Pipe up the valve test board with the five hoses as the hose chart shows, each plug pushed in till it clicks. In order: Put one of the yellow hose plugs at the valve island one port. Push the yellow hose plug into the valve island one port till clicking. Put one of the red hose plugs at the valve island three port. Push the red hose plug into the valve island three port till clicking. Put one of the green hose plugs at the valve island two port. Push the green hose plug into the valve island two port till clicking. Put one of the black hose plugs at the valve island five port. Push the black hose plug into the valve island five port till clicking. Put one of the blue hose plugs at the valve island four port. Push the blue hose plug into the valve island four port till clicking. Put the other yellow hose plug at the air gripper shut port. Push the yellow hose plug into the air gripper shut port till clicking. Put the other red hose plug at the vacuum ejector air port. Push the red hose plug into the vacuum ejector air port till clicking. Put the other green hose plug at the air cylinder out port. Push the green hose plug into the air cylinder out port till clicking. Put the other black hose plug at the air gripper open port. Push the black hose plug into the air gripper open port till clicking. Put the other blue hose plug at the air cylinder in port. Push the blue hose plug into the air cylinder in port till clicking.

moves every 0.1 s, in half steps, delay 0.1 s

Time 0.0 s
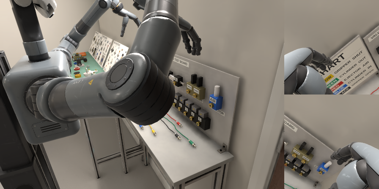C526 R529540404500600500593500536096t517487622i529606624m506607625r482607621e501531314 L487539524499600500407499464096t517513622i529394623m506393625r482393621e394546528

hold
Rm500498500
Rm500481499r501490501
Rm500456486r504458495
Ri500499500m500445464r505437468
Rm500458457r504448448
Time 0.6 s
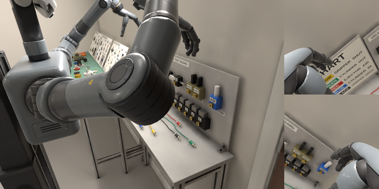C526 R529540404500600500593500536086t517487622i529606624m506574618r485578620e501531314 L487539524499600500407499464096t517513622i529394623m506393625r482393621e394546528

Rm500481469r501476454
Rr500496476
Rm500498493r500500492
Rm500500495
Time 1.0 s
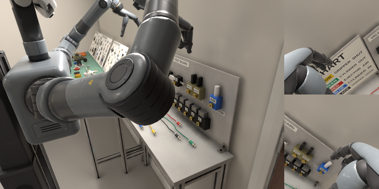C526 R529540404500600500593500536071t517487622i529605624m506544579r487540569e501531314 L487539524499600500407499464096t517513622i529394623m506393625r482393621e394546528

hold
R497502503502500501500
R492506506505502507500
R488510511508504509500
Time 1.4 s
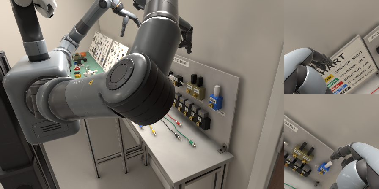C526 R529540404499600501593501536071t517487622i529605624m506544575r487540567e501531314 L487539524499600500407499464096t517513622i529394623m506393625r482393621e394546528

R484512515510504513500e500500500
R477514520513506519500e498498499
R472516523516510521500
R467518527518512526500e502504501
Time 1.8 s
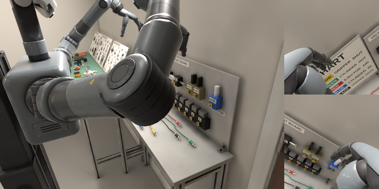C526 R524543408487599509594509532071t517487622i529605624m506544575r487540567e501531314 L487539524499600500407499464096t517513622i529394623m506393625r482393621e394546528

R461520530519514533500e500502500
R457518532521516537500e500502500
R453516533522520542500e501504498
R449516535521524549500e503506500
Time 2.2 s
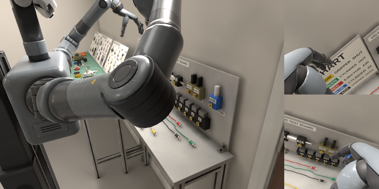C526 R515547415466590526593528524071t517487622i529605624m506544575r487540567e501532315 L487539524499600500407499464096t517513622i529394623m506393625r482393621e394546528

R446512535518528555500e504508501
R446508535517532560500e503508500
R446502535515536566500e501508496
R449498535511540573500e501506498
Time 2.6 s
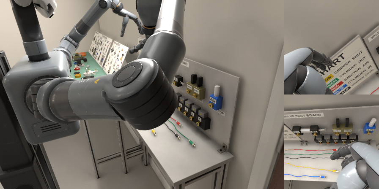C526 R502548424441565547577562510071t517487622i529605624m506544575r487540567e502533315 L487539524499600500407499464096t517513622i529394623m506393625r482393621e394546528

R453492533506544579500e503508500
R460488531501550585500e503510500
R468486531496552591500e501510498
R477484530489552596500e501510498
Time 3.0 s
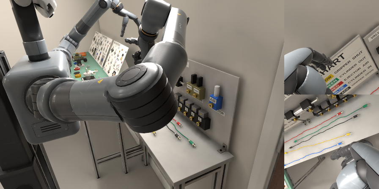C526 R492545432435525571529595493071t517487622i529605624m506544575r487540567e503535315 L487539524499600500407499464096t517513622i529394623m506393625r482393621e394546528

R485484529481554602500e503512500
R496486529474556607500e503512500
R508492528467554612500e503512500
R516498524461552616500e501510498
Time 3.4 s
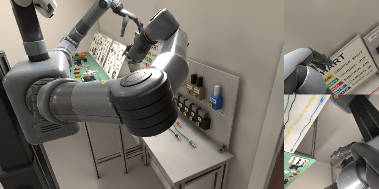C526 R491541439462498592449584481071t517487622i529605624m506544575r487540567e503537315 L487539524499600500407499464096t517513622i529394623m506393625r482393621e394546528

R524504524455550620500e501510498
R533512523450548626500e503512500
R536522526448544632500e504514501
R539532531445542637500e506512505
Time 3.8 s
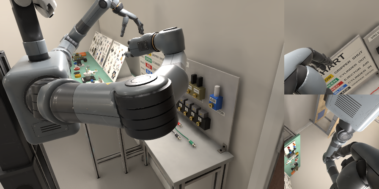C526 R498543445495515599400503494071t517487622i529605624m506544575r487540567e504539315 L487539524499600500407499464096t517513622i529394623m506393625r482393621e394546528

R540546542443540641500e513512516
R537566555437540641500e519510530
R525590569430542637500e524506542
R504608575424544619500e525496553
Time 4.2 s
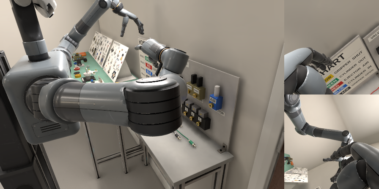C526 R506556454486553584449424540071t517487622i529605624m506544575r487540567e507541319 L487539524499600500407499464096t517513622i529394623m506393625r482393621e394546528

R480614570423540590500
R465610559427536561500
R459600544431534541500
R461596527432536526500
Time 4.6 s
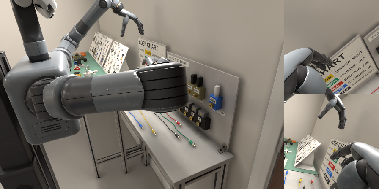C526 R500581467465577553512448584071t517487622i529605624m506544575r487540567e512538333 L487539525499600500407499464096t517513622i529394623m506393625r482393621e394546528

R464594511433538516500e508472570
R469590497436540511500e504466569
R477584483439540503500e498466570
R486580470443542496500e495468564
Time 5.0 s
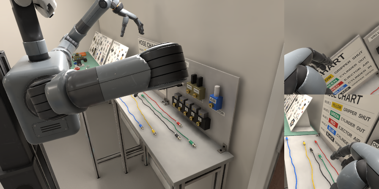C526 R493602467464591521542495591071t517487622i529605624m506544575r487540567e514533347 L487539524499600500407499464096t517513622i529394623m506393625r482393621e393546528

R494568461447542488500e491470566
R501558453452542482500e488466561
R507548446456542478500e483468559
R514536444461538475500e481470555
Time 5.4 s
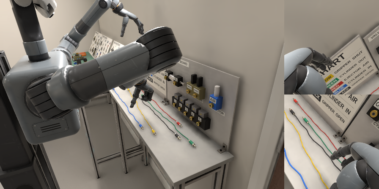C526 R493617457475597495569521569071t517487622i529605624m506544575r487540567e512527361 L487539524499600500407499464096t517513622i529394623m506393625r482393621e394546528

R519524445465536470500e480472554
R523514446471534467500e478474550
R524506447473530467500e478480547
R523498451476526466500e479482543
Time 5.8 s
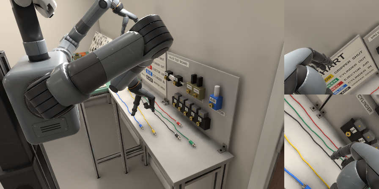C526 R498621444493597477589517543071t517487622i529605624m506544575r487540567e508521371 L487539524499600500407499464096t517513622i529394623m506393625r482393621e394546528

R523492454481522467500e479482537
R521486460485518469500e478480531
R519484466486516470500
R516484472488514474500
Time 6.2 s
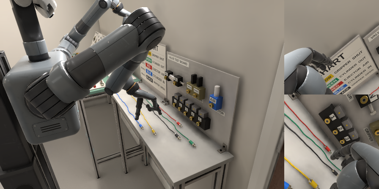C526 R504619434511593464597499526071t517487622i529605624m506544575r487540567e504517379 L487539524499600500407499464096t517513622i529394623m506393625r482393621e394546528

R515484476490512478500
R511486481493508481500
R509490487495506485500
R505492491498504490500
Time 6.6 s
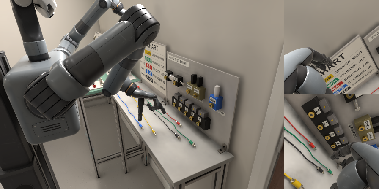C526 R507616429522588457597485519071t517487622i529605624m506544575r487540567e501515383 L487539525499600500407499464096t517513622i529394623m506393625r482393621e394546528

R502496494498502496500
hold
R500500500
hold
hold
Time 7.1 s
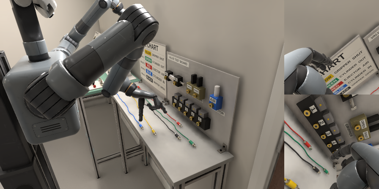C526 R508615428524586456597482518071t517487622i529605624m506544575r487540567e500515384 L487539524499600500407499464096t517513622i529394623m506393625r482393621e394546528

R500512500t500504501i499491501
R500524500t500509502i499486502
R500536500t500511501i499485497
R502546501t500512500i499487492
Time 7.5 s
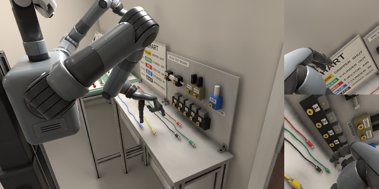C526 R508618429524586456597482518060t517493623i528594625m506544575r487540567e501517385 L486539524499600500407499464096t517513622i529394623m506393625r482393621e394546528

R500552500t500511495i499488486
R500552500t500512488i499489487
R498544499t500512485i499490492e499528523
R500534500t500511488i499490497
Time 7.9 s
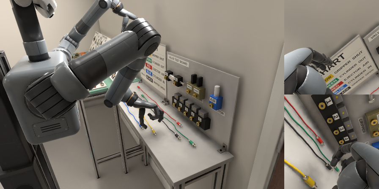C526 R508629429524586456597482518035t517509616i527577610m506544575r487540567e502524390 L487539525499600500407499464096t517513622i529394623m506393625r482393621e394546528

R500518500t500511494i500495500
Rt500510498i500496500
Rt500505499i499494498m500500499r500500499
Rt500498500i500498500m500499500r500501500
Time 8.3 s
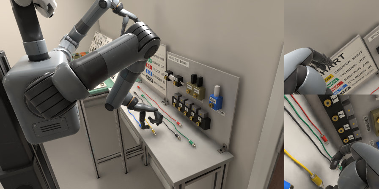C526 R508633429524586456597482518018t517522607i526569609m506544575r487540567e502527392 L487539525499600500407499464096t517513622i529394623m506393625r482393621e393546528

Rt500501500
Rt500501500i500500501
Rt501509498i499491497m500500498r500500498
Rt500501500i500501500m500501500r500499500
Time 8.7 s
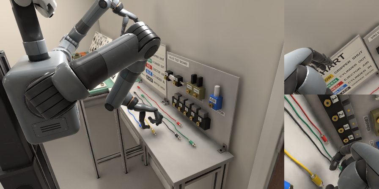C526 R508633429524587456597482518015t517523607i526567609m506543575r487541567e502527392 L487539524499600500407499464096t517513622i529394623m506393625r482393621e393546528

Rt500500501
Rr500500501
hold
hold
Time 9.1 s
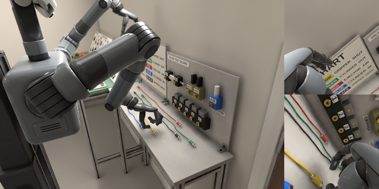C526 R508633429524587456597482518015t517525608i526568609m506544575r487540567e502527392 L487539524499600500407499464096t517513622i529394623m506393625r482393621e393546528

R500502500500502500500
R497504500500504500500
R496508502500506500500
R495508503501508498500
R495508503501508498500
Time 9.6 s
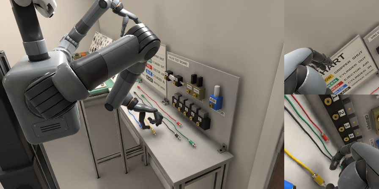C526 R507634429522587455597482514015t517525608i526568609m506544575r487540567e502528393 L487539524499600500407499464096t517513622i529394623m506393625r482393621e393546528

R496508505500508500500
R497508503500506500500
R497508500500506500500
R497508500
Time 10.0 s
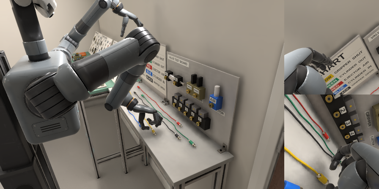C526 R506636430521587454598482509015t517525608i526568609m506544575r487540567e502531395 L487539525499600500407499464096t517513622i529394623m506393625r482393621e393546528

R499508502
R500508500
R501508498
R500506500
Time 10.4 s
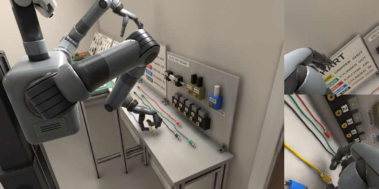C526 R506637430520587454598482508015t517525608i526568609m506544575r487540567e501532395 L487539525499600500407499464096t517513622i529394623m506393625r482393621e393546528

R500506500
R500506500
R500506500
R498506499
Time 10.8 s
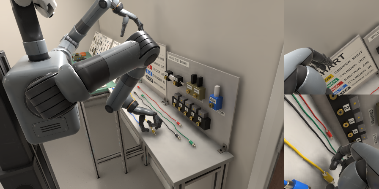C526 R506639430520587454598482508015t517525608i526568609m506544575r487540567e502533396 L487539524499600500407499464096t517513622i529394623m506393625r482393621e393546528

R498506499
R500504500
R500504500
R501506498
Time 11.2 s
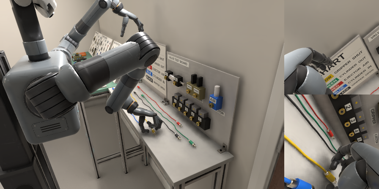C526 R506640430520587454598482508015t517525608i526568609m506544575r487540567e502534396 L487539524499600500407499464096t517513622i529394623m506393625r482393621e393546528

R501506498e504514498
R500506500e508518494
R500506500e511520491
R500500500e499498502
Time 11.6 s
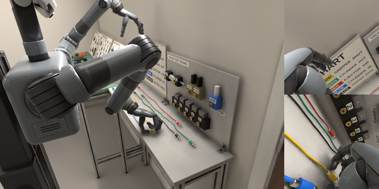C526 R506641430520587454598482508015t517525607i526568609m506544575r487540567e502536396 L486539524499600500407499464096t517513622i529394623m506393625r482393621e394546528

Re493494508
Rt501499500
hold
hold
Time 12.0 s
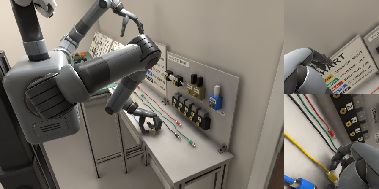C526 R506641430520587454598482508015t517525607i526568609m506544575r487540567e502536396 L486539525499600500407499464096t517513622i529394623m506393625r482393621e393546528

R501500498
hold
R503498497t500499501
R505498497
R505500497
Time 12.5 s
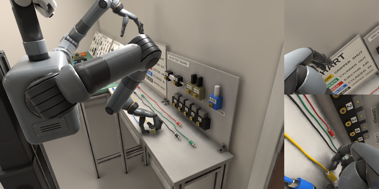C526 R506641429520587454598482508016t518524608i526568609m506544575r487540567e503536395 L487539525499600500407499464096t517513622i529394623m506393625r482393621e393546528

hold
R501502498t500501500
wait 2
Rt500502500i500499500
Rt500505500i499495500
hold
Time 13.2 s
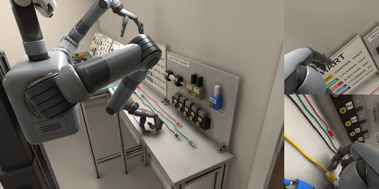C526 R507641429520587454598482508014t517525608i526568609m506544575r487540567e503536395 L486539524499600500407499464096t517513622i529394623m506393625r482393621e393546528

Ri499495500
Ri499495500
Rt500501500i499495500
Rt500502500i499495500
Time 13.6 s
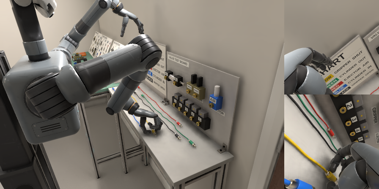C526 R507641429520587454598482508007t517530608i525561609m506544575r487540567e503536395 L487539524499600500407499464096t517513622i529394623m506393625r482393621e393546528

Rt500503500i499495500
Rt500503500i499495500
Rt500504500i500497500
Rt501502498i500497498
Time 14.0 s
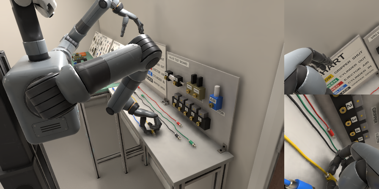C526 R507641429520587454598482508002t517532608i525556610m506544575r487540567e503536395 L487539524499600500407499464096t517513622i529394623m506393625r482393621e393546528

Rt501507496i499493495m500500497r500500497
Rt502511494i499489492
Rm500500497r500500497
R500502500t502512495i499488493m500500497r500500497
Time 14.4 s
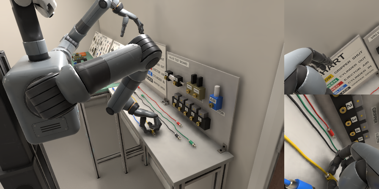C526 R507641429520587454598482508001t517533607i525556609m506544572r487540564e503536395 L487539524499600500407499464096t517513622i529394623m506393625r482393621e393546528

Rm500500497r500500497
Rt502509497i499490495m500500497r500500497
Rt502505498i499493496m500500497r500500497
Rt502504499m500500497
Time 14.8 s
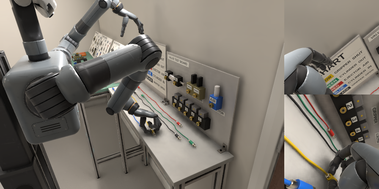C526 R507641429520587454598482508000t516533607i525556610m506544569r487541561e503536395 L487539524499600500407499464096t517513622i529394623m506393625r482393621e393546528

Rt503505498m500500497r500501497
Rt503507498i500492495m500500497
Rt502508497i499491494m500500497
Rt502509496i499490493m500501498r500501499
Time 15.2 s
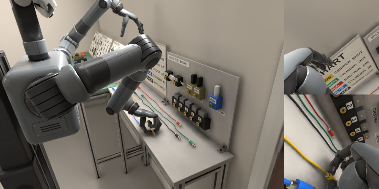C526 R507641429520587454598482508001t516533607i525555609m506544565r487541557e503536395 L487539524499600500407499464096t517513622i529394623m506393625r482393621e393546528

Rt503511495i499488492
R500486500t504517492i499483488
R500468500t505518491i499482487r500501500
R503456503498490499500t504515493i499485489
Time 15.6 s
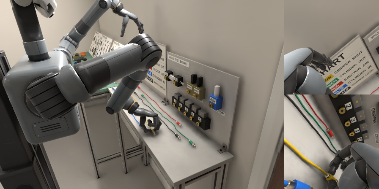C526 R507639429520587454598482508001t516533607i525555609m506545563r486542557e503535395 L487539525499600500407499464096t517513622i529394623m506393625r482393621e393546528

R505456507498480499500t503510496i499488492m500500499r500501499
R508454512500472500500t503508497i499491494
R511454515500468500500
R513454516500464500500i499490493
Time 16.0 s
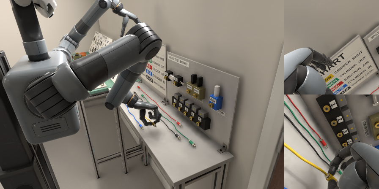C526 R509629431527586458595482524001t516533607i525555610m506545563r486543556e503527391 L486539525499600500407499464096t517513622i529394623m506393625r482393621e393546528

R511454515500462500500t503511496i499488492m500500501e492450469
R511460515500462500500t503513494i499486490e492454469
R511470515500464500500t504515493i499485489e496464468
R511478515500464500500t504516492i499483487e499474467
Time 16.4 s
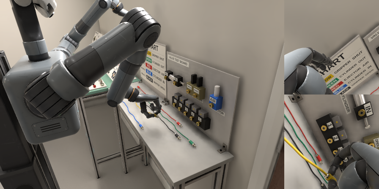C526 R512620435538586466585482549001t516533607i525555610m506545563r486543556e502517384 L486539524499600500407499464096t517513622i529394623m506393625r482393621e393546528

R512484513500464500500t505518491i499482486e500478466
R511488512500462500500e503482466
R511488512500462500500e503482463
R511488512500464500500e504486461
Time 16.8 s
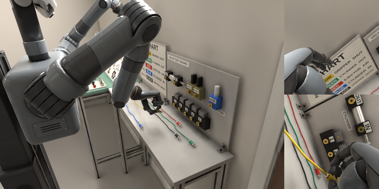C526 R514617439546586478569482571001t516533607i525555610m506545563r486543556e502512377 L487539525499600500407499464096t517513622i529394623m506393625r482393621e393546528

R511488512500464500500e507490458
R512488513502462501500e513500448
R514490512502462501500e521514436
R515490510500464500500e525524431
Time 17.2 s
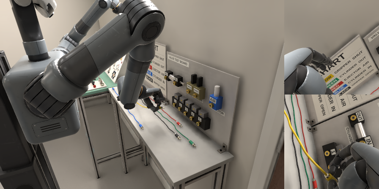C526 R516614442550586491546482587001t516533607i525555610m506545563r486543556e503510368 L486539525499600500407499464096t517513622i529394623m506393625r482393621e393546528

R515490510500464500500e523530430
R514488512502464501500e519532429
R514488512502464501500e515532434
R515488513500462500500e509526444
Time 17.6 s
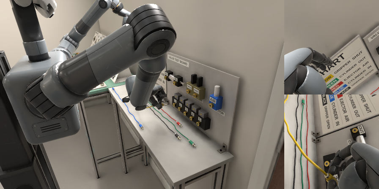C526 R519612445550586505522482596001t516533607i525555610m506545563r486543556e508515354 L487539524499600500407499464096t517513622i529394623m506393625r482393621e394546528

R518488513500462500500e505520454
R531492519502466501500e507526464
R549498523502468501500e512536474
R553502522500474500500
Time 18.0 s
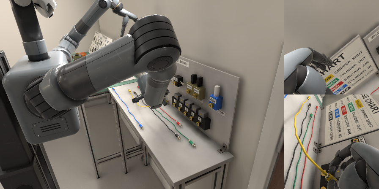C526 R524610449548586518495482598001t516533607i525555610m506545563r486543556e509520344 L486539524499600500407499464096t517513622i529394623m506393625r482393621e393546528

R547502516500482500500
R526502509
R510500503502498501500
Rt505517492
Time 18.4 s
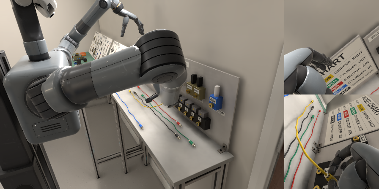C526 R532611452545586523484482597001t516533607i525555610m506545563r486543556e511526342 L487539524499600500407499464096t517513622i529394623m506393625r482393621e393546528

Rt504513495i499486490m500500499
Rt503508497i499489492
R495514509500500503500i499490493
R489530522499500504500t503508497
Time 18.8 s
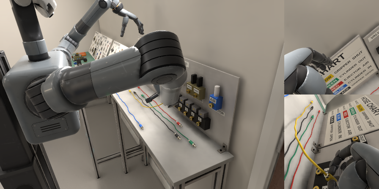C526 R532611453545586523484482597001t517533608i525555609m506545563r486543556e511527342 L487539524499600500407499464096t517513622i529394623m506393625r482393621e393546528

R484544534498500506500
R482548540496500507500
R483548538498500509500i499489492m500500501
R485542532499500507500t503511495i499488491
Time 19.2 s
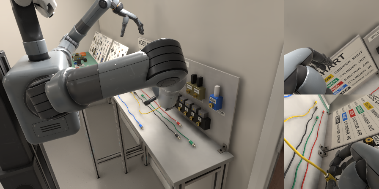C526 R529620460540589521485483597001t517533608i525555609m506545562r486543556e514532350 L487539525499600500407499464096t517513622i529394623m506393625r482393621e393546528

R496532523499500504500t503512494i499487490
R508516515t503514494i499486490
R510506506
hold
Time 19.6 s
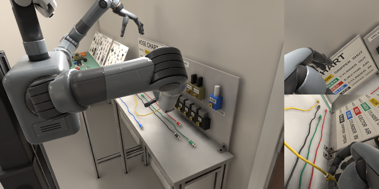C526 R528626465538590521485484598001t517533608i525555609m506545563r486543556e515538356 L487539524499600500407499464096t517513622i529394623m506393625r482393621e393546528

hold
hold
hold
hold
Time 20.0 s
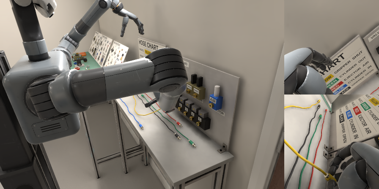C526 R529627464538590521485483598001t517533608i525555609m506545563r486543556e516538356 L487539524499600500407499464096t517513622i529394623m506393625r482393621e393546528

hold
R502500501
R503500505
R505500504
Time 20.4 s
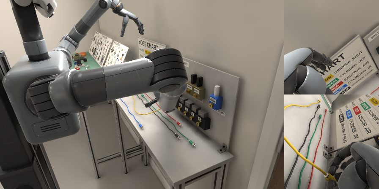C526 R529627465538590521486483598001t517533608i525555609m506545563r486543556e516539356 L487539524499600500407499464096t517513622i529394623m506393625r482393621e393546528

R503500503
R504498501
R506498502
R506500502
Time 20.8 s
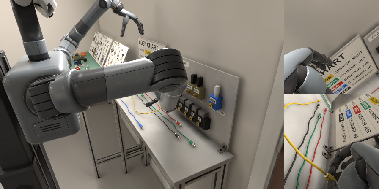C526 R530626465538590521485483598001t517533608i525555609m506545563r486543556e516539357 L487539524499600500407499464096t517513622i529394623m506393625r482393621e393546528

R506500502
R507498501
R507498501t504515493i499485489
R510500501500500500500t504517492i499483487
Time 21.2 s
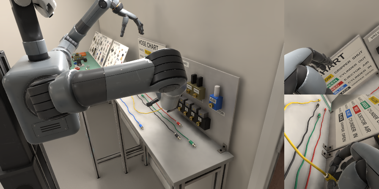C526 R531626466538590521485484598001t517533608i525555609m506545563r486543556e516539357 L486539524499600500407499464096t517513622i529394623m506393625r482393621e393546528

R511500502t504519491i499482486
R511498502t504519490i499481485
R513498503
R516500503
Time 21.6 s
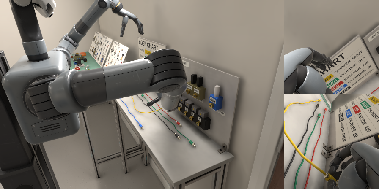C526 R531626466537590521485484597001t517533608i525555609m506545563r486543556e516539357 L486539524499600500407499464096t517513622i529394623m506393625r482393621e393546528

R513500503
hold
hold
hold
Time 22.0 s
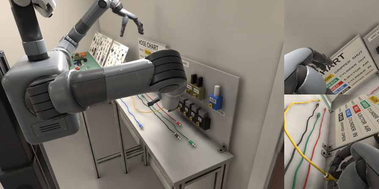C526 R531627466537590521485484597001t517532608i525555609m506545563r486543556e516540357 L486539524499600500407499464096t517513622i529394623m506393625r482393621e393546528

hold
hold
hold
hold
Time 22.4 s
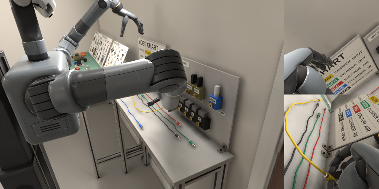C526 R531627466537590521485484597001t517532608i525555609m506545563r486543556e516540357 L486539524499600500407499464096t517513622i529394623m506393625r482393621e393546528

hold
hold
hold
Ri499482486
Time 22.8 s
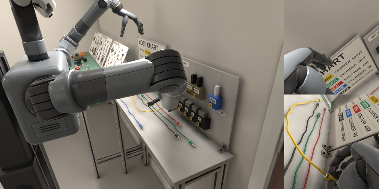C526 R531627466537590521485484597001t517532608i525555609m506545563r486543556e516540357 L486539524499600500407499464096t517513622i529394623m506393625r482393621e393546528

R510500501t501509496i499491494
R507500498t500499500i500499500
Ri500501500
R504500498t500498500i500502500
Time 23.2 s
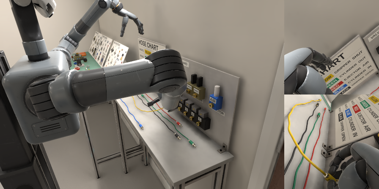C526 R532626466538590521485484598002t517532608i525555609m506545563r486543556e516540357 L486539524499600500407499464096t517513622i529394623m506393625r482393621e393546528

R498500499t500497500i500503500
R494500498t500497500i500503500
R491500495t500498500i500503500r500500501
R487500494t500501500i500503500m500499505r500499505
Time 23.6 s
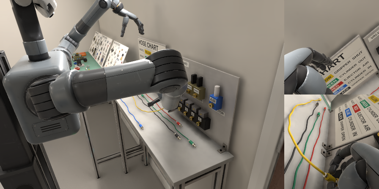C526 R532627466538590521485484598007t517529608i525559609m506545563r486543556e516539357 L487539524499600500407499464096t517513622i529394623m506393625r482393621e394546528

R481502492t500502500m500500506r500497506
R479504487m500500506r500497506
R482504487m500500506r500498506
R488502492
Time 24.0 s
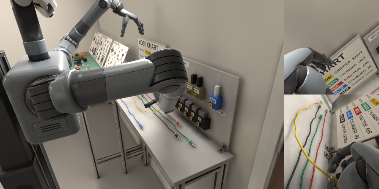C526 R528627464538590521485484598006t517531608i525561609m506545570r487540562e516539355 L487539525499600500407499464096t517513622i529394623m506393625r482393621e393546528

R494502498t500501500m500499504r500500503
hold
hold
hold
Rt500505500i500494500
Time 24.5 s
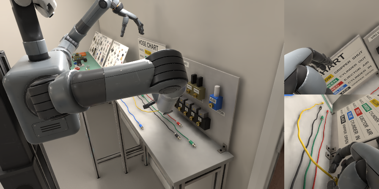C526 R527627463538590521485484598005t517531608i525561609m506544574r487540566e516539355 L487539525499600500407499464096t517513622i529394623m506393625r482393621e393546528

hold
Ri500494499
R499500502t500503499i500494499
Rt500503500i500494500
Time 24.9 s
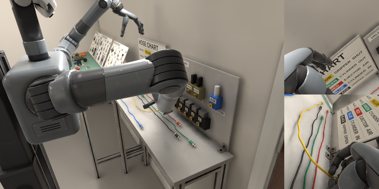C526 R527627463538590521485484598000t517536608i525555609m506544574r487540566e516539355 L487539524499600500407499464096t517513622i529394623m506393625r482393621e393546528

Rt500503500i500495500
Rt500499500i500495499
Rt501503498i500496497
R500500500t501509495i499491494m500500498r500500498
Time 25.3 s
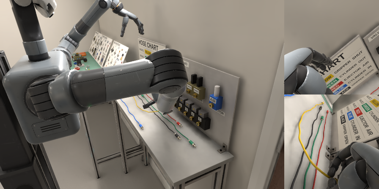C526 R526627463538590521485484598000t517536609i524551610m506544574r487540566e516539355 L487539524499600500407499464096t517513622i529394623m506393625r482393621e393546528

Rt502515492i499488491m500500497r500500497
R502500501t502514493
R506498502m500500497r500500497
R509496502m500500497r500500497
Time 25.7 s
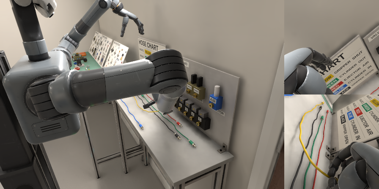C526 R527628463538590521485484598000t518537608i524551609m506544572r487540563e516539355 L487539524499600500407499464096t517513622i529394623m506393625r482393621e393546528

R513496503t502514493i499488491m500500497
R517496504t502515492i499487490m500500497r500500497
R520496504i499487491m500500497
R525496505m500500497r500501497
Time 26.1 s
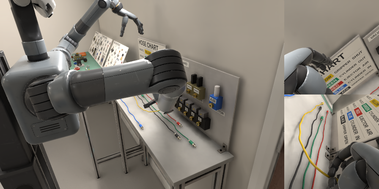C526 R527627464537590521485484597000t518537607i524551609m506544568r487540560e516539355 L486539524499600500407500464096t517513622i529394623m506393625r482393621e393546528

R527498505m500500497
R530498508
R533498507m500501498r500501499
R529500506
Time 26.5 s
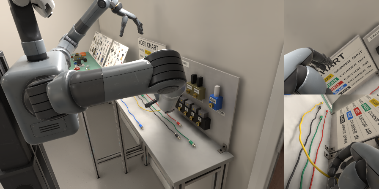C526 R528627464537591521484484597000t518537607i524551609m506544565r487541558e516539355 L486539524499600500407500464096t517513622i529394623m506393625r482393621e393546528

R529498506r500501499
hold
hold
hold
R519498503t502516492i499486490r500501500
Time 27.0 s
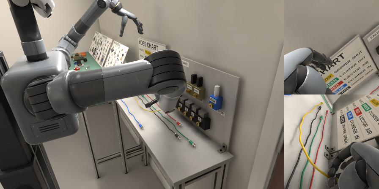C526 R528627464537591521484484597000t518537607i524551609m506545564r486542556e516540356 L485538524500600500407500464096t517513622i529394623m506393625r482393621e393546528

R510498501e497488503
R501500498e497488503
R494500498
R491500498
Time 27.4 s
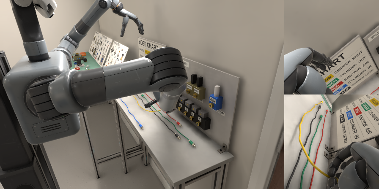C526 R528627464538590521485484598000t518537608i524551609m506545564r486543556e516538356 L487539525499600500407499464096t517513622i529394623m506393625r482393621e394546528

R490500497t501512494i499489493
Rt501510495i499491494
R491500498t501511494i499489492
Rt502513493i499488491
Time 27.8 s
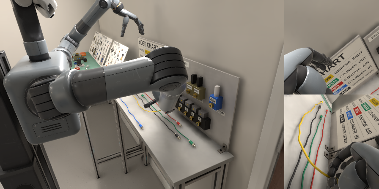C526 R528627464538590521486484598000t518537608i524551610m506545564r486543556e515538356 L487539525499600500407499464096t517513622i529394623m506393625r482393621e394546528

Rt502515492i499486490
R491496498
R490476497t500504504i499497503m500500502r500499502
R487454494t499475516i502527517m500500506r500497506
R485442490502506501500t498457514i505551513m500499510r500499507
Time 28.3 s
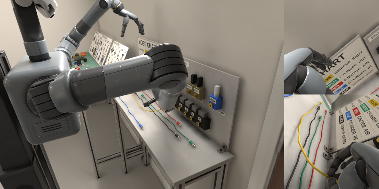C526 R527623463537590521485484598000t517535615i524555617m506545566r487542559e514533355 L487539525499600500407499464096t517513622i529394623m506393625r482393621e394546528

R489442482503514503500t500454507m500499508r500498507
R493464481505520507500t501469499m500500505r500499505
R498490477506524508500i501510498m500500502
R498504477506526508500
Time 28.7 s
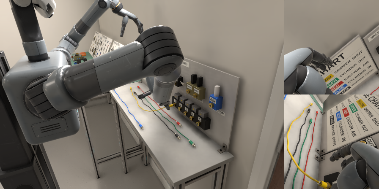C526 R525615460537591519497481598067t517490623i529602624m506544574r487540566e512526353 L486539524499600500407499464096t517513622i529394623m506393625r482393621e393546528

R498504477505526507500m500500501
R497504476505526507500e498494493
R495502478505526507500e498496493
R497502476506528508500e499500492
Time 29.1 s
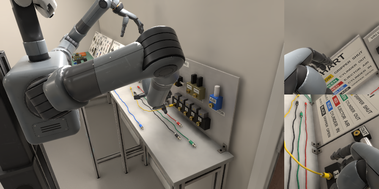C526 R524616454535592516517477596071t517487622i529605624m506544575r487540566e512526350 L487539524499600500407499464096t517513622i529394623m506393625r482393621e394546528

R497504476506528508500e499502492
R497504476506526508500e500504494
R495504478505526507500
R498504477505526507500
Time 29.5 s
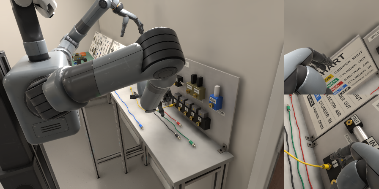C526 R524616449532594513538474589071t517487622i529605624m506544575r487540566e512526348 L487539524499600500407499464096t517513622i529394623m506393625r482393621e394546528

R497504476506526508500
R497504476506526508500
R497504476505526507500
R497504476505528507500e500502500
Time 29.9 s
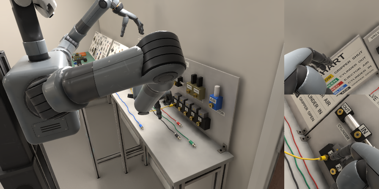C526 R523617444529595511556473579071t517487622i529605624m506544575r487540566e512528345 L487539524499600500407499464096t517513622i529394623m506393625r482393621e393546528

R497502479506528508500
R497502479506526508500
R497504476505526507500
R497504476505526507500
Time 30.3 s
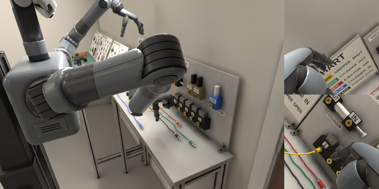C526 R522618439526596510572474564071t517487622i529605624m506544575r487540566e512529344 L487539525499600500407499464096t517513622i529394623m506393625r482393621e394546528

R498504477505526507500e503502497
R497504476506526508500e500502500
R497508476505526507500
R497526482503522505500
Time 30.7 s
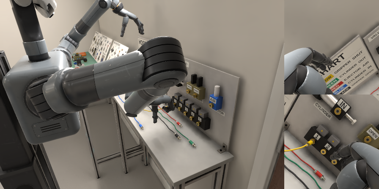C526 R522619434522597510584476548071t517487622i529605624m506544575r487540566e513530344 L487539524499600500407499464096t517513622i529394623m506393625r482393621e393546528

R498544487503514505500
R501548493503508503500
R501542498e508526515
R500524500e504510514
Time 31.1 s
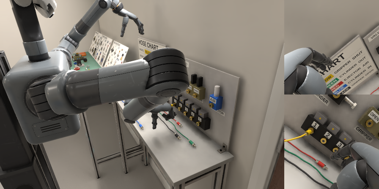C526 R521627432521597510589477539071t517487622i529605624m506544575r487540566e514536345 L487539524499600500407499464096t517513622i529394623m506393625r482393621e393546528

hold
hold
R498500499
Rt512505502i500504499
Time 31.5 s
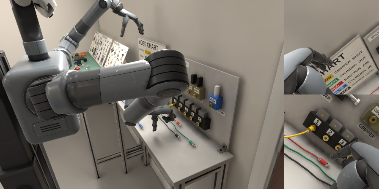C526 R521629432521597509589477539071t517487622i529605624m506544575r487540566e515537347 L486539525499600500407499464096t517513622i529394623m506393625r482393621e393546528

R500500500t513508502
Rt514520504
Rt510525503
Rt507528500
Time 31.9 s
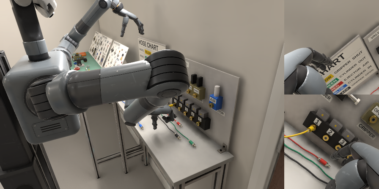C526 R521629432521597509589477539059t531500625i529607623m506544575r487540566e515538346 L487539524499600500407499464096t517513622i529394623m506393625r482393621e393546528

Rt504528498
Rt502528495
Rt500527492
Rt500526490
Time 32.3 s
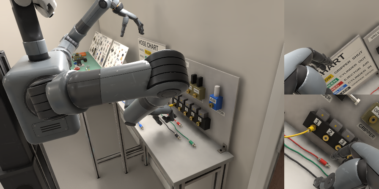C526 R521629432521597509589477539024t537535623i529607623m506544575r487540566e515537347 L487539524499600500407499464096t517513622i529394623m506393625r482393621e393546528

Rt500524487
Rt500522486
Rt499520485
Rt499515486
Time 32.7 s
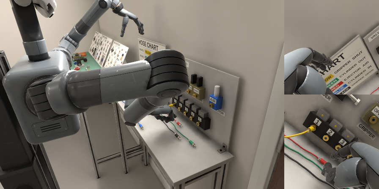C526 R521629432521597509589477539000t537564608i529607623m506544575r487540566e515537347 L487539524499600500407499464096t517513622i529394623m506393625r482393621e393546528

R500502500
R502514507
R505528512t500502496
R505536512499500502500t500502497
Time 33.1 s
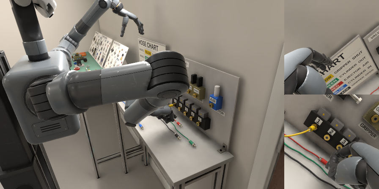C526 R521631433521597509589477539000t536576597i529607623m506544575r487540566e515538347 L486539524499600500407499464096t517513622i529394623m506393625r482393621e393546528

R504538511t500502497
R500534506
R500526500e501516514
R498514499
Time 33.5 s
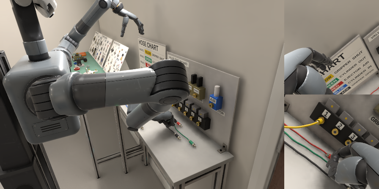C526 R522639435520598509589478539000t536578594i529607623m506544575r487540566e516544351 L487539525499600500407499464096t517513622i529394623m506393625r482393621e393546528

hold
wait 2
R501502498
R501504498498502499500
R500506500
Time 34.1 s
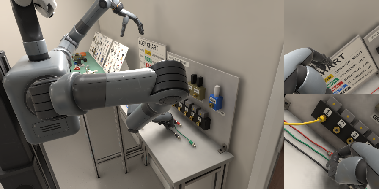C526 R522640435520598509589478539000t536578594i529607623m506544575r487540566e516545352 L487539524499600500407499464096t517513622i529394623m506393625r482393621e393546528

R499506502
R500506500
R500504500
R500506500
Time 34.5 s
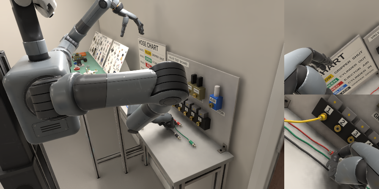C526 R522641435521597508590478538000t536578594i529607623m506544575r487540566e517546353 L487539525499600500407499464096t517513622i529394623m506393625r482393621e393546528

R500506500
R500506500
R500506500
R500506500
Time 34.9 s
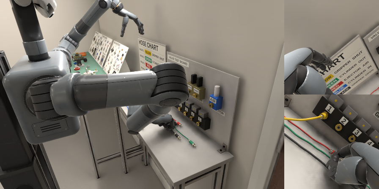C526 R522642435521597508590478538000t536578593i529608623m506544575r487540566e517547353 L487539524499600500407499464096t517513622i529394623m506393625r482393621e393546528

R500508500500500500500i500502499
R500500500t500500499i501504498
Ri501505498
hold
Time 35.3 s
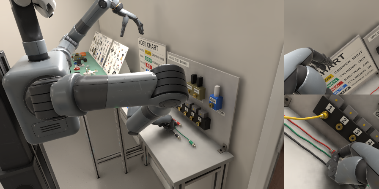C526 R522643435521597509589477538000t536578593i529609622m506544575r487540566e517548353 L486539524499600500407499464096t517513622i529394623m506393625r482393621e393546528

Ri501505498
Ri500499501
Ri500497502
hold
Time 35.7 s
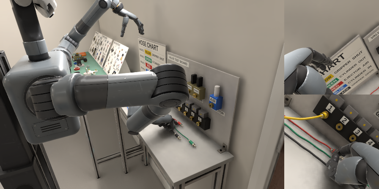C526 R522643435521597508590477538000t536578592i530613620m506544575r487540566e517548353 L487539524499600500407499464096t517513622i529394623m506393625r482393621e393546528

R495500496i500498501
R485500493
R479500490503500500500
R478500489
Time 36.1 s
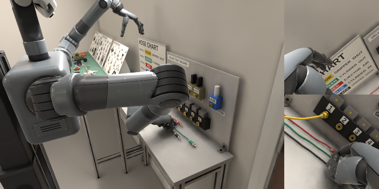C526 R521643434521597508590477538000t536578592i530610622m506544575r487540566e517548353 L487539525499600500407499464096t517513622i529394623m506393625r482393621e393546528

R477502490
R477502490
R475502489e502498501
R478500489
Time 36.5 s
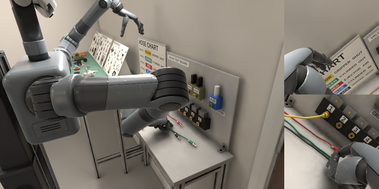C526 R516643432521597510589477538000t536578592i529610622m506544575r487540566e517549352 L487539524499600500407499464096t517513622i529394623m506393625r482393621e393546528

R480498493i500498501
R490498497i500499501
R500492500
R506482502
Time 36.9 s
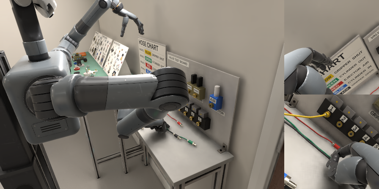C526 R512643430521597510590477538000t536578592i529609622m506544575r487540566e517549352 L487539524499600500407499464096t517513622i529394623m506393625r482393621e393546528

R513476506
R523478510
R534482513e500478494
R542486515e498478499
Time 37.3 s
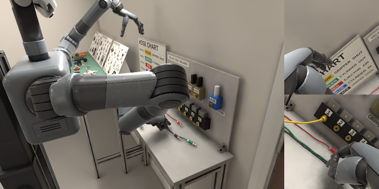C526 R515638432521597510590477538000t536578593i529607623m506544575r487540566e516546350 L487539524499600500407499464096t517513622i529394623m506393625r482393621e393546528

R547488519
R547494519
R541498517
R532500512
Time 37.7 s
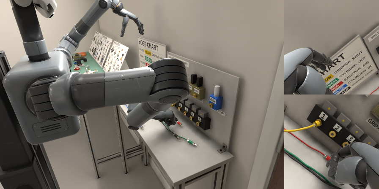C526 R525636435521597509590477538000t536578593i529607623m506544575r487540566e516543351 L487539525499600500407499464096t517513622i529394623m506393625r482393621e393546528

R523506510
R518516507e502502510
R509522505e502506513
R503524503e502518507
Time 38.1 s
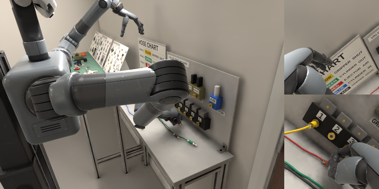C526 R530638438521597509590477538000t536578593i529607623m506544575r487540566e516544352 L487539524499600500407499464096t517513622i529394623m506393625r482393621e393546528

R498524499e502518504
R497512497
R491504495
R481502492i500503499
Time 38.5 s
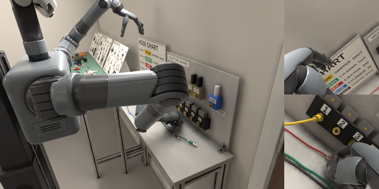C526 R531642438521597509589477538000t536578593i529607623m506544575r487540566e517547353 L487539524499600500407499464096t517513622i529394623m506393625r482393621e393546528

R475500489i501505498
R474500488
R474500488i500501499
R472500489i500498501
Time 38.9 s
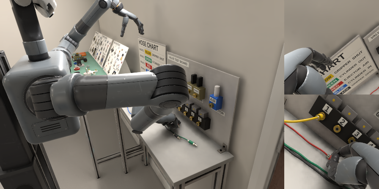C526 R526642436521597510590477538000t536578593i530612621m506544575r487540566e517548352 L487539524499600500407499464096t517513622i529394623m506393625r482393621e393546528

R478498492e500494503
R488496495i500497502e500490503
R500488500i500498501
R504478501
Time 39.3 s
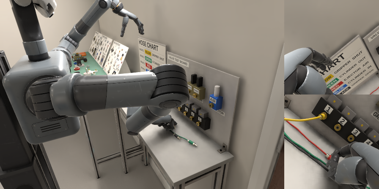C526 R522642434521597510589477538000t536578593i529610622m506544575r487540566e517547352 L487539524499600500407499464096t517513622i529394623m506393625r482393621e393546528

R504468501
R500462500
R494462498
R493468496
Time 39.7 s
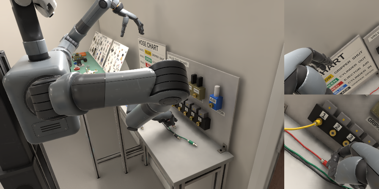C526 R522636434521597510590477538000t536578593i529609622m506544575r487540566e516544350 L487539524499600500407499464096t517513622i529394623m506393625r482393621e393546528

R493480496e497480497
R496490499e499486502
hold
hold
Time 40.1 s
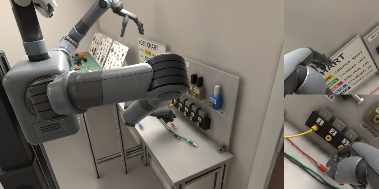C526 R521631434521597510590477538000t536578593i529609622m506544575r487540566e516540349 L487539524499600500407499464096t517513622i529394623m506393625r482393621e393546528

hold
R503500503493500499500t493474513i499492503
R506500505487502497500t482447515i499487503
R506500508485504495500i499487502
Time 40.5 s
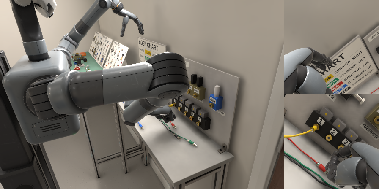C526 R521631434522597506589478539000t533566600i529604624m506544575r487540566e516540350 L487539524499600500407499464096t517513622i529394623m506393625r482393621e393546528

R506500508484504494500i499489500
R506500508484504494500t495488500i499491495
R508498507483504496500i499490490
R508498507483504496500i499488485
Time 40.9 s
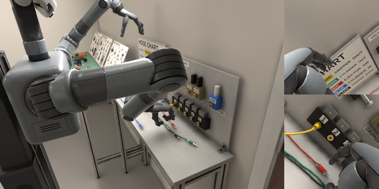C526 R523631435525597494590479539024t518525608i527587623m506544575r487540566e516539357 L487539525499600500407499464096t517513622i529394623m506393625r482393621e393546528

R506500508484502494500i500489488e495492540
R506500508484502494500i499490493
R508500507484504494500t500499500i500497500
R506500505483504496500t500505499i500499499m500500499r500500499
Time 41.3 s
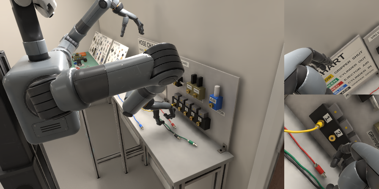C526 R525631436529594482590480539018t517524607i526574609m506544575r487540566e515537364 L487539525499600500407499464096t517513622i529394623m506393625r482393621e393546528

R508500507483504496500t500498500i500498500m500499500r500501500
R506500508484504494500i500497499m500499500
R506500508484502494500t500502499i499491498m500500498r500500499
R515504510485502495500t500501500i500496500m500501500r500500501
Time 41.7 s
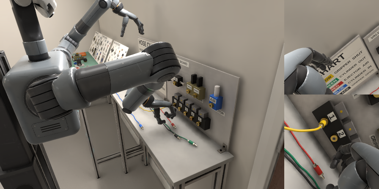C526 R526631437532590469590481539018t517523607i526571609m506543575r487541566e514538371 L487539524499600500407499464096t517513622i529394623m506393625r482393621e393546528

R525510514488502495500t501504499i500496499m500500499r500500499
R529516512t500499501i500501501m500500501r500500501
R528516511497500500500m500500501e498510511
R518510507e498502509
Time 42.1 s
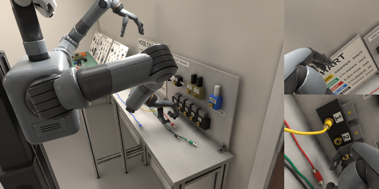C526 R531633440533586462590482539013t518526607i526567608m506544574r487540566e513540377 L487539525499600500407499464096t517513622i529394623m506393625r482393621e393546528

hold
hold
hold
hold
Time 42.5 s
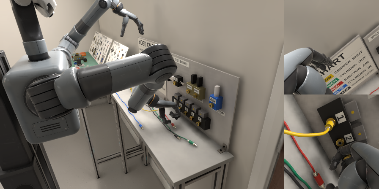C526 R533634440533586462590483540015t517525608i526568609m506544575r487540567e512541378 L486539524499600500407499464096t517513622i529394623m506393625r482393621e393546528

hold
R500502500
R500506500501502498500
R498510499
R498510499
R500510500
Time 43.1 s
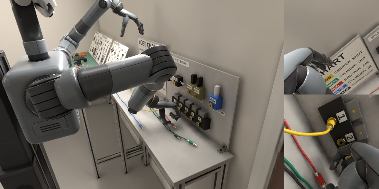C526 R533635440533586462590482539015t517525608i526568609m506544575r487540567e512542378 L487539524499600500407499464096t517513622i529394623m506393625r482393621e393546528

R502510501
R500510500
R500510500
R500508500
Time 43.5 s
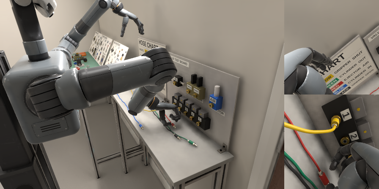C526 R533638440533586462590482539015t517525608i526568609m506544575r487540567e512543379 L487539524499600500407499464096t517513622i529394623m506393625r482393621e393546528

R500508500
R500506500
R498506499500502500500
R498506499
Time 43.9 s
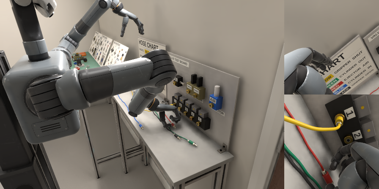C526 R533639440533586462590482539015t517525608i526568609m506544575r487540567e512545379 L487539524499600500407499464096t517513622i529394623m506393625r482393621e393546528

R500506500
R500504500
R500506500
R501508498
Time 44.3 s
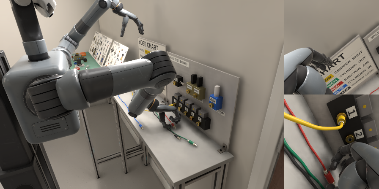C526 R533640440533586462591482538014t517525607i526568609m506544575r487540567e512545379 L486539524499600500407499464096t517513622i529394623m506393625r482393621e393546528

R500500500t501499500
hold
Rt502499501
R501500498
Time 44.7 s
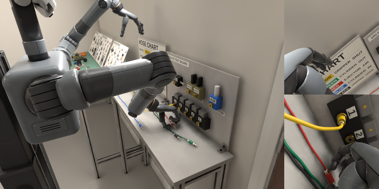C526 R533640440533586462591482538015t517525607i526568609m506544575r487540567e512546379 L486539524499600500407499464096t517513622i529394623m506393625r482393621e393546528

hold
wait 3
R500500500
R499500502
R497502503
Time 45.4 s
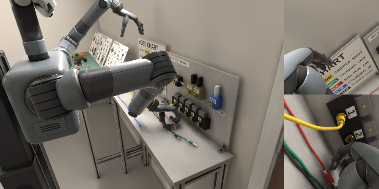C526 R533640440533586462591482538015t518524608i526568609m506544575r487540567e512545379 L486539524499600500407499464096t517513622i529394623m506393625r482393621e393546528

hold
R497502500
Rt501499500
hold
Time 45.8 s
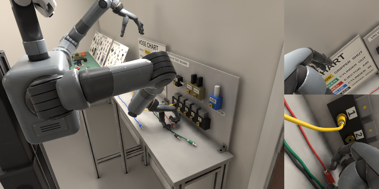C526 R532640441533586462591482538014t517525608i526568609m506544575r487540567e512546380 L487539524499600500407499464096t517513622i529394623m506393625r482393621e393546528

hold
Rt500504500i499495500
hold
Ri499495500
Rt500503500i499495500
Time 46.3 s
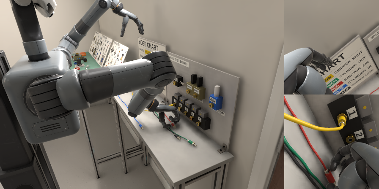C526 R532640441533586462591482538010t517527607i526564609m506544575r487540567e512546380 L486539524499600500407499464096t517513622i529394623m506393625r482393621e393546528

Ri499495500
Rt500502500i499495500
Rt500502500i499495500
Rt500503500i499495500
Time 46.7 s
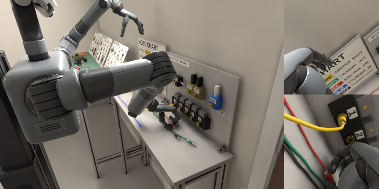C526 R532640441533586462591482538004t517530607i525558609m506544575r487540567e512546380 L487539524499600500407499464096t517513622i529394623m506393625r482393621e393546528

Rt500499500i500499500
Rt501503498i500497497m500500499r500500499
Rt502508496i500493495m500500497r500500497
R500502500t502512495i499490493
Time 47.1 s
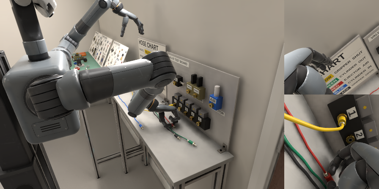C526 R532640441533586462591482538002t517531607i525555609m506544575r487540567e512546380 L487539525499600500407499464096t517513622i529394623m506393625r482393621e393546528

Ri499491495m500500497r500500497
Rt502512495i499489494m500500497r500500497
Rt502510496i499490496m500500497r500500497
Rt502512495i499489494m500500497r500500497
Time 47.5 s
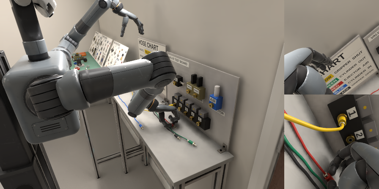C526 R532640441533586462591482538001t517532607i525555608m506544571r487540563e512546380 L486539524499600500407499464096t517513622i529394623m506393625r482393621e393546528

Rm500500497r500500497
Ri499489493m500500497
Rm500500497r500501497
R497494497t504517491i499485489m500500497r500501498
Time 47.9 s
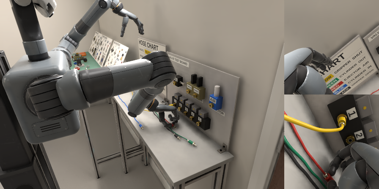C526 R532640441533586462591482538001t516532607i525555609m506544567r487540559e512546380 L486539524499600500407499464096t517513622i529394623m506393625r482393621e393546528

R490478494t504518490i499484488
R487462494500494500500t504518491i499484489m500501498r500501499
R485456493500486500500t503514494i499487493
R484452491500478500500t502510496i499491495m500501498r500501499
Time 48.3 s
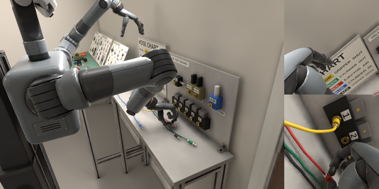C526 R530636440534586463590482540001t516532608i525554609m506544564r487542557e513543378 L487539525499600500407499464096t517513622i529394623m506393625r482393621e393546528

R482450490500470500500m500500499r500501499e500448463
R482450490500466500500e498444456
R485452490500466500500t502511495i499490494m500500501e496450452
R488458492500464500500t503513493i499488492
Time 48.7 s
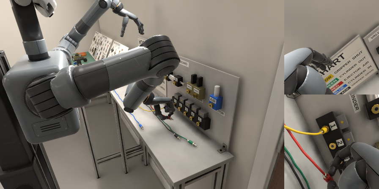C526 R527626438541586471580482557001t516532608i525554609m506545562r486543556e513532370 L487539525499600500407499464096t517513622i529394623m506393625r482393621e393546528

R492468493499464502500t503515492i499487491
R495478496499464502500t504517491i499485490r500500501
R498484496500464500500t504519490i499484488
R501488496502464501500t504521489i498482487e493486449
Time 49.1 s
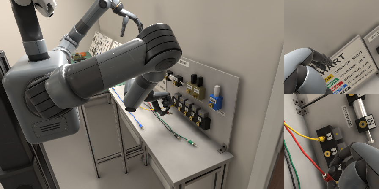C526 R525618438547587482562482576001t516532608i525554609m506545563r486543556e512525358 L487539524499600500407499464096t517513622i529394623m506393625r482393621e393546528

R503490497502464501500
R503490497499464502500
R501492496499464502500e497512436
R503490497500464500500e497520436
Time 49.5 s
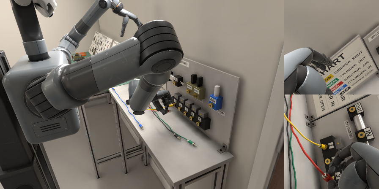C526 R526616438550587495539483590001t516532609i525554610m506545563r486543557e511523347 L487539524499600500407499464096t517513622i529394623m506393625r482393621e393546528

R503490497502464501500
R503490497502464501500
R503490497502464501500
R504488498500464500500
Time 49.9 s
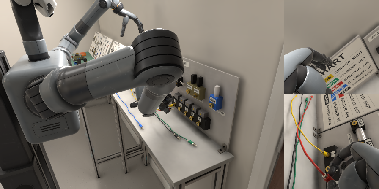C526 R526614437549587509514482597001t516532609i525554610m506545563r486543557e509526335 L487539524499600500407499464096t517513622i529394623m506393625r482393621e393546528

R507490498499466502500
R519494503499466502500
R539498513502468501500
R551500517502474501500
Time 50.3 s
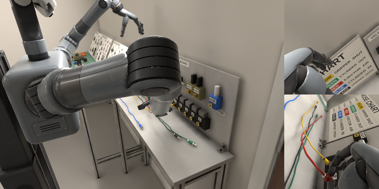C526 R527612438545587521488483598001t516532609i525554610m506545563r486543557e508528328 L486539524499600500407499464096t517513622i529394623m506393625r482393621e393546528

R547502516499482502500
R529502512500490500500
R513500506
hold
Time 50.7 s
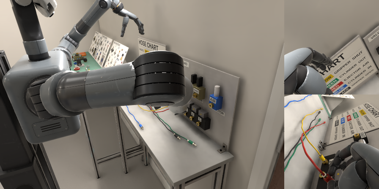C526 R536612442541587527474483595001t516532609i525554610m506545563r486543557e510534329 L487539525499600500407499464096t517513622i529394623m506393625r482393621e393546528

Rt505516491i499485490r500500499
R498500499t504512494i499489493m500500499
Rt503510495i499491494
hold
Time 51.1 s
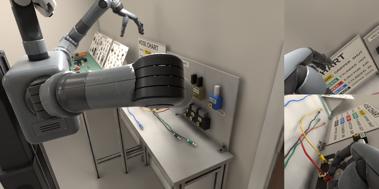C526 R537612442541587527474482595001t517532609i525554610m506545563r486543556e510534328 L486539524499600500407499464096t517513622i529394623m506393625r482393621e393546528

hold
hold
R500516500500500503500
R500532500498498506500
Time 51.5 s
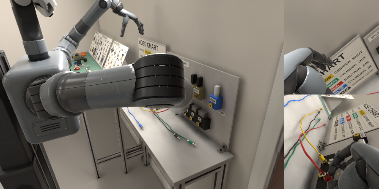C526 R537612442541587527474482595001t517532609i525554610m506545563r486543556e510534328 L487539524499600500407499464096t517513622i529394623m506393625r482393621e393546528

R503546500496496507500
R503548500498496506500
R503542500498498506500
R504530501499498504500
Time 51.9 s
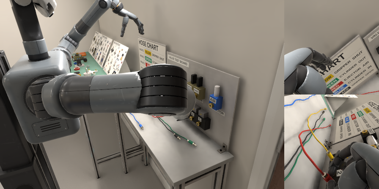C526 R537621442536589527473483595001t517532609i525554610m506545563r486543556e512540330 L487539525499600500407499464096t517513622i529394623m506393625r482393621e393546528

R510518503
R512510505
hold
hold
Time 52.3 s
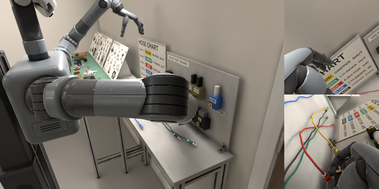C526 R538625442534590526472483594001t517532609i525554610m506545563r486543556e513545331 L487539524499600500407499464096t517513622i529394623m506393625r482393621e393546528

hold
hold
hold
hold
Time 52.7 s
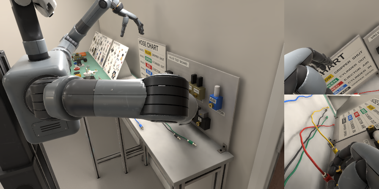C526 R539625443534590526472483594001t517532609i525554610m506545563r486543556e513545331 L487539524499600500407499464096t517513622i529394623m506393625r482393621e393546528

hold
R503500500
R507500501
R506500502
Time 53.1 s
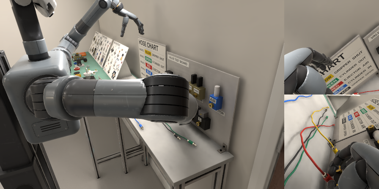C526 R539626443534590526472483595001t517532609i525554610m506545563r486543556e513545331 L487539524499600500407499464096t517513622i529394623m506393625r482393621e393546528

R506500502
R506500502
R506500502
R506500502
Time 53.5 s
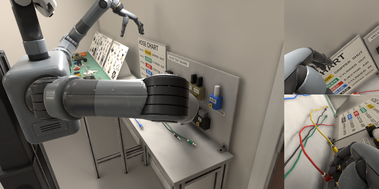C526 R540626443534590526472483594001t517532609i525554610m506545563r486543556e513545332 L487539524499600500407499464096t517513622i529394623m506393625r482393621e393546528

R506500502t503512494i499490493m500500501r500500501
R509500502t503514493i499488492
R510500503t503516491i499486490
R510500503t503518490i499485489
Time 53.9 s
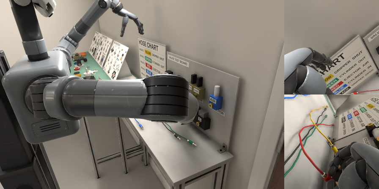C526 R541626443534590526472483594001t517532609i525554610m506545563r486543556e513545333 L486539524499600500407499464096t517513622i529394623m506393625r482393621e393546528

R510500503t504519489i499483488
R513500503t504521487i499481486
R512500505
R513498503
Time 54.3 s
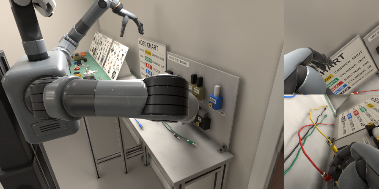C526 R542626444534590526472483594001t518532608i525554610m506545563r486543557e513546333 L486539524499600500407499464096t517513622i529394623m506393625r482393621e393546528

hold
hold
hold
R509500502t503520489i499482487
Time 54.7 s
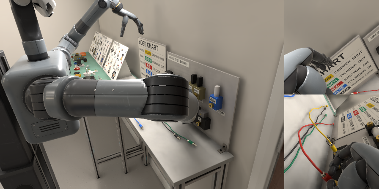C526 R542625444534590526472483594001t518532608i525554610m506545563r486543557e513546333 L486539524499600500407499464096t517513622i529394623m506393625r482393621e393546528

R506500502t501510495i499491494
R503500500t500499500i500499500
R501500498i500501500
Rt500498500i500502500
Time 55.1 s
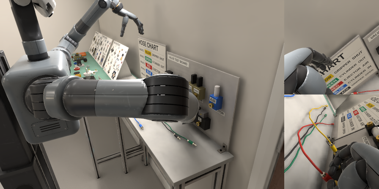C526 R542625444534590526472483594001t518532608i525554610m506545563r486543557e513545333 L486539524499600500407499464096t517513622i529394623m506393625r482393621e393546528

R498500499t500497500i500503500
R494500498t500496500i500505500
R491502495t500499500i501506500m500499505r500498504
R487504494t499502499i500504499m500500506r500497506
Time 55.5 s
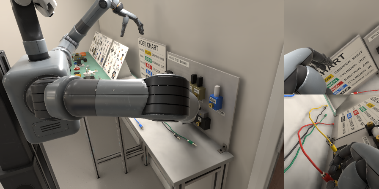C526 R542625444534590526472483595006t518529608i525557610m506545563r486543557e513545333 L487539525499600500407499464096t517513622i529394623m506393625r482393621e393546528

R477506490m500500506r500498507
R474508488m500500506r500499506
R479508487t500501500m500499505
R488504492m500499504
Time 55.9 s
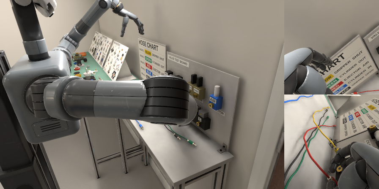C526 R538627442534590526472483595006t517531607i525561609m506545571r487540564e512546330 L487539525499600500407499464096t517513622i529394623m506393625r482393621e393546528

R494502498r500500501
hold
hold
R500500500
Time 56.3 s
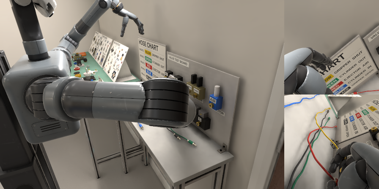C526 R536627441534590526472483595005t517531608i525561609m506544575r487540566e512546329 L487539524499600500407499464096t517513622i529394623m506393625r482393621e393546528

Rt500503500i500497500
Rt500505500i499495500
hold
Rt500504500i499495500
Rt500503500i499495500
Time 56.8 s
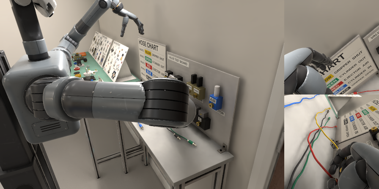C526 R536627441534590526472483594000t517535608i525557609m506544575r487540566e512546329 L487539524499600500407499464096t517513622i529394623m506393625r482393621e393546528

Rt500503500i499495500
Rt500504500i499495500
Rt500499499i499494498
hold
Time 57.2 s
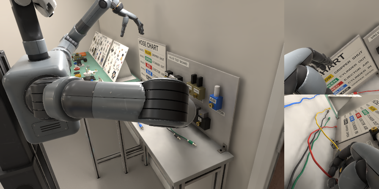C526 R536627441534590526472483594000t517537609i524553610m506544575r487540566e512546329 L487539524499600500407499464096t517513622i529394623m506393625r482393621e393546528

Rt501507496i500494496m500500499r500500499
Rt502513494i499491493m500500497r500500497
Rt502515493i499490492
Rt501512495i499491494m500500497r500500497
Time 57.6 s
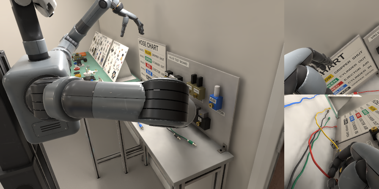C526 R536628441534590526472483595000t517536608i524550609m506544573r487540565e512546329 L487539524499600500407499464096t517513622i529394623m506393625r482393621e393546528

Rm500500497r500500497
Rt501512494m500500497r500500497
Rt502513494i499490493m500500497r500500497
Rm500500497r500500497
R504498501m500500497
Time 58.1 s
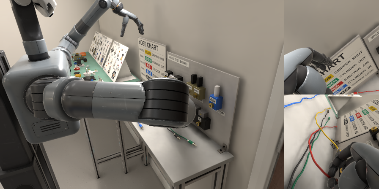C526 R536628441534590526472483595000t517537608i524551609m506544569r487540560e512546329 L487539524499600500407499464096t517513622i529394623m506393625r482393621e393546528

R507498504m500500497r500501498
R510498503t502514493i499489492m500500497
R513496503t502515492i499488491m500501498r500501499
R517496504t502516492i499487491r500501499
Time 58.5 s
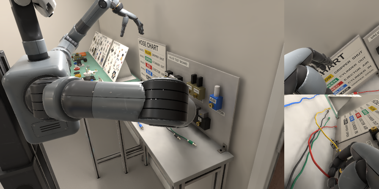C526 R536627441534590526472483594000t517537608i524551609m506544565r487541558e512546330 L486539524499600500407499464096t517513622i529394623m506393625r482393621e393546528

R519498506m500501499r500501499
R519498506r500501499
R523498507r500501499
R526500507t502514493
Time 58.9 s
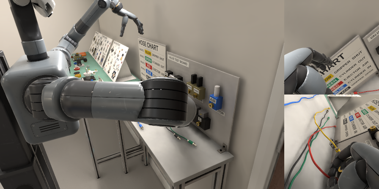C526 R537627441534590527472483594000t518538607i524550608m506545563r487542557e512546330 L486539524499600500407500464096t517513622i529394623m506393625r482393621e393546528

R528500508
R528500508
Ri499489493
hold
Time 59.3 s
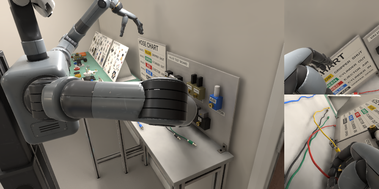C526 R538627441534590527472483594000t518538607i524549608m506545563r486543556e513546331 L486539524499600500407500464096t517513622i529394623m506393625r482393621e393546528

hold
R513498503t502515492i499488492
R506498500t502516492
R498500499
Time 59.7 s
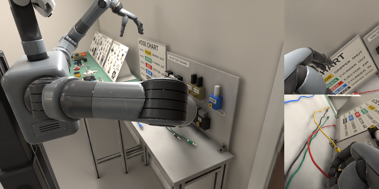C526 R538627441534590527472483594000t518538607i524549608m506545563r486543556e513546331 L486539524499600500407500464096t517513622i529394623m506393625r482393621e393546528

R493500499
R490500499t502516491i499487491
R491500498
R493500499
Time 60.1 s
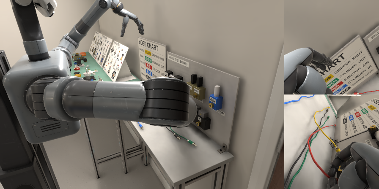C526 R538627441535590526472483595000t517538608i524550608m506545563r486543556e512546330 L487539525499600500407499464096t517513622i529394623m506393625r482393621e393546528

R493500499
hold
hold
hold
R491478498t502514492i499489492m500500501r500500501
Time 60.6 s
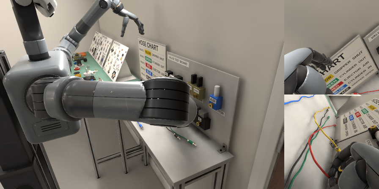C526 R537627441535590526472483595000t517538608i524550608m506545563r486543556e512546330 L487539525499600500407499464096t517513622i529394623m506393625r482393621e393546528

R488454495500500500500t501504497i500500497m500499505r500499505
R487438491500508500500t500493500i501512500m500500506
R486434483498516499500t501488499i501515499m500498508r500497507
R492458472498526499500m500499507r500498507
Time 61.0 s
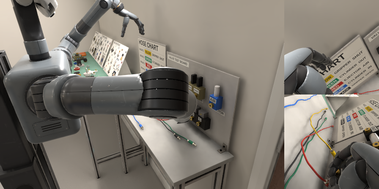C526 R536620440535590525475483595000t517539607i524552607m506544567r487542560e511539329 L487539525499600500407499464096t517513622i529394623m506393625r482393621e393546528

R501488472500532497500m500500505r500499505
R505504473500536497500m500501503e490470502
R505506473498536499500e491464508
R504502471498536499500
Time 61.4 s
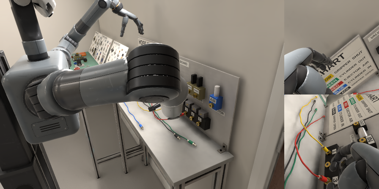C526 R536615434541590516496484599012t517527607i526566609m506544574r487540566e507529327 L486539524499600500407499464096t517513622i529394623m506393625r482393621e393546528

R501502472500536497500
R502502470500538497500e498500496
R505504470498538499500e502512491
R505506470498536499500e504516493
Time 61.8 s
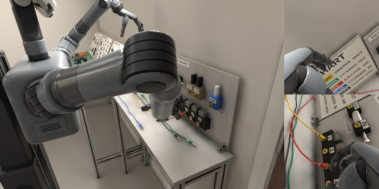C526 R537615427545589504523484596012t517527607i526566609m506544575r487540566e506525327 L486539525499600500407499464096t517513622i529394623m506393625r482393621e393546528

R504504471498536499500e505520494
R504502471498536496500e505522497
R502502470498536496500
R502504473498536499500
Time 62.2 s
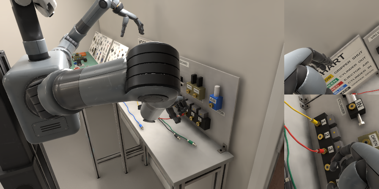C526 R538616420545589491548484586012t517527607i526566609m506544575r487540566e507529326 L487539524499600500407499464096t517513622i529394623m506393625r482393621e393546528

R505504473498536499500
R505504473500536497500
R504504471500536497500
R505502470497536497500
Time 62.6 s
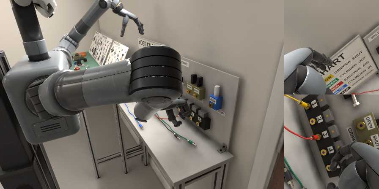C526 R539617414542588479569484571012t517527607i526566609m506544575r487540566e509531328 L487539524499600500407499464096t517513622i529394623m506393625r482393621e393546528

R506502471497536497500e509498526
R505504473498536499500
R507508474498534499500
R514522480498528499500
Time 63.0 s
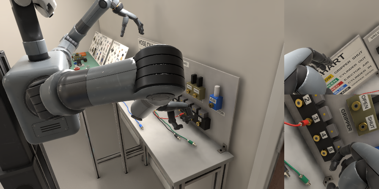C526 R540618407536587467585483550012t517527607i526566609m506544575r487540566e510532332 L487539524499600500407499464096t517513622i529394623m506393625r482393621e393546528

R522538490500522497500
R524552500498512499500
R526556507e514528533
R522548508500502500500
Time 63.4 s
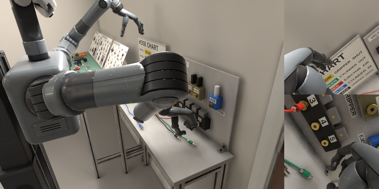C526 R543625404531587461592482535012t517527607i526566609m506544575r487540566e513537338 L487539524499600500407499464096t517513622i529394623m506393625r482393621e393546528

R516536509
R507520504
hold
hold
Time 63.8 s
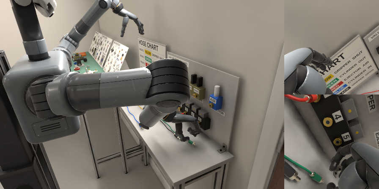C526 R547633406531587461592483534012t517527607i526566609m506544575r487540566e515541342 L487539525499600500407499464096t517513622i529394623m506393625r482393621e393546528

hold
R500500503500492500500
R499502504500484500500
R499502504500476500500
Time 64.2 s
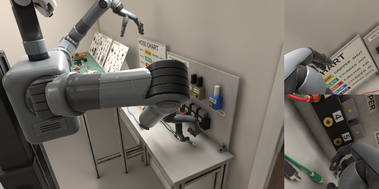C526 R547633406532587462591483536012t517527607i526566609m506544575r487540566e515541341 L487539524499600500407499464096t517513622i529394623m506393625r482393621e393546528

R497502503500468500500
R496502505501464498500
R496504505501466498500e490508460
R499506504500470500500
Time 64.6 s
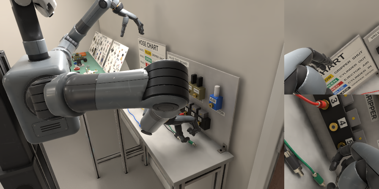C526 R547634407540586469581482555012t517527607i526566609m506544575r487540566e513540336 L487539524499600500407499464096t517513622i529394623m506393625r482393621e393546528

R500510503500476500500e492514464
R500520503500484500500e495528475
R500526500e499530489
R500518500
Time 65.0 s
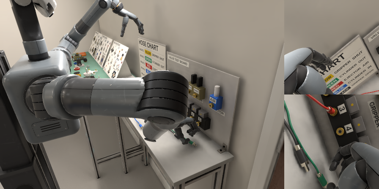C526 R547636408545586477570482569012t517527607i526566609m506544575r487540566e512544329 L487539524499600500407499464096t517513622i529394623m506393625r482393621e393546528

R499506502
hold
hold
R500500500
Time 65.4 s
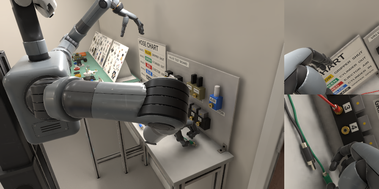C526 R547639408545586477570482569012t517527607i526566609m506544575r487540566e512547329 L486539524499600500407499464096t517513622i529394623m506393625r482393621e393546528

R500502500
R500506500
R500506500
R500506500
R500504500
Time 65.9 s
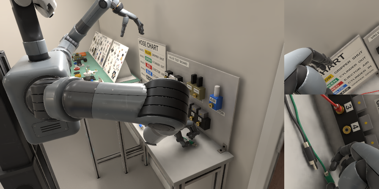C526 R547640408545586477570482569012t517527607i526566609m506544575r487540566e512547330 L487539524499600500407499464096t517513622i529394623m506393625r482393621e393546528

R501504498502500501500
R501506498
R498506499
R497506500
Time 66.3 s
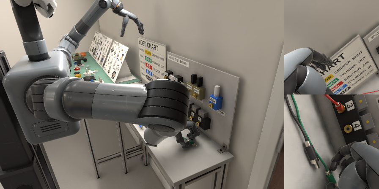C526 R547641408544587478570482569012t517527607i526566609m506544575r487540566e512548329 L487539524499600500407499464096t517513622i529394623m506393625r482393621e393546528

R500506500t501500501
R500508500
R500500500t502499501
hold
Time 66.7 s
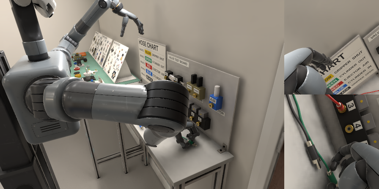C526 R547641408545587478570482569012t516527607i526566609m506544575r487540566e512548330 L486539524499600500407499464096t517513622i529394623m506393625r482393621e393546528

Rt502499501
Rt502499501
hold
hold
Rt501505500i500495500
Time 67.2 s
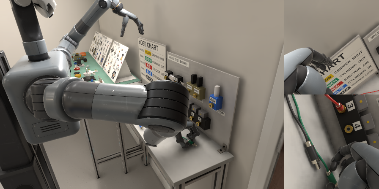C526 R547641408544587478570482569012t517526607i526566609m506544575r487540566e512548329 L486539524499600500407499464096t517513622i529394623m506393625r482393621e393546528

Rt500505500
R501502498i500495500
R501500498i500495500
Ri499495500
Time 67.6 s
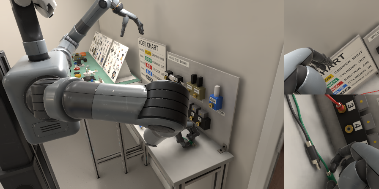C526 R547641408544587478570482569005t517531607i525561609m506544575r487540566e512548329 L487539524499600500407499464096t517513622i529394623m506393625r482393621e393546528

Rt500501500i500495500
Rt500499499i500499499
Rt501503498i500496497m500500497r500500498
R500502500t501507497i499494496r500500497
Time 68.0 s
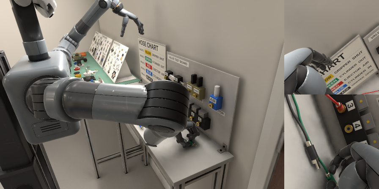C526 R547641408544587478570482569004t517531607i525557609m506544575r487540566e512548329 L487539524499600500407499464096t517513622i529394623m506393625r482393621e393546528

Rt501507497m500500497
Rt501509497i499493497m500500497r500500497
Rm500500497r500500497
Rt502509497i500492497m500500497
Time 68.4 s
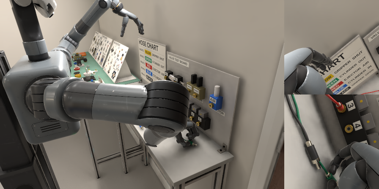C526 R547641408544587478570482569001t517532607i525556608m506544571r487540563e512548329 L486539524499600500407499464096t517513622i529394623m506393625r482393621e393546528

Rt502510496i499490496m500500497r500500497
Rt502511495i499489494m500500497
Rm500500497r500501497
Rt503513494i499488493m500500497
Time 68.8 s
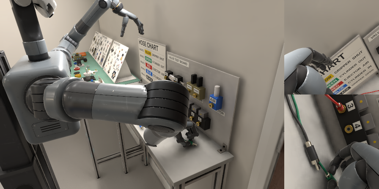C526 R547641409544587478570482569000t516533607i525556609m506544567r487540559e512548329 L486539525499600500407499464096t517513622i529394623m506393625r482393621e393546528

Rm500500497r500501498
hold
hold
R498500499t504512495m500501499r500501499
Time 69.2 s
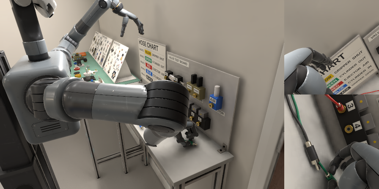C526 R547641409544587478570482569000t516533607i525556609m506544564r487541557e512548329 L486539525499600500407499464096t517513622i529394623m506393625r482393621e393546528

R493486496t505517491i499484489m500501500
R485468495500498500500t505516492i499484490
R478452505500492500500t504512495i499488493r500501499
R470446516500484500500t503509496i499491495m500500499
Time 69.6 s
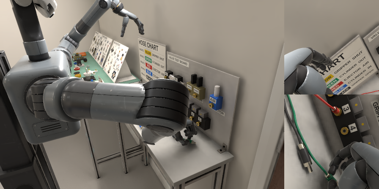C526 R544637408544587478569482570001t516533607i525555609m506545563r486542556e511547328 L487539524499600500407499464096t517513622i529394623m506393625r482393621e393546528

R462440528500474500500e487460484
R457434537500468500500
R459440541500464500500r500500501
R465454544500462500500
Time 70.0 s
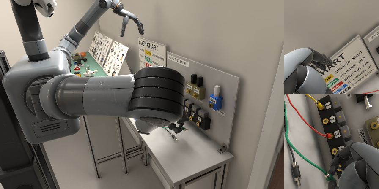C526 R536623415548587488554482582001t516533608i525555609m506545563r486543556e509539324 L487539524499600500407499464096t517513622i529394623m506393625r482393621e393546528

R473468543500462500500t503510495i499491494m500500501
R481478544500464500500t504511495i499490494
R484482547499464502500t504513494i499488492e501484511
R482484548499462502500t504512494i499489492e502484513
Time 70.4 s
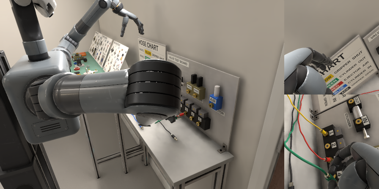C526 R531617425550587501529482594001t516533608i525555609m506545563r486543556e507535322 L487539524499600500407499464096t517513622i529394623m506393625r482393621e393546528

R481484547502462501500t503510495i499491494e502488513
R482484545502464501500t504512494i499489493e504492514
R482484545500462500500t504514493i499487491
R486486546500462500500t505516492i499486490
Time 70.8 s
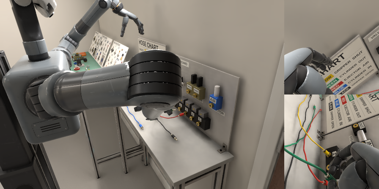C526 R527614435547587514502483599001t516533608i525555609m506545563r486543557e508532326 L486539524499600500407499464096t517513622i529394623m506393625r482393621e393546528

R509490545502466501500t505518491i499484489
R533494541502472501500t505519489i499483487
R543500529500480500500
R538502517500488500500
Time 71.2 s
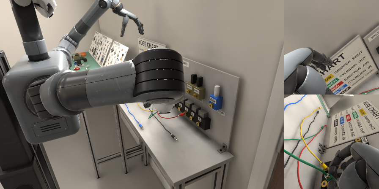C526 R530612445543587525479483596001t515533608i525555609m506545563r486543557e510532330 L486539525499600500407499464096t517513622i529394623m506393625r482393621e393546528

R522500508502494501500
Rt506517491i499484489
Rt506513494i499488492m500500499r500500499
Rt505509496i499491494
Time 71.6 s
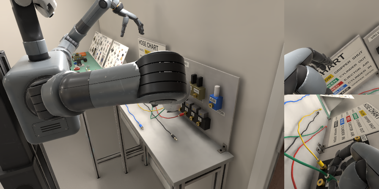C526 R534612447541587527475482595000t515533607i525555609m506545563r486543557e511534332 L487539524499600500407499464096t517513622i529394623m506393625r482393621e393546528

hold
hold
hold
R498518506499502502500
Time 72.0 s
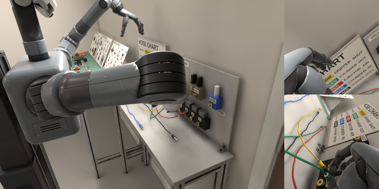C526 R534612447541587527475482595001t517533608i525555609m506545563r486543556e511534332 L487539524499600500407499464096t517513622i529394623m506393625r482393621e393546528

R494534513497504503500
R493546520498506506500
R495548522498506506500
R494546519499504504500
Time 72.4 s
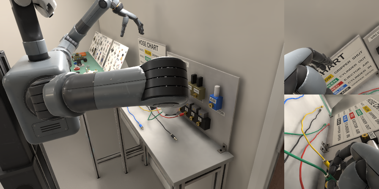C526 R533620450539589524479483596001t517532608i525555609m506545563r486543556e513538336 L487539524499600500407499464096t517513622i529394623m506393625r482393621e393546528

R497536516497504503500
R504522511
R510510506
R507504504
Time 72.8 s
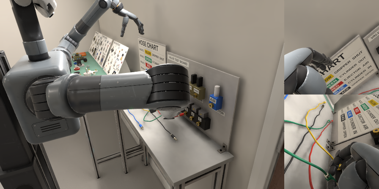C526 R533627453538590522481484597001t517532608i525555609m506545563r486543556e515543341 L487539524499600500407499464096t517513622i529394623m506393625r482393621e393546528

R504500501
hold
hold
hold
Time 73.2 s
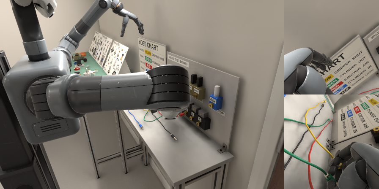C526 R534627453538590522481484597001t517532608i525555609m506545563r486543556e515544342 L487539524499600500407499464096t517513622i529394623m506393625r482393621e393546528

hold
hold
hold
hold
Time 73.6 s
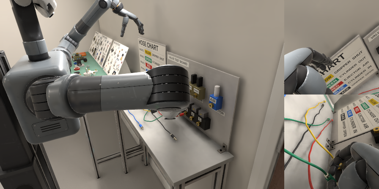C526 R534627453538590522481484597001t517532608i525555609m506545563r486543556e515544342 L487539524499600500407499464096t517513622i529394623m506393625r482393621e393546528

hold
hold
R499496504
R499496507
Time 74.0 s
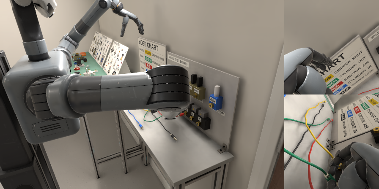C526 R534627453538590522481484597001t517532608i525555609m506545563r486543556e515544342 L487539524499600500407499464096t517513622i529394623m506393625r482393621e393546528

R500496506
R503498503
R506500502
R506500502
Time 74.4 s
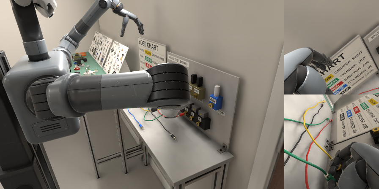C526 R534626454538590522481484597001t517532608i525555609m506545563r486543556e515543343 L487539525499600500407499464096t517513622i529394623m506393625r482393621e393546528

R506500502
R506500502
R507500501
R507500501t503512494m500500501r500500501
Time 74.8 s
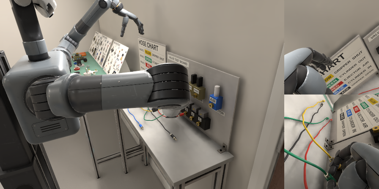C526 R535626455538590522481484597001t517532608i525555609m506545563r486543556e515543343 L486539524499600500407499464096t517513622i529394623m506393625r482393621e393546528

R510500501t503514493i499489493
R510500501t503516492i499487492
R511500502t503517491i499486491
Rt504519490i499484489
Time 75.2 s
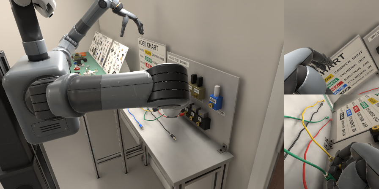C526 R536626455538590522481484597001t518532608i525555609m506545563r486543556e515544343 L486539524499600500407499464096t517513622i529394623m506393625r482393621e393546528

R511500502t504521488i499482487
R513500503
hold
hold
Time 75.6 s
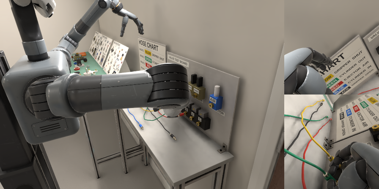C526 R536626455538590522481484597001t518532608i525555609m506545563r486543557e516544344 L486539524499600500407499464096t517513622i529394623m506393625r482393621e393546528

hold
hold
hold
hold
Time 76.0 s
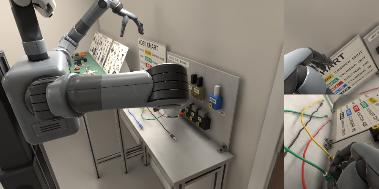C526 R536626455538590522481484597001t518532608i525555609m506545563r486543557e516544344 L486539524499600500407499464096t517513622i529394623m506393625r482393621e393546528

hold
hold
hold
R511498502
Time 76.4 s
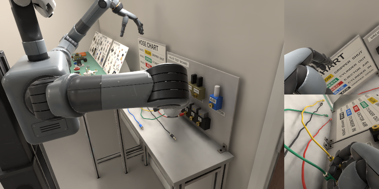C526 R536626455538590522481484597001t518532608i525555609m506545563r486543557e516544344 L486539524499600500407499464096t517513622i529394623m506393625r482393621e393546528

R511498499
hold
hold
hold
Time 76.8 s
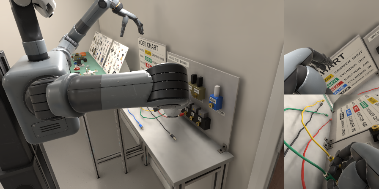C526 R536626455538590522481484597001t518532608i525555609m506545563r486543557e516544344 L486539524499600500407499464096t517513622i529394623m506393625r482393621e393546528

hold
Rt503523487i498481486
Rt504524485i499480484
Ri499479484
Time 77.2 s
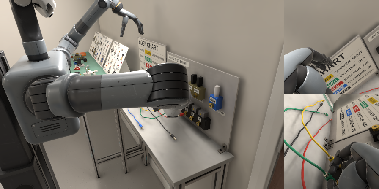C526 R536626455538590522481484597001t518533608i525555609m506545563r486543557e516544344 L486539524499600500407499464096t517513622i529394623m506393625r482393621e393546528

hold
R513500500
hold
R514498502t504524485
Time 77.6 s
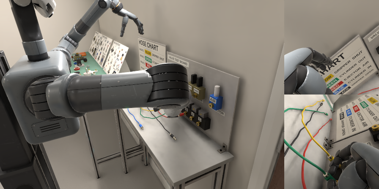C526 R536626455538590522481484597001t518533608i525555609m506545563r486543557e516544344 L486539524499600500407499464096t517513622i529394623m506393625r482393621e393546528

hold
R503502500500500500500
R503502500
R503500500
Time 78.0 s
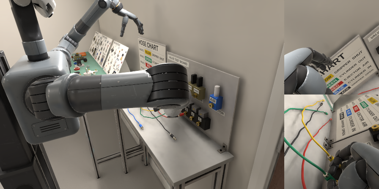C526 R536626455538590522481484597001t517533608i525555609m506545563r486543557e516544344 L486539524499600500407499464096t517513622i529394623m506393625r482393621e393546528

hold
hold
hold
hold
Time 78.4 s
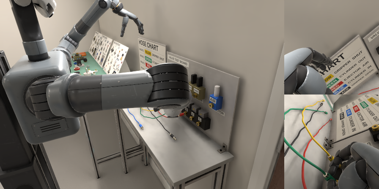C526 R536626455538590522481484597001t517533608i525555609m506545563r486543557e515543344 L486539524499600500407499464096t517513622i529394623m506393625r482393621e393546528

hold
hold
hold
hold
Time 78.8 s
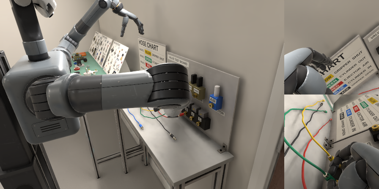C526 R536626455537590522481484597001t517533608i525555609m506545563r486543557e515543344 L486539524499600500407499464096t517513622i529394623m506393625r482393621e393546528

hold
hold
hold
R503500500501502498500t503518490i499484489
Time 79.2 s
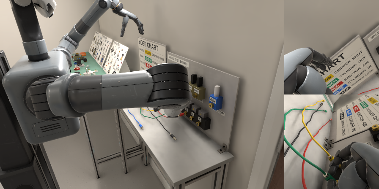C526 R536626455537590522481484597001t517533608i525555609m506545563r486543557e515543344 L486539524499600500407499464096t517513622i529394623m506393625r482393621e393546528

R501498498t501506498i500495498
Rt500499500i500501500
R501498498t500498500
Rt500497500i500502500
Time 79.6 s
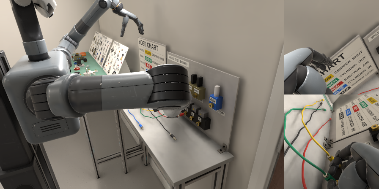C526 R536626455538590522481484597002t517532608i525556610m506545563r486543557e515544343 L486539524499600500407499464096t517513622i529394623m506393625r482393621e393546528

R496502499t500497500i500503500
R490502497t500497500i500504500
R487502494t500500499i500504500m500499505r500498504
R482504490t500501500m500500506r500497506
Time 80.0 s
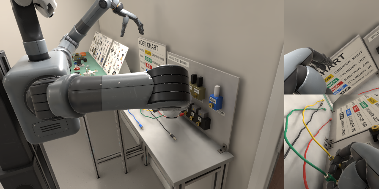C526 R535626454538590522481484597007t517529608i525559610m506545564r486543557e515544342 L487539525499600500407499464096t517513622i529394623m506393625r482393621e393546528

R478506489t500502500m500500506r500498507
R482506490i500500499m500500506r500499506
R490504494m500499505r500500504
R495502496m500499504
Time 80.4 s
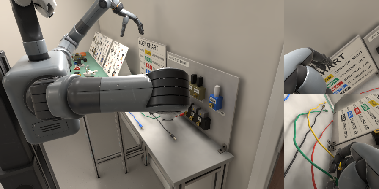C526 R532627452538590522481484597005t517531608i525561609m506544572r487540565e515545340 L487539524499600500407499464096t517513622i529394623m506393625r482393621e393546528

Rm500500502r500500501
R500500500
hold
hold
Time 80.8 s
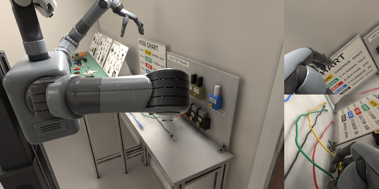C526 R531627452538590522481484597005t517531608i525561609m506544575r487540566e515545340 L487539524499600500407499464096t517513622i529394623m506393625r482393621e393546528

hold
hold
hold
Rt500505499i500495500
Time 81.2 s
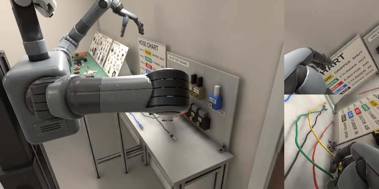C526 R531627452538590522481484597005t517531608i525561609m506544575r487540566e515545340 L487539524499600500407499464096t517513622i529394623m506393625r482393621e393546528

R499500502
hold
Rt500503500i499495500
Ri500495500
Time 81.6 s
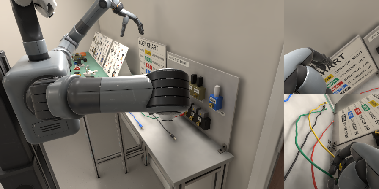C526 R531628452538590522481484597000t517536607i525556609m506544575r487540566e515545340 L487539524499600500407499464096t517513622i529394623m506393625r482393621e393546528

Rt500503500i500495500
Rt500504500i500495499
Ri500495499
Rt500500499i500497499
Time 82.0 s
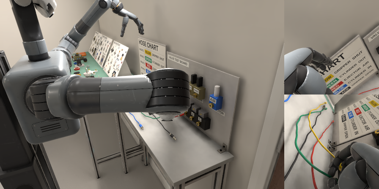C526 R531627452538590522481484597000t517537608i524552610m506544575r487540566e515545340 L487539524499600500407499464096t517513622i529394623m506393625r482393621e393546528

Rt501505497i500495496m500500499r500500499
Rt501508496i499493495m500500497r500500497
hold
Rm500500497r500500497
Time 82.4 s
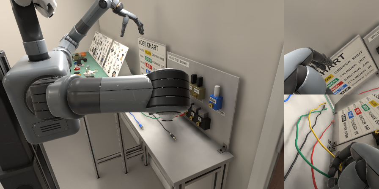C526 R531628452538590522481484597000t517537608i524551609m506544573r487540564e515545340 L487539524499600500407499464096t517513622i529394623m506393625r482393621e393546528

Rm500500497r500500497
Rm500500497
R499500502m500500497r500500497
R502500501m500500497
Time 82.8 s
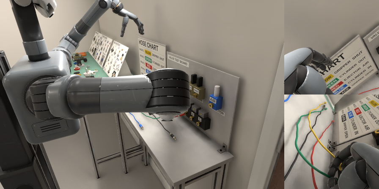C526 R531628452538590522481484597000t517537608i524551609m506544569r487540561e515545340 L487539524499600500407499464096t517513622i529394623m506393625r482393621e393546528

R506500502m500500497r500501497
R510498503m500500497
R513496503t501508496i500492495m500500497r500501498
R516496503t501510496i499491495m500501498r500501499
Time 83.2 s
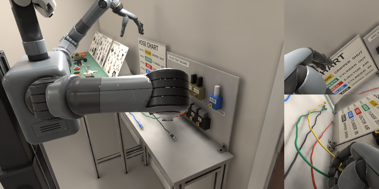C526 R532627452538590523481484597000t518537608i524551609m506544565r487541558e515545340 L486539524499600500407499464096t517513622i529394623m506393625r482393621e393546528

R519498506t501511495i499490494r500501499
R522498505t501512494i499489493m500501499r500501499
R525498505t501514493i499489492
R529498506t501515493i499488492
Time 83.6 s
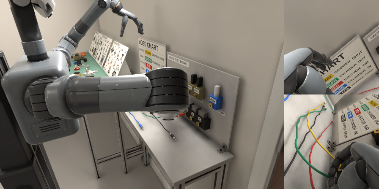C526 R532627453538590523481484597000t518537607i524550608m506545564r486542557e515545341 L486539524499600500407500464096t517513622i529394623m506393625r482393621e393546528

R530500508
R532500506
R532500506
hold
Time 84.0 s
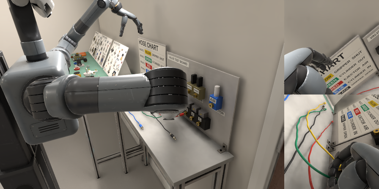C526 R533627453538590523481484597000t518537607i524549608m506545563r486542556e515545341 L485538524500600500407500464096t517513622i529394623m506393625r482393621e393546528

hold
hold
R517500504t502516492i499488492
R509500502
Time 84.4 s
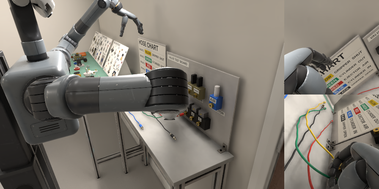C526 R533627453538590523481484597000t518537607i524549608m506545563r486542556e515545341 L486538524499600500407500464096t517513622i529394623m506393625r482393621e393546528

R500500500i499488491
R494500498
R491500498
R490500499i499487491
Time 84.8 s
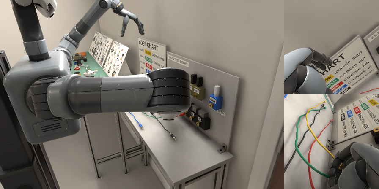C526 R533627453538590522482484597000t518538608i524549608m506545563r486542556e515545340 L487539525499600500407499464096t517513622i529394623m506393625r482393621e393546528

Rt502514492i499488492
Rt502516491i499487490
hold
R493498499
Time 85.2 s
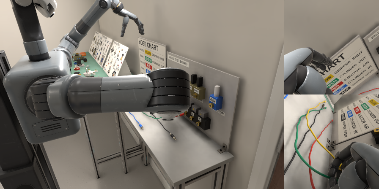C526 R533627453538590522482484597000t517538608i524549608m506545563r486542556e515545340 L487539525499600500407499464096t517513622i529394623m506393625r482393621e393546528

Rt503516491
hold
hold
hold
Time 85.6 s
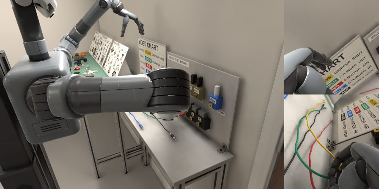C526 R533627452538590522482484597000t517539608i524549608m506545563r486542556e515545340 L487539524499600500407499464096t517513622i529394623m506393625r482393621e393546528

hold
R490476499
R487454497500500500500t502511494i500491493m500499502r500500502
R484436491500508500500t500500498i500504498m500498507r500499505
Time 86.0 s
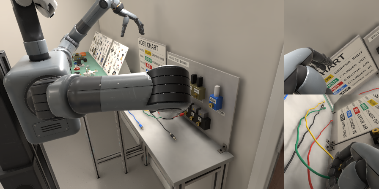C526 R532625452538590522482484597000t517539608i524549609m506545563r486542556e515543340 L487539525499600500407499464096t517513622i529394623m506393625r482393621e393546528

R486432483500518500500t500490500i501513499m500500508r500498508
R488454474501528498500t501486502i501516501m500500509r500499505
R497490473500534497500t501489502r500499505e494478495
R504504474498536499500t501495500
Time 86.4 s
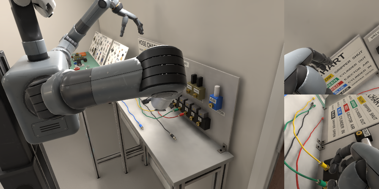C526 R530615448542589516497483599007t517530608i525562608m506544573r487541564e512533338 L486539524499600500407500464096t517513622i529394623m506393625r482393621e393546528

R507506477498538499500
R501506477498538499500r500500501
R497504476498536499500
R498502475500536497500
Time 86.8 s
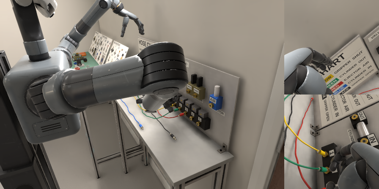C526 R531616442545589503524484596011t518528608i526565609m506544575r487540566e512532338 L487539525499600500407499464096t517513622i529394623m506393625r482393621e393546528

R501502474500538497500e503496518
R502504476498538499500
R504504477498536499500
R502504476497536497500
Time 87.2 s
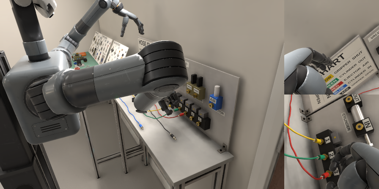C526 R531616436545589491549484585011t518528608i526565609m506544575r487540566e513531342 L487539524499600500407499464096t517513622i529394623m506393625r482393621e393546528

R502504476497538497500
R502502476498538499500
R502504476500536497500e505504525
R502504476500536497500e503502527
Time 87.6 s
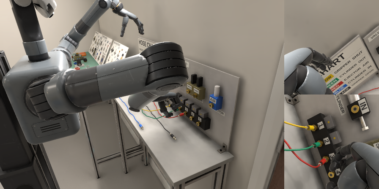C526 R532617431542588478571484569011t518528608i526565609m506544575r487540566e514533346 L487539524499600500407499464096t517513622i529394623m506393625r482393621e393546528

R502504476498538499500e503504527
R502502476498538499500
R502504476498536499500
R504504474498536499500
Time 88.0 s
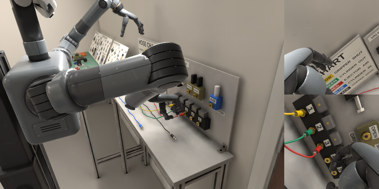C526 R532618425535587467587483547011t518528608i526565609m506544575r487540566e515534351 L487539525499600500407499464096t517513622i529394623m506393625r482393621e393546528

R504506474498536499500
R504516477498534499500
R503530481498528499500e503522527
R503548490498516499500e503526527
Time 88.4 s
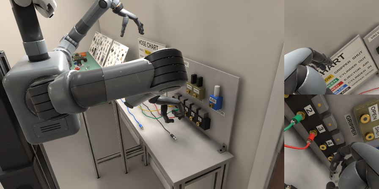C526 R533621419526587458596483523011t518528608i526565609m506544575r487540566e516538354 L487539524499600500407499464096t517513622i529394623m506393625r482393621e393546528

R501560496498506499500
R500556497500502500500
R500542500
R500522500
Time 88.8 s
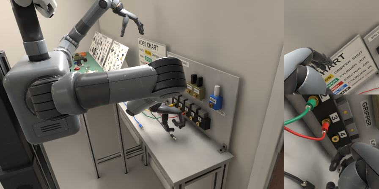C526 R533632418524587456597482518011t518528608i526565609m506544575r487540566e516545359 L487539525499600500407499464096t517513622i529394623m506393625r482393621e393546528

hold
R500500500
hold
R497500500
R483506504500498500500
R471514506
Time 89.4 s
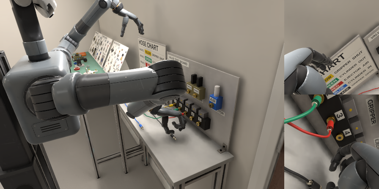C526 R533634418524587456597482518011t518528608i526565609m506544575r487540566e516547360 L487539524499600500407499464096t517513622i529394623m506393625r482393621e393546528

R475524505498498499500
R489528501e500512516
R497520500
hold
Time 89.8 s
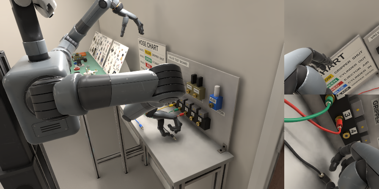C526 R528638419525586456596482520011t518528608i526565609m506544575r487540566e516550363 L486539525499600500407499464096t517513622i529394623m506393625r482393621e393546528

hold
hold
R500500500
R500504500502498501500
R501506498
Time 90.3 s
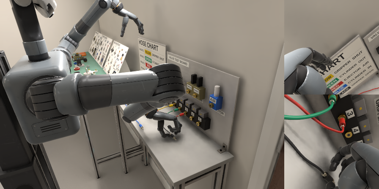C526 R528639419525586456596482520011t518528608i526565609m506544575r487540566e516550364 L487539524499600500407499464096t517513622i529394623m506393625r482393621e393546528

R501506498
R500504500
R500504500
R500506500
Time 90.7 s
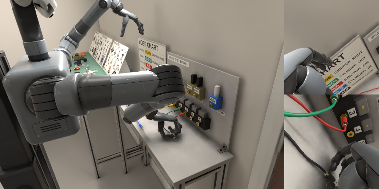C526 R529640419525587457596482520011t518528608i526565609m506544575r487540566e516551363 L487539524499600500407499464096t517513622i529394623m506393625r482393621e393546528

R500506500
R500506500
R500508500
R500500500
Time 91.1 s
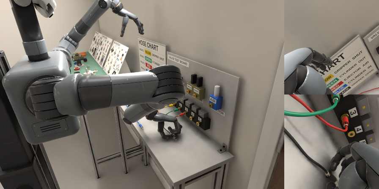C526 R529641419525587457596482520010t517528607i526565609m506544575r487540566e516551363 L486539524499600500407499464096t517513622i529394623m506393625r482393621e393546528

Rt501499501
hold
hold
hold
Rt501499501
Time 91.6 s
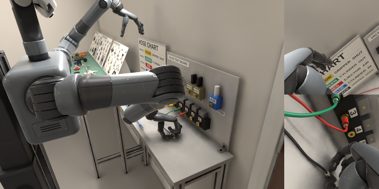C526 R529641419525587457596482520011t517528607i526565609m506544575r487540566e516551363 L486539524499600500407499464096t517513622i529394623m506393625r482393621e393546528

Rt500504501i499495500
Rt500504500
Rt500504500i499495500
Ri499495500
Ri499495500
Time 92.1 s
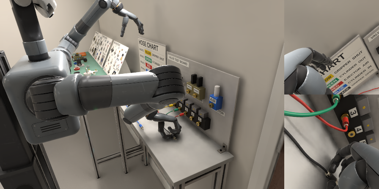C526 R529641419525587457596482520004t517531608i525560609m506544575r487540566e516551363 L487539524499600500407499464096t517513622i529394623m506393625r482393621e393546528

Rt500501500i499495500
Rt500498500i500499500
Rt501503498i500497497m500500499
Rt502508496i500493495m500500497r500500497
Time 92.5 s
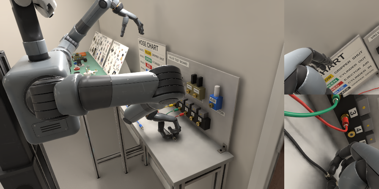C526 R529641419525587457596482520003t517531608i525557609m506544575r487540566e516551363 L487539524499600500407499464096t517513622i529394623m506393625r482393621e393546528

Rt502512495i499490494
Rt501510496i499491495m500500497r500500497
R500502500t501507498i499493497m500500497r500500497
Rt501504499i499495498m500500497r500500497
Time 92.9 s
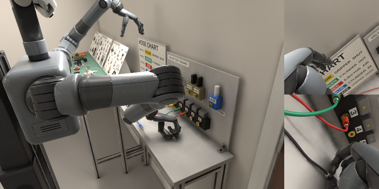C526 R529641419525587457596482520000t516533607i525556609m506544571r487540563e516551363 L487539524499600500407499464096t517513622i529394623m506393625r482393621e393546528

Ri500494497m500500497r500500497
Rt502506498i499493496m500500497r500500497
Rt502508497i499492495m500500497
Rt502509497i499491495m500500497r500501498
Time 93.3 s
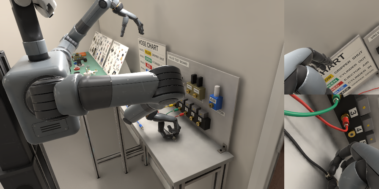C526 R529641419525587457596482520000t516533607i525556609m506544567r487540559e516551363 L486539524499600500407499464096t517513622i529394623m506393625r482393621e393546528

Rt502510496i499490494m500500497r500501498
Rt503511495i499489493
Rm500501498r500501499
hold
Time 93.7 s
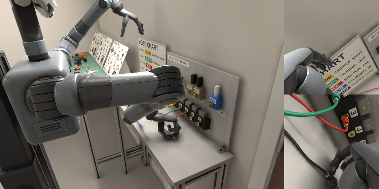C526 R529641419525587457596482520000t516533607i525556609m506544564r487541557e516551363 L486539524499600500407499464096t517513622i529394623m506393625r482393621e393546528

Rr500501499
R501492498t504515493i499485490
R501474498t504517492i499483489
R501460498501494498500t504513494i499486491
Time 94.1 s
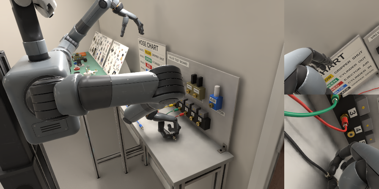C526 R529640419525587457596482520001t516534607i525556609m506545563r486542556e516551363 L487539525499600500407499464096t517513622i529394623m506393625r482393621e393546528

R501454496500484500500t503509496i499490493r500501499
R502454494500476500500t503507497i499492494r500501500
R507450492500468500500e495446454
R507450492500464500500t503508497i499491494e492444445
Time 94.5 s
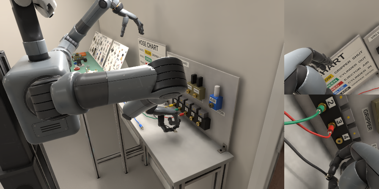C526 R529630419531587461593482533000t516534607i525556609m506545563r486543556e516544357 L486539525499600500407499464096t517513622i529394623m506393625r482393621e393546528

R507452492500464500500t503510496i499489493e488450440
R505458491500464500500t504512495i499487492e484458442
R505470491500462500500t504513494i499486491
R507480492500462500500t505515493i499484489
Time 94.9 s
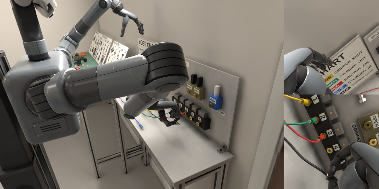C526 R531621418540587471580482557000t516534607i525556609m506545563r486543556e514533345 L487539524499600500407499464096t517513622i529394623m506393625r482393621e393546528

R508486491500464500500t505517491i499483487
R507490492499464502500
R507490492499462502500e476504429
R508490491502462501500e472510426
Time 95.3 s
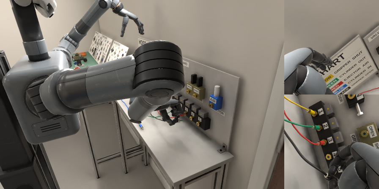C526 R533618417547587482561483577000t516534607i525555609m506545563r486543556e510530332 L487539524499600500407499464096t517513622i529394623m506393625r482393621e393546528

R506492490502462501500
R506492490500464500500
R508490491502464501500
R509490492502462501500
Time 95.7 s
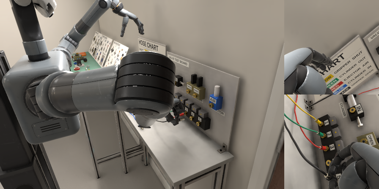C526 R534615415549587496538483591000t516534607i525555609m506545563r486543556e504531319 L487539524499600500407499464096t517513622i529394623m506393625r482393621e393546528

R509490492500462500500
R509490492500464500500
R509490492502464501500
R520492496502464501500
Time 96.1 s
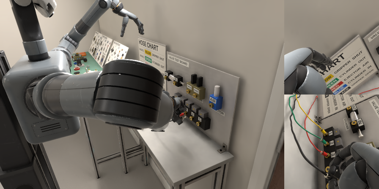C526 R536613414549587510511482598000t515534607i525555609m506545563r486543556e498531310 L487539524499600500407499464096t517513622i529394623m506393625r482393621e393546528

R539498507499466502500
R551500515499472502500
R548502518502480501500
R534502513502488501500
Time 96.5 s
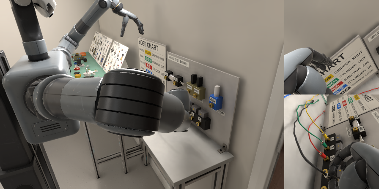C526 R544613416544587521488483598000t515534607i525555609m506545563r486543556e498534309 L487539524499600500407499464096t517513622i529394623m506393625r482393621e393546528

R515500507
Rt506515493
Rt505511496i499487491
Rt504506498i499491494m500500499r500500499
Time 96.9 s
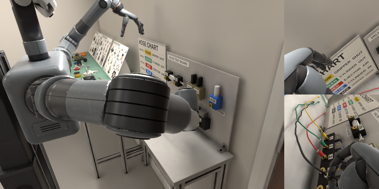C526 R547613418543587523485482597000t516534607i525555609m506545563r486543556e500536311 L486539524499600500407499464096t517513622i529394623m506393625r482393621e393546528

Rt504506498
hold
Rm500500501r500500501
R498508499499498502500
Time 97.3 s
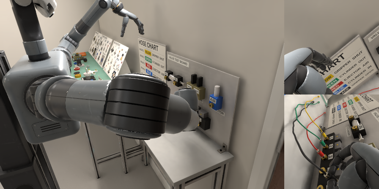C526 R547613418543587523485482597001t517533607i525555609m506545562r486543555e500536311 L487539524499600500407499464096t517513622i529394623m506393625r482393621e393546528

R498524499498498506500
R500540500495498509500
R502548501495498512500
R502546501495498512500
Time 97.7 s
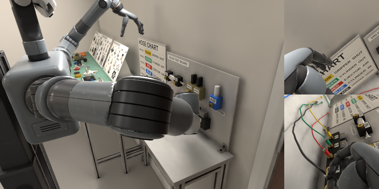C526 R547619418539590521484484597001t518533607i525555609m506545563r486544556e502538312 L487539524499600500407499464096t517513622i529394623m506393625r482393621e393546528

R502538501495498509500
R506526502498498506500
R510516503
R510506503
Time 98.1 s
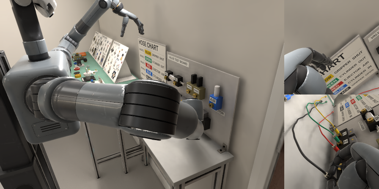C526 R547627418533592519484485598001t518533608i525555609m506545563r486544556e505541316 L487539524499600500407499464096t517513622i529394623m506393625r482393621e393546528

hold
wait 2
R500500500
R502500501
R502500504
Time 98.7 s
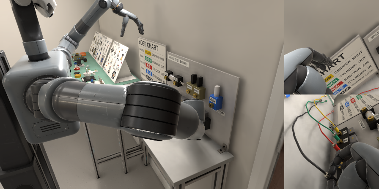C526 R548627419533592520484485598001t518533608i525555609m506545563r486544556e505542317 L487539524499600500407499464096t517513622i529394623m506393625r482393621e393546528

R503498508
R505498507
R505498504
R504500501
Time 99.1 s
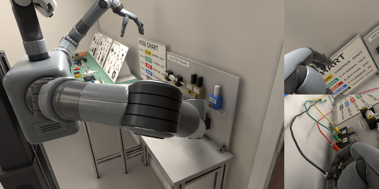C526 R549627420533592519484485598001t518533608i525555609m506545563r486544556e506542318 L487539525499600500407499464096t517513622i529394623m506393625r482393621e393546528

R506500502
R506500502
R506498502
R506498502
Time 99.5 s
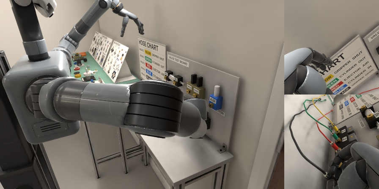C526 R550627420533592520484485598001t518533608i525555609m506545563r486544556e507543319 L487539524499600500407499464096t517513622i529394623m506393625r482393621e393546528

R507498501
R508500499t501510496i499490493
R510500501t501512495i499488492
R511500502t501514493i499486490
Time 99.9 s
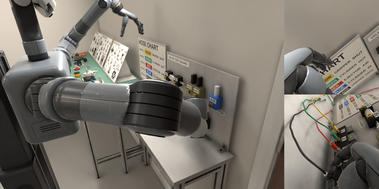C526 R551627421533592520484485598001t518533607i525555609m506545563r486544556e507543319 L486539524499600500407499464096t517513622i529394623m506393625r482393621e393546528

Rt502516492i499485489
R513500503t503518491i499483487
R512500505
hold
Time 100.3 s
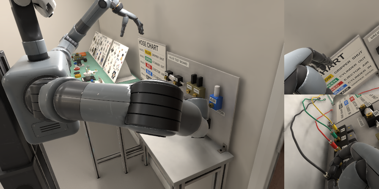C526 R552627421533593520484485598001t517533607i525555609m506545563r486543556e507543320 L486539524499600500407499464096t517513622i529394623m506393625r482393621e393546528

R502500501
hold
hold
hold
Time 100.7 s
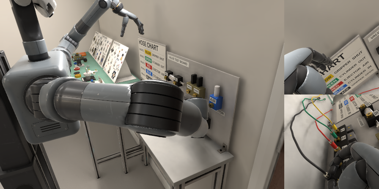C526 R552627421533592520484485598001t517533607i525555609m506545563r486544556e507543319 L487539524499600500407499464096t517513622i529394623m506393625r482393621e393546528

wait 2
R502500501t502512495i499489493
R500498500t500502499i500498499
Rt500499500i500501500
R500500500t500498500i500502500
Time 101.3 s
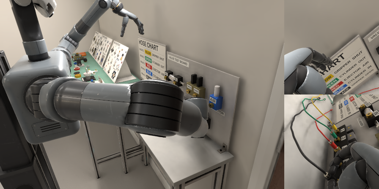C526 R552627421533592520484485598001t517533607i525555609m506545563r486544556e507543319 L487539524499600500407499464096t517513622i529394623m506393625r482393621e393546528

Rt500498500i500502500
R497500497t500498500i500502500
R491500495t500498500i500502500
R487502494t500499500i500504500m500499503r500499503
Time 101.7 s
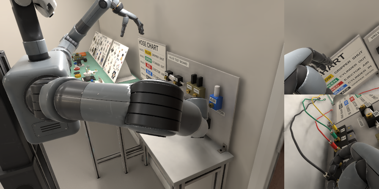C526 R551627421533592520484485598005t517530607i525558609m506545563r486544556e507543319 L487539525499600500407499464096t517513622i529394623m506393625r482393621e393546528

R479502490t500502500i500503500m500498507r500499505
R476502488m500498507r500499505
R481502489m500500507r500499505
R488502492m500501505r500499504
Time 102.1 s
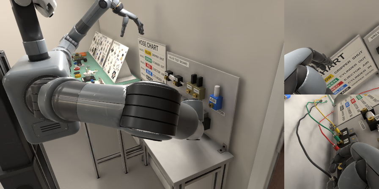C526 R547627418533592520484485598005t517531607i525561609m506543570r487542561e505542316 L486539524499600500407499464096t517513622i529394623m506393625r482393621e393546528

R494502498r500499504
Rm500500502r500499503
Rr500499502
hold
Rt501502500i500497500
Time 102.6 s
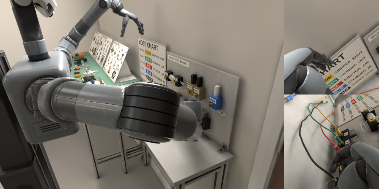C526 R546627418533592520484485598004t517532607i525561609m506544575r487540566e505542315 L487539524499600500407499464096t517513622i529394623m506393625r482393621e393546528

Rt500504500i499495500
Rt500504500i499495500
Rt500504500i500495499
Rt500503500i499494499
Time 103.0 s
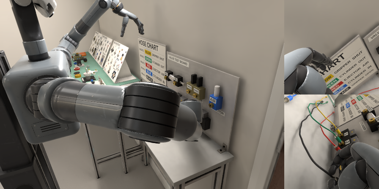C526 R546627418533592520484485598000t517535607i525556609m506544575r487540567e505542315 L487539524499600500407499464096t517513622i529394623m506393625r482393621e393546528

Rt500503500
Rt500503500i500495500
Rt500504500i500495499
Rt500505499i500495498
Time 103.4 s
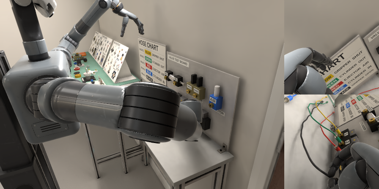C526 R546627418533592520484485598000t517537608i524552610m506544575r487540567e505542315 L487539524499600500407499464096t517513622i529394623m506393625r482393621e393546528

Rt501504498i500496498
Rt501509495i499491494m500500498r500500498
Rt502514492i499487491m500500497r500500497
Rt502515491i499486490
R500500500m500500497r500500497
Rm500500497r500500497
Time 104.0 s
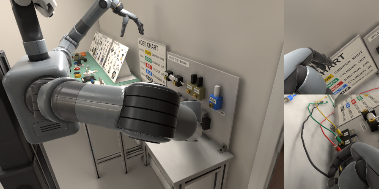C526 R546627418533592520484485598000t517538608i524551609m506544572r487540564e505542315 L487539524499600500407499464096t517513622i529394623m506393625r482393621e393546528

Rm500500497
Rm500500497r500500497
R504500501m500500497
R509500502m500500497r500501497
R512498505m500500497
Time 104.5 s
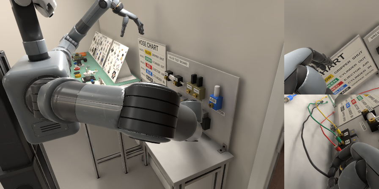C526 R546627418533592520484485598000t517538608i524551609m506544568r487540560e505542315 L487539524499600500407499464096t517513622i529394623m506393625r482393621e393546528

R515496505m500500497r500501498
R517496504m500501498r500501498
R520496507
R522498508r500501499
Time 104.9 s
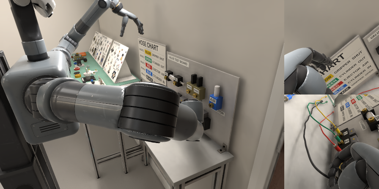C526 R547627418533593520484485598000t518538607i524549608m506544564r487542557e505543316 L486539524499600500407500464096t517513622i529394623m506393625r482393621e393546528

R525498508
hold
R523500507i499489493
hold
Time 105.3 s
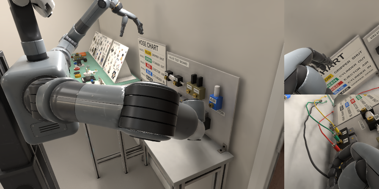C526 R548627418532593520484485597000t518538607i524549607m506545564r486543556e506543317 L486539524499600500407500464096t517513622i529394623m506393625r482393621e393546528

hold
R511498502t502515492i499488492
R504498501t502516492
R498500499
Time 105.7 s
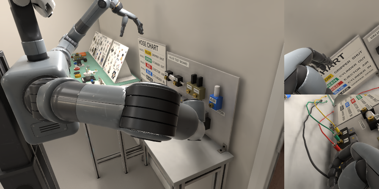C526 R548627418533592520484485598000t518538607i524549608m506545564r486543556e506543317 L486539524499600500407500464096t517513622i529394623m506393625r482393621e393546528

R494500498
R493500499i499487491
R494500498
R494500498t502516491
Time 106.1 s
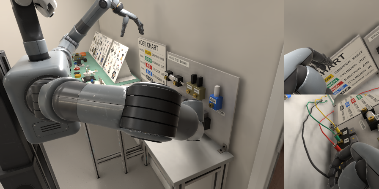C526 R548627418533592520484485598000t517539608i524549608m506545564r486543556e505543316 L487539525499600500407499464096t517513622i529394623m506393625r482393621e393546528

hold
hold
R493478496t502514492i499489492r500500501 L498498499
R487454497500502500500t501504497i500499497m500499505r500499504
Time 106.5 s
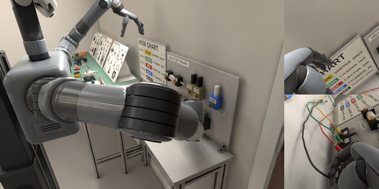C526 R547628418533592519484485598000t517539608i524549608m506545564r486543556e505542316 L487539525499600500407499464096t517513622i529394623m506393625r482393621e393546528

R477436502500508500500t500493499i501512500m500498508r500497507
R464432508500516497500t501488501i501515499m500500506r500499506
R453452515500526497500t501487502m500501506r500500506
R453486521500534497500t500493501m500501505r500500504 L494500500
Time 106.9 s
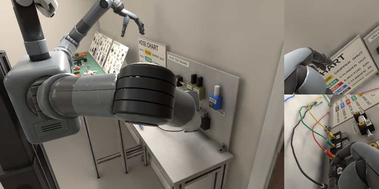C526 R544617418535592517490485598000t517535607i525559608m506543570r487540562e502532315 L487539524499600500407499464096t517513622i529394623m506393625r482393621e393546528

R458504524498536499500
R461506524497538497500e513474540
R458504522498538496500t500500499e517492538
R453504521498536496500e523502541 L498498499
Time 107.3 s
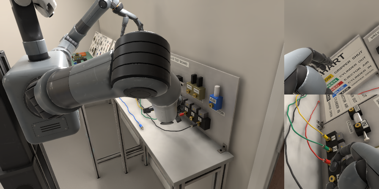C526 R534615422539592506516486598011t517528608i526565609m506544575r487540566e503524322 L487539525499600500407499464096t517513622i529394623m506393625r482393621e393546528

R452502522498536496500e527502555
R455504522498536496500
R456506523498538496500
R458504524498538496500
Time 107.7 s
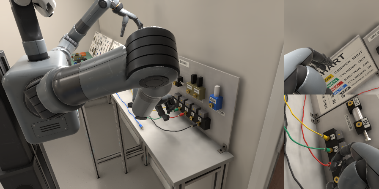C526 R525616426542591494542486590011t517528607i526566609m506544575r487540566e508524333 L486539524499600500407499464096t517513622i529394623m506393625r482393621e393546528

R457502526498536496500e517500594
R455502525498536496500e512502597
R454502523498536496500e507510596
R456504523498538499500e503518592
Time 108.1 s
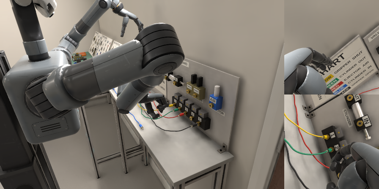C526 R515617431541589482564486575011t517528607i526566609m506544575r487540566e512525352 L487539524499600500407499464096t517513622i529394623m506393625r482393621e393546528

R456504523498538499500e496520591
R456504523498536496500e487514592
R456504523498536496500e483516588
R456502523498536496500e481522581
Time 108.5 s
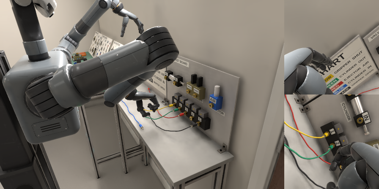C526 R506618435536588470582485555011t517528607i526566609m506544575r487540566e511528372 L487539524499600500407499464096t517513622i529394623m506393625r482393621e393546528

R458502522497536497500e473516577
R458506522497536497500e466506576
R462516520498532499500e462504572
R469530515500526497500e461504564
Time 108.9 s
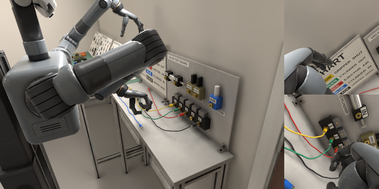C526 R497619439529587460594483531011t517528607i526566609m506544575r487540566e506531389 L487539524499600500407499464096t517513622i529394623m506393625r482393621e393546528

R481548510500516497500e464508554
R493558505500508500500e479524537
R500554500e494532519
R501544498e499528510
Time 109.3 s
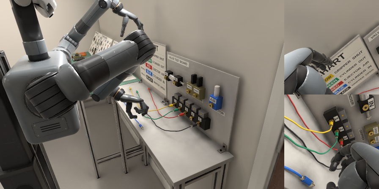C526 R492628442524586456597482518011t517528607i526566609m506544575r487540566e499534400 L486539525499600500407499464096t517513622i529394623m506393625r482393621e393546528

R500524500e496512507
Re499502502
hold
hold
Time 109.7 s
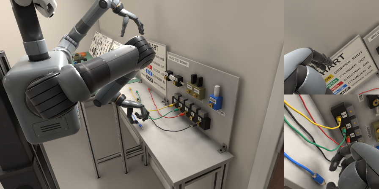C526 R492634441524587456597482518011t517528607i526566609m506544575r487540566e498538402 L487539524499600500407499464096t517513622i529394623m506393625r482393621e393546528

hold
R501504498
R500508500
R500510503
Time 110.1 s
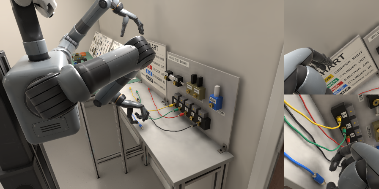C526 R492634441524587456597482518011t517528607i526566609m506544575r487540566e498538402 L487539524499600500407499464096t517513622i529394623m506393625r482393621e393546528

R500510503
R502510501
R500510500
R500510500
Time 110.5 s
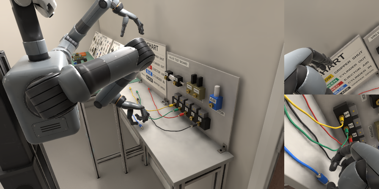C526 R492636442524587456597482518011t517528607i526566609m506544575r487540566e498539402 L487539524499600500407499464096t517513622i529394623m506393625r482393621e393546528

R500512500
R500512500
R500510500
R500506500
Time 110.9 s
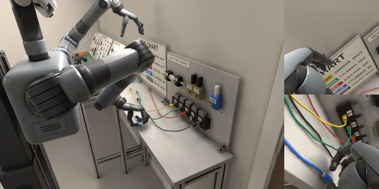C526 R492639442524587456597482518011t517528607i526566609m506544575r487540566e498541403 L487539524499600500407499464096t517513622i529394623m506393625r482393621e393546528

R500506500
R500506500
R500506497
R500506497
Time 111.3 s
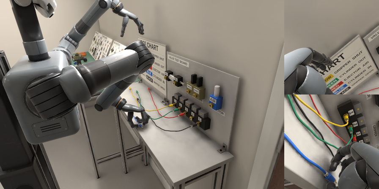C526 R492640442524587456597482518011t517528607i526566609m506544575r487540566e497542404 L487539524499600500407499464096t517513622i529394623m506393625r482393621e393546528

R500506500
R500504500
R500506500
R500508500
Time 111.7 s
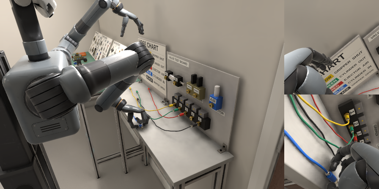C526 R492641442524587456597482518010t516528607i526566609m506544575r487540566e497543404 L486539524499600500407499464096t517513622i529394623m506393625r482393621e393546528

R501500498t502499501
R501498498
Rt502498502
hold
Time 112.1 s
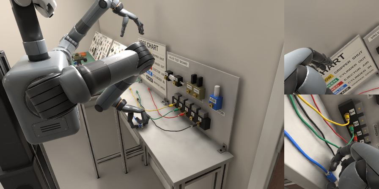C526 R492641442524587456597483518011t517528607i526566609m506544575r487540566e497543404 L487539524499600500407499464096t517513622i529394623m506393625r482393621e393546528

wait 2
Rt501502500i500497500
Rt500504500i499495500
hold
Rt500503500i500495500
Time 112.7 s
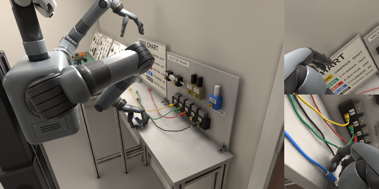C526 R492641442524587456597483518008t517529608i525563609m506544575r487540566e497543404 L487539524499600500407499464096t517513622i529394623m506393625r482393621e393546528

Ri499495500
Rt500501500i499495500
Rt500502500i499495500
Rt501501499i500498499m500500499
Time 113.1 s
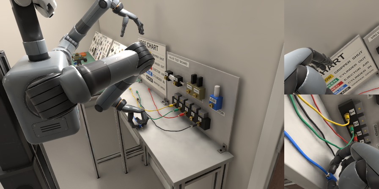C526 R492641442524587456597482518002t517532608i525557609m506544575r487540566e497543404 L487539524499600500407499464096t517513622i529394623m506393625r482393621e393546528

Rt501506497i499495496m500500497r500500498
Rt502510495i499491494r500500497
Rt502511495i499490494m500500497
Rt501508497i499492496m500500497r500500497
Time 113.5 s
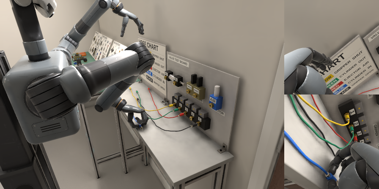C526 R492641442524587456597482518001t517533607i525556609m506544573r487540565e497543404 L487539524499600500407499464096t517513622i529394623m506393625r482393621e393546528

Rt501505499i499494498m500500497r500500497
Rm500500497
Ri500494497m500500497r500500497
R501496498t502506498i500493496m500500497
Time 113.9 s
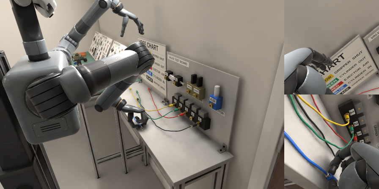C526 R492641442524587456597482518000t516533607i525556609m506544569r487540561e497543404 L487539524499600500407499464096t517513622i529394623m506393625r482393621e393546528

R501480498t502508497i499492495m500500497r500501497
R504462498500496500500m500500497
R512456495500488500500t502509497i499490495m500500497
R520454489500478500500i499490494m500501498r500501499
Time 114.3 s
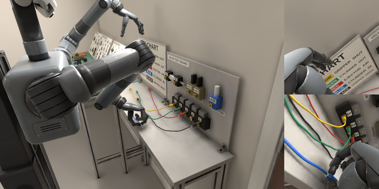C526 R492637442524587456597482519000t516533607i525556609m506544566r487541558e498540402 L487539525499600500407499464096t517513622i529394623m506393625r482393621e393546528

R530450484500470500500
R536448483500466500500t503511495i499489492r500501499
R537452482500464500500t503513494i499487491e511430441
R535458480500462500500t503514494i499485490
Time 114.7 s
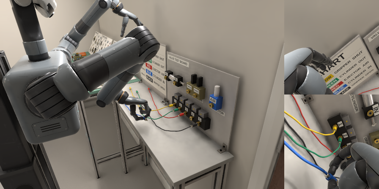C526 R499626439533587463591482538000t516534607i525556610m506545564r487542557e502528393 L487539525499600500407499464096t517513622i529394623m506393625r482393621e393546528

R535466480500462500500t504516492i499484488
R535476480500464500500t505517491i499482487
R537484482502464501500t505518491i499481486
R536488483502464501500
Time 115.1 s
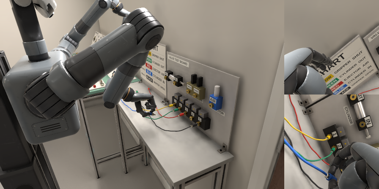C526 R507619436542587473577483562000t516534607i525556610m506545564r486543557e504517379 L486539524499600500407499464096t517513622i529394623m506393625r482393621e393546528

R534490482500462500500
R534490482500462500500e512494413
R535490480500462503500e517518391
R538492480500464503500e516532380
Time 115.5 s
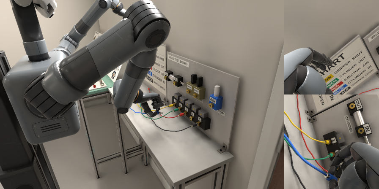C526 R514617433547587486556483581000t515534607i525555610m506545564r486543557e506513362 L487539525499600500407499464096t517513622i529394623m506393625r482393621e393546528

R538492480502464501500e508538377
R538490480502464501500e497542384
R538490480502462501500e486542390
R538490483502462501500e480540404
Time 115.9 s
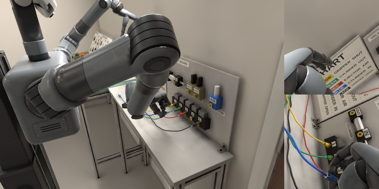C526 R522615429548588499533484593000t515534607i525555610m506545564r486543557e508520337 L487539524499600500407499464096t517513622i529394623m506393625r482393621e393546528

R540490481502464501500
R544490485502464501500
R554494499502464501500
R562500511500470500500
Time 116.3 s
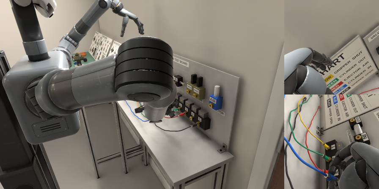C526 R530613426546588513506483598000t515534607i525555610m506545564r486543557e503526321 L487539524499600500407499464096t517513622i529394623m506393625r482393621e393546528

R557502517500478500500
R542502515502486501500
R522500508502494501500
hold
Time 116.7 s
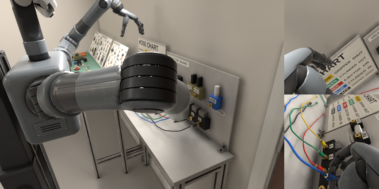C526 R541613429543588520488483598000t515534607i525555610m506545564r486543557e505532320 L487539525499600500407499464096t517513622i529394623m506393625r482393621e393546528

Rt506515493i499483487
Rt506511496i499487490m500500499r500501499
Rt505507497i499490492
hold
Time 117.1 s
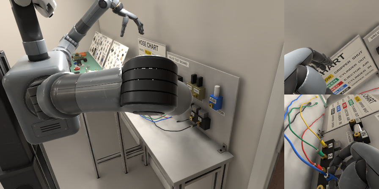C526 R542613429542588521488483598000t516534607i525555610m506545563r486543556e505533320 L486539524499600500407499464096t517513622i529394623m506393625r482393621e393546528

hold
R500516500500500503500i499490493
R500534500498502506500
R500548500496504507500
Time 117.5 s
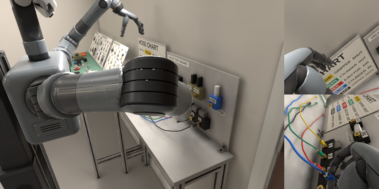C526 R542614430542588521488482598001t517533607i525555609m506545563r486543556e506534321 L487539524499600500407499464096t517513622i529394623m506393625r482393621e393546528

R502550501496504507500
R502546501496504507500
R504534501498504506500
R507520504
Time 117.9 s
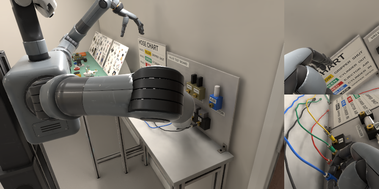C526 R542624430537591517492485598001t517533607i525555609m506545563r486543556e509539324 L487539524499600500407499464096t517513622i529394623m506393625r482393621e393546528

R512510505
R507504504
hold
hold
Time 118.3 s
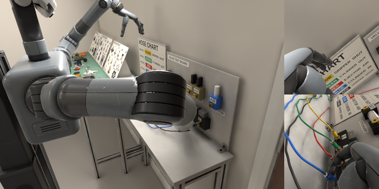C526 R544627430536592517493485599001t517533607i525555609m506545563r486543556e510541325 L487539524499600500407499464096t517513622i529394623m506393625r482393621e393546528

hold
hold
hold
hold
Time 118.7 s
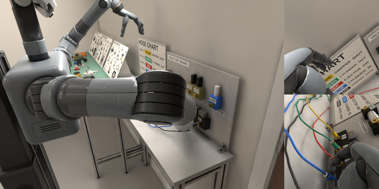C526 R544627430536592517493485599001t517533607i525555609m506545563r486543556e510541325 L487539524499600500407499464096t517513622i529394623m506393625r482393621e393546528

hold
hold
hold
hold
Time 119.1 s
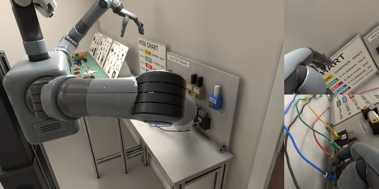C526 R544627431536592517493485599001t517533607i525555609m506545563r486543556e510541325 L487539524499600500407499464096t517513622i529394623m506393625r482393621e393546528

R500500503
R500500506
R502500507
R505500504
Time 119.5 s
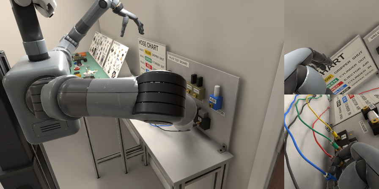C526 R544627431536592517493485599001t517533607i525555609m506545563r486543556e510541326 L487539524499600500407499464096t517513622i529394623m506393625r482393621e393546528

R504500501
R504500501
R506500502
R506500502
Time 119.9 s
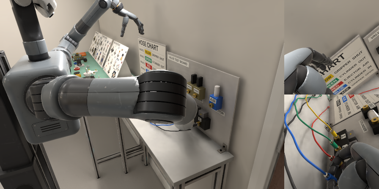C526 R545627432536592517493485599001t517533607i525555609m506545563r486543556e510541327 L487539524499600500407499464096t517513622i529394623m506393625r482393621e393546528

R506500502
R507498501t502510497i499489492m500500501r500499501
R509498502t502512496i499487491
R510498501t502514494i499486489
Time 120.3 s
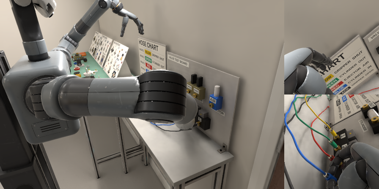C526 R546627432536592517493485599001t518533607i525555609m506545563r486543556e511542327 L486539524499600500407499464096t517513622i529394623m506393625r482393621e393546528

R511500502t503516493i499484488
R514500502t503518492i499483487
R514498502t504520491i499481486
R516498503
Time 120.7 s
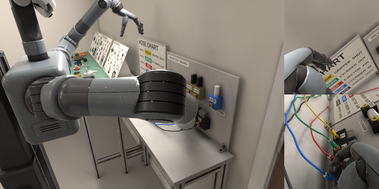C526 R546627432536592517492485599001t518533608i525555609m506545563r486543556e511542328 L486539524499600500407499464096t517513622i529394623m506393625r482393621e393546528

R503500500
hold
hold
hold
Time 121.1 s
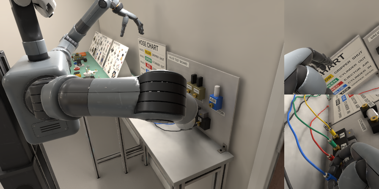C526 R546627432536592517493485599000t517533608i525555610m506545563r486543556e511542327 L487539524499600500407499464096t517513622i529394623m506393625r482393621e393546528

hold
hold
R501500498t502510496i499490493
Rt500501500i500499500
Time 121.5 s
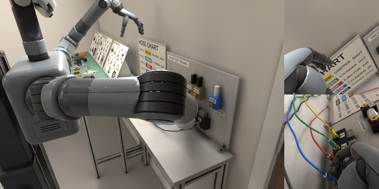C526 R546627432536592517493485599000t517533608i525555610m506545563r486543556e511542327 L486539524499600500407499464096t517513622i529394623m506393625r482393621e393546528

R500500500t500499500i500501500
Rt500498500i500502500
Rt500498500i500502500
Rt500497500i500503500
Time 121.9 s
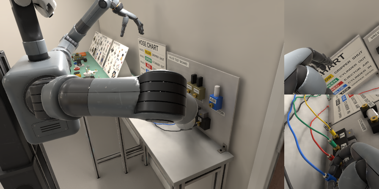C526 R546627432536592517493485599003t517531608i525557610m506545563r486543556e511541327 L486539524499600500407499464096t517513622i529394623m506393625r482393621e393546528

Rt500496500i500503500
hold
Rt501500500i500503500m500499503r500499503
Rt501503500i500502499m500499507r500498506
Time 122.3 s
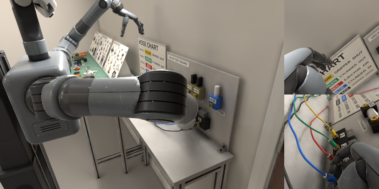C526 R546627432536592517493485599008t516528608i525560610m506545564r486542557e511541327 L487539524499600500407499464096t517513622i529394623m506393625r482393621e393546528

Rm500498507r500498507
Rm500500506r500498504
R498500499r500500503
Rt500502499m500500502r500500503
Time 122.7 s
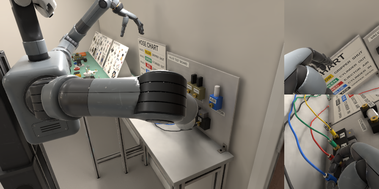C526 R546627432536592517493485599006t517530608i525561609m506544572r487540563e511542327 L487539524499600500407499464096t517513622i529394623m506393625r482393621e393546528

R496500499m500500501r500501503
R490500497t500501500
R484500491r500501500
R481500489r500500499
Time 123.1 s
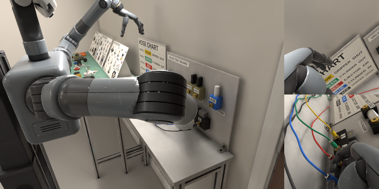C526 R545627431536592517493485599005t517531608i525562609m506544573r487541566e510541326 L487539524499600500407499464096t517513622i529394623m506393625r482393621e393546528

R482500487
R488502490m500500501
R494502495r500500501
R498500499m500500501
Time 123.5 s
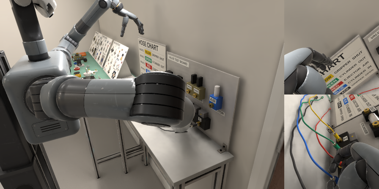C526 R541628429536592517493485599005t517532608i525562609m506544573r487540565e509541324 L487539524499600500407499464096t517513622i529394623m506393625r482393621e393546528

Rm500500501
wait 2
Rt500505500i499495500
hold
Ri500495500
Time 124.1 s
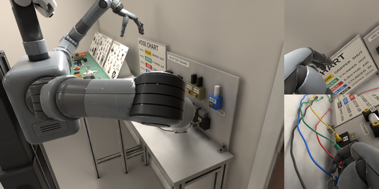C526 R541628429536592517493485599001t517534608i525559609m506544575r487541566e509541324 L487539524499600500407499464096t517513622i529394623m506393625r482393621e393546528

Rt500503500i499495500
Rt500503500i500495500
Rt500503500i499495500
Rt500504500i499494499
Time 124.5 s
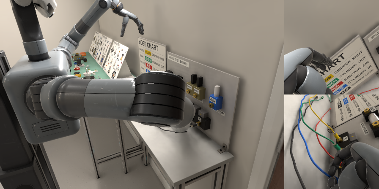C526 R541627429536592517493485599000t517538608i525554610m506544575r487541566e509541324 L487539524499600500407499464096t517513622i529394623m506393625r482393621e393546528

Rt500500499
Rt500502498i500497498
Rt501508496i499493495m500500499r500500499
Rt502513493i499489492m500500497r500500497
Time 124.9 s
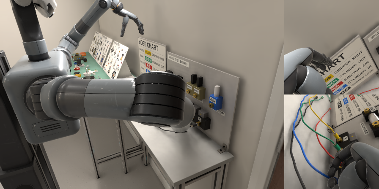C526 R541628429536592517493485599000t517537608i524552610m506544575r487541566e509541324 L487539524499600500407499464096t517513622i529394623m506393625r482393621e393546528

Rt501510495i499491494
Rm500500497r500500497
Rm500500497r500500497
Rm500500497
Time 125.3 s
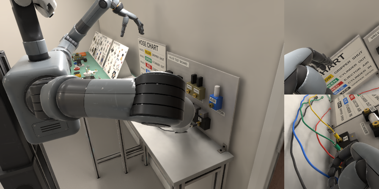C526 R541628429536592517493485599000t517538608i524552610m506544571r487541563e509541324 L487539524499600500407499464096t517513622i529394623m506393625r482393621e393546528

Rm500500497r500500497
R500500500m500500497
R506498502m500500497r500501497
R510496503m500500497
R513494503t501510495m500500497r500501498
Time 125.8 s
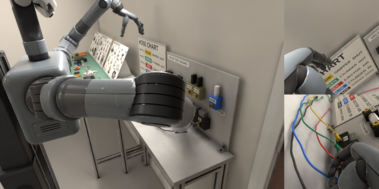C526 R541628429536592517493485599000t517538608i524552610m506544567r487541559e509541324 L487539524499600500407499464096t517513622i529394623m506393625r482393621e393546528

R517494504t501512494i499490493m500501498r500501498
R522496505t502513493i499488492
R525496505t502514492i499487491r500501499
R527496505t502516492i499486491
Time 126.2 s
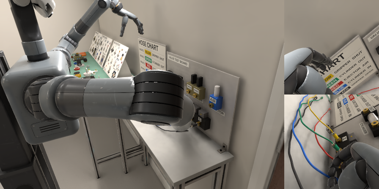C526 R542627430535592517492485599000t517538608i524551609m506545564r486542556e509541325 L486539524499600500407500464096t517513622i529394623m506393625r482393621e393546528

R529498506
hold
hold
hold
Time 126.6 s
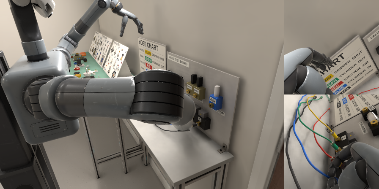C526 R543627430535592517492485599000t517537608i524551609m506545564r486543556e510541325 L486539524499600500407500464096t517513622i529394623m506393625r482393621e393546528

hold
R514498502t503517491i499486490
R507500501t503518490i499486489
R500500500
R494500498
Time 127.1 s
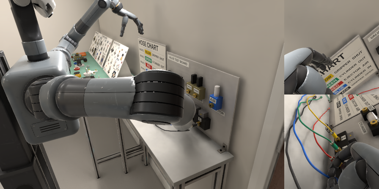C526 R543627430536592517492485599000t517537608i524551609m506545564r486543556e509541325 L486539524499600500407499464096t517513622i529394623m506393625r482393621e393546528

R491500498
R491502498
R491500498
hold
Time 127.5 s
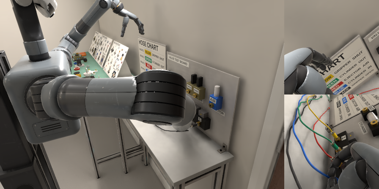C526 R543627430536592517493485599000t517538608i524551610m506545564r486543556e509540324 L487539525499600500407499464096t517513622i529394623m506393625r482393621e393546528

hold
hold
hold
hold
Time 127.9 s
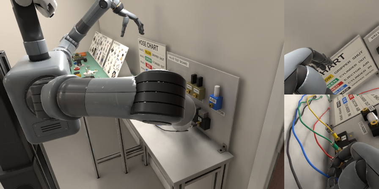C526 R543627430536592517493485599000t517538608i524551610m506545564r486543556e509540324 L487539525499600500407499464096t517513622i529394623m506393625r482393621e393546528

Rt502514492i499488491m500500501r500500501
R493498496t501504496i500498496m500499505r500499505
R482492493t500494499i501509499m500500506r500498508
R472482489t500490500i501512499m500499508r500500507
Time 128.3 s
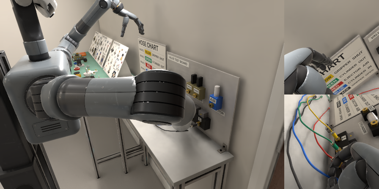C526 R543626429536592517493485599000t517538608i524552610m506545565r486543558e509540324 L487539525499600500407499464096t517513622i529394623m506393625r482393621e393546528

R466468487t500489501i501512501m500500507r500499505
R469456484t500494501i501506501r500499504
R472448468t500498500
R476444448500498500500
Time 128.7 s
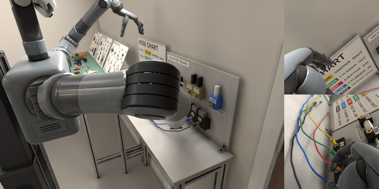C526 R536620427536592517493485599009t517529608i526564609m506544574r487541566e506534320 L486539524499600500407499464096t517513622i529394623m506393625r482393621e393546528

R489450427500496497500
R502458412501496496500
R511462404501496496500
R514466404503496497500e421508429
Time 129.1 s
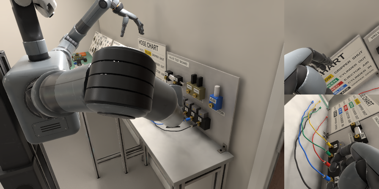C526 R534609412538591518491484598010t517528608i526564609m506544575r487540567e493526307 L487539525499600500407499464096t517513622i529394623m506393625r482393621e393546528

R513466405501496498500e418528430
R512470403498498499500e416538438
R514470401500498497500e415538448
R515466400500496497500e419530459
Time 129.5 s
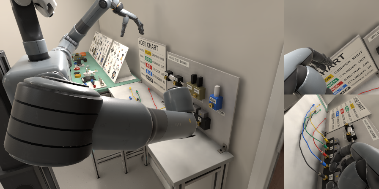C526 R536601392540589521487483598010t517528608i526564609m506544575r487540567e475531292 L487539524499600500407499464096t517513622i529394623m506393625r482393621e393546528

R515464400500496497500e427516471
R514466401498496496500e435510481
R513468411e446512486
R512472421500498497500e458514490
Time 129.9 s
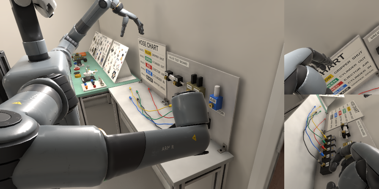C526 R539594372543587523484482597010t517528608i526564609m506544575r487540567e459536285 L487539524499600500407499464096t517513622i529394623m506393625r482393621e393546528

R511478438
R505486457500498500500
R504494477
hold
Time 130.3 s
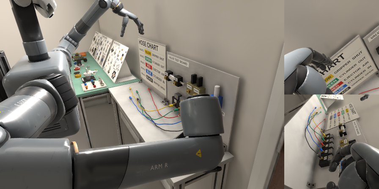C526 R541589358544587524482482597010t517528608i526564609m506544575r487540567e452538284 L487539524499600500407499464096t517513622i529394623m506393625r482393621e393546528

hold
hold
B500500501
B500500509
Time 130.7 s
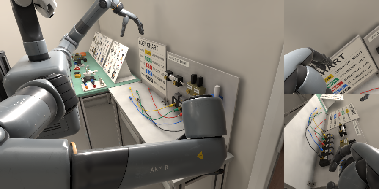C526 R542589358543587524482482597010t517528608i526564609m506544575r487540567e452538284 L487539524499600500407499464096t517513622i529394623m506393625r482393621e393546528

B500500525
R500498503 L499500502 B500500544
L496500504 B500500558
R499498507 B500500566
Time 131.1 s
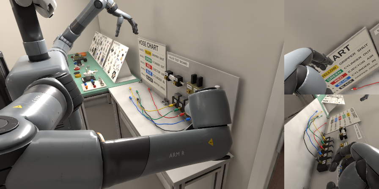C526 R545589369541587528474482595010t517528608i526564609m506544575r487540567e459538287 L475539531499600500410499456096t517513622i529394623m506393625r482393621e385546527

B500500568
L497500500 B500500565
B500500556
L501498497 B500500543
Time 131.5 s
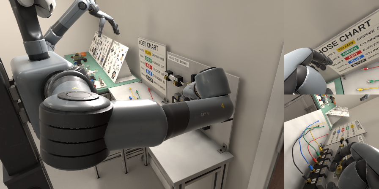C526 R547588398535587535456482588010t517528608i526564609m506544575r487540567e480538300 L447539543499600500420499439096t517513622i529394623m506393625r482393621e360546521

R501500497 B500500526
L503500498
R502500495 L505500497
hold
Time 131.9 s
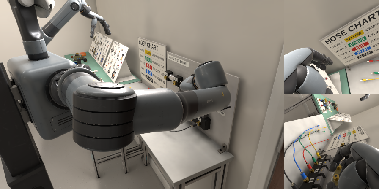C526 R547588408533587537450482585010t517528608i526564609m506544575r487540567e488538308 L437539545499600500425499434096t517513622i529394623m506393625r482393621e349546516

L502498499
hold
hold
hold
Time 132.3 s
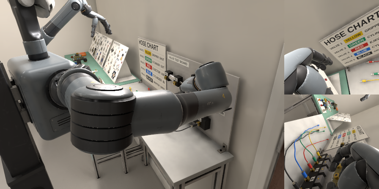C526 R547588407533587537450482585010t517528608i526564609m506544575r487540567e487538307 L438539545499600500424499435096t517513622i529394623m506393625r482393621e350546517

hold
hold
Lm500503500
Lm500519498r501513502
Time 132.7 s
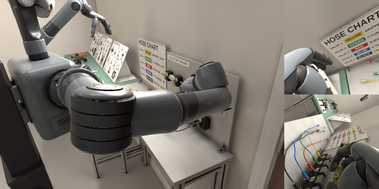C526 R547588407533587537450482585010t517528608i526564609m506544575r487540567e487538307 L438539545499600500424499435096t517513622i529394623m506393625r482393621e350546517

Lm500547484r504545493
Li500501500m500556461r505561469
Lm500541455r503549451
Lm500517467r501523455
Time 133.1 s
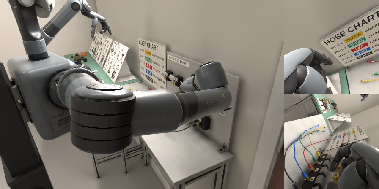C526 R547588407533587537450482585010t517528608i526564609m506544575r487540567e487538307 L438539545499600500424499434075t517513622i529395624m506448598r487448603e349546516

Lr500505475
hold
Lt500499500i500503501m500500499r500500497
R492496498 L506514503503502501500t500494502i499512502
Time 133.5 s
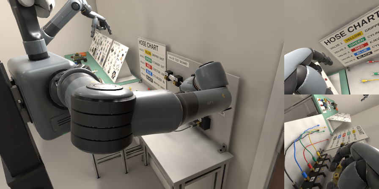C526 R547588407533587537450482585010t517528608i526564609m506544575r487540567e487538307 L438539545499600500424499434071t517513622i529395624m506457575r487460568e349546516

R482492492 L513532507505502502500t500488502i498516499r500500499
R475482489 L523556512511504503500t500486501i499513497
R473468488 L530574517515506503500t500490500i499510491
R470460480500502500500 L535588522515506503500t500492495i499511486
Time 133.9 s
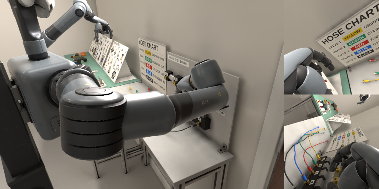C526 R543585405533587537450482585010t517528608i526564609m506544575r487540567e484538305 L442548547497600506423502436049t517500624i527412622m506456575r487460567e349548517

R468462468500504500500 L538592522516506505500t500489487i499511488
R481486453500508500500 L540594521518508504500t500489485i499510493
R502520442500512500500e451516486 L540594521520508503500t500490488i499509498
R518542437499516503500e459516489 L540596521520506503500t500490494i499505499
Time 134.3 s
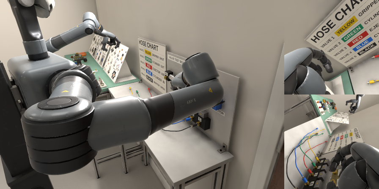C526 R538580397535586536454483587010t517528608i526564609m506544575r487540567e474540302 L450567552495598518419507441029t517486611i526426609m506456575r487460567e349555517

R523550439501516502500e465498495 L541596523518506504500t500493499i500501500
R523550439500516500500e467482498 L541596523518508504500t500494498i499508497m500500498r500500498
R521548440499516498500e474468503 L539596524518508504500t500500499i500502500m500500499r500499500
R518546439499516498500e482454508 L537596525518506504500t500498500m500499500r500500501
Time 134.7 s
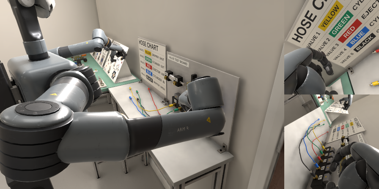C526 R543591384539587532465482592010t517528608i526564609m506544575r487540567e465540300 L458588557493595531416512447016t517477607i526433608m506456574r487460566e352563518

R520546438500516500500e489456509 L539596524518506504500i500499501m500500501r500500501
R521546440500516500500e495472507 L540596521517508502500t501492498i500508497m500500499r500500498
R522546442500516500500e498478505 L538594522517508502500t500499500i500499500m500500501r500500499
R516538452499514498500e501482506 L529586518515506503500
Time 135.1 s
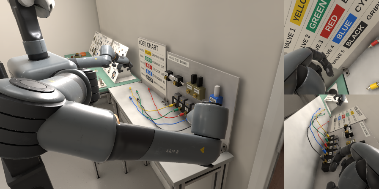C526 R548601371542586527476482595010t517528608i526564609m506544575r487540567e462532301 L466608562493590543413516453011t518474607i525437607m506456574r487460566e359574519

R512528464497510499500e503484505 L521576513512504500500m500500501r500500501
R505514481e505488504 L512570509506502499500
R501504493500502500500 L506566506503500501500
L502558503
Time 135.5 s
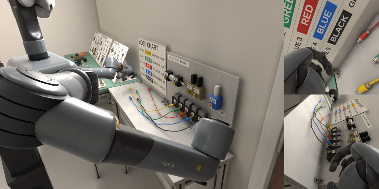C526 R550606364544587524482482597010t517528608i526564609m506544575r487540567e463529302 L471624565493587549412518456015t517476607i526432608m506456575r487460566e363584517

L501546502
L500526500
L500510500
R500500500
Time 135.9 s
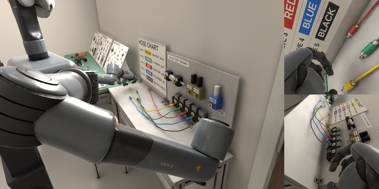C526 R550606364544587524482482597010t517528608i526564609m506544575r487540567e463529302 L471632565493587549412517456015t517476607i526432608m506456575r487460566e365589515

hold
hold
L497504490
L494510478502502499500
L494518478
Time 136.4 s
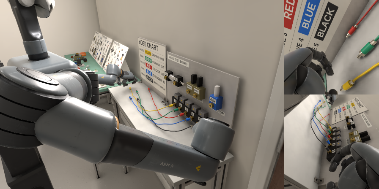C526 R550606364544587524482482597010t517528608i526564609m506544575r487540567e463529302 L470633564493587550412518456015t517476607i526432608m506456575r487460566e364589514

L498522488
L499520498
L500508500500502500500
hold
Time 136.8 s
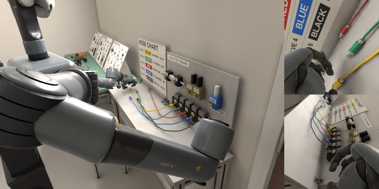C526 R550606364544587524482482597010t517528608i526564609m506544575r487540567e463529302 L470637561494586550411518457015t517476607i526432608m506456575r487460566e363591513

L500498500
hold
L501502502
L501504502497500499500
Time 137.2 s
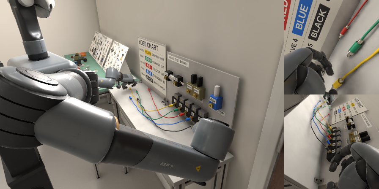C526 R550606364544586524482482597010t517528608i526564609m506544575r487540567e463529302 L470637561494586550411518458015t517476607i526432608m506456575r487460566e363591513

L500504500
L500504500
L500506500
L500506500
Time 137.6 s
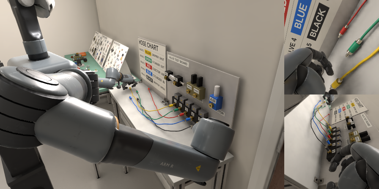C526 R550606364544587524482482597010t517528608i526564609m506544575r487540567e463529302 L470638561494587549411518458015t517476607i526432608m506456575r487460566e363591513

L500506500
L500506500
L500506500
L500506500
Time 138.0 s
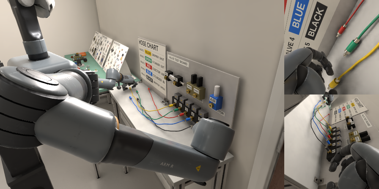C526 R550606364544587524482482597010t517528608i526564609m506544575r487540567e463529302 L470639561494587549411518458015t517476607i526432608m506456575r487460566e363592512

L500506500
L500506500
L500504500
L500504500
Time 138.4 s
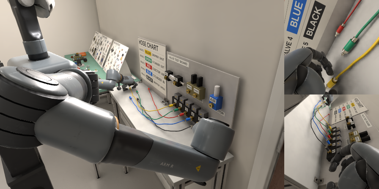C526 R550606364544587524482482597010t517528608i526564609m506544575r487540567e463529302 L470641561494587549411518458015t517476607i526432608m506456575r487460566e363593512

L500506500
L500506500
L498508501
L498510501
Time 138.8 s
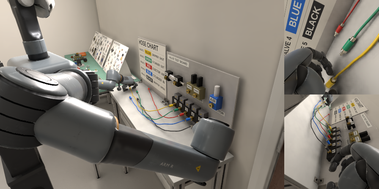C526 R550606364544586524482482597010t517528608i526564609m506544575r487540567e463529302 L470641561494587549411518458015t517476607i526432608m506456575r487460566e364593512

L500500500
hold
hold
hold
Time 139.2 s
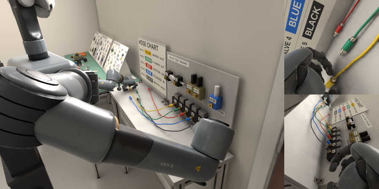C526 R550606364544587524482482597010t517528608i526564609m506544575r487540567e463529302 L470641561494587549411518458015t517476607i526432608m506456575r487460566e364593512

Lt501500501
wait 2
L500500504
L502500508
L502500508
L501502506
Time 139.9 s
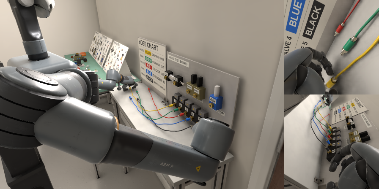C526 R550606364544586524482482597010t517528608i526564609m506544575r487540567e463529302 L470641562494587549411518458015t518475608i526432608m506456575r487460566e364593512

hold
hold
Lt500499500i500501500
Lt500495500i500504501
hold
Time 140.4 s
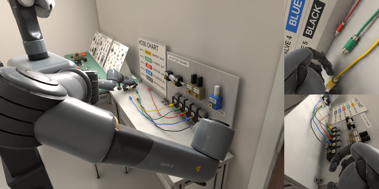C526 R550606364544586524482482597010t517528608i526564609m506544575r487540567e463529302 L471641563494587549411518458014t517475608i526432609m506456575r487460566e364593512

Li500505500
Li500505500
Lt500499500i500505500
Lt500499500i500505500
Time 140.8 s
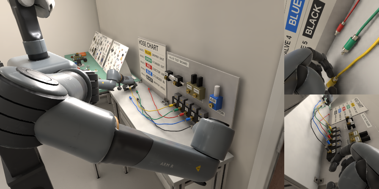C526 R550606364544587524482482597010t517528608i526564609m506544575r487540567e463529302 L471641563494587549411518458007t517470608i525438609m506456575r487460566e364593512

Lt500498500i500505500
Lt500497500i500505500
Lt500496500i500505500
Lt500500499i500502499
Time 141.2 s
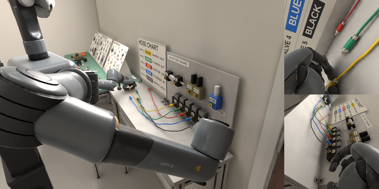C526 R550606364544587524482482597010t517528608i526564609m506544575r487540567e463529302 L471641563494587549411518458002t517468608i525444610m506456575r487460566e364593512

L500502500t501495497i500505496m500500498r500500499
Lt501491495i499509493m500500497r500500497
L500502500t502488495i499511493m500500497
L500502500m500500497r500500497
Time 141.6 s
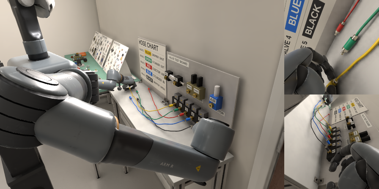C526 R550606364544587524482482597010t517528608i526564609m506544575r487540567e463529302 L471642563494587549411518458001t517468607i525444609m506456573r487460565e364593512

L500504500t502488495i499512493m500500497r500500497
Lm500500497
Lm500500497r500500497
hold
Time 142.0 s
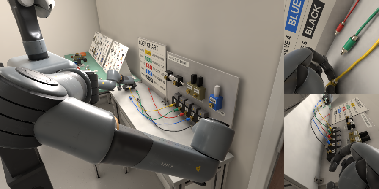C526 R550606364544586524482482597010t517528608i526564609m506544575r487540567e463529302 L471642563494587549411518458000t516467607i525444609m506456569r487460561e364593512

Lm500500497r500499497
hold
Lm500500497r500499498
hold
L498502501t504488495i499513491m500499498r500499499
L500490500t505483492i499517488
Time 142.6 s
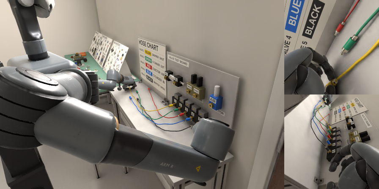C526 R550606364544586524482482597010t517528608i526564609m506544575r487540567e463529302 L471642563494587549411518458000t516467607i525444609m506456565r487458557e364593512

L501470497t505482492i499518487r500499499
L505454488500508500500i499519487
L508450477500518500500t504485493i499517489m500500499
L512448464500528500500t503490496i499513492r500499499
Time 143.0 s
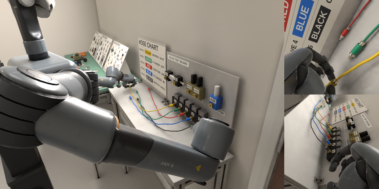C526 R550606364544587524482482597010t517528608i526564609m506544575r487540567e463529302 L471635561496587549409518462000t516466607i525444610m506455564r486457556e363591513

L516444454500532500500t503491496i499511492
L523442443500534500500
L529444433498534501500t504489495i499513491r500501500
L534452419498530501500t504488495
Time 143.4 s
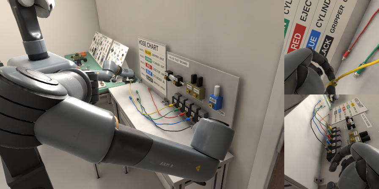C526 R550606364544587524482482597010t517528608i526564609m506544575r487540567e463529302 L476623550508587549403518484000t516467607i525445610m506455563r486456556e359583516

L537462410500524500500t504486494i499515489
L539468407500520500500e528498509
L542472407498518501500
L542472407498518501500t504487494
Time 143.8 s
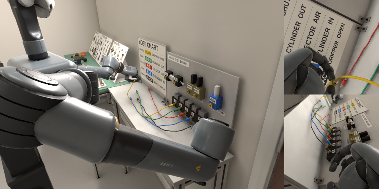C526 R550606364544587524482482597010t517528608i526564609m506544575r487540567e463529302 L484615531517587547402518501000t516467607i525445610m506455563r486457556e362580518

L539472407498520501500t503492497i499510493
L539470407500520500500
L539470407500518500500
L541470406500518500500
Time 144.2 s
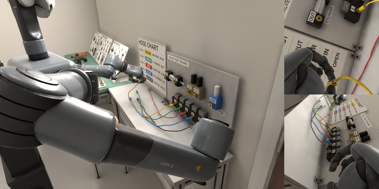C526 R550606364544587524482482597010t517528608i526564609m506544575r487540567e463529302 L493608511523587544403518515001t517467608i525445610m506455563r486457556e372582519

L541472406498518501500
L542470407498520501500e571500499
L540470408500520500500e571498496
L539470407500518500500t503491496i499511492e576498492
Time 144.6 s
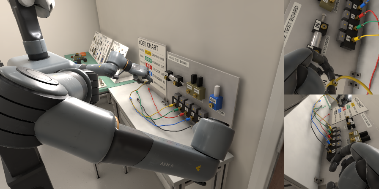C526 R550606364544587524482482597010t517528608i526564609m506544575r487540567e463529302 L503602491528587540406517529001t517467608i525445610m506455563r486457556e387584519

L539472407498518501500e578496488
L541470406498518501500
L540470408500518500500
L540470408499520498500
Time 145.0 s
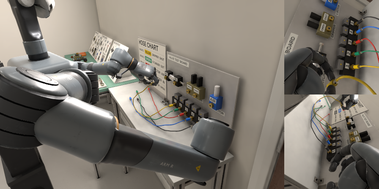C526 R550606364544587524482482597010t517528608i526564609m506544575r487540567e463529302 L511596470533587536410517541001t517467607i525445610m506455563r486457556e404583517

L540470408499520498500
L539470407499518498500t503490496i499512491
L539470407500518500500t503489496i499513491r500500501
L540468408500520500500t504487494i499515489
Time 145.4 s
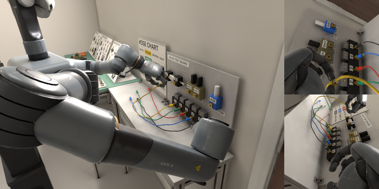C526 R550606364544587524482482597010t517528608i526564609m506544575r487540567e463529302 L520589450538587531417517553001t517467607i525445610m506455563r486457556e421580510

L540468408497520499500t504485493i499516488
L540470408497518499500t505483492i499518486
L541470410499518498500t505481491i499519485
L552476434499522498500
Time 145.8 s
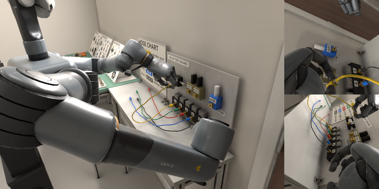C526 R550606364544587524482482597010t517528608i526564609m506544575r487540567e463529302 L529583430541588525425517564001t517467608i525445610m506455563r486457557e435575500

L564484466499524498500
L560492496499520498500
L546498513497514499500
L525500516497508499500
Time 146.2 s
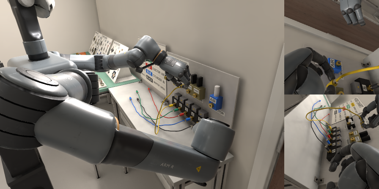C526 R550606364544587524482482597010t517528608i526564609m506544575r487540567e463529302 L542580423544588519435517575000t517467608i525445610m506455563r486457557e444569493

Le500490504
Lt505483491
Lt504487494i499515488r500499499
Lt503492497i499511492m500500499
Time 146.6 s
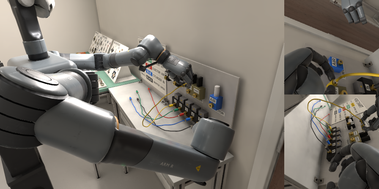C526 R550606364544586524482482597010t517528608i526564609m506544575r487540567e463529302 L544580425545588517437517576001t517467608i525445610m506455563r486457557e444567493

L501500502
Lm500500501
Lt503492497m500500501r500501500
hold
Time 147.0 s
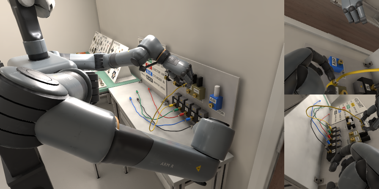C526 R550606364544587524482482597010t517528608i526564609m506544575r487540567e463529302 L544580425545588517437518576001t517467608i525445610m506455563r486456556e444567493

hold
L501500502
hold
Lt503490496
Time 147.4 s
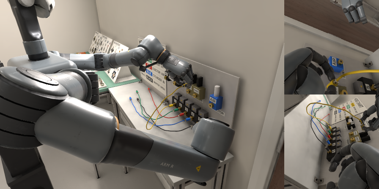C526 R550606364544587524482482597010t517528608i526564609m506544575r487540567e463529302 L544580425545588517437518576001t518468608i525445610m506455563r486457556e444567493

Li499512491
hold
L500506500
L500522500501504502500t502489496
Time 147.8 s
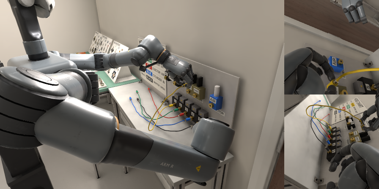C526 R550606364544587524482482597010t517528608i526564609m506544575r487540567e463529302 L544580425545588517437518576001t518468608i525445610m506455563r486457556e444567493

L501538497499508503500t502488495i499513490
L501548497497510504500
L502550499497510504500
L504544500499508503500t503487495i499514490
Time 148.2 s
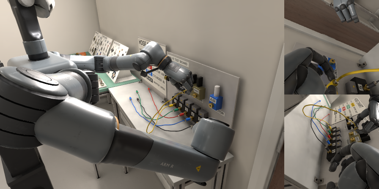C526 R550606364544587524482482597010t517528608i526564609m506544575r487540567e463529302 L544589424544589514441517579001t517468608i525445610m506455563r486457556e443570493

L505532502499506503500
L509518504
L510508506
L506502503
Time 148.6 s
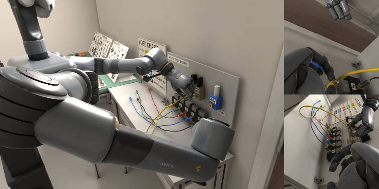C526 R550606364544587524482482597010t517528608i526564609m506544575r487540567e463529302 L546595425543589512444516581001t518468608i525445610m506455563r486457556e443573492

hold
hold
hold
hold
L499500498
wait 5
L503498501t503487494
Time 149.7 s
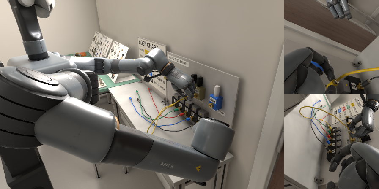C526 R550606364544587524482482597010t517528608i526564609m506544575r487540567e463529302 L546595425543589512444516581001t518468608i525445610m506455563r486457556e443573492

L505498502
L508498502
L506500503
L505500502
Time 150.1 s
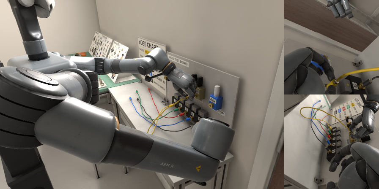C526 R550606364544587524482482597010t517528608i526564609m506544575r487540567e463529302 L548595425543589512444516581001t518468608i525445610m506455563r486457556e444572491

L505498502t503486494i499515489
L506498503t503485493i499516488
L507498505t503483492i499517487
L507498505t503481490i499519485
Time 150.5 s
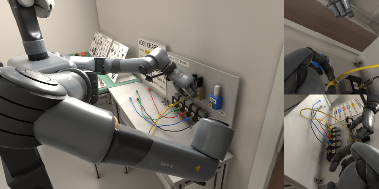C526 R550606364544586524482482597010t517528608i526564609m506544575r487540567e463529302 L548595425543590512444516581001t518468608i525445609m506455563r486457556e444572491

L508500507t503480489
L510500506
L511500508
L510498506
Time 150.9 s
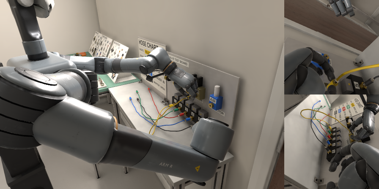C526 R550606364544586524482482597010t517528608i526564609m506544575r487540567e463529302 L549595425543590512444516581001t518468608i525445609m506455563r486457556e444572490

L511498508
hold
L503502501
L501502502
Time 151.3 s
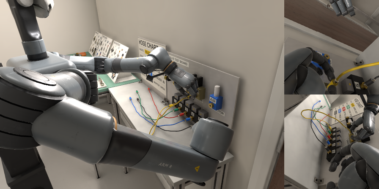C526 R549606364544586524482482597010t517528608i526564609m506544575r487540567e463529302 L549595425543589512444516581001t518468608i525445609m506455563r486457556e445571490

hold
hold
hold
L504500503
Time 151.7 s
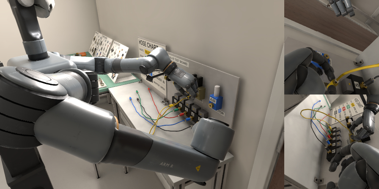C526 R550606364544586524482482597010t517528608i526564609m506544575r487540567e463529302 L549595426543589512444516581001t518468608i525445609m506455563r486457556e444572491

hold
Lt502487494i499512491
L502500503t500498499i500502499
L501500502t500501500i500499500
Lt500502500i500498500
L501500502t500503500i500497500
Lt500503500i500497500
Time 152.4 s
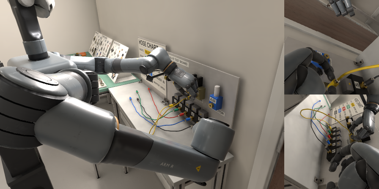C526 R550606364544587524482482597010t517528608i526564609m506544575r487540567e463529302 L549595426543589512444516581004t518469608i525444610m506455563r486457556e444572491

Li500496500m500500501r500500501
Lt500499500i501496500m500501505r500501505
Lt500498500m500502507r500503506
Li500499499m500501508r500502507
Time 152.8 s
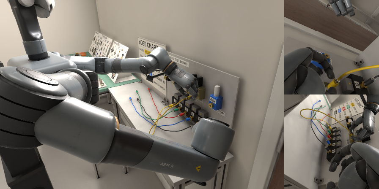C526 R550606364544587524482482597010t517528608i526564609m506544575r487540567e463529302 L549595426543589512444516581007t518471608i525439610m506456566r487458559e444572491

Lt500498499m500500506r500501505
L497500499m500499504r500500504
L495500498r500500503
L489500497
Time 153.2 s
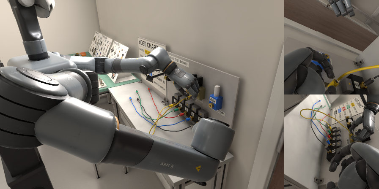C526 R550606364544587524482482597010t517528608i526564609m506544575r487540567e463529302 L549595426543589512444516581005t518469607i525439609m506456574r487460565e444572491

L484502495m500500501
L480504493
L480506493
L484506495
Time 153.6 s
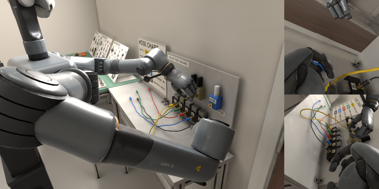C526 R550606364544587524482482597010t517528608i526564609m506544575r487540567e463529302 L545596424543589512444516581005t518468607i525439609m506456575r487460567e443573492

L489504497
hold
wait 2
Lt500496500i500504500
hold
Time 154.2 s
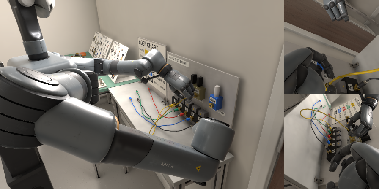C526 R550606364544587524482482597010t517528608i526564609m506544575r487540567e463529302 L544596424543589512444516581005t518468607i525439609m506456575r487460567e442574493

Li500505500
Lt499497500i499505500
hold
Lt500497500i500505500
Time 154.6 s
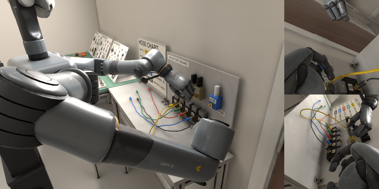C526 R550606364544587524482482597010t517528608i526564609m506544575r487540567e463529302 L544596424543589512444516581000t518464607i525444609m506456575r487460567e442574493

Lt500497500i499505500
Lt500496500
Lt500498500i499505499
Lt501497498i500503498
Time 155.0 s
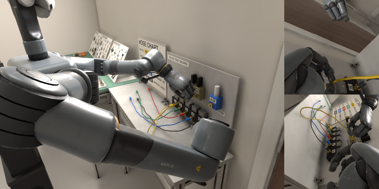C526 R550606364544587524482482597010t517528608i526564609m506544575r487540567e463529302 L544596424543589512444516581000t517463608i524448610m506456575r487460567e442574493

Lt501492496i499508495m500500498r500500498
Lm500500497r500500497
hold
Lm500500497r500500497
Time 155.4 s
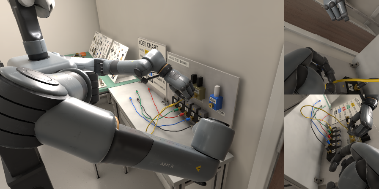C526 R550606364544587524482482597010t517528608i526564609m506544575r487540567e463529302 L544596424543589512444516581000t517462608i524450609m506456573r487460565e442574493

Lm500500497r500500497
Lt501492496m500500497
L502498499m500500497r500500497
L505498502i499508495m500500497
L507498505m500500497r500499497
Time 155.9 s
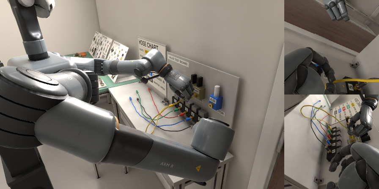C526 R550606364544587524482482597010t517528608i526564609m506544575r487540567e463529302 L544596424543589512444516581000t518462608i524450609m506456568r487460560e442574493

L508498507t501490495i499509494m500500497
L512500509t501489494i499510493m500500497r500499498
L515500510t501487493i499511492m500499498r500499499
L519500513t502486493i499512492r500499499
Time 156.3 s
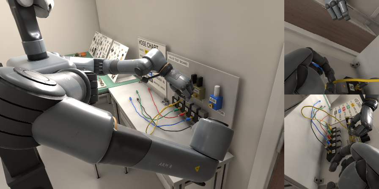C526 R549606364544586524482482597010t517528608i526564609m506544575r487540567e463529302 L544596424543589512444516581000t518462607i524450609m506456564r487459558e442574492

L520502514i499512492r500499499
L521502518t502486493
L524504518
L527504519
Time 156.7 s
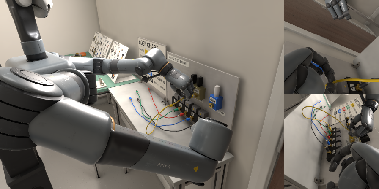C526 R549605363544586524482482597010t517528608i526564609m506544575r487540567e463529302 L545595424543589511445517582000t518462607i524450608m506455564r486457557e443573492

hold
hold
L526508522
L526510522
hold
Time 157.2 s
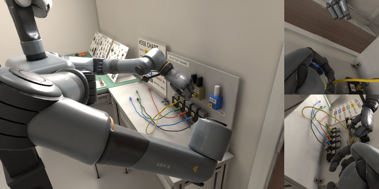C526 R549605363544586524482482597010t517528608i526564609m506544575r487540567e463529302 L545595424543589511445517582000t518462607i524451608m506455564r486457556e443573492

L526510522
hold
L520506516
hold
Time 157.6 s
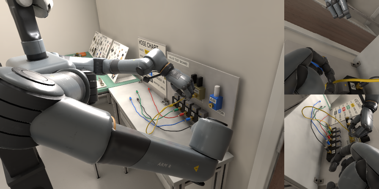C526 R549606364544586524482482597010t517528608i526564609m506544575r487540567e463529302 L545596425544589511445517582000t518462607i524451608m506455564r486457556e443573492

hold
hold
L515504510t502484492i499512492
L508502507i499512491
L501502502
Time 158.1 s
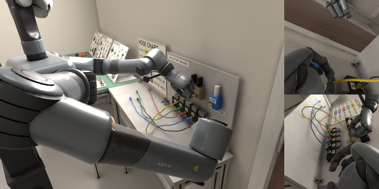C526 R549606364544586524482482597010t517528608i526564609m506544575r487540567e463529302 L545596425544589511444517581000t518462607i524451608m506455564r486457556e443573492

L496500497
L494500497
L493498495i499513491
Lt502488494i499510494m500500499
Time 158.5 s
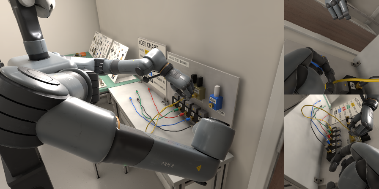C526 R550606364544587524482482597010t517528608i526564609m506544575r487540567e463529302 L545596425543589512444516581000t517462608i524451608m506455564r486457556e442574493

Lt502487493i499511492
Lt503485492i499513491
Lt503483490i499514489
Lt503484491i499513490m500500501
L496498497t501495504i500503504m500501503r500501502
L495498498t499525517i502471518m500500506r500502506
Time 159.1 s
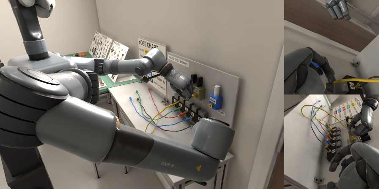C526 R550606364544587524482482597010t517528608i526564609m506544575r487540567e463529302 L545596425543589512444516581000t517461608i524451609m506455563r486457556e442574493

L486492496t497548513i505448514m500501510r500501506
L478488494t501548507i505448506m500500509r500501506
L474470490t502531498i503471498r500501505
L466458489500498500500i501490498m500500502
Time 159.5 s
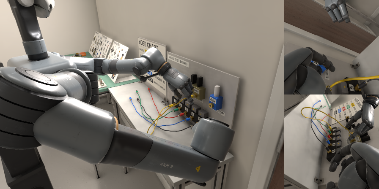C526 R550606364544586524482482597010t517528608i526564609m506544575r487540567e463529302 L542594424543589512444516581054t515501624i528405626m506456573r487459563e441574494

L453460510498492501500r500500502
L445474540494484501500
L446498572492478502500
L454518593489474501500
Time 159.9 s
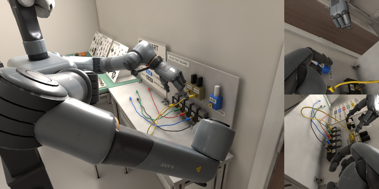C526 R550606364544586524482482597010t517528608i526564609m506544575r487540567e463529302 L533586426543590513439518577071t517513622i529395624m506456575r487460566e437574499

L457530600489472501500
L456530598490470503500
L456530598490470503500
L456530598490470503500
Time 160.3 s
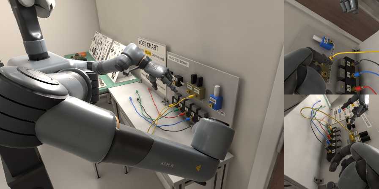C526 R550606364544587524482482597010t517528608i526564609m506544575r487540567e463529302 L523591447539591514425523562071t517513622i529395624m506456575r487460566e421582509

L457530600490472503500
L457530600489472501500
L456530598489470501500
L457528595490470503500
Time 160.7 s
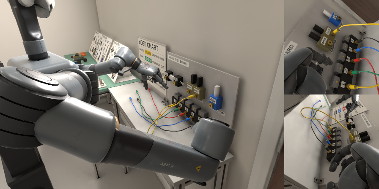C526 R550606364544587524482482597010t517528608i526564609m506544575r487540567e463529302 L513597468535593514413526542071t517513622i529395624m506456575r487460566e403588515

L458528597490472503500
L459528599491472500500
L457528600491470500500e427496505
L456528598490470503500e430494503
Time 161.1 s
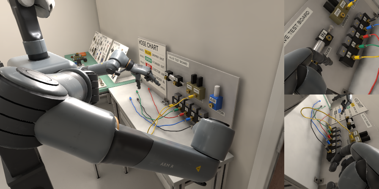C526 R550606364544587524482482597010t517528608i526564609m506544575r487540567e463529302 L504604489531594514406528521071t517513622i529395624m506456575r487460566e386590516

L457526595489472501500
L458528597489472501500
L457528600492472502500
L456528598492472502500
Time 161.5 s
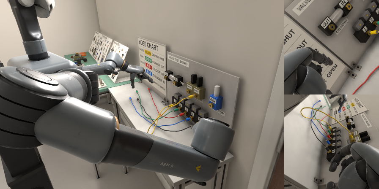C526 R550606364544587524482482597010t517528608i526564609m506544575r487540567e463529302 L495610510527596512404527498071t517513622i529395624m506456575r487460566e372589516

L456528598489470501500
L458528597489470501500
L462528592491472500500
L469532584492476502500
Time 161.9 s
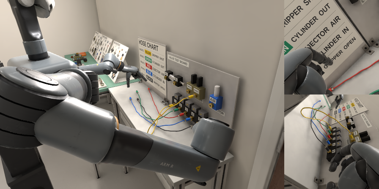C526 R550606364544586524482482597010t517528608i526564609m506544575r487540567e463529302 L485616531523597510406525475071t517513622i529395624m506456575r487460566e363588514

L491542562494484501500
L511550540498492501500
L521546520500496500500
L520536512
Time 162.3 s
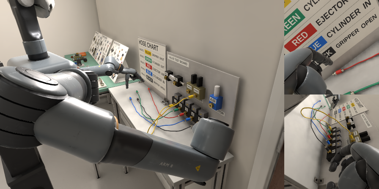C526 R550606364544586524482482597010t517528608i526564609m506544575r487540567e463529302 L482625545521597508410522462071t517513622i529395624m506456575r487460566e363590513

L512520505
L503506501
hold
hold
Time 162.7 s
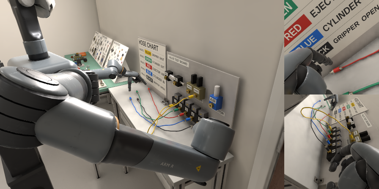C526 R550606364544587524482482597010t517528608i526564609m506544575r487540567e463529302 L485630546521597509410522462071t517513622i529395624m506456575r487460566e366593513

hold
Lt507492502i500496499
Lt514484503
Lt514475504
Lt512476501
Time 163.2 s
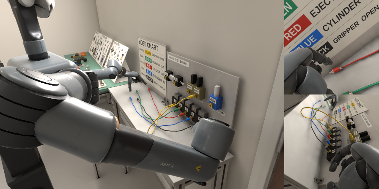C526 R550606364544587524482482597010t517528608i526564609m506544575r487540567e463529302 L485630546521597509410523462065t524506624i529393623m506456575r487460566e366593513

Lt507472498
Lt504473496
Lt502473493
Lt501474490
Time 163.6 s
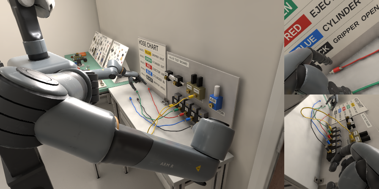C526 R550606364544587524482482597010t517528608i526564609m506544575r487540567e463529302 L485630546521597509410523462032t536473624i529393623m506456575r487460566e366593513

Lt500476488
Lt500478487
Lt499480486
Lt499482486
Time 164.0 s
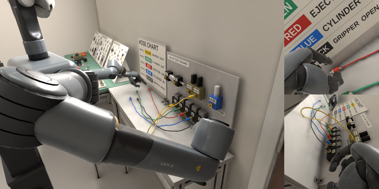C526 R550606364544587524482482597010t517528608i526564609m506544575r487540567e463529302 L485630546521597509410523462002t536443611i529393623m506456575r487460566e366593513

L502502499t499486489
L515510494t500491492
L530520488
L540530485t500498497
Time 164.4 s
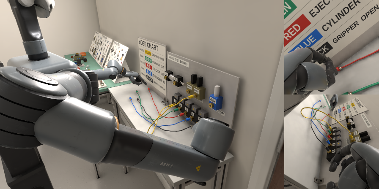C526 R550606364544586524482482597010t517528608i526564609m506544575r487540567e463529302 L486631546521597509410523462000t535424597i529393623m506456575r487460566e367594512

L538534486
L522536490t500499498
L507530496502500499500
L500518500
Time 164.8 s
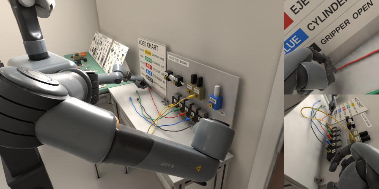C526 R550606364544587524482482597010t517528608i526564609m506544575r487540567e463529302 L493638543521597509410522462000t536422594i529393623m506456575r487460566e374599510

L500506500t500500499
hold
hold
hold
L498502501
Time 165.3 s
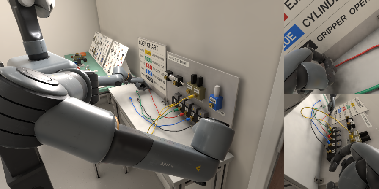C526 R550606364544587524482482597010t517528608i526564609m506544575r487540567e463529302 L494640543521597509410523462000t536422593i529393623m506456575r487460566e374600510

L498506501498498501500
L500506500
L500506500
L500506500
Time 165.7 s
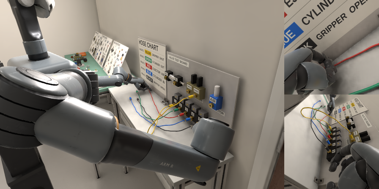C526 R550606364544587524482482597010t517528608i526564609m506544575r487540567e463529302 L493641543520598509411522461000t536422593i529393623m506456575r487460566e374600509

L500506500
L500504500
L500506500
L500506500
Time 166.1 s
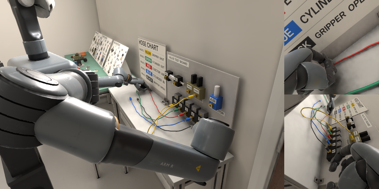C526 R550606364544587524482482597010t517528608i526564609m506544575r487540567e463529302 L493642543520598509411522461000t536422593i529393623m506456575r487460566e375601509

L500506500
L500506500
L500506500i500497499
L500508500i501496498
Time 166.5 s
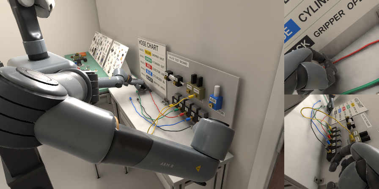C526 R550606364544586524482482597010t517528608i526564609m506544575r487540567e463529302 L493643543521597509411523461000t536422593i529392622m506456575r487460566e375601509

L500500500i501495498
hold
Li500500501
Li500503502
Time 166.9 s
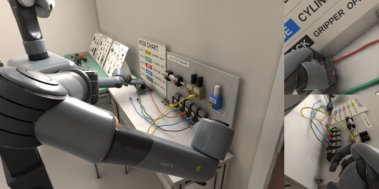C526 R550606364544587524482482597010t517528608i526564609m506544575r487540567e463529302 L493644543521597509411522461000t536422593i530387620m506456575r487460566e375601509

Li500504502
hold
L497500499i500503501
L487500498i500504502
L476502495502502499500i500504502
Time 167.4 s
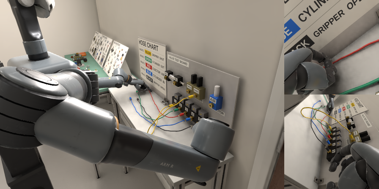C526 R550606364544587524482482597010t517528608i526564609m506544575r487540567e463529302 L493643543521597509411522461000t536422593i529391622m506456575r487460566e375601509

L471502493i500505502
L472502495
L474502494i500502501
L472504495i500499500
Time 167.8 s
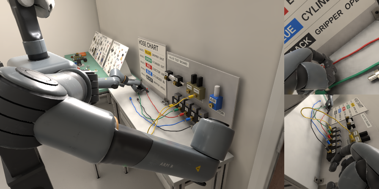C526 R550606364544586524482482597010t517528608i526564609m506544575r487540567e463529302 L487643542522597510411524462000t536422593i529393623m506456575r487460566e369601508

L472504495i500498499
L472502495i500497499
L472502495i501496498
L475500496i501495498
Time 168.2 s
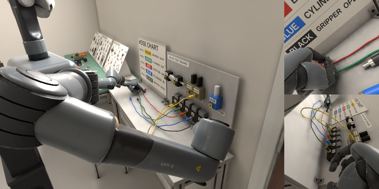C526 R550606364544587524482482597010t517528608i526564609m506544575r487540567e463529302 L481643540521597510411523462000t536422593i529390622m506456575r487460566e363600507

L486498499
L497494499
L505484502i500502501
L508474502i500504502
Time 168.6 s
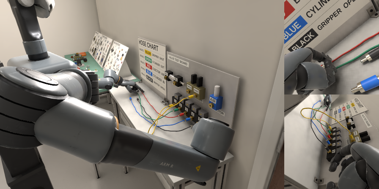C526 R550606364544587524482482597010t517528608i526564609m506544575r487540567e463529302 L479643540521597509411523462000t536422593i530387620m506456575r487460566e360599506

L509466504
L507462508
L505460509
L502466508
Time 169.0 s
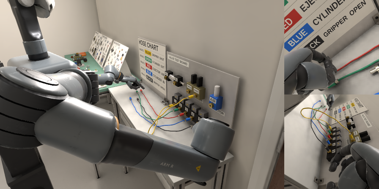C526 R550606364544587524482482597010t517528608i526564609m506544575r487540567e463529302 L481635541521597509410523462000t536422593i529391622m506456575r487460566e361597509

L501480506
hold
hold
Lt500502501i500503501
L501500502504506503500t491533515i499510503
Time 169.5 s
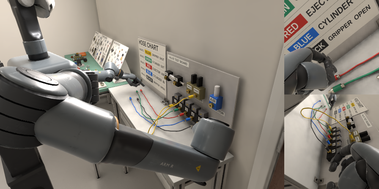C526 R550606364544587524482482597010t517528608i526564609m506544575r487540567e463529302 L481632542521597509410523462000t536422593i529391622m506456575r487460566e361594510

L502500503508512502500t482555515i499514503
L506498506513514502500i499516501
L506498506514516501500i499512497
L504498507515518503500i499510492
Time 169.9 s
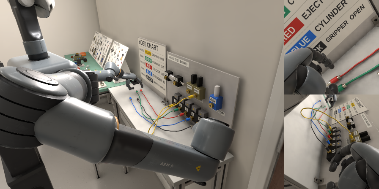C526 R550606364544587524482482597010t517528608i526564609m506544575r487540567e463529302 L482632543520597514407524471023t520472608i528408625m506456575r487460566e362593511

L504500507515520503500i499511485
L506498506514518501500i499511487
L506498506515518503500i499510492
L506498506515518503500t500499500i500499501
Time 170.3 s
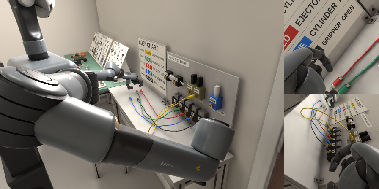C526 R550606364544587524482482597010t517528608i526564609m506544575r487540567e463529302 L483632545521595522404525487021t518477608i527423610m506456575r487460566e362589514

L504498507515518503500t500493499i500503500m500500498r500500499
L504500507514518501500t499500500i500505499m500500501r500500501
L506498506514518501500t500500499i500508496m500500499r500500499
L504500507515518503500t500504500i500503499m500500501r500500501
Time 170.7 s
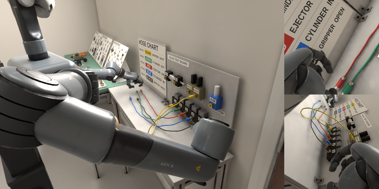C526 R550606364544587524482482597010t517528608i526564609m506544575r487540567e463529302 L484631547523593530403523503016t517475607i526428609m506456574r487460567e362586516

L504498507515518503500t501500499i500503499r500500499
L504498507514518501500t501493498i500507498m500500498r500500498
L507500508514518501500t500500501i500501500m500500501r500500501
L513504511515518503500t499502501i500498501m500500501r500500501
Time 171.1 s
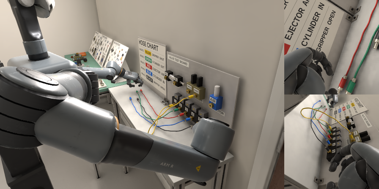C526 R550606364544587524482482597010t517528608i526564609m506544575r487540567e463529302 L485631548527589537404521519011t518473606i526434607m506456573r487460565e363582517

L521510513513516502500
L528514514
L527514512
L518508508500500500500
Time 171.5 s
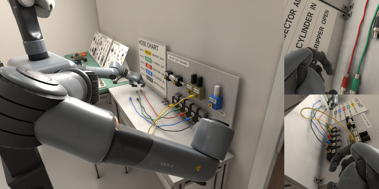C526 R550606364544587524482482597010t517528608i526564609m506544575r487540567e463529302 L490633551529587541406518529016t517476607i526431608m506456575r487460567e368580519

hold
hold
hold
hold
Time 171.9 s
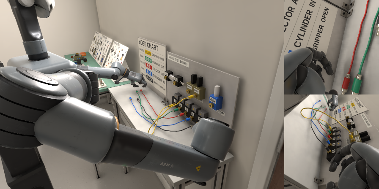C526 R550606364544586524482482597010t517528608i526564609m506544575r487540567e463529302 L492634552529587541406518529017t517476607i526431608m506456575r487460567e370581520

hold
L500504500500502500500
L499506498500504500500
L497508499500506500500
L497508499502506499500
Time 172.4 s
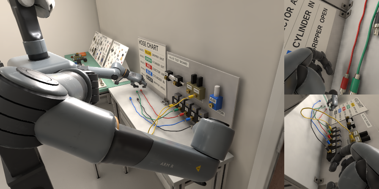C526 R550606364544587524482482597010t517528608i526564609m506544575r487540567e463529302 L492635551530587540407518531017t517477607i526431608m506456575r487460567e370581520

L497510499502506499500
L497510499500504500500
L497510499500504500500
L499510498
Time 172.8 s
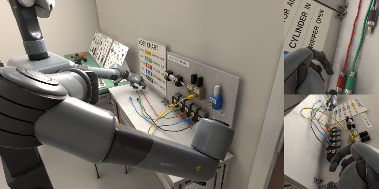C526 R550606364544587524482482597010t517528608i526564609m506544575r487540567e463529302 L491637551532586539408518535017t517477607i526431608m506456575r487460567e370580520

L500510500
L500510500
L500510500
L500508500
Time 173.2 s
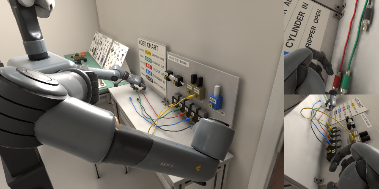C526 R550606364544587524482482597010t517528608i526564609m506544575r487540567e463529302 L491639551532586539408518536017t517477607i526431608m506456575r487460567e371580520

L500506500
L500506500
L500506500
L500506500
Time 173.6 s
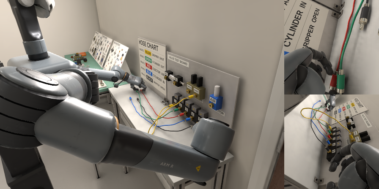C526 R550606364544587524482482597010t517528608i526564609m506544575r487540567e463529302 L491641551532586539408518536017t517477607i526431608m506456575r487460567e371581520

L499506498t501501500
L499508498
L500508500t501501501
L500500500
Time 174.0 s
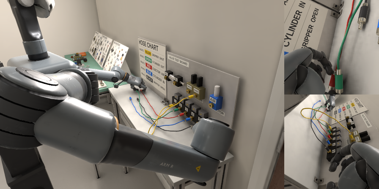C526 R550606364544586524482482597010t517528608i526564609m506544575r487540567e463529302 L491641551532586539408518536017t516477607i526431608m506456575r487460567e371581520

Lt502501501
hold
Lt502501501
hold
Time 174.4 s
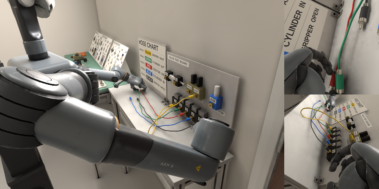C526 R550606364544587524482482597010t517528608i526564609m506544575r487540567e463529302 L491641551532586539408518536017t517477608i526431608m506456575r487460567e371581520

hold
L500500500
L501500502t501501500
L503500501
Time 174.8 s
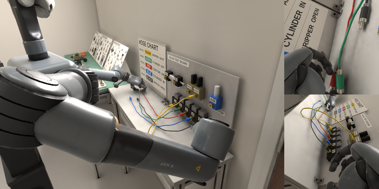C526 R550606364544587524482482597010t517528608i526564609m506544575r487540567e463529302 L491641551532586539408518536017t518477608i526431608m506456575r487460567e371581520

L503502501
hold
hold
hold
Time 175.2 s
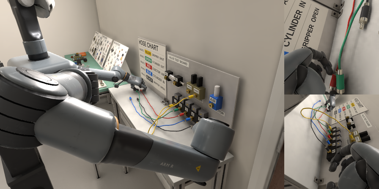C526 R550606364544587524482482597010t517528608i526564609m506544575r487540567e463529302 L492641551532586539408518536018t518478608i526431608m506456575r487460567e372581520

hold
Lt500495500i500504501
hold
Li500505500
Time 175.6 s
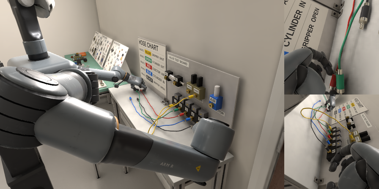C526 R550606364544587524482482597010t517528608i526564609m506544575r487540567e463529302 L492641551532586539408518536015t518476608i526433609m506456575r487460567e372581520

Lt500497500i500506500
Li500505500
Lt500498500i500505500
Lt500498500i500506500
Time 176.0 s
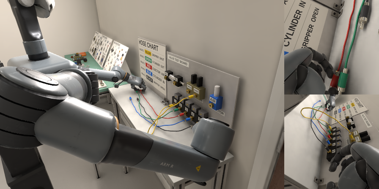C526 R550606364544587524482482597010t517528608i526564609m506544575r487540567e463529302 L492641551532586539408518536008t518472608i525439609m506456575r487460567e372581520

L500502500t500497500i500503500
Lt500501499i500501499
L500504500t500498498i500503498m500500499r500500499
Lt501496497i500505497m500500497r500500497
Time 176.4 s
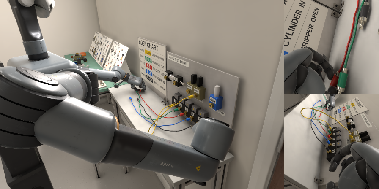C526 R550606364544587524482482597010t517528608i526564609m506544575r487540567e463529302 L492641551532586539408518536005t518471608i525442609m506456575r487460567e372581520

hold
L500502500t501495499i500504499m500500497r500500497
Lt500495499i500504499m500500497r500500497
Lm500500497r500500497
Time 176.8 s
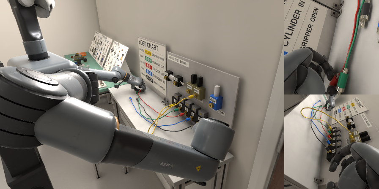C526 R550606364544586524482482597010t517528608i526564609m506544575r487540567e463529302 L492642551532586539408518536002t518469607i525445608m506456571r487460563e372582520

L499504503t501494498i500505497m500500497r500500497
Lt501496499i500504498m500500497r500500497
Lt501494498i499505497m500500497
Lt501493498i499506497m500500497r500499498
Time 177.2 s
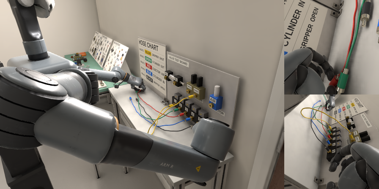C526 R550606364544586524482482597010t517528608i526564609m506544575r487540567e463529302 L492642551532586539408518536001t517468607i525445608m506456568r487460559e372582520

Lt502492497i500508496m500500497r500499498
Lt502491496i499509495
Lt502490496i499510495m500499498r500499499
Lt502489495i499510494
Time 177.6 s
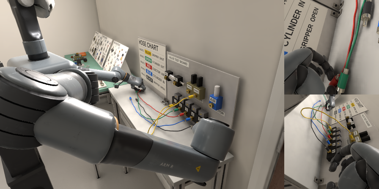C526 R550606364544586524482482597010t517528608i526564609m506544575r487540567e463529302 L492642551532586539408518536001t517468607i525445608m506456564r487459557e372582520

Lt501494498i499506497
Lt500499500i500501500m500501501r500501500
Lt500501500i500499500
Lt500502500i500498500
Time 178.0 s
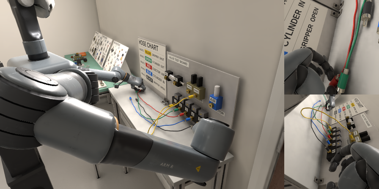C526 R550606364544586524482482597010t517528608i526564609m506544575r487540567e463529302 L492642551532586539408518536002t517468607i525445608m506456564r487459557e372582520

Lt500503500i500497500
Lt500504500i500497500
Lt501505501i501493500m500500503r500500503
Lt501505501m500500506r500501505
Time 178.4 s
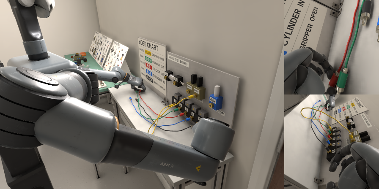C526 R550606364544587524482482597010t517528608i526564609m506544575r487540567e463529302 L492642552532586539408518536006t516471606i525441608m506456565r487459557e372582520

Lm500501507r500501506
L500502500t501503501m500500506r500501506
Lm500500504r500500505
Lm500499503
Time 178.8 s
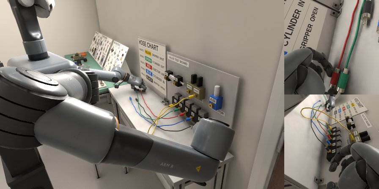C526 R550606364544586524482482597010t517528608i526564609m506544575r487540567e463529302 L492642551532586539408518536012t517474607i526436609m506457573r487460565e372582520

L497502499t502502501
L494500494
L492500491t502501502
L494504490
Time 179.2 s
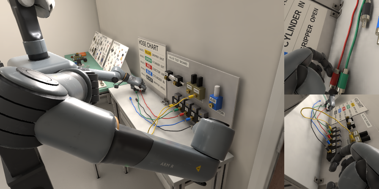C526 R550606364544587524482482597010t517528608i526564609m506544575r487540567e463529302 L491642551532586539408518536013t518475607i526436609m506456575r487460566e371582519

L496506493
hold
Lt501500500
hold
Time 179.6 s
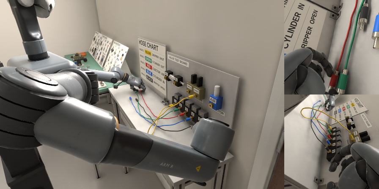C526 R550606364544586524482482597010t517528608i526564609m506544575r487540567e463529302 L490642550532586539408518536012t517474608i526436609m506456575r487460566e370582519

hold
hold
Lt501495500i500504500
L499504498
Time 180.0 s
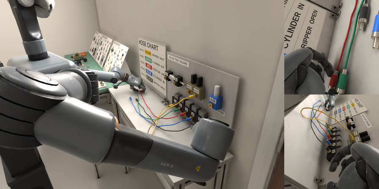C526 R550606364544586524482482597010t517528608i526564609m506544575r487540567e463529302 L490642550532586539408518536012t517474608i526436609m506456575r487460566e370582519

Lt500495500i499504501
L500502500i499505500
Lt500502500i500501500
Lt501498498i500503497m500500499r500500499
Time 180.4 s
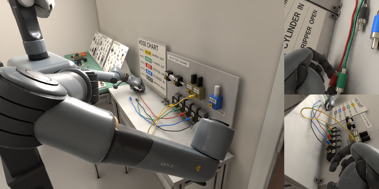C526 R550606364544586524482482597010t517528608i526564609m506544575r487540567e463529302 L490642550532586539408518536005t517469608i525441609m506456575r487460566e370582519

Lt502493497i500506496m500500497r500500497
Lt502488495i499511494
Lt501491497i499508497m500500497r500500497
L500502500t501495498i500505499m500500497r500500497
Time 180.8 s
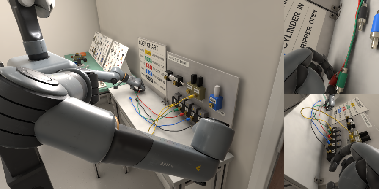C526 R550606364544587524482482597010t517528608i526564609m506544575r487540567e463529302 L490642550532586539408518536001t517468607i525444607m506456572r487460564e370582519

Lt502496499i500503500m500500497r500500497
L501504502i500504499m500500497r500500497
Lt502495498i500505498m500500497r500500497
Lt502493497i500506497m500500497
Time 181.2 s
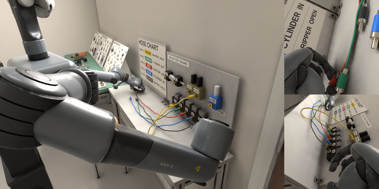C526 R550606364544586524482482597010t517528608i526564609m506544575r487540567e463529302 L490642550532586539408518536001t517467607i525444608m506456568r487460560e370582519

Lt502492496i500507496m500500497r500499498
Lt502491496i499508495m500500497
Lt502490496i499509495m500499498r500499499
Lr500499499
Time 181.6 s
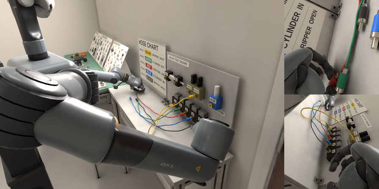C526 R550606364544586524482482597010t517528608i526564609m506544575r487540567e463529302 L490642550532586539408518536001t516467607i525444608m506456564r487459558e370582519

Lt503488495i499511494r500499499
Lr500499499
Li499512494r500499499
hold
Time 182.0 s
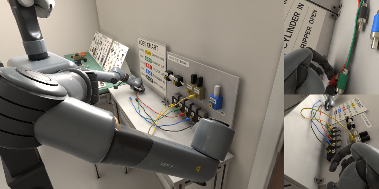C526 R550606364544586524482482597010t517528608i526564609m506544575r487540567e463529302 L490642550532586539408518535001t515466607i525444608m506455564r487458557e370582519

Li499512493
hold
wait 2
L489488497t505486493i499514491
L481472490t505483491i499516489
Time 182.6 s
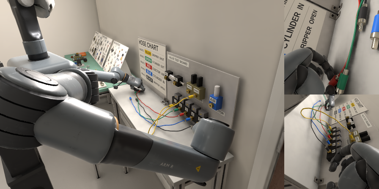C526 R550606364544586524482482597010t517528608i526564609m506544575r487540567e463529302 L490642549532586539408518535001t515467607i525444609m506455564r486457556e370582519

L479460480500504500500t505484492i499515490
L483454466500510500500t504489495i499511493m500500499
L487442448500516500500t504492497i499509495
L490434432498520501500t504490495i499510493
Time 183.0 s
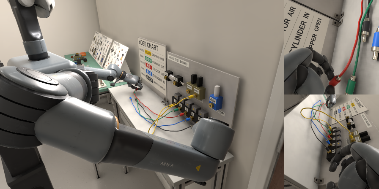C526 R550606364544587524482482597010t517528608i526564609m506544575r487540567e463529302 L486635545533586538409518538000t515466607i525444609m506455564r486457556e364577519

L498434423498520501500t505488494i499512492
L509440414501518502500t505486493i499514491
L524452408500516500500t505484492i499515490
L535460407498514501500i499514490
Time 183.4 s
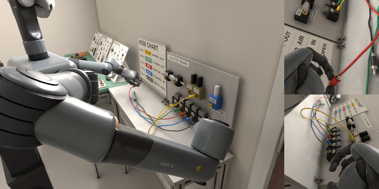C526 R550606364544586524482482597010t517528608i526564609m506544575r487540567e463529302 L486621529538586534415517551001t515467607i525444609m506455563r486457556e361569521

L541466406498512501500t504489495i499511493
L542466407498512501500t504492497i499508495
L541466406498512501500
L539466407500512500500
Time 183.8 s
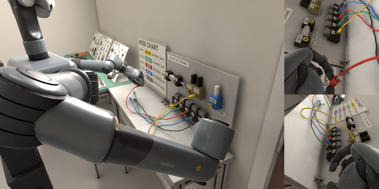C526 R550606364544587524482482597010t517528608i526564609m506544575r487540567e463529302 L494613509541587529421518558000t515467607i525444609m506455563r486457556e368573522

L541466406500512500500
L542466407500510500500
L542466407500510500500
L540466408499512498500
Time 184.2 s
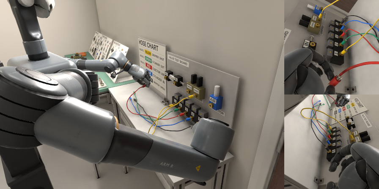C526 R550606364544587524482482597010t517528608i526564609m506544575r487540567e463529302 L503605489542587526425517564001t516467607i525444609m506455563r486457556e382577522

L540466408499512498500
L539464407500512500500
L539466407500510500500
L540466408500510500500
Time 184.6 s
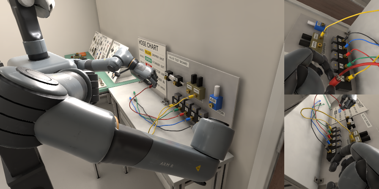C526 R550606364544587524482482597010t517528608i526564609m506544575r487540567e463529302 L512598469545587522431517570001t516467607i525444609m506455563r486457556e400579520

L540466408500512500500
L541464406499512498500t504491496i499509494
L539464407499510498500
L540464408500510500500
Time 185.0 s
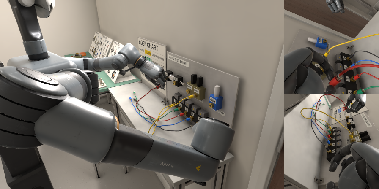C526 R550606364544587524482482597010t517528608i526564609m506544575r487540567e463529302 L521591449546587519437517576001t516467607i525444609m506455563r486457556e418577513

L540464408500512500500t504489495i499511493
L543466414499512498500t504487494i499512492
L555476444499512498500t504485493i499514490
L568486478497512499500t505483492i499515489
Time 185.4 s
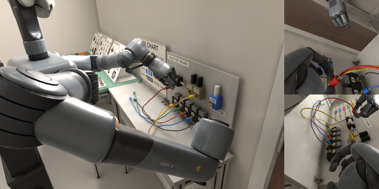C526 R550606364544587524482482597010t517528608i526564609m506544575r487540567e463529302 L530583429547587515443517581001t516467607i525444609m506455563r486457556e435571503

L560492505497510499500t505482491i499517488
L544498517499508498500
L521500513
L506498506i499517487
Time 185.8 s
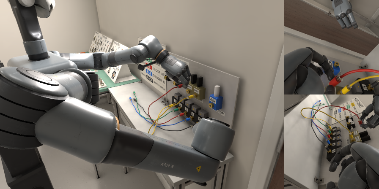C526 R550606364544587524482482597010t517528608i526564609m506544575r487540567e463529302 L543582427548587511450517585000t515466607i525444609m506455563r486457556e441567497

Lt506484492i499516489
Lt505488495i499512492
Lt504493497i499508494
hold
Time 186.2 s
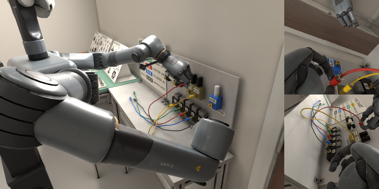C526 R550606364544586524482482597010t517528608i526564609m506544575r487540567e463529302 L543581428549587511450518585000t516466607i525444609m506455563r486457556e441567497

hold
hold
L500500500
hold
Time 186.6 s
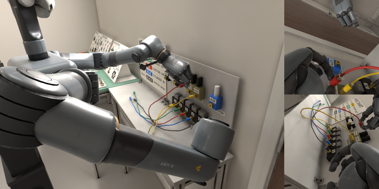C526 R550606364544587524482482597010t517528608i526564609m506544575r487540567e463529302 L543581428549587511450518585001t517467608i525444609m506455563r486457556e441567497

hold
hold
L498500501
hold
hold
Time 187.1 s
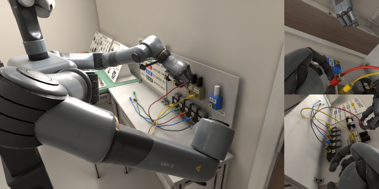C526 R550606364544587524482482597010t517528608i526564609m506544575r487540567e463529302 L543582428549587511450518585001t517467608i525444609m506455563r486457556e441567497

hold
hold
L510500481
L519502460
L528504436e535484453
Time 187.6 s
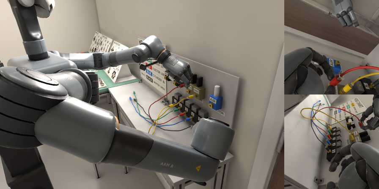C526 R550606364544587524482482597010t517528608i526564609m506544575r487540567e463529302 L544582427549587510450518585001t517467608i525444609m506455563r486457556e442567496

L538504421
L538502417500500500500t503491496i499509494
L534504421t503489495i499511493
L527502441t504487494i499512492
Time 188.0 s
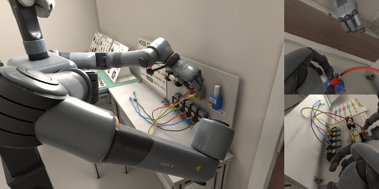C526 R550606364544587524482482597010t517528608i526564609m506544575r487540567e463529302 L551583411548587511450517585001t517467608i525444609m506455563r486457556e450563483

L519500460t504485493i499514491e516480463
L510498481t505483492i499515489e507482484
Lt504485493i499514490
Lt504490495i499511493
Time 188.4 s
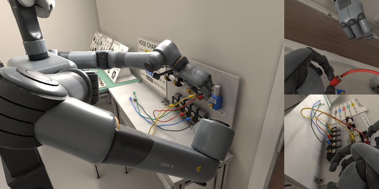C526 R550606364544587524482482597010t517528608i526564609m506544575r487540567e463529302 L556583402548587511450517585001t516467608i525444609m506455563r486457556e454559474

L498500501t504492497i500508495
hold
hold
hold
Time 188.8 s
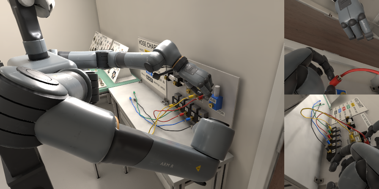C526 R550606364544587524482482597010t517528608i526564609m506544575r487540567e463529302 L556583402548587511450517585001t517467608i525444609m506455563r486457556e454560474

L499498498
hold
hold
hold
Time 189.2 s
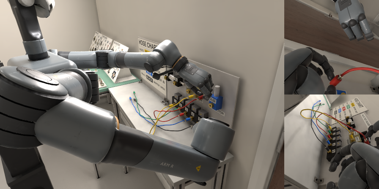C526 R550606364544587524482482597010t517528608i526564609m506544575r487540567e463529302 L556583401548587511450517585001t517467608i525444609m506455563r486457556e454559474

hold
hold
L498502501
L498514501e500496504
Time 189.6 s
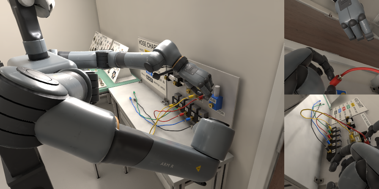C526 R550606364544587524482482597010t517528608i526564609m506544575r487540567e463529302 L556583401548587511450517585001t517467608i525444609m506455563r486457556e454559474

L499530503499498498500e496492514
L500542504
L500548504
L502542503
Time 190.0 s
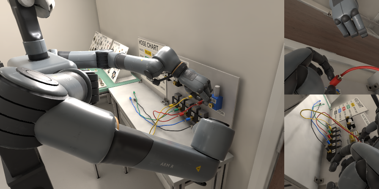C526 R550606364544587524482482597010t517528608i526564609m506544575r487540567e463529302 L555590402549587511450518584001t517467608i525444609m506455563r486457556e454559476

L504530503501500497500
L509520504e501502497
L512510505e503488496
hold
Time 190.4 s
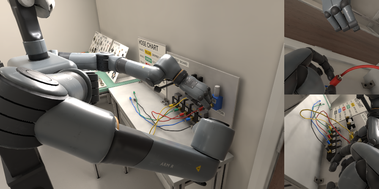C526 R550606364544587524482482597010t517528608i526564609m506544575r487540567e463529302 L557596402550586511450518584001t517467608i525444609m506455563r486457556e453563476

L501500502
hold
hold
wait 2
L504498503
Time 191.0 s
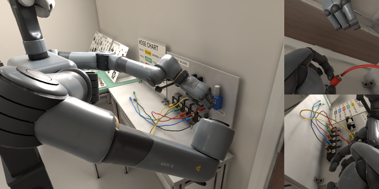C526 R550606364544587524482482597010t517528608i526564609m506544575r487540567e463529302 L558596403550586511450518585001t517467608i525444609m506455563r486457556e454561475

L507498505t502491496
L509498504e504486495
L511498503e503480496
L509498504e504484495
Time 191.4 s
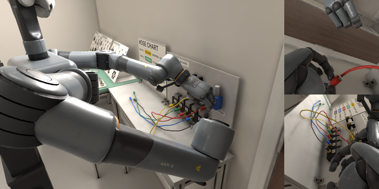C526 R550606364544587524482482597010t517528608i526564609m506544575r487540567e463529302 L559596403550586511450518585001t517467608i525444609m506455563r486457556e454560475

L506500503e504488495
L504498503e502488499
L505498504t502491496i499509494
L507498505t502489495i499511493
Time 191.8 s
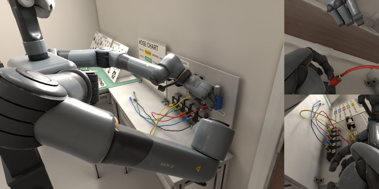C526 R550606364544587524482482597010t517528608i526564609m506544575r487540567e463529302 L560596404550586511450518585001t517467608i525444609m506455563r486457556e455557474

L507498505t503487493i499513491e501486497
L507498505t503485492i499514490e503482496
L510498506t503483491i499516489e502486495
Re500502500 L510498506t503481490i499517487e503490496
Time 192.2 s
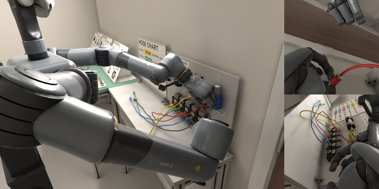C526 R550606364544586524482482597010t517528608i526564609m506544575r487540567e463529302 L561596404550586511450518585001t517467608i525444609m506455563r486457556e455555474

L511498508
hold
L511498508
L503502501
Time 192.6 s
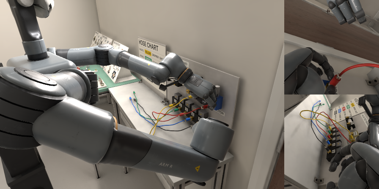C526 R549606364544586524482482597010t517528608i526564609m506544575r487540567e463529302 L562596404550586511450518585001t517467608i525444609m506455563r486457556e455554473

L501500502
hold
hold
hold
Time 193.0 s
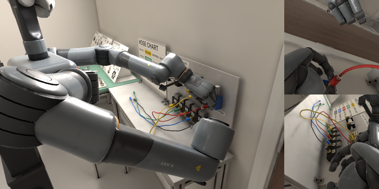C526 R550606364544587524482482597010t517528608i526564609m506544575r487540567e463529302 L562596404550586511450518585001t517467608i525444609m506455563r486457556e455554473

hold
hold
L502498503t503484492i499515490
L499498503t501493497i499507496
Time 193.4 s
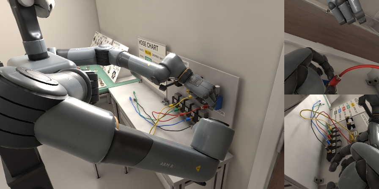C526 R550606364544586524482482597010t517528608i526564609m506544575r487540567e463529302 L562596404550586511450518585001t517467608i525444609m506455563r486457556e455554473

Lt500501500i500499500
hold
L498500501t500502500i500498500
L497500499t500503500i500498500
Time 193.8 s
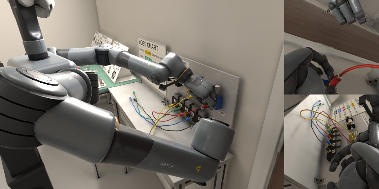C526 R550606364544586524482482597010t517528608i526564609m506544575r487540567e463529302 L562595404550586511450518585003t516468608i525443609m506455563r486457556e455554474

L492502498i500498500
L484502493t500501500
L468502488t500499500i500497500m500501505r500501504
L456502483t501499500m500500506r500503506
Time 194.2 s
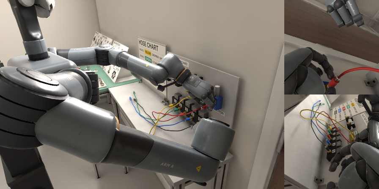C526 R550606364544587524482482597010t517528608i526564609m506544575r487540567e463529302 L559596403550586511450518585006t516470608i525441609m506455563r486457556e454554475

L465502487t501499500m500500506r500503507
L483502494m500500506r500501506
L495502496m500500505r500500505
Lm500501505
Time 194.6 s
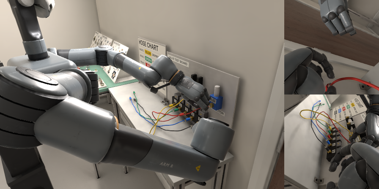C526 R550606364544586524482482597010t517528608i526564609m506544575r487540567e463529302 L553596401550586511450518585005t517469608i525439609m506456571r487460564e453556479

L500500500
hold
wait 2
Lt500495500i500505500
hold
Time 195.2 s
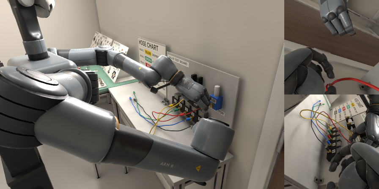C526 R550606364544587524482482597010t517528608i526564609m506544575r487540567e463529302 L553596401550586511450518585005t517469608i525439609m506456575r487460567e453556479

Li500505500
Lt500497500i500505500
Lt500497500i500505500
Lt500497500i500505500
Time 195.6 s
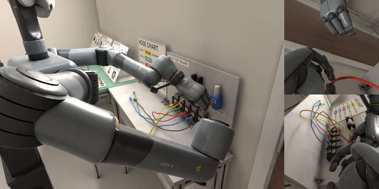C526 R550606364544587524482482597010t517528608i526564609m506544575r487540567e463529302 L553596401550586511450518585000t517464608i525445609m506456575r487460567e453556479

Lt500496500i500506499
Lt500495499i500506498
Lt500497499
L500500500t501494497i500506496m500500499r500500499
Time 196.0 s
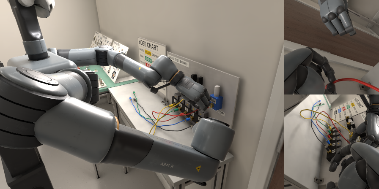C526 R550606364544587524482482597010t517528608i526564609m506544575r487540567e463529302 L553596401550586511450518585000t517463609i524449610m506456575r487460567e453556479

Lt501490494i499510493m500500497r500500497
Lt501492496i500507495
Lm500500497r500500497
L499500498m500500497r500500497
Lt501492496i500507495m500500497r500500497
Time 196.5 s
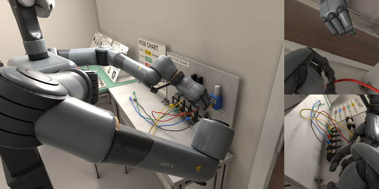C526 R550606364544587524482482597010t517528608i526564609m506544575r487540567e463529302 L553596401550586511450518584000t518462608i524450609m506456571r487460563e453556479

Lm500500497r500500497
L502500499m500500497r500500497
L505498502i499508495m500500497
L507498505t501491495m500500497r500499498
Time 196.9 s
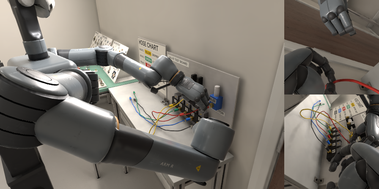C526 R550606364544587524482482597010t517528608i526564609m506544575r487540567e463529302 L553596401550586511450518584000t518462608i524450609m506456568r487460559e453556478

L511498508i499509494m500500497
L514500508t501489494i499510493m500499498r500499499
L516500512t501488493i499511492m500499498r500499499
L518502515t502486493i499512492r500499499
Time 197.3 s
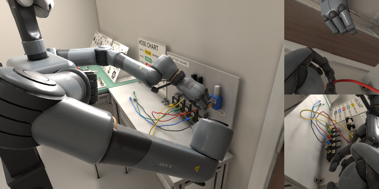C526 R549606364544586524482482597010t517528608i526564609m506544575r487540567e463529302 L554596401550586511450518585000t518462608i524450609m506456564r487459558e453555478

L521502518t502485492i499512491r500499499
L524502518r500499499
L528504521
Li499512492
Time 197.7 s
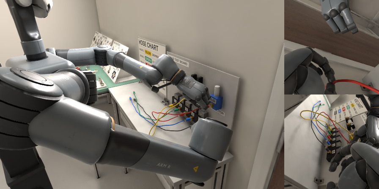C526 R549605363544586524482482597010t517528608i526564609m506544575r487540567e463529302 L554595401550586510451519585000t518462607i524450608m506455563r486457556e454555477

hold
hold
L527506524
hold
L528508525
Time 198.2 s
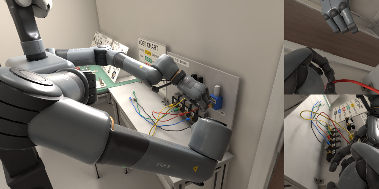C526 R549605363544586524482482597010t517528608i526564609m506544575r487540567e463529302 L554595401550586510451519585000t518462607i524451608m506455563r486457556e454555477

hold
hold
L531506526
hold
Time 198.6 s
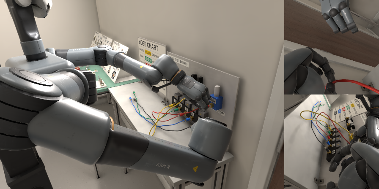C526 R549605363544586524482482597010t517528608i526564609m506544575r487540567e463529302 L555596401550586510451519585000t518462607i524451608m506455563r486457556e454555477

hold
L523504521
hold
L522504519i499512492
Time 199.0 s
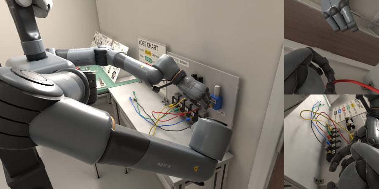C526 R549605364544586524482482597010t517528608i526564609m506544575r487540567e463529302 L555596402550586510451519585000t518462607i524451608m506455563r486457556e454555477

L518502515t502484492i499513491
L509502508
L502500503
L496500497
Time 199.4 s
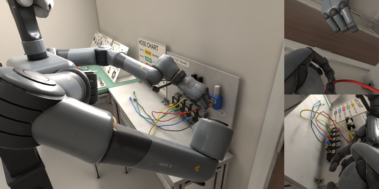C526 R549606364544586524482482597010t517528608i526564609m506544575r487540567e463529302 L555596402550586511450518585000t517462607i524451608m506455563r486457556e453555478

L493498495
L492498493
R498498497 L493498492
Li499514490
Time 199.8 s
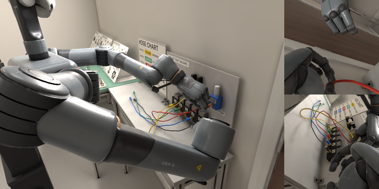C526 R550606364544587524482482597010t517528608i526564609m506544575r487540567e463529302 L554596402550586511449518584000t516461608i524451609m506455563r486457556e453556478

hold
Lt504484491
hold
L495498496t503490494i500507493m500500503r500501502
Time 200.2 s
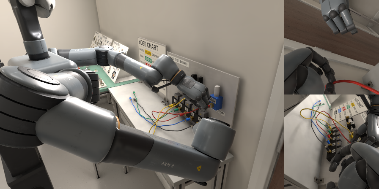C526 R550606364544587524482482597010t517528608i526564609m506544575r487540567e463529302 L554596402550586511449518584000t516461608i524451609m506455563r486457556e453556478

L495498498t501502499i500494498m500500506r500501505
R498500501 L486494496t501510501i502485500m500501510r500502509
L476486490t501513501i501485500r500501508e497492511
L471472489t501511501i501489501m500500505e494480515
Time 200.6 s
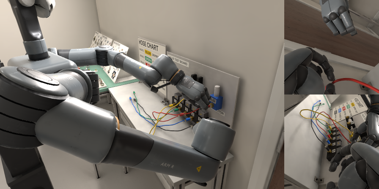C526 R550606364544587524482482597010t517528608i526564609m506544575r487540567e463529302 L553595401550586511450518585001t517466608i525441608m506456571r487459563e453556479

L467462491t500504499i500496500m500500502r500500502e497476515
L456458504500494500500e489484529
L448462525501488502500i500501500m500500501
L447486557499482503500
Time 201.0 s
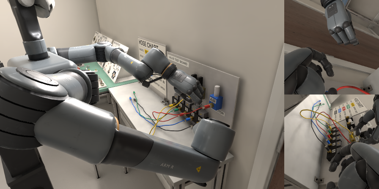C526 R550606364544587524482482597010t517528608i526564609m506544575r487540567e463529302 L545587401550586512447518583011t517473608i526434609m506456574r487459566e451552483

L453510584498478501500
R499498503 L458526597500474500500
L458528597501474502500
L457526595501474502500
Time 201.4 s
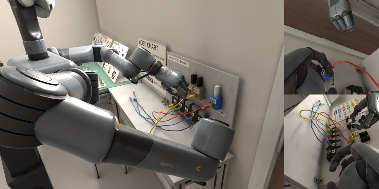C526 R550606364544587524482482597010t517528608i526564609m506544575r487540567e463529302 L535589418547586520434519573011t517473607i526435609m506456575r487459566e443555497

L457526595501472502500e447518553
L458526597501472502500e443514550
L458526597501474502500e438514549
L458526597501474502500e438518542
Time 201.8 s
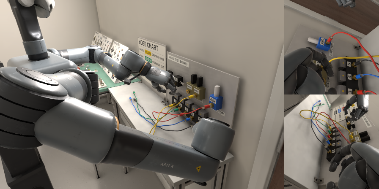C526 R550606364544587524482482597010t517528608i526564609m506544575r487540567e463529302 L525593439542586528421519559011t517473607i526435609m506456575r487459566e431560509

L458526597501472502500e437518538
L458524597501472502500e436514534
L458524597501474502500e434510530
L459524594500474500500e432508527
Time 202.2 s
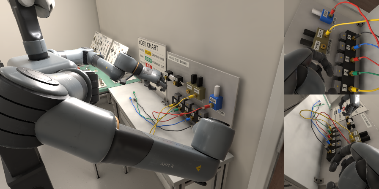C526 R550606364544587524482482597010t517528608i526564609m506544575r487540567e463529302 L516599460535586536411519542011t517473607i526435609m506456575r487459566e417564518

L459524594500474500500e433502524
L457526595501474502500
L458524597501474502500
L460522596500474500500
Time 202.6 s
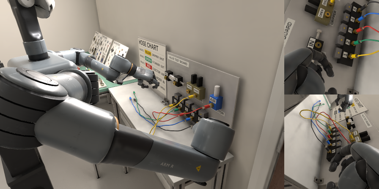C526 R550606364544587524482482597010t517528608i526564609m506544575r487540567e463529302 L507604480528587542405518525011t517473607i526435609m506456575r487459566e402565523

L459522594500474500500
L459524594500472500500e441496506
L459524594502474499500e446490503
L460524596501474502500
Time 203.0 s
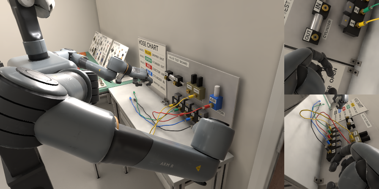C526 R550606364544587524482482597010t517528608i526564609m506544575r487540567e463529302 L498609501519587546402519505011t517473607i526435609m506456575r487459566e388565525

L458524597501474502500
L459522594500474500500
L459522594500474500500
L460522596500472500500
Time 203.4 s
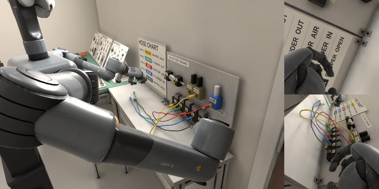C526 R550606364544587524482482597010t517528608i526564609m506544575r487540567e463529302 L489614522509587549403518486011t517473607i526435609m506456575r487459566e377563525

L461522593500474500500e473490497
L466532579502478499500e480494497
L475544558502484499500e489510497
L485556534500490500500
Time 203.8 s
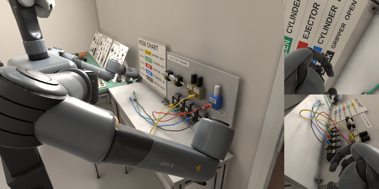C526 R550606364544587524482482597010t517528608i526564609m506544575r487540567e463529302 L481621540501587550407518470011t517473607i526435609m506456575r487459566e370562524

L494560515
L498554505
L500542500
L501522497
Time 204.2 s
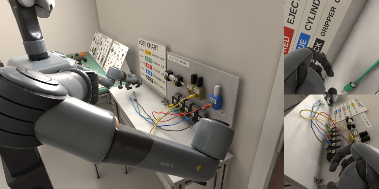C526 R550606364544587524482482597010t517528608i526564609m506544575r487540567e463529302 L480632543499587550407518467011t517473607i526435609m506456575r487459566e371568523

L499508498
hold
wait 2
L499504503501500502500
L499508503
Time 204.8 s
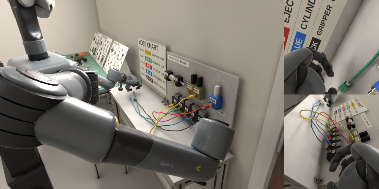C526 R550606364544587524482482597010t517528608i526564609m506544575r487540567e463529302 L480634543500587550407518467011t517473607i526435609m506456575r487459566e371570523

L498510501
L498510501500502500500
L498510501
L500510500
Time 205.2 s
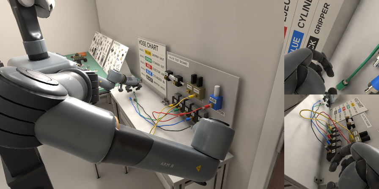C526 R550606364544587524482482597010t517528608i526564609m506544575r487540567e463529302 L479636543499586550407518468011t517473607i526435609m506456575r487459566e371571523

L500510500
L500512500
L500512500
L500510500
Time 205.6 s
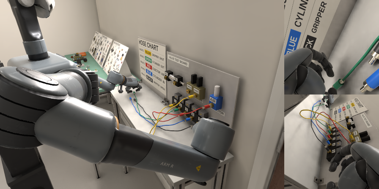C526 R550606364544587524482482597010t517528608i526564609m506544575r487540567e463529302 L479638543499586550407518468011t517473607i526435609m506456575r487459566e371572523

L498508501
L500506500
L500504500
L500504500
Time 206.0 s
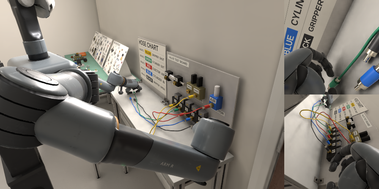C526 R550606364544587524482482597010t517528608i526564609m506544575r487540567e463529302 L479640543499586550407518468011t517473607i526435609m506456575r487459566e372573522

L500506500
L500506500
L500506500
L500506500
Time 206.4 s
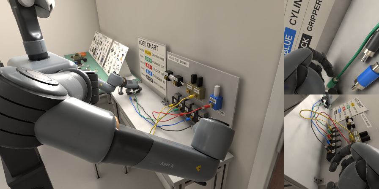C526 R550606364544587524482482597010t517528608i526564609m506544575r487540567e463529302 L479641543499586550407518468011t517473607i526435609m506456575r487459566e372574522

L500508500
L500500500t501500501
hold
hold
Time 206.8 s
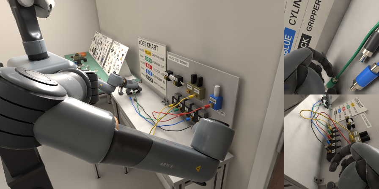C526 R550606364544586524482482597010t517528608i526564609m506544575r487540567e463529302 L479642543499587550407518468010t516472607i526435609m506456575r487459566e372574522

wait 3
Lt501499500i500501500
Lt500495500i499505500
hold
Li499505500
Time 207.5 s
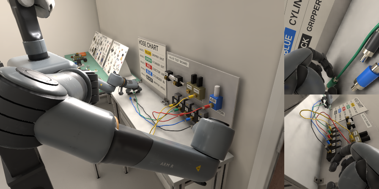C526 R550606364544586524482482597010t517528608i526564609m506544575r487540567e463529302 L479642543499587550407518468007t517470608i525438609m506456575r487459566e372574522

Li499505500
Li499505500
Lt500498500i500502500
L498502501t501499498i500502498m500500499
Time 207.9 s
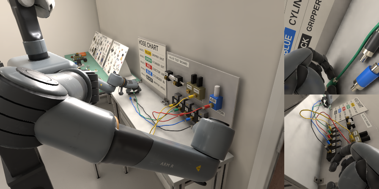C526 R550606364544587524482482597010t517528608i526564609m506544575r487540567e463529302 L479642543499587550407518468002t517468608i525443609m506456575r487459566e372574522

Lt501494497i499506496m500500497r500500497
Lt502490495i499510494
Lm500500497r500500497
L500502500t502489496i499511494m500500497r500500497
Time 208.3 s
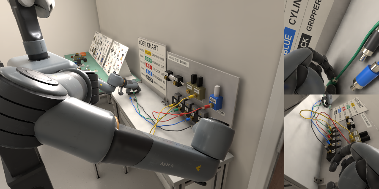C526 R550606364544587524482482597010t517528608i526564609m506544575r487540567e463529302 L479642543499587550407518468000t517467606i525443608m506456572r487459564e372574522

Lm500500497
Li499512494m500500497r500500497
Lm500500497r500500497
hold
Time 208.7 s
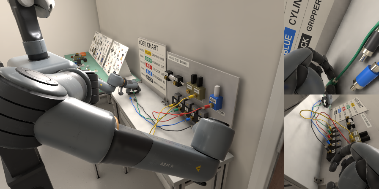C526 R550606364544586524482482597010t517528608i526564609m506544575r487540567e463529302 L479642543499586550407518468000t516466607i525444609m506456568r487459560e372574522

Lm500500497r500499497
hold
hold
L500484500t504487494i499513491m500499498r500499499
L501466497501504502500t504483492i499517488
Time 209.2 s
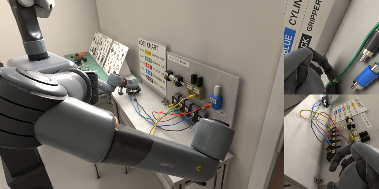C526 R550606364544586524482482597010t517528608i526564609m506544575r487540567e463529302 L479642543499587550407518468000t516466607i525444609m506456565r487458557e372574522

L507450487500512500500
L510446476500520500500r500499500
L513438463500530500500t504488495i499514491m500500499r500499499
L518434455500536500500t504492497i499510494
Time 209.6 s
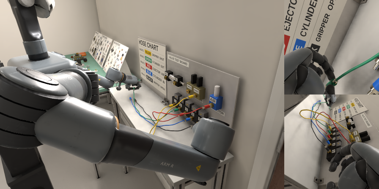C526 R550606364544587524482482597010t517528608i526564609m506544575r487540567e463529302 L481631540504586550404518478000t515466607i525444610m506455564r486457556e370569523

L522434446498538501500
L526436437498538501500t504490496i499512492e500454504
L530436428498538501500t503489495i499513491r500500501e507454505
L535436420498536501500t503488495i499514491
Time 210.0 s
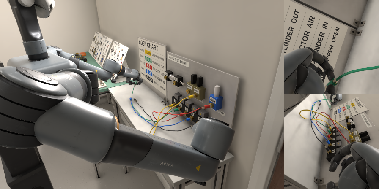C526 R550606364544587524482482597010t517528608i526564609m506544575r487540567e463529302 L486617527518587547402517506000t516466607i525444610m506455563r486457556e367559524

L536438418498536501500t504487494i499514490
L536438418500538500500t504488495i499514491
L536438418500538500500t503491497i499511493r500500499
L536438418497536499500t503492497i499510493
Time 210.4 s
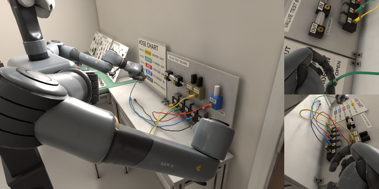C526 R550606364544587524482482597010t517528608i526564609m506544575r487540567e463529302 L495604510530587540407517533000t516466607i525444610m506455563r486457557e372552525

L538438417497536499500
L536438418498536501500e544454501
L536438418498536501500
L539440423498536501500t503490496i499512492r500500501
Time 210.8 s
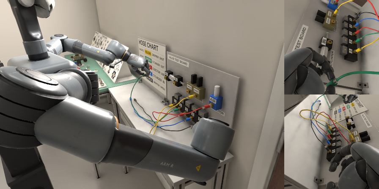C526 R550606364544587524482482597010t517528608i526564609m506544575r487540567e463529302 L504589489540587528421517559000t516466607i525444610m506455563r486457556e383542525

L551454448498536501500t504488495i499514491
L561470477500532500500t504486494i499515489
L555486499499522498500t504484493i499517488
L540496510497514499500t505482491i499518486
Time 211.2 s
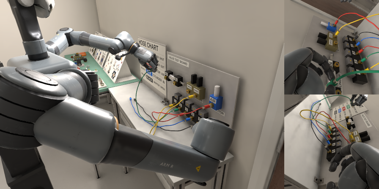C526 R550606364544586524482482597010t517528608i526564609m506544575r487540567e463529302 L514582482545587519435517575000t516466607i525444610m506455563r486457556e393537524

L520500512i499519485
L505498504500502500500t505482491
Lt505483492i499518486
Lt504488495i499514490r500500499
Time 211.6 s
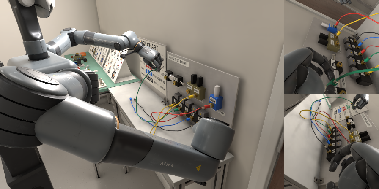C526 R550606364544587524482482597010t517528608i526564609m506544575r487540567e463529302 L518582483545588516439517577000t516466607i525444610m506455563r486457556e398537523

Lt504492497i499511493
L501502502
hold
L500502500
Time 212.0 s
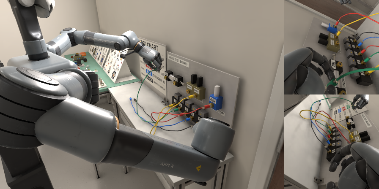C526 R550606364544587524482482597010t517528608i526564609m506544575r487540567e463529302 L518582483545588517439517577000t517466608i525444610m506455563r486457556e398537523

L500516500
L501534502499500503500e503506501
L503548501
L504552503497500504500
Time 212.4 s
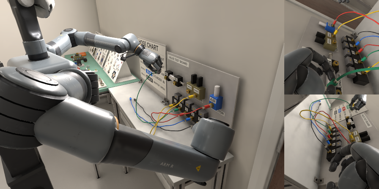C526 R550606364544586524482482597010t517528608i526564609m506544575r487540567e463529302 L518587483545588516439517577000t517467608i525444610m506455563r486457556e399538523

L504546503
L505534504499500503500
L509522504
L512510505
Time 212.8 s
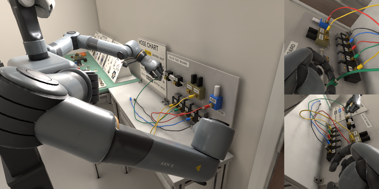C526 R550606364544587524482482597010t517528608i526564609m506544575r487540567e463529302 L519596484543589515438516577000t517467608i525444610m506455563r486457556e401542523

L508504502
hold
hold
hold
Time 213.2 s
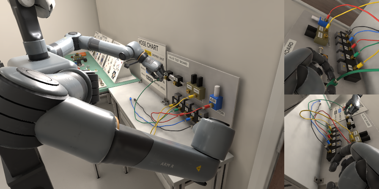C526 R550606364544587524482482597010t517528608i526564609m506544575r487540567e463529302 L521597484543589515438516577000t517467608i525444610m506455563r486457556e403543523

L500498500
L503498496
L505498497
L506498499
L505498502
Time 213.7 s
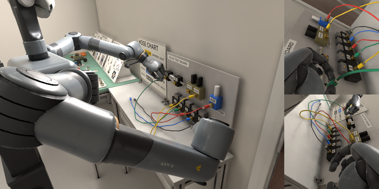C526 R550606364544587524482482597010t517528608i526564609m506544575r487540567e463529302 L522597484543589515438516577000t517467608i525444610m506455563r486457556e403543523

L505500502
L505500502
L504500503
L505498504
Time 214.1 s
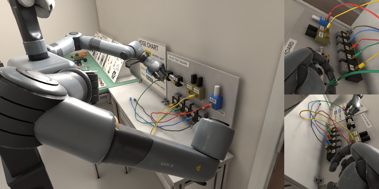C526 R550606364544586524482482597010t517528608i526564609m506544575r487540567e463529302 L523597484543589515438516577000t517467608i525444610m506455563r486457556e404543523

L506498506t502490496i499512491r500500501
L507498508t502488495i499514490
L508500507t502486494i499515488
L508500507t503484493i499517487
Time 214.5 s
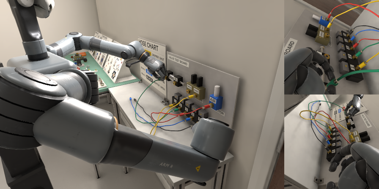C526 R550606364544586524482482597010t517528608i526564609m506544575r487540567e463529302 L523596484542589515438516577000t517467608i525444610m506455563r486457556e405543523

L509498508t504482492i499518486
L510500506t504481490i498520484
L511498508
L503502501500500500500
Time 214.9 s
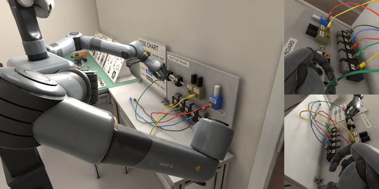C526 R549606364544586524482482597010t517528608i526564609m506544575r487540567e463529302 L524596484542589515438516577000t517467608i525444609m506455563r486457556e406543522

L501500502
hold
hold
hold
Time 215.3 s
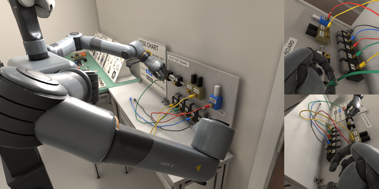C526 R550606364544587524482482597010t517528608i526564609m506544575r487540567e463529302 L524596485542589515438516577000t516466608i525444610m506455563r486457556e405543522

hold
L501500502500498500500t504483492i499518486
Lt502492497i499509494
Lt500501500i500500501
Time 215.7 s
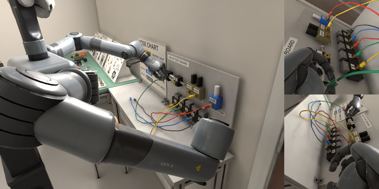C526 R550606364544586524482482597010t517528608i526564609m506544575r487540567e463529302 L524596485542589515438516577000t516466608i525444610m506455563r486457556e405543522

L498500501i500499500
Lt500502500i500498500
L497500499t500502500i500497499
L492500498t500503500i500497500
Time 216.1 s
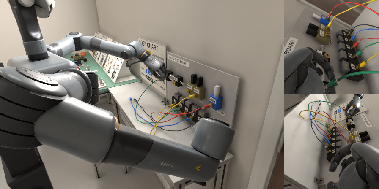C526 R550606364544587524482482597010t517528608i526564609m506544575r487540567e463529302 L524596485542589516438516577003t516468608i525443610m506455563r486457556e405543523

L485502494i500498500
L480502493t500501500i500497500m500501504r500502504
L478502489t501498500m500502507r500503506
L482504492t501498500i500499499m500501508r500502507
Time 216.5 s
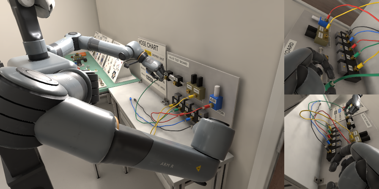C526 R550606364544587524482482597010t517528608i526564609m506544575r487540567e463529302 L520596483542589516438516577006t516470608i525439610m506456565r487458559e403543523

L488504495m500500507r500501505
Lm500499505r500500504
hold
Lm500500502r500500502
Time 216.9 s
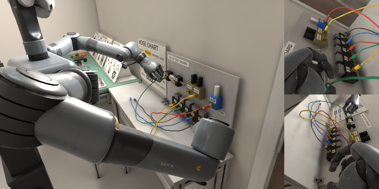C526 R550606364544587524482482597010t517528608i526564609m506544575r487540567e463529302 L518597483542589516438516577005t517469608i525439609m506456573r487460565e401543524

hold
Lt501498500i500503500
Lt500495500i499505500
hold
Lt500496500i500505500
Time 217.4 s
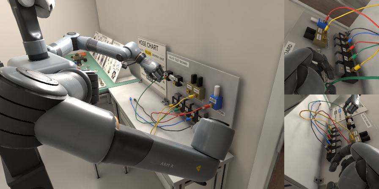C526 R550606364544587524482482597010t517528608i526564609m506544575r487540567e463529302 L518597483542589516438516577000t517466608i525442609m506456575r487460567e401543524

Lt500497500i499505500
Lt500497500i499505500
Lt500496500i500505500
Lt500496500i500505499
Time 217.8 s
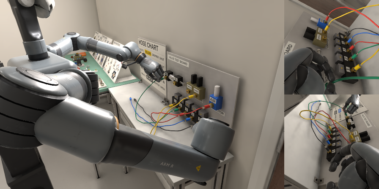C526 R550606364544587524482482597010t517528608i526564609m506544575r487540567e463529302 L518597483542589516438516577000t517463608i524447609m506456575r487460567e401543524

Lt500498499i500506498
Lt501494496i500506496m500500499r500500499
Lt501488493i499510492m500500497r500500497
Lt502484491i499513490
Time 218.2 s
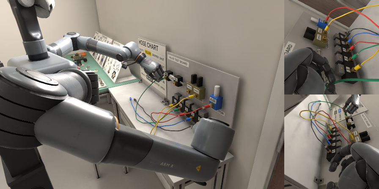C526 R550606364544587524482482597010t517528608i526564609m506544575r487540567e463529302 L518597483542589516438516577000t517462608i524450609m506456574r487460566e401543524

Lt502487493i499511492m500500497r500500497
Lm500500497r500500497
Lt502487493m500500497r500500497
Li499511492m500500497r500500497
Lm500500497r500500497
L504498500i499512492m500500497
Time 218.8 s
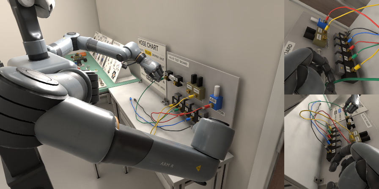C526 R550606364544587524482482597010t517528608i526564609m506544575r487540567e463529302 L518597483542589516438516577000t517461608i524450609m506456568r487459560e401543524

L508498502t502486493m500500497r500499498
L510498506t502486492m500500497r500499498
L513498507i499512491m500499498
L517498509m500499498r500499499
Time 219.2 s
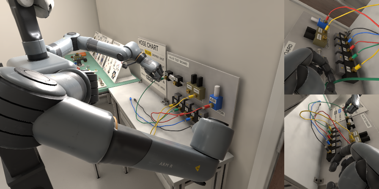C526 R549606364544586524482482597010t517528608i526564609m506544575r487540567e463529302 L519597483542589515438516577000t518461608i524450609m506456565r487459558e401543523

L519500513
L520502516r500499499
L522502515
L521502513
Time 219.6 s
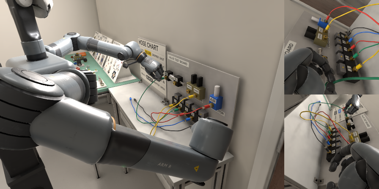C526 R549605364544586524482482597010t517528608i526564609m506544575r487540567e463529302 L520596484542589516438516577000t518462607i524451608m506455563r486457557e402543523

hold
hold
L511500508t502485492i499512492
L505500504t502484492
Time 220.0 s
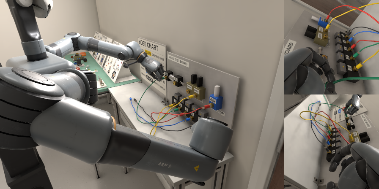C526 R549605364544586524482482597010t517528608i526564609m506544575r487540567e463529302 L520597484542589515438516577000t518462607i524451608m506455563r486457556e403544523

L500500500i499513491
L495500498
L494500497
L494500497t502486493i499512492
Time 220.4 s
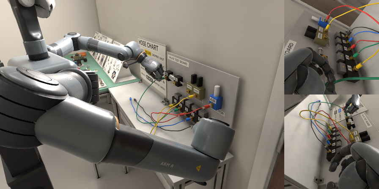C526 R550606364544587524482482597010t517528608i526564609m506544575r487540567e463529302 L520597484543589516438516577000t517461608i524451608m506455563r486457556e401543524

Lt502488494i499510493
Lt502486492i499512491
Lt503484491i499513490
Li499514489
L495500498i499514490
L493500495t502490494i500507494m500500503r500501502
L487498493t501502498i501494498m500500506r500501505
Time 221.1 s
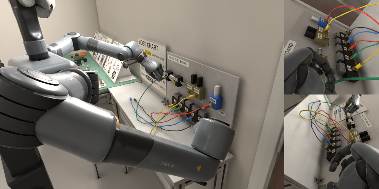C526 R550606364544587524482482597010t517528608i526564609m506544575r487540567e463529302 L519597484542589516438516577000t517461608i524450609m506455563r486457556e401543524

L479486491t500510500i501486500m500501510r500502509
L470472487t500513500i501485500r500501508
L463456484t500511501m500500505e469472502
L460452486500498500500t500505500i500496500m500500503r500500502e463468500
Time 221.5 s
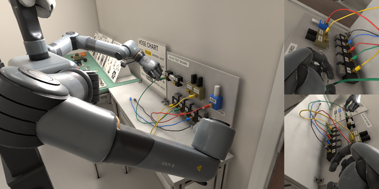C526 R550606364544587524482482597010t517528608i526564609m506544575r487540567e463529302 L516594482542589516438516577005t517468608i525438609m506456572r487460564e398542524

L462470498500486500500t500501500
L464496513500472500500i500501500m500500501
L469514522500466500500
L475524525500464500500
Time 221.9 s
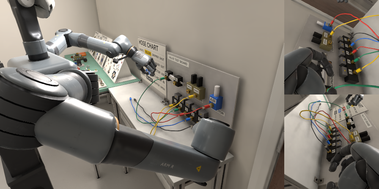C526 R550606364544587524482482597010t517528608i526564609m506544575r487540567e463529302 L507588482541589520430516570011t517473608i526434609m506456575r487459566e389538524

L479528528502464499500
L479528528502464499500
L479528528502464499500
L479530528503464501500
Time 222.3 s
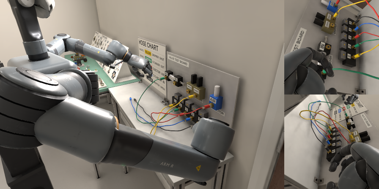C526 R550606364544587524482482597010t517528608i526564609m506544575r487540567e463529302 L502593488534589531414516549011t517473608i526435609m506456575r487459566e385545525

L479530528503464501500
L481528527502464499500
L482526529502464499500
L480528530502464499500
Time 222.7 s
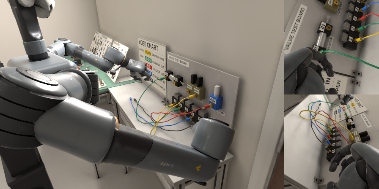C526 R550606364544587524482482597010t517528608i526564609m506544575r487540567e463529302 L497599494525588540404516524011t517473608i526435609m506456575r487459566e384551526

L479528528502464499500e507516501
L479528528503464501500
L480528530503464501500
L480528530502464499500
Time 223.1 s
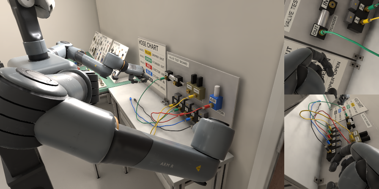C526 R550606364544587524482482597010t517528608i526564609m506544575r487540567e463529302 L493605501514588546401517498011t517473608i526435609m506456575r487459566e385555526

L480528530502464499500
L482528529503464501500
L482526529503464501500
L480528530502464499500
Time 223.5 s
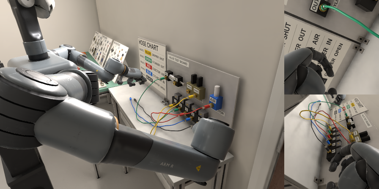C526 R550606364544587524482482597010t517528608i526564609m506544575r487540567e463529302 L488611507501587549406517471011t517473608i526435609m506456575r487459566e388560526

L480528530502464499500e514518497
L480528530503466501500e519514496
L482538526501470502500
L488550520500476500500
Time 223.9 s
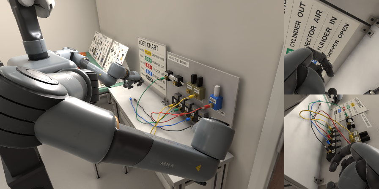C526 R550606364544586524482482597010t517528608i526564609m506544575r487540567e463529302 L483617514488587549417518448011t517473608i526435609m506456575r487459566e391564525

L493558513502486499500
L496562505
L498554501
L500540500500500500500e507512496
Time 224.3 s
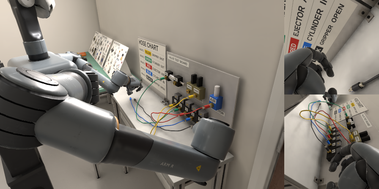C526 R550606364544587524482482597010t517528608i526564609m506544575r487540567e463529302 L481629517483586547423518438011t517473608i526435609m506456575r487459566e393571523

L500522500
hold
hold
hold
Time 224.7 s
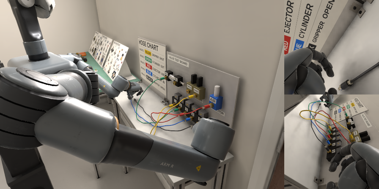C526 R550606364544587524482482597010t517528608i526564609m506544575r487540567e463529302 L481634517483586547423518438011t517473608i526435609m506456575r487459566e394573523

L499502498500502500500
L501506497500506500500
L501510497500508500500
L501510497500508500500
L501510497500508500500
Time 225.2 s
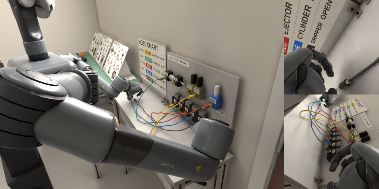C526 R550606364544587524482482597010t517528608i526564609m506544575r487540567e463529302 L481635516484586548421518441011t517473608i526435609m506456575r487459566e393573523

L501510497498508501500
L501510497498506501500
L499510498
L500510500500502500500
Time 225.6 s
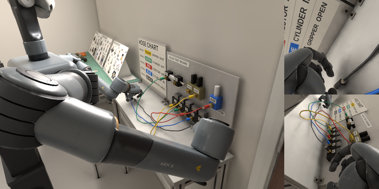C526 R550606364544587524482482597010t517528608i526564609m506544575r487540567e463529302 L482637516487587548418518445011t517473608i526435609m506456575r487459566e392573523

L500510500
L500510500
L500508500
L500506500
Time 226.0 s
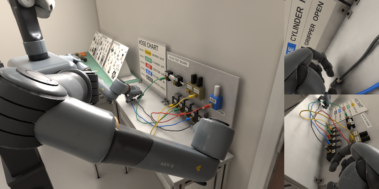C526 R550606364544587524482482597010t517528608i526564609m506544575r487540567e463529302 L482640516487587548418518446011t517473608i526435609m506456575r487459566e392574523

L500506500
L500506500
L500506500t501499500
L500506500
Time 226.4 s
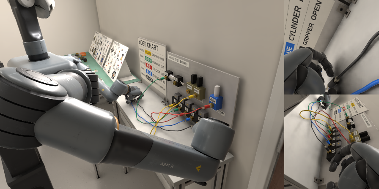C526 R550606364544587524482482597010t517528608i526564609m506544575r487540567e463529302 L482641515487587548418518446011t517473608i526435609m506456575r487459566e392575523

L498506501
L500500500
hold
L501500502
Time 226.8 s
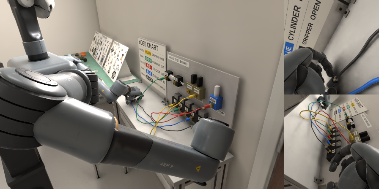C526 R550606364544586524482482597010t517528608i526564609m506544575r487540567e463529302 L482641515487587548418517446010t517472607i526435609m506456575r487459566e392575522

hold
hold
hold
hold
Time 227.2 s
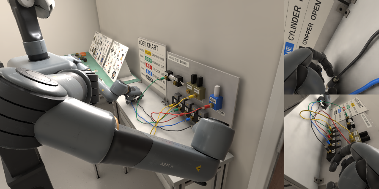C526 R550606364544586524482482597010t517528608i526564609m506544575r487540567e463529302 L482641515487587548418517446010t517472607i526435609m506456575r487459566e392575522

hold
Lt501501500
hold
L499500498
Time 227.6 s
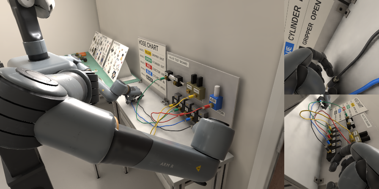C526 R550606364544586524482482597010t517528608i526564609m506544575r487540567e463529302 L482641515487587548418517446010t517472607i526435609m506456575r487459566e392575522

Lt501501501
L501500497
L501502497
hold
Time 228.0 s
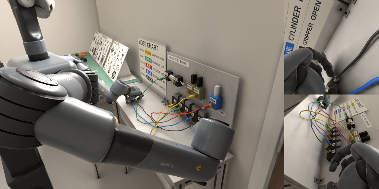C526 R550606364544587524482482597010t517528608i526564609m506544575r487540567e463529302 L482641515487587548418517446011t517473608i526435609m506456575r487459566e392575522

hold
Lt501500500
Lt501498500i500502500
Lt500495500i500505500
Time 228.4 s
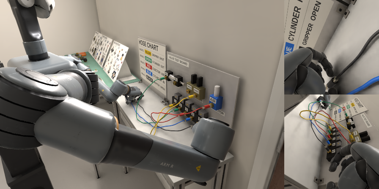C526 R550606364544587524482482597010t517528608i526564609m506544575r487540567e463529302 L482641515487587548418517446011t517473608i526435609m506456575r487459566e392575522

hold
Li500505500
Li499505500
Lt500499500
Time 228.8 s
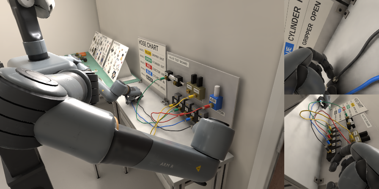C526 R550606364544586524482482597010t517528608i526564609m506544575r487540567e463529302 L482641515487587548418517446004t517469608i525440609m506456575r487459566e392575522

Lt500498500i499505500
Lt500500499i500501499
Lt501494497i499506497m500500498r500500499
Lt502489495i499510494m500500497r500500497
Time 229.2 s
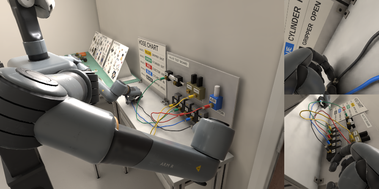C526 R550606364544586524482482597010t517528608i526564609m506544575r487540567e463529302 L482641515487587548418518446002t517468608i525444609m506456575r487459566e392575522

Lt502487494i499512493m500500497
L498502501t502488495m500500497r500500497
Lt503488495m500500497r500500497
Lt503489496i499511494m500500497
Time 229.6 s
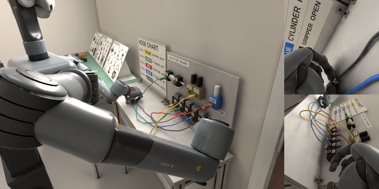C526 R550606364544587524482482597010t517528608i526564609m506544575r487540567e463529302 L482641515487587548418518446000t516467607i525444609m506456572r487459563e392575522

Lt503488495i499512493m500500497r500500497
Lm500500497
L501504502t503488495i499513492m500500497r500499497
Lm500500497
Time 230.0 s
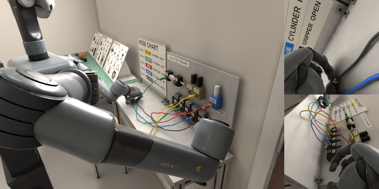C526 R550606364544586524482482597010t517528608i526564609m506544575r487540567e463529302 L482641515487587548418518446000t516466607i525444610m506456568r487459560e392575522

hold
Lm500499498r500499498
hold
hold
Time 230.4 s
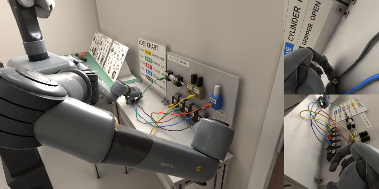C526 R550606364544586524482482597010t517528608i526564609m506544575r487540567e463529302 L482641515487587548418518446000t515466607i525444609m506456565r487458557e392575522

hold
hold
L498484501
L499466498500502500500t505483492i499517489
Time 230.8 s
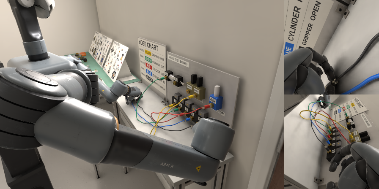C526 R550606364544586524482482597010t517528608i526564609m506544575r487540567e463529302 L482641515487587548418518446000t515466607i525445609m506455564r486458556e392575522

L506456490502510499500t505481490i499518487m500500499
L511456478500518500500
L513452470500526500500
L517450465500532500500e489466509
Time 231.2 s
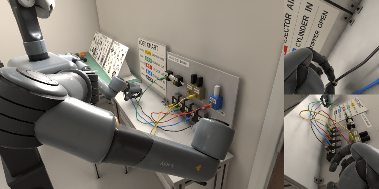C526 R550606364544587524482482597010t517528608i526564609m506544575r487540567e463529302 L483633513491587549414518452000t515466607i525445610m506455563r486458556e391572523

L521448460500536500500t505485493i499515490r500499500e493460508
L525448454498536501500t504489495i499511493m500500499r500499499
L529450442498536501500t504491496i499510494
L537452431500534500500
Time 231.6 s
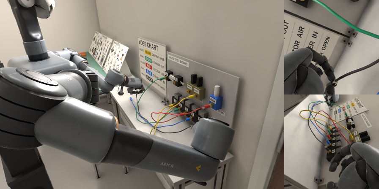C526 R550606364544587524482482597010t517528608i526564609m506544575r487540567e463529302 L488622504503587550405518475000t515466607i525445610m506455563r486457556e389564525

L541454422500534500500r500500501
L543456418498532501500e544484496
L544456420498532501500e549482493
L544456420500532500500e552478491
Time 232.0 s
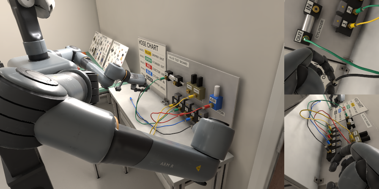C526 R550606364544587524482482597010t517528608i526564609m506544575r487540567e463529302 L497612488515587547402517500000t515466608i525445610m506455562r486457556e397561525

L544458420499532498500
L545456417499532498500
L543456418500532500500
L544456420500532500500e555474480
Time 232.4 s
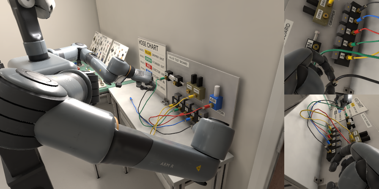C526 R550606364544587524482482597010t517528608i526564609m506544575r487540567e462529302 L507603471526587542404518523000t515466608i525445610m506455562r486457556e408558522

L544454420497532499500e553472479
Re503496501 L544454420497532499500t503489495i499511493m500500501e552472473
L544456420500532500500t504487494i499513492e552472473
L544456420500532500500t504486494i499514491e552470466
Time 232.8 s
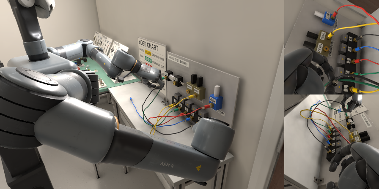C526 R550606364544587524482482597010t517528608i526564609m506544575r487540567e463529302 L517593453535587535412517545000t515466608i525445610m506455562r486457556e420552517

L544456420497532499500t504484492i499515489e548474466
L547456425497532499500t505483491i499517488e546472463
L555468455499530498500t505481490i499519487
L560482485499528498500t505480489i498519486
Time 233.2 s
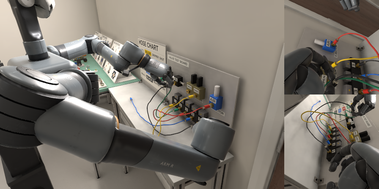C526 R550606364544587524482482597010t517528608i526564609m506544575r487540567e463529302 L527584436542587526425517564000t515466608i525445610m506455563r486457556e431545509

L552492507499522498500
L538498515499516498500
L519500510
hold
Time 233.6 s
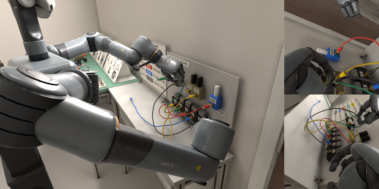C526 R550606364544587524482482597010t517528608i526564609m506544575r487540567e463529302 L538582435546587518437517576000t514466608i525445611m506455563r486457556e435542506

Lt506482491i499518487
Lt506486493i499514490m500500499r500500499
Lt505490496i499510493
hold
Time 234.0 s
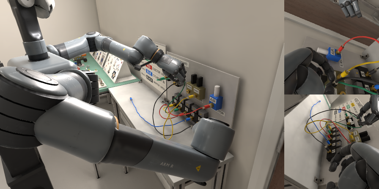C526 R550606364544587524482482597010t517528608i526564609m506544575r487540567e463529302 L539582435546587518438518576000t514466608i525445611m506455563r486457556e435542505

hold
L500518500498498501500m500500501
L500534500497496504500
L501546502497494504500
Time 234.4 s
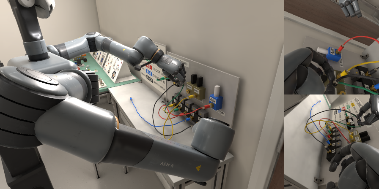C526 R550606364544586524482482597010t517528608i526564609m506544575r487540567e463529302 L539584435546587518437518576000t515466608i525445610m506455562r486457556e435543505

L502550503497492504500
L502546503497494504500
L504532503499496503500
L507518505
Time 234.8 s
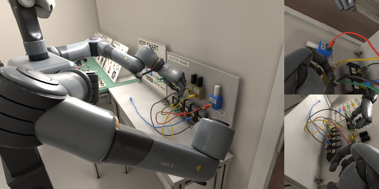C526 R550606364544587524482482597010t517528608i526564609m506544575r487540567e463529302 L539594435543589518433517573000t515466608i525445610m506455563r486457556e436550505

L510510506e504500495
L509504504e504492495
Le503496496
hold
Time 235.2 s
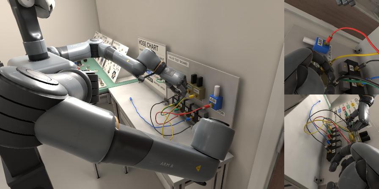C526 R550606364544587524482482597010t517528608i526564609m506544575r487540567e463529302 L541596436542589518433517572000t515466608i525445610m506455563r486457556e437550504

hold
hold
hold
L503500501
L508500502
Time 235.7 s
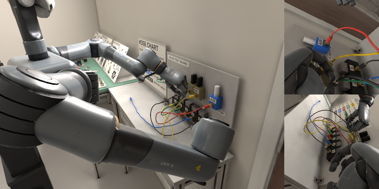C526 R550606364544587524482482597010t517528608i526564609m506544575r487540567e463529302 L541596436542589518433517572000t515466608i525445610m506455563r486457556e437550504

L508498502
L506498503
L507498505t503488494i499511492r500500501
L510500506t503486493i499513491
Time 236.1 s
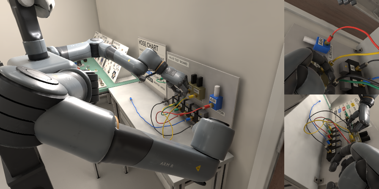C526 R550606364544586524482482597010t517528608i526564609m506544575r487540567e463529302 L542596436542589518433517572000t516467608i525445610m506455563r486457556e437550504

L511500508t503484492i499515490
L512500509t504482491i499516489
L514498508t504480489i499518487
L501502502t504478488i498519486
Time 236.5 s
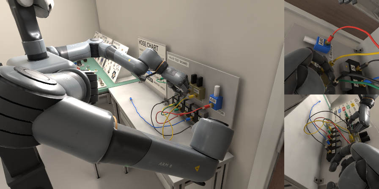C526 R549606364544586524482482597010t517528608i526564609m506544575r487540567e463529302 L542596437542589518433517572000t516467608i525445610m506455563r486457556e438550503

hold
hold
Lt507480489
hold
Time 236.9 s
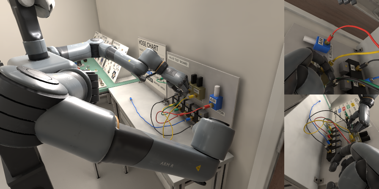C526 R550606364544587524482482597010t517528608i526564609m506544575r487540567e463529302 L542596437542589518433517572000t514465607i525445610m506455563r486457556e438551503

hold
L492498498
L481494495
L480482493500498500500t507482490i498518486
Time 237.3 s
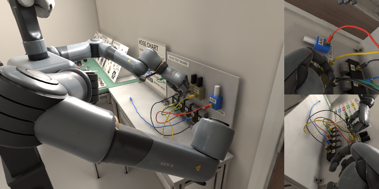C526 R550606364544587524482482597010t517528608i526564609m506544575r487540567e463529302 L542596436542589518433517572000t513465607i525445610m506455563r486457556e437551504

L487464493500496500500t507486493i499515489m500500499r500500499
L495450496t506491496i499511493
L499446498501496502500
L500454500
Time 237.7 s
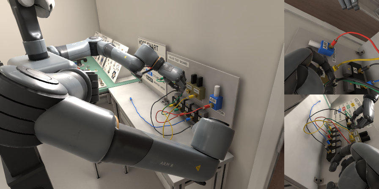C526 R550606364544586524482482597010t517528608i526564609m506544575r487540567e463529302 L539589435542589519431517571000t514465607i525445610m506455563r486457556e436547505

L500466500500498500500m500500501
L500480500
hold
hold
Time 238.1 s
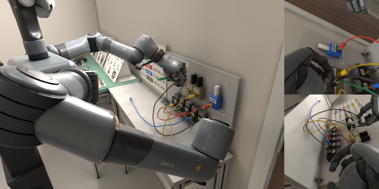C526 R550606364544587524482482597010t517528608i526564609m506544575r487540567e463529302 L539582436541589520430517569000t515466608i525445610m506455563r486457556e436543504

hold
hold
hold
hold
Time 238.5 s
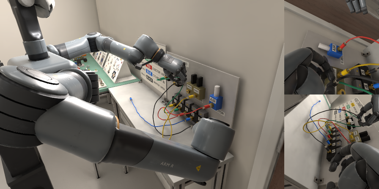C526 R550606364544587524482482597010t517528608i526564609m506544575r487540567e463529302 L539582435541589520430517569000t515466608i525445610m506455563r486457556e436543504

L500516500498504501500
L500534500497508504500
L501546502498512505500e497510504
L501548502497514504500
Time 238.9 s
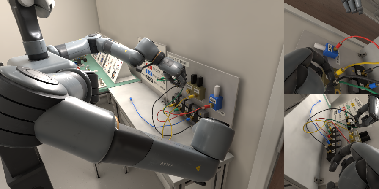C526 R550606364544587524482482597010t517528608i526564609m506544575r487540567e463529302 L539587435540590518433516572000t515466608i525445610m506455563r486457556e436545504

L502544503497512504500
L504534503497508504500
L509520504
L512510505
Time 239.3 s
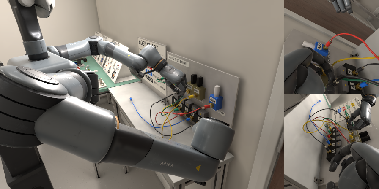C526 R550606364544587524482482597010t517528608i526564609m506544575r487540567e463529302 L540595436539591513438515577000t515466608i525445610m506455563r486457556e436547504

hold
L503500501
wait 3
L500500500
L501500502
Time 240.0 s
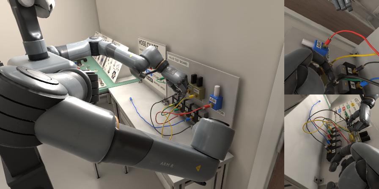C526 R550606364544587524482482597010t517528608i526564609m506544575r487540567e463529302 L541596436539591513438515577000t515466608i525445610m506455563r486457556e437548504

L504500503
L506500503
L506500503
L505498502
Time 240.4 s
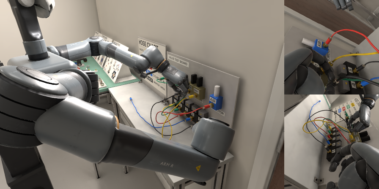C526 R550606364544587524482482597010t517528608i526564609m506544575r487540567e463529302 L542596437539591513438515577000t515466608i525445610m506455563r486457556e437548503

L506498503
Lt504487494i499512491r500500501
L508500507500500500500t504485493i499514490
L510500506t504483492i499516489
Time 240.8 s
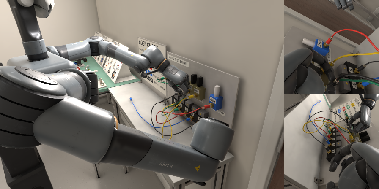C526 R550606364544586524482482597010t517528608i526564609m506544575r487540567e463529302 L543596437539591513438515577000t516467608i525445610m506455563r486457556e438548503

L511500508t504481490i499517487
L514500508t504480489i499519486
L504502503500500500500t504479488i498519485
hold
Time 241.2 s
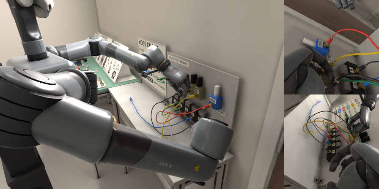C526 R549606364544586524482482597010t517528608i526564609m506544575r487540567e463529302 L543596437539591513438516577000t516466608i525445610m506455563r486457556e438548502

L500502500
hold
hold
hold
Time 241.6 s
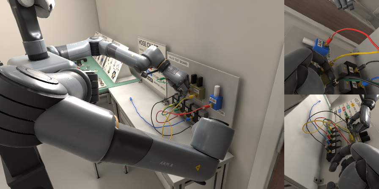C526 R550606364544586524482482597010t517528608i526564609m506544575r487540567e463529302 L543596437539591513438516577000t514466607i525445610m506455563r486457556e438548503

Lt507478487i499521483
L501500502t507476486i498522482
hold
L504500503
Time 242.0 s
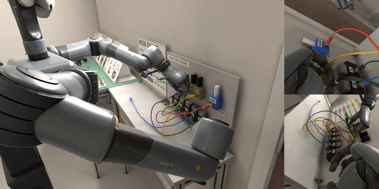C526 R550606364544586524482482597010t517528608i526564609m506544575r487540567e463529302 L543596437539591513438516577000t514466607i525445610m506455563r486457556e438548503

L505500502i498522481
L508500502
L509498504
L512498505
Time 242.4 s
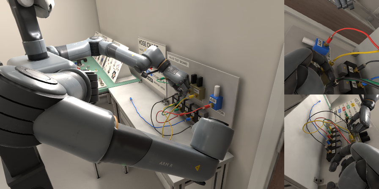C526 R550606364544586524482482597010t517528608i526564609m506544575r487540567e463529302 L543596437539591512438516577000t514466608i525445610m506455563r486457556e438548503

hold
L509500504
hold
hold
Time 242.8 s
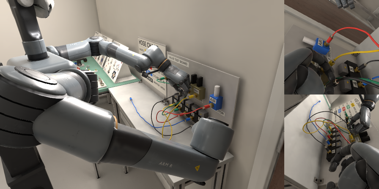C526 R549606364544586524482482597010t517528608i526564609m506544575r487540567e463529302 L544596438539591512438516577000t514466607i525445610m506455563r486457556e438548503

L505500502t504486493i499514491
L503500501t501499499i500502499
L500500500t500501500i500499500
Lt500502500i500498500
L497500499t500502500i500497500
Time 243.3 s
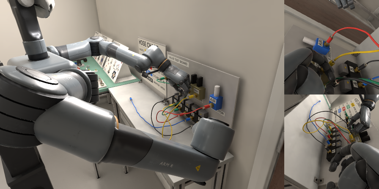C526 R550606364544587524482482597010t517528608i526564609m506544575r487540567e463529302 L544596437539591513438516577001t514467607i525445610m506455563r486457556e438548503

Lt500503500i500497500
L492500498t500504500i500496500
L485502494i500496500m500500501r500501501
L482502492t502500500i500497499m500501505r500501505
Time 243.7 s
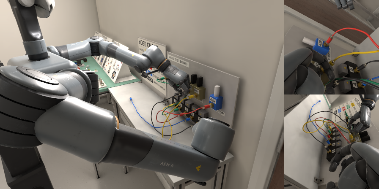C526 R550606364544587524482482597010t517528608i526564609m506544575r487540567e463529302 L543596437539591513438516577006t514470607i525441610m506455563r486457556e438548503

L481502490t503497500m500500506r500503506
L483502491m500500506r500502507
L488502495m500500506r500501505
L495502498m500501505r500500504
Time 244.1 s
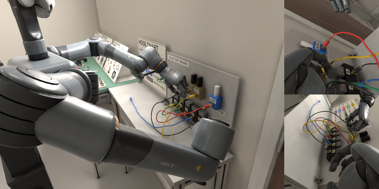C526 R550606364544587524482482597010t517528608i526564609m506544575r487540567e463529302 L539597435539591513438516577006t516469607i525438609m506455569r487460563e436549505

hold
L500500500m500500502
hold
Lt501498500i500503499
Lt501496500i500506499
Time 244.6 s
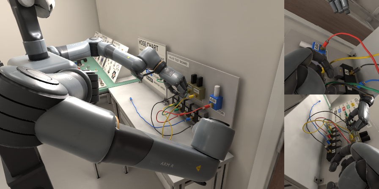C526 R550606364544587524482482597010t517528608i526564609m506544575r487540567e463529302 L538597435539591513438516577005t517468607i525438609m506456575r487460567e436549505

hold
Lt500496500i500505500
Li500504500
Lt500497500i500504500
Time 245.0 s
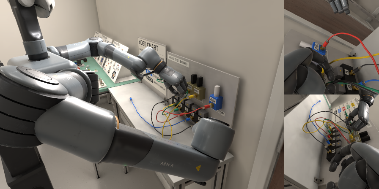C526 R550606364544587524482482597010t517528608i526564609m506544575r487540567e463529302 L538597435539591513438516577000t517464608i525445609m506456575r487460567e436549505

Lt500497500i500505500
Lt500496500
Lt500495499i500505499
Lt500499499i500501499
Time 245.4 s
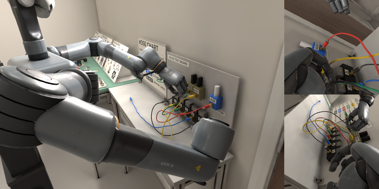C526 R550606364544587524482482597010t517528608i526564609m506544575r487540567e463529302 L538597435539591513438516577000t517463609i524448610m506456575r487460567e436549505

Lt501494496i500506496m500500499r500500499
Lt501488494i499511493m500500497r500500497
Lt502485492i499514491
Lm500500497r500500497
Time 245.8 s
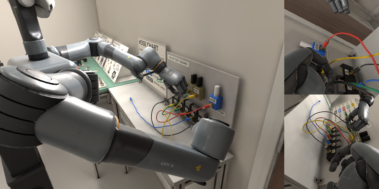C526 R550606364544587524482482597010t517528608i526564609m506544575r487540567e463529302 L538597435539591513438516577000t518462608i524450609m506456573r487459565e436549505

Lt502485492m500500497r500500497
Li499512491m500500497
Lm500500497r500500497
L503500501m500500497r500500497
L506498503m500500497
L509498504m500500497r500499497
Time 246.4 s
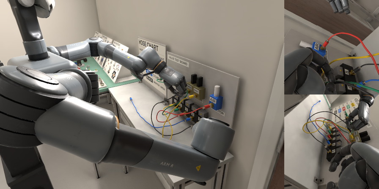C526 R550606364544587524482482597010t517528608i526564609m506544575r487540567e463529302 L538597435539591513438516577000t518462608i524451609m506456568r487459560e436549505

L513498507m500500497
L517500509
L518500511m500499498r500499499
L519500513
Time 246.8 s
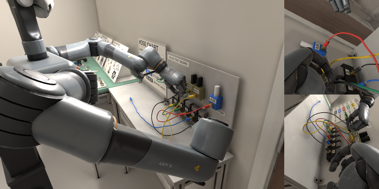C526 R549606364544586524482482597010t517528608i526564609m506544575r487540567e463529302 L539596435539591512438516577000t518462608i524451608m506456564r487458557e437549504

L522502515
L525504516r500499500
L526504518
L526504518
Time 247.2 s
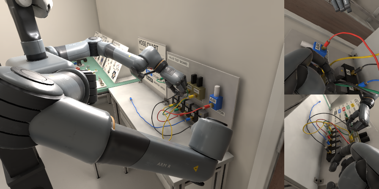C526 R549605364544586524482482597010t517528608i526564609m506544575r487540567e463529302 L540596435539591512438516577000t518462607i524451608m506455563r486457556e437549504

hold
hold
L525504520
hold
L526504522
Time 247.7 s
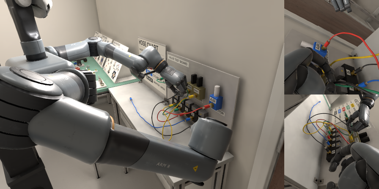C526 R549605363544586524482482597010t517528608i526564609m506544575r487540567e463529302 L540596435539591512439516577000t518462607i524451608m506455563r486457556e437549504

hold
hold
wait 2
L527504524
hold
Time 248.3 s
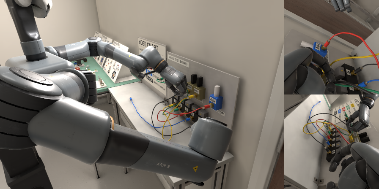C526 R549605363544586524482482597010t517528608i526564609m506544575r487540567e463529302 L540596435539591512439516577000t518462607i524451608m506455563r486457556e437549504

hold
hold
hold
L525506520
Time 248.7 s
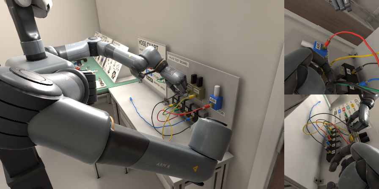C526 R549605364544586524482482597010t517528608i526564609m506544575r487540567e463529302 L540597436539591512439516577000t518462607i524451608m506455563r486457556e437549504

hold
hold
hold
L528500517
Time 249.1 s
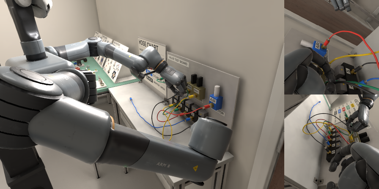C526 R549605364544586524482482597010t517528608i526564609m506544575r487540567e463529302 L540597436539591512439516577000t518462607i524451608m506455563r486457556e437549504

L528498517
L528498517
hold
hold
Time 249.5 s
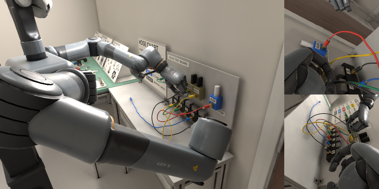C526 R549605364544586524482482597010t517528608i526564609m506544575r487540567e463529302 L540596436539591512439516577000t518462607i524451608m506455563r486457556e437549504

hold
L528498517
L528496517
L527498519
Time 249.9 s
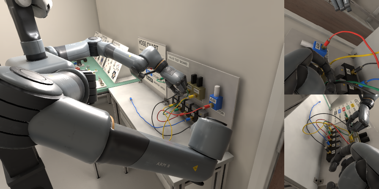C526 R549605364544586524482482597010t517528608i526564609m506544575r487540567e463529302 L540596436539591512439516577000t518463607i524451608m506455563r486457556e437549504

L525500520
L525502520
L527506519
L528506517
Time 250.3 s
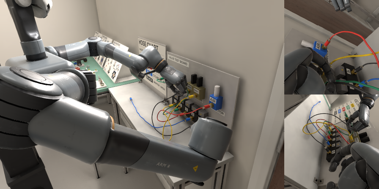C526 R549605364544586524482482597010t517528608i526564609m506544575r487540567e463529302 L540596436539591512439516577000t518463607i524452608m506455563r486457556e437549504

L528504514
L528500514
L528496514
L528496517
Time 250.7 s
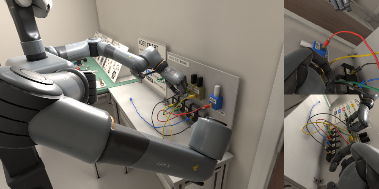C526 R549605364544586524482482597010t517528608i526564609m506544575r487540567e463529302 L540597436539591512439516577000t518463607i524452608m506455563r486457556e437549504

L527500519
hold
hold
L520500516
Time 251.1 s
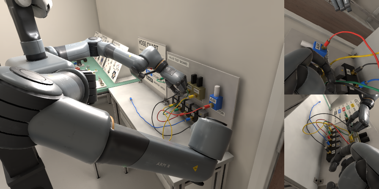C526 R549605364544586524482482597010t517528608i526564609m506544575r487540567e463529302 L540596436539591512439516577000t518463607i524452608m506455563r486457556e437549504

L516500512
L511500508
L506500503e498488501
L504500500e500492500
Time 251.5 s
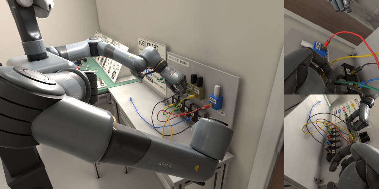C526 R549606364544586524482482597010t517528608i526564609m506544575r487540567e463529302 L540596436539591513438516577000t518463608i524451608m506455563r486457556e437549504

L503500498
hold
hold
hold
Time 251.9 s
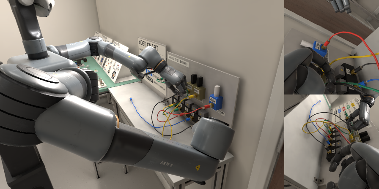C526 R550606364544586524482482597010t517528608i526564609m506544575r487540567e463528302 L539596436539591513438516577000t517463608i524451608m506455563r486457556e437548504

L502500499
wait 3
Lt502485492i499510492m500500501
Lt501493495i500502496m500501504r500502503
Lt500504499i501491500m500500507r500501505
Lt500509500i501485501m500501509r500503507
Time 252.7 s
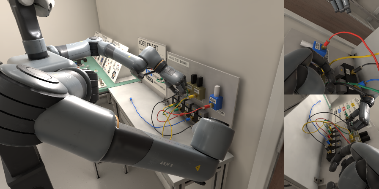C526 R550606364544586524482482597010t517528608i526564609m506544575r487540567e463528302 L539596435539591513438516577000t517462608i524451608m506455564r486457557e436548504

Lt500511501i501485502m500500506r500501506
Li501491501m500501505r500501505
Lt500502500i500498500r500500503
L498500501
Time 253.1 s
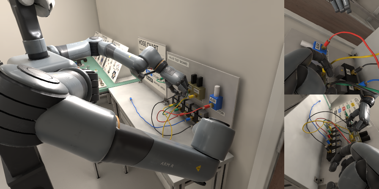C526 R550606364544587524482482597010t517528608i526564609m506544575r487540567e463528302 L540596435539591513438516577010t517472608i526435609m506456573r487460565e437548504

L501500502
L505500502501500497500
L508498502503502496500
L509500504504502495500
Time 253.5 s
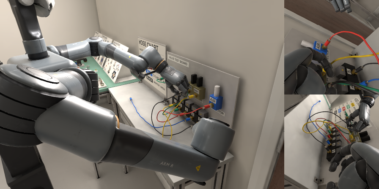C526 R550606364544587524482482597010t517528608i526564609m506544575r487540567e463528302 L540596436540591513438516577009t517471607i526436609m506457575r487460566e437549504

L509500504503502494500
L506500503502502495500
L507498505502502495500
L509500504502500495500
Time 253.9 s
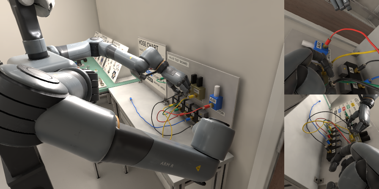C526 R550606364544587524482482597010t517528608i526564609m506544575r487540567e463528302 L542596436543589514440517578009t517471607i526436609m506457575r487460566e437549504

L509500504502500495500
L509500504503502494500
L507500505
hold
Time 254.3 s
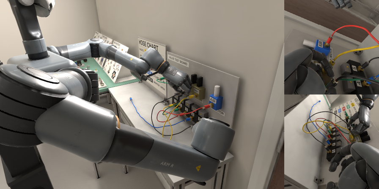C526 R550606364544587524482482597010t517528608i526564609m506544575r487540567e463528302 L545596437547587515442518579009t517471607i526436609m506457575r487460566e437550504

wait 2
L500498500t500496500i500504500
Lt500495500i500505500
hold
L500500500t500502500i499505500
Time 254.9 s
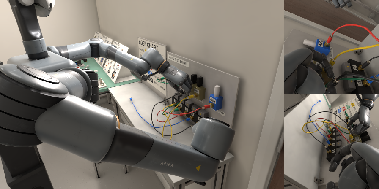C526 R550606364544587524482482597010t517528608i526564609m506544575r487540567e463528302 L545596438547587515442518579005t517469607i525439609m506457575r487460566e437550504

Li499505500
Li499505500
Li499505500
Lt501497499i500502498
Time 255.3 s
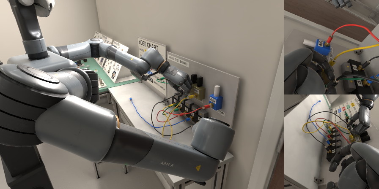C526 R550606364544587524482482597010t517528608i526564609m506544575r487540567e463528302 L545596437547587515442518579004t517471608i525445609m506457575r487460566e437550504

Lt501491497i499506496m500500497r500500498
Lt502486495i499509493r500500497
Lt502487495i499511493m500500497
Lt502486495i499513492m500500497r500500497
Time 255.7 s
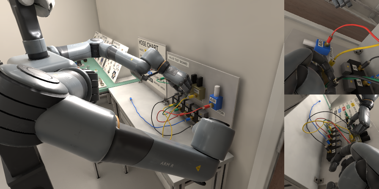C526 R550606364544587524482482597010t517528608i526564609m506544575r487540567e463528302 L545596438547587515442518579001t517469607i525445609m506457573r487460565e437550504

Lt503484493i499515490m500500497r500500497
L497500499t504482491i499518487m500500497
L495500498t504481491m500500497r500500497
L494500497i498519486m500500497
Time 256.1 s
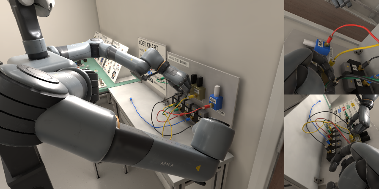C526 R550606364544587524482482597010t517528608i526564609m506544575r487540567e463528302 L545596438547587515442518579000t516467607i525445609m506456569r487460561e437551504

L490498494m500500497r500499497
L489498492
L487498493m500499498r500499498
L489498492
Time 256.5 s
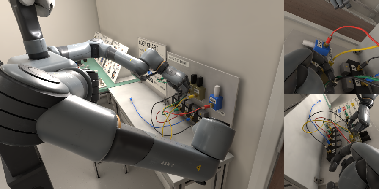C526 R550606364544587524482482597010t517528608i526564609m506544575r487540567e463528302 L543596437547587516442518579000t515466607i525446610m506456565r487459558e436551505

L489498492
L491500496m500499499r500499499
L491500496
L490500494
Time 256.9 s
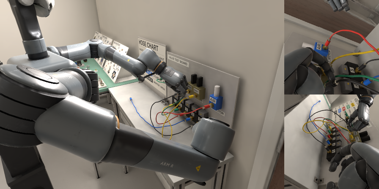C526 R550606364544587524482482597010t517528608i526564609m506544575r487540567e463528302 L541596436548587515442518579000t514466606i525446610m506455564r487458557e436552505

L489500497
L493500499
L497500499t506481491i498519486
hold
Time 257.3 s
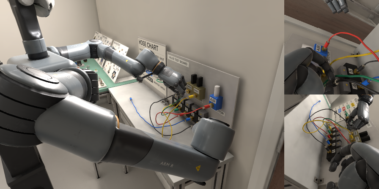C526 R550606364544586524482482597010t517528608i526564609m506544575r487540567e463528302 L539596435548587515442518579000t514466606i525446610m506455564r486458556e435552506

hold
Li499520485
hold
hold
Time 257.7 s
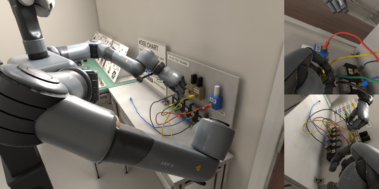C526 R550606364544587524482482597010t517528608i526564609m506544575r487540567e463528302 L539596435547587515442518579000t513465606i525446610m506455564r486458556e435552506

hold
L492502502500494500500
L483506503500488500500
L477508504500484500500
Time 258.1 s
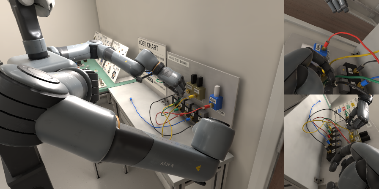C526 R550606364544587524482482597010t517528608i526564609m506544575r487540567e463528302 L538596435547587517440518578000t513465606i524446610m506455564r486458556e435553506

L477506504500484500500
L478506506502484499500
L480508505500484500500
L479508503500484500500
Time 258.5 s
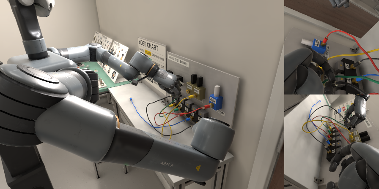C526 R550606364544587524482482597010t517528608i526564609m506544575r487540567e463528302 L533598437545586523431518570000t512465606i524446610m506455564r486458556e433557508

L478506506501484502500
L477506504501484502500
L477506504500484500500
L479508503500484500500
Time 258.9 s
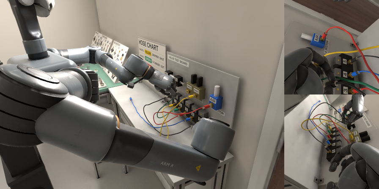C526 R550606364544587524482482597010t517528608i526564609m506544575r487540567e463528302 L529599438541587527423518561000t512465606i524446610m506455564r486458556e431560508

L480508502500484500500
L482506501502484499500
L483506498502482499500e506502494
L485506497501482502500
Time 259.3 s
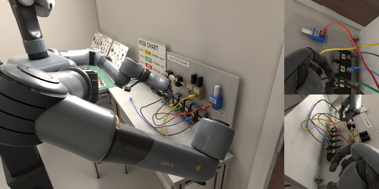C526 R550606364544587524482482597010t517528608i526564609m506544575r487540567e463528302 L524601438538586533416518551000t512465606i524446610m506455564r486458556e431563508

L486504496501484502500
L488504495500484500500
L487504493500484500500
L487504493500484500500
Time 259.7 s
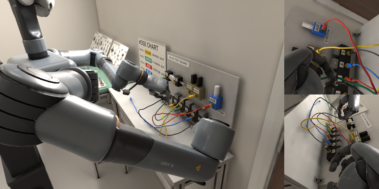C526 R550606364544587524482482597010t517528608i526564609m506544575r487540567e463528302 L521602438534587537410518540000t512465606i524446610m506455564r486458556e433564506

L488502495500484500500
L487504493500484500500
L487504493502484499500
L489504492502484499500
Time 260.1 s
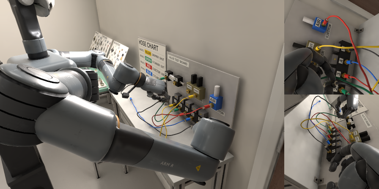C526 R550606364544587524482482597010t517528608i526564609m506544575r487540567e463528302 L519602437529587541406518529000t512465606i524446610m506455564r486458556e435566504

L490504494500482500500
L488504495500482500500
L488504495500484500500
L490502494501486502500
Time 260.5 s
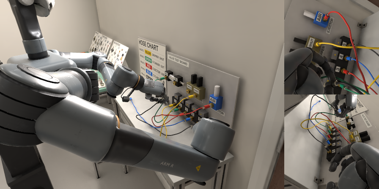C526 R550606364544587524482482597010t517528608i526564609m506544575r487540567e463528302 L516603435524587544403518517000t512465606i524446610m506455564r486458556e438568500

L491502496501488502500
hold
hold
hold
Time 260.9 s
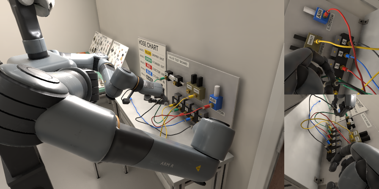C526 R550606364544587524482482597010t517528608i526564609m506544575r487540567e463528302 L514604435520587546402517510000t512465606i524446610m506455564r486458556e440569497

hold
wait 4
L495488496498506501500
L490474487498512501500
L488466484498516501500e497482511
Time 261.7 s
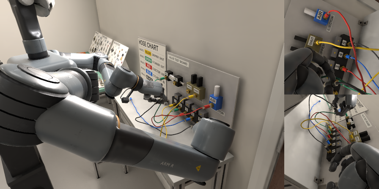C526 R550606364544587524482482597010t517528608i526564609m506544575r487540567e463528302 L514602434521587545402517513000t512465606i524446610m506455564r486458556e440568498

L488464484497518502500e495482512
L493462488495520503500e492482514
L500460491495522503500
L508456493496528505500
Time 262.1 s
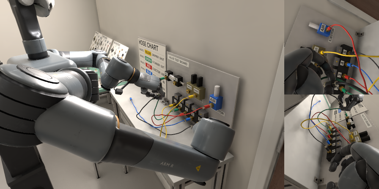C526 R550606364544587524482482597010t517528608i526564609m506544575r487540567e463528302 L512594431526588539405516526000t512465606i524446610m506455564r486458556e439565501

L519450496496532505500
L531454501494534506500
L541466504493534504500
L555474508493534504500
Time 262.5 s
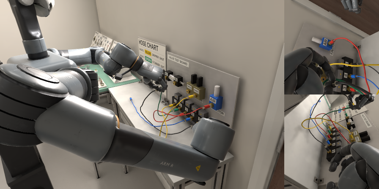C526 R550606364544586524482482597010t517528608i526564609m506544575r487540567e463528302 L517585430531590530413514547000t512465606i524446610m506455564r486458556e436561504

L564482512493532504500
L570490518495528503500
L569498521496524500500
L556502519496516500500
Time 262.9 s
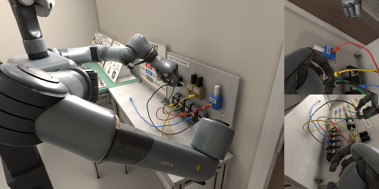C526 R550606364544586524482482597010t517528608i526564609m506544575r487540567e463528302 L532582433533592519426513565000t512465606i524446610m506455564r486458556e436558504

L538502515498510501500
L518500508t508481490
hold
hold
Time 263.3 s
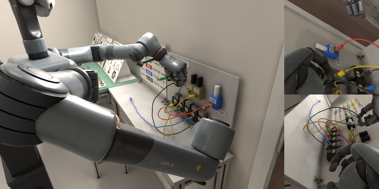C526 R550606364544587524482482597010t517528608i526564609m506544575r487540567e463528302 L539583435534593516430514570000t512465606i524446610m506455564r486458556e439557502

hold
hold
hold
L483514503503494496500
L465530504505488493500
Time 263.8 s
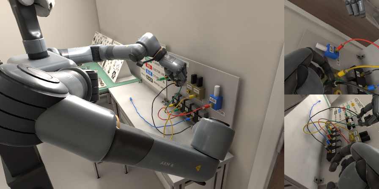C526 R550606364544587524482482597010t517528608i526564609m506544575r487540567e463528302 L539583435534593516430514570000t512465606i524446610m506455564r486458556e439557502

L455538505506486490500
L450542505506484490500
L450544505506482490500e471534518
L449546503505480493500
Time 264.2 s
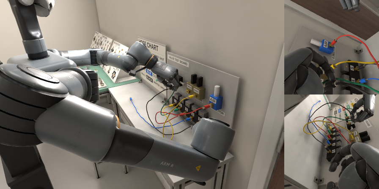C526 R550606364544587524482482597010t517528608i526564609m506544575r487540567e463528302 L530590436538589523424517563000t512465606i524446610m506455564r486458556e433564506

L453546501504480495500
L454544500505478497500
L458540498503478498500
L460538498502478499500
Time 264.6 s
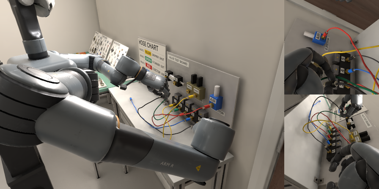C526 R550606364544587524482482597010t517528608i526564609m506544575r487540567e463528302 L520599437538587532416519551000t512465606i524447610m506455564r486458556e428572508

L456536495501478502500
L452532493501478502500
L446526489500480500500
L441520489502482499500
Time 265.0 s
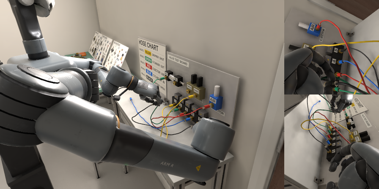C526 R550606364544587524482482597010t517528608i526564609m506544575r487540567e463528302 L510606436533587538409519537000t512465606i524447610m506455564r486458556e427579506

L448514490503486501500
L461508492501490502500e502506495
L479504496
hold
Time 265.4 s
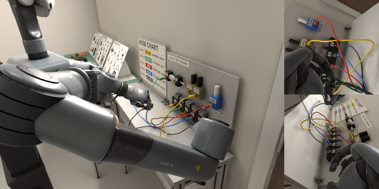C526 R550606364544587524482482597010t517528608i526564609m506544575r487540567e463528302 L499609434529586541406519527000t512465606i524447610m506455564r486458556e426583504

hold
hold
L495488498501498502500
L489476497501496502500
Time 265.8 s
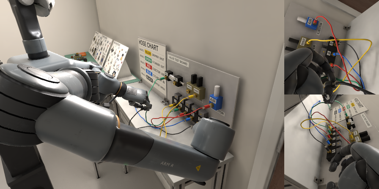C526 R550606364544587524482482597010t517528608i526564609m506544575r487540567e463528302 L498609434528586542405518526000t512465606i524447610m506455564r486458556e426583504

L484472495500496500500
L482474496500494500500
L478478498
L477484499501496502500
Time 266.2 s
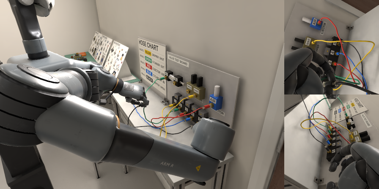C526 R550606364544587524482482597010t517528608i526564609m506544575r487540567e463528302 L495604434526587542404518523000t512465606i524447610m506455564r486458556e428582503

L475486500501496502500
L477488499500496500500
L486492499
hold
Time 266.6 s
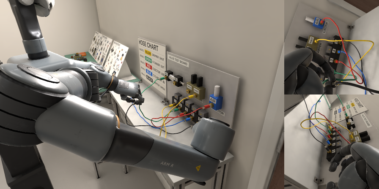C526 R550606364544587524482482597010t517528608i526564609m506544575r487540567e463528302 L490601434525587543404518521000t512465606i524447610m506455564r486458556e428582503

L498500501
hold
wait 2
L499498498497498504500
L499498498496498505500
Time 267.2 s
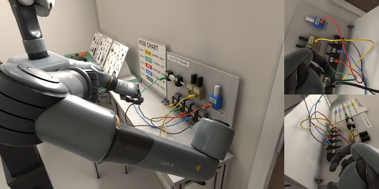C526 R550606364544587524482482597010t517528608i526564609m506544575r487540567e463528302 L489601434525587543404518520000t512465606i524447610m506455564r486458556e428582503

L500498500494498506500
L500498500494498506500
L499496498494498506500
L499496498493498504500
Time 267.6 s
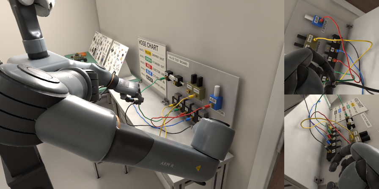C526 R550606364544587524482482597010t517528608i526564609m506544575r487540567e463528302 L489601433521589540403514518000t512465606i524447610m506455564r486458556e428584502

L499498498491496505500
L499498498492496507500
L498496501494498506500
L498496501494498506500
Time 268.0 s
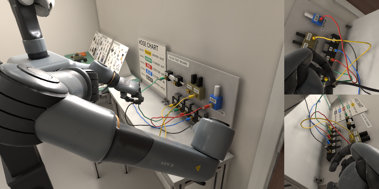C526 R550606364544587524482482597010t517528608i526564609m506544575r487540567e463528302 L489600433516592536402511515000t512465606i524447610m506455564r486458556e428585501

L499498498494498506500
L499498498494498506500
L500496500494498506500
L499496498494498506500
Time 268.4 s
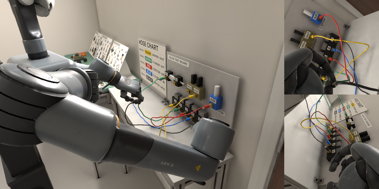C526 R550606364544587524482482597010t517528608i526564609m506544575r487540567e463528302 L488600433511594531401507513000t512465606i524447610m506455564r486458556e428587501

L499498498492498507500
L497498499492498507500
L497496499494498506500
L497496499493498504500
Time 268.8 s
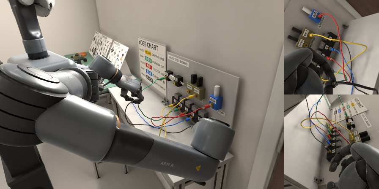C526 R550606364544587524482482597010t517528608i526564609m506544575r487540567e463528302 L488599432507596527401503512000t512465606i524447610m506455564r486458556e427588500

L499498498493496504500
L499496498494496506500
L499496498494498506500
L497498499494498506500
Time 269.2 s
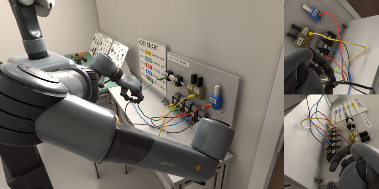C526 R550606364544587524482482597010t517528608i526564609m506544575r487540567e463528302 L488599432502597522400500509000t512465606i524447610m506455564r486458556e428589499

L496496497494498506500
L496496497491498505500
L498496497491498505500
L498498497494498506500
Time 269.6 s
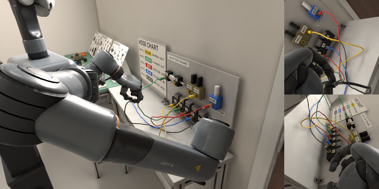C526 R550606364544587524482482597010t517528608i526564609m506544575r487540567e463528302 L487598431498599517400497508000t512465606i524447610m506455564r486458556e427591498

L497496499494498506500
L497496499493498504500e499500503
L497496499493496504500e501494506
L497496499494496506500e504490507
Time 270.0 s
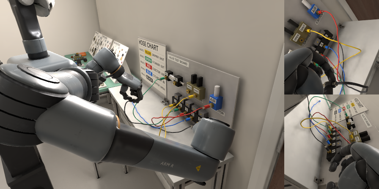C526 R550606364544587524482482597010t517528608i526564609m506544575r487540567e463528302 L486597431494599512400493507000t512465606i524447610m506455564r486458556e427592497

L499496498492498507500e502488508
L498498497494498506500
L499498498497498502500e500494504
hold
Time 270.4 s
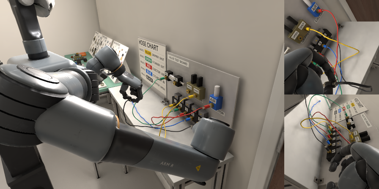C526 R550606364544587524482482597010t517528608i526564609m506544575r487540567e463528302 L486597430490599507401489505000t512465606i524447610m506455564r486458556e428590498

hold
L498500501
hold
L495500512505498497500e496480518
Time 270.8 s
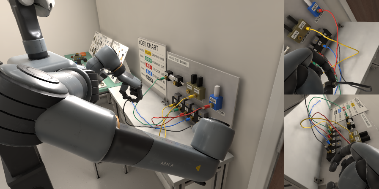C526 R550606364544587524482482597010t517528608i526564609m506544575r487540567e463528302 L486597430490599506401489505000t512465606i524447610m506455564r486458556e428589499

L491502528512494493500e490462535
L486504545519492489500e482464538
L484504553524490486500
L482504558528488484500
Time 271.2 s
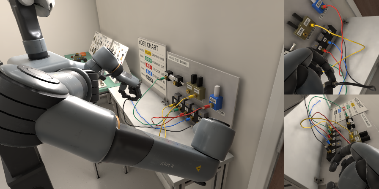C526 R550606364544587524482482597010t517528608i526564609m506544575r487540567e463528302 L484597436494599514400494501000t512465606i524447610m506455564r486458556e426584505

L482506561530486483500
L482506561531486482500e468526509
L483508564530486483500e457566490
L487518574525484488500e446556498
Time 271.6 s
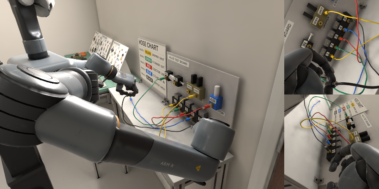C526 R550606364544587524482482597010t517528608i526564609m506544575r487540567e463528302 L481598449504594535401508491000t512465606i524447610m506455564r486458556e419583510

L494526588522478490500e442518519
L504532597515474494500
L512536599506474499500
L517538599502474499500
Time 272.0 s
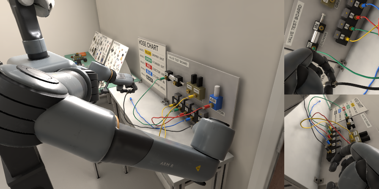C526 R550606364544587524482482597010t517528608i526564609m506544575r487540567e463528302 L479603468504587549404517478000t512465606i524447610m506455564r486458556e407589512

L518540598500474500500
L516540599500474500500e464492513
L516540597500476500500e469492510
L515540583501480497500e476496507
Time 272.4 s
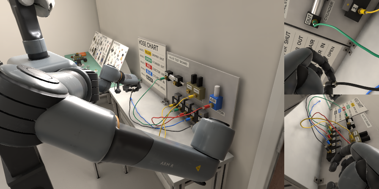C526 R550606364544586524482482597010t517528608i526564609m506544575r487540567e463528302 L483611489494587550410517460000t512465606i524447610m506455564r486458556e397588516

L512542567501484497500
L509544552500490500500
L509544541500494500500
L509546532
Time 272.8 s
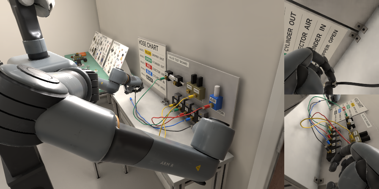C526 R550606364544587524482482597010t517528608i526564609m506544575r487540567e463528302 L485621504488587549416517449000t512465606i524447610m506455564r486458556e393588516

L506548527
L506550527
L508550526e493504499
L506544522e496502497
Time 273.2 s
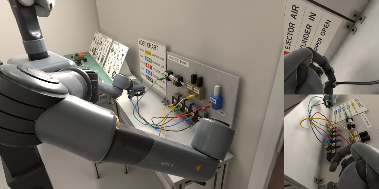C526 R550606364544587524482482597010t517528608i526564609m506544575r487540567e463528302 L487631511487586549417517448000t512465606i524447610m506455564r486458556e391590516

L505532518e496504497
L502518508e497504499
L499506503e498500501
hold
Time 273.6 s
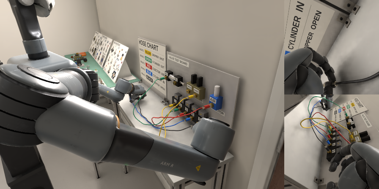C526 R550606364544587524482482597010t517528608i526564609m506544575r487540567e463528302 L488639514488586549416517448000t512465606i524447610m506455564r486458556e391591515

hold
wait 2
L502502499
L502504499
L502504499499498498500
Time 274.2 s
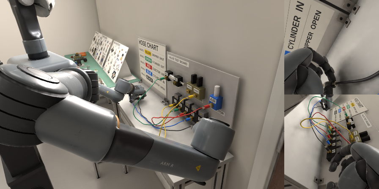C526 R550606364544587524482482597010t517528608i526564609m506544575r487540567e463528302 L488639514488587549416517448000t512465606i524447610m506455564r486458556e391591515

L500504500
L500506500
L500506500
L500506500
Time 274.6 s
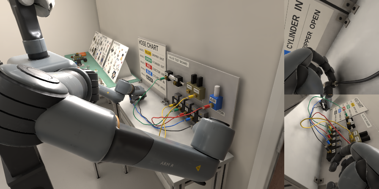C526 R550606364544587524482482597010t517528608i526564609m506544575r487540567e463528302 L488640514488587548417518447000t512465606i524447610m506455564r486458556e391592515

L498506501
L498506501
L500506500
L500508500
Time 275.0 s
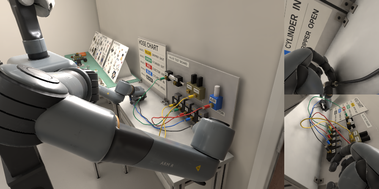C526 R550606364544587524482482597010t517528608i526564609m506544575r487540567e463528302 L488641514488587548417518447000t512465606i524447610m506455564r486458556e391592515

L500500500
hold
hold
hold
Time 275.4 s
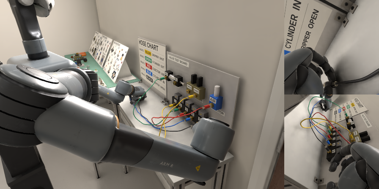C526 R550606364544587524482482597010t517528608i526564609m506544575r487540567e463528302 L488641514488587548417518447000t512465606i524447610m506455564r486458556e391592515

L498500501
hold
Lt504490496i499511493
Lt500499500i500501500
Lt500501500i500499500
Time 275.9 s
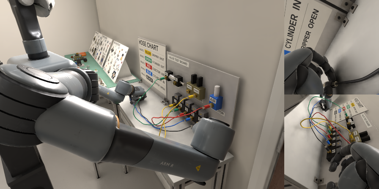C526 R550606364544587524482482597010t517528608i526564609m506544575r487540567e463528302 L488641514488587548417518447000t511465606i524447610m506455564r486458556e391592515

Lt501502500i500498500
Lt501502499i500498499
Lt500502499i500497499
Lt502509500i501489499m500501504r500501504
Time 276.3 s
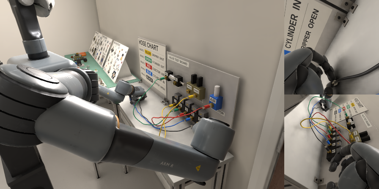C526 R550606364544587524482482597010t517528608i526564609m506544575r487540567e463528302 L488641514488587548417518447002t511468606i525444610m506455564r486458556e391592515

Lt504509501m500502507r500502506
Lt505505501i501493499m500502507r500502508
Lt503499501i500499500m500500506
Lt502497501m500500504r500500504
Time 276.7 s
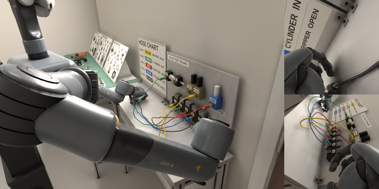C526 R550606364544587524482482597010t517528608i526564609m506544575r487540567e463528302 L488641514488587548417518447013t515475607i526434609m506457571r487460563e391592515

Lm500499503
Lt501499500m500500502r500500502
hold
hold
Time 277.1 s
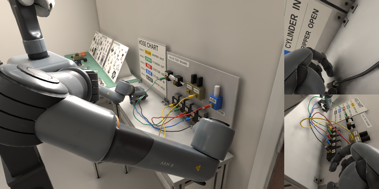C526 R550606364544587524482482597010t517528608i526564609m506544575r487540567e463528302 L488641514488587548417518447011t517473608i526435609m506456574r487460566e391592515

hold
L500488500500502500500
L500476500
L498476501502508499500
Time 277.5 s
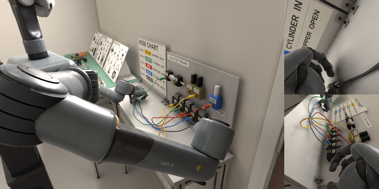C526 R550606364544587524482482597010t517528608i526564609m506544575r487540567e463528302 L488639514488587548417518448011t517473607i526435609m506456575r487460567e391592515

L500484500502516499500
L498490501501522502500
L498490501501528502500
L497490504500528500500
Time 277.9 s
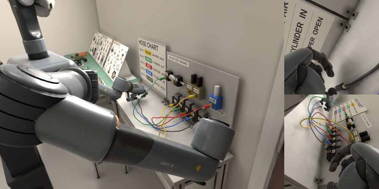C526 R550606364544587524482482597010t517528608i526564609m506544575r487540567e463528302 L488636515494586550411518459011t517473607i526435609m506456575r487460567e387589517

L499490503500524500500
L499492503500518500500
L498494501500512500500
hold
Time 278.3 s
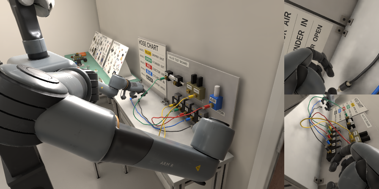C526 R550606364544586524482482597010t517528608i526564609m506544575r487540567e463528302 L488634515503586551405518474011t517473607i526435609m506456575r487460567e381584519

L500500500
hold
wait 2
L498504501499502498500
L497508499499504498500
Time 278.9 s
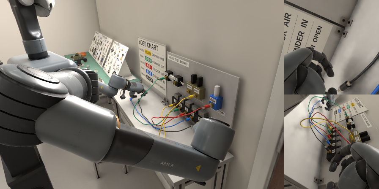C526 R550606364544587524482482597010t517528608i526564609m506544575r487540567e463528302 L489634515503586551405518476011t517473607i526435609m506456575r487460567e381584519

L497510499498504501500
L499510498498504501500e499494503
L500510500500504500500
L500510500
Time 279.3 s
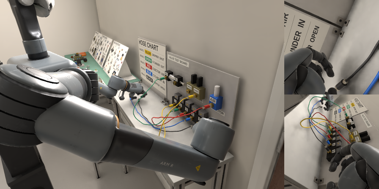C526 R550606364544587524482482597010t517528608i526564609m506544575r487540567e463528302 L488636515505587550404518478011t517473607i526435609m506456575r487460567e379583520

L498510501
L497510499
L499510498
L500510500
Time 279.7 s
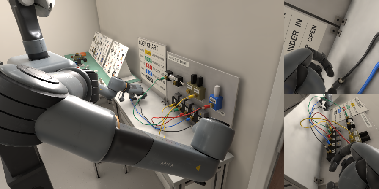C526 R550606364544587524482482597010t517528608i526564609m506544575r487540567e463528302 L488638515505587550404518479011t517473607i526435609m506456575r487460567e379584519

L500508500
L500506500
L500506500
L500506500
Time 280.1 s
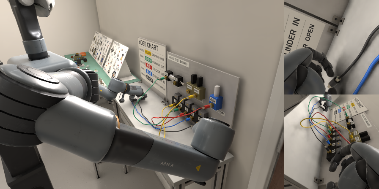C526 R550606364544587524482482597010t517528608i526564609m506544575r487540567e463528302 L488640515505586550404518479011t517473607i526435609m506456575r487460567e379585519

L500506500
L500506500
L500506500
L498508501
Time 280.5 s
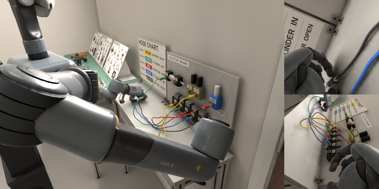C526 R550606364544587524482482597010t517528608i526564609m506544575r487540567e463528302 L488641515505587550404518479011t517473607i526435609m506456575r487460567e379585519

L499508503
L501500502t502500501
hold
hold
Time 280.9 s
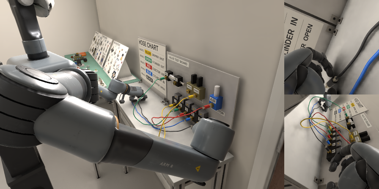C526 R550606364544586524482482597010t517528608i526564609m506544575r487540567e463528302 L488641514505587550404518479011t517473608i526435609m506456575r487460567e380585519

hold
hold
hold
hold
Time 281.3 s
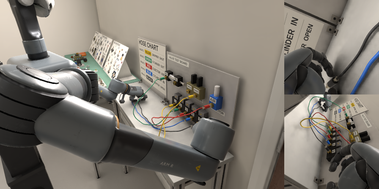C526 R550606364544586524482482597010t517528608i526564609m506544575r487540567e463528302 L488641515505587550404518479011t517473608i526435609m506456575r487460567e380585519

hold
hold
L496500497
L494500494
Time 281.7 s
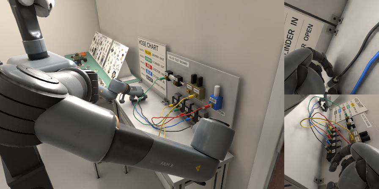C526 R550606364544586524482482597010t517528608i526564609m506544575r487540567e463528302 L488641515505587550404518479011t517473608i526435609m506456575r487460567e380585519

L494500494
L497502495
L498502497t501500500
hold
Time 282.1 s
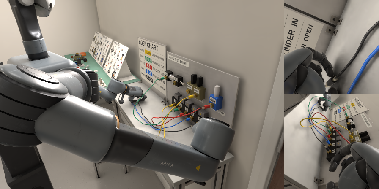C526 R550606364544586524482482597010t517528608i526564609m506544575r487540567e463528302 L487641513505587550404518479010t517472608i526435609m506456575r487460567e379586518

hold
Lt501500500
hold
Lt501497500i500504500
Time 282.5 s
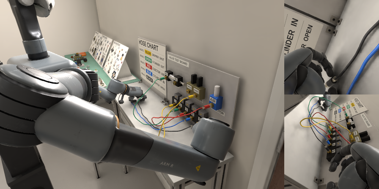C526 R550606364544587524482482597010t517528608i526564609m506544575r487540567e463528302 L487641513505587550404518479010t517472608i526435609m506456575r487460567e379586518

Lt500496500i500506500
hold
Lt500497500i500506499
Li499506500
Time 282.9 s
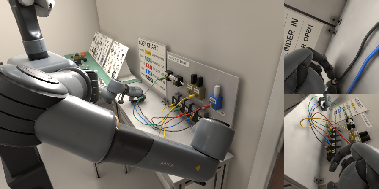C526 R550606364544586524482482597010t517528608i526564609m506544575r487540567e463528302 L487641513505587550404518479004t517469608i525440609m506456575r487460567e379586518

Lt500498500
Lt501499499i500503498
L500502500t501492497i499508495m500500497r500500497
Lt502487494i499512492
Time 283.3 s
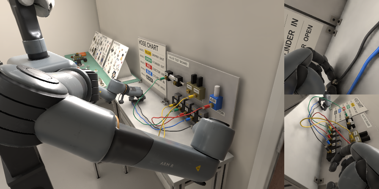C526 R550606364544586524482482597010t517528608i526564609m506544575r487540567e463528302 L487641513505587550404518479002t517468608i525444609m506456575r487460567e379586518

L500502500i499512493m500500497r500500497
Lm500500497r500500497
Lt503488495i499513492m500500497r500500497
Lm500500497r500500497
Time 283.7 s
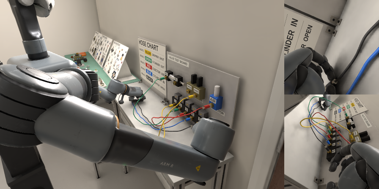C526 R550606364544586524482482597010t517528608i526564609m506544575r487540567e463528302 L487641513505587550404518479000t516467607i525444610m506456570r487460563e379586518

L499504503m500500497r500500497
hold
Lm500500497r500499497
hold
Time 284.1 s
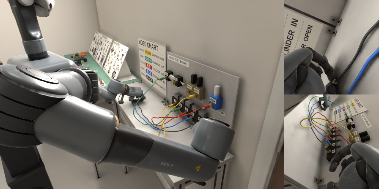C526 R550606364544586524482482597010t517528608i526564609m506544575r487540567e463528302 L487641513506587550404518479000t516467607i525444610m506456567r487460559e379586518

hold
L500484500500502500500t503486493i499515490m500499498r500499499
L498464497t504482491i499518487
L497444486500502500500t504481491r500499499
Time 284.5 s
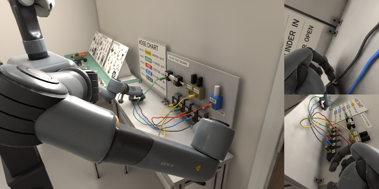C526 R550606364544587524482482597010t517528608i526564609m506544575r487540567e463528302 L487639513506587550404518480000t516466607i525444610m506456564r487458557e378585519

L491436471500504500500i499519487
L487426452500508500500
L484420438500512500500e501470511
L486426425501516502500e509472511
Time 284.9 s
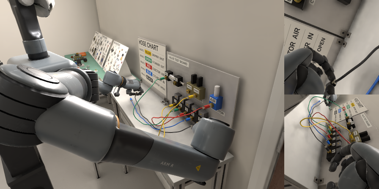C526 R550606364544587524482482597010t517528608i526564609m506544575r487540567e463528302 L485624505509587549403519484000t515465607i525444611m506455564r486458556e377581520

L486438418499520503500
L488454426498518501500
L492466440500514500500t507482490i499520485
L495474446501512502500e519524494
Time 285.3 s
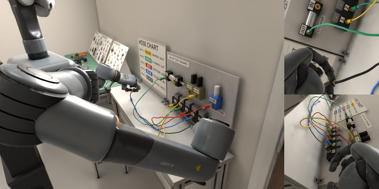C526 R550606364544587524482482597010t517528608i526564609m506544575r487540567e463528302 L482612490515587548402518497000t514465607i525445610m506455564r486458556e379577522

L497474442500514500500e514610451
L496474440500516500500e509690389
L493474447500514500500e514696345
L493472447500512500500e527654328
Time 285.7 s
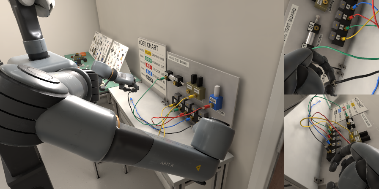C526 R550606364544587524482482597010t517528608i526564609m506544575r487540567e463528302 L482606478519587545402518507000t514465607i525445610m506455564r486458556e382598511

L500464436501516502500e548596353
L511458418503520501500e569546399
L529458413503524501500e585510447
L546460414500526500500e596484487
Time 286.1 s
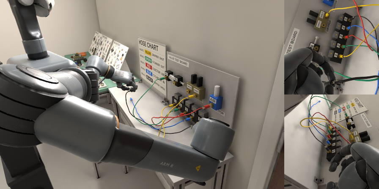C526 R550606364544586524482482597010t517528608i526564609m506544575r487540567e463528302 L483598463525587543404518520000t514465607i525445610m506455564r486458556e391621482

L557462418498526501500e598460518
L561464420498524501500e597440537
L566464422500526500500e593426546
L571466426497528499500e586416546
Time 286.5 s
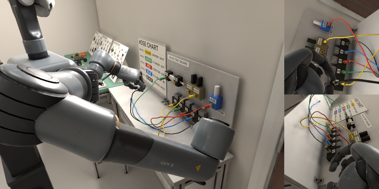C526 R550606364544587524482482597010t517528608i526564609m506544575r487540567e463528302 L495590445532587538409517538000t514465607i525445610m506455564r486458556e412614483

L577470441497532499500e569418541
L585474459497534499500e554420539
L592478476496536500500e541432528
L594482488496538500500e534450511
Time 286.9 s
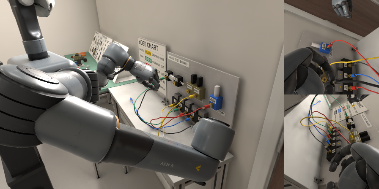C526 R550606364544586524482482597010t517528608i526564609m506544575r487540567e463528302 L513584432539587530420516558000t514465607i525445610m506455564r486458556e429596492

L593486503497536499500e528446517
L592492517496528497500e522442519
L576496526496518497500
L555498524496512497500
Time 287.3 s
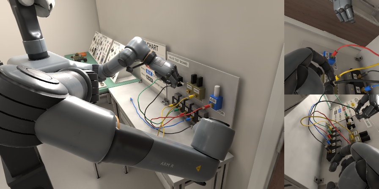C526 R550606364544587524482482597010t517528608i526564609m506544575r487540567e463528302 L532582432544587519436516575000t514465607i525445610m506455564r486458556e436583495

L529498516
L511500508497502499500
hold
hold
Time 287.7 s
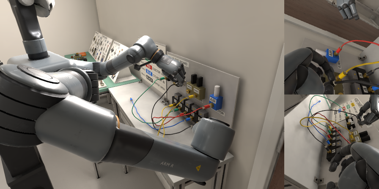C526 R550606364544587524482482597010t517528608i526564609m506544575r487540567e463528302 L538582435545588516439517577000t514465607i525445610m506455564r486458556e438580494

hold
hold
hold
hold
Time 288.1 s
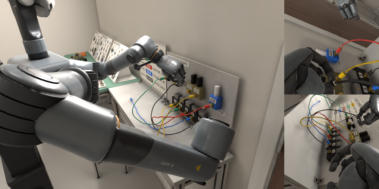C526 R550606364544587524482482597010t517528608i526564609m506544575r487540567e463528302 L538582435546588516439517577000t514465607i525445610m506455564r486458556e438580495

hold
Lt509481491
hold
hold
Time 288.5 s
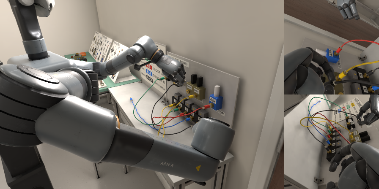C526 R550606364544587524482482597010t517528608i526564609m506544575r487540567e463528302 L538582435546588516439518577000t514465607i525445610m506455564r486458556e438580495

hold
hold
hold
hold
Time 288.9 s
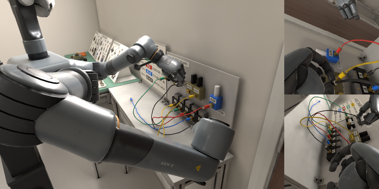C526 R550606364544587524482482597010t517528608i526564609m506544575r487540567e463528302 L538582435546588516439518577000t514464607i525445611m506455564r486458556e438580495

hold
hold
hold
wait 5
L500516500499496503500
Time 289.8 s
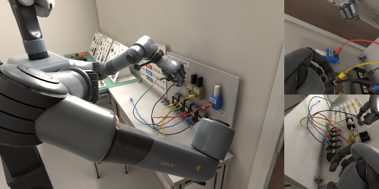C526 R550606364544587524482482597010t517528608i526564609m506544575r487540567e463528302 L538582435546588516439518577000t514464607i525445611m506455564r486458556e438580495

L501532502497490506500
L502546503496486509500e497504502
L502550503495486512500e498494508
L503544505496488509500e499498503
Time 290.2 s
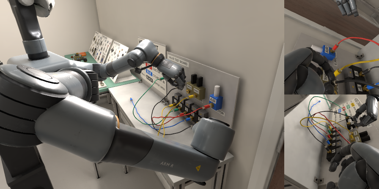C526 R550606364544587524482482597010t517528608i526564609m506544575r487540567e463528302 L538588435541590517434516573000t514464607i525445611m506455564r486458556e437582494

L505536504495490507500
L510524506
L513512507499498503500
hold
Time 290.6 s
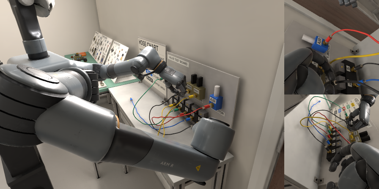C526 R550606364544587524482482597010t517528608i526564609m506544575r487540567e463528302 L539596436534592517428514568000t514464607i525445611m506455564r486458556e437582494

L503500501
hold
L498500501
Lt508481489i498521483
L500498500
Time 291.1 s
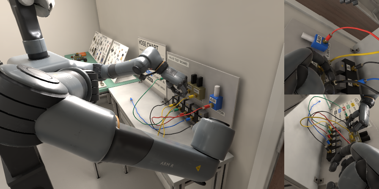C526 R550606364544587524482482597010t517528608i526564609m506544575r487540567e463528302 L540597437534593517428514568000t514464607i525445611m506455564r486458556e437582494

L502496499
L502496499
L503498501
L504498503
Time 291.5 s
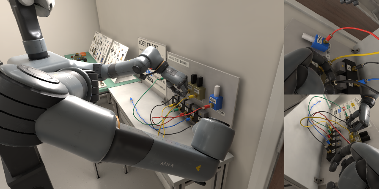C526 R550606364544587524482482597010t517528608i526564609m506544575r487540567e463528302 L541596436534593517428514568000t514465607i525445611m506455564r486458556e438582494

L504498503
L506500503
L506500503
L505498502e502490503
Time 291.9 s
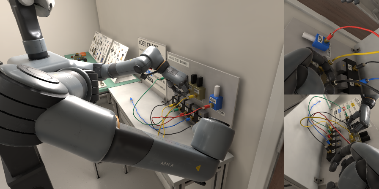C526 R550606364544586524482482597010t517528608i526564609m506544575r487540567e463528302 L542596437534593517428514568000t515465607i525445611m506455564r486458556e438581493

L506496503e502482508
L507498505e503480510
L508498507e502484508
L510498506e502490503
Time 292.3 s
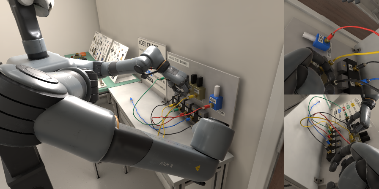C526 R550606364544586524482482597010t517528608i526564609m506544575r487540567e463528302 L542596437534593517428514568000t515465607i525445611m506455564r486458556e439578494

L510498506e503492501
L510500506
L509500508
hold
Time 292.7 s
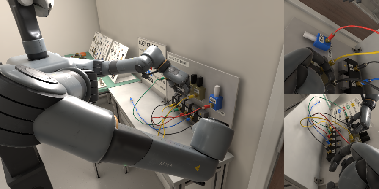C526 R549606364544586524482482597010t517528608i526564609m506544575r487540567e463528302 L543596437534593517428514568000t516465607i525445611m506455564r486458556e439577495

L502502503
L502500503
hold
hold
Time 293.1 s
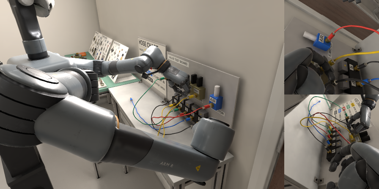C526 R550606364544586524482482597010t517528608i526564609m506544575r487540567e463528302 L543596437534593517428514568000t516465607i525445611m506455564r486458556e439577495

hold
hold
L500500504t505487494i499515490
L499500503500498500500t501497499i500504498
L499500503t500501500i500499500
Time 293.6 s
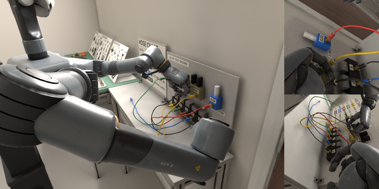C526 R550606364544586524482482597010t517528608i526564609m506544575r487540567e463528302 L543596437534593517428514568000t515465607i525445611m506455564r486458556e439577495

Lt500502500
L499500503t500502500i500498500
L496502500t500502500i500498500
L492502498t501505500i501493499m500501503r500501503
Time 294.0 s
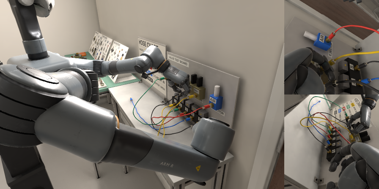C526 R550606364544587524482482597010t517528608i526564609m506544575r487540567e463528302 L543596437534593517427514567002t515468607i525443611m506455564r486458556e439577495

L486502496t502504500i501494498m500500506r500501505
L485500494t502501500i501497498m500500506r500500506
L485500494t501498500i500500499m500500506r500501506
L488500495i500502500m500500505r500501505
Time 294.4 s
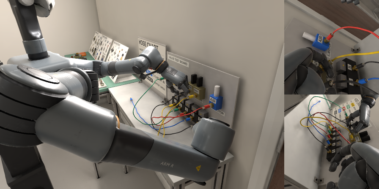C526 R550606364544587524482482597010t517528608i526564609m506544575r487540567e463528302 L540596437534593517427514567008t517471607i525437609m506456569r487459561e438578496

L492502498t500498500m500500504r500501504
Li500501500
L497500499
Lm500500501
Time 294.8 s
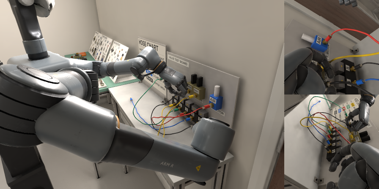C526 R550606364544587524482482597010t517528608i526564609m506544575r487540567e463528302 L539596436534593517427514567005t517469607i525439609m506456574r487460566e437579496

hold
Lt501498500i500503500
Lt500496500i499505500
L502500499t500496500i499505500
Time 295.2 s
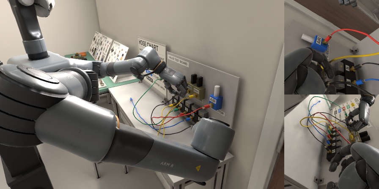C526 R550606364544587524482482597010t517528608i526564609m506544575r487540567e463528302 L538596436534593517427514567002t517467608i525441609m506456575r487460567e437579496

Lt500496500i500505500
L501498497t500497500i499505500
Lt500497500i499505500
Lt500496500i500505499
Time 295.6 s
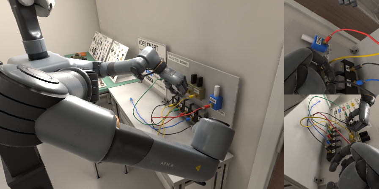C526 R550606364544587524482482597010t517528608i526564609m506544575r487540567e463528302 L539596436534593517427514567000t517464608i524447609m506456575r487460567e437579496

L504500503t500495499i499506498
L506500503t500495499
L508498507t501497498i500503498
L512498509t501495497i500505497m500500498r500500498
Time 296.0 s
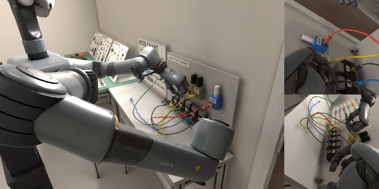C526 R550606364544586524482482597010t517528608i526564609m506544575r487540567e463528302 L539596436534593517427514567000t517463609i524449610m506456575r487460567e437579496

L515500510m500500497
L517502513r500500497
L518502515t501493497i500505497m500500497
L520502516r500500498
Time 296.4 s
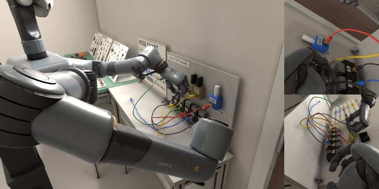C526 R549606364544586524482482597010t517528608i526564609m506544575r487540567e463528302 L540596436534593517428514568000t518464608i524450609m506456572r487460564e438578496

L520504516t501491497i500505497m500500497r500499498
hold
Lt501490496i500506496m500500498r500499498
hold
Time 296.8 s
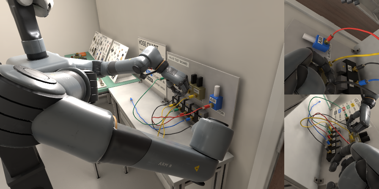C526 R549606364544586524482482597010t517528608i526564609m506544575r487540567e463528302 L541596436534593517428514568000t518464608i524451608m506456569r487458561e438578495

Lt501489495i499507495m500500499
L508502509
L503502505t501488495i499508495m500500499r500500499
L500500500i499509494m500500499
L496500497t502487494r500500498
L495500496i499509494m500500499
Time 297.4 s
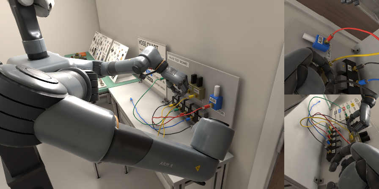C526 R550606364544586524482482597010t517528608i526564609m506544575r487540567e463528302 L540596436534593517427514567000t517463608i524451608m506456567r487458560e438578496

L494498494t502487493i499510493m500500498
Lr500499499
Lt503486493i499511492m500499498r500499498
Lt503485492i499512491
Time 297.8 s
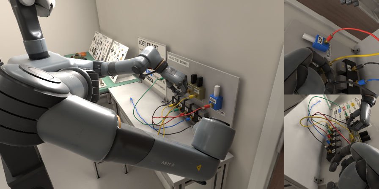C526 R550606364544587524482482597010t517528608i526564609m506544575r487540567e463528302 L540596436533593518427514567000t517462608i524451608m506455565r487457558e438578496

hold
Lt503485491m500500499
L496500497t502491494i499506494m500501502r500501502
L495498498t501502498i501494499m500500506r500501505
L485492494t501510500i502485501m500502508r500502509
L475484489t501512501i502484501m500501508r500502508
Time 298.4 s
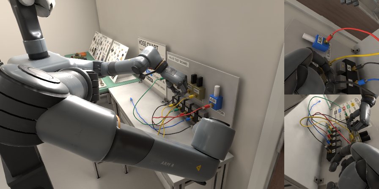C526 R550606364544587524482482597010t517528608i526564609m506544575r487540567e463528302 L540596436533593517427514567000t516461607i524449608m506456567r487458559e438578496

L469470485t501511501r500501505
L465458490t500505500i500496500
L453462510502492499500t500501500
L441476533502484499500i500501500
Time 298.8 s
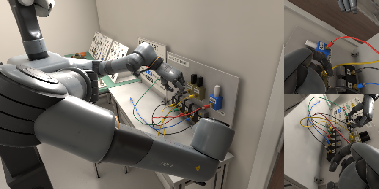C526 R550606364544586524482482597010t517528608i526564609m506544575r487540567e463528302 L534590434534592517427514567012t518474608i526434609m506457574r487460567e437577498

L438502560503476501500
L442524581504470500500
L444536589503468498500
L444538589503468498500
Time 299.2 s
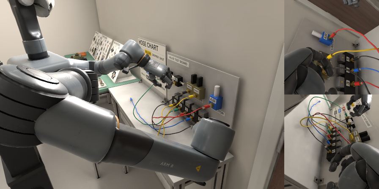C526 R550606364544586524482482597010t517528608i526564609m506544575r487540567e463528302 L521589446532592525417514555011t518473608i526435609m506457574r487460567e427581505

L446536588504468500500
L446536588504466500500
L445538590504466500500
L445538590504468500500
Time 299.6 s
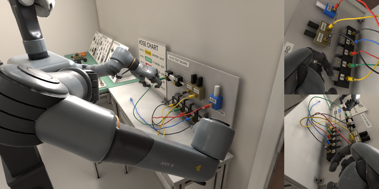C526 R550606364544587524482482597010t517528608i526564609m506544575r487540567e463528302 L509596465526591533407514534011t518473608i526435609m506457574r487460567e410587512

L445536590504468500500e423508518
L447536589506468499500e423504514
L446536588506468499500e424504508
L446536588503468498500
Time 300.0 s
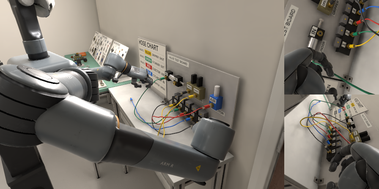C526 R550606364544587524482482597010t517528608i526564609m506544575r487540567e463528302 L497604484518589541402515511011t518473608i526435609m506457574r487460567e393590516

L447536589503468498500
L447534589504468500500
L447534589504468500500
L448536587505468497500
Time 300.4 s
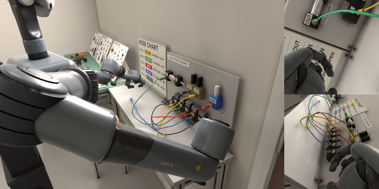C526 R550606364544586524482482597010t517528608i526564609m506544575r487540567e463528302 L485612503509588547402516488011t518473608i526435609m506457574r487460567e377590516

L454542574505472497500e450496493
L465550556504480500500
L480558534503488501500
L493564516
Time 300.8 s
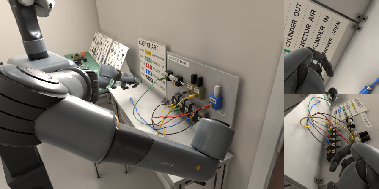C526 R550606364544586524482482597010t517528608i526564609m506544575r487540567e463528302 L475621519500587550406518470011t518473608i526435609m506457574r487460567e366590514

L497556504500498500500
L500544500
L500526500
hold
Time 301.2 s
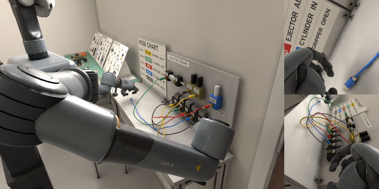C526 R550606364544587524482482597010t517528608i526564609m506544575r487540567e463528302 L474633521499586550407518467011t518473608i526435609m506457574r487460567e365594511

hold
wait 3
L501498497
hold
hold
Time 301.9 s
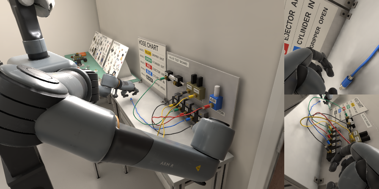C526 R550606364544587524482482597010t517528608i526564609m506544575r487540567e463528302 L474634521499586550407518467011t518473608i526435609m506457574r487460567e365594511

hold
L500502500500498500500
L501504497500494500500
L502508495500492500500
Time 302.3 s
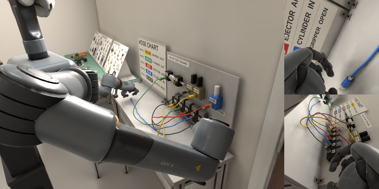C526 R550606364544587524482482597010t517528608i526564609m506544575r487540567e463528302 L474634521498586550408518466011t518473608i526435609m506457574r487460567e365595511

L502508495500490500500
L502508495500490500500
L502508495500490500500
L503508496500492500500
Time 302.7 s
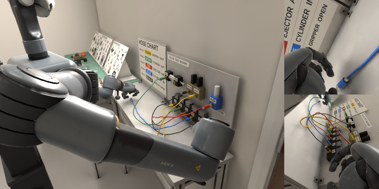C526 R550606364544587524482482597010t517528608i526564609m506544575r487540567e463528302 L475636520495587550410518460011t518473608i526435609m506457574r487460567e367598510

L503508496500494500500
L501510497500494500500
L499510498
L500510500e503498501
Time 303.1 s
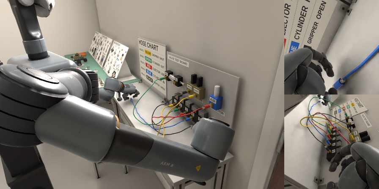C526 R550606364544587524482482597010t517528608i526564609m506544575r487540567e463528302 L475637519492587550412518455011t518473608i526435609m506457574r487460567e370600508

L500510500e501496502
L500508500
L500508500
L500506500
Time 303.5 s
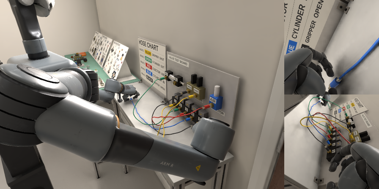C526 R550606364544587524482482597010t517528608i526564609m506544575r487540567e463528302 L475639519492586550412518455011t518473608i526435609m506457574r487460567e370600508

L500506500
L500506500
L500506500
L500506500
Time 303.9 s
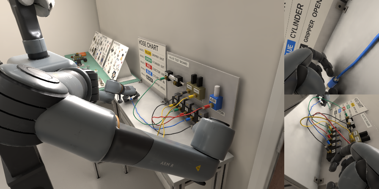C526 R550606364544587524482482597010t517528608i526564609m506544575r487540567e463528302 L475641519492586550412518455011t518473608i526435609m506457574r487460567e370600508

L500506500
L500508500
L501500502t501500500
hold
hold
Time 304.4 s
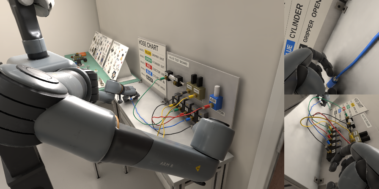C526 R550606364544586524482482597010t517528608i526564609m506544575r487540567e463528302 L475641519492587549412518455010t517473607i526435609m506457574r487460567e370601508

hold
Lt500500501
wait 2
L497502499t500496500i500505500
hold
Lt500496500i499505500
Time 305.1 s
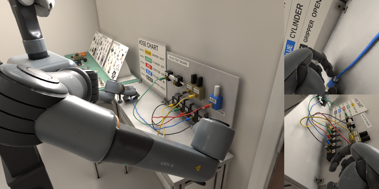C526 R550606364544587524482482597010t517528608i526564609m506544575r487540567e463528302 L475641519492587550412518455007t517471608i525437609m506457574r487460567e370601508

Li499505500
Li499505500
Lt500499500i499505500
Lt500501500i500501500
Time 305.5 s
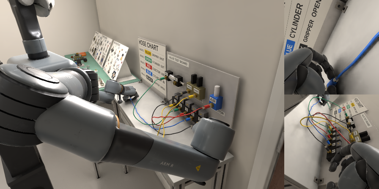C526 R550606364544587524482482597010t517528608i526564609m506544575r487540567e463528302 L475641519492587550412518455002t517468608i525443609m506457574r487460567e370601508

Lt501496498i500504497m500500499r500500499
L500502500t502491496i500508495m500500497r500500497
Lt502490496
L500502500i499508495m500500497r500500497
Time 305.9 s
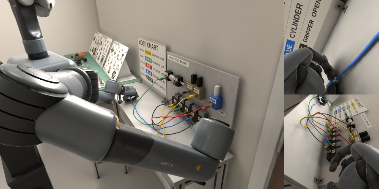C526 R550606364544587524482482597010t517528608i526564609m506544575r487540567e463528302 L475641519492587550412518455000t517467607i525444609m506457573r487460565e370601508

Lt502490496i499510494m500500497r500500497
Lt501494498i499507497m500500497r500500497
L500504500t502493498i500508496m500500497r500500497
Lt502492497i499509495m500500497r500500497
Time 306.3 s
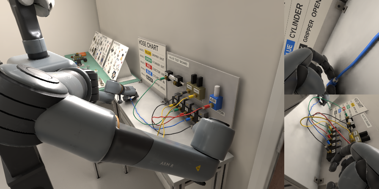C526 R550606364544586524482482597010t517528608i526564609m506544575r487540567e463528302 L475641519493587550412518455000t516467607i525444609m506456569r487460561e370601508

Lt502490496i499510494m500500497
Lt502489495i499511493m500500497r500499498
L500502500t503489495i499512493r500499498
Lm500499498
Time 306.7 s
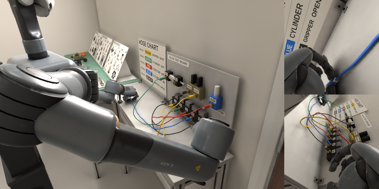C526 R550606364544586524482482597010t517528608i526564609m506544575r487540567e463528302 L475641519493587550412518455000t516466607i525444609m506456565r487459558e370601508

Lr500499499
hold
L500492500t504484493i499516489r500499499
L500474500t505483492i499517488
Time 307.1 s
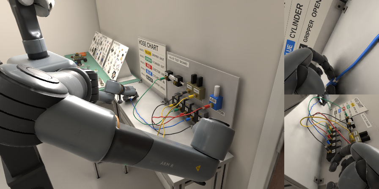C526 R550606364544586524482482597010t517528608i526564609m506544575r487540567e463528302 L475641519492587549412518455000t516466607i525444609m506455564r487458557e370601508

L500452491500502500500t504484493i499517489
L499438478500504500500t504489495i499513492m500499499r500499499
L499428462500508500500t503492497i499510494
L497418446500512500500e512486514
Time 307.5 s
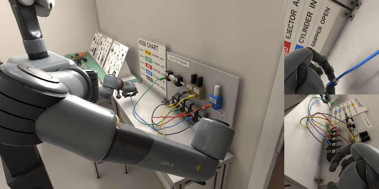C526 R550606364544587524482482597010t517528608i526564609m506544575r487540567e463528302 L475631516494587549411518457000t516466607i525444610m506455563r486457556e370599509

L498418432500518500500
L500428422501522502500t503490496i499512492r500500501
L499434413499526503500t504488495i499513491
L499440409498528501500t504486493i499515489e534510495
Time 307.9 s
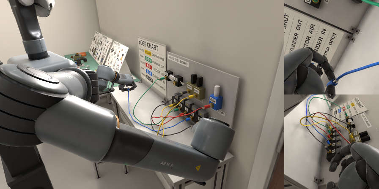C526 R550606364544587524482482597010t517528608i526564609m506544575r487540567e463528302 L475614501501586550406518470000t516466607i525444610m506454563r486457556e374597511

L501446412500528500500t504484492i499516488e537572440
L502456426500524500500t505483491i499518486e542628371
L499462436498520501500t505482491i499519486e547630331
L505458435501522502500e559590340
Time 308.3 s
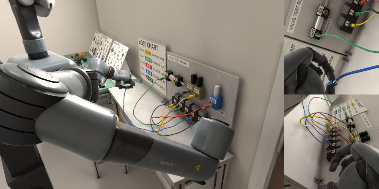C526 R550606364544587524482482597010t517528608i526564609m506544575r487540567e463528302 L475603484510587548402518489000t516466607i525444610m506454563r486457556e381612498

L516450427501528502500e574546383
L532448422500534500500t505483492i499517487e583510435
L548452430500536500500t504488495i499514490r500500499e584490473
L560458439500536500500t504492497i499510493e581478493
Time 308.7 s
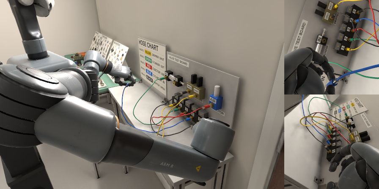C526 R550606364544586524482482597010t517528608i526564609m506544575r487540567e463528302 L480592468520587545402518510000t516466607i525444610m506454563r486457556e396623473

L562458442500536500500t504491496i499511492e576464524
L564462450498538501500t504489495i499513491e564454553
L565470465498538501500t504487494i499514490r500500501e551450563
L567480485497536499500t504485493i499516488e534452564
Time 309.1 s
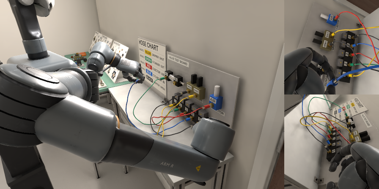C526 R550606364544586524482482597010t517528608i526564609m506544575r487540567e463528302 L494584456531587538409516537000t516466607i525444610m506454563r486457555e413616477

L568488503497538499500t505483492i499517487e518452568
L570492514496538500500t505482490i499519485e510448568
L571494520496538500500t505482491e511456549
L576496524497534499500
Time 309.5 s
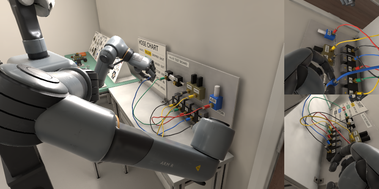C526 R550606364544586524482482597010t517528608i526564609m506544575r487540567e463528302 L510581456539588528422516561000t516466607i525444610m506454563r486457556e419605490

L580500528497530499500
L572502530496524497500
L555502529498514497500
L532500521499508498500
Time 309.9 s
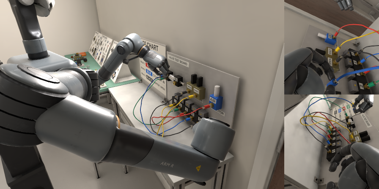C526 R550606364544587524482482597010t517528608i526564609m506544575r487540567e463528302 L525582460544588518436517575000t516466607i525444610m506454563r486457556e425597494

L512500509
Lt505483492i499518486
Lt504488495i499514490r500500499
Lt504492497i499510492
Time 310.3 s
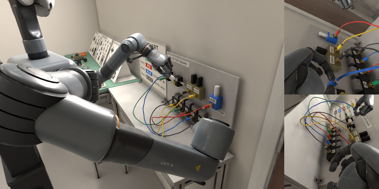C526 R550606364544586524482482597010t517528608i526564609m506544575r487540567e463528302 L528582462545588516438517577000t516466607i525444610m506454563r486457556e426595494

hold
hold
L499500503r500500501
hold
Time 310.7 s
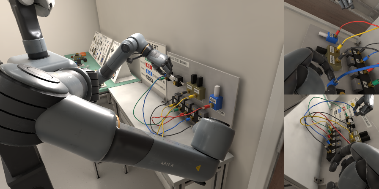C526 R550606364544587524482482597010t517528608i526564609m506544575r487540567e463528302 L528582462545588517438517577001t517467608i525444609m506454563r486457556e426596494

hold
hold
L501516502498502501500
L501534502497506504500
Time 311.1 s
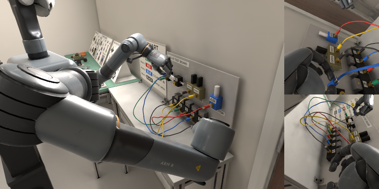C526 R550606364544587524482482597010t517528608i526564609m506544575r487540567e463528302 L528582462545588516438517577001t518467608i525444609m506454563r486457557e426596495

L502546503498510505500
L502548503497510506500
L504542503496508505500
L506532503497506504500
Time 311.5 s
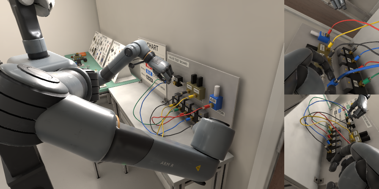C526 R550606364544587524482482597010t517528608i526564609m506544575r487540567e463528302 L529592463542590512443517580001t518467608i525444609m506454563r486457557e424598494

L509518504
L512508505
L506502503
hold
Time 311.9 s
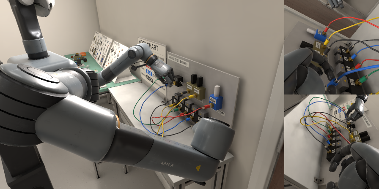C526 R550606364544587524482482597010t517528608i526564609m506544575r487540567e463528302 L531596463541590510444516581001t518467608i525444609m506454563r486457557e424598494

L500500500
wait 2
L503498501
L505496502
L505498502
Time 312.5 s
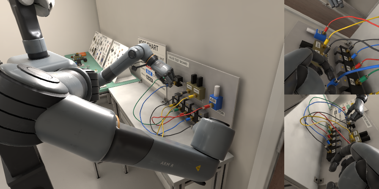C526 R550606364544587524482482597010t517528608i526564609m506544575r487540567e463528302 L531596463541590510444516581001t518467608i525444609m506454563r486457557e424598494

L505500502
L505500502
L506498503
Lt501489495i499511493
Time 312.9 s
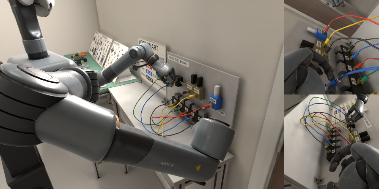C526 R550606364544586524482482597010t517528608i526564609m506544575r487540567e463528302 L532596464541590510444516581001t518467608i525445609m506454563r486457557e425597494

L506500506t501487494i499512492
L508500507t501485493i499514491
L508500507t502483492i499516490
L510500506t503481490i499517488
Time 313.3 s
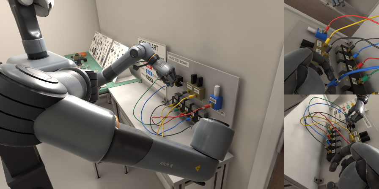C526 R550606364544586524482482597010t517528608i526564609m506544575r487540567e463528302 L533595464541591510444516581001t518467608i525445609m506454563r486457557e426597494

L510500506t504480489i499518486
L511500508
L503502501500500500500
L501502502
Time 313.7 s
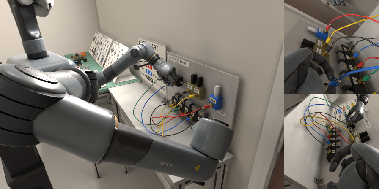C526 R549606364544586524482482597010t517528608i526564609m506544575r487540567e463528302 L533595464541591510444516581001t517467608i525445609m506454563r486457557e426596494

hold
hold
hold
hold
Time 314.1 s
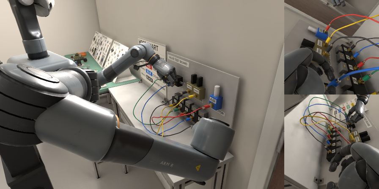C526 R550606364544586524482482597010t517528608i526564609m506544575r487540567e463528302 L533595464541591510444517581001t517467608i525445609m506454563r486457557e426597494

Lt503482491i499516489
L501500502t501492497i499507496
L499500503502500499500t500501500i500499500
hold
Lt500503500i500498500
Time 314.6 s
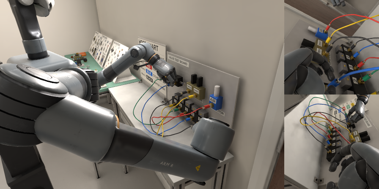C526 R550606364544586524482482597010t517528608i526564609m506544575r487540567e463528302 L533595464542590510444516581001t517467608i525445609m506454563r486457557e426597494

Lt500503500i500497500
Lt500504500i500497500
Lt500501500
Lt500499500i500497500m500501505r500502504
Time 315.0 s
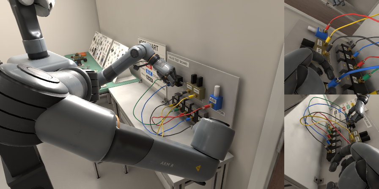C526 R550606364544587524482482597010t517528608i526564609m506544575r487540567e463528302 L533595465542590511444516581006t517471608i525442609m506454563r486457557e426597494

Lr500503506
L499500498t500498499m500502508r500502507
Lm500501507r500501506
L497500499
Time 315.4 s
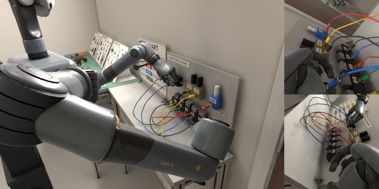C526 R550606364544587524482482597010t517528608i526564609m506544575r487540567e463528302 L533595464542590511444516581006t517470608i525439609m506456568r487460562e426597494

L492500498m500500503
L486500496r500500501
L480502493m500500501r500500501
L475504491
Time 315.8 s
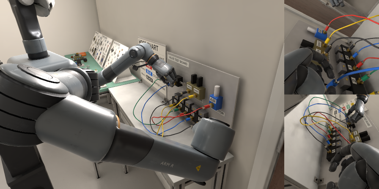C526 R550606364544587524482482597010t517528608i526564609m506544575r487540567e463528302 L532596464542590511444516581005t517469608i525439609m506457574r487460566e425597494

L479504491
L486504496
L493502499
hold
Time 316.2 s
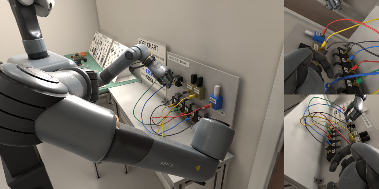C526 R550606364544587524482482597010t517528608i526564609m506544575r487540567e463528302 L528596462542590511444516581005t517469607i525439609m506457574r487460567e422600494

hold
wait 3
L501498497
hold
hold
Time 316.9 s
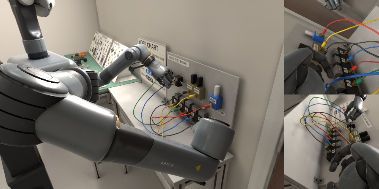C526 R550606364544587524482482597010t517528608i526564609m506544575r487540567e463528302 L527596462542590511444516581005t517469607i525439609m506457574r487460567e422600494

hold
Lt500496500i499505500
Lt500495500
Li499505500
Lt500497500i499505500
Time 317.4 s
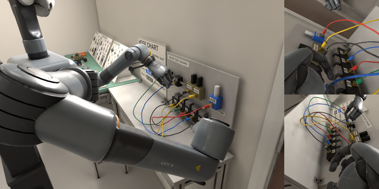C526 R550606364544587524482482597010t517528608i526564609m506544575r487540567e463528302 L527596462542590511444516581000t517466607i525443609m506457574r487460567e422600494

Lt500497500i499505500
Li499505499
Lt500496500i499505499
Lt500501500i499506498
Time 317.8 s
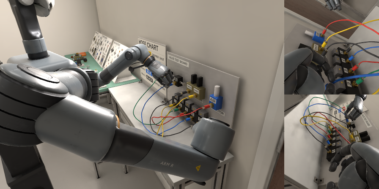C526 R550606364544587524482482597010t517528608i526564609m506544575r487540567e463528302 L527596462542590511444516581000t517463608i524448610m506457574r487460567e422600494

Lt501499499i500502499
Lt501494497i500505496m500500499r500500498
Lt501491496i499506495m500500497r500500497
hold
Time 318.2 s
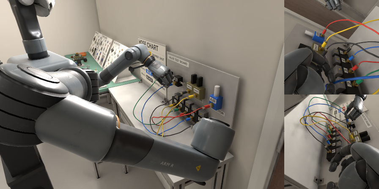C526 R550606364544587524482482597010t517528608i526564609m506544575r487540567e463528302 L527596462542590511444516581000t517463607i524450609m506457573r487460565e422600494

Lm500500497r500500497
Lm500500497r500500497
Li499507496m500500497
Lm500500497r500500497
L500500500t501492496m500500497
L504500503i499507495m500500497r500499497
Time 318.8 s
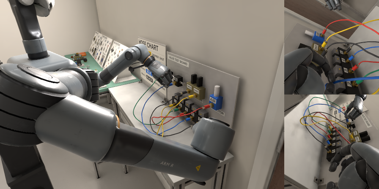C526 R550606364544587524482482597010t517528608i526564609m506544575r487540567e463528302 L527596462542590511444516581000t517463608i524450609m506456568r487460560e422600494

L507500505t501491496m500500497
L510498506i499508495r500499498
L511498508t501489495i499509494m500499498r500499498
L514500508t502488494i499510493r500499499
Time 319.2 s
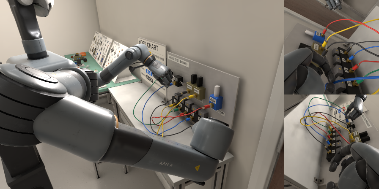C526 R549606364544586524482482597010t517528608i526564609m506544575r487540567e463528302 L528596462542590510444516581000t517462607i524450609m506456565r487459558e422599494

L516504512t502487493i499511492m500499499r500499499
L519504513t502486493i499512492
L519504513
L520504512
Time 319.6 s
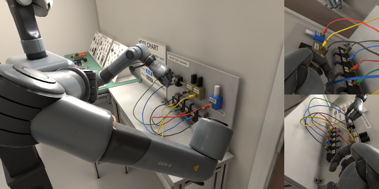C526 R549605364544586524482482597010t517528608i526564609m506544575r487540567e463528302 L529596463542590511444516582000t517462607i524451608m506455564r486457556e423599494

hold
hold
L507502505t502485492
L504502503t502484492i499512491
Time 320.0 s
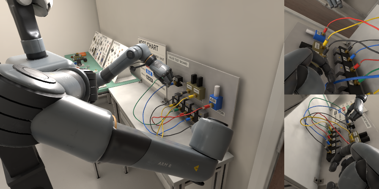C526 R549605364544586524482482597010t517528608i526564609m506544575r487540567e463528302 L529596463542590511444516582000t517462607i524451608m506455564r486457556e423598494

L498502501i499513491
L495502498
L494500497
L495500496t503484491i499513490
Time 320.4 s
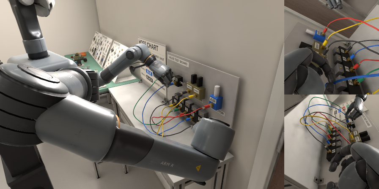C526 R550606364544587524482482597010t517528608i526564609m506544575r487540567e463528302 L529596463542590511444516581000t517462608i524451609m506455564r486457556e422599495

Li499514489
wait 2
L496500497
L491500496t503487493i499510492m500500501r500500501
L485498494t502501498i501495498m500501505r500501505
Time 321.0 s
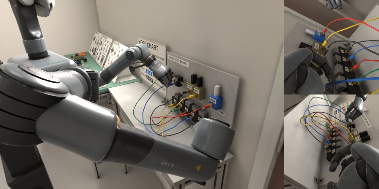C526 R550606364544587524482482597010t517528608i526564609m506544575r487540567e463528302 L528596463542590511444516581000t516462608i524451609m506455564r486457556e422599495

L479486491t502513498i502480500m500500506r500500507
L472472486t502519500i502476500m500501508r500502508
L464458486t500519501i502480501m500500507r500502506
L460452490500498500500t500510501i501491500
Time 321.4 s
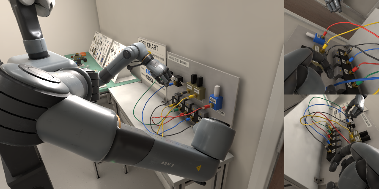C526 R550606364544587524482482597010t517528608i526564609m506544575r487540567e463528302 L525593461542590511444516581010t518472606i526434609m506456570r487458563e421600495

L452456513500488500500i500498500
L446466539498476501500t500501500
L446480558499470503500e462514514
L448488566501468502500e460516511
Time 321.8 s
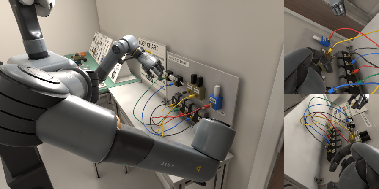C526 R550606364544587524482482597010t517528608i526564609m506544575r487540567e463528302 L513584466540590515435517574024t518482607i526426609m506456575r487460566e415601499

L451494569500466500500
L452494570500464500500
L452494570501464502500
L452494570501466502500
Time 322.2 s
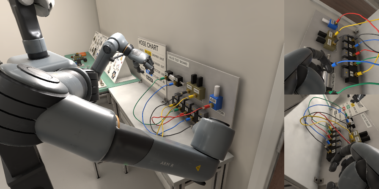C526 R550606364544587524482482597010t517528608i526564609m506544575r487540567e463528302 L503582479536590523420517557024t518482607i526426609m506456575r487460566e407603501

L452494570500466500500
L452494570500466500500
L457494566501468502500e472506504
L462494558501472502500
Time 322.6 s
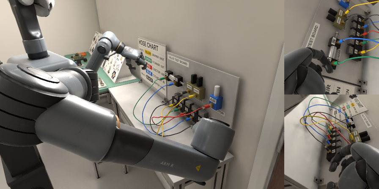C526 R550606364544587524482482597010t517528608i526564609m506544575r487540567e463528302 L493581495529590532408517535024t518482607i526426609m506456575r487460566e399605503

L472496543501478502500
L482496529501484502500
L490498515
L497500504502498499500
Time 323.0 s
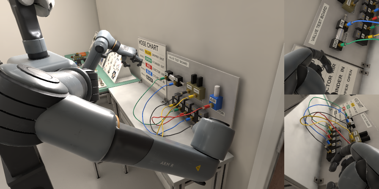C526 R550606364544587524482482597010t517528608i526564609m506544575r487540567e463528302 L486580505522591536403516519024t518482607i526426609m506456575r487460566e395605504

hold
L499500498500500500500
hold
hold
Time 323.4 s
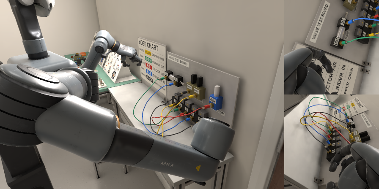C526 R550606364544587524482482597010t517528608i526564609m506544575r487540567e463528302 L486580505522590537403516518024t518482607i526426609m506456575r487460566e394605504

hold
hold
hold
hold
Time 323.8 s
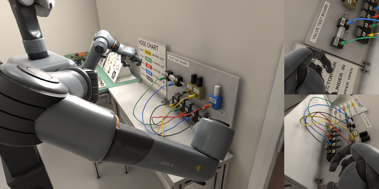C526 R550606364544587524482482597010t517528608i526564609m506544575r487540567e463528302 L486580505522590537403516518024t518482607i526426609m506456575r487460566e394605504

hold
hold
hold
hold
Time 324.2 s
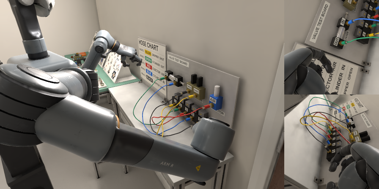C526 R550606364544587524482482597010t517528608i526564609m506544575r487540567e463528302 L486580505522590537403516518024t518482607i526426609m506456575r487460566e394605504

done
